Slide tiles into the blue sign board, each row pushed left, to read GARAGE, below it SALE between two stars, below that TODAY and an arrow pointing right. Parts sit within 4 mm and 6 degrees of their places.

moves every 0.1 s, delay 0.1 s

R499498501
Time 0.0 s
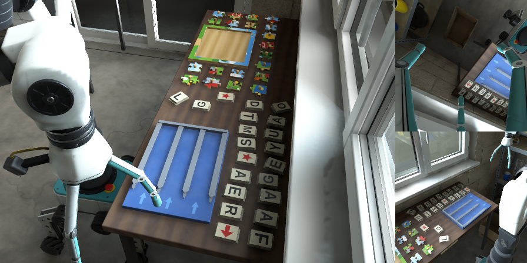C544 R461629333500600500517500599175t500404700i583548700m417548700e371573340

B500504499
B499515498
B498531496
B497546494
R501494511 B497556492
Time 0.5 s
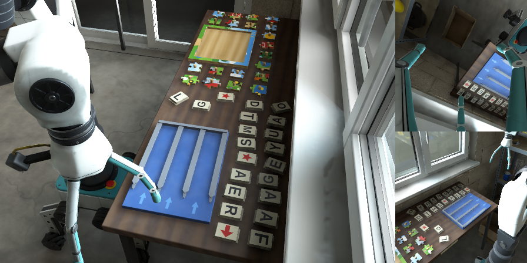C544 R460630338500600501518499598175t500404700i583548700m417548700e371573345

B497561491
B496561491
B496555491
B497545493
B498532495
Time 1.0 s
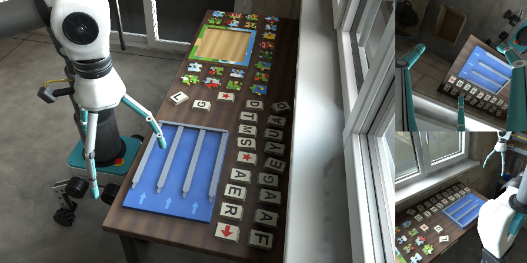C544 R460628370500600499521501598175t500404700i583548700m417548700e370573376

B499517497
hold
hold
hold
hold
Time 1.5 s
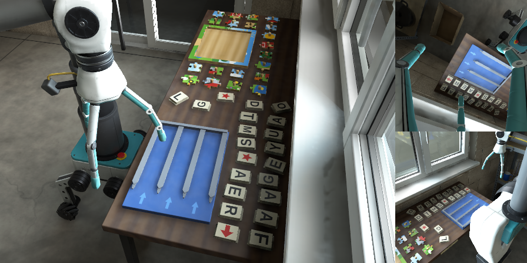C544 R459630373500600500522500598175t500404700i583548700m417548700e369573385

hold
hold
hold
hold
hold
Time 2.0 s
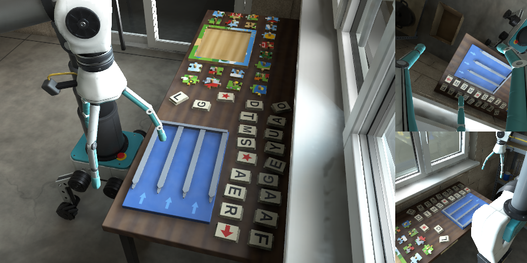C544 R460629375500600500522500598175t500404700i583548700m417548700e370573386

hold
R499499501 B500500500
R499503502e499502500
R499510502e500507501
R500519502e499512501
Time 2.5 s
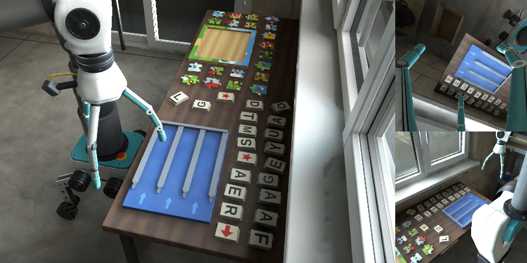C544 R460630374500600500522500598175t500404700i583548700m417548700e370573386

R500528501e499515501
R500529501e499515501
R500526501e499515501
R499522502500500500500e499515501
R499521502e499515501
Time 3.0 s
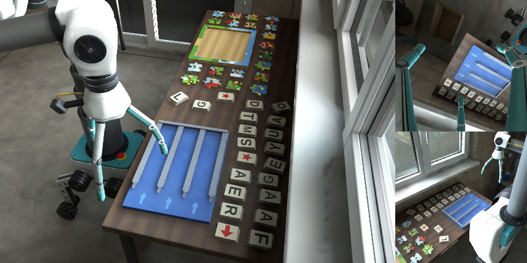C544 R460641374499600500522500598175t500404700i583548700m417548700e369579386

R499521502e500514501
R499520501e499513502
R499522501e500514502
R499525501e500515502
R500525502e500514502
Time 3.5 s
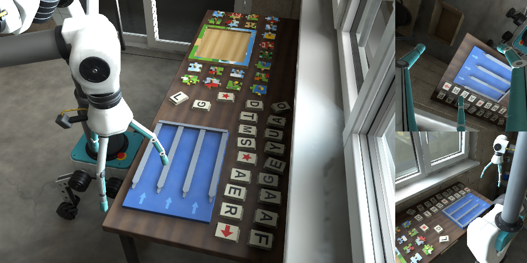C544 R460650374499600500522500598175t500404700i583548700m417548700e369584386

R499522501e500510503
R499518501e499508504
R499513502e499505504
R499506502e498499504
Re499498502
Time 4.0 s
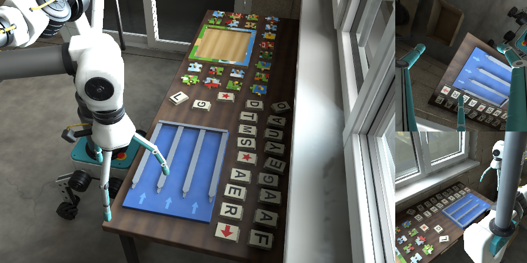C544 R460659374499600500522500598175t500404700i583548700m417548700e369589388

hold
hold
hold
hold
hold
hold
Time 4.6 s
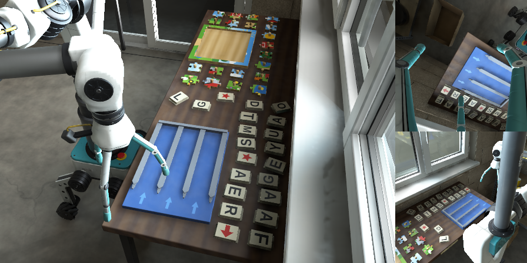C544 R460659375499600500522500598175t500404700i583548700m417548700e368588388

R501500502500501499500
R502502503500504498500
R503504505501506498500
R504506507501509497500
R506509508502512496500
R510511510503515494500e496502501
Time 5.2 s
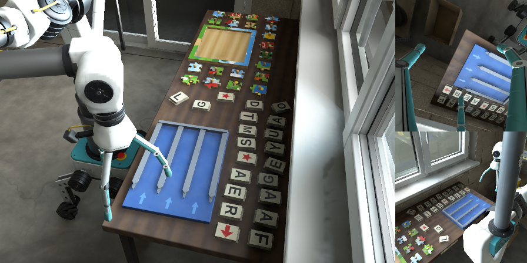C544 R461660376502600501529498596175t500404700i583548700m417548700e368588388

R515514510503516491500e496504501
R522515509502515489500
R530515507500510486500
R539513504497503483500
R548510503493494480500
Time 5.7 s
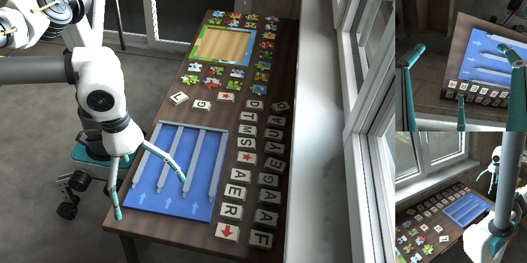C544 R470666379516599502545491589175t500404700i583548700m417548700e367589389

R556505502489485477500e507504497
R563500506485477475500e509505496
R568494513482471473500e511504496
R570488523479466472500e512507495
R569483536478462470500e512509495
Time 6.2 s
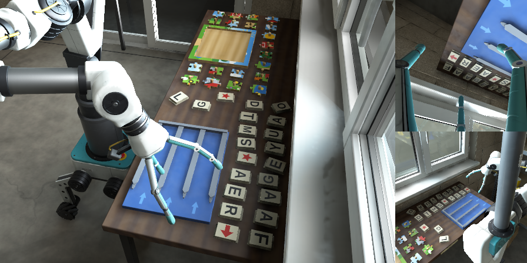C544 R496667380547588495519496598175t500404700i583548700m417548700e370591387

R566478550477458468500e511510495
R559474567478455467500e510512495
R550470583478453466500e510511495
R537468599479450464500e512512496
R520466612479449463500e510511496
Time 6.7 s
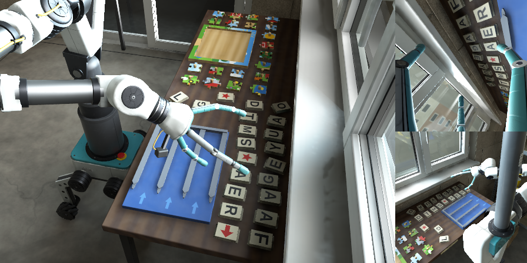C544 R523657404579560510466529590175t500404700i583548700m417548700e375596385

R502463622481447461500
R486458621483449461500
R476454608487454463500e508517497
R475449590491461467500e510523496
R475447580495465470500
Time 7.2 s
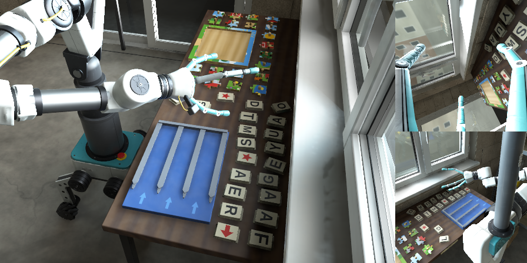C544 R522638452579525556446571545175t500404700i583548700m417548700e380601384

R471450580498463472500e525543496
R463457585498459473500
R453470589495455474500
R446488587490453476500
R443507580484453479500
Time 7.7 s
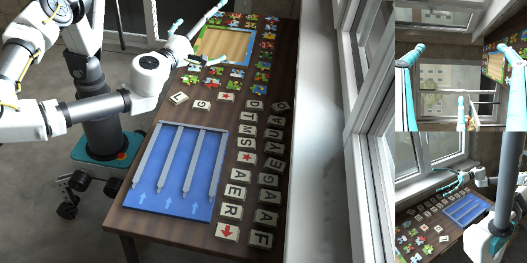C544 R506620487545504589461591515175t500404700i583548700m417548700e390618382

R445524569479455482500e571539513
R451538557474458484500e573530516
R460549544470462486500e574522520
R471555532466467487500e573513522
R483558520463472487500e571505525
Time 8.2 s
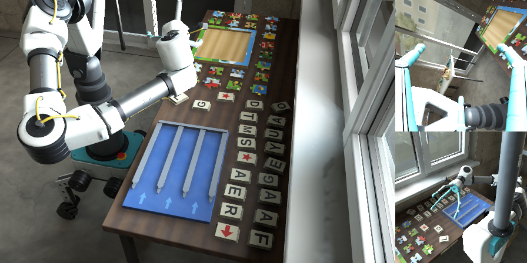C544 R482633512491529595488595470175t500404700i583548700m417548700e418633388

R494556510461477487500e567498526
R505552501461481487500e563492528
R514546495461485488500e559487529
R522539490462489488500e555483529
R527531486463493488500e549481529
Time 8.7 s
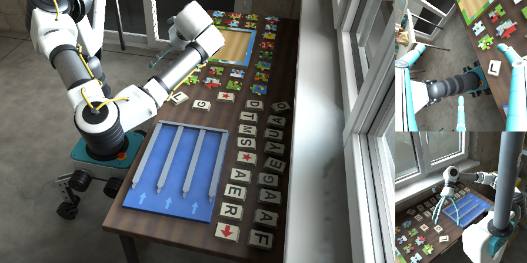C544 R481658512476574563518567428175t500404700i583548700m417548700e445634399

R530522485466496487500e544480528
R531514484469498487500e538480527
R530507485472499488500e533481524
R528503486475501489500e528481522
R525499488478502490500e523483520
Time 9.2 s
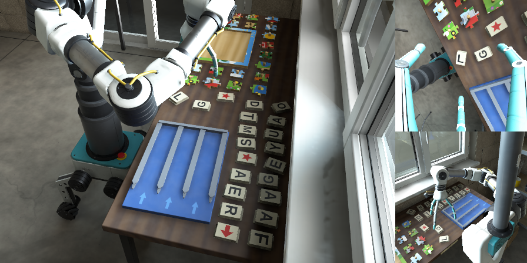C544 R493668503488596523530526408175t500404700i583548700m417548700e463626410

R522497490482502491500e518485516
R517495493486502492500e513488513
R513496495490501494500e509492509
R508496497493501496500
hold
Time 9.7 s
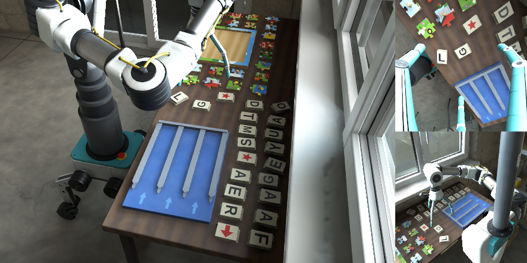C544 R502667498499600502529503404175t500404700i583548700m417548700e471620417

hold
hold
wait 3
R499498503
hold
hold
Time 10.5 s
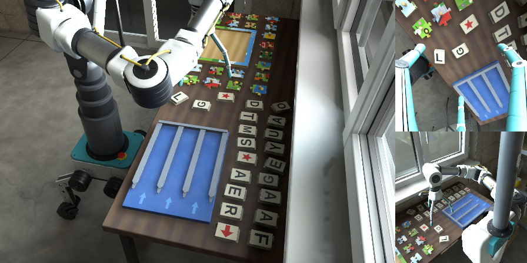C544 R503667497500600500529500404175t500404700i583548700m417548700e472619418

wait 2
R499500501t500505500i496498500m504498500
R499502501t500510500i491495500m509495500e497495496
R500505501t500512500i490494500m510494500e497493495
R501508502t500511500i491494500m510494500e496492493
R501512502t500511500i490494500m510494500e497495495
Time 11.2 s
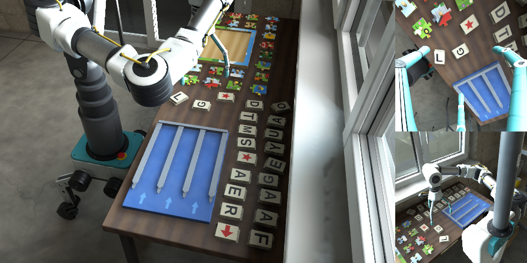C544 R503668498500600500529500404155t500416700i573542700m427542700e472618418

R502516502t500511500i490495500m510495500e496497495
R502517502t500511500i490495500m510495500e496498495
R502518502t500511500i490495500m510494500e497498496
R502518502t500511500i491494500m509494500
R502518501t500511500i490494500m510494500
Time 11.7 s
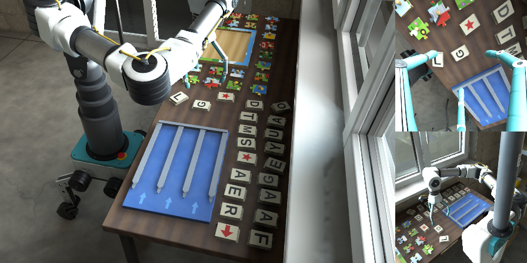C544 R504674498500600500529500404118t500435700i557533700m443533700e472616417

R502517502t500511500i490494500m510494500
R502517502t500511500i490494500m510494500
R502518502t500511500i490494500m510494500
R502518502t500512500i490494500m510494500
R502518502t500512500i490494500m510494500
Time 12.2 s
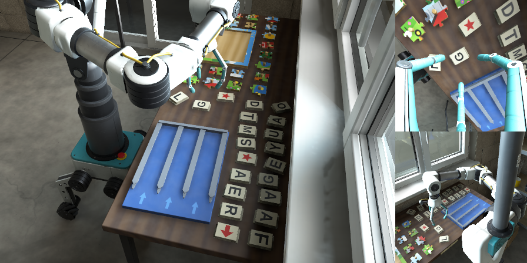C544 R505682498500600500529500404081t500453700i541524700m459523700e472619417

R502518502t500511500i489494500m510494500
R503518501t500504499i494497499m506497499
R502518502t500502500i499499500m501499500
R502518502t500502500i498499500m502499500
R502517502t500507499i493496499m507496499
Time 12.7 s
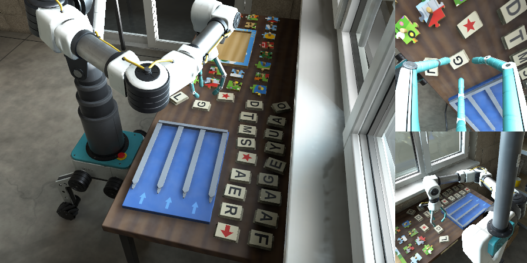C544 R506690499500600500529500404058t500465699i531518699m469518699e471623418

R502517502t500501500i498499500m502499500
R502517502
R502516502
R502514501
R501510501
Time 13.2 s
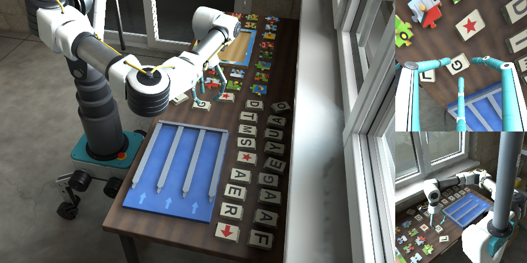C544 R507697499500600500529500404053t500466700i528516699m472516699e471626418

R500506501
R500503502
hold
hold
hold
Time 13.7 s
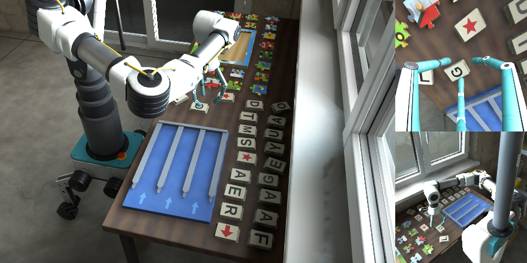C544 R508699499500600500529500404053t500466700i528516699m472516699e471628419

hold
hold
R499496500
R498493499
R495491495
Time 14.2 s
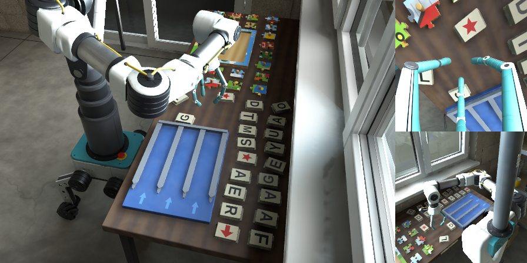C544 R508699499500600500529500404053t500466700i528516699m472516699e471628419

R491490491500501500500
R486493483
R481496476500502500500
R479502474500502500500
R481506476500502500500
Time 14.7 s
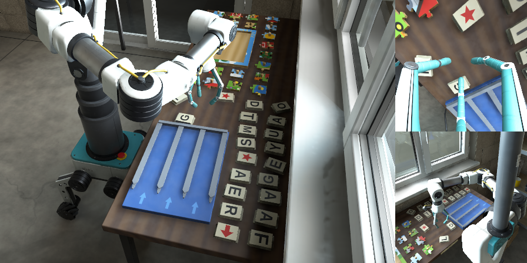C544 R503696493500600500528500404053t500466700i528516699m472516699e467626414

R486507484
R492507491
hold
hold
hold
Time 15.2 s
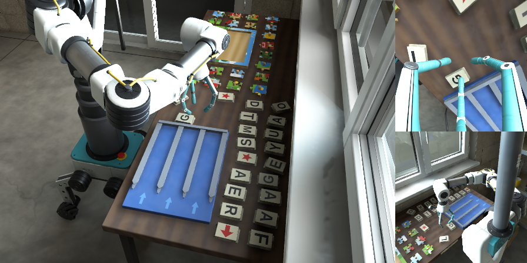C544 R499699487500600500526500404053t500466700i528516699m472516699e460627408

R499499501
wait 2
R498499500500502500500
R496499498500503500500
R493500495500506500500
R489501492500509500500
R485502489500512500500
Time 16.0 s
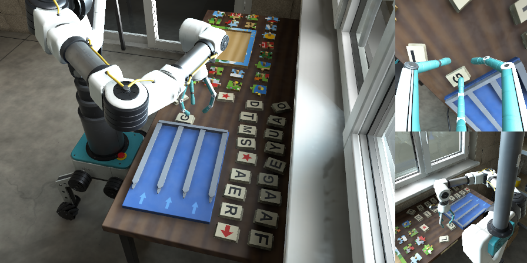C544 R498699486500600500522500403053t500466700i528516699m472516699e459627407

R483503487500515500500
R483503487500515500500
R484502488499513500500
R488501491499510500500
R491501495500507500500
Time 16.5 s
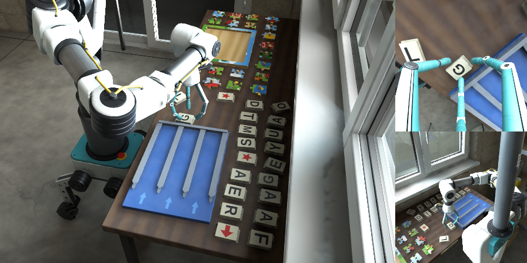C544 R492701481500600500504500400053t500466700i528516699m472516699e453628402

R495504498500504500500
R498507499
R499510501
R499511501t500503500i498499500m502499500
R499509501t500505500i496498500m504498500
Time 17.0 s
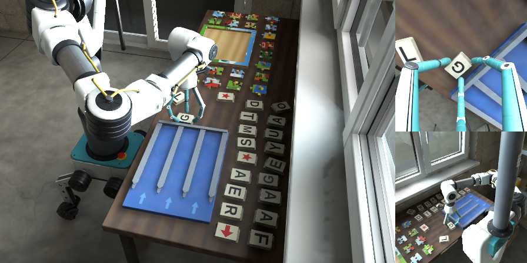C544 R490703480500600500499500400053t500466700i528516699m472516699e451629400

Rt500505500i496498500m504498500
Rt500502499i497498499m503498499
Rt500506498i493496498m508494498
Rt500510497i488493496m513491496
R499498501t500511497
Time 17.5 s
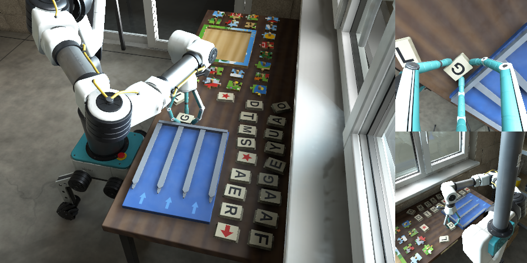C544 R490705480500600500499500400044t500470699i523514698m476515699e450630400

R500491501t500512497i492495498m512490496
R500483501t500512498m511489497
R500477497
R500475491t500511498i493494498m511488496
R501478477
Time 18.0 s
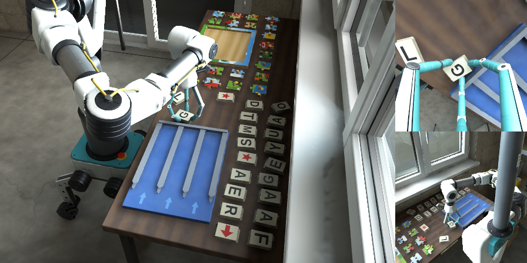C544 R490701479500600500499500400040t500472699i520512698m477516699e450628400

R503483463500499500500m511486496e471484480
R505490447e458483474
R506495435500498500500
R506498426i495496499m510486496
R507498422
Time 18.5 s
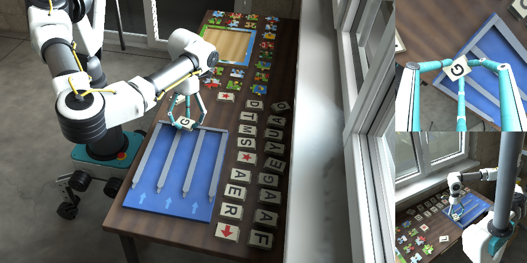C544 R493696461500600500501500400040t500471699i519512698m476515699e439622392

R507499421499499500500
R507499421499498500500
R507499422
R507498422499498500500i496497499m510486496
R507498422
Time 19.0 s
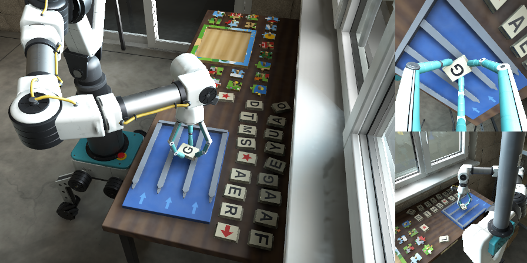C544 R496696429500600500503500400040t500471699i519512698m476514699e420618385

R507498422499498500500
R507499423
R506501426i498497499
R505503437500499499500e495498499
R504505450e497498499
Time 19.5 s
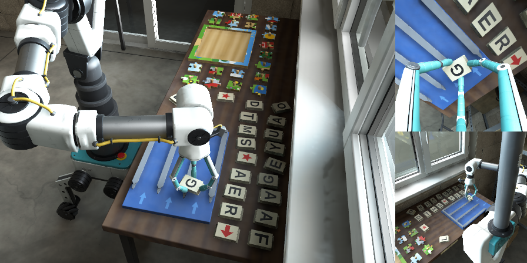C544 R499696398499600500505500400040t500471699i519512698m475514699e412616383

R502505467499499499500
R501504481
R501502492
hold
hold
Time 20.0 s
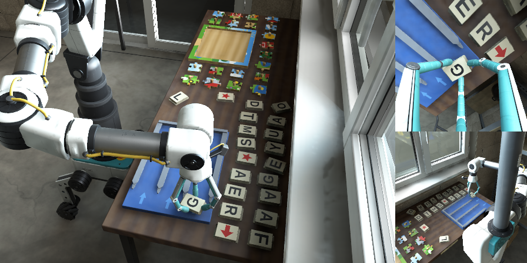C544 R500698386500600500506500400040t500471699i520511698m475514699e411616383

hold
hold
R502504502500487500500
R504508503500476500500t499511498i499498500m511487496
R505509507500476500500
R504506511t499508498m508490497
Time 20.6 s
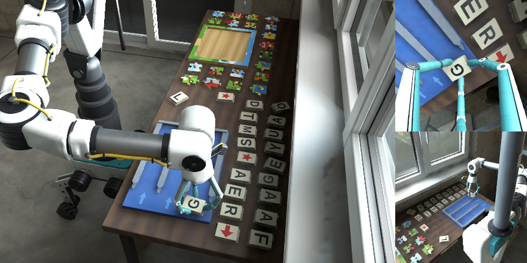C544 R501700386500600500520500402041t500471699i520511698m476514699e412616383

R503502512500494500500t500503499i499500499m503497499
R502500509t500499500i500501500m499500500
R502498505501500499500t500499500i501501500m499500500
R501497502503500498500t500498500i502501500m498500500
R502495502507500494500t500498500i503502500m498501500
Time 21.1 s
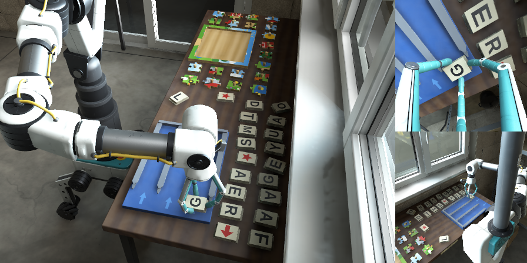C544 R503702390500600501529500404044t500469699i521512698m474515699e414617383

R504494504510500490500t500495500i507504500m495503500
R503493510513500487500t500495500i508505501
R503493517513500487500t500497500i507504501
R504494528510500490500
R506496536
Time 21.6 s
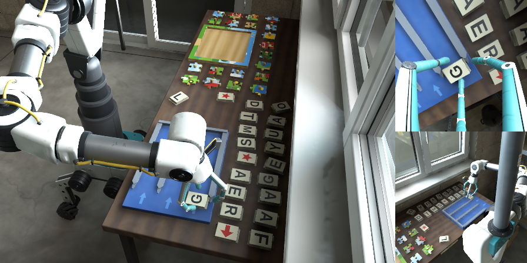C544 R505700393514598515530510405059t500463699i530517699m469518699e407617383

R507497538
R506498533
R504498522
hold
hold
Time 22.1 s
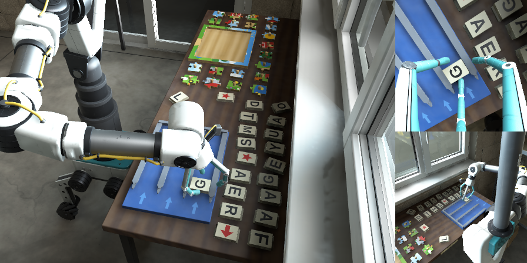C544 R507699406517597518530512405059t500463699i531518699m469518699e407618383

hold
hold
R498492500
R498485499499500501500
R504483501498500502500
R514486506496500503500t500502500i498499500m502499500
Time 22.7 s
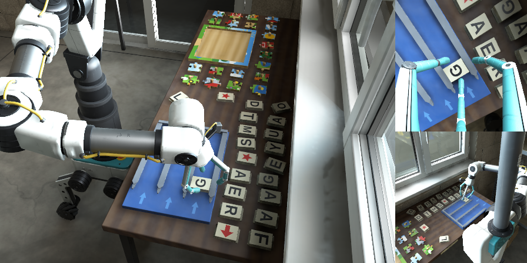C544 R507697406517597518530512405059t500463699i531518699m469518699e407618383

R529493514494499506500i496498500m504498500e546504508
R542497520491499508500t500507499i491495498m509495498e565506514
R552501525490498509500t500500501i499500500m501500500e578505521
R556504526489499509500t500500501i503502501m498501501
R551506524490499508500
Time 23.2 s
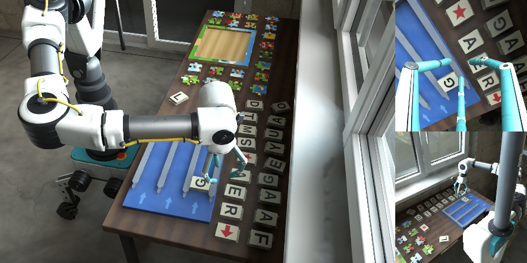C544 R521696411507599509530506405049t500467699i526515699m474516699e424619386

R541508520492499506500i502501500
R527508514495499504500
R515506508
R507503504
R502501502499500500500
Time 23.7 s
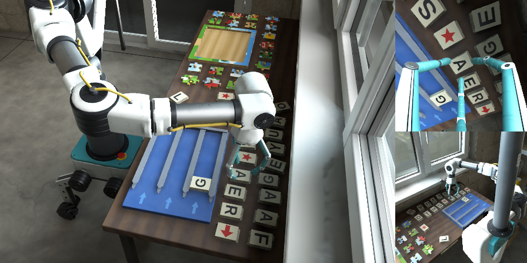C544 R534699417500600501531501405054t500467700i529517699m471517700e446620396

hold
hold
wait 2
R501501501
R502504500
R502508501
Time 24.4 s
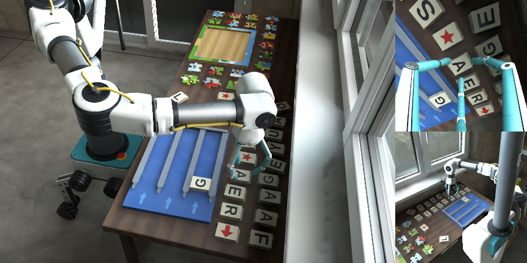C544 R534699417500600500531500405054t500467700i529517699m471517700e448620397

R501510501
R499512501
R499512501
R499508501
hold
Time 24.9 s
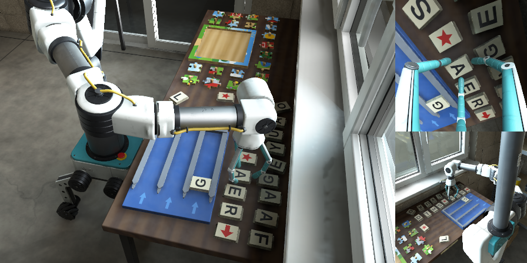C544 R535704417499600500531500405054t500467700i529517699m471517700e448622397

hold
R499499501t500503500i498499500m503498500
Rt500506500i496498500m505497500
hold
Rt500501499i500499500m502499499
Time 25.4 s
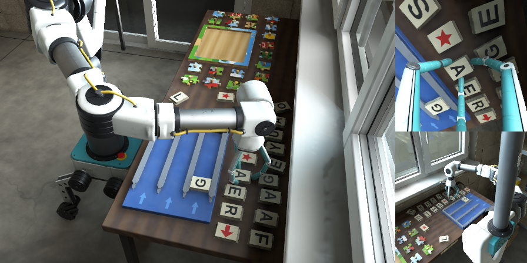C544 R535705417500600500531500405048t500470700i526516699m474516700e448623398

Rt500505499i496497499m507495498
Rt500509497i490494497m512492496
R499497501t500512497i487493497m514490496
R499491501i490494497
R498483500m513489496
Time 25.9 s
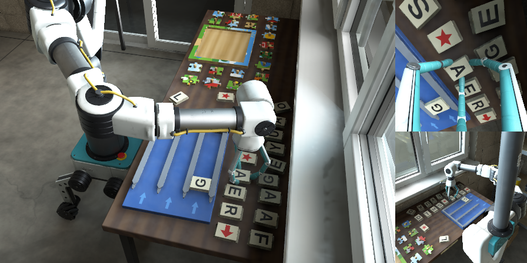C544 R535705417500600500531500405041t500472699i521512698m476516699e448623397

R492477495i497498499m512487496
R485474488t500511498i499500500m511485496
R472478478
R462483469t500510498m508485496
R452490460
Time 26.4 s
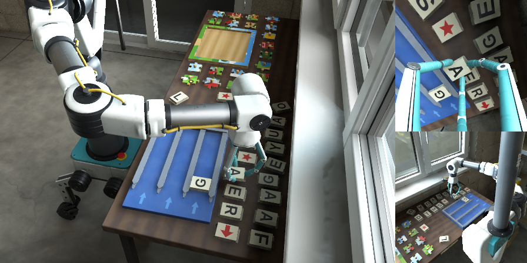C544 R530697412500600500531500405038t500472699i518510697m477516699e444620394

R446494455t500509498i500501500m507485496
R444498453
R446500455i496497499m510487497
R453503461i495497498m511487496
R462505469t500510498m512487496
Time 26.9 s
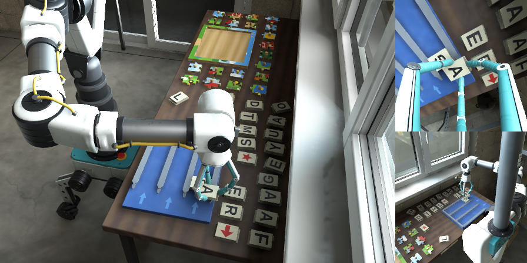C544 R509696394500600500531500405038t500472699i517510697m475515699e422617385

R474506480i499500500m511486496
R485504489
R493502496
hold
Rt500509498i499500500m510487496
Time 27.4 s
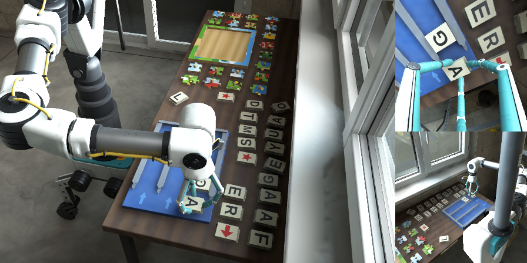C544 R501698387500600500531500405038t500472699i517510697m474515699e412616383

hold
Rm510488497
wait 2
Rt500508498i500500499
R500498501
hold
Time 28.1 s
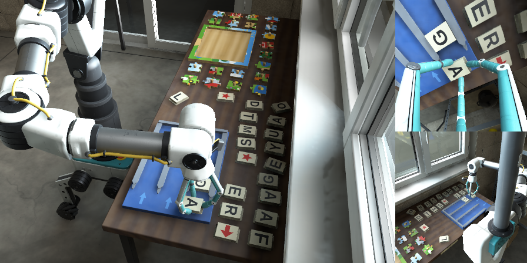C544 R501698387500600500531500405039t500472699i517511697m474515699e412616383

Rt500511497i497497499m513487495
Rm514487495
Rt500510498i498499500m512487496
hold
hold
R502504501500499499500
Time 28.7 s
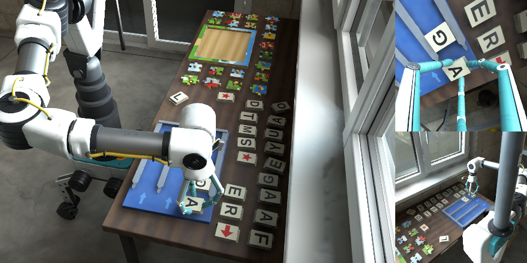C544 R501698387500600500531500405038t500472699i517510697m475515699e412616383

R504508502500498499500
R505509506
R505506511t500507498m508490497
R503502511t500502499i499500500m503497499
R502500509t500499500i501500500m499500500
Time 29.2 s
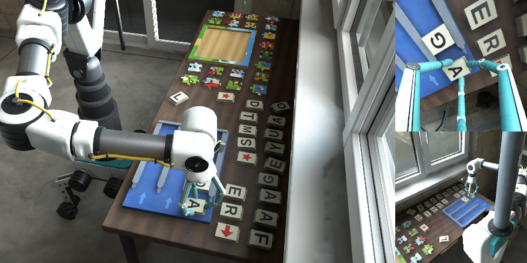C544 R503701388500600500533500406038t500472699i517510697m475515699e413617383

Rt500499500i501501500m499501500
R501497502502500498500t500498500i502501500m498501500
R501496502507500494500t500498500i503502500m498501500
R501494503511500490500t500495500i507504501m495502500
R500493509514500488500i510505501
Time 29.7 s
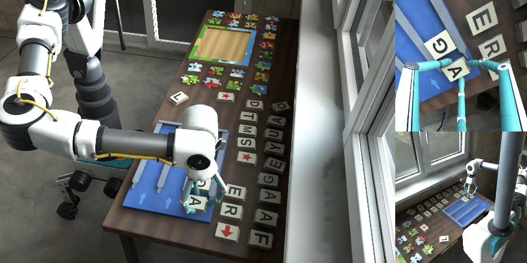C544 R504701390502600502533502406044t500469699i519512697m472517699e413617383

R501493517514500488500t500496501i509505502
R504494528510500491500i506503501
R506496536i503502501
R507497538i502501501
R506498533e509501501
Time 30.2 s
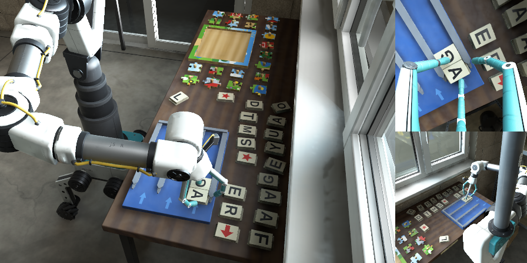C544 R506699398516597518534512407059t500464700i530518699m468519699e406617382

R504498522e505498500
Re503498500
R500499505
hold
hold
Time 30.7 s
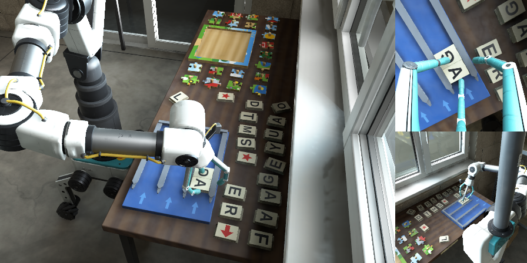C544 R507699406516597518534512407060t500464700i531518700m468519699e407617383

hold
R498492499
R498485496
R503483492498500502500
R510487488496500503500t500503500i498498500m502498500
R522493481493501506500t500504499i496497499m503498499
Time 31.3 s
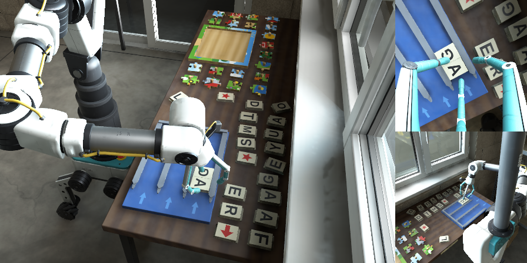C544 R507696404515597518534512407060t500464700i531518700m468519699e407616383

R532498473491502508500t500508498i490494498m509495498
R540501467490502509500t500501500i498499500m501500500
R543503465490502509500t500498501i502502501m499501501
R539506468491502508500
R532508474492502506500
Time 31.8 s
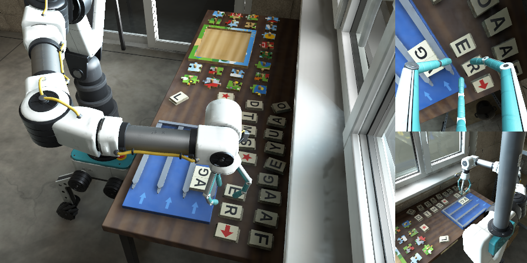C544 R521696392505600507531505405052t500467699i527516699m472517699e425618386

R521508482494501504500i501500500
R512506490
hold
R501500499
hold
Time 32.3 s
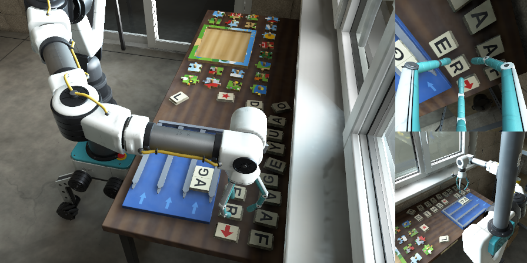C544 R528699385500600501530501405053t500467700i529516700m471517699e438619392

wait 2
R501502501
R502505501499500500500
R502509501
R501510502
R500512501
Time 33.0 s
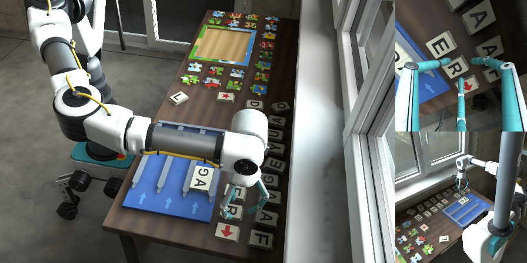C544 R529701385500600500530500405053t500467700i529516700m471517699e439619392

R500512501
hold
R499504501
hold
Rt500503500i497499500m502499500
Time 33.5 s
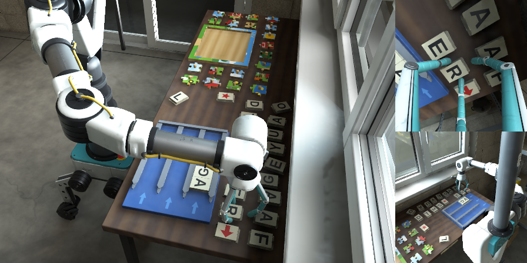C544 R529705385500600500530500405053t500467700i529516700m471517699e440621393

Rt500505500i495497500m504498500
Rt500505500m504498500
Rt500501500i499499500m501499500
Rt500505498i495497498m506495498
Rt500509498i490494497m511492497
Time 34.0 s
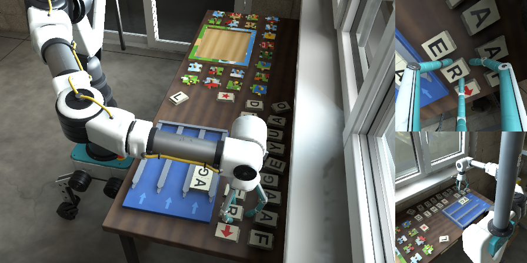C544 R529706385500600500530500405046t500470700i524514700m474516699e440621393

R499497501t500511497i488493496m513491496
R499490501m511490497
R497483502t500511498i494497499m511488497
R488476502t500510498i496497499m510488497
R476474503t500509498i496498499m509488497
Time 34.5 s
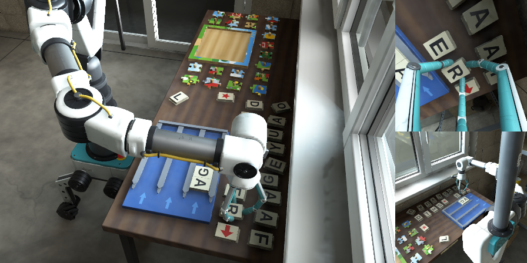C544 R529703385500600500530500405036t500473699i515509697m476517699e439620392

R459478503t500507499i499499500m507489498
R446485504500499500500t500505499i501501500m505490498
R442494504i503502501m504491499
R447501504t500504499i504502501m503493499
R462504504501499501500m504494499
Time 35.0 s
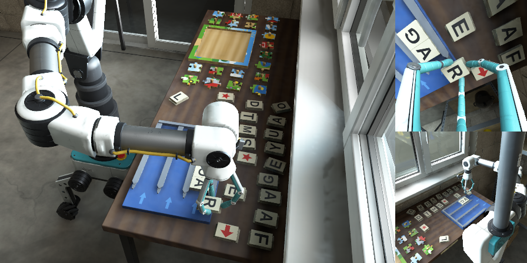C544 R511697386501600499531499405039t500472699i517511698m475516700e424617386

R477505503t500505499i500499500m506493498
R489502502t500507499i497498499m509491497
Rt500508499i495497499m510490497
R498499501m509491497
Rt500507499i499500500m507492498
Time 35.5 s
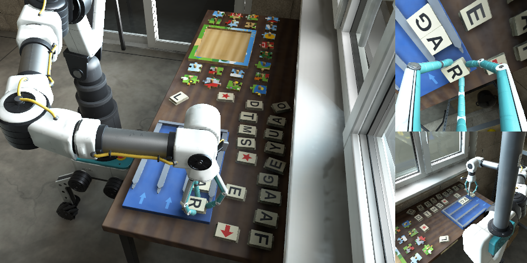C544 R504699386500600500531500405037t500472700i515509697m475516699e415616384

Rt500505499i503502501m505493499
Rt500504499i504503501m504494499
R499501501t500503499i505503501m503495499
R500506502t500502500m503496499
R500509504i503501501m502496499
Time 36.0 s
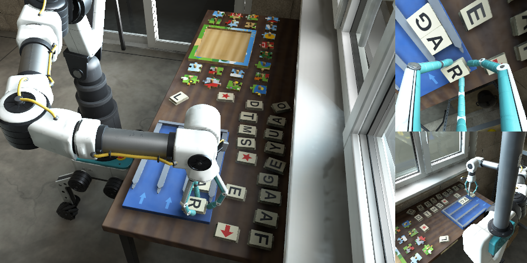C544 R504699386500600500531500405041t500472700i520512698m474516700e415616384

R501508509t500505499i499499500m505494498
R501505512t500503499m503497499
R501501511500500499500t500500499i499500499m500501500
R501499507t500499500i501501500m499501500
R500496503501500498500t500498500i503502500m498501500
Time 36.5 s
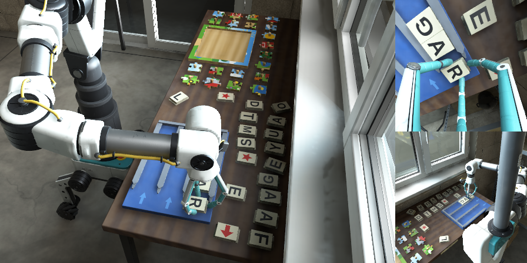C544 R504702389500600500531500405042t500471699i519511698m474517700e415618384

R499494502504500496500t500497500i503502500m498500500
R498493503509500492500t500497500i503502500m497501500
R498493506512500489500t500494500i508505501m494502500
R499493513514500487500i508504501m496501500
R501494522512500488500t500497500m498500500
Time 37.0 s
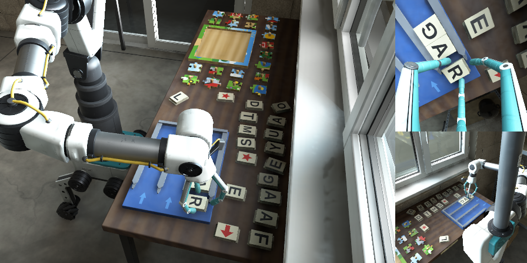C544 R504700391508599509532506405055t500465700i527516699m469519700e411617383

R504495533i503501500
R506497538e501499500
R507498536
R506498528
hold
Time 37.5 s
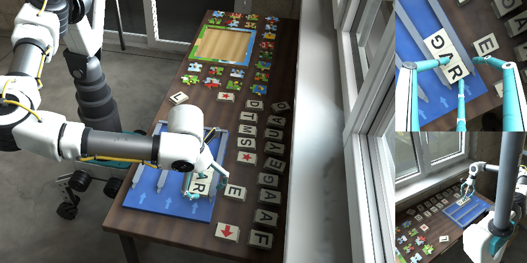C544 R507699404517597518533512406060t500463699i531518699m468519700e406617383

hold
hold
R499499502
hold
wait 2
R498491499
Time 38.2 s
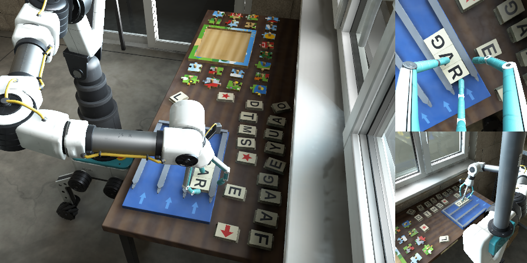C544 R508699406517597518533512406060t500463699i531518699m468519700e407617383

R497485499500502501500
R502482504500508503500
R508485513499517506500t500503500i498499500m502498500
R519490526498530510500i496498499m504497499
R527494537496542513500t500508498i490494498m510494498
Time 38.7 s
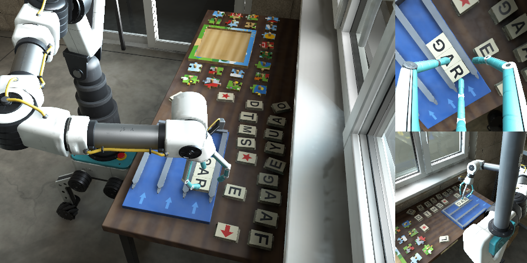C544 R509695408515598516522513403057t500465700i530517699m469518700e409616383

R535497547495553514500t500501500i499499500m502499500
R539499553494560514500i502501501m498501501e574503522
R541500555495564512500
R541500556495566509500
R540500555497567506500
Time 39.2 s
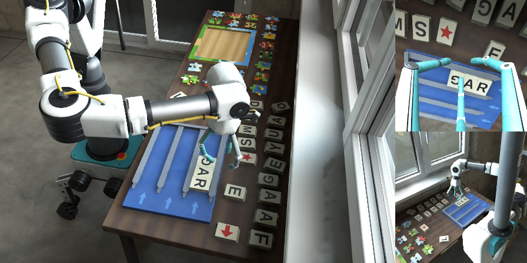C544 R522695426503600504448505415052t500467699i528516699m471516700e434618389

R540500555498568503500
R539500555499568501500
R540500555499567500500
R540500555499567500500
R540500555500567500500
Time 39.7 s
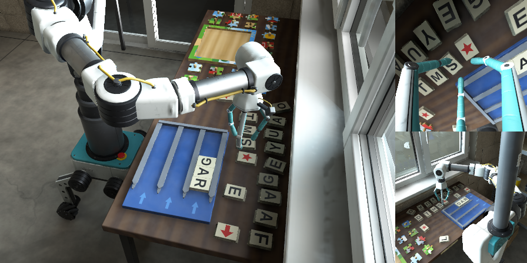C544 R538695447500600500400500490053t500467699i528516699m471516700e457620404

R539500555500567499500
R539500554500567499500
R538500553499566499500
R537501550499563499500
R531504544500554499500
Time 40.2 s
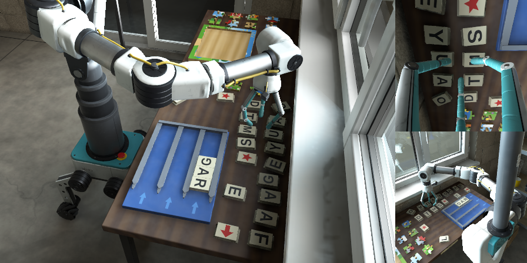C544 R554696468500600500432500573053t500467699i528516699m471516700e475622422

R525508536500543499500
R516508524500529499500
R509507514500517500500
R504503507
R501501503500503500500
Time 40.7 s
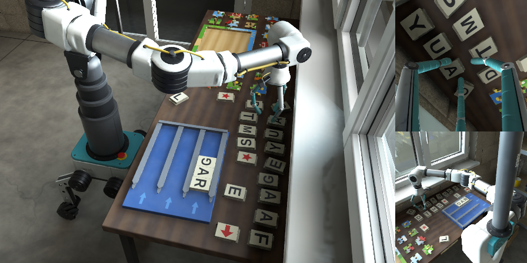C544 R563699480500600500475500597053t500467699i528516699m471516700e484624437

R500499501500501499500
R499499501
hold
hold
R503506500
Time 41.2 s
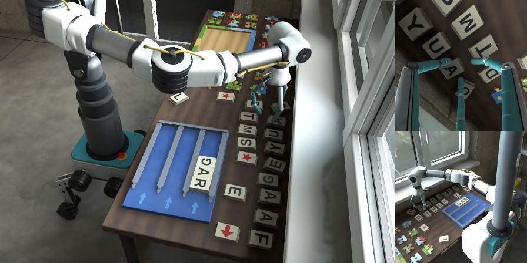C544 R563699480500600500476500597053t500467699i528516699m471516700e484624438

R506513499
R508517498
R507516499t500503500i498499500m503499500
R504510499t500505500i496498500m505498500
R501505500t500505500
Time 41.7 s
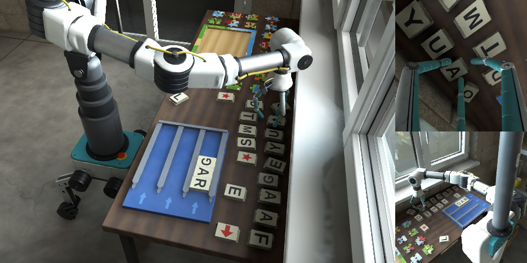C544 R566704480500600500476500597050t500469699i527516699m473516700e484626441

Rt500503499i497498499m504497499
Rt500506498i493496498m509493497
Rt500510497i488493496m514490495
R498498501i490494497m512490496
R494491502t500511498i493496499m512488497
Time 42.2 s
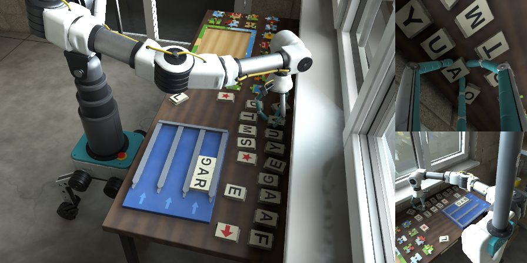C544 R566705479500600500476500597036t500472699i516509696m478517698e485626441

R489483502500498500500t500511498i497498500m510487497
R485476495500492500500m510486497
R482474485500483500500t500509498i499500500m508486497
R477478471500470500500t500507499i502502501m505488498
R471483458500458500500t500505499i504503501m503490498
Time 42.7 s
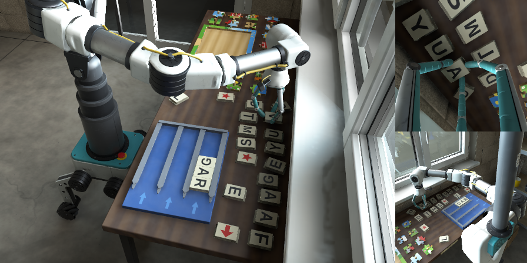C544 R561699477501600500466500594036t500472699i514509697m477516699e483624436

R464490447500447501500t500504500i504502501m503492499
R459495440500440501500i504502501m503494499
R457498436499436501500t500507499i499499500m508491498
R456499435500434500500t500508498i497498499m509491497
R456498434500433500500t500507498i498498499m508492497
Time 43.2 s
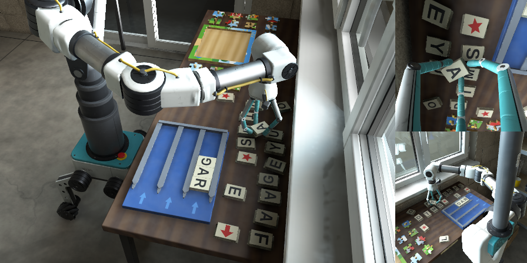C544 R547696455500600500411500545040t500471700i518511698m475515700e469622415

R456498434500433500500t500505499i501500500m506493498
R456498435499433501500t500504499i503502501m504493499
R456498435499433501500
R456499435500433501500t500505499i501501500e447491468
R456499435500433501500t500507499i498499500m507491498
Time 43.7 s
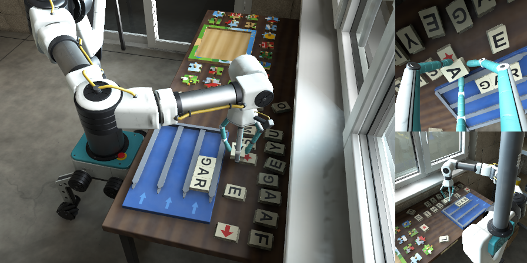C544 R530696428500600500410500456041t500471699i519511698m475515700e448620397

R456498434500433500500t500508498i496498499m509490497
R456498435500433500500
R457499436500434500500t500506499i500499500m507491498
R459500440500437500500t500504499i503501501m506493498
R465503448500446500500t500503499i504502501m505494498
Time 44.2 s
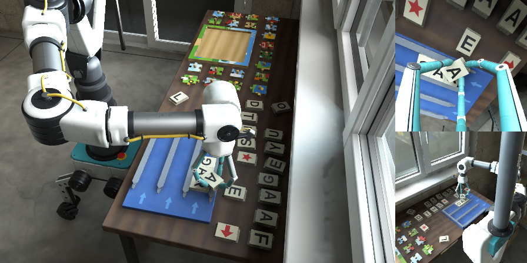C544 R513696401500600500480500402038t500472699i516509697m475515700e427617387

R471505458499456500500t500503500i504503501m504495499
R480506472499470501500t500505499i501501500m505494498
R488504484499482500500t500509498i495497498m509491497
Rt500510498i493496498m511490497
R497501498
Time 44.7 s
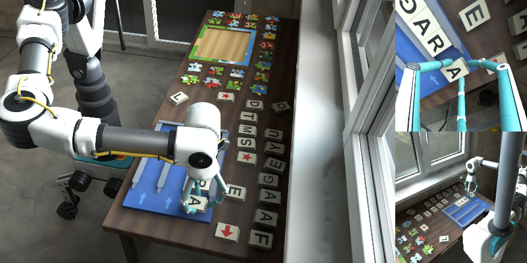C544 R504698387500600500530500404038t500472699i517510697m476516699e415616384

R499499501500499500500t500508498i499499500m509489497
Rt500506499i503502501m506490498
Rt500504499i505503501m504491498
Rt500503500i505503502m502493499
R500501501t500502499i505503501m502495499
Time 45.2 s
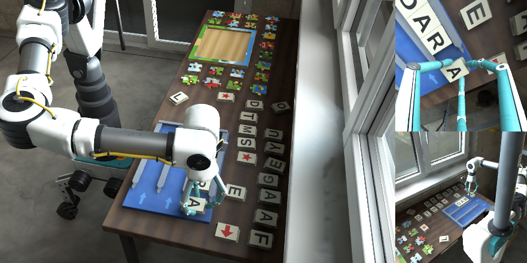C544 R503699386500600500531500405039t500471699i518510698m475515699e414616383

R500506501t500506499i499500500m506493498
R501508504t500508498i496498498m509493497
R502507509t500511497i492495497m513490496
R503503512t500505499i498498500m506495499
R502500511t500499501i504502502m498499501
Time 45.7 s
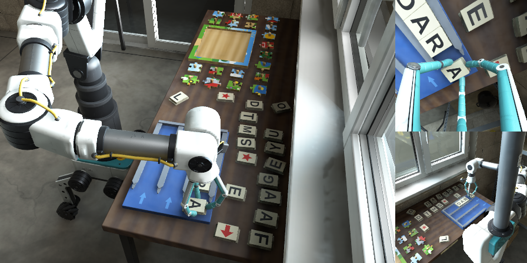C544 R504701387500600500531500405036t500472699i515509696m477517699e415617384

Rt500497501i506504502
R499498503502501499500t500497500i506504501m497499500
R498497502505501496500t500497499i504503500m497500499
R497495503509500492500i504502500m497501499
R497494507512500489500t500495500i508504500m496502500
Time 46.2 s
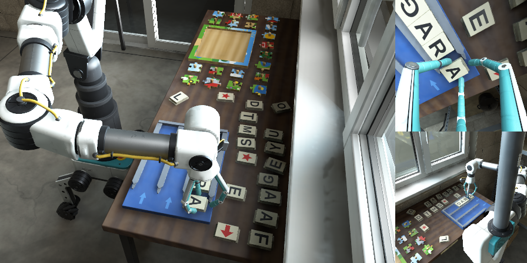C544 R505701390502600503530502405047t500468699i522513698m472516699e415617384

R498493513514500487500t500496500i508504500
R502493522512500488500i506503501
R505495532
R507497538i501501501
R507498536e508501501
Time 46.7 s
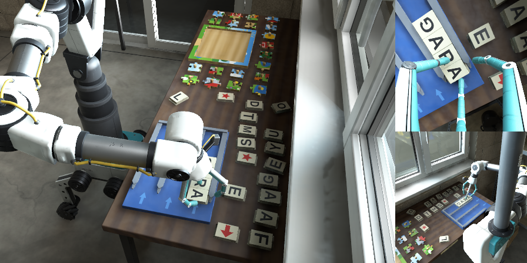C544 R506699398516597518532512406059t500463699i531518699m469518700e405617382

R505498528e508500501
R502498517e504498500
hold
hold
hold
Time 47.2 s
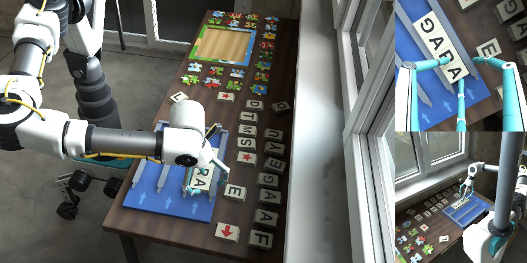C544 R508699406517597518532512406060t500463699i531518700m469518700e407616383

hold
R498491499
R499485498500502501500
R508483500499507503500
R521486505498513506500t500502501i497498500m502499500
R542493511497523509500t500502500i496498499m504498499
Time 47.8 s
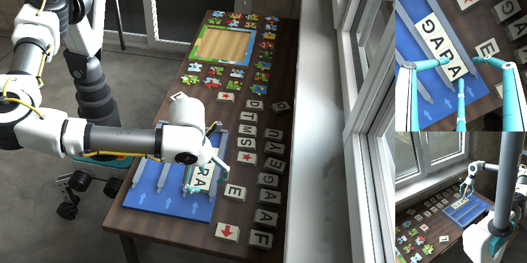C544 R508696406516597518530512405060t500463699i531518700m469518700e408616382

R559497516495532512500t500507499i490494498m510494498
R573501519494540513500t500502500i499499500m502499500
R578503521493543513500i503501501m498501501
R571506519493540510500i505503501
R558507516493533507500
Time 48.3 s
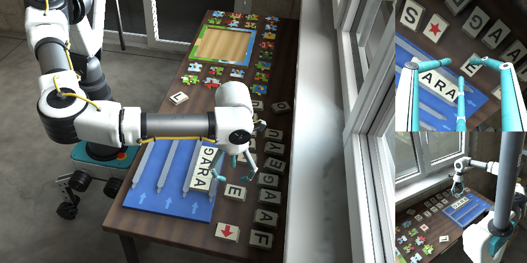C544 R530696410506600508486509401050t500467699i527515699m473515699e437618391

R538508511494523504500
R522506506496514502500
hold
hold
R500499501
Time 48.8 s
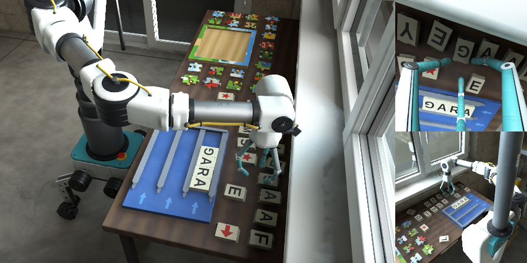C544 R546699414499600500455500411053t500467700i529517699m472516700e457619403

hold
hold
hold
R503506501
R506513500
R508518500
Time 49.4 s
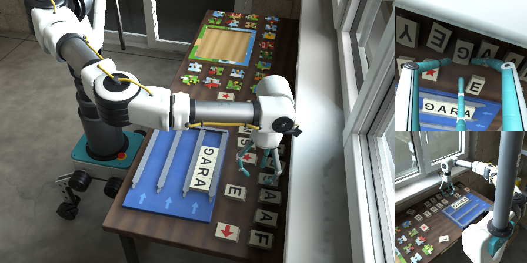C544 R546700414500600500454500411053t500467700i529517699m472516700e457619403

R507516499t500503500i498499500m503498500
R504510499t500505500i496498500m504497500
Rt500505500
Rt500501500i499499500m501499500
Rt500504498i495495498m506497498
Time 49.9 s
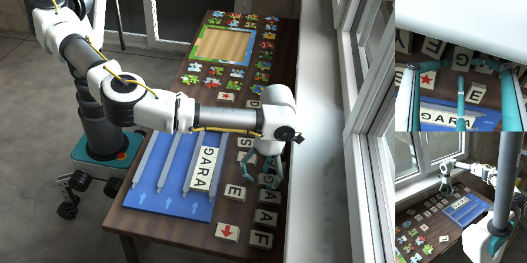C544 R549705413500600500455500411046t500470700i527517700m476514700e460622406

Rt500509498i489492497m511494497
R498497502t500511497i487490496m513493496
R493491503
R489483503500502500500t500511498i488487497m505497499
R486476501500508500500t500509498i491488497m501500500
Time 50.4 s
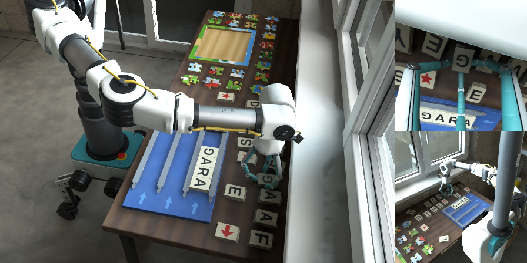C544 R548705414500600500455500411035t500473699i524517699m487507696e459621405

R486474497500516500500t500508499i492488498m499501501
R483477493500529500500t500506499i495489498m497502501
R480483489500541500500t500505500i496491499m495503502
R475490486500552500500t500504500i497493499
R472495484500559500500t500503499i497495499m496502501e475497484
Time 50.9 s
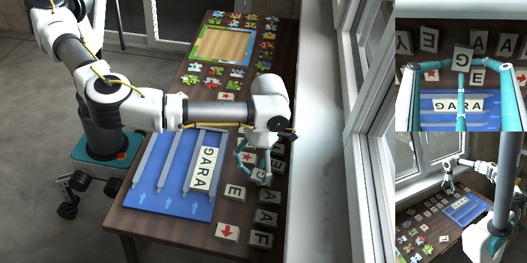C544 R542696411500600500428500431039t500472700i526516700m484510698e453618400

R470497483500563500500t500503499m497502501
R469498482500564500500i497496499m497502500
R469498482500565501500t500504500i495494499m500500499
R469499482500565501500t500507498i491492497m505497498
R470498483500565501500t500510498i487490496m509495498
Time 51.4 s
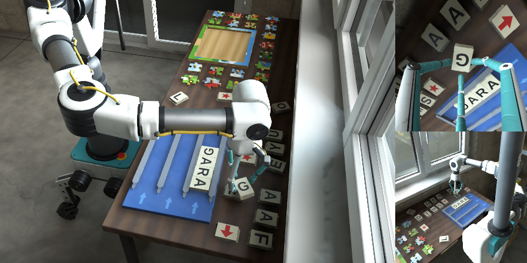C544 R530696403500600500401500510042t500471700i526516700m481511698e442617393

R469498483500565500500m506496499
R469498483500565500500t500508499i491490498m502499500
R469499482500565500500t500505499i495490498m497502501
R470499482500565500500t500504499i497491498m495503501
R470499482500565500500t500503499i497493498m495503501e472497491
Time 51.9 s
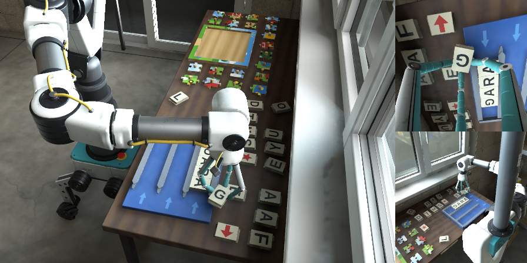C544 R518696396500600500446500584037t500472699i525517700m486509697e430617388

R470499483500564500500t500503499i497495499m496502501e473497492
R471500484500561500500t500504499i495495499m499500501e474496493
R475503486500553501500t500508499i490491498m504497499
R480505489500542501500t500511497i486489496m509495497
R487506493500528501500i487489496m507496497
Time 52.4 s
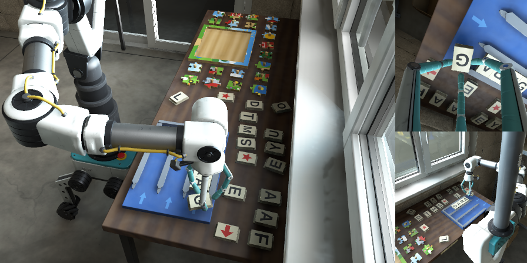C544 R507697389500600500526500597038t500472699i525516699m484509698e418616384

R492504497500517500500t500507498i492490497m501500500
R496502500t500505499i495490498m495503501
Rt500503500i497492499m494504502
R499499501t500503500i497493499m495503502
Rt500505499i495493498m499501500
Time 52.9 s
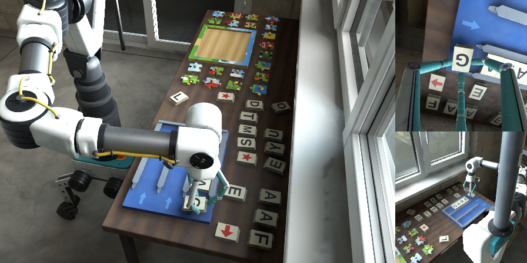C544 R504699387500600500545500589040t500471699i526516700m483510698e415616384

Rt500507499i493492498m502499500
hold
R500501500500504500500i492492497m503498499
R500506498500510500500t500506499i493493498m500499500
R501509500500512500500t500504499i495494498m498501500
R502508506i497494499m496502501
R502504510t500502499i498497499m499501500
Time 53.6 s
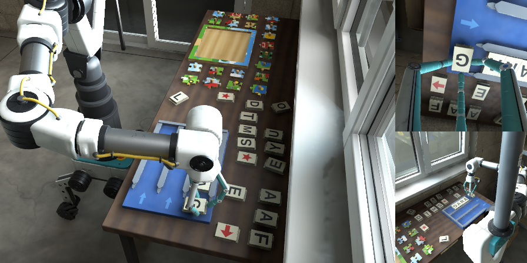C544 R505700387500600500551500586038t500472700i526516699m484509698e416617384

R501501510t500501500i499500500m502499500
R500499507500501499500t500499500i500501500m502499499
R498497504501500498500t500498500i501500500m500500499
R496496502503500497500t500498500i502500500m498501500
R492495501505500496500t500497500i503501500m497502500
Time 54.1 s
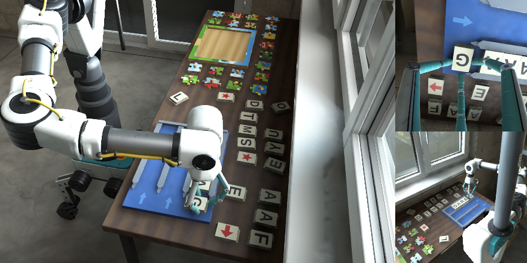C544 R505702389500600501555499584041t500470700i527517700m484509697e416617384

R491495502507500495500t500493500i506503500m488507501
R493495503508500495500t500495500i504502500m488507502
R497495509510500493500i501500500m490506502
R500495514513500492500
R502495523512500492500
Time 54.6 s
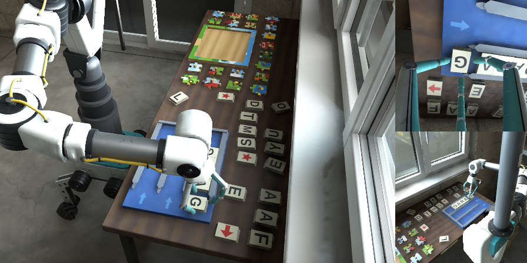C544 R503700391507599510554488583059t500464700i532519700m471517699e410617383

R505495532i500499500
R507497538504500497500
R507497537
R505498528
R502498517
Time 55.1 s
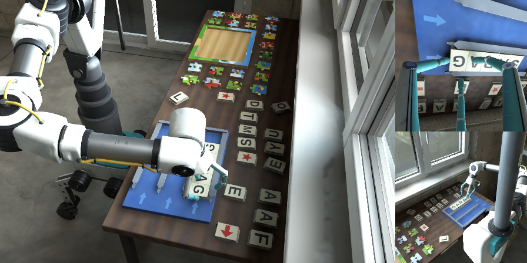C544 R506699403514597520553476581060t500463700i531518700m469518700e407617383

hold
hold
hold
R498492499
R499486497
R505484496498502502500
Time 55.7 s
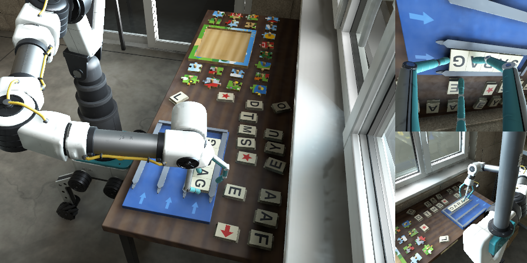C544 R506699407514597521553475581060t500463700i532518700m469518700e408618383

R514487496496504504500t500503500i497499500m502499500
R528493497493506506500t500504499i495497499m504497499e540501506
R540497497491509508500t500508498i490494498m510494498
R550500495489511508500t500502500i498499500m502499500
R554502495489512508500t500498501i503502501m497502501
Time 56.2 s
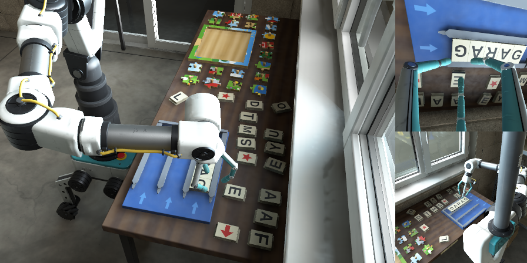C544 R513695404509599514559483579048t500468699i526515699m474515699e418617384

R549506495490511507500
R540508496492509506500
R526508498494506504500
R515506499
hold
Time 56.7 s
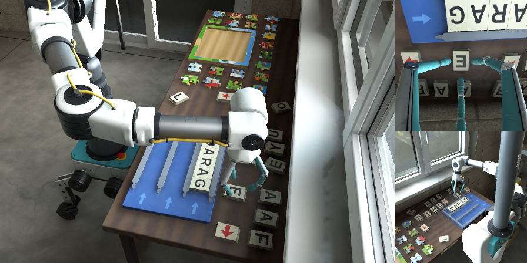C544 R531698401500600502570498571054t500466699i529517700m471517699e441619393

hold
hold
hold
hold
R499505501
R499512501
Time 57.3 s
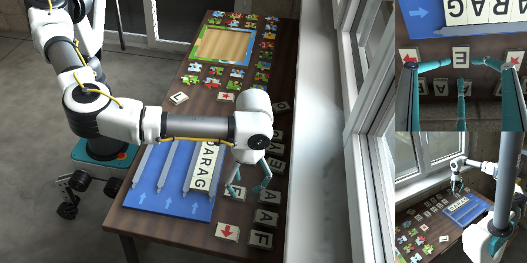C544 R533699401500600500571500571054t500466699i529517700m471517699e443619394

R499516501
R499515501
R499510501
hold
hold
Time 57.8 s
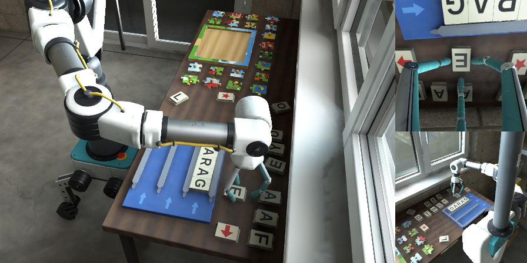C544 R533705401500600500571500571054t500466699i529517700m471517699e444621394

Rt500503500i498499500m502499500
Rt500505500i496497500m504498500
Rt500505500i496497500
Rt500502499i497498499
Rt500505498i492495498m506496498
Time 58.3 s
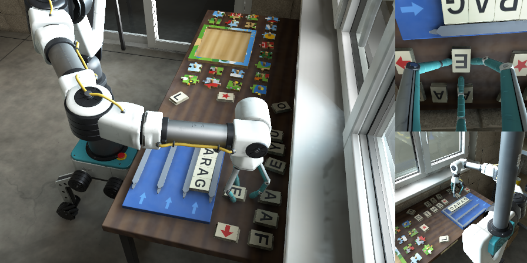C544 R532705401500600500571500571047t500470700i526515700m474515699e444621394

Rt500510497i487492496m511493496
R499497501t500511498i487491497m511493497
R499491501t500511498i488489496m508495498
R497483500t500511498i490487496
R491476497
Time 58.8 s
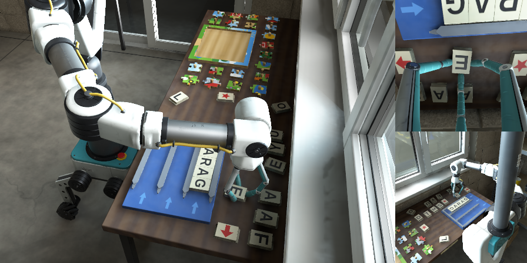C544 R532705401500600500571500571037t500472699i522517699m483509697e444621394

R482474493499499500500i491486497m505497499
R469478486500498500500
R457484480500497500500
R447491474500497500500t500509499i491487497m501500500
R442497472500497500500t500508499i493488497m499500500
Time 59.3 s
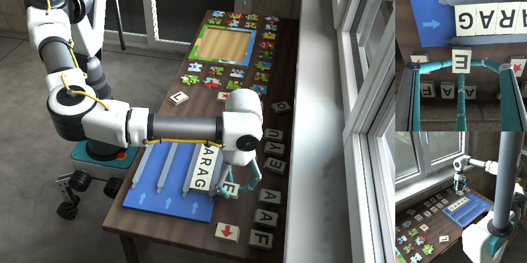C544 R525697397500600500570500572036t500472699i524516699m485509697e435618390

R447501475500497500500t500507499i494489498m497501501
R456505480t500505499i496492498m495502501
R471505488500498501500t500504499i496494499
R483504493i496495499m497502501
R492502498t500506499i493493498m501499500
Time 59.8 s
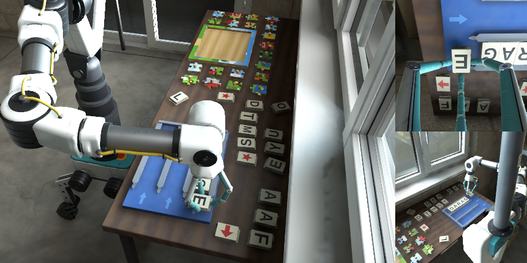C544 R506698387501600500567500574040t500471699i525515700m481511698e416616384

Rt500509498i489490496m506497498
Rt500510498i488489496m507496498
Rt500509498i490489497m504498499
Rt500507498i493490497m500501500
Rt500506499i495491498m497502501
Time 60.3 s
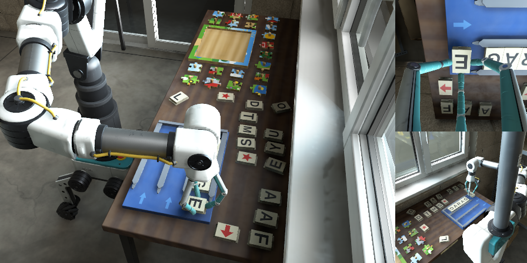C544 R504698386500600500566500575037t500472699i524515699m485509697e415616384

R499502501500499500500t500504500i497493499m495503502
R499507501500498500500t500505499i495492498m497501500
R499510504500497500500t500506498i494492498m500499499
R501508509i494493498m501499499e503500501
R501504512t500503499i497496499
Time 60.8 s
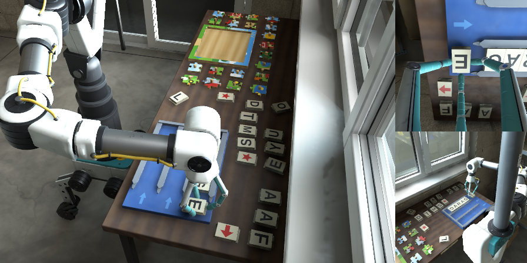C544 R503700386500600500565500576040t500471699i525515699m481510697e415617384

R501500511t500500501i500499500m499501501
R501498507500500499500t500499501i501500500m498502501
R500497503501500498500t500498501i501501500m498502501
R499496502505500496500t500498500i502501500m497502500
R497494503509500492500t500497500i502501500m497502500
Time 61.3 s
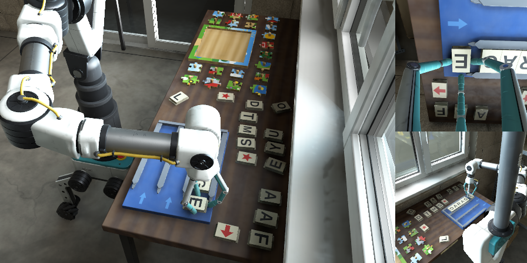C544 R504702389500600500564500577044t500469700i527516700m480512698e415616384

R498493507513500489500t500494500i505503500m491505501
R499493513514500487500t500496500i504502500m491505501
R502494523512500489500
R505495535508500493500
R507497539
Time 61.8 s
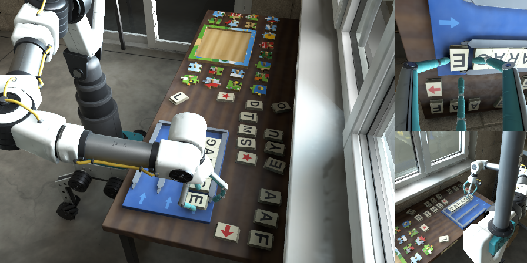C544 R505700393513598515563480575059t500463700i531518700m470517699e406616382

R506497533m499500500
R504498523t500501499
hold
hold
hold
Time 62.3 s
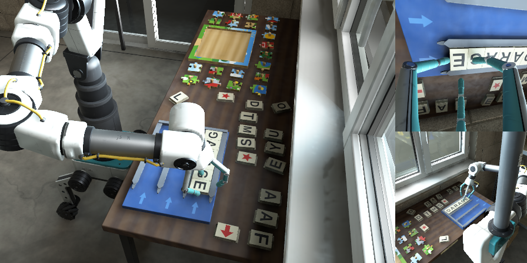C544 R507699405516597519562475574059t500464699i531518700m469518699e407617383

hold
R498492500
R498486499
R504483504498500502500
R514486512496501503500t500502500i498498500m502499500
R529492525493501506500t500503500i496497499m504498500
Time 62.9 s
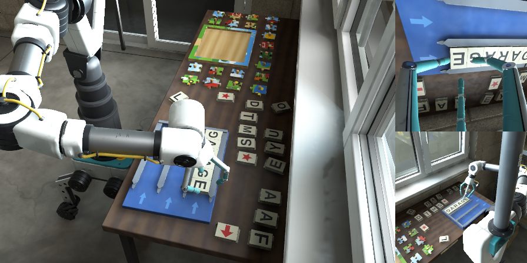C544 R507696405516597519562476574059t500464699i531518700m469518699e407616383

R542496535491502508500t500507499i490494498m510495499
R552499544490503509500t500501500i498499500m501500500e581504522
R558500550490503509500i502502501
R560501551490503508500m495502501
R558503549492503506500
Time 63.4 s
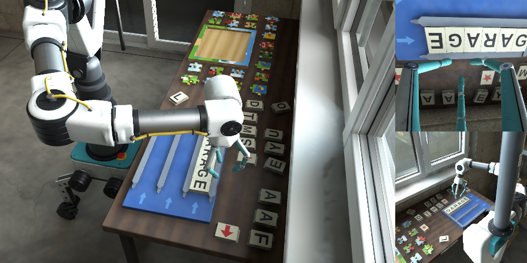C544 R523695417506600508566490574050t500467699i527515699m473516699e432618389

R550506542i501500500
R539508534497502502500
R526507523
R515506514
hold
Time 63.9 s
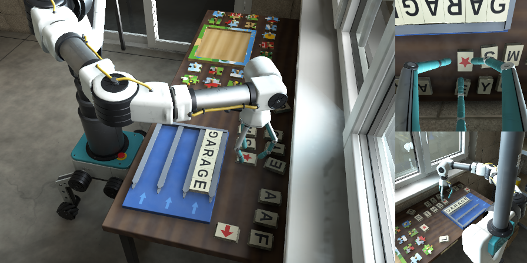C544 R541698433499600501569500573053t500467699i529517699m471516700e457619403

hold
hold
hold
hold
R500506501
R500512500
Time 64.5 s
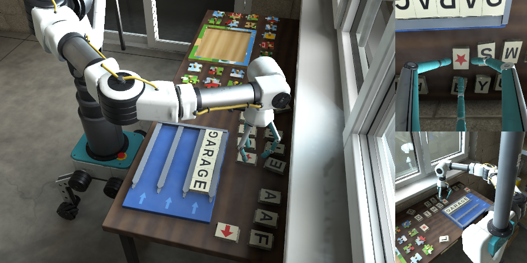C544 R543699434500600500569500573053t500467699i529517699m471516700e459620405

R500517500499501500500
R499515501t500502500i498499500m503499500
R499510502t500504500i496498500m505498500
R499504501500500499500t500504500
Rt500500501i499499500m501499500
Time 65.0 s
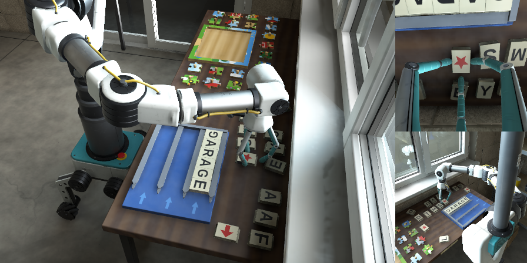C544 R543705434500600500569500572048t500469699i526516700m475515700e459622405

Rt500504499i494496498m505497498
R499499501t500508498i489493497m510494497
R499498502t500511497i487492496m512493496
R499491501i489490497m508495498
R497483500t500512498i489488497m507496499
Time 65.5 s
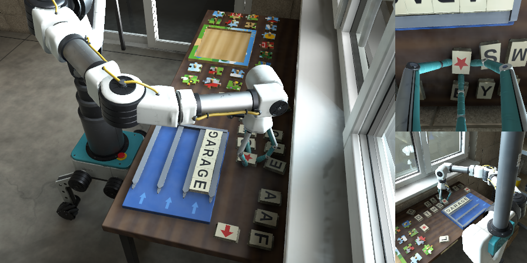C544 R543705434500600500569500572038t500471699i523516699m483510697e459622405

R491476495i489487497
R483474489
R470478479t500509498i491488497m504497499
R458483471500499501500t500507499i494489498m500499500
R447490463t500505499i496491498m498501500
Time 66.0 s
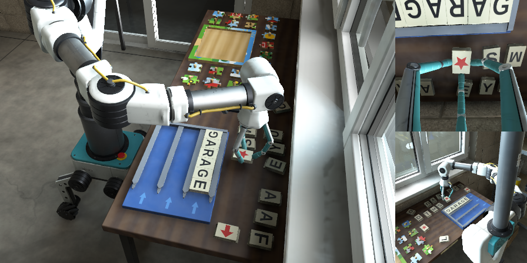C544 R538697429501600500569500572037t500472699i524516699m484510698e454619401

R440494458t500504499i497493498m497502500
R435498455500499500500t500503499i497495499
R434499454500499500500t500504499i495494499m499500500
R434499454t500508498i491491497m505497499
R435498454500498501500t500512498i487489496m509494498
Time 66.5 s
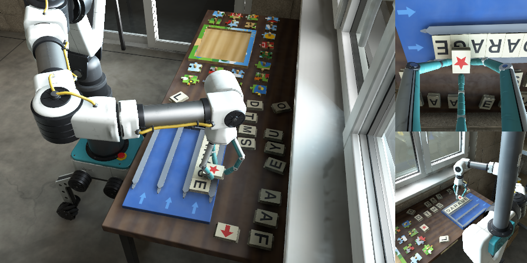C544 R514696412501600500568499573041t500471699i525515700m481511698e430617388

R436499456i487488496
R439500458i488489496m505497498
R447503464t500508498i491490497m501499499
R457506471t500506498i494492498m499501500
R472506481t500504499i496493499m497502501
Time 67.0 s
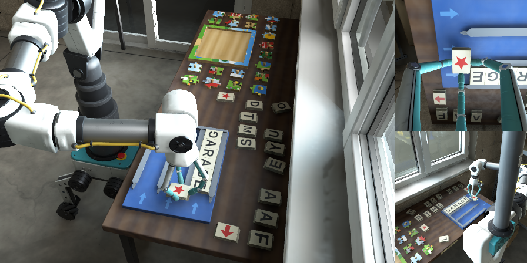C544 R490697394500600500567500574038t500472699i524515699m484510697e404613382

R483505489t500504499m497502501
Rt500507499i492491498m502498500
Rt500508499i490490497m505497499
Rt500509498m505497498
Rt500507498i492491497m501499499
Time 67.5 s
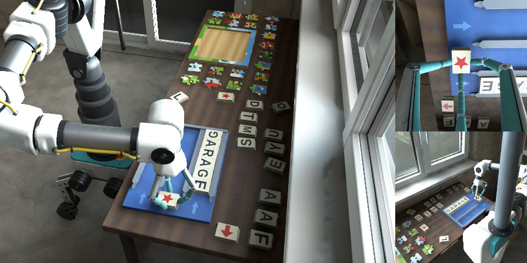C544 R484699390500600500567500574038t500471699i525515700m484509698e396612382

Rt500505499i495492498m498501500
Rt500504499i496493498m496502501
R500501501500499500500t500505499i495493498m498501501
R500506501t500507498i492492497m503499499
R500508504t500510498i488489496m507496498
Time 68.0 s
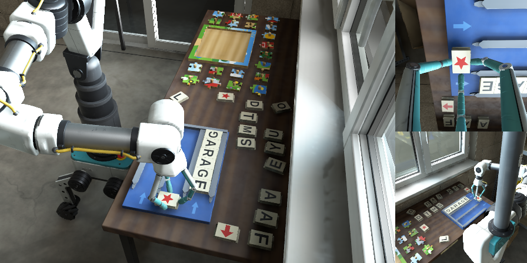C544 R484699390500600500567500575040t500471699i525515700m481511698e396612382

R501507509500499499500t500510498m507496498
R502504512t500505499i494494498m502499499
R501501511t500499500i501500500m498501501
R501499507m497502501
R501497503501500499500t500498500i502500500m497502501
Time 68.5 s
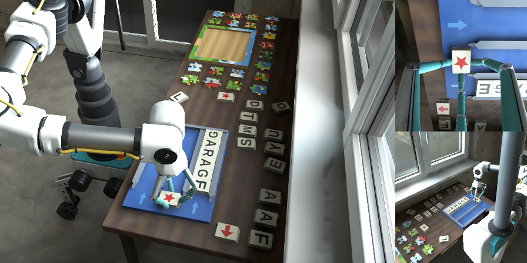C544 R485702393501600500566500575040t500470699i525516699m483510698e397613382

R500496502504500496500t500498500i502501500m497502500
R500494502509500492500t500497500i503501500m497502500
R499494507513500489500t500494500i505502500m490506500
R500493513514500487500t500496500m490505501
R502494522512500489500i502501500m492504501
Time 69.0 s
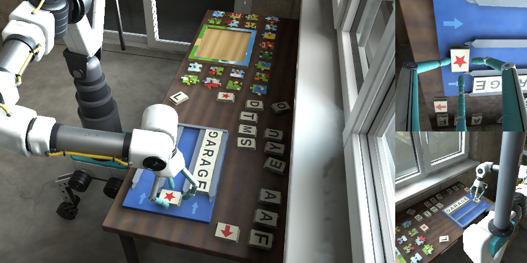C544 R486700395509599510565487575054t500465699i530518699m475515698e393612382

R505495533508500493500
R507497538
R507498536m499501500
R505498527
R502498517
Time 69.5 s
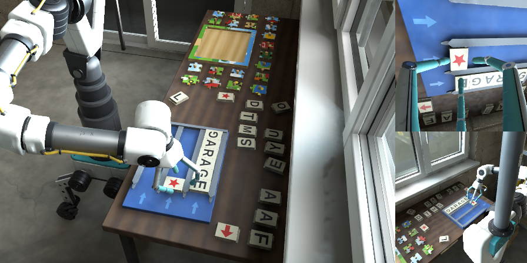C544 R488699407516597519564475573059t500464699i531518699m469518699e389611382

hold
hold
hold
hold
R498492499
R498485499499500500500
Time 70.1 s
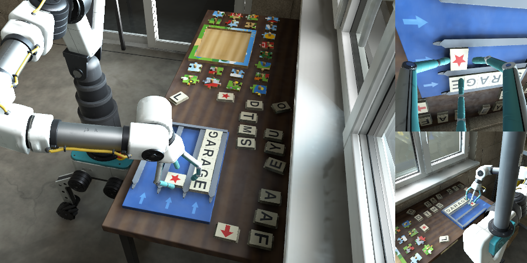C544 R489699410516597519564475573059t500464699i531518699m469518699e390612382

R504483503497499501500
R514485512496498503500t500502500i498499500m502499500
R529491523493497505500i496498500m503498500e547507499
R542495532491496507500t500507499i491495498m509495498e568509502
R552498540489495508500t500501500i499499500m501499500
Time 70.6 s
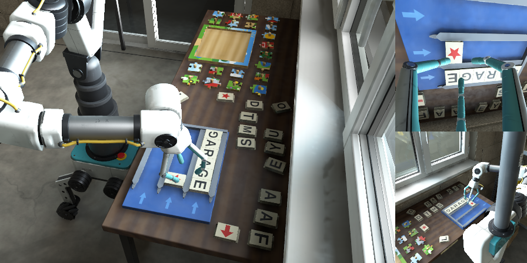C544 R494695413513598515563481575054t500466699i528517699m471517699e396613382

R558499545489494509500m498501501
R561501548490494508500t500498501i504502501
R562500549492493506500
R562500549494493503500
R561500548497493501500
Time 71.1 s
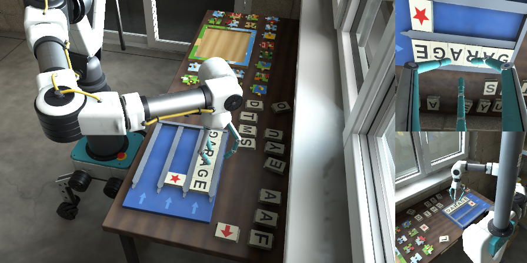C544 R516695430501600502557498582053t500467699i528516699m471517700e432617389

R559501547498493500500e565503539
R557502544499494500500e558502540
R549505538499495499500
R539508530500496499500
R525508520500497499500
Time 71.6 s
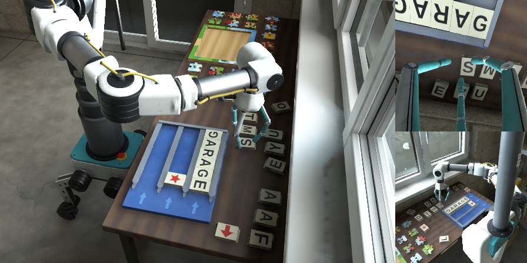C544 R539697447500600500550500587053t500467700i529516699m471517700e459618404

R514506512
R506503506
R502501503
hold
hold
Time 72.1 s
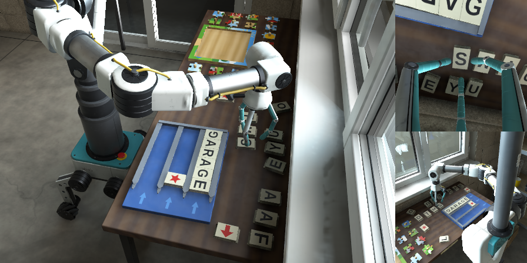C544 R544699451500600500548500588053t500467700i529516699m471517700e465619410

hold
R499506501
R499513501
R499518501
R499516501t500503500i498499500m503498500
R499510501t500505500i496498500m505497500
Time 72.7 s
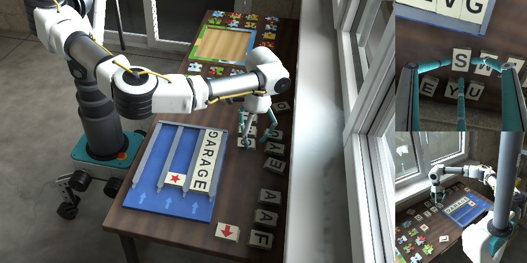C544 R544703451500600500548500588053t500467700i529516699m471517700e465621411

Rt500505500
Rt500502499m503499499
Rt500506498i493495498m506496498
Rt500510497i487491496m511494496
R499498501m510494497
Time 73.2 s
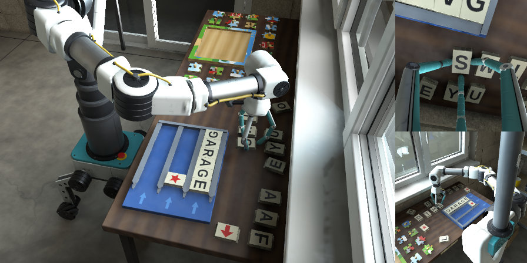C544 R544705451500600500548500588042t500471699i525516699m479512698e465622411

R499491500500499500500t500511498i487488496m508495498
R498483499500497500500m506497499
R493476495500491500500i488487496
R485475489500482500500
R474478479500468500500t500510498i490487497
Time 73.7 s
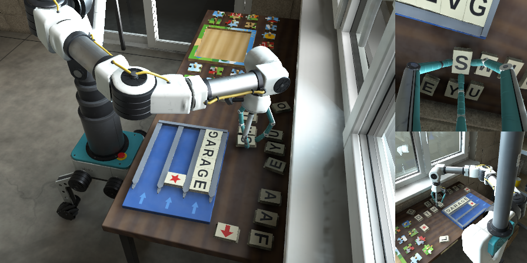C544 R543701450500600500544500590037t500472699i524516699m484510697e464621410

R464483470500455500500
R455490462500443500500t500509498i491487497m503498499
R449495457500436500500i490488497
R446497454499431500500t500508499i491489497m501499500
R444498453499429500500e441492468
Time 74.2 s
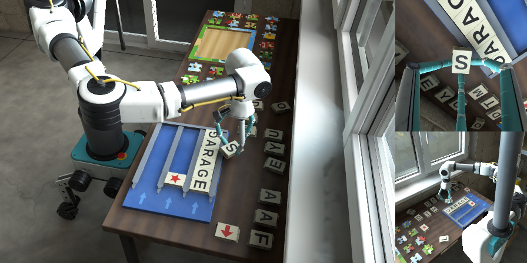C544 R528696436501600500477500597038t500472699i525515699m484510697e450617398

R444498453499429501500
R444499454500429501500t500507499i492490498m500499500
R444499454500429501500t500506499i494491498m498501500
R444499453500428501500t500505499i495493499m497502501
R444498453500428500500t500504499i496495499
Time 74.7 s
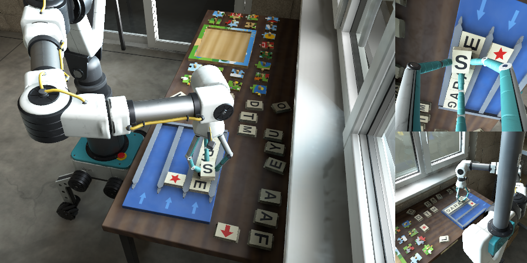C544 R506696417500600500406500535039t500471700i525515699m483510698e425614386

R444499453499428500500
R446499455500430500500m499500500
R448501457499433501500t500505499i494494498m500499499
R456503463500443501500t500506499i493493498m502499499
R464505470500454500500t500507498i492492497m503498499
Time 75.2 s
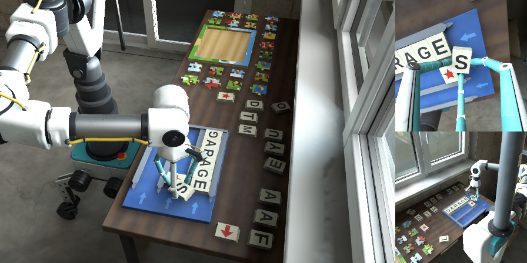C544 R485696398500600500417500443041t500471699i525515700m481511698e400612382

R476506481500469500500t500508498i491491497m504498499
R486505489499481500500t500507498i492491497m502498499
R493502496499490500500i493491498m501500500
Rt500506499
Rt500508499i492490497m501500500
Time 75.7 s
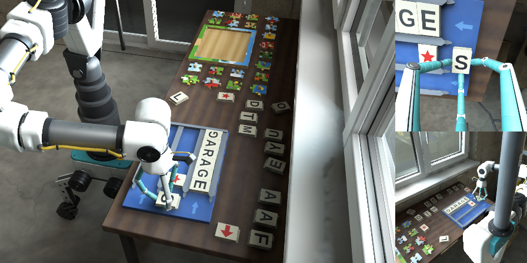C544 R477699391500600500443500418038t500472699i525516699m483510697e389610382

Ri491489497m502499500
Ri492490497
R500499501t500506499i493491498m499500500
R500501501500502500500t500504499i496493498m497502500
R500506503500504500500t500503499i497495499m496503501
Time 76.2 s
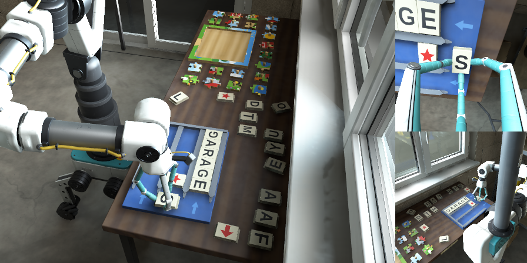C544 R477699391500600500444500417039t500472700i525515699m483510698e389610382

R501508506500504500500t500502499i497496499m497502501
R502507511500503500500t500506499i493493498m502498500
R502504512t500503499i496496499m502499499
R502501511t500501500i501500500m501500499
R500499507501500500500t500499500i501500500m498501500
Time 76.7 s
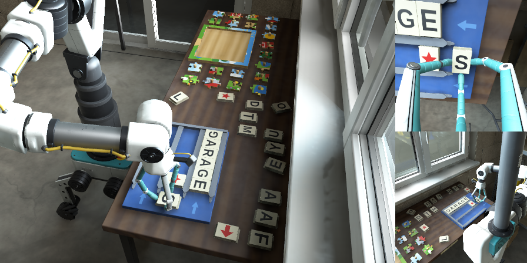C544 R477702394500600500440500420040t500471699i525516699m482511698e390611382

R499497504502500500500t500498500i502501500m497502500
R498496502506500502500t500497500i502501500m497502500
R498494502510500504500t500497500i503501500m497502500
R501494506515500506500t500495500i505502500m491505501
R504493512517500507500i503501500
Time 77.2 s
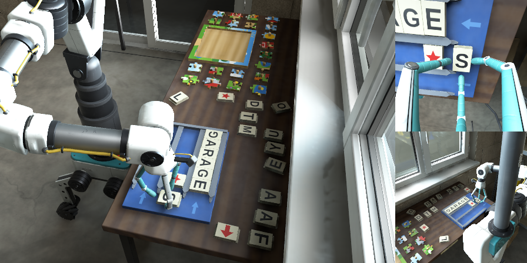C544 R477701395497600507440504420049t500467699i529518700m478514698e391611382

R507494522515500507500m493503501
R508495533m497501501e521503500
R508497538505500502500e516501500
R506498536
R504499527
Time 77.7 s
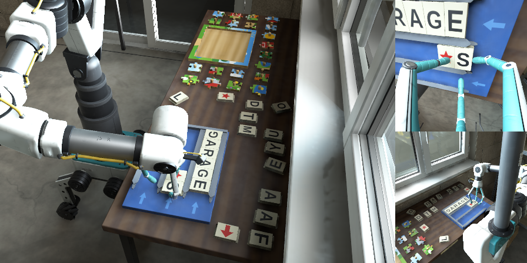C544 R479699406490597522440512421059t500464699i531519700m469518699e398613382

R503499516
hold
hold
hold
hold
R501491499
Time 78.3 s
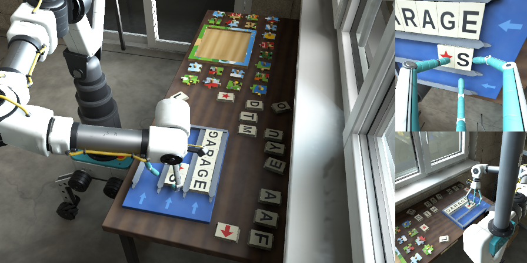C544 R480699412490597523440513421059t500464699i531519700m469518699e400613382

R503485496499502500500
R510483495496508501500
R517486496493517502500t500502500i498498500m502499500
R531491497490531503500t500503499i496497499m504497499
R544495497487544502500t500508499i490494498m510494498
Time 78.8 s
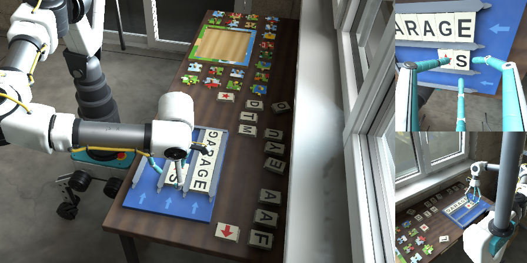C544 R484695410491598520431509428057t500465699i531518700m470517699e402612382

R556498495485555502500t500501500i499499500m501499500
R563500493484563501500i502502501m497502501e552499508
R567501492487567501500t500497501i504503501
R569500491489569500500
R570500491493570499500
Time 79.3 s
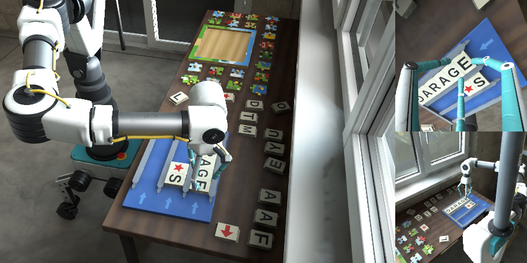C544 R508695406498600505400498497053t500467699i528517699m471516699e420613384

R570500491495570499500
R568501490497568499500
R565502491498565499500
R555505492499556499500
R544507494499545499500
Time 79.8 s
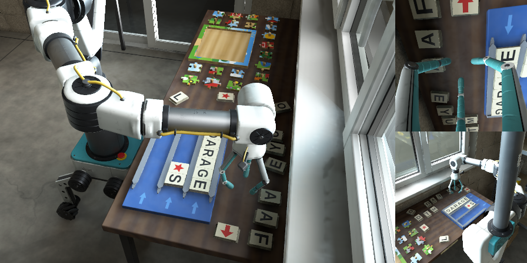C544 R536696401500600500439499579054t500467699i529517699m471517699e444614394

R528508496499530499500
R516506498499518499500
R507503500
hold
R500499501500501500500
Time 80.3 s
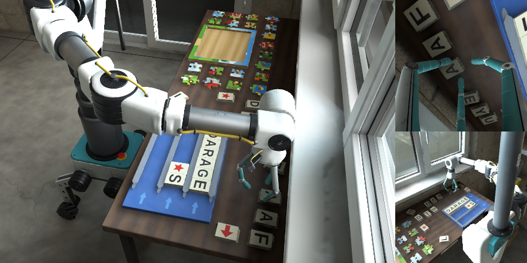C544 R546699400500600500470500595054t500467699i529517699m471517699e456616402

hold
hold
hold
R503506500
R506513499
R508517499
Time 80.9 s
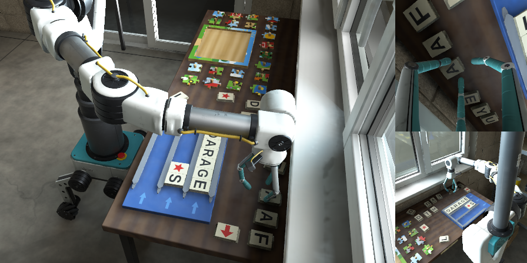C544 R546699400500600500471500596054t500467699i529517699m471517699e457617402

R507515500
R504509500
hold
hold
Rt500503500i498498500m502499500
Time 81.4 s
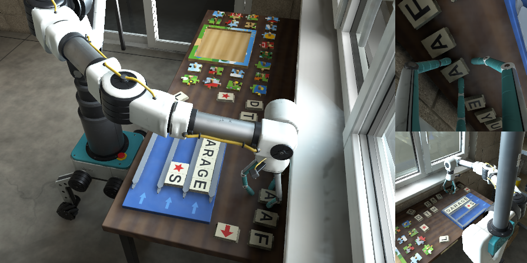C544 R549705399500600500471500596054t500467699i529517699m471517699e460620405

Rt500505500i496497500m504498500
Rt500505500
Rt500502500i498499500
Rt500505498i494497498m507495498
Rt500509498i489494497m512492497
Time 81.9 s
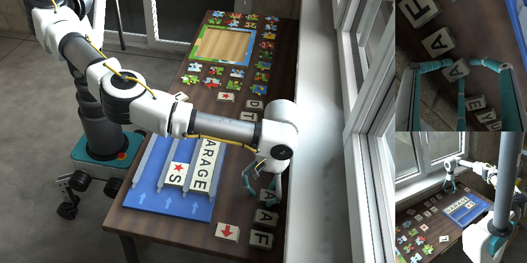C544 R549705399500600500471500596046t500471700i525514699m473516700e460620405

R498497502t500510497i488493497m513490496
R493491503t500512498i491495498m513488496
R487483503i496498499m511487496
R480476502t500509498i499499500m509488497
R474474500t500507499i501501501m506489498
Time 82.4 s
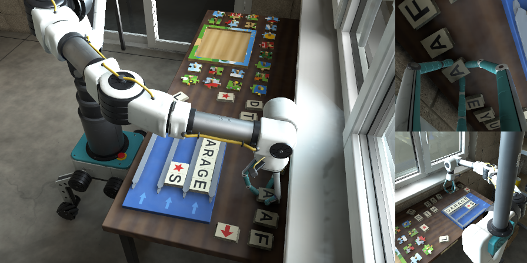C544 R548704399500600500471500596036t500473699i515509697m477517699e458619404

R462478498t500505499i503502501m504490498
R450483496500499500500t500504499i504503501m503492499
R437490495t500503499i504502501m503494499e443492468
R429494494i503501501
R425497494t500506499i499499500m506492498
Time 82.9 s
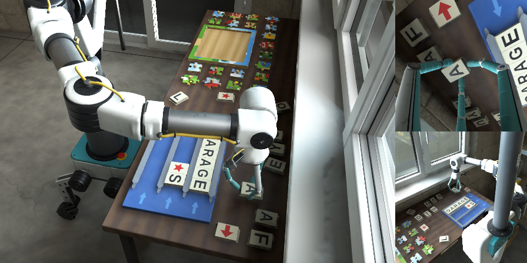C544 R532696398501600499470501595041t500472699i519512698m475516700e442615393

R423499494t500509498i494496498m510490497
R422499494501499501500t500510498i493496498m511489497
R423499494t500509498i496498499m510490497
R425499494t500507499i502501501m507491498
R429500494t500505499i504502501m505492498
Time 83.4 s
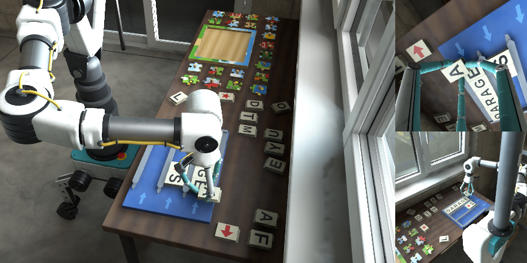C544 R502696395501600500469501595037t500472699i515509697m475516700e413612383

R439503495t500504500i504502501m503493499
R450505496500499501500t500503500i504502501m503494499
R467506498m503495499
R480505499t500503499i503502500m503496499
Rm502497499
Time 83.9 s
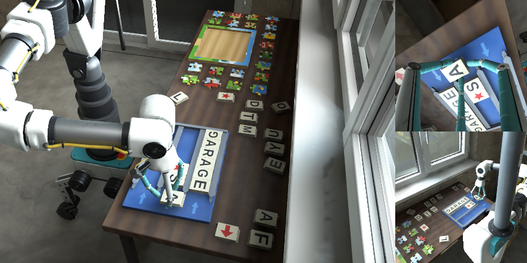C544 R479698392500600500468500595042t500471700i520511699m474515700e391610382

Ri502501500
Rt500506499i496498499m507494498
Rt500510498i491495498m513490497
Rt500512497i489493497m515489496
Rt500510497i494496498m512489496
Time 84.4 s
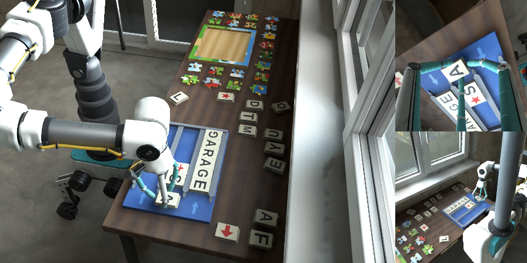C544 R476699392500600500468500595039t500472699i518510698m475516700e389610382

R499501501500501500500t500506499i501501501m506490498
R499506500500502500500t500505499i504503501m503490498
R500508502500503500500t500504500i505504502m502492499
R501507508t500503499i504502501m502494499
R502504511t500502500i500499500m502498500
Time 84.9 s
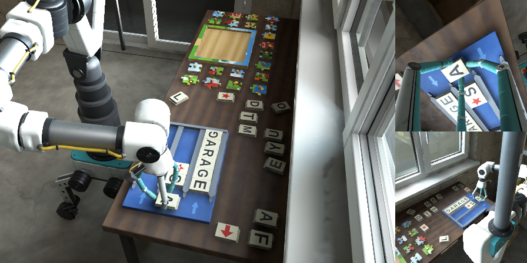C544 R476700392500600500470500595040t500472700i518511698m474515700e389610382

R502501511t500501500i497498499m502501500
Rt500499500i498499499m501501500
R501498503502500500500m500501500
R501497502506500501500t500498500i502501500m498500500
R502495503511500503500t500497500i503502500m497501500
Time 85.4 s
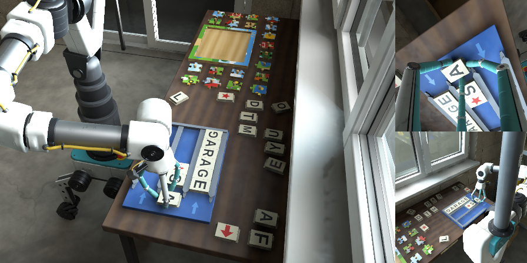C544 R477702394500600500471500596041t500470700i518510698m475517700e391611382

R504494507516500504500t500493500i511507501m493502500
R505493513518500505500i511506501m495501499
R507494522516500504500t500497499i509505501m498500499
R508495533510499503500
R508497537t500501500
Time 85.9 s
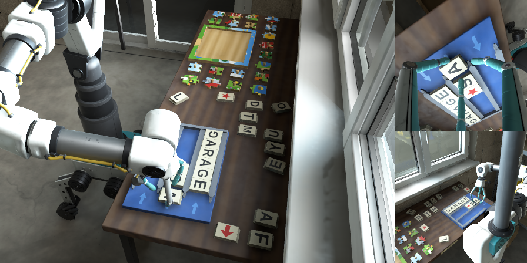C544 R478700399494598520471480594059t500463699i529517699m469519699e394612382

R507498536
R505498527
R502498516
hold
hold
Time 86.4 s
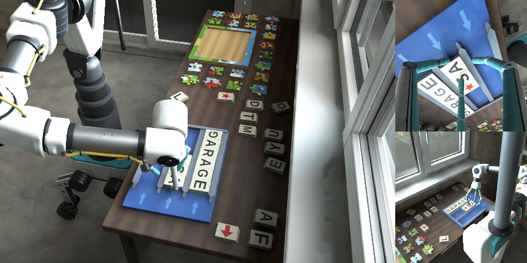C544 R481699411493597523471476593059t500464699i531518699m469518699e399613382

R499499502
hold
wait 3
R501491499
R501485499499501500500
R502482507497501499500e502495500
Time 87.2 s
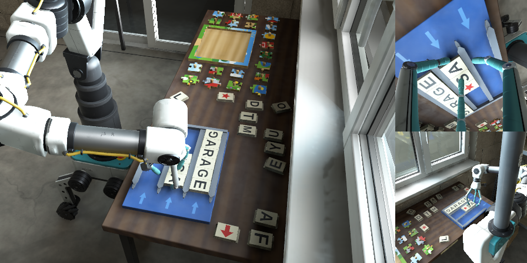C544 R481699412493597524471475592059t500464699i531518699m469518699e399613382

R501485521495501499500t500503500i498499500m502499500e504495500
R501490541492501498500i496498500m504497500e510496500
R502494557489501497500t500508498i491495498m509494498
R502498572487501496500t500501500i499499500m501499500
R502499580487502496500t500498501i503501501m498501501
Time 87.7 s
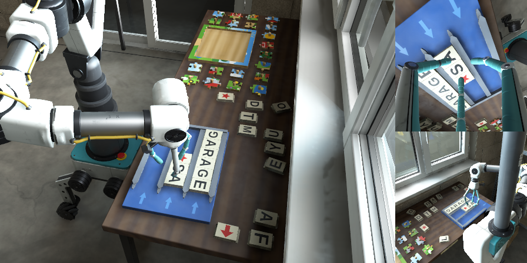C544 R482694420495599516472483595049t500468699i526515699m473515699e401611382

R502501585489502497500
R503501586491502497500t500499500e567506513
R504501586494502498500e573506519
R503500585497502499500e575506525
R503500585499503500500e575509531
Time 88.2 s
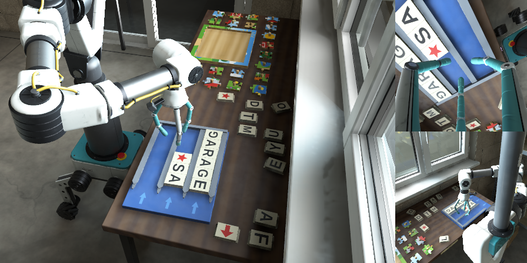C544 R484695452500600501474499596053t500467700i529516699m472516700e425614386

R503501585e575510538
R503500585500503500500
R503500585
R503501583501502500500
R503502579501502500500
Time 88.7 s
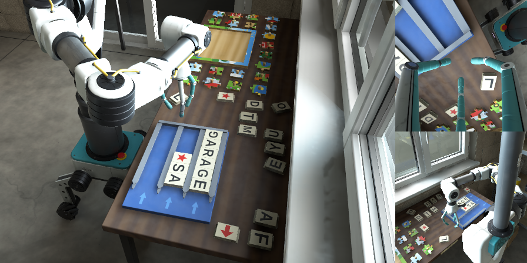C544 R485696486500600499477501597053t500467699i529516699m472516700e457617403

R502505568e546510552
R501508555
R500509536500501499500
R500507522
hold
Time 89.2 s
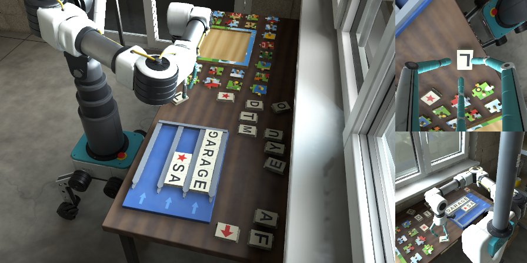C544 R486698511500600499479500598053t500467699i529516699m472516700e476622424

hold
hold
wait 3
R499500501
hold
hold
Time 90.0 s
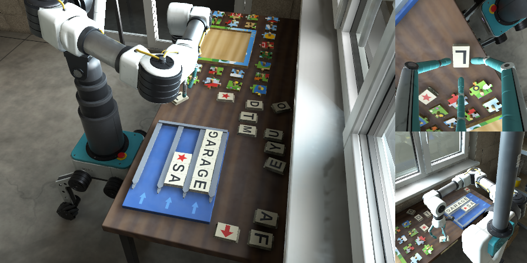C544 R486699514500600500479500598053t500467699i529516699m472516700e477622426

R499506500
R498513499
R498517499
R498516500t500503500i497499500m503499500
R499510501t500505500i495498500m504497500
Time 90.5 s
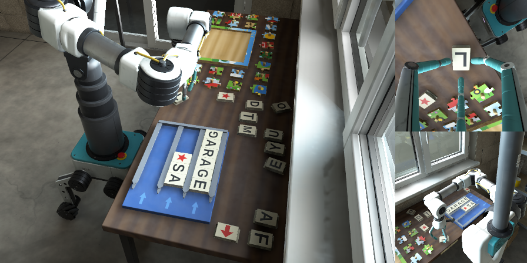C544 R486703513500600500479500598053t500467699i529516699m472516700e477624426

R499505501t500505500m504498500
Rt500503499i496497499m504498499
Rt500506498i492494497m508496497
Rt500510497i487491496m512493496
R500498501
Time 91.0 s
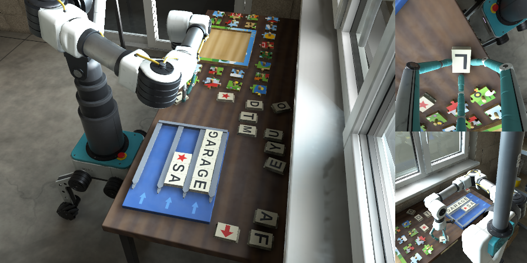C544 R486705513500600500479500598040t500471699i524516699m481511697e476626426

R500491501t500511498i488488497m507496499
R500484498500501500500t500511498i489487497m505497499
R499478490500503500500
R499476478500505500500t500509498i491487496m503499499
R498479461500509500500t500507499i494488497m501500500
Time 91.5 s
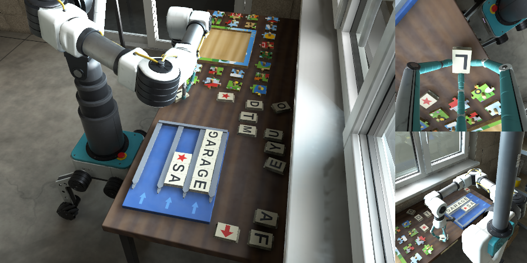C544 R486701512500600500481500598036t500472699i523516699m485509697e476624425

R498484445500512500500t500506499i495489498m499501501e458486449
R498490430500515500500t500506499i495490498m498501501e443488439
R498495420500517500500t500506499i495492498e432488437
R497498415500519501500t500505499i495492498m498500500e424490440
R498499413499519501500i495493498m498500500e421491447
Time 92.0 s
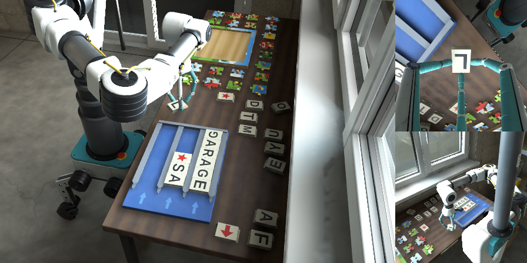C544 R486696487501600500499500600038t500471699i525515699m484510698e460619405

R498498413499519501500m499500500e419490454
R498498413499519500500t500508499i493491498m502499500e420490463
R498499413499520500500t500509498i491489497m505498499e423490470
R498499413499520500500i490489497e427492477
R497499413499519500500t500507498i492490497m500500499e433491483
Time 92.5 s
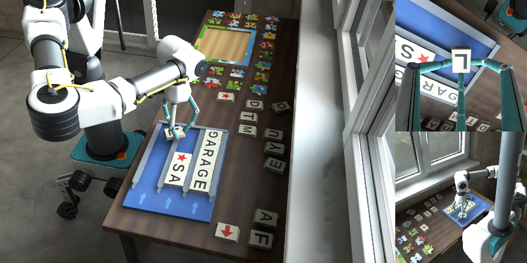C544 R485696451500600500526500597037t500472699i525515699m485509697e429615387

R498498413499519500500t500505499i495492498m497502500
R498498413499519500500t500504499i496493498m495503501
R498499413499519500500t500505499i495493498m498501501
R498500415499519500500t500508498i490490497m504498499
R498501419499518500500t500510498i487488496m508495498
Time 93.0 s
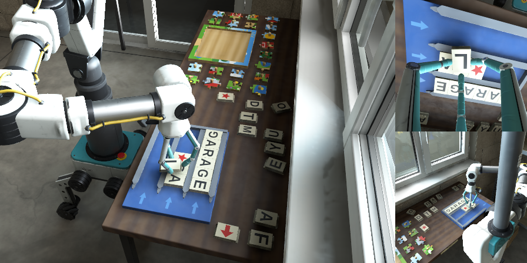C544 R485696416500600500550500586040t500471699i525515699m482511698e405612382

R498503430499516500500t500511498i487488496
R498505444499513499500t500510498i489488496m503498499
R498505463499508499500t500508498i491489497m500501500
R499504479499505499500t500506499i494491498m497502501
R499502491t500504499i496492498m496503501
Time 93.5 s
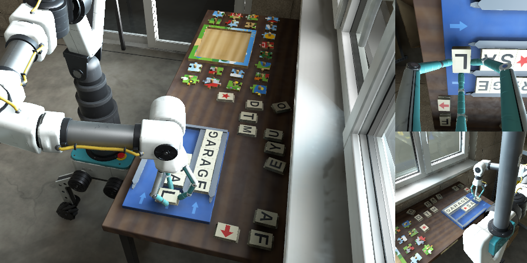C544 R485698391500600500566500575037t500472699i525515699m485509697e397611382

Ri496493499m497501501
hold
Rt500509498i490490497m504497499
Rt500511498i487488496m507496498
hold
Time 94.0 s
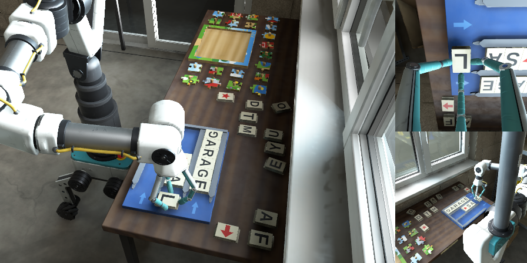C544 R485699390500600500567500574038t500472699i525515700m484509697e397611382

Rt500509498i490489496m502499499
Rt500506499i493491497m498501500
R500498502t500504499i495492498m496503501
Rt500503500i496493499m495503502
Rt500504500i495493499m498501501
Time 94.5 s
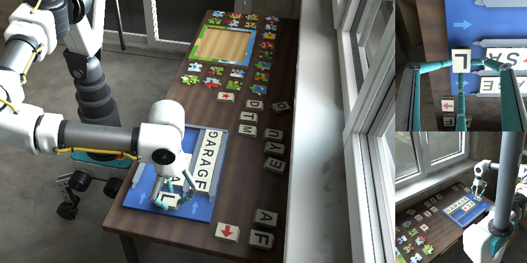C544 R485699390500600500567500574039t500471699i525515699m483510698e397612382

Rt500508498i491491497m504497498
Rt500509498m505497498
Rt500507499i493492498m501499500
Rt500505499i495492498m498502501
R499500501t500504499i496493498m496502501
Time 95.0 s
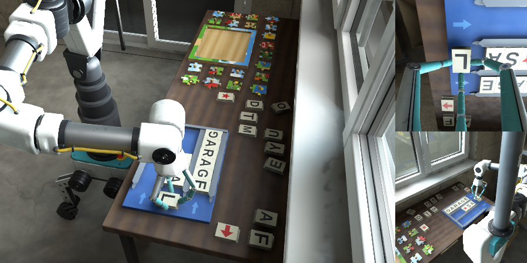C544 R485699390500600500567500574038t500471700i525515699m484509697e397612382

R499505501500499500500t500503499i497495499m496502501
R499508504i497495499m496502501
R500507509t500507498i493492498m502499499
R501504512500499500500t500503499i496496499m502499499
R501501510t500499500i500499500m501499500
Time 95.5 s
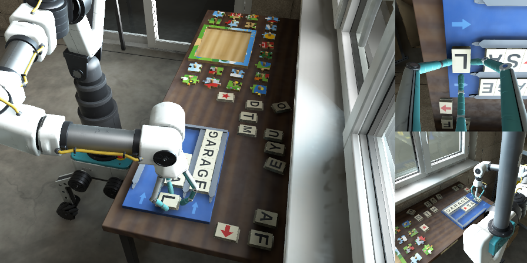C544 R485701391500600500566500575040t500471699i525515699m481511698e397612382

R501499507i501500500m498501501
R500497503502500499500t500498500i502501500m497502500
R499495503505500496500t500498500i502501500m497502500
R498494503509500492500t500497500i503501500m497502500
R498493507512500489500t500495500i505502500m491505501
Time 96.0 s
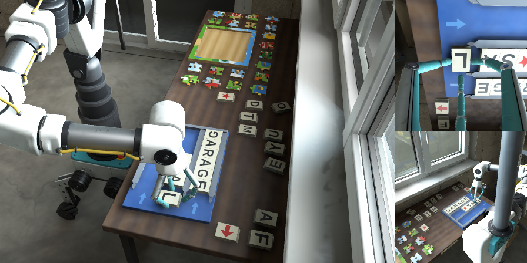C544 R486701393502600503566496575046t500468699i527517700m479512698e397612382

R499493513514500487500m491505501
R502494522512500489500i502501500m493504501
R504495533508500493500
R507497538
R507498536m499501500
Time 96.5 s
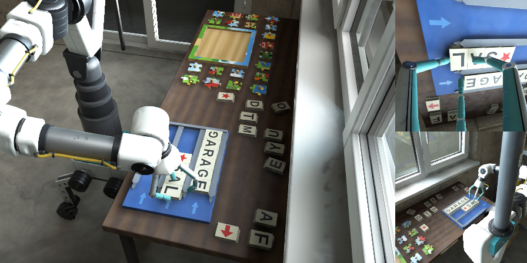C544 R487699401516597518564476573059t500463699i531518699m470517699e388611382

R505499527
R502498517
hold
hold
hold
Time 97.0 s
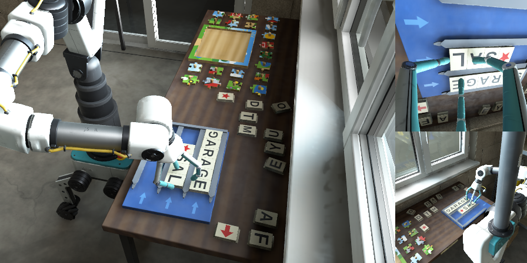C544 R489699410516597519564476573060t500463699i531518699m469518699e390611382

hold
R498492499
R499486498499499500500
R507484501497496501500
R520486507495493502500t500502500i498498500m502499500e529502499
R539492516492486504500t500503500i496498500m503498500e557505500
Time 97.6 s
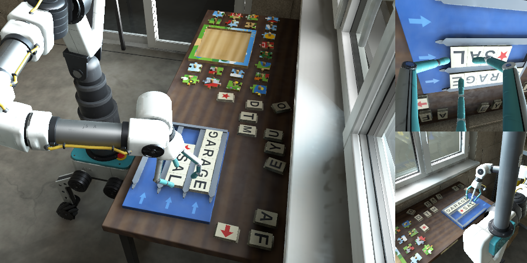C544 R489696410515597517562477575060t500463699i531518699m469518699e390611382

R556496522489481505500t500507499i491495498m509495498e578506504
R570499528488475506500t500501500i499499500m501499500e598507512
R579500531487472506500t500500501i502501501e606506522
R583500533489470505500t500498501i504502501e607505532
R584500533491470504500e600504540
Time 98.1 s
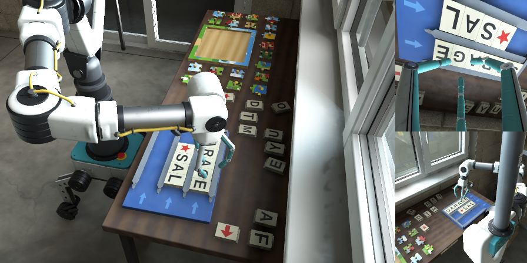C544 R513695418504600507538492592052t500467700i528516700m472516699e421613385

R582501532494470502500e589504545
R578502531496471501500
R566505527498475500500
R553507521499480499500
R535508514499487499500
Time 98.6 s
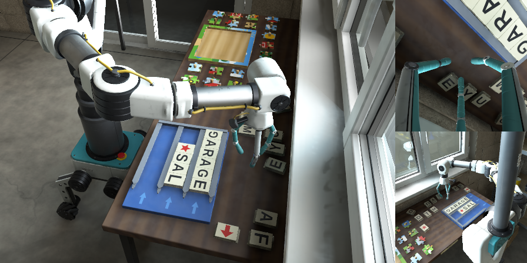C544 R544697429499600501500499600053t500467700i529516700m472516699e457615403

R520506508499492498500
R509504504
hold
hold
R499499501500500500500
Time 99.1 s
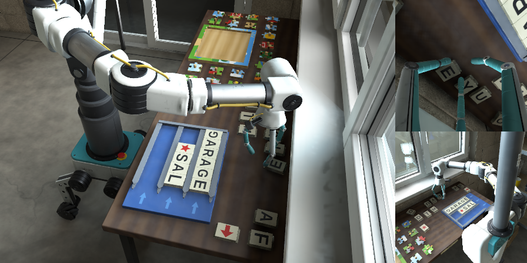C544 R552699432500600500490500600053t500467700i529516700m472516699e465616410

hold
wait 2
R502505501
R505512500
R506516499
R506516498t500503500i498499500m502499500
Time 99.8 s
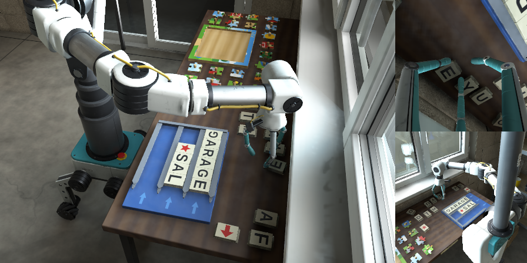C544 R552702432500600500490500600053t500467700i529516700m472516699e466617411

Rt500505500i496498500m504498500
R502504500t500505500i496498500
Rt500502499
Rt500506498i494496498m507495498
Rt500510497i489494496m512492496
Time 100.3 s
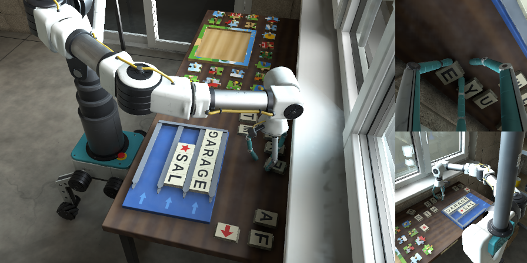C544 R554705431500600500490500600046t500470699i525514699m474516699e467619412

R498499501t500510497i489493496m513491496
R495498502t500511498i492495498m512488497
R492498503m510486497
R489498504
R489498504t500507499m507490498
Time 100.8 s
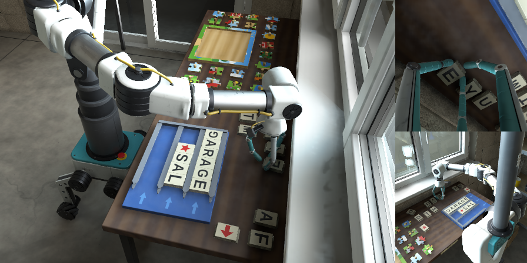C544 R553705431500600500490500600033t500473699i512506695m478517699e466619412

Rt500503499i501500500m502497499
R495499502t500499500i501501500m500501500
Ri502501500m499501500
Rt500498500i503502500m499500500
Rt500498500i503502500m498500500
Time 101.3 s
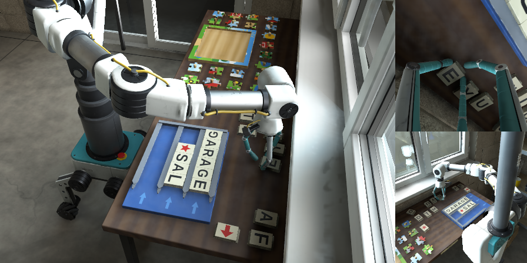C544 R550705432500600500490500600036t500471699i513507695m477519699e464619410

Rt500494500i508504501m494502500
R499498501t500493500i513508502m493501500
Rt500496500i513508503m495500500
Ri509506502m497498500
R500498501i505503502
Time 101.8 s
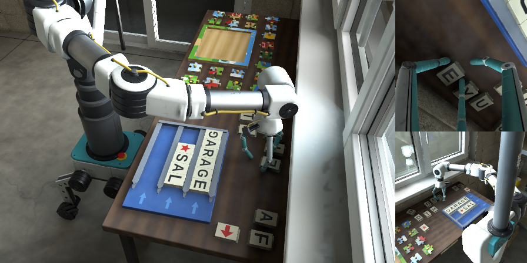C544 R550705432500600500490500600056t500464699i528516698m470520699e464619410

R503499499
R506499498t500502501i499499501m502499501
R508499497t500503500i496497499m504498500
R508499497t500507499i490494498m510494498
R506498498t500504500i497498500m503498500
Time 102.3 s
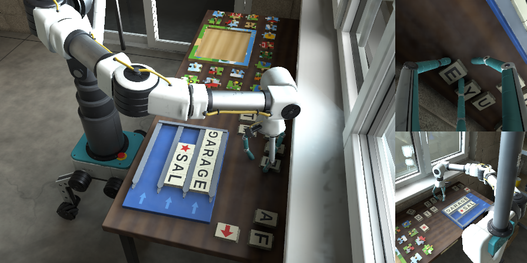C544 R552705431500600500490500600053t500467699i528516699m472517699e466619411

Rt500504501i498499501m503498501
Rt500502500i499500500m502497500
Rt500506498i492496498m509493497
Rt500509497i488493496m514491495
R498498501m512492496
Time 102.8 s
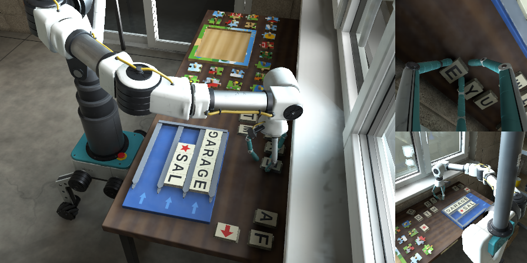C544 R554705431500600500490500600041t500470699i520511698m477515699e467619412

R494491502t500511498i493496499m512489497
R488483503500499500500t500511498m509487497
R484476500500492500500m508486497
R481474496500483500500t500509498i499500500m507486497
R476478488500469500500t500507499i503502501m504488498
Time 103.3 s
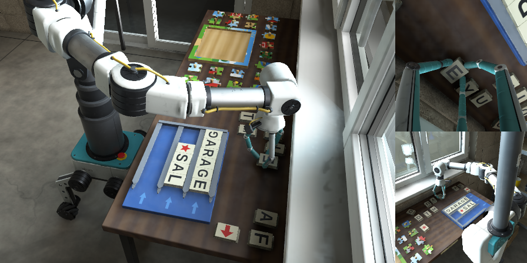C544 R550701431500600500486500599034t500471699i512507696m479516699e464617409

R468484483500456500500t500505499i505503501m502490498
R461490477500444500500t500504499i506503501m502492499
R456494474500437500500
R453497472500433500500t500508498i497498499m510490497
R452498472500431500500t500511498i493496498m514488496e455496473
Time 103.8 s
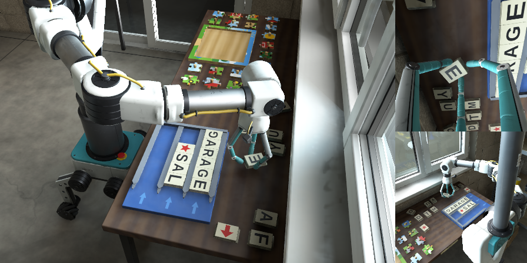C544 R537696422501600500428500569040t500471699i518510697m475515699e453615399

R451498472500430501500i493496498
R451498473500430501500t500511498
R451499473500430501500t500509498i500500501m509487496
R451499472500430500500t500507499i504502502m506489498
R452499472500430500500t500505499i506504502m504491498
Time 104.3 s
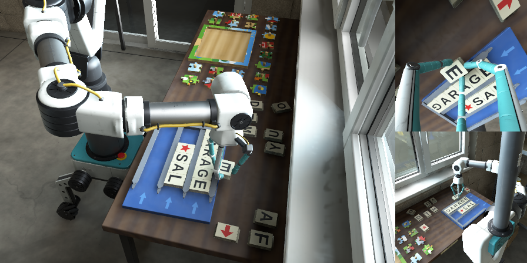C544 R518696411500600500402500480034t500471699i512507696m477516699e434613389

R452498472500430500500t500504500i506503502m502493499
R452499472500430500500t500503500i505503501m502494499
R452499472500430500500t500505499i501500500m505493498
R453499472500431500500t500506499i499499499m507493498
R455500474500435501500t500508498i496498498m508492497
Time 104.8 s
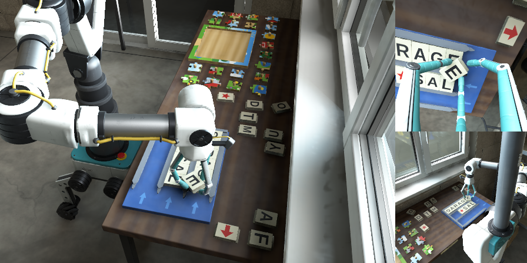C544 R499696399501600500460500408040t500470699i519511698m475515700e413612383

R461503478500444501500t500508498i496498499m509491497
R469506483500455501500
R479506489500469500500i498499500m509490497
R487505494500481500500i499500500m507490498
Rt500506499i502501500m506491498
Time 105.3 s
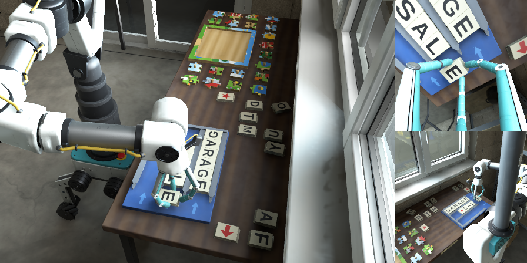C544 R486698391500600500526500403036t500471699i514508697m476515699e398611382

Rt500505499i503502501m505492498
Rt500504499i504502501m504493498
Rm505492498
Rt500507499i499499500m507491498
Rt500510498i494496498m511489496
R500501500500501500500t500511498i492496498m513488496
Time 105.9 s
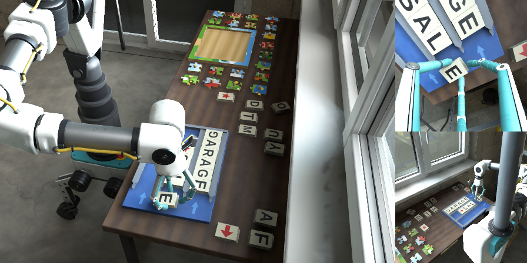C544 R485699390500600500531501405039t500470699i518510698m476515699e397611382

R502507499499505500500t500510498i496498498m511488496
R503510501499506500500t500507498i502501500m508489497
R503509507t500505499i505503502m505490498
R502505510t500503499i502501501m502495499
R501501510t500501500i497499499m501500500
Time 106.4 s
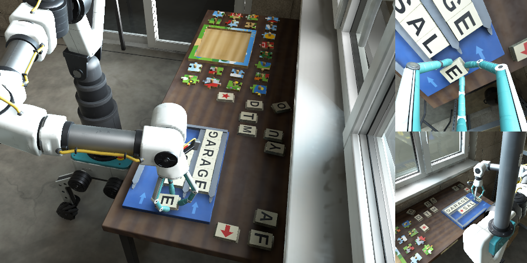C544 R486701390500600500526500403036t500471699i514508697m477515699e398612382

R500498507501500499500t500499500i497498499m500501500
R499496504502500498500i499500499m499501500
R498495503505500495500t500498500i502501500m498500500
R498494504508500491500t500498500i503502500m498501500
R498493508511500488500t500493500i513507502m494502500
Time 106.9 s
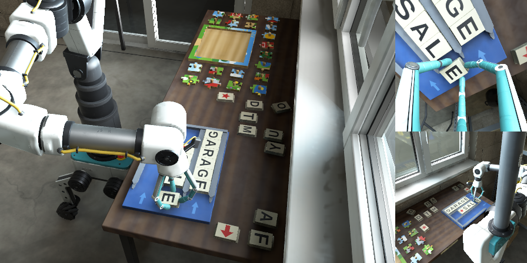C544 R486701393502600502526501403038t500469699i513508696m475517699e397612382

R499493515513500486500t500495500i515508502
R501493523511500488500t500498500i513507502m495501500
R504495533m498500500
R507496538504500496500i503502501
R507498537m500499500
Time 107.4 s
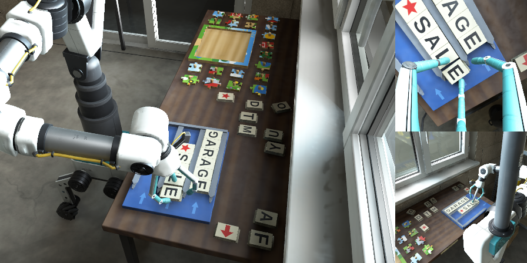C544 R487699400517597516527511404059t500464699i530517699m468519699e388610382

R505499528
hold
R500499508
hold
hold
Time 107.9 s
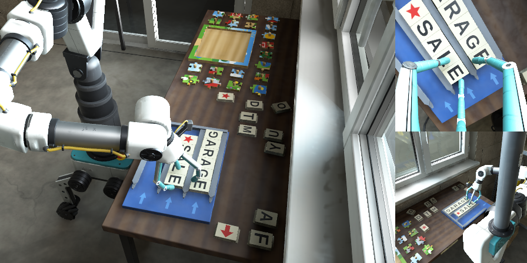C544 R489699409518597517527512404060t500464699i531518699m468519699e390611382

hold
R498491500
R497485500499500501500
R500482507498500502500
R506485519496500504500t500502500i498499500m502499500
R515490536494499506500t500503500i497498500m504498500e539500498
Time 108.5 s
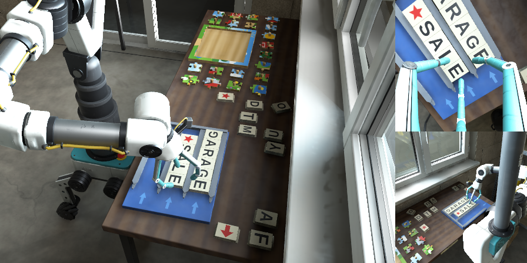C544 R489696410517597517527512404059t500464699i531518699m468518699e389610382

R522494550491498508500t500507499i491495498m509495498e559502500
R528497562490498510500t500501500i499499500m502499500e577502504
R530499570490498510500i502501501m499501501
R532500574491498509500
R532500575493497507500
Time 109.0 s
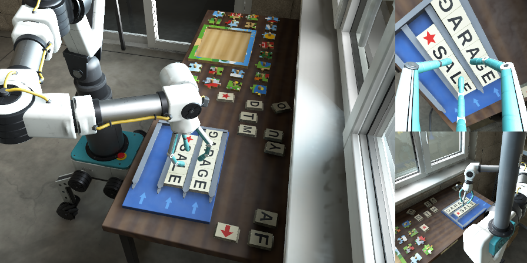C544 R496694428506600507528505404051t500468699i527516699m473516699e413611383

R531500575495497504500m499500500
R531501575497497502500e573504533
R530501575e567503536
R531501575500498500500
R530500575500498500500
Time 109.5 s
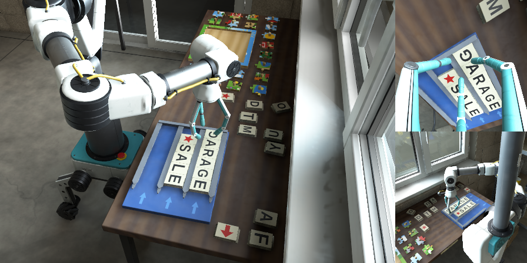C544 R509695457500600500531500405053t500467699i529516700m471517700e446613395

R530500575500497499500
R530500575500497499500
R530500574500497499500
R530501573
R528502569501498499500
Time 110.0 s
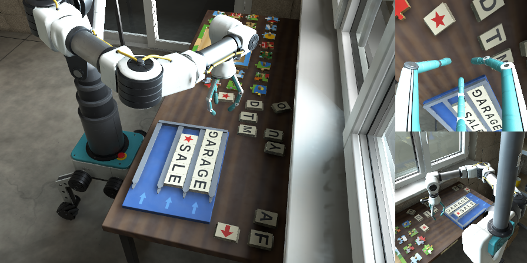C544 R521696487500600499535500406053t500467699i529516700m471517700e470615415

R524505560501498499500
R519507548
R513507532
R507506519500499499500
R503504509
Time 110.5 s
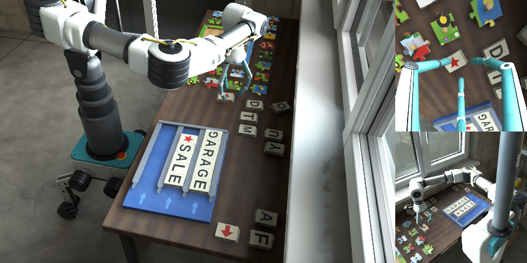C544 R531698510500600500537500407053t500467699i529516700m471517700e483618435

hold
hold
R499499501500500500500
hold
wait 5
R499507500
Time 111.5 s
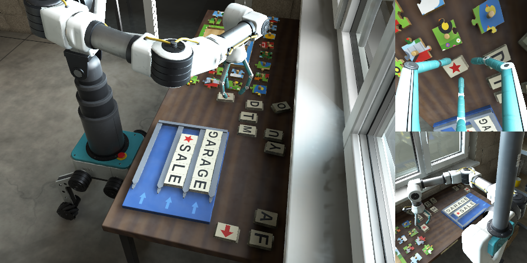C544 R532699512500600500537500407053t500467699i529516700m471517700e484618437

R498514500e500505500
R498518500
R499516501t500502501i497499500m503498500
R499510501t500504501i495497500m505497500
Rt500505500
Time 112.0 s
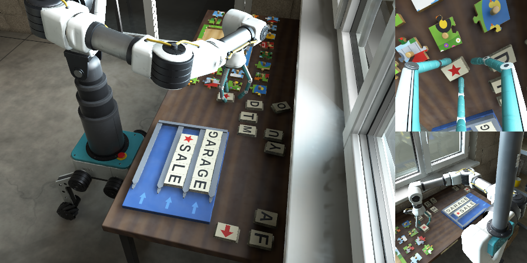C544 R531705511500600500537500407050t500468700i527516700m473516700e484620437

Rt500504499i496497499m505497499
Rt500508498i492495498m510494497
Rt500511497i488493496m515490495
R500498501
R499491501t500511498i495497499m510488497
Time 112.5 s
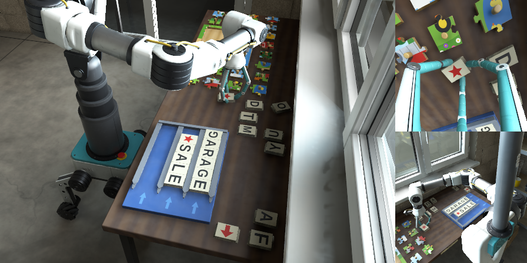C544 R531706511500600500537500407037t500472699i516509697m478517699e484621437

R499483499t500508499i498499500m507489498
R496477492t500507499i500501500m505489498
R492475481t500505499i502502501m504490499
R485478465t500504499i504503501m503492499
R480483451i504501501m503494499
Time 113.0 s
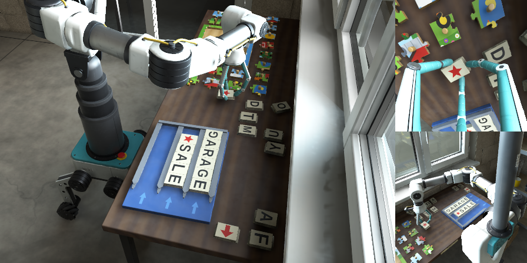C544 R530699508500600500537500407039t500471700i517511698m476516700e483618434

R474490438500501500500t500503500i503501501
R471495430m503495499
R469498425t500504499i500501500m504494498
R469499424500501501500m504495499
R468499424t500504499i501500500m503496499
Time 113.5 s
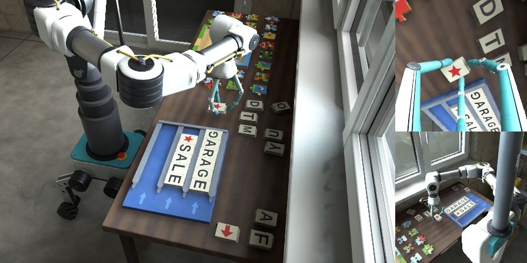C544 R520696482501600500536500407042t500471700i520512699m475515700e468615413

R469499424500502501500t500505499i500499500m505495499e439494453
R469498424t500506499i497498499m507493498
R469498424i496498499m508492498
R468499424499501501500m507492498
R469499424t500505499i501500500m505493498
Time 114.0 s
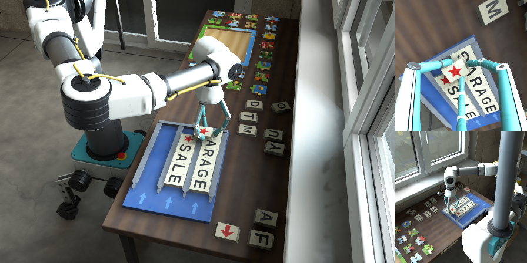C544 R508696451500600501535501406039t500471700i518510698m476515700e444613394

R469499424499502500500t500504499i503501500m504494498
R469499424i503502501m503495499
R468498424499502500500t500503500i502502501
R469498424t500506499i498499500m506493498
R470499425t500507499i496498499m507492498
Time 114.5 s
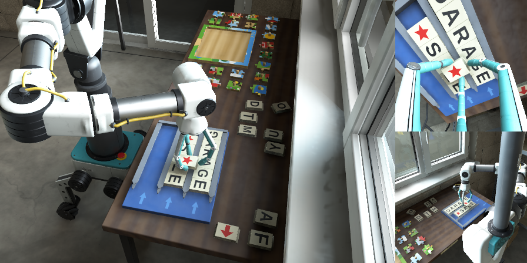C544 R496696419500600500533500406042t500471700i520512699m475516700e417612384

R471501429499501501500t500506499i498499499m506493498
R475503439t500504499i501500500m505493499
R480505451i503501501m504494499
R486505468t500503499i503502501m503495499
R491504481
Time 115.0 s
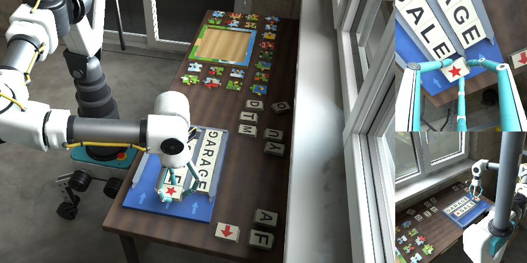C544 R486697393500600500532500405041t500471700i519511699m475516700e400611382

R496502492i502501500m503496499
Rt500504499i499500499m505494498
Rt500506499i496498499m507492498
Rt500508498i494496498m510491497
R499499502500501499500t500510498i493496498m511489496
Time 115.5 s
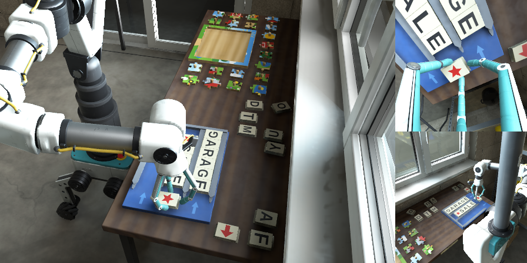C544 R485699390499600500532500405040t500471699i518511698m476515700e397611382

Rt500509498i497498499m509490497
Rt500507499i501501501m506491498
R500498501500500500500t500505499i503502501m504492498
R500501501t500504499i504502501m503494499
R500505501500502500500t500503500i504502501m502495499
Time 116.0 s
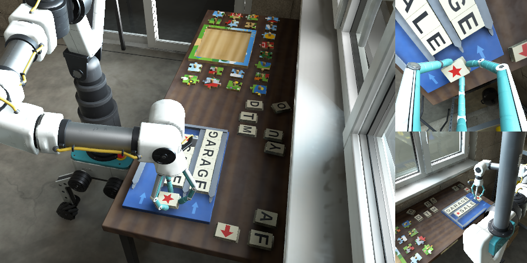C544 R485699390500600500531500405039t500471699i517510698m476516700e397611382

R500508504t500504500i502501501m503494499
R500507509t500507499i497498500m507492498e504499500
R501504512500501500500t500504499i498499499m504496499
R501501511t500500499i500500499m500501500
R501499507501501499500t500499500i503502500m499501500
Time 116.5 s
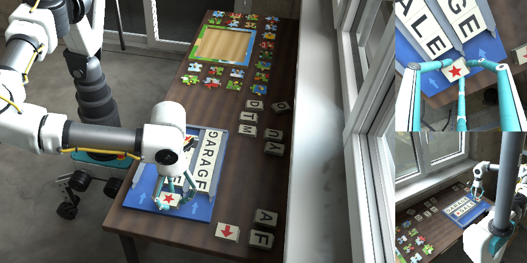C544 R485701392500600500529500404039t500471700i518510698m476516700e398611382

R500497503502500498500t500498500i503502501m498500500
R500495502505500496500t500497500i503502501m498500500
R498494503508500492500t500497500i503502500m497501500
R498494507512500489500t500495500i509505500m495502500
R499494513513500487500i509505501
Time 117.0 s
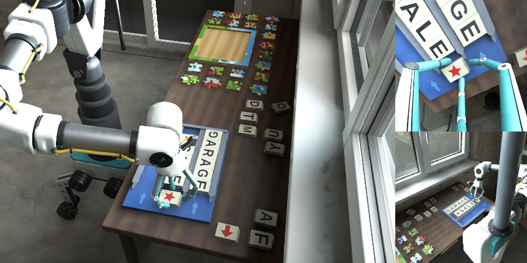C544 R486701394505600506529504404049t500467700i523513699m472518700e396611382

R501494523512500488500
R506495535m499500500
R507497538
R506498533
R504498522
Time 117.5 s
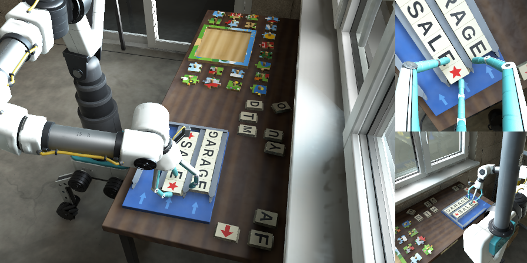C544 R488699405517597518530512405059t500464700i531518700m468519700e389610382

R501498512
hold
Rm500499500
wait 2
R498492500
R498485500499500501500m500498499
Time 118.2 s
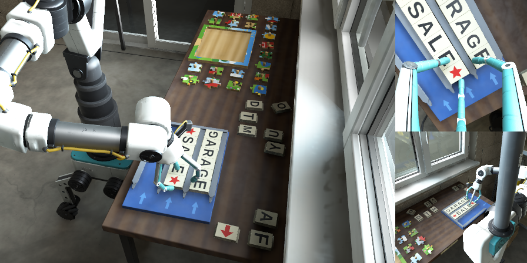C544 R489699409517597518530512405059t500464700i531518700m468519700e390611382

R503483506498500502500
R511485515496500504500t500503500i498499500m503498500
R524491529494500506500t500504499i495497499m505498499
R534495541492499508500t500502500i499499500m501500501e565503501
R543497552490499509500m500501500
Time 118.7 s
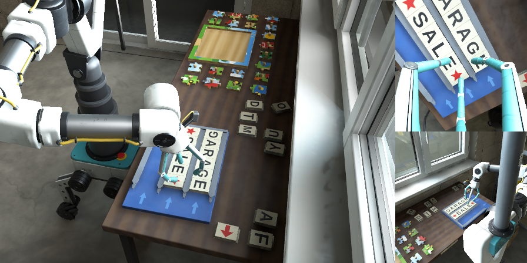C544 R492694413513598514530510405052t500467699i528516699m472516699e395611382

R548499558489499509500
R551500562490499508500
R551501563493499506500
R551500562495499504500e582501533
R550500562
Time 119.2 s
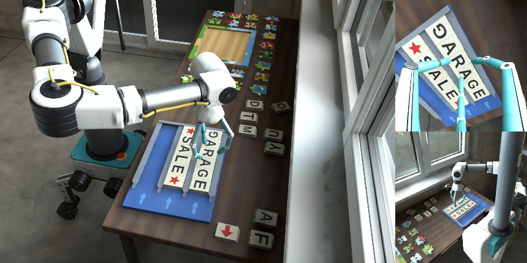C544 R511695436501600502530501405054t500466700i529517700m471517699e431612388

R550500561
R550500562
R550500561500499499500
R550500561
R548500560500499499500
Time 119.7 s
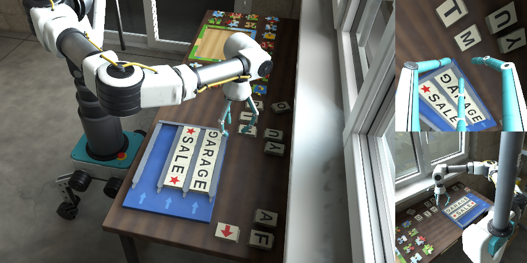C544 R532696460499600500531500405054t500466700i529517700m471517699e459613404

R546502558500499499500
R539505550
R532508540500499499500
R521508526
R512507516
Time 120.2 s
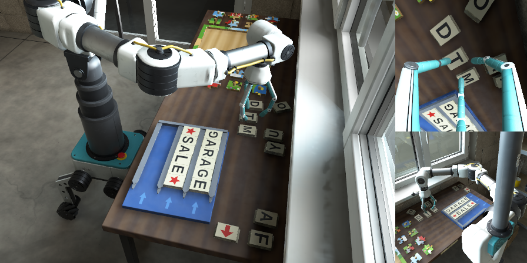C544 R548698480499600500532500405054t500466700i529517700m471517699e477615424

hold
hold
hold
hold
R499506501
R498513501
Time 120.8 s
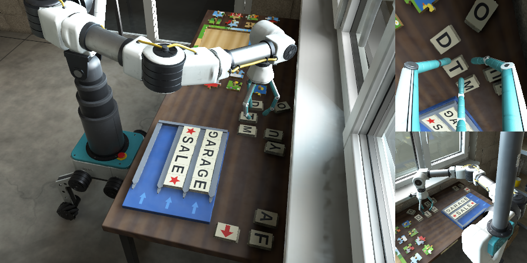C544 R550699483500600500533500405054t500466700i529517700m471517699e480616429

R498517501
R499515501t500503500i497499500m502499500
R499510502t500505500i495498500m504498500
Rt500505500i495497500
R499501501t500503500m504498500
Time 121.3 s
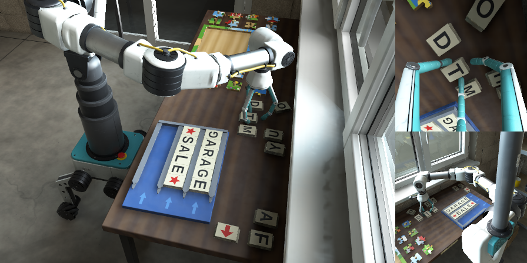C544 R550705483500600500533500405048t500470700i525515700m473516699e480619429

Rt500503499i496498499m504497499
Rt500507498i492495498m509493498
R500497501t500511497i488493496m513491496
R499491501
R498483499t500511497i494496498m512488496
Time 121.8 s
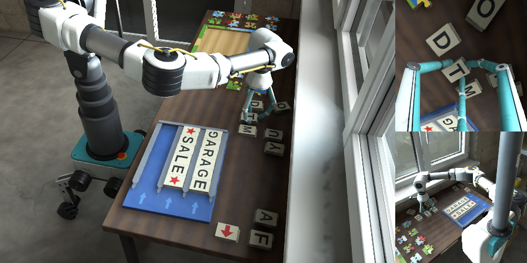C544 R550705483500600500533500405036t500473699i515509697m477517699e480619429

R492477493t500509499i497499500m509488498
R484475485t500508499i499500500m507489498
R471478472t500507499m506489498
R460483460t500506499i502501501m504491498e466489454
R450490449t500504499i504502501m503492498e455491446
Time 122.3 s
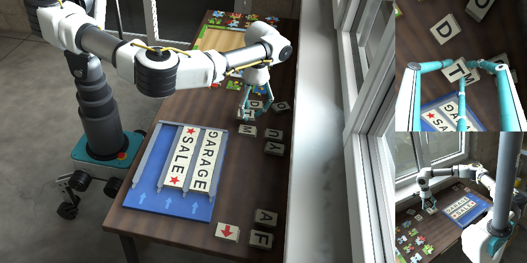C544 R545697477501600500533500405037t500472699i515509697m476516699e476616423

R444495443m503494499
R440497440t500503500i504502501m503495499
R439498439i501501500m504495499
R438499439t500505499i498499500m507493498
R439499439i498499500m506494499
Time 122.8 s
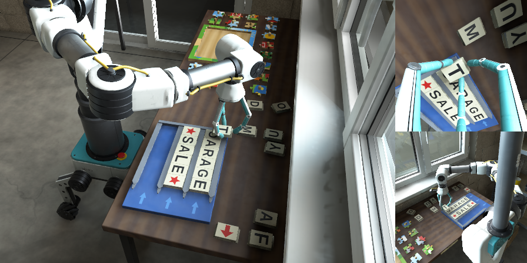C544 R523696453501600500533500405041t500472700i519511698m474516700e455613401

R439499439t500505499i500499500m505495499
R439498439500501501500t500503499i502501500m503495499
R439498438i503501500m503495499
R439499438i502502501m502496499
R439499438t500504499i499500500m505495498
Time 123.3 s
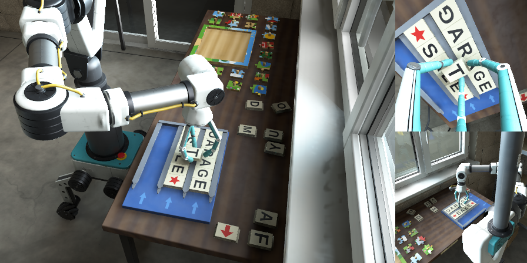C544 R499696428501600501532500405041t500472699i520511698m474516700e424612385

R439499439t500508498i494497498m510492497
R440499440i493495498m511491497
R443501443t500508498
R451503451t500507499i499499500m507490498
R461505461t500505499i501501500m504491498
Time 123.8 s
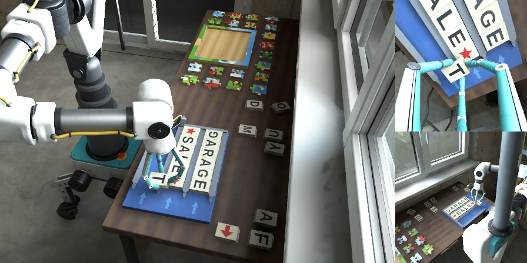C544 R475696403500600501532501405037t500472699i516509698m476517699e392610382

R474506474t500504500i503503501m503492499
R484505486t500503500i504502501m503494499
R492503494i504502501m503495499
Rm503496499
Rt500503499
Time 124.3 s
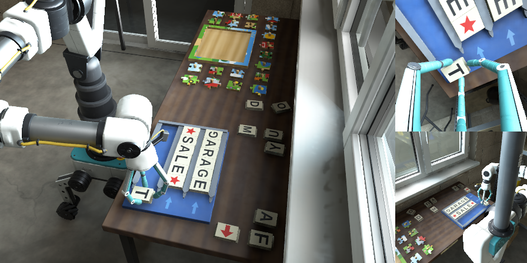C544 R466699394500600501532501405041t500471700i520511699m474516699e379609383

Rt500504499
Rt500505499i498499500m505494499
Rt500507499i495497499m508493498
R499501501t500508498i494497498m509492497
R499506501t500506499i498499499m507493498
R499509503t500505499i502501500m505493498
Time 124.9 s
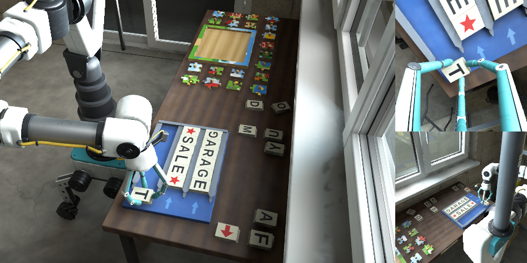C544 R466699394500600500532500405037t500472700i516509698m475516699e379608383

R500508508t500503499i504502501m503494499
R501505511t500502500i501501501m502497500
R501501511t500501500i498499500m501500500
R501499507500501499500t500499500i498499499m500501500
R500496504501501498500i500500499m499500500
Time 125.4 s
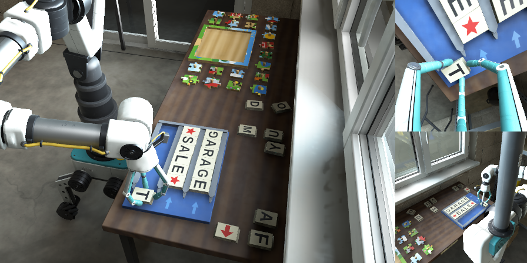C544 R466702396500600500532500405040t500472700i517510698m475517700e380609383

R500495503504500496500t500498500i502501500m498500500
R499493504509500492500t500497500i503502500m497501500
R499493508512500489500t500493500i512507501m493503500
R499493514514500487500i512507502m495502500
R501494523512500489500i510505502m497500500e477500506
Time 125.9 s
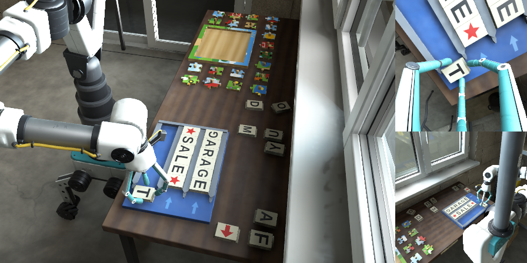C544 R467700398507599508531505405049t500467700i521512698m471519700e375608384

R505496533i504502501e489502502
R507497537504500496500i502501500m501498500e501504499
R508498536
R505498527
R502498517
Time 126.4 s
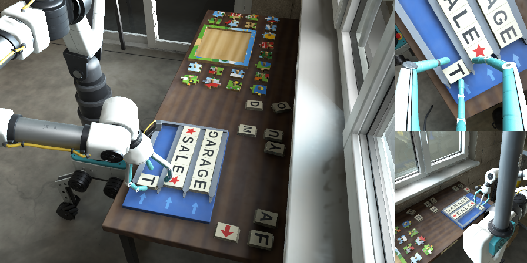C544 R470699410517597518532512406060t500463700i531518699m468519700e371608385

hold
R500499503
hold
hold
hold
R498491500
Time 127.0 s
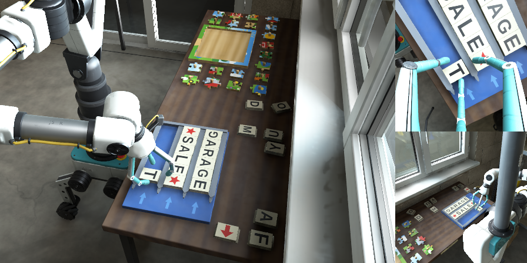C544 R470699414517597519532512406060t500463700i531518699m469518700e373608385

R498485499
R504483504498498498500
R512486513497495495500t500503500i498499500m503498500
R526491525495492490500t500504499i495497499m505497499
R537495535494489485500t500502500i499499500m502499500
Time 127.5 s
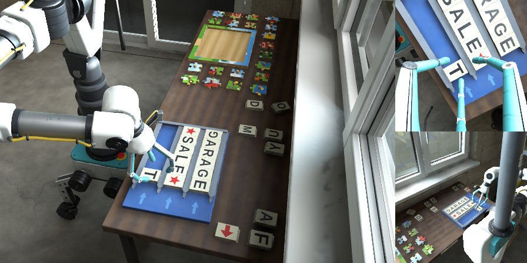C544 R471695415518597518534511407059t500464700i531518699m469518700e372608385

R547498544492486481500i500500501
R553500549492484477500
R557502552492483474500
R558502553493483472500i499500500
R558503554494485473500
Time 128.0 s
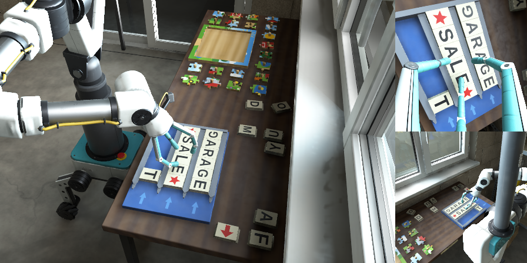C544 R491694430539591513551491415054t500466700i529517700m471517700e384610383

R559502554496487475500e552509498
R560502554497490480500e564508501
R561501553498493486500e573510506
R562500553499496492500e579512512
R562500553e581513518
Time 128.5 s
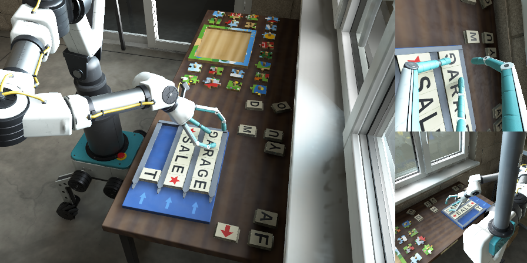C544 R517695452563575517559468425054t500466700i529517700m471517700e408613382

R562500554500500498500e581512524
R563500554
R563499553
R563499553
R562499553
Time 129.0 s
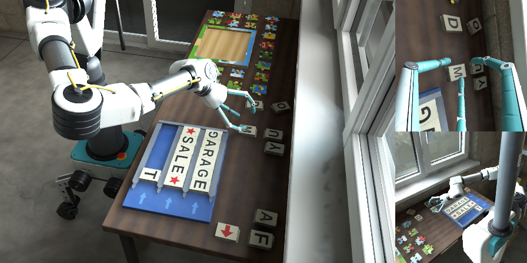C544 R542696473565573518559466426054t500466700i529517700m471517700e441618393

R561500552
R556501548e553506545
R548501542
R536501532
R524500522
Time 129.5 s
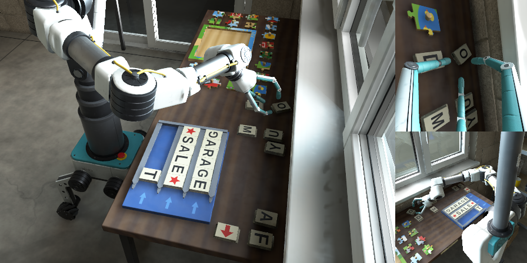C544 R566696492565574518558466426054t500466700i529517700m471517700e466621411

R513500512
hold
hold
hold
hold
R505506501
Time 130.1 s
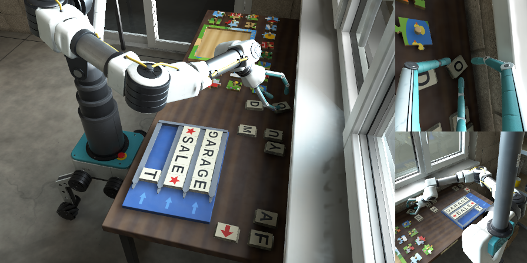C544 R573697498566573518558466426054t500466700i529517700m471517700e471622417

R511513501
R515517501500499500500
R514516502t500503500i497498500m503498500
R509510502t500505500i495497500m505497500
Rt500505500
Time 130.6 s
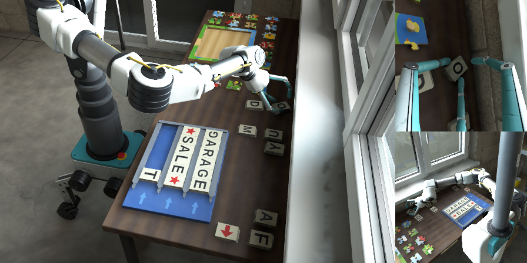C544 R577701498565573519559466426053t500467700i528517700m472516700e472625420

Ri497498499m503498499
Rt500506498i493496497m508494497
Rt500510497i488493496m513491496
Rt500510497i489494497m513490496
R495494501t500511497i492495498m512488496
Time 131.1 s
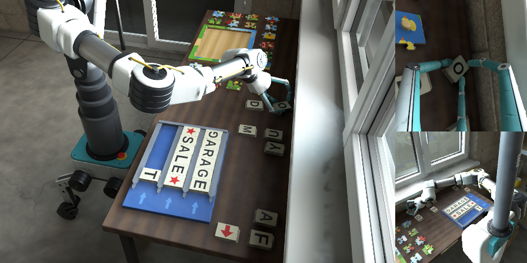C544 R578703498565573519559466427038t500471699i518510697m477516699e473625420

R488489500t500510498i497498500m509486497
R476483497t500508499i501501501m506487498
R464479491t500506500i505503502m504489499
R458477482t500504500i507504502m502491499
R456477472i506503502m502493499
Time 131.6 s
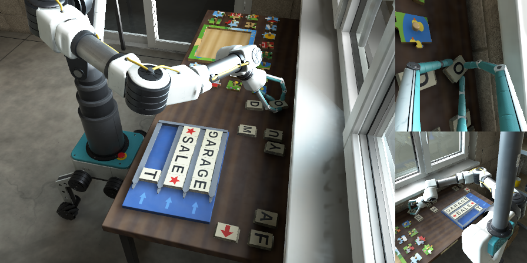C544 R572699497566573519559466427035t500471699i513508697m477516700e470623416

R452481461t500503499i505503501m502494499
R448486453i504502501m502496499e447486455
R443491448t500502499e438487454
R441495446t500505499i499499500m506495498e432489457
R440498446t500509499i493496498m512491497e426491460
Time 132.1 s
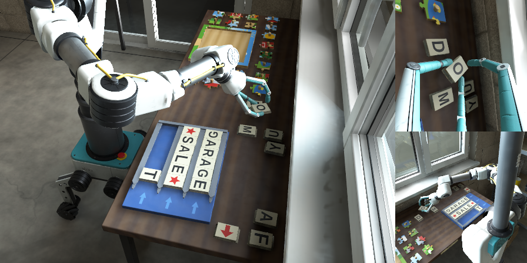C544 R553692481566573519559466427042t500470699i521512699m474515700e452618399

R440499446t500512498i490494497m514489496e422491465
R440499446t500511498e418490470
R441499446t500507498i500500499m507489497
R441499446500501501500t500505498i505503501m503490498
R441499446500503501500t500504499i507504502m502491499
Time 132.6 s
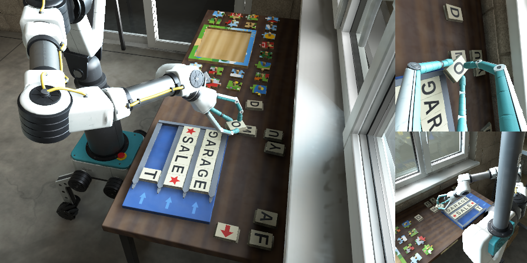C544 R529692459566573519559466427033t500472699i511506696m478517700e421614385

R440499447500506501500t500503499i506504502m501493499
R440499448499508501500t500505499i502502501m504493498
R441499448499511501500t500507499i498499500m507492498
R441499448499513502500t500510498i493496498m512490496
R441498448500515502500t500511498i493495498m514489496
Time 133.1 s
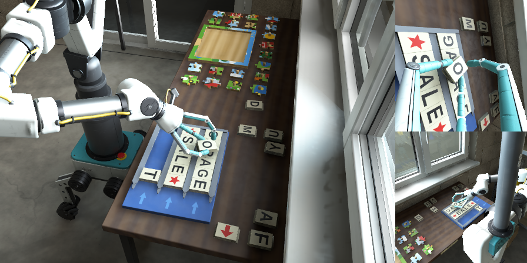C544 R506692436566574513553466422040t500471699i518511698m475515700e386610382

R440498449500516501500t500509498i497498499m511490497e421488526
R440499448500516500500t500506499i503501501m506490498e422487531
R441499449500516500500t500505499i506503501m502491498
R443501450500515500500t500503500i506504502m501493499
R445502452499515499500i505503501m502494499
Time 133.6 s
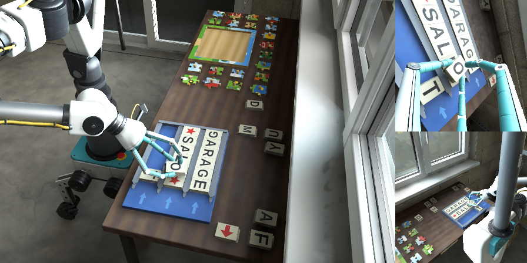C544 R483692413567574499536467413037t500471699i515508697m476516700e354605392

R453506459499513499500m504495499e458484530
R462509467499510499500t500505499i501500500m505495499e470489523
R475510478500507499500i498499499m507494498
R485508487t500507498i496498499m508493497
hold
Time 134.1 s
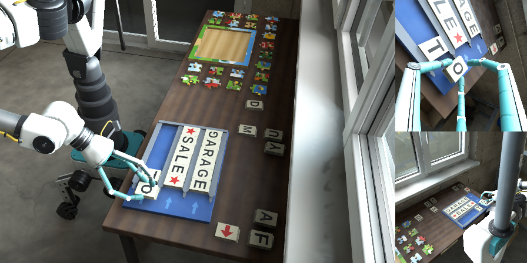C544 R465695396567573488520466408041t500471700i519511698m475515700e337600403

R497502499m506492498
Rt500506499
hold
R500499502t500505499i501501500
Rm504492499
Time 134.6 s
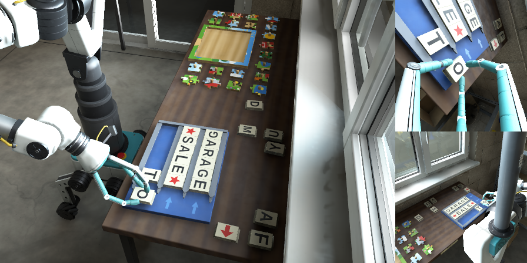C544 R463696394567573487519466408038t500471699i516509697m476516699e336599404

Rt500505499i502501501
Ri500500501m506492498
R501499503t500506499i499499500m508492498
hold
Rt500505499i500500499m506493498
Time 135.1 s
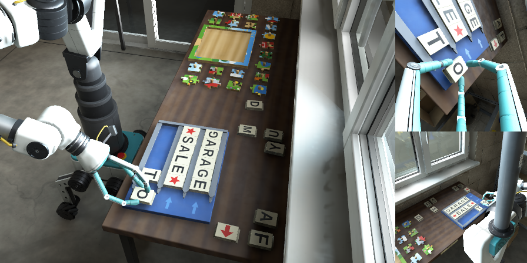C544 R463696394567573487519466408039t500471699i517510698m475515700e336599404

Rt500504499i502501500m504494498
Rt500503499i504502501m503495499
Rt500504499i502501501m504494499
Rt500508498i496498499m509491497
R499501503500501500500t500512497i491495497m514488495
R498505504502503499500i491495497
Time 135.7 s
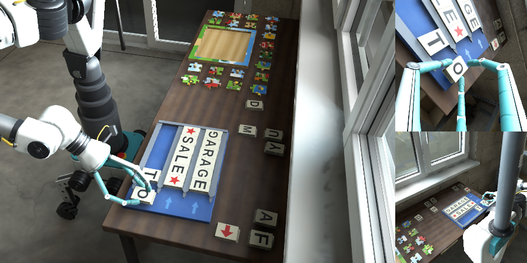C544 R463696394567573487519466408040t500471699i518511698m475515700e336600404

R498508507502504499500t500510498i496498499m511488496
R499507511t500508499i502501501m507488498
R500505512501502500500t500504500i502501501m504494499
R501502510t500500499i500500499m501500500
R502499507501500503500t500499499i500500499m500501499
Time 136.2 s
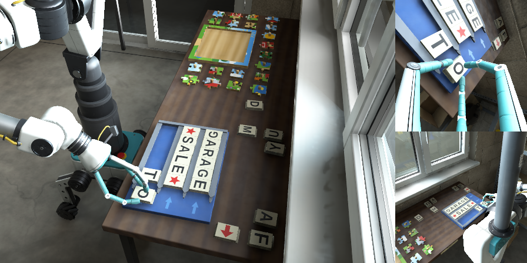C544 R463699397567573486515468406035t500471699i512507696m477516699e335603405

R503498504502500508500t500499500i501501500m499501500
R506497501504500515500t500498500i503502500m498500499
R508497499506500522500t500498500i503502500m498501500e537496473
R512496499510499525500t500493500i512507502m493502500
R514495500515498524500t500495501i515508503m494501501
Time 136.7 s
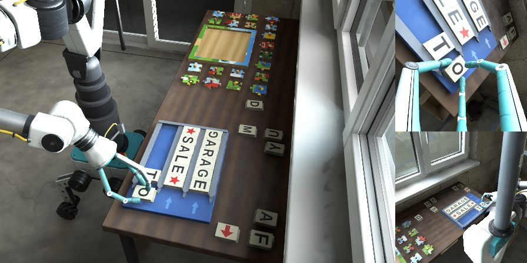C544 R464699398557582488518474405040t500468699i514508696m475518699e342602400

R514495505519497521500i513507503
R513495512521496518500i507504501
R513496522518496517500i503502501
R514497533513496516500i502501501m500499500
R513498537507497514500
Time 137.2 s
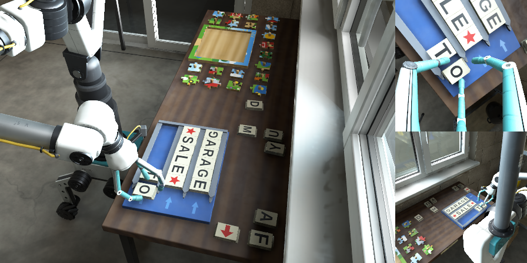C544 R467699401530595511526503404059t500463700i530517699m469519700e360604389

R510499536
R506499527
R502499517
hold
hold
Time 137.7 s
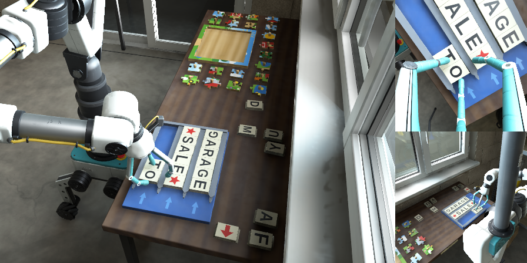C544 R470699414517597517528512405060t500463700i531518700m469518700e372607385

hold
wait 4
R499498500
hold
hold
hold
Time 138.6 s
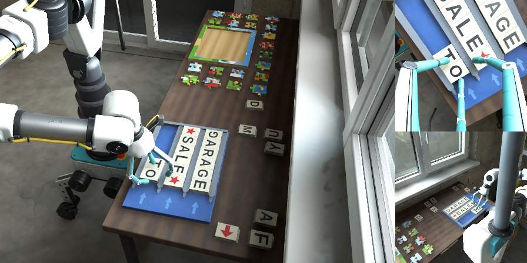C544 R470699414518597518528512405060t500463700i531518700m469518700e372607385

hold
R498492500
R498486500499500501500
R504483506498499502500
R514486516496499504500t500503500i498499500m502498500
R529491530494499506500t500504499i495497499m505497499
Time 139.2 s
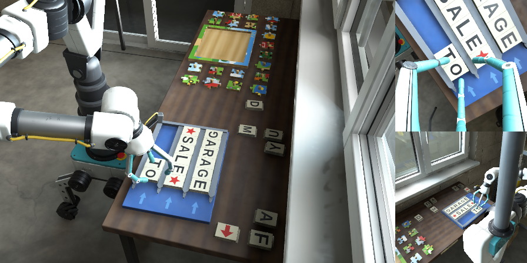C544 R470696414517597517528512405060t500463700i531518700m469518700e372607385

R543495542492499508500t500502500i498499500m502499500
R554497553490498509500e603515493
R561499560490498509500
R563499563490498508500
R563500564492498506500
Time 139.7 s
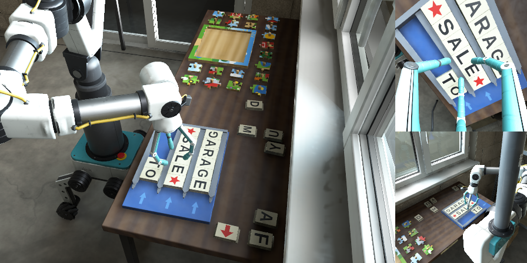C544 R486695429506600507529505404054t500466700i529516700m471517700e404612382

R563501565495497504500
R563501564
R563500564499497501500e582505542
R563500564
R563500564500497499500
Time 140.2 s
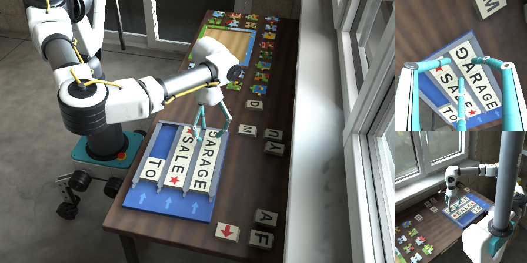C544 R511695454499600500532500405054t500466700i529517700m471517700e445616395

R562500564
R562500563500498499500
R562499563500498499500
R561500561500498499500
R558502558500497498500
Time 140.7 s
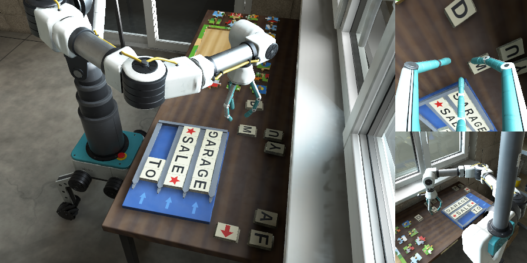C544 R536696479499600500535501406054t500466700i529517700m471517700e473617418

R549505550
R539508541
R526508527500499499500
R515506516
R506503507
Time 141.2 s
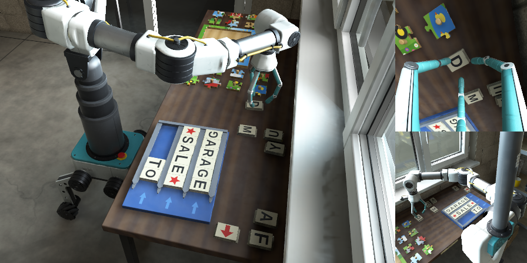C544 R556698498499600500537500407054t500466700i529517700m471517700e486619442

R502501503
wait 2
R499499501
hold
R499503501
R498509501
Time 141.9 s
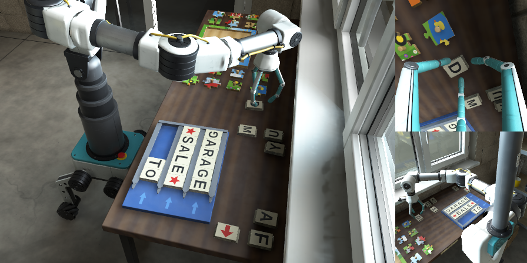C544 R557699500500600500538500407054t500466700i529517700m471517700e487619445

R498515501
R499516501
R499513501t500505500i495497500m504497500
hold
Rt500505500m504498500
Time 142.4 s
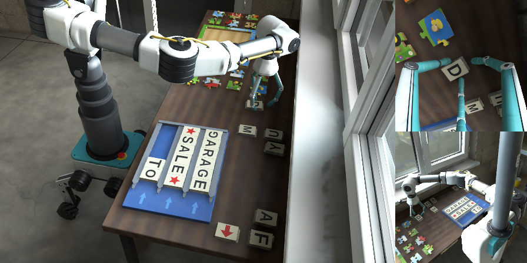C544 R557704500500600500538500407052t500467700i528516700m472516700e487622445

Rt500503499i496498499m505497499
Rt500507498i492495497m510494497
Rt500511497i488493496m514491496
R499495501m512490496
R499487500t500512497i493496498m512487496
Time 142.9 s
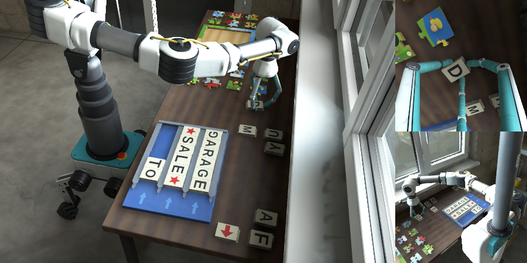C544 R557705500500600500538500407037t500472699i517509697m477517699e487622445

R496479497t500511498i496498499m510487497
R490475490t500510498i497499500m509487497
R480476479t500509498i498499500m508487497
R470481467t500507498i500500501m507488497
R460487456500501500500t500506499i502501500m505489498
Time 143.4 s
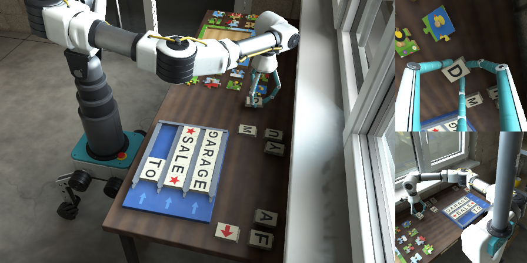C544 R555699497500600500538500407036t500472699i515509697m477516699e486619441

R453493447t500505499i503502500m504491498
R448496442i501500500
R446498440500501501500t500509499i498498500m508490498
R445499441t500511498i493496498m512488496
R445499441499502501500t500511498i493496498m513487496
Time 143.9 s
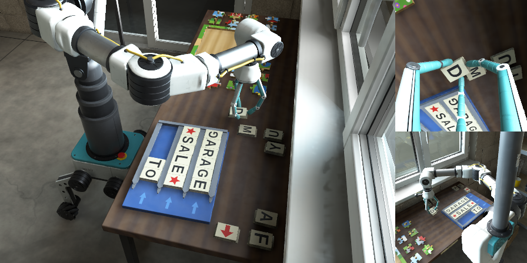C544 R537696476501600500537500407039t500471699i517510698m475515699e471617416

R446499441t500509498i498499500m510489497e441494450
R446498440t500506499i502502501m507491498
R446498440500501501500t500505499i504503501m505492498
R445498440t500504500i504503501m504494499
R445499440500501501500t500503500i504502501m504495499
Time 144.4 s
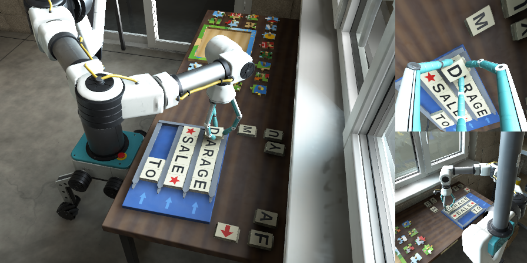C544 R516696452501600500535499406038t500471699i516510698m475515700e447615396

R446499440i503501501m504496499
R446499440500501501500t500503499m503496499
R446498441i502501500
R446498441500502501500t500502499m502497499
R446498441t500504499i500500499m504495499
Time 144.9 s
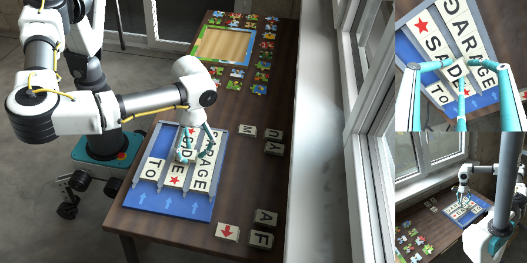C544 R495696427500600500534500406042t500471700i521512699m475515700e417614384

R447499441t500507498i495497498m509492497
R448500442499501500500t500511497i489494497m514489495
R453502448t500512497m515489495
R460504456m513487496
R471505468t500509499i497499500m510488497
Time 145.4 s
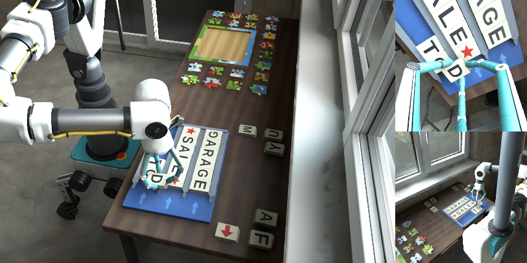C544 R474696403500600500532500405036t500472699i515509697m477516699e388610382

R482505480t500508499i499500500m508488498
R490503491t500506499i501501500m506489498
Rt500505499i503502501m504491498
R498500500t500504499i504503501m504493498
Rt500503499i504502501m504495499
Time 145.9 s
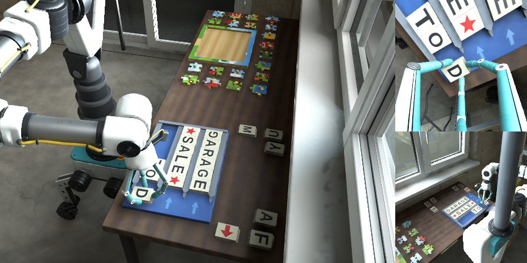C544 R466698394500600500532500405038t500472699i516510697m475515700e379608383

R499499501500501500500m504495499
Rt500506499i498498500m507493498
Rt500510498i493495498m512489496
R500500501t500512497i490494497m514488495
R499505501t500509498i495497498m511489496
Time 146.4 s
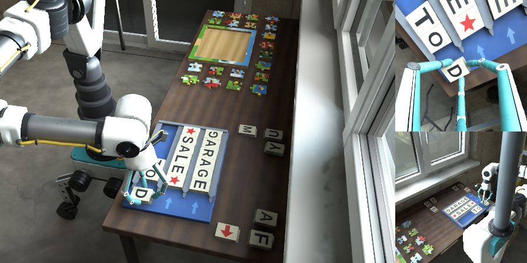C544 R466698394500600500531500405038t500472699i517510698m476516699e379608383

R498510502t500507499i499500500m508490498
R499510506t500505499i502502500m505492498
R500507510t500503500i502502501m503494499
R502502511t500501500i501500500m501498500
R501500509t500500499i499499500m500501500
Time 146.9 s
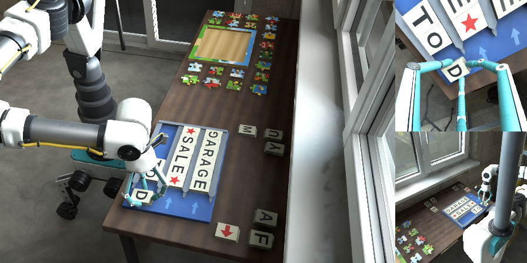C544 R466702395500600500531500405039t500471699i517510698m475516699e380608383

R501498505501501499500t500499500i500499500m499501500
R501496502503501498500t500498500i501500500m499500500
R500494503507500494500t500498500i502501500m498500500
R499493506510500490500t500495500i507504500m495502500
R499493511513500487500t500494500i512507501m494502500
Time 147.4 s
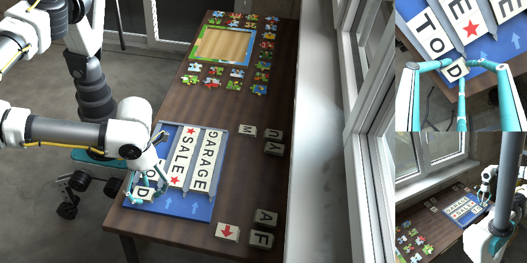C544 R467701397502600503531502405042t500469699i518510698m474517700e379608383

R500493518513500487500t500496500i511507501m496501500e472497507
R503495528510500491500e483501504
R507496536i503502501
R507497538
R507498533501500499500
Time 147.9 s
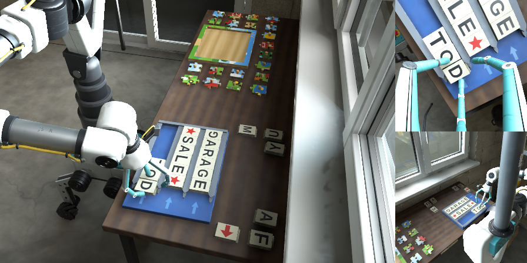C544 R468699405516597517532512406059t500464699i530518699m468519700e371607386

R504498522
hold
R500499505
hold
hold
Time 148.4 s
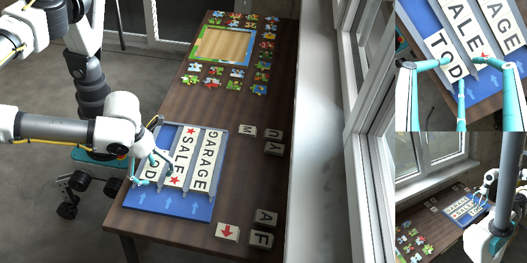C544 R470699414517597518532512406060t500464699i531518700m468519700e373607385

hold
R498491499
R498485497499502501500
R503482495499508503500
R511486495499516506500t500502500i498499500m503498500
R524491492498529510500t500503500i496497499m505497499
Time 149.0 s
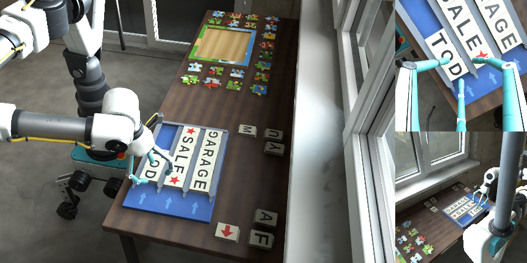C544 R470696413516597517529512405060t500464699i531518700m468519700e372607385

R534495488497541513500t500508499i490494498m510494498
R543497486495553514500t500501500i499499500m501499500
R548499483494560514500i503502501m497501501
R551499482494565512500
R552500481495566509500e564505501
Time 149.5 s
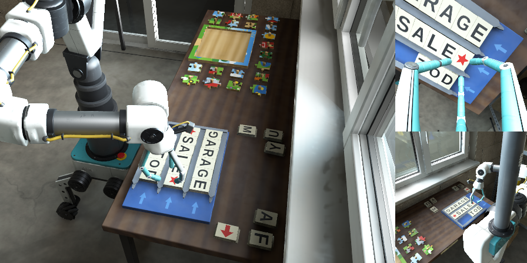C544 R483694407507600507473509404050t500467699i527515699m473516699e392610382

R552500481496567506500
R551500480497567503500
R551500480498567501500
R550500479499567500500
R550500479499566499500
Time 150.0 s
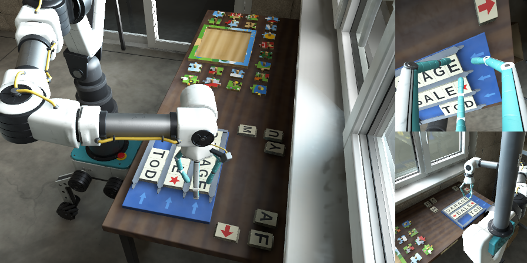C544 R503695399499600500407500464054t500467699i529517699m471516700e416612384

R550499479499566499500
R551499480499566499500
R551499480499566499500
R549500481499565499500e550503522
R546501481499562500500e551502526
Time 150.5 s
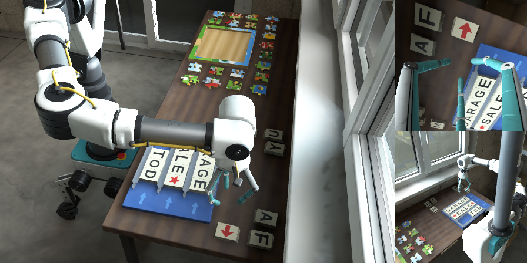C544 R524696390500600501415499552054t500467699i529517699m471516700e435614389

R540504484499554500500
R532506487499543499500
R521507492499529499500
R511506495499517499500
hold
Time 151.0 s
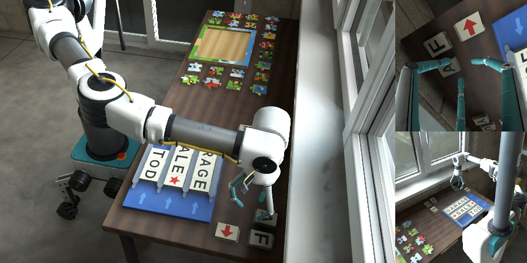C544 R540698383500600501469499595054t500467699i529517699m471516700e451615399

R501501500
hold
hold
hold
R502506501
R504513500
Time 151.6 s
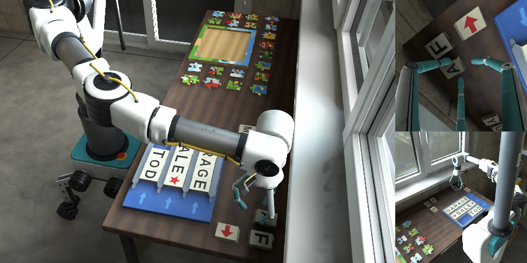C544 R541699383500600500476500597054t500467699i529517699m471516700e453616400

R506517499
R506515499t500502500i498499500m503499500
R504509500t500504500i496498500m505498500
Rt500504500m505498500
Rt500501500i499499500m501499500
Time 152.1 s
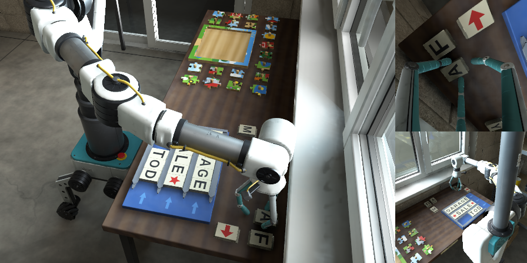C544 R544705382500600500475500597049t500469699i527516699m473516700e457619403

Rt500504499i495497499m506495498
Rt500508498i490494497m511492497
R498497502t500511497i487493496m513491495
R493491503i492495497m511490496
R487483504t500512498i494497499m511487497
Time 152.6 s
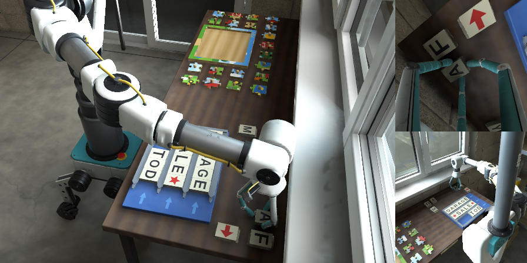C544 R544705382500600500475500597037t500471699i516509697m478516699e457619403

R479476505i496498500m510486497
R473474506
R461477508500499500500t500509498i499499499m508486496
R449483510t500507499i502501501m505488498
R436489512500498501500t500505499i504502501m503490498
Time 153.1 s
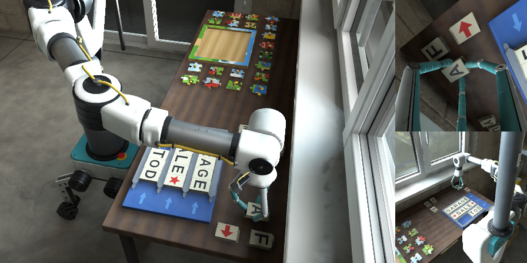C544 R536698383501600500475501597035t500472699i514509697m478516699e447615396

R427494513t500504499i504502501m503492499
R423497514501498501500t500504499i504502501m503494499
R421498514t500506499i501500500m505493498
R421498514501498500500t500510498i495497498m511490496
R422498515501498501500t500511498i492495498m513488496
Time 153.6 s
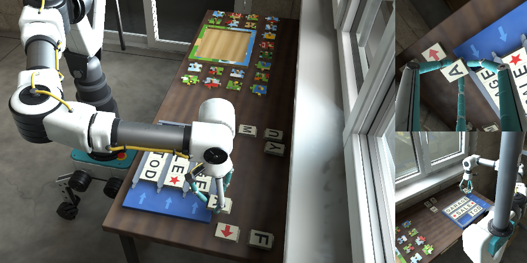C544 R509696388500600499473501596041t500471699i519511698m475515700e419613384

R422499515501498501500m512488496
R422499515501498501500t500509498i499499500m509488497
R423500514501498501500t500507499i503502501m506489498
R427500514500498501500t500505499i505503501m504491498
R438503512t500504499i505503501m503493499
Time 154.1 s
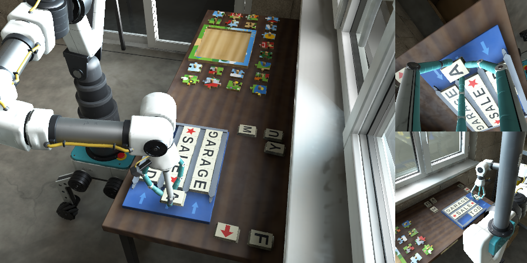C544 R477696393501600500471501596036t500471699i515509697m477515699e389610382

R450505510t500503499i504502501m502495499e455493509
R466506507501499500500t500506499i500500501m505493498e469496508
R480505505501499500500t500510498i494497498m510490497e482499505
Rt500512497i491495497m513488496
Rt500510498i494496498m512489496
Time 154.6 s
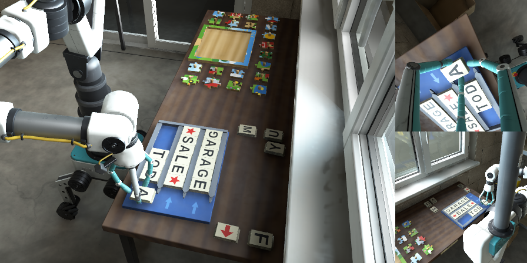C544 R458698396500600500469500595039t500471699i518510698m476515700e371607385

Rt500508498i501500500m508489497
R499499501t500505499i504503501m506490498
Rt500504499i505504501m504492498
Rt500504500m503493499
R499501500500501500500t500507499i499499500m507490498
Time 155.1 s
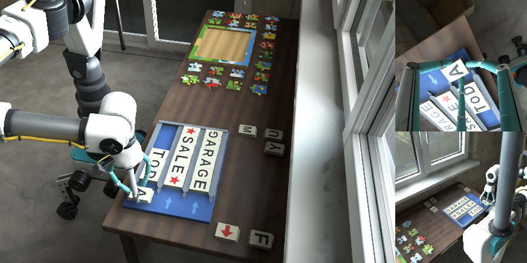C544 R457698396500600500469500595039t500471699i517511697m476515700e371607386

R500505499500502500500t500511497i493495498m512488496
R500507502m513488496
R502506507t500509498i497498499m511489496
R502504511t500504499i501500500m505494498
R502501510t500499500i502501500m500499500
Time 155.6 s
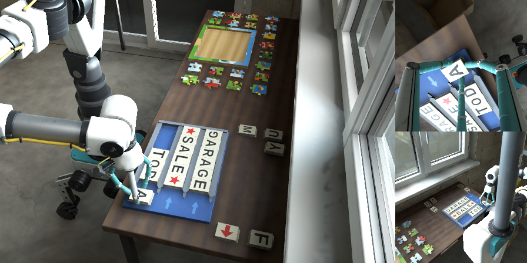C544 R458701396500600500470500595035t500472699i514508696m476516700e371607385

Rt500499500m499500500
R501498503502500501500t500498500i503502500m498500500
R502497502506500502500t500498500i503502501m498500500
R503496503511500503500t500497500i503502501m497501500
R504494507515500504500t500494501i511506502m494503500
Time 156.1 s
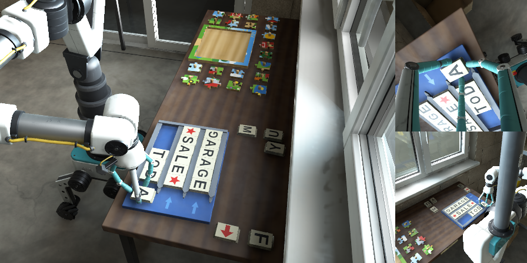C544 R458701398499600502470498595042t500469699i517510697m474516700e373607385

R505493513518501505500i511507502m495502500
R507494522516500505500t500497500i510506501
R508496532i505503501
R508498537
R507498536t500501500
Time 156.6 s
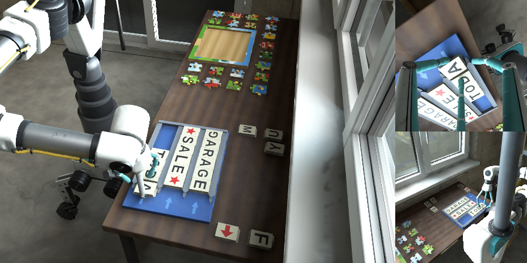C544 R460699405493597522471477593059t500463699i530518699m469519700e378608384

R505498528
hold
hold
R500499503
hold
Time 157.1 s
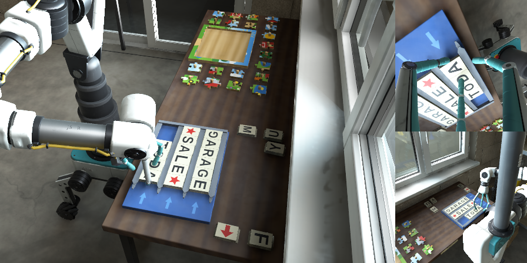C544 R462699415492597523471476593060t500463699i531518700m469519700e382609383

hold
hold
R500491499
R503485497499501499500
R510483500497501499500
R519486506495501498500t500503500i498498500m502498500
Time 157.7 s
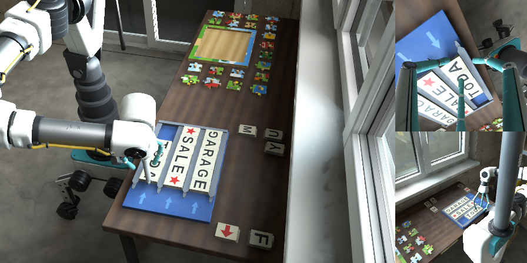C544 R463698415493597523471476593060t500464699i531518700m469519700e382609383

R534491514492500498500i496497499m505497499
R548494520489501497500t500508499i490494498m510494498e552507496
R561497526487501496500t500502500i498499500m502499500e569505498
R569499529487502496500t500499501i502502501m497502501e578505502
R573500530488501496500t500497501i505503501m495503501
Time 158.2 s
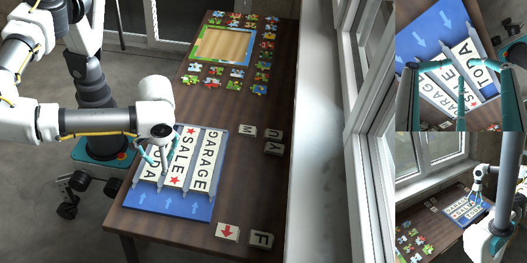C544 R477694419496599513472487595044t500470699i524514698m476514699e396611382

R574500530490502497500t500498500
R575500529
R574500529496502498500
R575501528
R575500528499502499500
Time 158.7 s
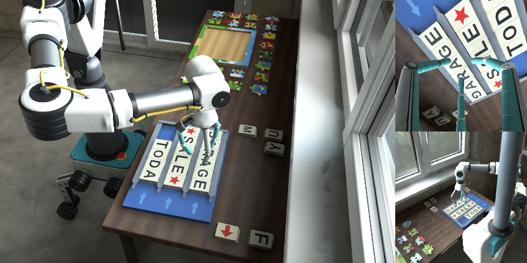C544 R507695429499600501474499596054t500466699i529517699m471517700e429613387

R575500528e568503537
R574500528
R573500528500501499500
R569501526
R560504523500502499500
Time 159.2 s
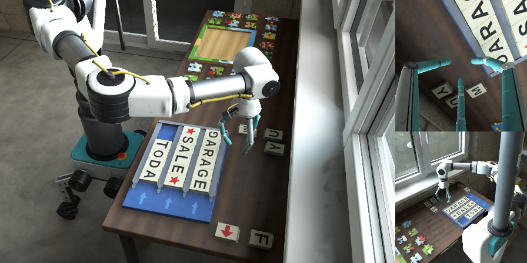C544 R537696440499600500476500597054t500466699i529517699m471517700e457615403

R547507518
R531507512499501498500
R518506507
hold
hold
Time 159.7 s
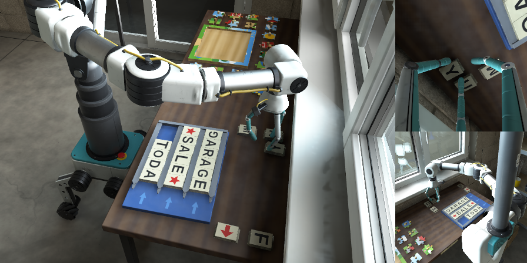C544 R556698447499600500477500597054t500466699i529517699m471517700e472617417

hold
R499499502500500500500
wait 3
R503505500
R507512500
R508517499
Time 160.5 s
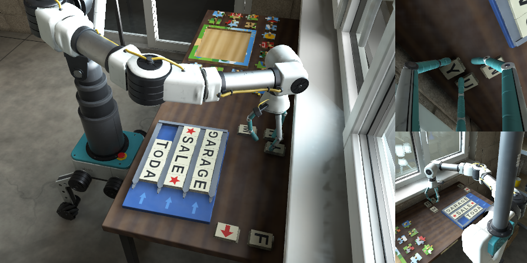C544 R557699447500600500477500597054t500466699i529517699m471517700e473617418

R507516499t500503500i498499500m502498500
R504510499t500505500i496498500m504497500
Rt500505500m504497500
Rt500501500i499500500m501500500
Rt500504499i495497499m506496499
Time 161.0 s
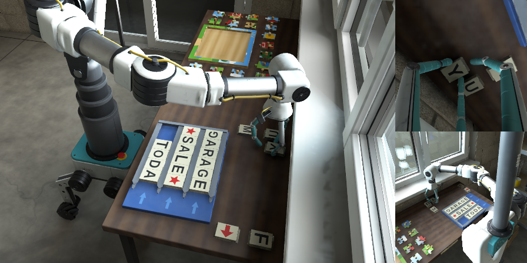C544 R560705447500600500477500597047t500470700i526515699m474515700e474620421

Rt500509498i490494498m511493497
R498497502t500511497i488493496m514491496
R493491503500499500500i492495497m512490496
R487483502500498500500t500511498i495497499m511487497
R482477498500492500500t500509498i498499500m508487497
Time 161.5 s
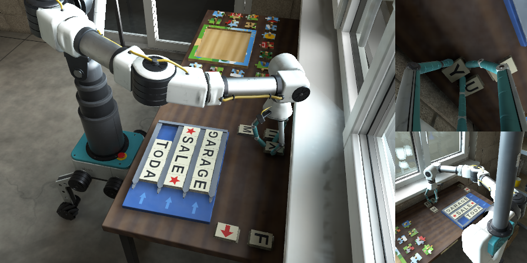C544 R559705447500600500477500597036t500473699i515509696m478517699e474620421

R477474493500483500500t500508499i500500501m507487498
R467478484500470500500t500507499i502502501m505488498
R457484477500458500500t500505499i504503501m504490498
R446490470500447500500t500504499i504502501m504493498
R440494466500439500500i504502501m503494499
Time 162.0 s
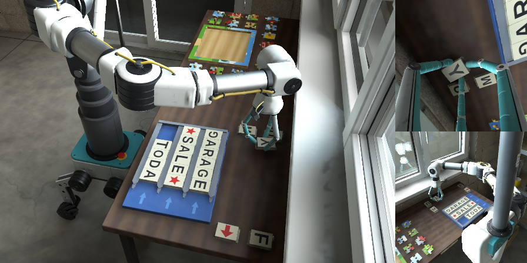C544 R549697443500600500451500587038t500472699i517510698m475515700e466616410

R436497464500435501500t500505499i501500500m505493498
R434498463500434501500t500508498i497498499m509491497
R434498464500433501500t500509498i494496498m511489496e438494465
R434498464500433501500t500510498
R434498464500433501500t500509498m509489497
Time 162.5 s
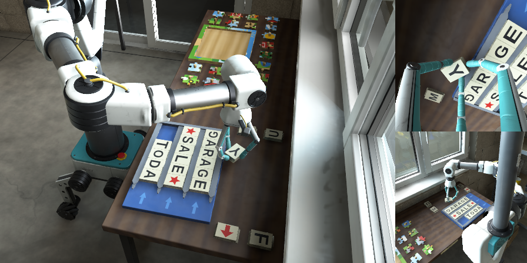C544 R525696428501600500402501519038t500472699i517510697m476516699e442614393

R434499463500433501500t500508499i501500501m507490498
R434499463500433501500t500506499i503502501m506491498
R434499463500433501500t500505499i504502501m504492498
R434499464500433501500t500504499i504503501m504493499
R435499464500433500500i504502501m503494499
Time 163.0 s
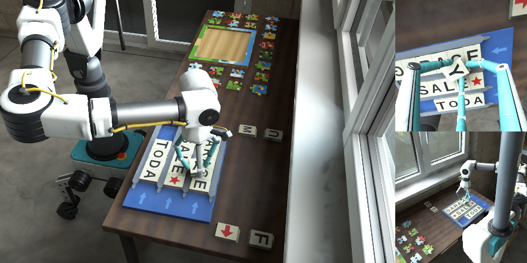C544 R499696413500600500426500433039t500472699i517510698m475516699e415612383

R436500465500434500500t500505499i501500500m505493498
R439500466500437500500t500507498i497498499m509491497
R447503471500446501500t500509498i494497498m511489496
R458505477500457501500t500510498i494497499m511489497
R472506485500471501500t500509498
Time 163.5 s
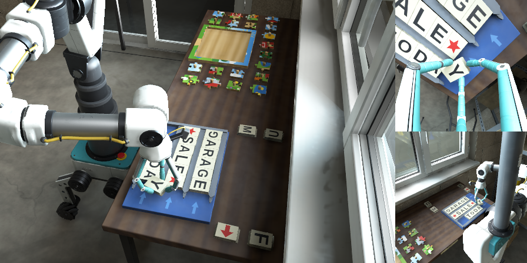C544 R474696398501600500504500400038t500472699i517510697m475516699e387609382

R483505491499482501500t500508498i500500501m508489497
Rt500506499i503502501m506490498
Rt500505500i504503501m505492499
R499499501500499500500t500504500i505503501m503494499
Rt500503500i504502501m503495499
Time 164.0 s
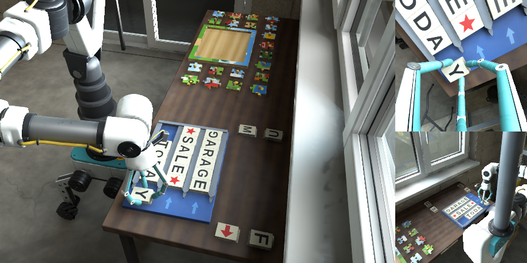C544 R466698394500600500531500405039t500472699i517510698m475516700e379608383

Rt500503499i503501501
Ri502501500m503496499
R499502501t500503499i502501500
R499507501
R499510504t500506499i496498499m508492498
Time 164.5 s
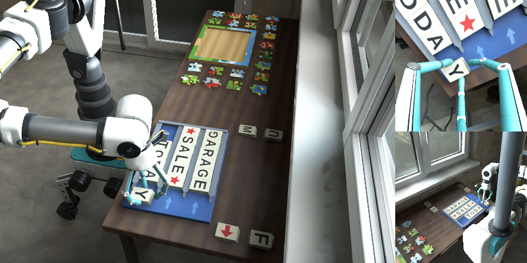C544 R466699394500600500531500405043t500471700i522513699m474516700e379608383

R500509509t500510498i492495498m512490497
R501505512t500505499i496498499m506495498
R501501511t500499500i504502501m499500500
R501499507501500499500t500498500i507504501m497500500
R500497504502500498500t500497500i506504501m497500500
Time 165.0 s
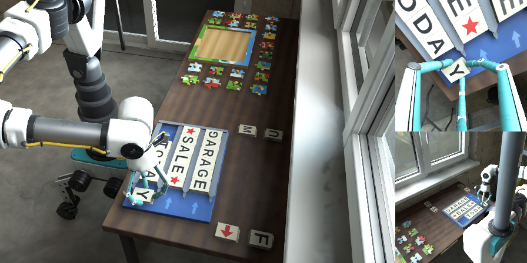C544 R466702396500600500531500405040t500472699i518510698m476517700e381609383

R499495502504500495500t500497500i504502500m497500500
R498493504508500492500t500497500i503502500m497501500
R498493508512500489500t500495500i507504501m495502500
R499493514514500487500m497501500e471498507
R502494522512500489500t500497500
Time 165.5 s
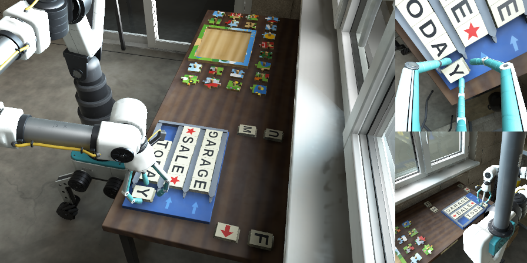C544 R467700398507599507532505405053t500466700i526515699m470518700e375608384

R506495533508500492500i502501500
R507497538
R507498537
R505499528
hold
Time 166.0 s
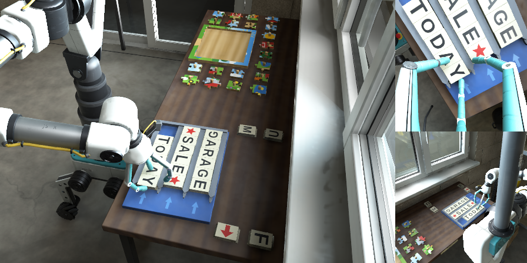C544 R469699410517597518533512406060t500464700i531518700m468519700e371608385

hold
hold
hold
R498491499
R498485496499501501500
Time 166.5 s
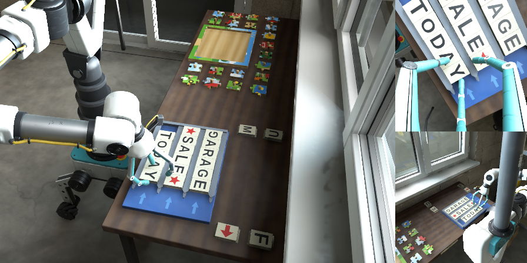C544 R470699414517597519533512406060t500464700i531518700m468519700e373608385

R504483491499505503500
R514486486498510505500t500503500i498499500m503498500
R529491477496519508500t500504499i495497499m505496499
R542495467494526511500t500502500i498499500m502498500
R552498458493533512500
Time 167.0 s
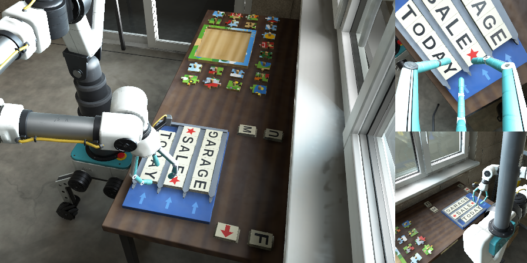C544 R475695408513598514520512403052t500467699i528516699m472516699e377608384

R559500453493538512500m499501500
R561501449493541510500e577506499
R562501449494542508500e574503503
R560501448495541505500
R557502450496539503500
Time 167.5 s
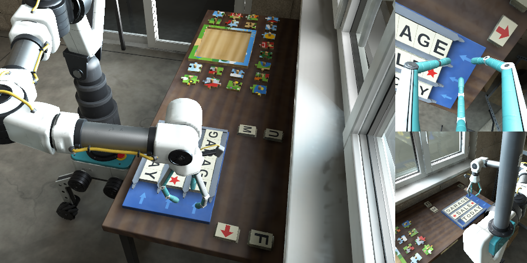C544 R498696388501600503466503406054t500466699i529517699m471517699e405611382

R548505456497533501500
R539507465498527500500
R526508477498518499500
R515506487499511499500
hold
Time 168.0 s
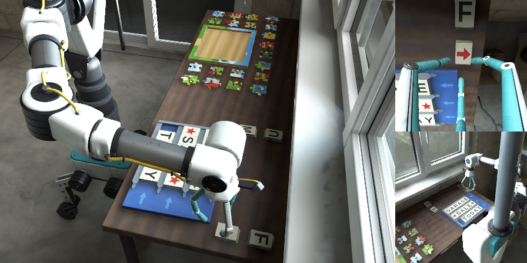C544 R515698372499600501432500427054t500466699i529517699m471517699e427613386

R501501498
hold
hold
hold
hold
R499505502
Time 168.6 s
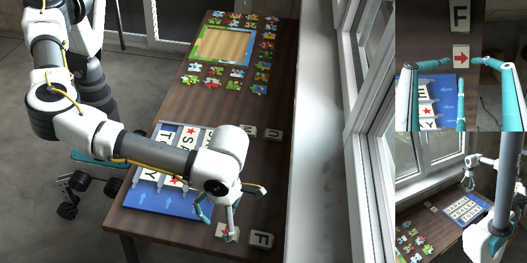C544 R516699371500600500430500429054t500466699i529517699m471517699e429613387

R500512502
R500516502
R500515501t500503500i498499500m502499500
R499510501t500505500i496497500m504498500
Rt500505500
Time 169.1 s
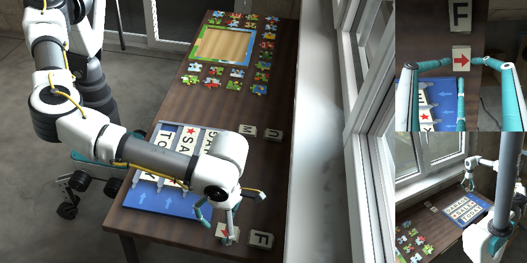C544 R517704371500600500430500429051t500468699i528516699m472516699e429615387

Rt500501500i499499500m501499500
Rt500505498i494496498m505497498
Rt500509498i488493497m510494497
R499497501t500511497i486491496m512493496
R498490502i489490496m508495498
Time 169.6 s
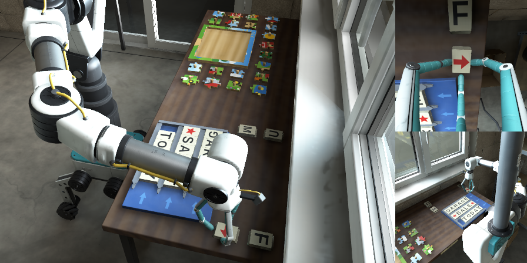C544 R517705371500600500430500429039t500472699i523517699m482511697e429616387

R497483502t500511498i489486496m506497499
R490476505t500511498m504498500
R480474510499499500500i490486496
R463478517t500510498i491486497m502499500
R449483522500499500500t500508499i494487498m501500500
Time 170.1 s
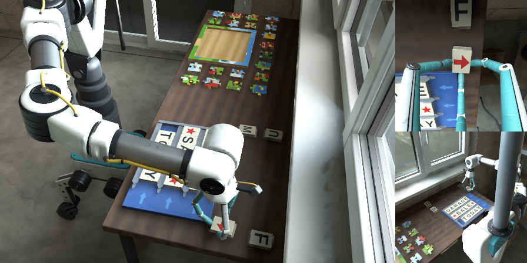C544 R513699373500600500430500428036t500472699i523516699m485509697e426613386

R435489528501499500500t500507499i495489498m498502500
R427494531501498500500t500506499i496491498m496502501
R423497534t500505499i496493499m496502501
R422498534500498501500t500504499i496494499m497501501
R423499534t500506499i493492498m500499500
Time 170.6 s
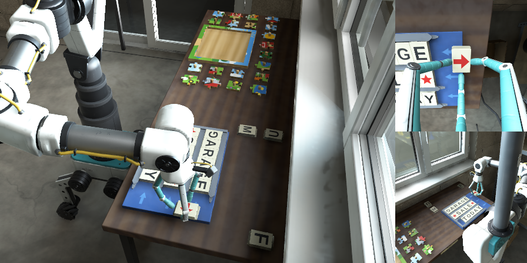C544 R487696383501600499432500427040t500471699i526515700m481511698e400611382

R427501533501498501500t500507498i491491497m502498499
R437503528t500508498m504498499
R450506523m502499499
R466506516t500507499m501500500
R480505510t500506499i493491498m499500500
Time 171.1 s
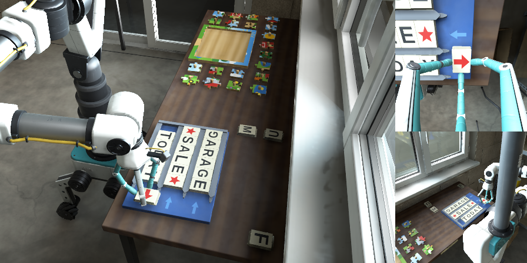C544 R461697394501600500433500425037t500472699i525516700m484509697e375608384

Rm499501501
Rt500506499i494492498m498501501
Rt500505499i495492498
Rm498501500
Rt500504499i495493498
Rt500505499
R500499501t500507499i492491498m502499500
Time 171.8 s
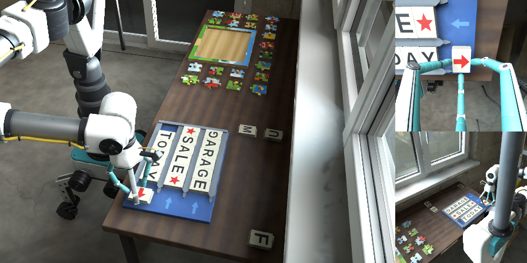C544 R457698396500600500433500425040t500471699i525515699m481511698e371607386

R500500501500499500500t500510498i489488496m507496498
R500501501t500511498i488487496m507496498
R500502501500498500500t500509498i490489497m503498499
R500504500t500507499i493491498m497502501
R500507501t500505499i495492498m495503501
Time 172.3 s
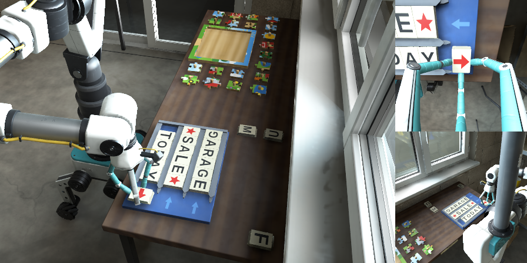C544 R458699396500600500434500425036t500472699i525515699m485508697e371607385

R500509501t500502499i498496499m498501500
R499507501t500501500i499500500m503498499
R499504501t500499500i500501500m503498499
R499500501t500499500i501500500m501500500
R500496501t500498500i502500500m498501500
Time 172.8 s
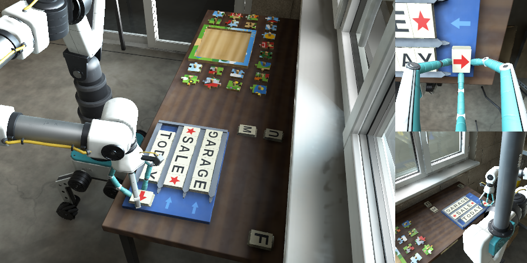C544 R458702396500600500435500424039t500470700i525517700m485509697e372607385

R500490501t500498500i503501500m497502500
R500485501t500496500i504502500m495503501
R499481502t500498500i502501500m491505502
R499483502i500499500m491505502
Rm493504501
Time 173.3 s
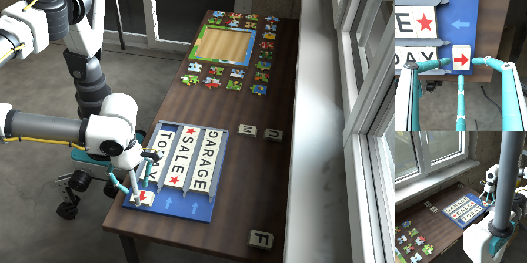C544 R458698396500600500435500424050t500466699i529518700m477513698e371607385

Rm496502501
hold
hold
R499498501e499503500
R499497501499501500500e499503500
Re499503500
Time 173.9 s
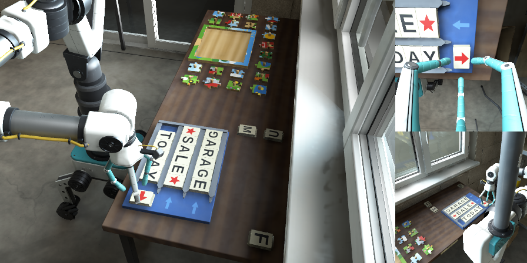C544 R458696396500600500435500424053t500467699i529517700m471516700e371607386

R499497501499502500500
hold
hold
hold
R500505501500499500500
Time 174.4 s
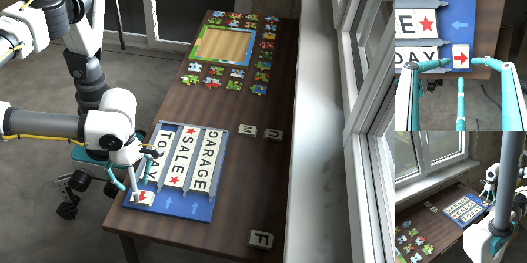C544 R458696395500600499433500425053t500467699i529517700m471516700e370607386

R500512501
R500516501
R499516501
R499510501
hold
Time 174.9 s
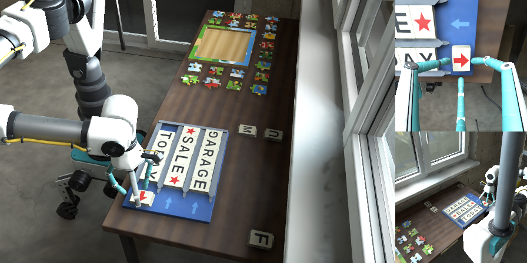C544 R458701395500600500434500425053t500467699i529517700m471516700e371608385

hold
Rt500503500i498498500m503499500
Rt500505500i496497500m504498500
Rt500505500i495497500m504498500
Rt500503499i495497499m504497499
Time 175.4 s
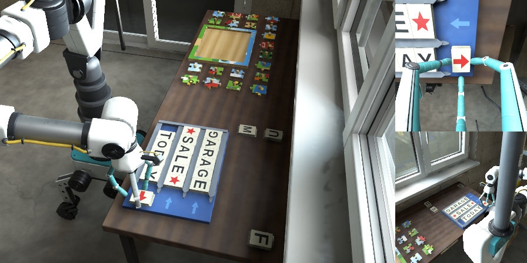C544 R458702395500600500434500425047t500470700i527515700m474515699e372608385

Rt500507498i491494497m508495498
Rt500511497i486491495m512493496
Ri488490496
R500494502t500512498i489487497m507496498
R500489502
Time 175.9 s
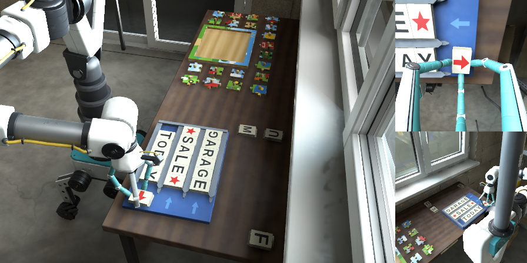C544 R458702395500600500434500425037t500472699i522516699m483510697e372608385

R500484502i489486497
R499483501t500510498i490487497m503498500
R499486501t500507499i493488498m499500501
Rt500505499i496490498m497502501
R500497502t500504499i497492498m496503501
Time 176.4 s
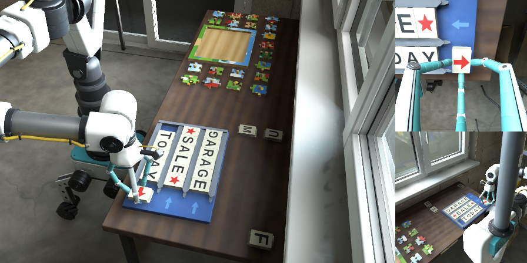C544 R458697396500600500434500425037t500472699i524516700m484509698e371607385

R500503502500501500500t500503500i497494499m496502501
R500505502i497496499m497501501
R499505501t500505499i494494498m501499500
hold
Ri495494499m500500499
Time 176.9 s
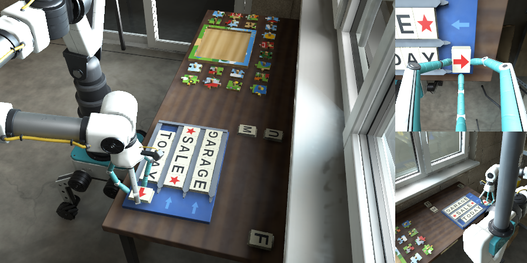C544 R458698396500600500433500425041t500471700i525515700m481511699e371607385

Rt500503499i497495499m498501500
hold
Rt500505499i495494498m501500500
Rt500509498i490491497m506497498
R500501501t500512497i486488496m510494497
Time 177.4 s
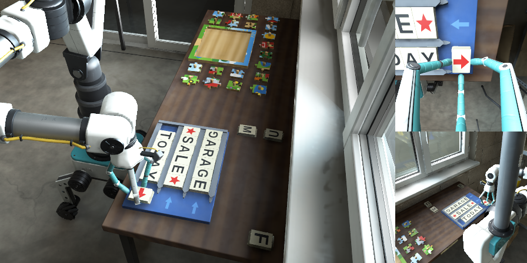C544 R458698396500600500433500425041t500471699i525515700m480512698e371607385

R501506501t500511497i487488496m507495498
R501509503500499500500t500508498i491489497m502499500
R502508508t500506499i494490498m498501501
R502504511t500503499i497495499m499501500
R502501511t500501500i499500500m501500499
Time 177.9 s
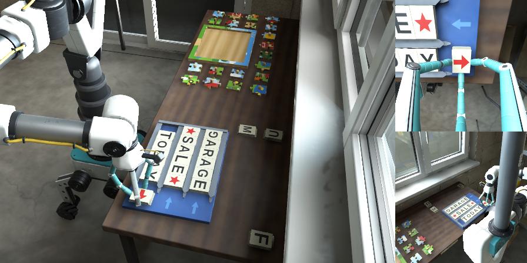C544 R458701397500600500434500425037t500472699i524516700m484509698e372607385

R501499507501500500500t500499500i500501500m500500499
R500498504502500500500t500499500i501501500m499500500
R500496502506500502500t500498500i502500500m498501500
R501495502511500504500t500497500i503501500m497501501
R503493506516500505500t500493500i506502500m488507502
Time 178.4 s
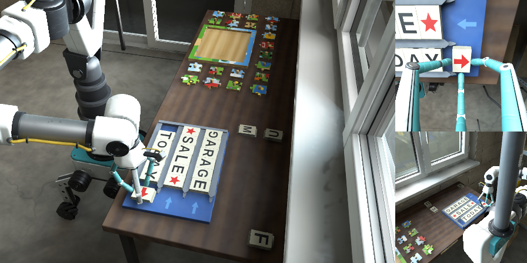C544 R459701399499600503434502425042t500469699i526517700m483510697e373608385

R505493512518500505500t500495500i505501500m488507502
R506494523515500505500m490506501
R508496535510500503500
R508497538m497501501
R507498533
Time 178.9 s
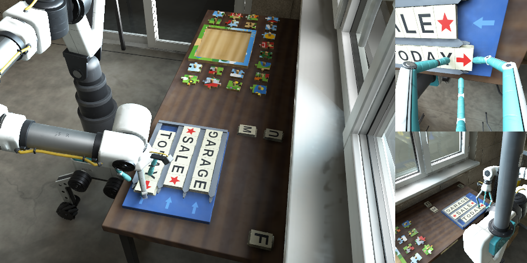C544 R461699407492597523434512426059t500464699i532519700m470517699e379609384

R504498522
hold
hold
hold
hold
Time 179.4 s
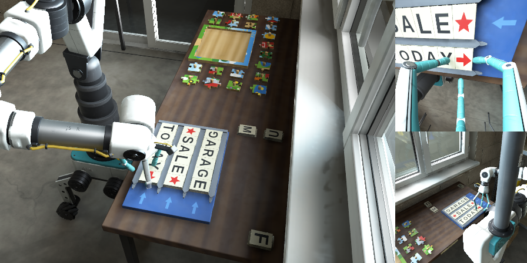C544 R462699414492597524433513426060t500464699i532519700m468518700e382609383

R499499502i499499499
R499497501t500497500i502500499m498502499
R500486499t500491500i508503499m493505499
R502474495499500500500t500486501i514507500m488507500
R503464489497500499500t500486500i513507500m488507500
R504460482495500498500i507505500
R506459470492500497500i502502500m496502500
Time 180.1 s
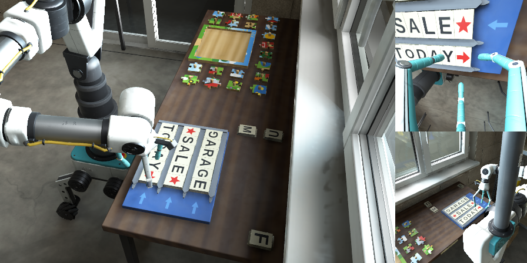C544 R463692412493597522434512426091t500448700i546526699m456526699e381609383

R509459459489500497500
R511460448487500496500
R512461443487500496500
R512463444488500497500
R510468450490500498500
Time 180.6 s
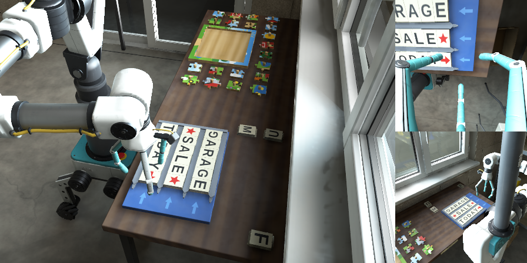C544 R467676393498600508434505425095t500446699i547527699m453527699e379607383

R508475462
R505482475496500499500
R503489487
hold
R500497499
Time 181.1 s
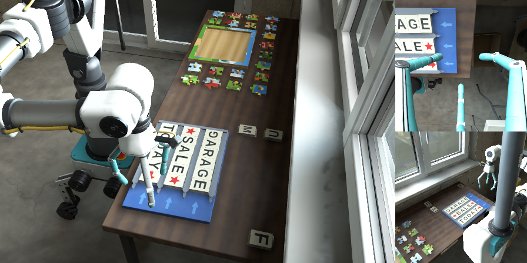C544 R471668379500600501434500425095t500446699i547527699m453527699e382606383

hold
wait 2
R502501503t500506500i495497500m505497500
R506504506499500500500t500512500i490494500m510495500
R512511511498500501500t500512500i489494500m511494500
R518517516497500502500t500512500i490494500m510494500
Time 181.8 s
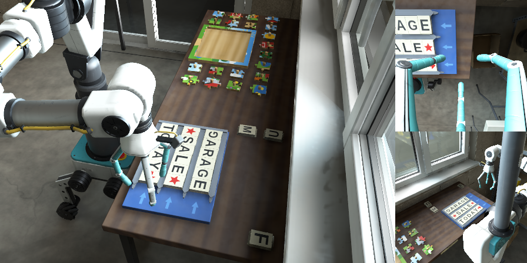C544 R472669380500600500434500425078t500455699i540523699m460523699e383606383

R525523522497500503500t500501500i499499500m502499500
R531528526496500503500t500506499i493496499m507496499
R535531529496500503500t500502500i498499500m502499500
R536532530496500503500t500504500i496498500m504498500
R536532530496500503500i498499500m503498500
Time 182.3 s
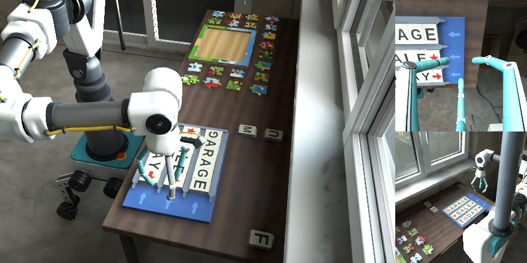C544 R483680388496600495434493425059t500464699i531518699m469518699e395609382

R535532529496500503500t500506499i492495499m509495499
R532529527496500503500t500500501i499500500m501500500
R528525524496500503500t500505499i495497499m505497499
R520519518t500499501i503502501m496502501
R513512513498500501500i502501501
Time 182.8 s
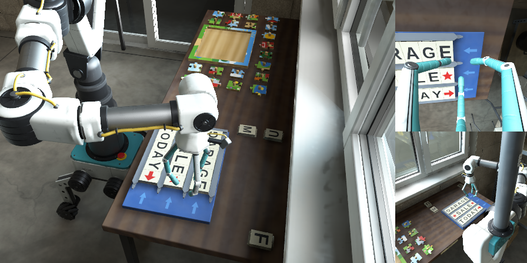C544 R495692398491599490434486426047t500469699i526515698m475515699e414614383

R507506507
hold
hold
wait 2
R499504502
R499509502
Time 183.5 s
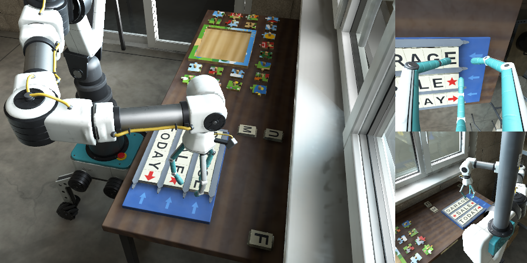C544 R498695400490599489435485426053t500467700i528517700m471517700e419615384

R499511502
R500509501
R499504499
R498501495
R496501487t500499500
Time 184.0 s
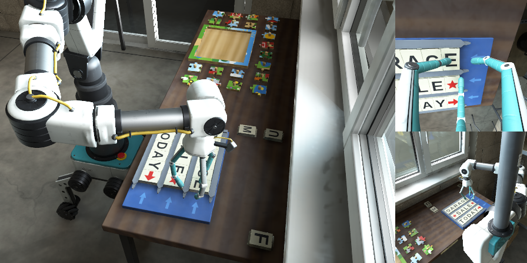C544 R498698400490599489435485426053t500467700i528517700m471517700e420616385

R494501479
R492501470e488494497
R491500464e487495497
R491500463
R492500467
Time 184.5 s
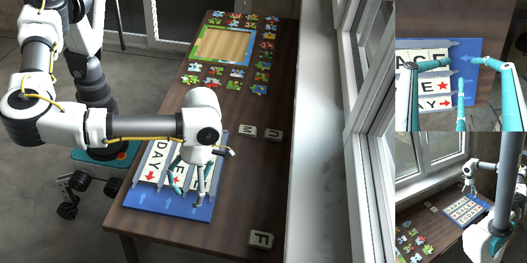C544 R496698392491599489435486426053t500466699i528517700m471517700e416615384

R494498476
R495497484
R497494492
R498490498500501499500
R499489506503501497500
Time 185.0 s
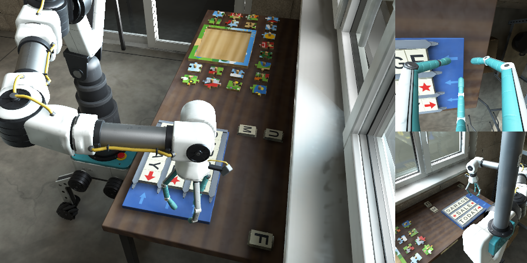C544 R494698382490599489435485426054t500466700i528517700m471517700e413614383

R500491512507500494500
R500494515509500492500
R499497515509500492500
R499498511506500494500
hold
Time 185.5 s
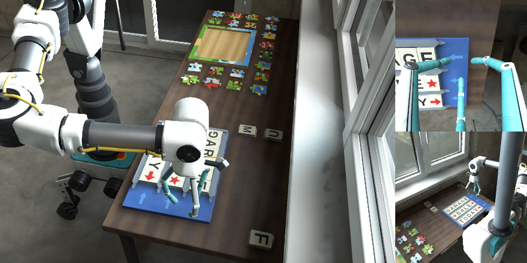C544 R495696386497600497434496425054t500466700i528517700m471517700e408614382

hold
hold
hold
R501498508499500501500
R503498515497500503500
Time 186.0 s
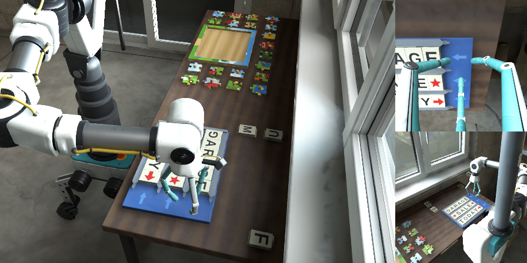C544 R495696387500600500433500425054t500466700i528517700m471517700e406614382

R507499527494500505500
R510499536492500507500
R509499536492500507500
R507499529493500506500
R504503518495500504500
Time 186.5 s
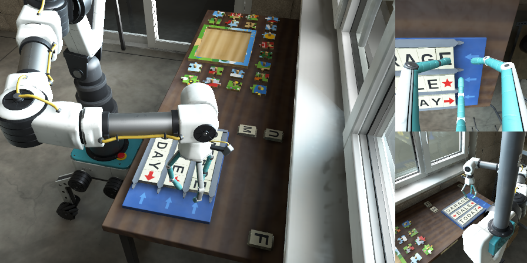C544 R497696398493599492434489426054t500466700i528517700m471517700e415615383

R501507509
R500508504
R499507501
hold
R499502501
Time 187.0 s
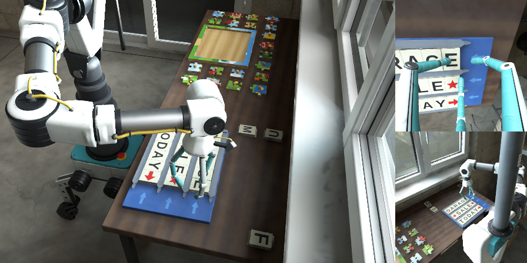C544 R498698400490599489434485426053t500467699i528517700m471517700e420616385

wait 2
R498501499
R498501496t500498501
R497501492
R497502489t500498501
R496502489
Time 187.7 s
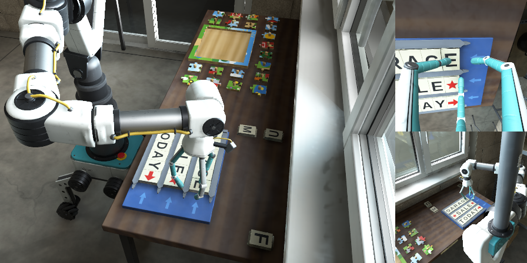C544 R498698400491599489434486426053t500467699i528517700m471517700e419616384

R496502490
hold
hold
hold
Rt500500501
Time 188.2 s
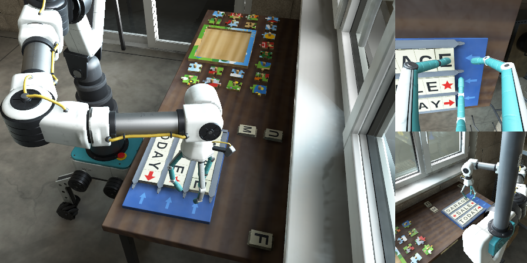C544 R497698397491599489434486426054t500466700i528517700m471517700e418616384

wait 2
R499497500t500494500i505503500m495503500
R499493502499501501500t500488500i509505500m491505500
R502492503501508499500t500487500
R504493505502515497500
R507496506504526494500t500500499e496497499
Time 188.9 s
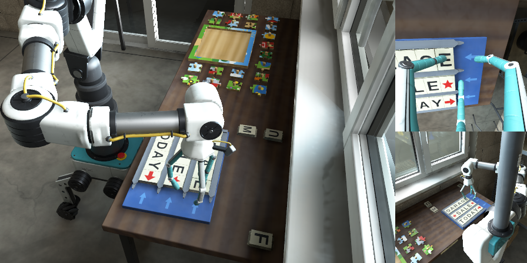C544 R498697397491599490431486429074t500454700i537521700m463521700e418616384

R508498507505533492500t500503500
R509499507505535491500t500503500
R507500507505531492500t500502500
R505500505503521495500
R502499504502512497500
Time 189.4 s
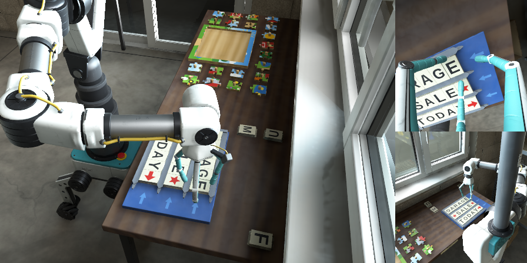C544 R502697400499600499407498462073t500456699i537521699m463522700e416615384

hold
hold
hold
hold
R500504500
R500508500
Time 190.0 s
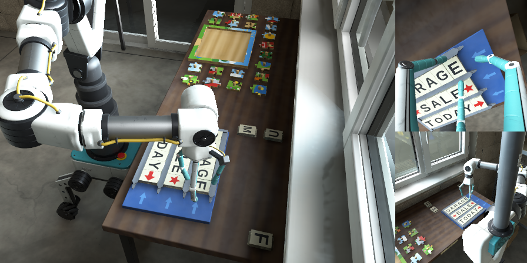C544 R502697400500600500405500469073t500457699i537521699m463522700e415615383

R500510500
R500508500
hold
R499502501
hold
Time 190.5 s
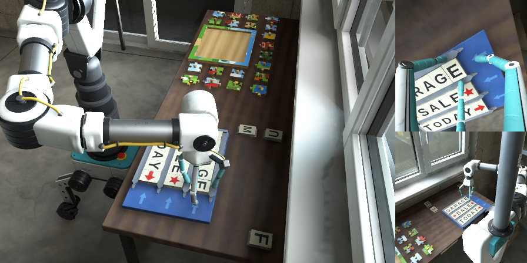C544 R502700400500600500405500469073t500457699i537521699m463522700e415616384

Rt500503500i498499500m503499500
Rt500505500i496497500m504498500
Rt500505500m504497500
Rt500505500i496498500m504497500
Rt500501500i499500500m501499500
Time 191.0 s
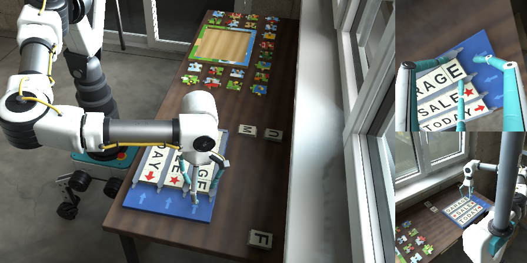C544 R502700400500600500405500469064t500462699i533519700m466520700e415616384

Rt500505499i493496499m507496499
Rt500505499i493496499m508495499
R499499498t500506499i493496499m508495499
R498499494t500506499i496498499m507494499
R496499486t500505500m506495499
R495500479t500502500i501500500
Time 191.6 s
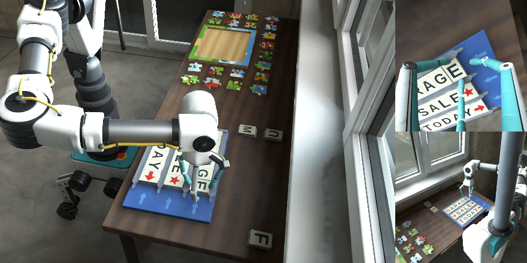C544 R502700400500600500405500469051t500467698i525514698m470518699e415616384

R493500470i501500501m504498500
R492501465t500501500i502501501
R492501465m503498500
R493499469t500496501i505503501m497501501
R494498478
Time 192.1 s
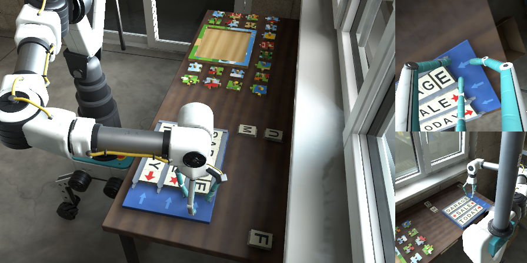C544 R500701388500600500405500469048t500469699i526515699m473516699e411616383

R495498485m497502500
hold
hold
hold
hold
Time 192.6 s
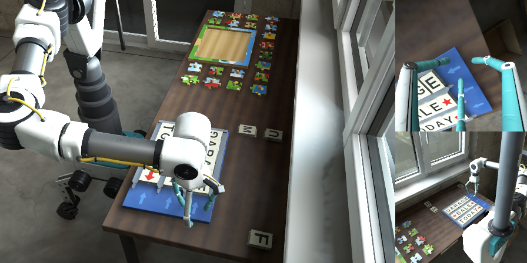C544 R499700382500600500405500469057t500465699i530517700m469518699e409616383

R499493501t500494500i505503500m496503500
R499488502t500492500i507505500m493504500
R500483506i506504500
R501482513500500501500
R503484527499500502500
R505488543499500503500
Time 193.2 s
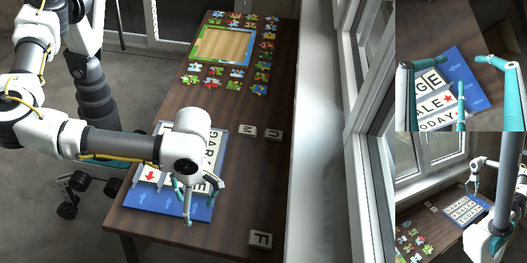C544 R498697383500600500405500469073t500457699i537522700m463522699e409615383

R506492560498500504500
R508496573498500505500
R508498581498500506500
R509499585499500506500e546507512
R509499587499500506500e550507515
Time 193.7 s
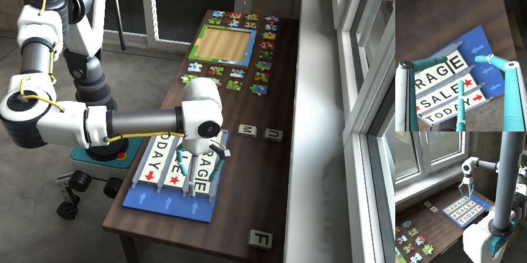C544 R501694405495600498405494469073t500457699i537522700m463522699e418616384

R509498587498500506500e556507520
R509499587498500506500e558509524
R508500585498500506500e558511528
R507501578499500506500e554510530
R506502568499500505500
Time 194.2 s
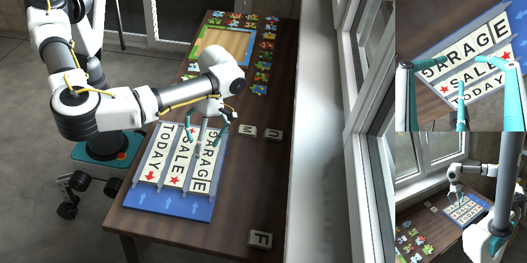C544 R504694439486599495406486469073t500457699i537522700m463522699e441619393

R504503551499500504500
R503503535
R501505519
R500506509
R499507503
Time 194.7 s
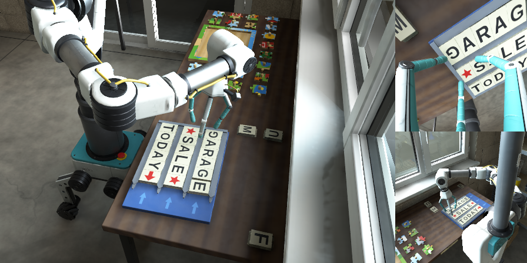C544 R506695459481598493407480470073t500457699i537522700m463522699e455622402

R499505501
hold
R500500501
Rt500499500
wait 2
R499500499
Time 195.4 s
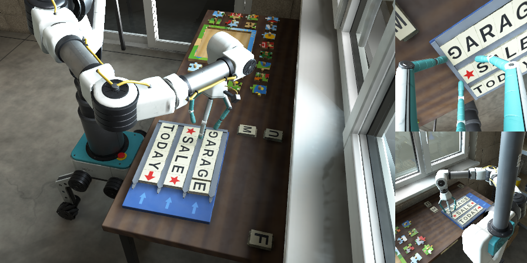C544 R506697460482598494407481469073t500458699i537522700m463522699e455623402

R498501497t500498501
R498501495
R497502492t500498501
R497504490t500498500
R496505488
R496506487
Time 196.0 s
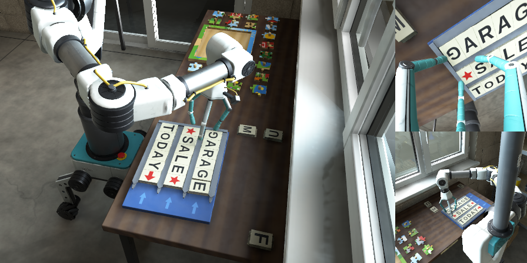C544 R505697458482598494407481469073t500457700i537522700m463522699e454623401

R496506488
R498502493
Rt500501500
hold
Rt500502500
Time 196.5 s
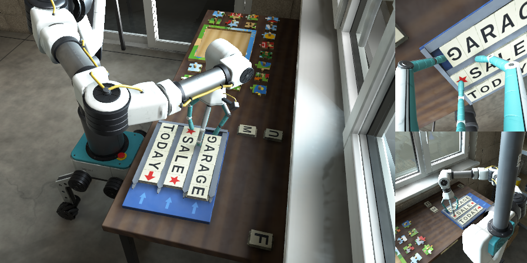C544 R504699454481598494407480469074t500455700i537522700m463522699e451623400

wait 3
R499498498
R498498495t500501500
R496498488
R494498481
R493498473
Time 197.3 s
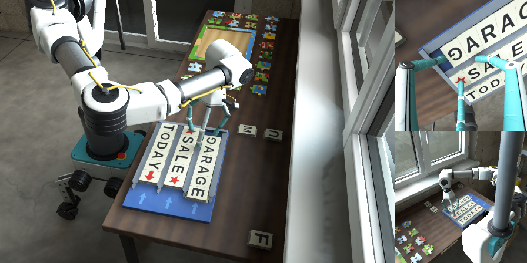C544 R504699452481598494407480469073t500457700i537522700m463522699e450623399

R492499468
R492499468
R493499471
R494499478
R496498485t500500499
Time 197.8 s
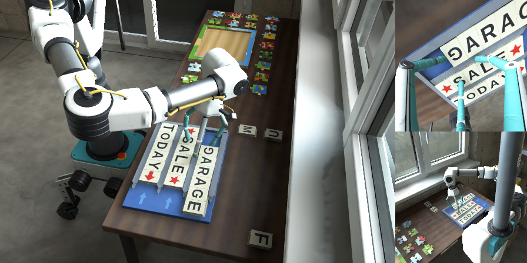C544 R501699440481598494407480469073t500457700i537522700m463522699e442622394

R500492493
R502486498t500499500
R502484496500500498500
R500486490501500496500t500500501
R496490475502500494500
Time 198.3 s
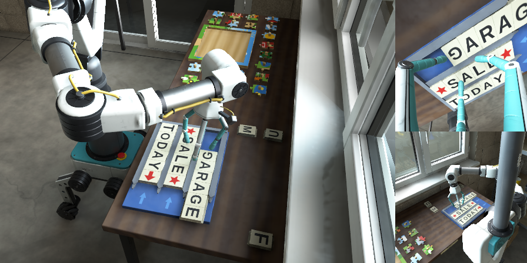C544 R501696436482598494407481469074t500456699i537522700m463522699e440620392

R494494460503500491500
R492498442503500490500
R491500428503500490500
R491501419503500491500
R491501416502500492500
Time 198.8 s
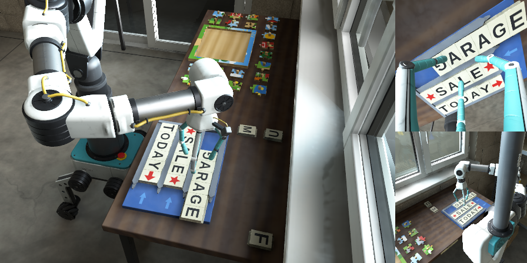C544 R500695419493600498405492469073t500457700i537522700m463522699e424618386

R491501416
R492501420e476494496
R493503432500500499500e486496498
R495504446e493497499
R496504464
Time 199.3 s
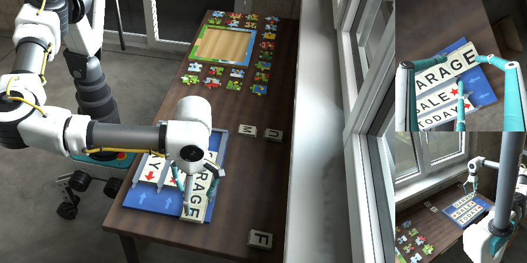C544 R498696387499600500405499469073t500457700i537522700m463522699e410615383

R497503479
hold
R499500497
hold
hold
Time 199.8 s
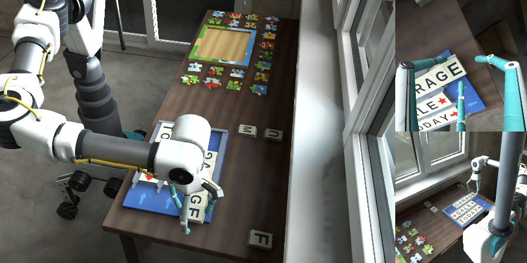C544 R497698377499600500405500469073t500457700i537522700m463522699e409615383

hold
R499503503
R499508505
R499510505
R500509503t500503500i498498500m502499500
Rt500505500i496497500m504498500
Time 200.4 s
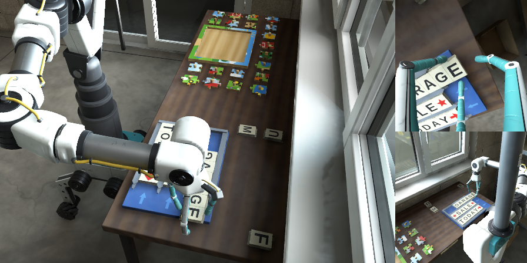C544 R497700377499600500405499469073t500457700i537522700m463522699e409615383

Rt500505500i495497500
Rt500505500i495498500m504497500
Rt500502499i498499499m502499500
Rt500506499i493496499m507496499
Rt500510498i489493498m512492498
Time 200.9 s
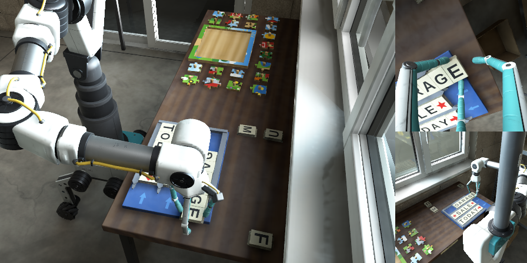C544 R497701377499600500405500469062t500462700i531518700m466520699e409616383

Rt500512498i488493497m514490497
R499498501t500510498i493496498m511489497
R499493501i499499500m508488498
R499488500t500507499i503502501m504489499
R499483501t500505500i505503502m502490500
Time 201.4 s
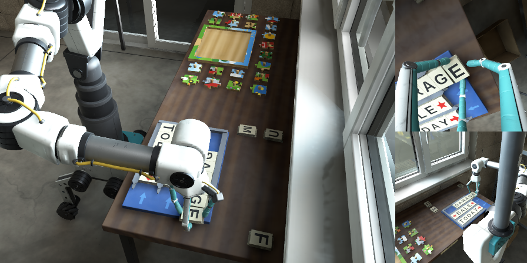C544 R497701377499600500405499469049t500465699i519511697m471522699e409616383

R501482504t500504500i505503502m502492500
R507485513t500504500i505503501m503494499
R514488523m504495499
R524492538t500503500i503502500m503496499
R532495550
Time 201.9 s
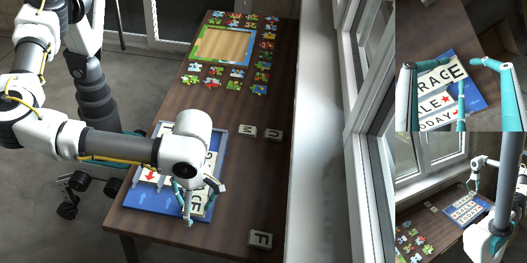C544 R499696380500600500405500469057t500464700i526515699m467520700e410615383

R539497561
R543499566m503497499
R545499569e553507516
R545499570e554505519
R545498570500500499500t500503499m504496499
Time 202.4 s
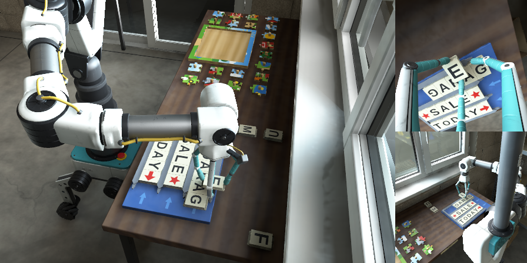C544 R514695403499600500405499469058t500464700i528516699m467520700e427618387

R544498570
R543500568
R541503565t500505499i497498500m506493499
R536509557t500508499i494497499m509491498
R528515546i494497499
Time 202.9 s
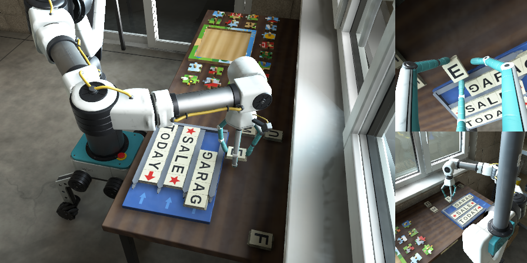C544 R532695430500600500405500469058t500464699i527516699m467520699e449620397

R518516531t500506499i498499499m507492498
R510513518t500505499i502501500m505493499
R504507509t500504500i504502501m504494500
R501503503t500503500i504502501m503494500
Rm503495500
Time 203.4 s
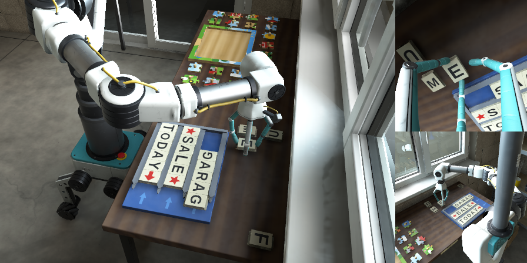C544 R540701442500600500405500469055t500464700i524514698m468521700e459623405

Ri502501500
Rt500503499i502501500m503496499
hold
R499501501m503497499
R499506501t500504500i498499500m506494499
R499509501t500502500i499499500m503497500
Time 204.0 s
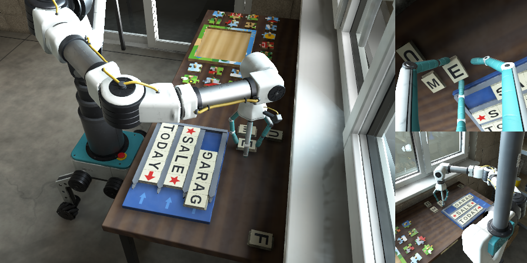C544 R540702442500600500405500469059t500464699i528516699m467521700e459623405

R499509502t500499500i501500500m500499500
Ri502501500m499501500
R500500501t500498500i503502500m498501500
R500494501t500498500i503502500m498501500
R500487501t500497500i503502500m497501500
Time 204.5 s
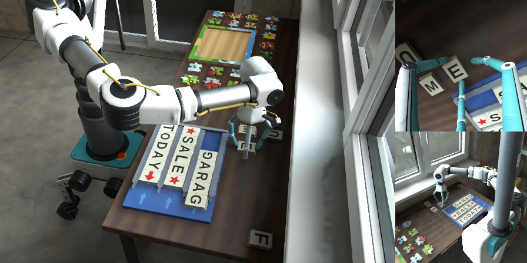C544 R540705443500600500405500469062t500462700i529517699m466521700e459625406

R498480499t500495500i507504501m496502500
R495476496m498500500
R488477487
R480482476i502501500
R471488462
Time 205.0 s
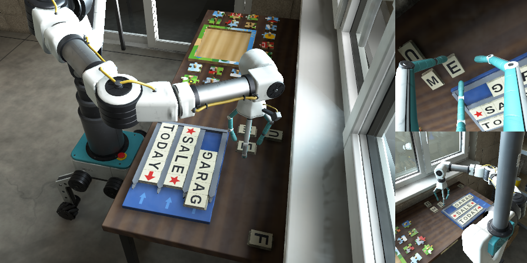C544 R538697440500600500405500469073t500457700i536521700m462522700e458622404

R463493451
R456496442
R452498438
R451498436
R451499436e442490476
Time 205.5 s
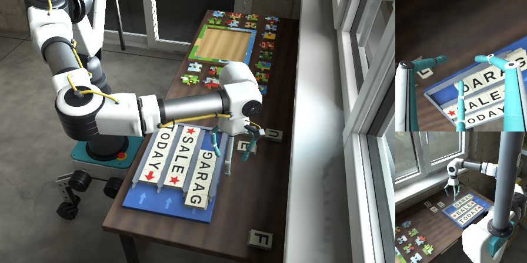C544 R523695419501600500405501469074t500457700i537521700m462522700e440620392

R452499437
R452499438
R457501445
R464503453
R474504466
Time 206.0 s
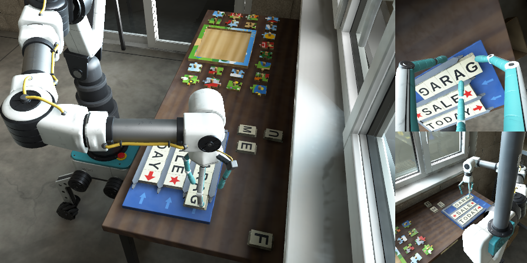C544 R505696394500600500405501469074t500457700i537521700m462522700e418616384

R483504479
R491502490
hold
hold
R499499501
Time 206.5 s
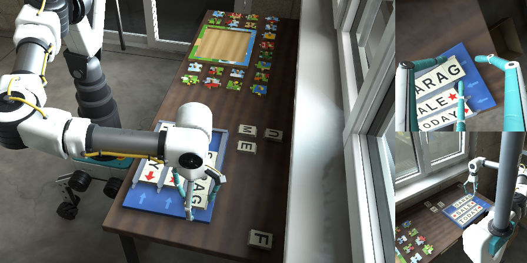C544 R499698386500600500405500469074t500457700i537521700m462522700e410615383

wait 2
R499504502
R499508502
R498510502
R499509501t500503500i497499500m503498500
Rt500505500i495498500m505497500
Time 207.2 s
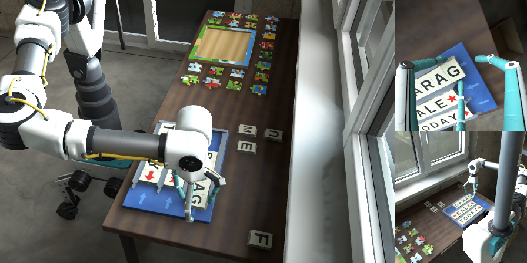C544 R499700386500600500405500469073t500457700i537521700m462522700e410616383

Rt500505500i495497500
Rt500505500i496497500m504497500
Rt500504499i495497499m506496499
Rt500508498i491495498m512493497
R499499501t500510497i489494497m514491496
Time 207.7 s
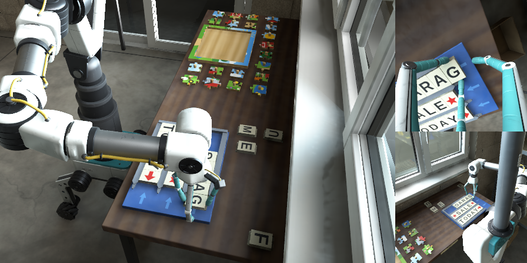C544 R499701386500600500405500469061t500462699i530517699m467520700e410616383

R498498499t500513498i489494497m516488496
R498497496m514486496
R498493495t500510499i498499500m511486497
R498488496t500507499i504502502m507486498
R501484501t500505499i507503502m505488498
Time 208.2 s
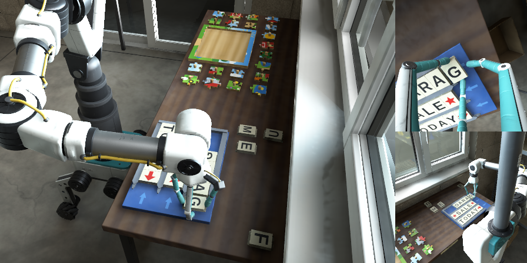C544 R499701385500600500405500469050t500464699i518511696m470523699e410616383

R505482507t500504500i507504502m504490499
R514485517t500504500i506503501m504492499
R524488527t500505499i502501500m506492498
R537493540t500508499i497498499m510490498
R545496549t500511498i492496498m514488497
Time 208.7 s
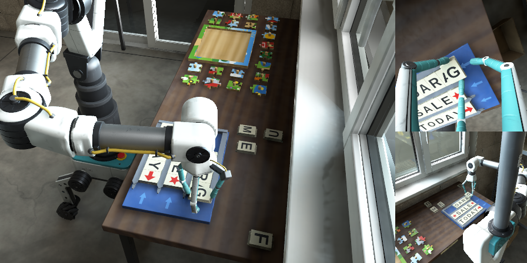C544 R504695390500600500405500469058t500463699i526515698m467521700e413616383

R551498556t500512498i492495498m516487496e557506516
R554498560t500510498i496498499m513487496
R554500560t500507499i502501501m509488498
R551503557t500505500i506504502m506489499
R544509549t500504500i507504502m505490499
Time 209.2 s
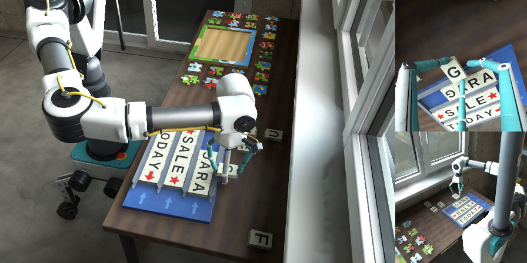C544 R524695412500600500405500469052t500464699i520511697m468522700e435618390

R535514539t500504500i506503501m504492499
R523515527t500503500i504502501m505494499
R513513516t500504499i502501500
R505508508t500507499i497499500m509492498
Rt500509498i495497498m511491497
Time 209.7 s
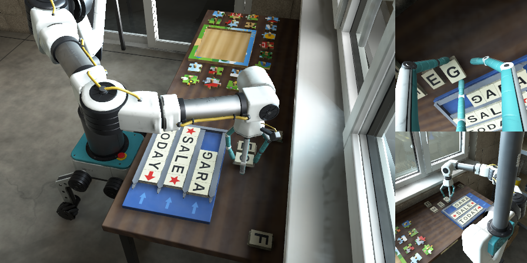C544 R536701425500600500405500469059t500463699i527515699m467520700e450621399

Rt500510498i493496498m513489496
Rt500508499i497498499m511489497
Rt500506500i501501501m508489498
Rt500505499i504503501m505490498
R500501501t500504499i506503501m503492499
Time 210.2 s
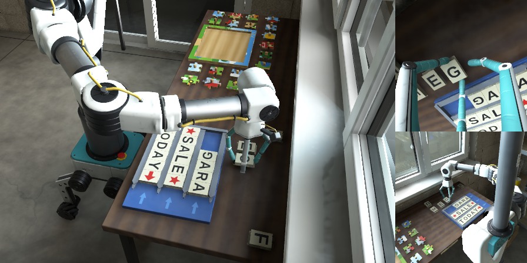C544 R536702425500600500405500469054t500463700i522513698m468521700e451622399

R500506501t500503500i505503501m503493499
R499508501t500502500i501500500m503497499
R499507501t500501500i496498499m501501500
R499503501t500499500i497499499m500501500
Rt500498500i499500500m499501500
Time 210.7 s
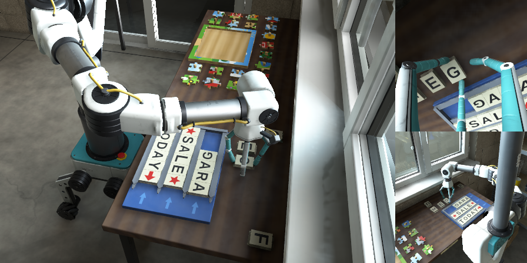C544 R537704425500600500405500469057t500463699i525514698m467522700e451623399

R499494501t500497500i502501500m498501500
R499486501t500496500i506503501m497502500
R497478502t500495500i512506501m496501500
R493473504499500501500t500497500i511506501m498500500
R483474509499500503500m499499500
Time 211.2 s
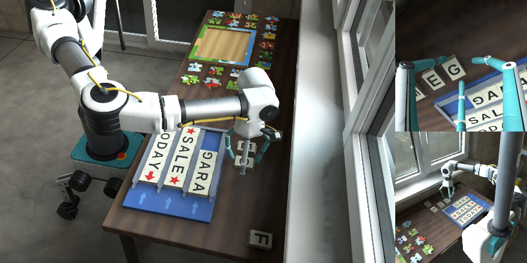C544 R536700425500600500405500469070t500457700i533519699m463523700e451622399

R470479515498499505500
R454486522497500508500
R440493528497500510500
R434498530497500511500
R436502529497500511500e485500492
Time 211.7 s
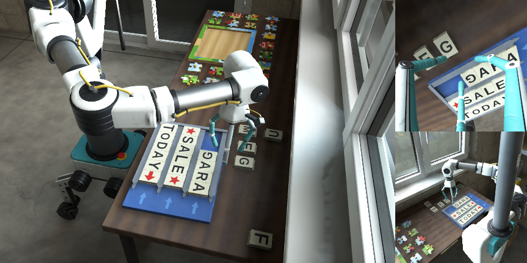C544 R521694432492600497405491469074t500456699i537521699m462522700e447619396

R447502524497500509500
R461502519498500507500
R475504511499500505500
R487510505
R493511498
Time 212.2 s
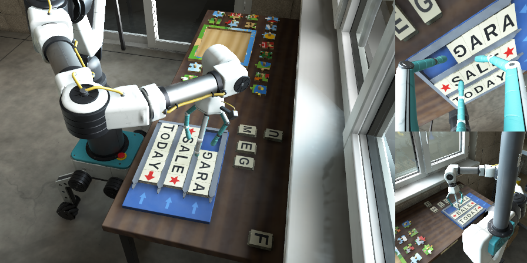C544 R502696439482598493407481469074t500456699i537521699m462522700e442619393

R496510493
R496505487
R495502481
R494500474
R493499468
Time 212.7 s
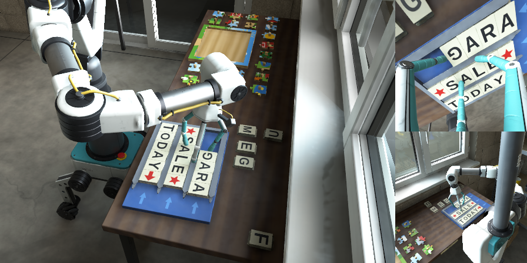C544 R500699435481598494407480469074t500456700i537521699m462522700e440620392

R492498464
R491498462
R491498464
R492499469
R494499477
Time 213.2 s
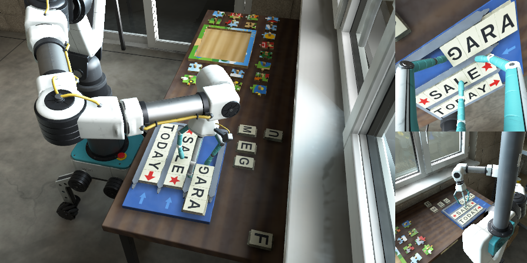C544 R497699420481598494407480469074t500456700i537521699m462522700e431619388

R496499486
R499495493
R502489499
R503484499500500499500
R502484496500500497500
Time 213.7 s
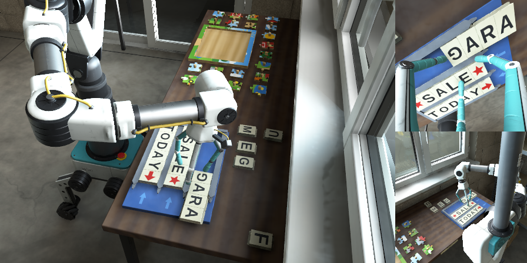C544 R497698415481598494407480469074t500456699i537521699m462522700e428618387

R500488485501500494500
R498493473502500492500
R496497457503500490500
R496499445504500490500
R496501436503500490500
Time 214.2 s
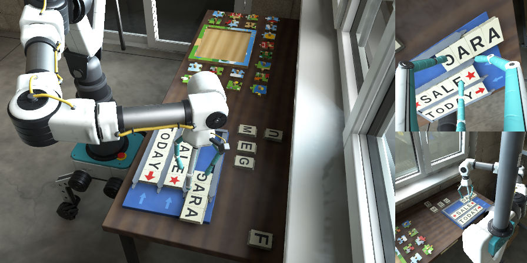C544 R497695406490599496406489469074t500456699i537521699m462522700e421616385

R497501433503500491500
R497503437
R498504447501500496500
R499505462
R499504477
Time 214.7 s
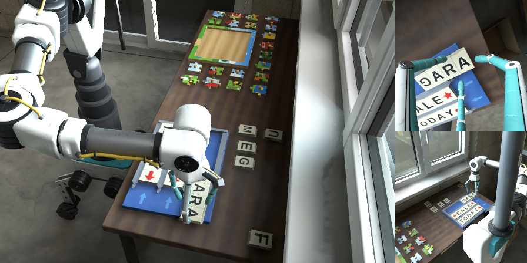C544 R498696381499600500405499468074t500456700i537521699m462522700e409615383

R499502488499500499500
Re501498500
hold
hold
hold
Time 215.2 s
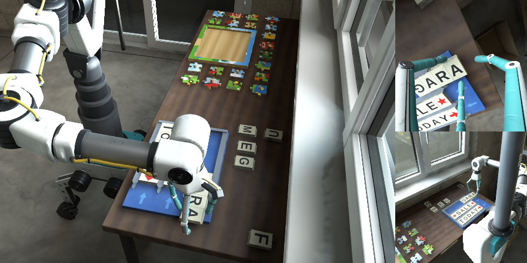C544 R497697376500600500405500468074t500456699i537521699m462522700e408615383

hold
R498504502500501500500
R497509503500502500500
R497511503
R498509502t500503500i498499501m502498500
R499505501t500505500i496498501m504497500
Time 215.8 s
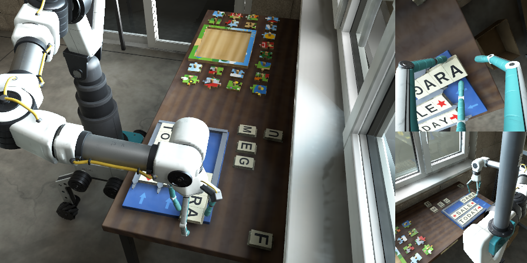C544 R497700377500600500405500470074t500456700i537521699m462522700e408615383

R499502501t500505500i496498500m504497500
Rt500505500i495497500m505497500
Ri496498499m504497499
Rt500507499i491495498m510494498
Rt500511498i488493497m515491497
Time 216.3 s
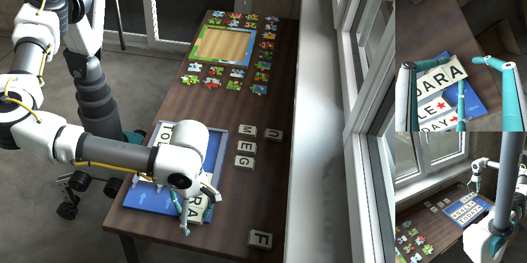C544 R497701377500600500405500470062t500462700i530518699m466520700e408615383

Ri489494498m514490497
R499498501t500513497i492495498m515487496
R499493500t500509498i499500500m510487497
R499488500t500506499i504502501m507488498
R500483501t500504500i507504502m505489498
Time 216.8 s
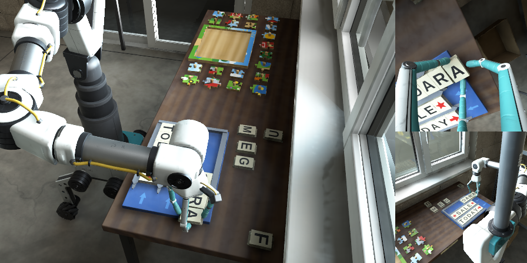C544 R497701377500600500405500470050t500464699i518511697m470523700e408615383

R503482503t500504500i506504502m504490499
R510484510t500504500i505503501m503492499
R519488518m505493499
R531492530t500507499i499499499m508492498
R542496540t500510498i494496498m512490497
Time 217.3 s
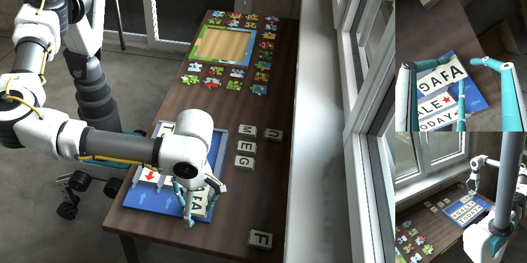C544 R500695380500600500405500470058t500463699i526515699m467521700e410615383

R550498548500499500500t500511498i492495498m514489496
R555499552m513488497e558506516
R556500553t500507499i500500501m509488498
R553503551499499500500t500506499i505503501m506489498
R546509544t500504500i506504502m504490499
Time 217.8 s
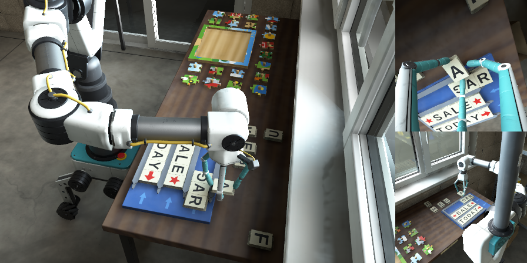C544 R521695398500600500405500469052t500464699i520511697m469522700e430617388

R536514536i506503501m504492499
R524515524t500503500i504502501m504493499
R514513514t500505499i501500500m506493498
R506507507t500507499i497498500m510491498
Rt500510498i494497498m513490497
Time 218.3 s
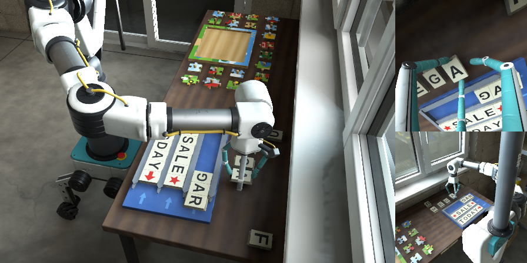C544 R533701410499600499405499469058t500463699i526515699m467521700e445620395

R499500502500500499500i494497499m513489497
R499499501t500508499i498499500m510490498
Rt500505500i502501501m507490498
Rt500504500i505503501m505491499
R499501501t500503500i506503501m504492499
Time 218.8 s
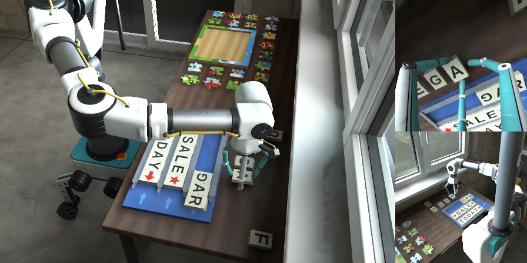C544 R534702410500600499405500469054t500463699i522513698m468522700e445621395

R499506501i505503501m503494499
R499509501t500502500i501500500m502497499
R499508501t500501500i497498499m501501500
R500504501t500499500i497498499m500501500
R499500501t500498500i499500500m499501500
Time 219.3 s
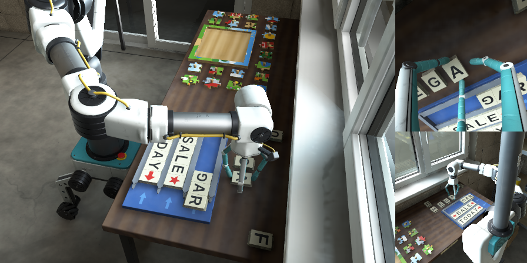C544 R533704410500600500405500469057t500463700i525514698m467522700e445622396

R499494501t500497500i502501500m498501500
R499487501t500496500i505503501m496502500
R497480500t500495500i512507501m495501500
R494476497t500497500m497499500
R485477492
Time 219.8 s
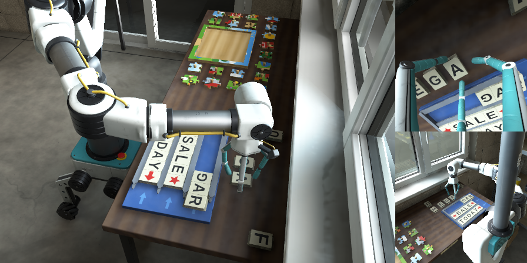C544 R533701410500600499405500469070t500457700i533519699m463523700e445621395

R475482484
R462488475i501501500
R450492466
R442496460
R439499458
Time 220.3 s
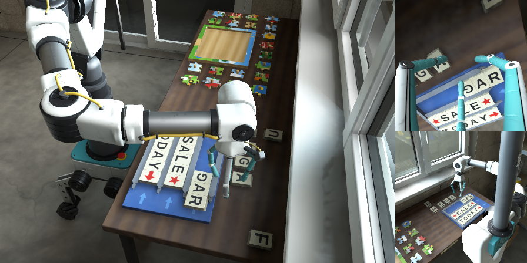C544 R521695401501600499405500469074t500457700i537521699m462522700e434618389

R443501462
R452503468
R464504477
R478504486
R488503493
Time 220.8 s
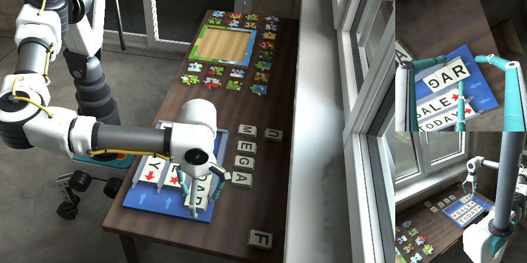C544 R501697387501600500405500469074t500457700i537522699m462522700e413616383

R495501498
hold
hold
R498503502500501500500
R497508502
R497510502500502500500
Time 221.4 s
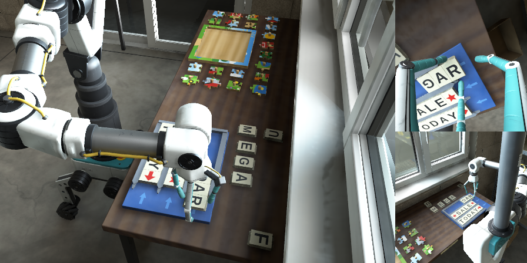C544 R499698386500600500405500469074t500457700i537522699m462522700e410615383

R498509502t500503500i498499501m503498500
Rt500505500i496498501m504497500
R500502502500500500500t500505500i496497500m504497500
Rt500505500i495497500m505497500
Rt500504499i495497499m505497499
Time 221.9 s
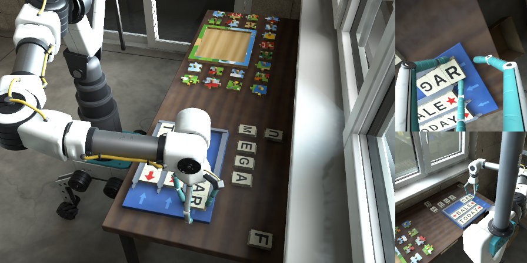C544 R499701386500600500404500470065t500461700i533519700m466520700e410616383

Rt500508498i491495498m510494498
Rt500511497i487493496m515490496
Ri490494497
R499498500t500512498i493496498m516487496
R498498498t500509499i499500501m511487497
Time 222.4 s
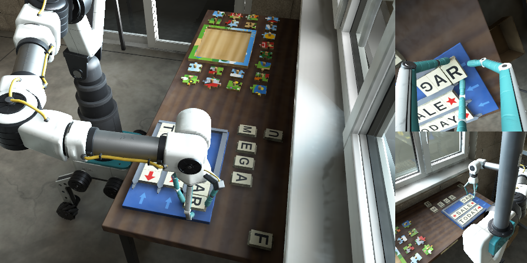C544 R499701386500600500405500470051t500464698i519511696m469522700e410616383

R497497495t500507500i504502502m508488498
R498493495t500505500i506504502m506489499
R499488496t500504500i507504501m504491499
R503484500500500500500t500504500i505503501m504492499
R509482503t500503500i504502501m504494499
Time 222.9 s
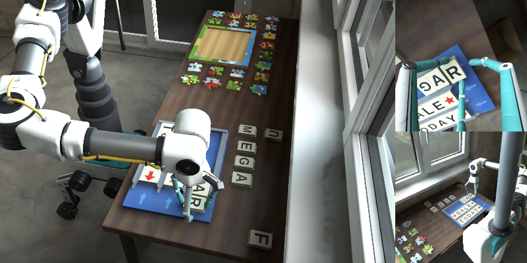C544 R498700384500600500405500470057t500463699i525514698m467521700e409616383

R523484507t500505499i500499500m507492498e524497503
R538488512500499500500t500508499i496498499m510491498e539501507
R555495517t500509498i495497498m511490497e557506513
R565500520i496498499e567510519
R563508519500499500500t500506499i500500501m508491498e565510522
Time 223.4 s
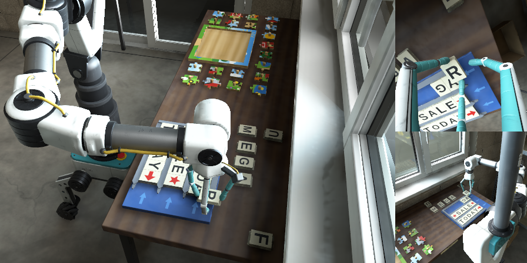C544 R511695387500600500405500470054t500464699i523513697m467522700e419616385

R554514517t500505499i503502501m506491498
R536515512499499499500t500503500i504503501m505492499
R521512508i504502501m504493499
R509507504m505493499
R503503502t500507499i497498499m509491498
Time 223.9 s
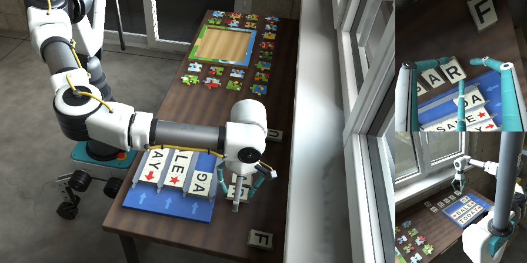C544 R529701393500600500405500469058t500463700i526515699m467521700e439619392

Rt500509498i495497498m511490497
hold
Rt500508499m510490498
Rt500506500i501501501m508490498
R499501501t500504499i503502501m506491498
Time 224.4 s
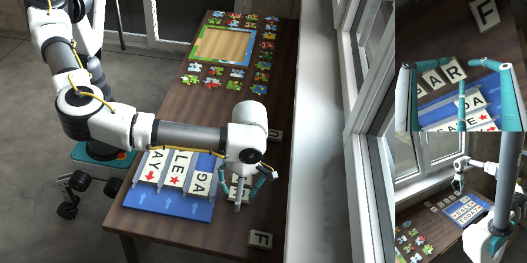C544 R530701393500600500405500468054t500464699i522513697m467522700e440619392

R499506501t500504499i504502501m505492498
R499509501t500502499i501501500m503496499
R499508501t500501500i498499499m501501500
Rt500499500i498499499m500501500
Ri500500499m499501500
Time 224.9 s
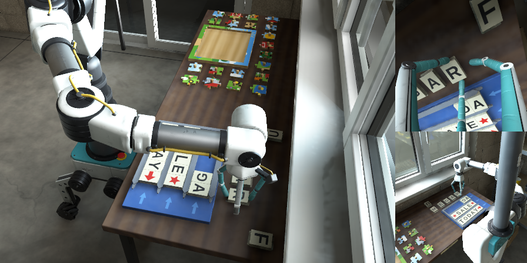C544 R530704393500600500405500469057t500463699i524514698m467522700e440620393

R499494501t500498500i502501500m498501500
R499486501t500497500i504502500m497501500
R498477503t500494501i511506502m495502500
R495472505500500501500i511506502m496500500
R488474511500500502500t500498500i509505501m499499500
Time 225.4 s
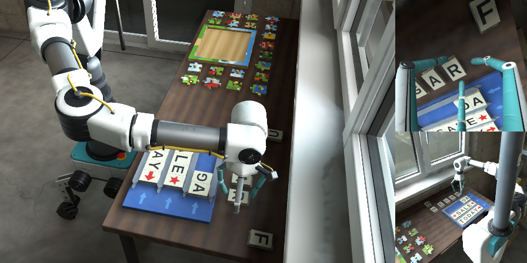C544 R530700393500600500405500468069t500458700i531518698m463524700e440620392

R479479518499500504500
R469486527498500506500m501499500
R459491535497500507500i501500501
R452496541497500509500m500499500
R448499544497500509500
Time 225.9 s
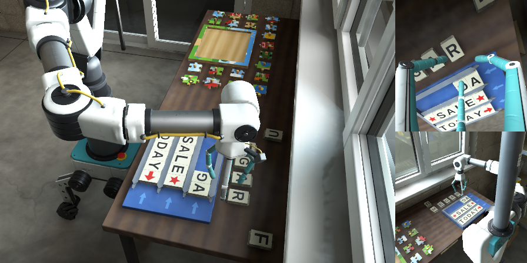C544 R519694401494600497405494469074t500457699i538522699m462522700e435617390

R450501543498500509500
R454502539498500509500
R463502532499500507500
R473502523499500505500
R483505513
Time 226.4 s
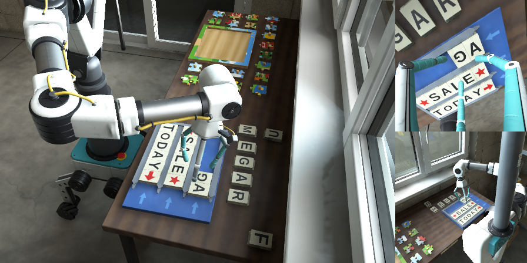C544 R500695416484598494407482469074t500457699i538521700m462522700e430617388

R490509505500500502500
R495512499
R497510493
R497505487
R495501482
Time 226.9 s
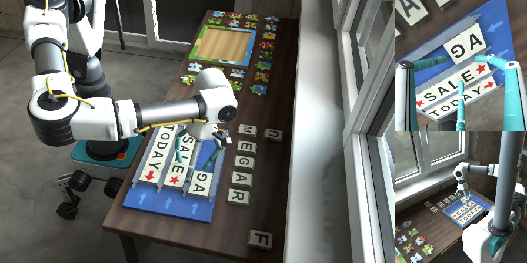C544 R496699417481598494407480469074t500457699i538521700m462522700e428618387

R494499476
R492499470e485494495
R492499465
R491499463
R492498465
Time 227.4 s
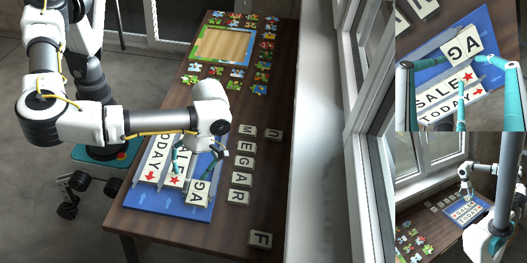C544 R494699406481598494407480469074t500457699i538521700m462522700e423617386

R492499470
R494498478
R496498486
R499495493
R502489498
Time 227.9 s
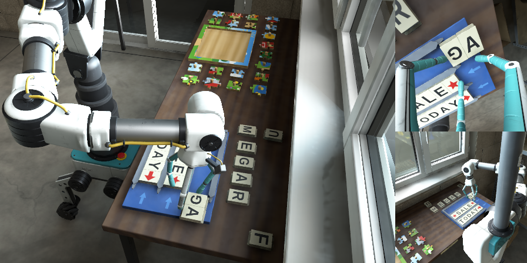C544 R492699395481598494407480469074t500457699i538521700m462522700e418616384

R503485499500500498500
R503485495501500496500
R503489484502500494500
R505495470503500491500
R506501460503500489500
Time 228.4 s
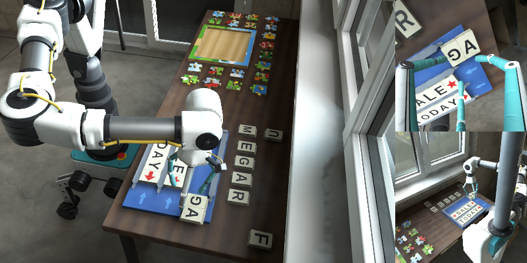C544 R494695392485599495406485469074t500457699i538521700m462522700e416615384

R507505457503500489500
R505506463503500490500
R504505475502500492500
R501503486
hold
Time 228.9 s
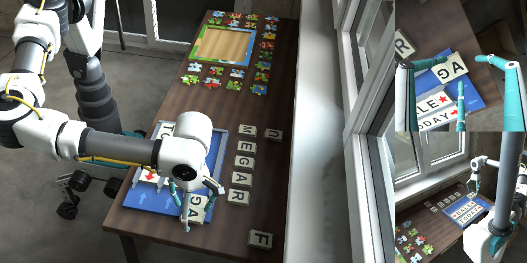C544 R497697378498600500405498468074t500457699i538521700m462522700e410614383

R500499499
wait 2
R499503502500502500500
R498508502500503500500
R498510502
R499509501
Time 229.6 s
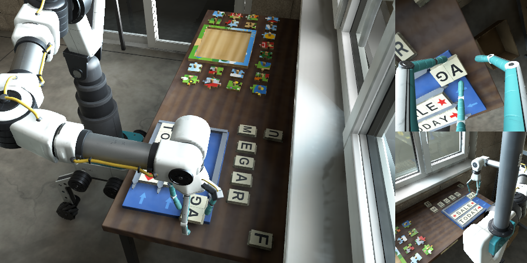C544 R497699377500600500405500470074t500457699i538521700m462522700e408615383

hold
hold
hold
Rt500503500i497499500m503499500
Rt500505500i495498500m504497500
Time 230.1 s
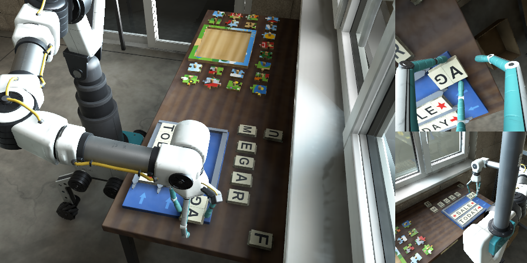C544 R497701377500600500404500471074t500457699i538521700m462522700e409615383

Rt500505500i495498500m504497500
Rt500505500i495497500m505497500
Rt500502500i497498499m504498499
Rt500506499i492495498m509495498
Rt500510498i488493497m514490497
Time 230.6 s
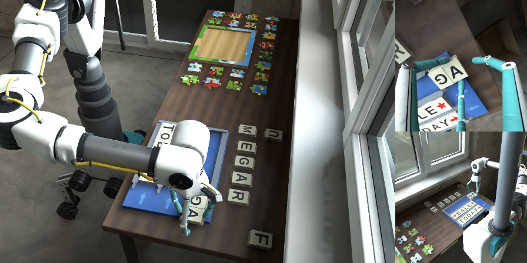C544 R497701377500600500404500471062t500462700i531518699m467521700e409615383

Rt500511498m514490497
R499498501t500513498i491495498m515487496
R499493500t500510499i498499500m509489498
R499488500t500507499i503502501m505489499
R500483500t500505499i506504502m503490499
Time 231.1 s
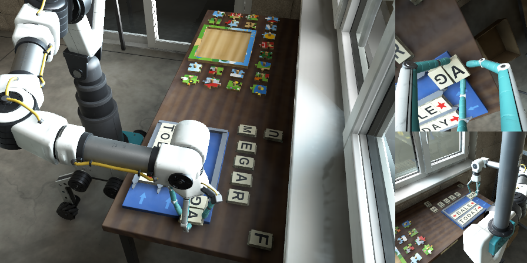C544 R497701376500600500404500471048t500465699i518510697m471522699e409615383

R503482501t500504499i506504501m502491499
R510485501t500504500i505503501m502493499
R520488502t500504500i504502501m502494499
R534492503t500503500i503501501
R545496504500499500500m504495499e547503509
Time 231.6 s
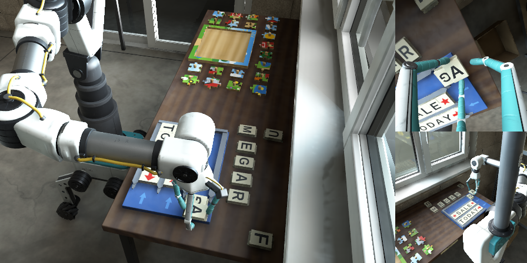C544 R501695376500600500404500471057t500464700i526516699m468520700e411615383

R553500504
R555503504499498500500t500505499i499499499m506495499
R549508504
R540513504499499499500
R526515503m505494499
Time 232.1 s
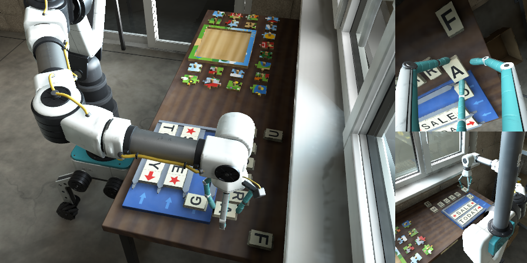C544 R521697378499600500405499469056t500464699i526515698m468521700e431616388

R515513502
R506507501
hold
hold
hold
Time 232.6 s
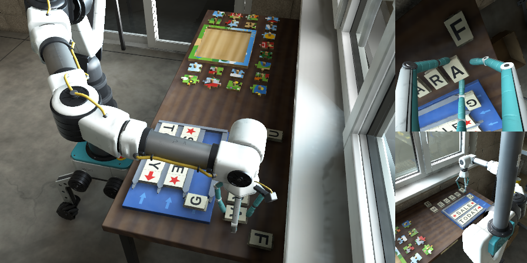C544 R527701378500600500405500469056t500464699i526515698m468521700e438619391

hold
R499504501
R499509501t500503500m503496500
R499510501t500501500m501499500
R499507501t500499500m499500500
Rt500499500i501501500m499500500
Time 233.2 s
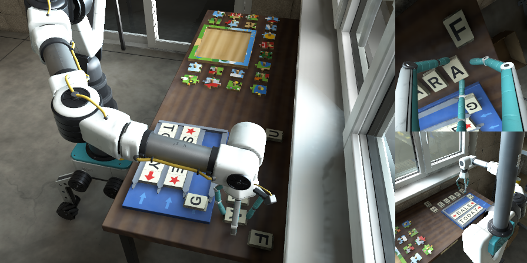C544 R527704378500600500405500469057t500464700i526515698m468521700e438620391

R499498502t500498500i502501500m498501500
R499491502t500497500i503502500m498501500
R499484502500499500500t500503500i502501502m502496500
R495478503500498500500t500505500i501501501m504495500
R489476506500495500500
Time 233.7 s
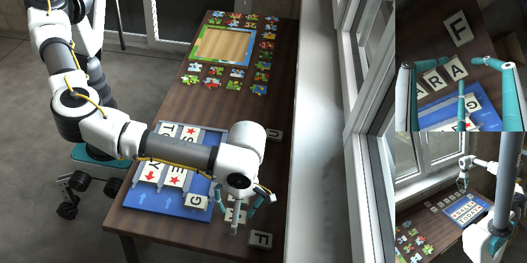C544 R527702378500600500405500468060t500463700i529517699m467520700e438619391

R478479511500490500500i498499499m502498499
R466484517500484500500i500500501m502499500
R451491524500477500500i500500501
R441495528500472500500
R440497529501471500500
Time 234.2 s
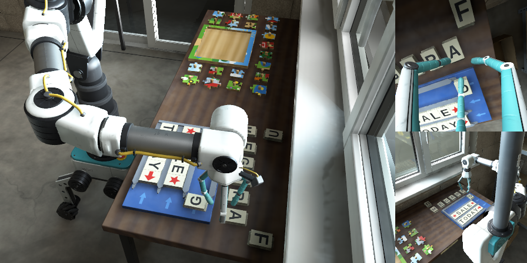C544 R515696383500600499413500451054t500466700i529516700m471517700e428616387

R445497527501473501500
R458499522501480501500
R471499515501486501500
R484499509
R492499505500496501500
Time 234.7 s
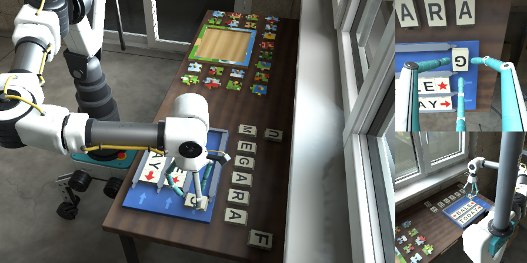C544 R497696392500600500432500427054t500466700i529516700m471517700e409614383

R497499503
hold
R499498501500500500500
hold
R499502501
R500509502500502500500
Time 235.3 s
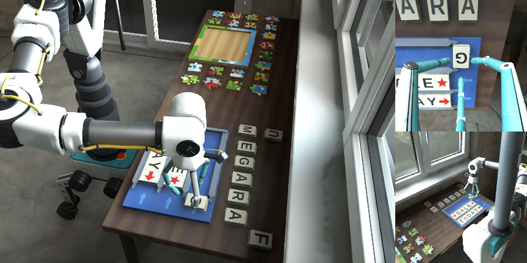C544 R496696392500600500433500425054t500466700i529516700m471517700e407614382

R500515502500503500500
R500516502
R499512501t500505500i495497500m505497500
R499507501
Rt500505500
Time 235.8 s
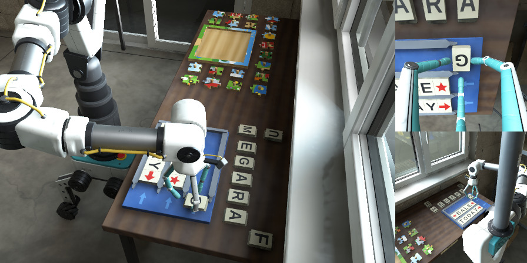C544 R496701392500600500432500427051t500467700i527516700m472516700e408615383

R499500501t500503499i495497498m504498499
Rt500507498i490493497m508496497
Rt500511497i486490495m512493496
R499498499i488490496
R498498496t500512497i488487496m507496498
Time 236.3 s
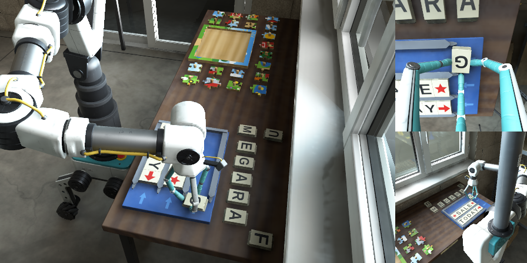C544 R496702392500600500432500427038t500471699i522516699m483510697e408616383

R498495494t500511498i490487497m504498500
R498491493t500510498i491487497m503499500
R499486495500503500500t500509499i492487497m501499500
R499483497500507500500t500507499i494489498m499500500
R500484499500516500500t500505499i496491498m497502500
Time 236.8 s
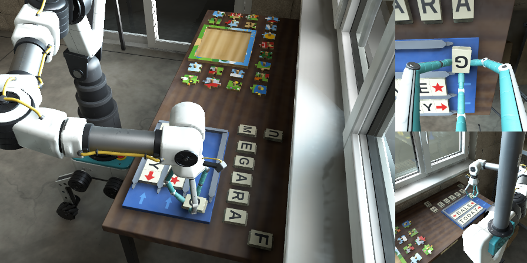C544 R495700390500600500431500427036t500471699i523516699m485509697e407615382

R502487500500528500500t500504499i497493499m496503501e501495500
R503491500500541500500i497494499m496502501
R505494499500552500500t500506499i495493498m499500500
R505497499500560500500t500509498i491490497m504497499
R506498499500564500500t500510498i490489497m506496499
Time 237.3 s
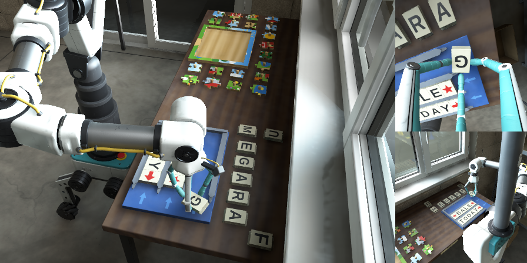C544 R496696389500600500408500460041t500470699i524515700m481511698e408614382

R506498499499566500500m505497499
R506499499499567500500t500508498i492490497m501500499
R506499498499567500500t500506499i494491498m497502501
R505499498500567500500t500504499i495492498m496503501e507501501
R505498498500567500500i496494498m496502501e507500501
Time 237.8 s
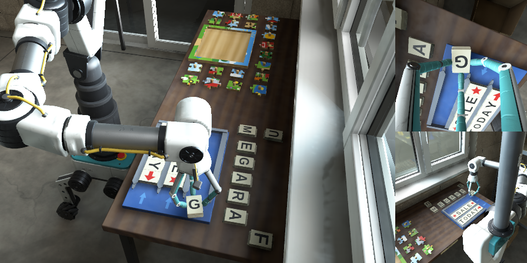C544 R499696388500600500412500547037t500471699i524515700m485509697e410615383

R506498499500567500500t500504500i497494499m497501501e507500501
R506498499500567500500t500507499i493492498m502499500e507501501
R506499499500567500500t500511497i488489496m508496497e507501501
R505499498500566500500t500510498i489489497m506496498
R505499498500565500500t500507499i492490498m500499500
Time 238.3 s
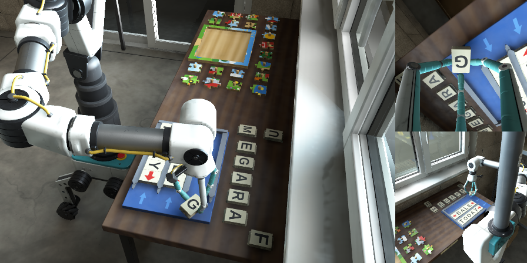C544 R502696387500600500485500599038t500471699i524515700m484510698e412615383

R505501499500559500500t500505499i495491498m496502501
R504504499500549500500t500504499i496492498m496504501
R503506500499536500500t500503499i497494499m496503501
R501505500499523500500i497495499
R501503501500513500500t500507499i493492498m503498500
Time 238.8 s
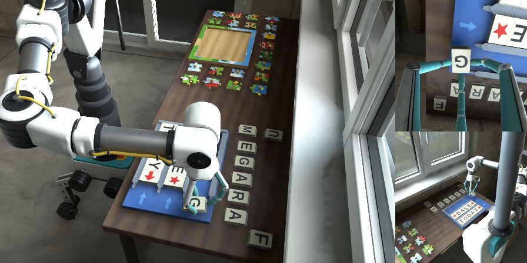C544 R504697386500600500558500582041t500470699i524515700m481512698e414616384

R500501501t500512498i487489496m508495498
Rt500512497i487488495m509494497
Rt500509498i490488497m503498499
Rt500506498i494489497m498501500
Rt500505499i496491498m496503501
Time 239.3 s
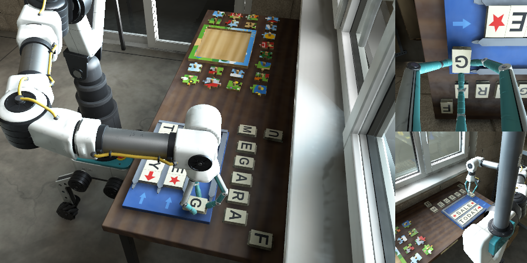C544 R504698386500600501567500574036t500472699i523516700m485509697e415616384

R499499501t500503500i497493499m495504502
R498503501499498500500t500504500i496493499m497501501
R497508502499496500500t500508498i492491497m502498499
R498509507t500508498i492492497
R499506511t500505499i495494498m501499500
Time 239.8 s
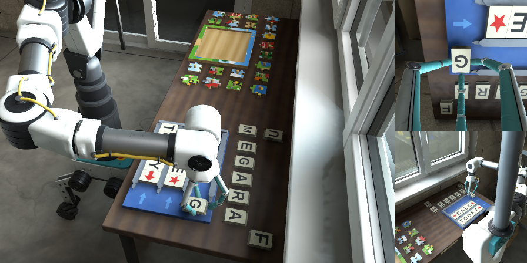C544 R504700386500600500566500576040t500470700i525515700m481511698e415616384

R501502511t500501500i499497500m498501501
R501500509t500499500i501500500m497502501
R500498505501500499500t500498500i502500500m497502500
R499497503503500497500t500497500i502500500m497502500
R498495502507500494500t500497500i502500500m497502500
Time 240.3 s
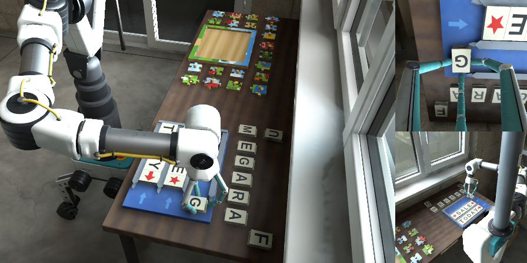C544 R504702389500600500564500577043t500469700i526516700m480511698e415617384

R497493504511500491500t500495500i504502500m493504501
R498493510514500488500i505503500m491505501
R500493518514500488500
R503495528510500491500m496503500
R506496536506500495500m498501500
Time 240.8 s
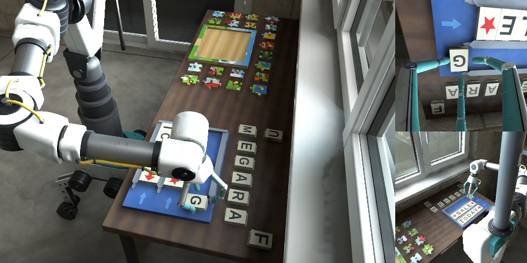C544 R504700392511598514563482576058t500463700i531518700m471517699e407617383

R507497538
R506498533
R504498522
hold
hold
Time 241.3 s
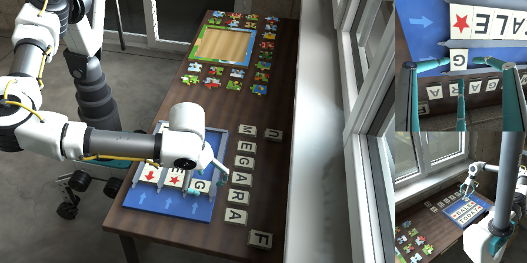C544 R507699405516597519562476575060t500463700i532518700m469518699e407617383

R499499502
hold
hold
R498492499
R499486498499500500500
R506483500498500501500
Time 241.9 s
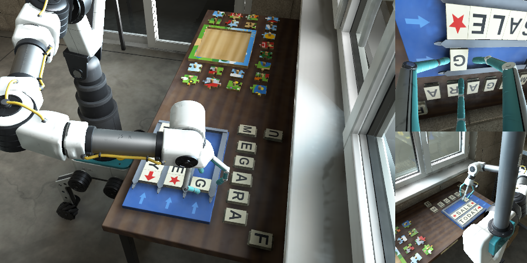C544 R507698406516597519562475574060t500463700i532518700m469518699e407617383

R517487505496500503500t500503500i497498500m502499500e525499503
R535492511493500506500i495497499m504498500e549502508
R549498514491500508500t500508498i490494497m510494498
R560501518490501509500t500502500i498499500m502499500
R564503519489501509500t500499501i503502501m497502501
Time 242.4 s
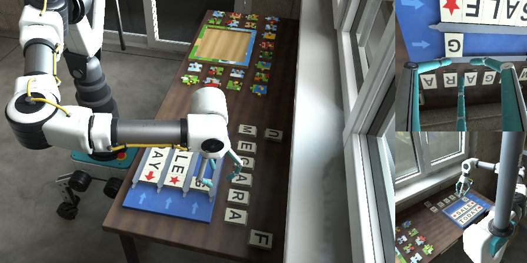C544 R518695408509599512563485576045t500469698i524514698m476514698e419617385

R558505518490501507500t500497501
R548507515491501505500
R531508510494501503500i501500500
R518506506
hold
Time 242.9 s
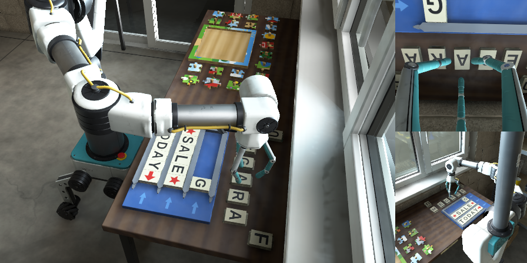C544 R537698413500600501565499576054t500467699i529517700m471517700e448619397

R502501501499500500500
R500500502
hold
hold
hold
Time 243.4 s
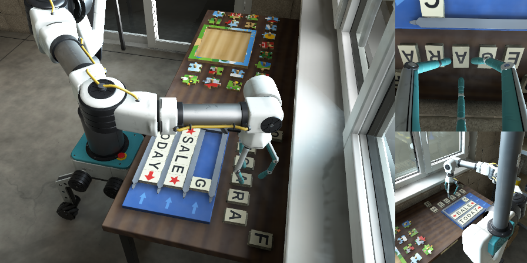C544 R539699413500600500565500576054t500467699i529517700m471517700e450619398

R499505500
R498512500
R498516500
R499515501
R499509501
hold
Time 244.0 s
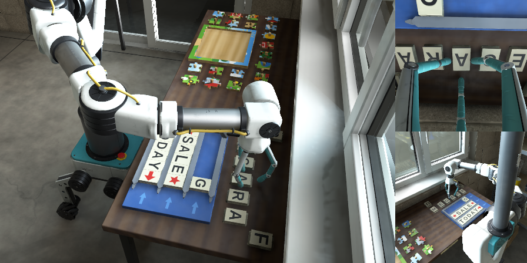C544 R538704413500600500565500576054t500467699i529517700m471517700e450621398

R499501501
Rt500503500i497499500m503498500
Rt500505500i496498500m505497500
Rt500505500i496498500
Rt500503499i496497499m504498499
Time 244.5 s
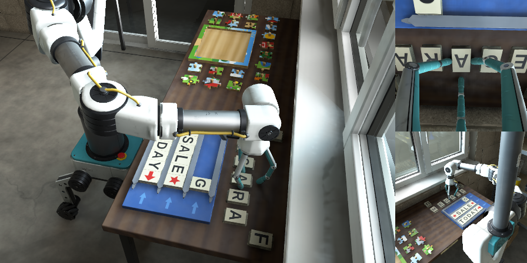C544 R538705413500600500565500576048t500469700i527516700m474515700e450622399

Rt500506498i491494497m508495497
Rt500510497i486490496m512493496
R499497501
R499491501t500511498i488488497m507496499
R497483500i489487497m504498499
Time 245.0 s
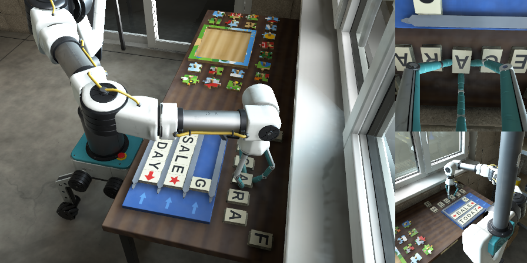C544 R538705413500600500565500576036t500472699i522517699m485509696e450622399

R492476496t500511498
R484474490t500509499i492488497m501499500
R472478480t500506499i495489498m499501501
R461483471t500505499i497490498m496502501
R452490464500501500500t500504499i498493499m495503501
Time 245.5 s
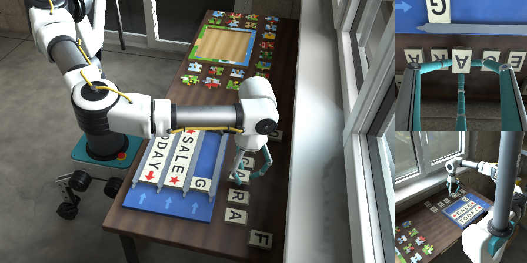C544 R535698410500600500565500576037t500472699i523516699m484509697e446619395

R446494460t500503499i498495499
R443498459t500505499i495494498m499500500
R444500460500501501500t500509498i490491497m505497499
R452503465t500511498i487489496m509495498
R461506472500501501500t500512498i487488496m508495498
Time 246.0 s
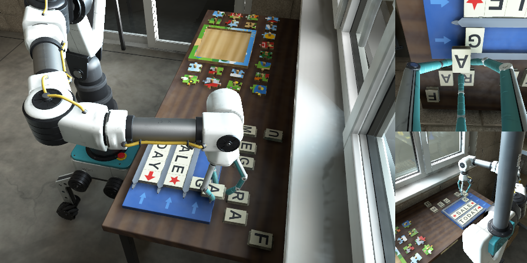C544 R514696394501600500566500575040t500471699i525515699m481511698e425617386

R475506482t500509498i490488497m503498499
R485504490t500506498i493490497m498501500
R493502496t500505499i496491498m496503501
Rt500503499i497493498m495504501
Ri497493499m497502501
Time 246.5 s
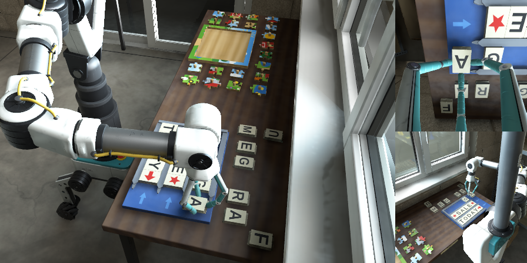C544 R504698386500600500566500575038t500472699i524516699m484510697e415616384

Rt500507499i492491498m502498500
Rt500511498i488489497m508495498
Rt500512497i486489496m508495497
R500501502t500510498i489489497m503498499
R500506502500501499500t500507499i493490498m498501501e501499500
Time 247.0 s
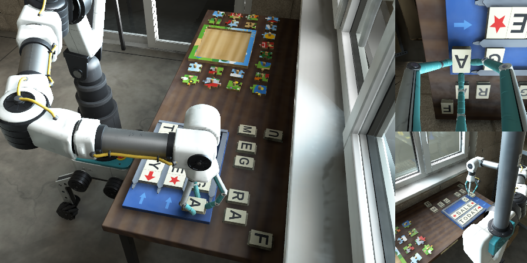C544 R503699386500600500566500575036t500472699i524516699m486508697e414616384

R500509505t500505499i495491498m496503501
R501507510t500503499i497493498m495503501
R501504512t500502499i498496499m499501500
R501501511t500501500i499500500m503498499
R500499506501500500500t500500501i500501500m503498499
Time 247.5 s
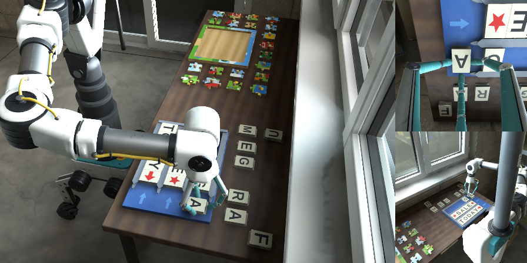C544 R504701388500600500567500574041t500471699i525515699m481511698e415616384

R500497503502500499500t500499500i501501500m500499500
R499495502505500496500t500498500i502501500m498501500
R498494503508500492500t500497499i502501500m497502500
R497493507512500489500t500493500i506502500m488507501
R498493514514500487500t500495500i504501500m488507502
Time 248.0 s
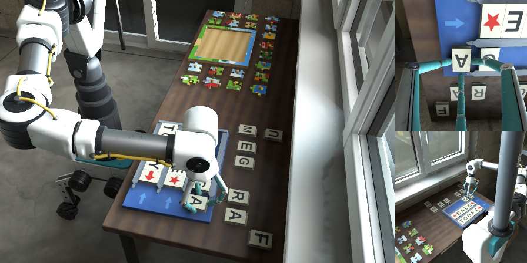C544 R504701390504600504567494574043t500468699i527518700m482510697e413616383

R501493523512500489500m490506502
R505495533508500492500
R507497538m498501500
R507498536
R505498527
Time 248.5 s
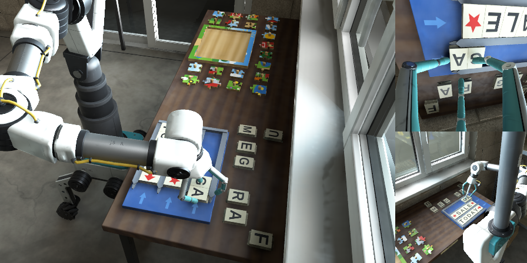C544 R506699399517597518565475572059t500463699i531519700m469518699e405616382

R503498516
R501499508
hold
hold
hold
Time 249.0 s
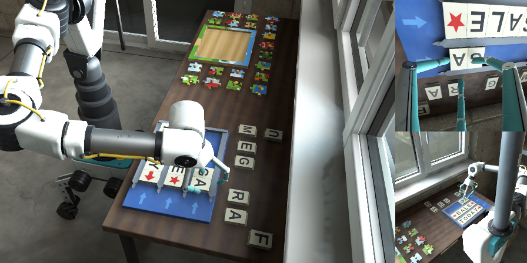C544 R508699406517597519565475572059t500463699i531519700m469518699e407617383

R498491499
R498485497499500501500
R505482495498500502500
R514486495496500504500t500503500i498498500m502499500
R530493494493500506500i496497499m504498500
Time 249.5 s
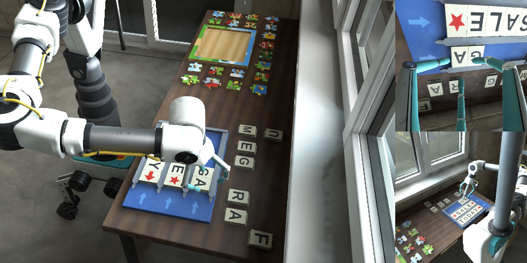C544 R508695405516597518565476572059t500463699i531519700m469518699e407616382

R543498491491500508500t500508499i490494498m510494499
R553501489490500509500t500501500i498499500m501499500
R557503488489500509500i503501501e577502525
R552506489490500508500i505503501m495503501e570500527
R543507491492500506500
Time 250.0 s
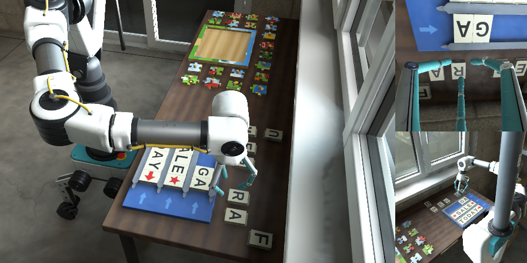C544 R526696400505600507567492574051t500467699i527516699m473516699e430618388

R528508494494500504500
R516506497
R507503499
hold
hold
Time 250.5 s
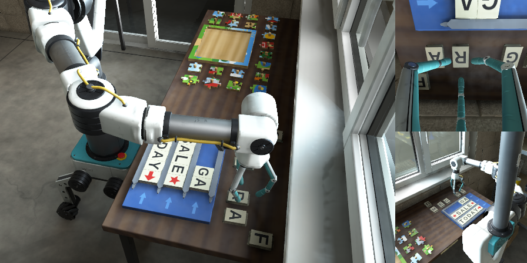C544 R535699397500600500567500574054t500467699i529517700m471517700e446618395

R499499501
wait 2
R498501501
R497505501500499500500
R496508501
R497511501
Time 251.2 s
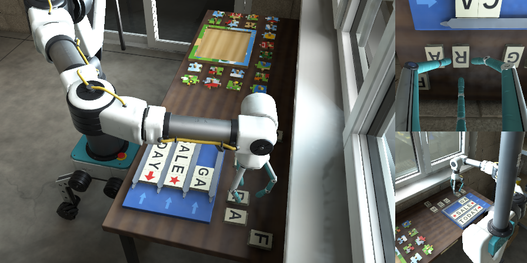C544 R535700397500600500567500575054t500467699i529517700m471517700e445618395

R498512501
R499512501
R499508501
hold
hold
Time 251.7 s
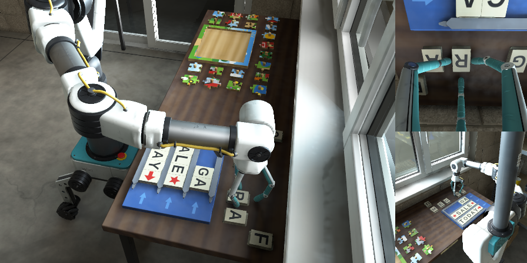C544 R535705397500600500566500575054t500467699i529517700m471517700e445620395

Rt500502500i498498500m503498500
Rt500505500i496497500m505497500
hold
Rt500502499m503498499
Rt500505499i492495498m506496498
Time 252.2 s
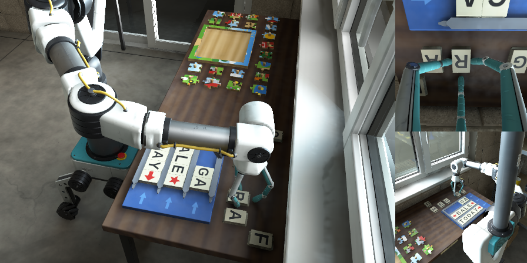C544 R534705397500600500566500575046t500470700i527515700m475514700e445620395

Rt500509498i487492496m511494497
R499497501t500510498i486491496m511494497
R499491501t500512497i488488496m509495497
R497483501m506497499
R491477498t500510498i491488497m504498499
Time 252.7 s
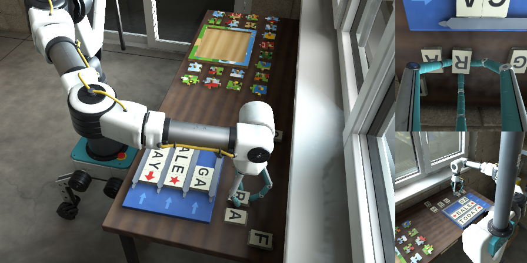C544 R534705397500600500566500575037t500472699i523516699m484509697e445620395

R481474495i491487497
R466478490t500509498i493488497m502498499
R453483485t500508499i493488498m501499500
R442491482t500507499i494489498m500499500
R438497480500501500500m499500500
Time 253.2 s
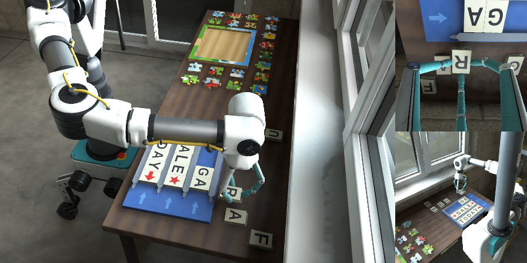C544 R526697394500600500566500575037t500471699i524515699m484509697e436617390

R443502482t500507499i494491498m498501501
R454505486t500506499i494493498
R469505491t500505499i495493498
R482505496500500501500t500504499i496494499m499501500
R491502499i496495499m498501500
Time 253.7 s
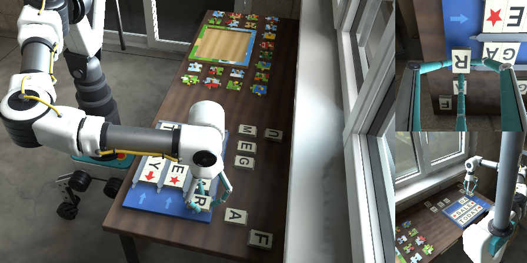C544 R506698387501600500567500575039t500471699i525515700m482510698e416615384

Rt500503499
Rt500505499i494494498m501500500
Rt500508499i492492498m504498499
Rt500511498i488489496m508496498
Rt500510498m506497498
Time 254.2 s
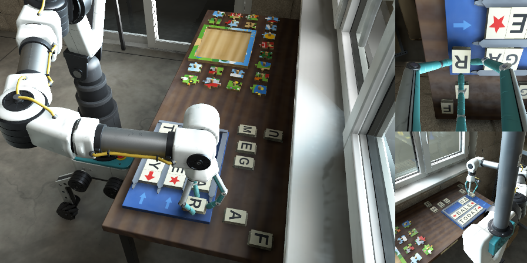C544 R503698386500600500567500575039t500471699i525515700m482510698e414615383

R499501501t500506499i493491498m499500500
R499506501500499500500t500504499i495492498m497502501
R499509504500498500500t500503499i496493499m496503501
R500507509i497495499
R501504512t500502500i498498500m499500500
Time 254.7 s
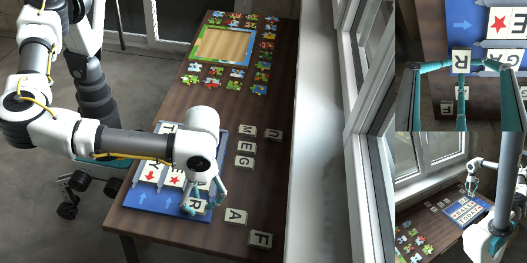C544 R503700386500600500566500575040t500471699i525515700m482511698e414616383

R501501511t500501500i499500500m502498499
R501499507500500499500t500499500i500501500m501499500
R501498503502500498500t500499500i501501500
R500496502505500496500t500498500i502501500m498501500
R498495502509500492500t500497500i503501500m498501500
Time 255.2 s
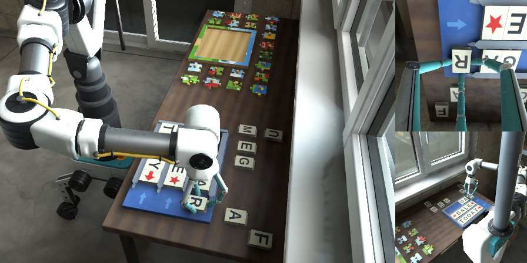C544 R504701389501600500565499576042t500470700i526517700m482511698e415616384

R498493507512500489500t500493500i506502500m489506501
R499493513514500487500t500496500i504501500m489506501
R501493523512500489500t500498500m491505501
R505495532508500493500
R507496538m498501500
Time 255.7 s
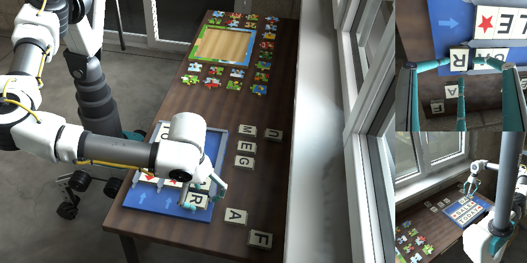C544 R505700393513598515564480574058t500464700i531518700m471517699e406616382

R507498536
R505499528
R502499517
hold
hold
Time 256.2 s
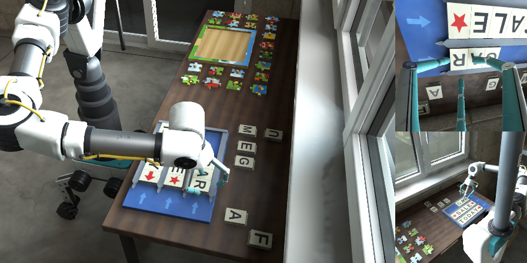C544 R507699405516597518563475573059t500464700i531518700m469518699e407617383

hold
hold
R498492499
R498485496e499493499
R504483491498500502500e506493500
R513486485496500503500t500503500i498498499m502499500e520497502
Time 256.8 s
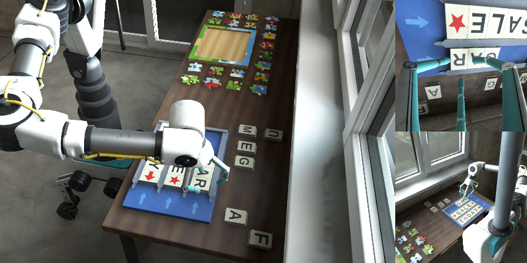C544 R507698406516597519563475573059t500464700i531518700m469518699e407616383

R527492476493500506500t500504500i495497499m504498500
R539497467491500508500t500508498i489494497m510495498
R548501460490500509500t500502500i499499500m501499500
R551503457489501509500t500498501i503502501m498501501
R545506461490501508500t500496501
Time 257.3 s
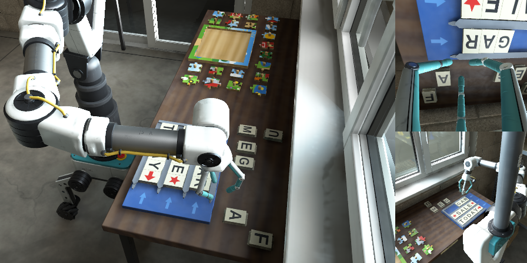C544 R518695395508599511565486575044t500470699i523514698m476514698e422616385

R537508468491501506500
R524508478
R514506487496500502500
R506503494
hold
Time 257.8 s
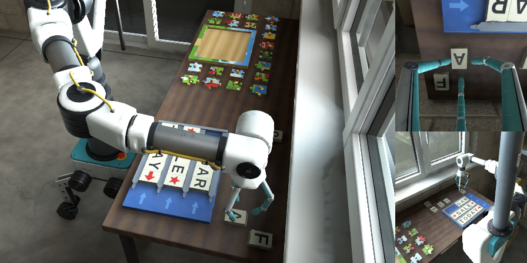C544 R531699382500600501566499575053t500466700i528517699m472516700e442617393

hold
hold
hold
R498505501
R498512500
R498516500
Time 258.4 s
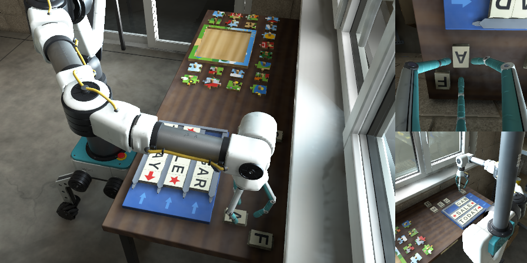C544 R532699381500600500566500575053t500466700i528517699m472516700e443618394

R498515501
R498510502
hold
hold
Rt500503500i498498500m503498500
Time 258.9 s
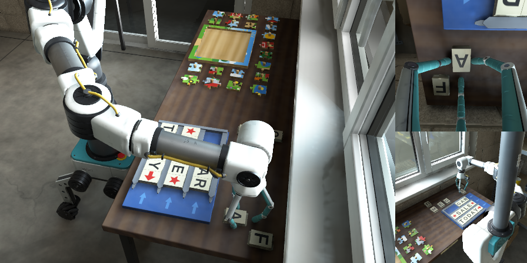C544 R532705381500600500566500575053t500466700i528517699m472516700e443620394

Rt500505500i496497500m505497500
Rt500505500m504498500
Rt500503499i496498499m504498499
Rt500506498i491494497m507496497
Rt500510497i486491496m512493496
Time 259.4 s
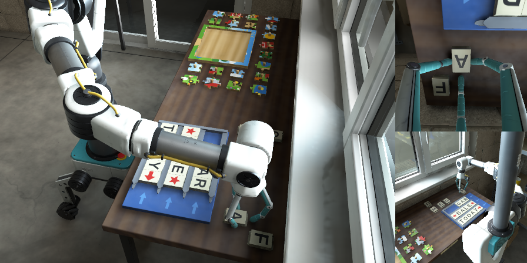C544 R532705381500600500566500575045t500470700i526516700m477514699e443620394

R499497501i488490496m510494497
R499490501t500511498i489488497m507496499
R497483501
R491476503t500511498i489487497
R483474504t500510498i490487497m505497498
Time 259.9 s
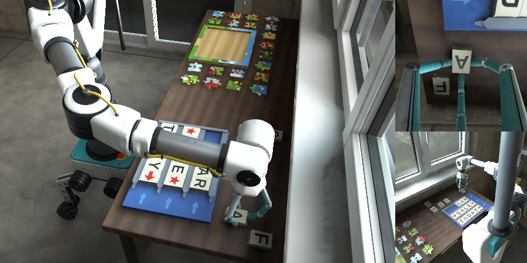C544 R531704381500600500566500575037t500472699i523516699m484510698e443619394

R469478507t500508499i493489497m502498499
R458484509t500506499i495490498m500499500
R448491511500501500500t500505499i496491498m497502501
R444496512t500504499i497493499m496503501
R449502511i497495499m496502501
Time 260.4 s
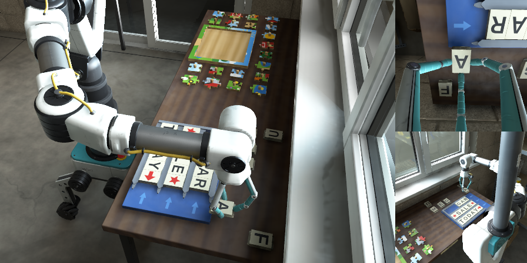C544 R520696383500600500566500575038t500471699i524515699m484509698e430616388

R458505510t500506499i495494498m500499500
R472506507t500509498i490491497m506496498
R483504505t500510498i488489496m508495498
R492502503m505497498
Rt500508498i492490497m501500500
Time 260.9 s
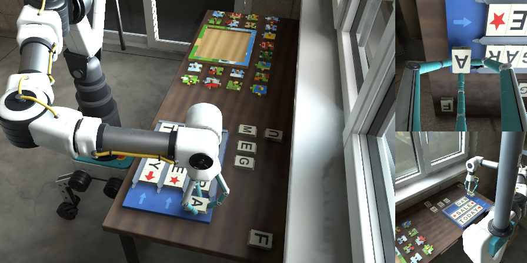C544 R504698386500600500566500575037t500472699i524515699m485508697e415615384

Rt500506499i494491498m498502501
Rt500504499i496492498m496503501
Ri496493499
Ri496494499
R499501501t500508499i491491498m504497499
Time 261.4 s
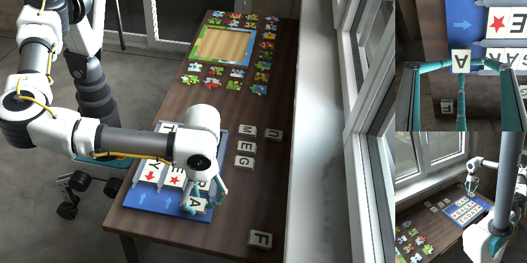C544 R503698386500600500566500575040t500471699i525515699m482511698e414615383

R499507502500499500500t500511498i487488496m508495498e500498500
R499510505m508495498e502501501
R501508509t500509498i490489496m502499499e503501501
R501504512t500504499i495495498m500500499
R501501510t500500501i500500501m499500500
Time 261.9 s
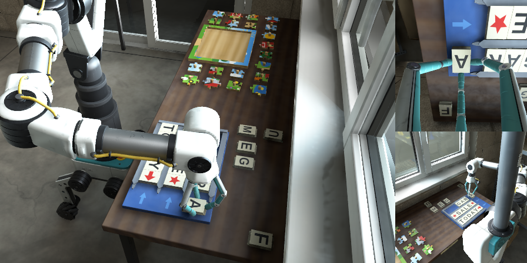C544 R504701387500600500566500575036t500471699i524515700m486508697e415615384

R501499506500499499500t500499500i501500500m499501500
R500497503501499498500t500499500i501500500m498501501
R499495502504500496500t500498499i502501499
R498494503509500492500t500497500i502501500m497502501
R498493507512500489500t500493500i506503500m488507501
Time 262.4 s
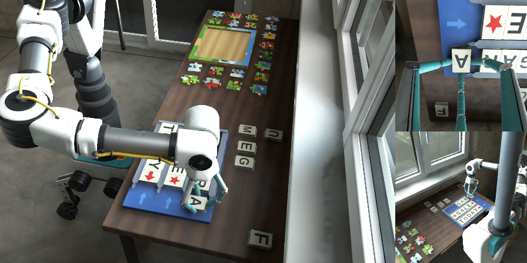C544 R504701389501600501565498576041t500469699i526516700m483510698e414615383

R498493513514500487500t500495500i504502500m487507501
R501494523512500489500t500498500i503501500m490506501
R505495533508500493500m495503501
R507497538
R507498536
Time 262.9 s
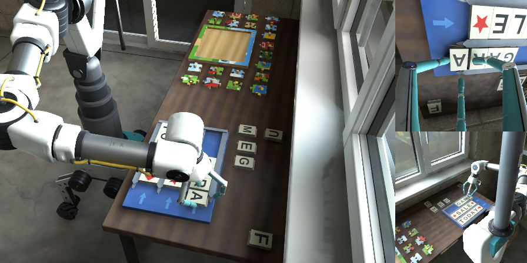C544 R505699396515597517564477574059t500463699i531519700m470517699e406615382

R505498528
hold
hold
hold
hold
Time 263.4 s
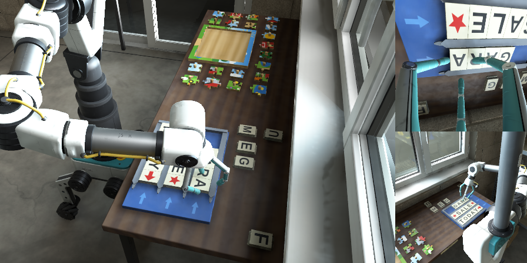C544 R507699406516597518563476574059t500463699i531519700m469518699e408616383

R498492500
R498486499
R504483503498500501500
R513486510496501503500t500503500i498498500m502499500
R528491521493501506500t500504499i496497499m504497499
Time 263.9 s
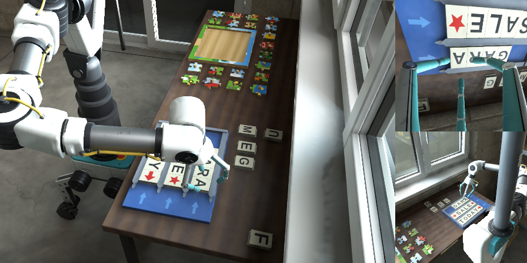C544 R508696406516597518563476574059t500464700i531519700m469518699e407615383

R540496529491501508500t500508499i490494498m510494498
R550499537490501509500t500501500i498499500m502499500e577503520
R556501541490501509500t500498501i502501501m497502501e584501528
R558501542491501508500i505503501
R556502540492501506500
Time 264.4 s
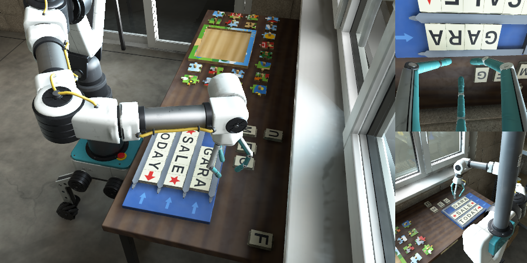C544 R524695417505600506566492575051t500467699i527516699m472516699e431617388

R547505535
R537508528
R524508519498500500500
R514506511
R506503505
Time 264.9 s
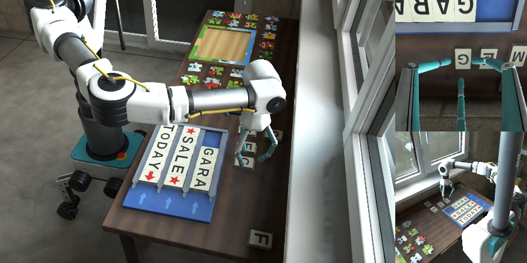C544 R541698429500600500567500574054t500467700i529517699m471517699e455618401

hold
hold
hold
R499506501500501500500
R499513501
R499518501
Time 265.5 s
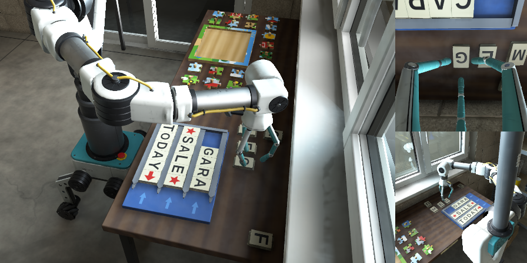C544 R542699430500600500567500574054t500467700i529517699m471517699e457618402

R499516501
R499510501
hold
hold
Rt500503500i498499500m502499500
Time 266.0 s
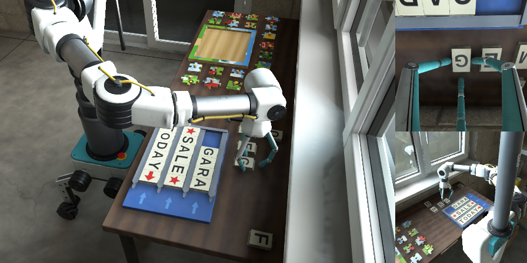C544 R542705429500600500567500574054t500467700i529517699m471517699e457621403

Rt500505500i496498500m504498500
Rt500505500m504498500
Rt500502500i498499500m502499500
Rt500505498i494495498m505497498
Rt500509497i488492497m510494497
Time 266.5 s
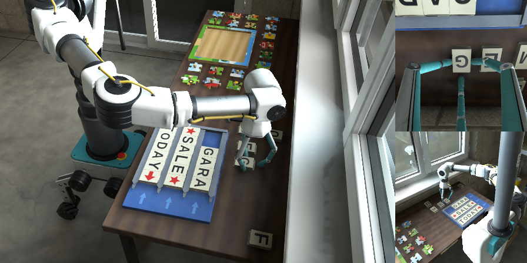C544 R542705429500600500567500574047t500471700i527516700m475515699e457621403

R499497501t500511497i486491496m512493497
R499491501t500509498i488490496
R498483499t500511498i489486496m505497499
R493477494t500510498i491487497m503499499
R486475486t500509498i492487497
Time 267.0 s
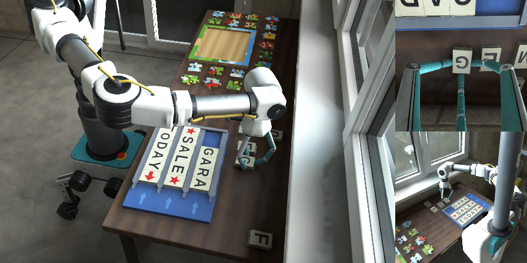C544 R542704429500600500567500574036t500473699i523517699m484509697e456620403

R476478475t500508499i493488498m500501500
R467483465t500507499i494489498m498501501
R458490455t500506499i495489498m498501501
R452494449t500505499i495491498m498501501
R449497445500499501500t500504499i496493498m497501500
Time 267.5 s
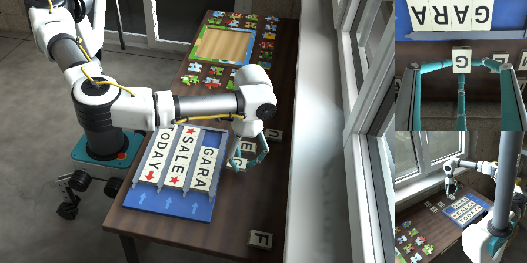C544 R533696419501600500567500574038t500472699i525516699m484510697e446617395

R448499445i496494499m497501501
R449500446
R452501449t500508498i491491497m503498499
R459503455t500509498i488489496m506496498
R467505465t500509498m506497498
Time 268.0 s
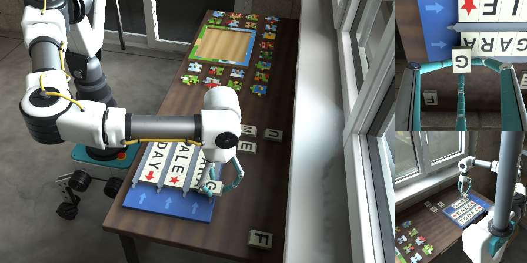C544 R513696396500600500567500574040t500472699i526516700m481511698e424615386

R478505477i490489497m503499499e480497496
R487504487t500508499i492490498m500501501
R493502495t500507499i493491498m498501501
Rt500506499i494491498m497502501
Rt500504499i495493498m497502500
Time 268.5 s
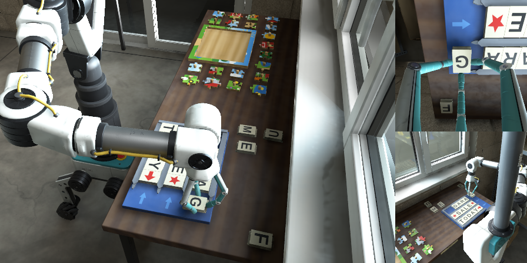C544 R504698386500600500567500575037t500473699i525516699m484509698e415614384

Rt500503500i496494499m496502501
Ri496495499
Rt500506499i494493498m500499500
R500500501
R500505500500499499500t500505499i495494499m501500500
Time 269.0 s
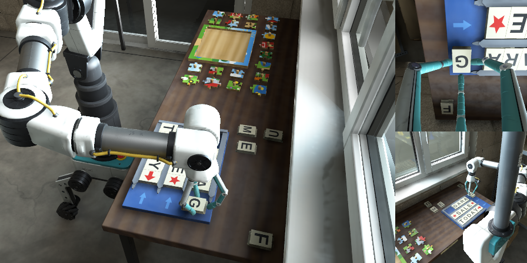C544 R503699386500600500567500574041t500472700i525516699m480511698e415614384

R500507503t500504499i496494499m499501500
R501507508t500503499i497495499m498502500
R501503511t500501499i498498499m499500500
R501501511t500501500i499500500m501499500
Rt500499500i501500500m501499500
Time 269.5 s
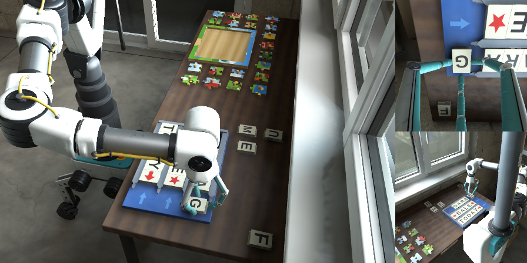C544 R504701388500600500566500575042t500471699i526516700m479512698e415615384

R500497503502500499500t500499500i501500500m499500500
R499495502505500496500t500498500i502501500m498501500
R498494503509500492500t500497500i502501500m497502500
R498493508512500489500t500493500i506503500m491506501
R499493514514500487500i504501500m491506501
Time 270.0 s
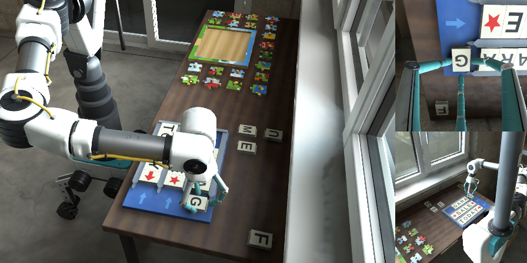C544 R504701390505600506566492575048t500468700i528518700m478512698e413615383

R502494523512500489500t500497500i502500500m493504501
R505495533
R506497538504500496500
R507498537m499501500
R505498528
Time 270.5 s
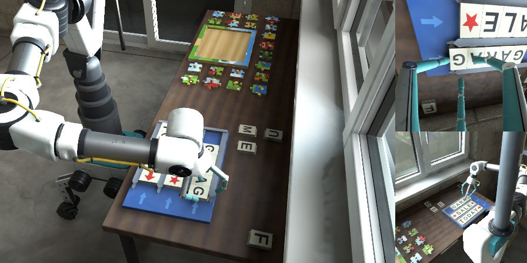C544 R507699401516597518564475573059t500463700i532518700m469518699e406615382

hold
hold
hold
R499499502
hold
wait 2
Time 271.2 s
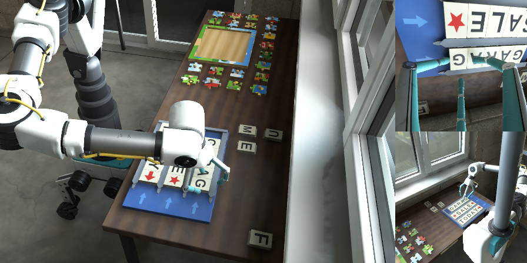C544 R508699406517597519564475573060t500463700i532518700m469518699e407616383

hold
R498492500
R498485499499500501500
R503483504498500502500
R511486513496500504500t500503500i497498500m502499500
R524492526493500506500t500504499i495497499m504497499e542500506
R534496538491500508500t500508498i490494498m510494498
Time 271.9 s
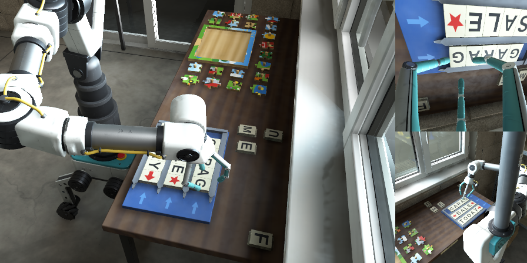C544 R508695407515597517564477573059t500464700i531518700m469518699e409615383

R543498547490500509500t500501500i499499500m501499500
R548499553489500509500t500498501i503502501
R551500555490500508500i505503501
R551501556492500506500
R550502554495500504500
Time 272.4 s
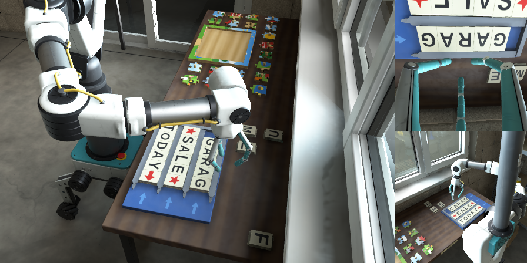C544 R524695423504600505566494575052t500467699i528516700m472516699e437616391

R547503552
R540505544
R532507536
R521507524
R512506514
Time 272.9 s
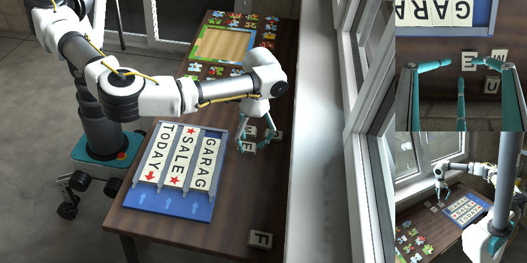C544 R542697442499600500566500575053t500467699i529517700m472516699e461618406

R505504507
hold
hold
hold
hold
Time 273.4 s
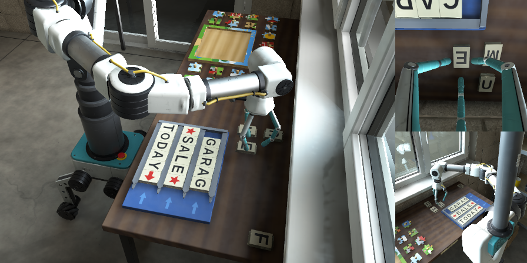C544 R545699446500600501566500575053t500467699i529517700m472516699e464619409

R499505501
R499512501
R499516501499501500500
R499515501t500503500i498499500m502499500
R499510501t500505500i496497500m504498500e502502502
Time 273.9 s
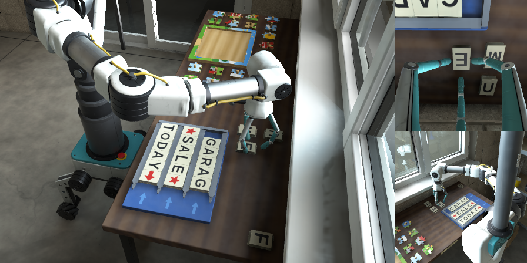C544 R545703446500600500566500575053t500467699i529517700m472516699e464621409

Rt500505500
Rt500501500i498499500m501499500
Rt500505499i493496498m505497499
Rt500509497i488492496m510494497
R500497501t500511497i487491496m512493497
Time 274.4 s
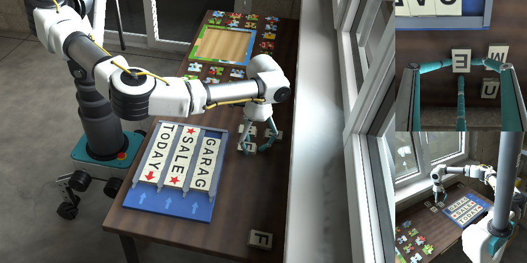C544 R545705446500600500567500575043t500471699i525516699m478513698e464621409

R499491501t500512497i487489496m510495497
R498483500i488487497m505497499
R494477493i489486497m504498499
R488474485t500510498i490486497m503499499
R478478471t500508499i492487497m502499500
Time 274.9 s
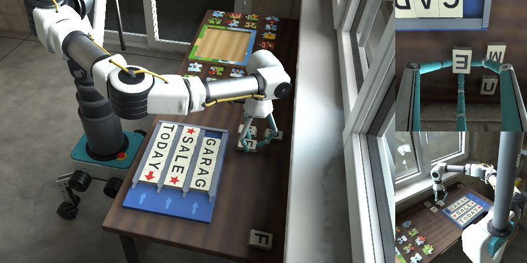C544 R544701445500600500567500575036t500473698i523517699m485509697e463619408

R470483459t500507499i493488497m500500501
R462490448t500507499i494489498m499501501
R457494442t500506499i495491498m497502501
R454497438t500504500i496493499m496502501
R453498437t500503500i497495499m496502501
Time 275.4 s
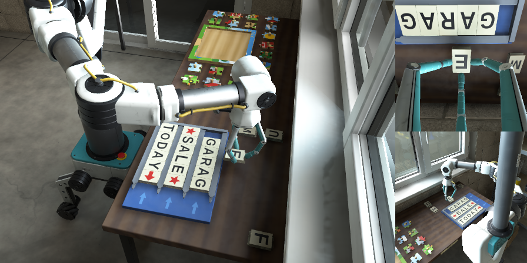C544 R532696426501600500567500575039t500471699i525515700m483510698e449616397

R453499436i498495499m496502500
R453499437500500501500t500503499i498496499
R454499438m498501500
R457500441t500507498i493494498m503498499
R463503450t500511498i487490497m509495498
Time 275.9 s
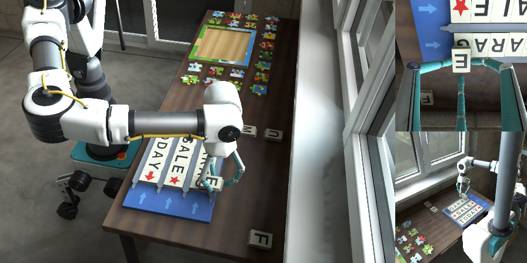C544 R513696400500600500567500575043t500471699i526515700m479513698e427615387

R470505460t500512497i486489495m510494497e470496493
R480506474i486487495m508496498
R488504484t500508498i492488497m501500500
R494502494t500506499i495490498m498502501
Rt500505499i496491498m496503501
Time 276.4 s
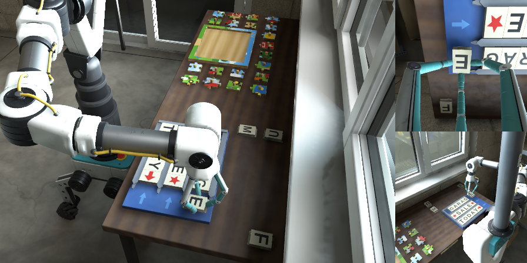C544 R504698386500600500567500575036t500472699i524516699m485509697e415614383

Rt500504500i497493499
Rt500503499i497494499m496502501
Rt500505499i495493499m499500501
Rt500506499i493493498m501499500
R500501501t500509498i489490497m506496498
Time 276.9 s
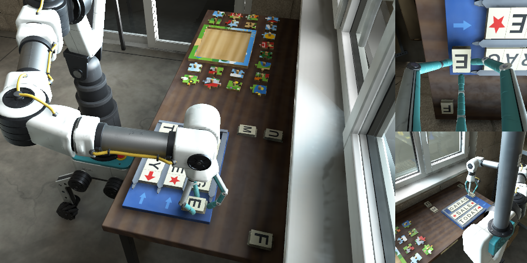C544 R503698386500600500567500575041t500472699i526516700m480512698e415614383

R500506501t500508498i490490497
R501508503t500507499i493491498m501499500
R501507508t500505499i495492498m497502501
R501504511t500502499i498496499m498501500
R501501510t500501500i499500500m501499499
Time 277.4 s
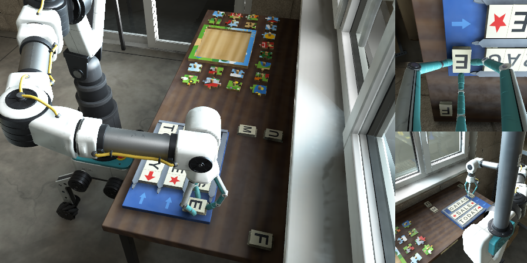C544 R504701387500600500567500575039t500472699i525516700m483510698e415614384

R500499507500500499500t500499500i500501500m501499499
R500498503501500498500t500499500i501501500m499500500
R499496502504500495500t500498500i502500500m498501500
R498495503509500492500t500497500i503501500m497502500
R498494508513500489500t500493500i506502500m489507502
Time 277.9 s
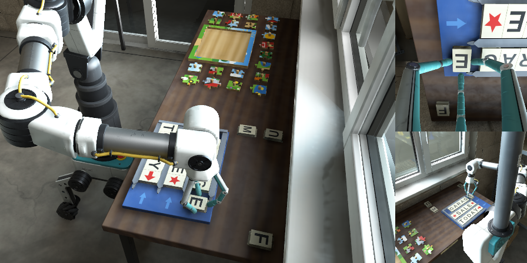C544 R504701389503600502567497575042t500470699i527518700m482510697e415615383

R499493514514499487500t500495500i504501500m488507502
R502494524512500489500
R505495535508500492500m496503501
R507497538m498501501
R506498533
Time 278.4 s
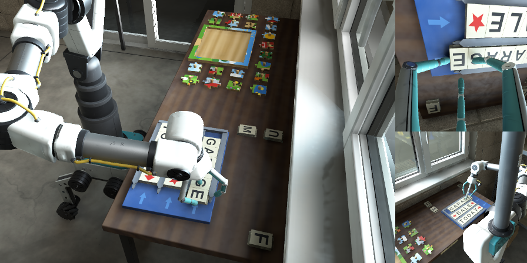C544 R506699398516597518565476573059t500464700i531519700m470518699e406615382

R504498522m499500500
hold
hold
hold
hold
R497486500t500494500i505502500m495503500
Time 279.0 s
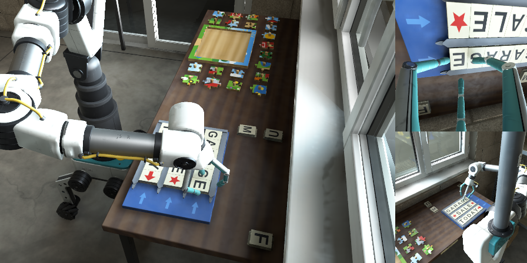C544 R507699405517597519564475572059t500464700i531519700m469518699e407615382

R494474497499500501500t500487500i510505500m490506500
R487462492498500502500t500484500i514507500m487508500
R479459487496500504500t500489500i511506500m489506500
R466459479493500506500
R455459471491500508500
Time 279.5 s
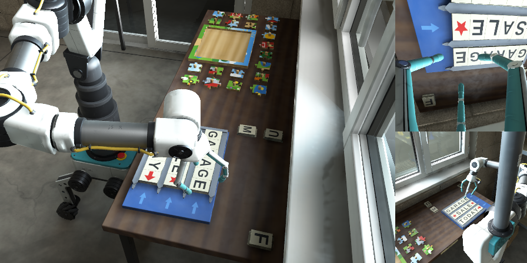C544 R503688402515598516565478573092t500447700i545526700m454526700e404613382

R443460463490500509500
R436461459490500509500
R437464460491500509500
R444468465493500507500
R458475474495500505500
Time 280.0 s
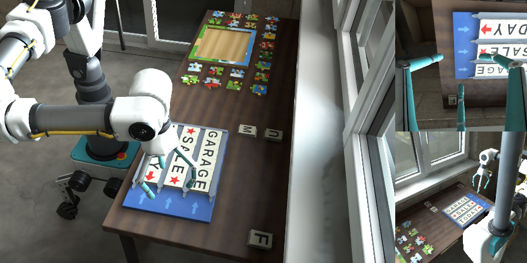C544 R480674386504600503566495575094t500446700i546527700m453527699e390608382

R471482482
R484489491
R492495496
hold
hold
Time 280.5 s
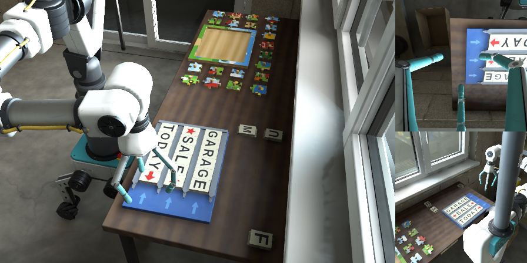C544 R470668379501600500566499575094t500446700i546527700m453527699e381606383

hold
hold
hold
hold
hold
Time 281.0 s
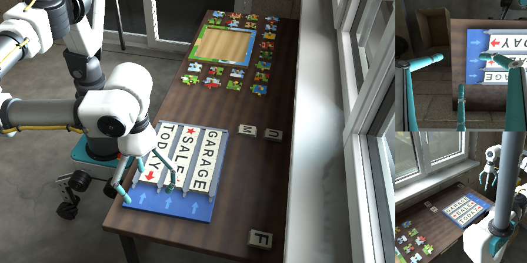C544 R470668379501600500566500575094t500446700i546527700m453527699e381606383

hold
hold
hold
hold
hold
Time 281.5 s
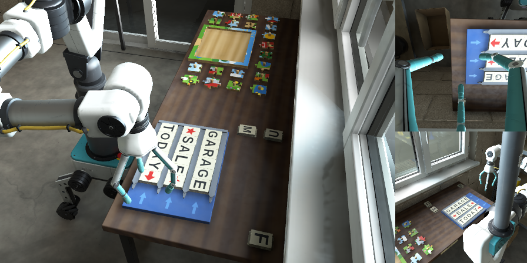C544 R470668379501600500566500575094t500446700i546527700m453527699e381606383

done
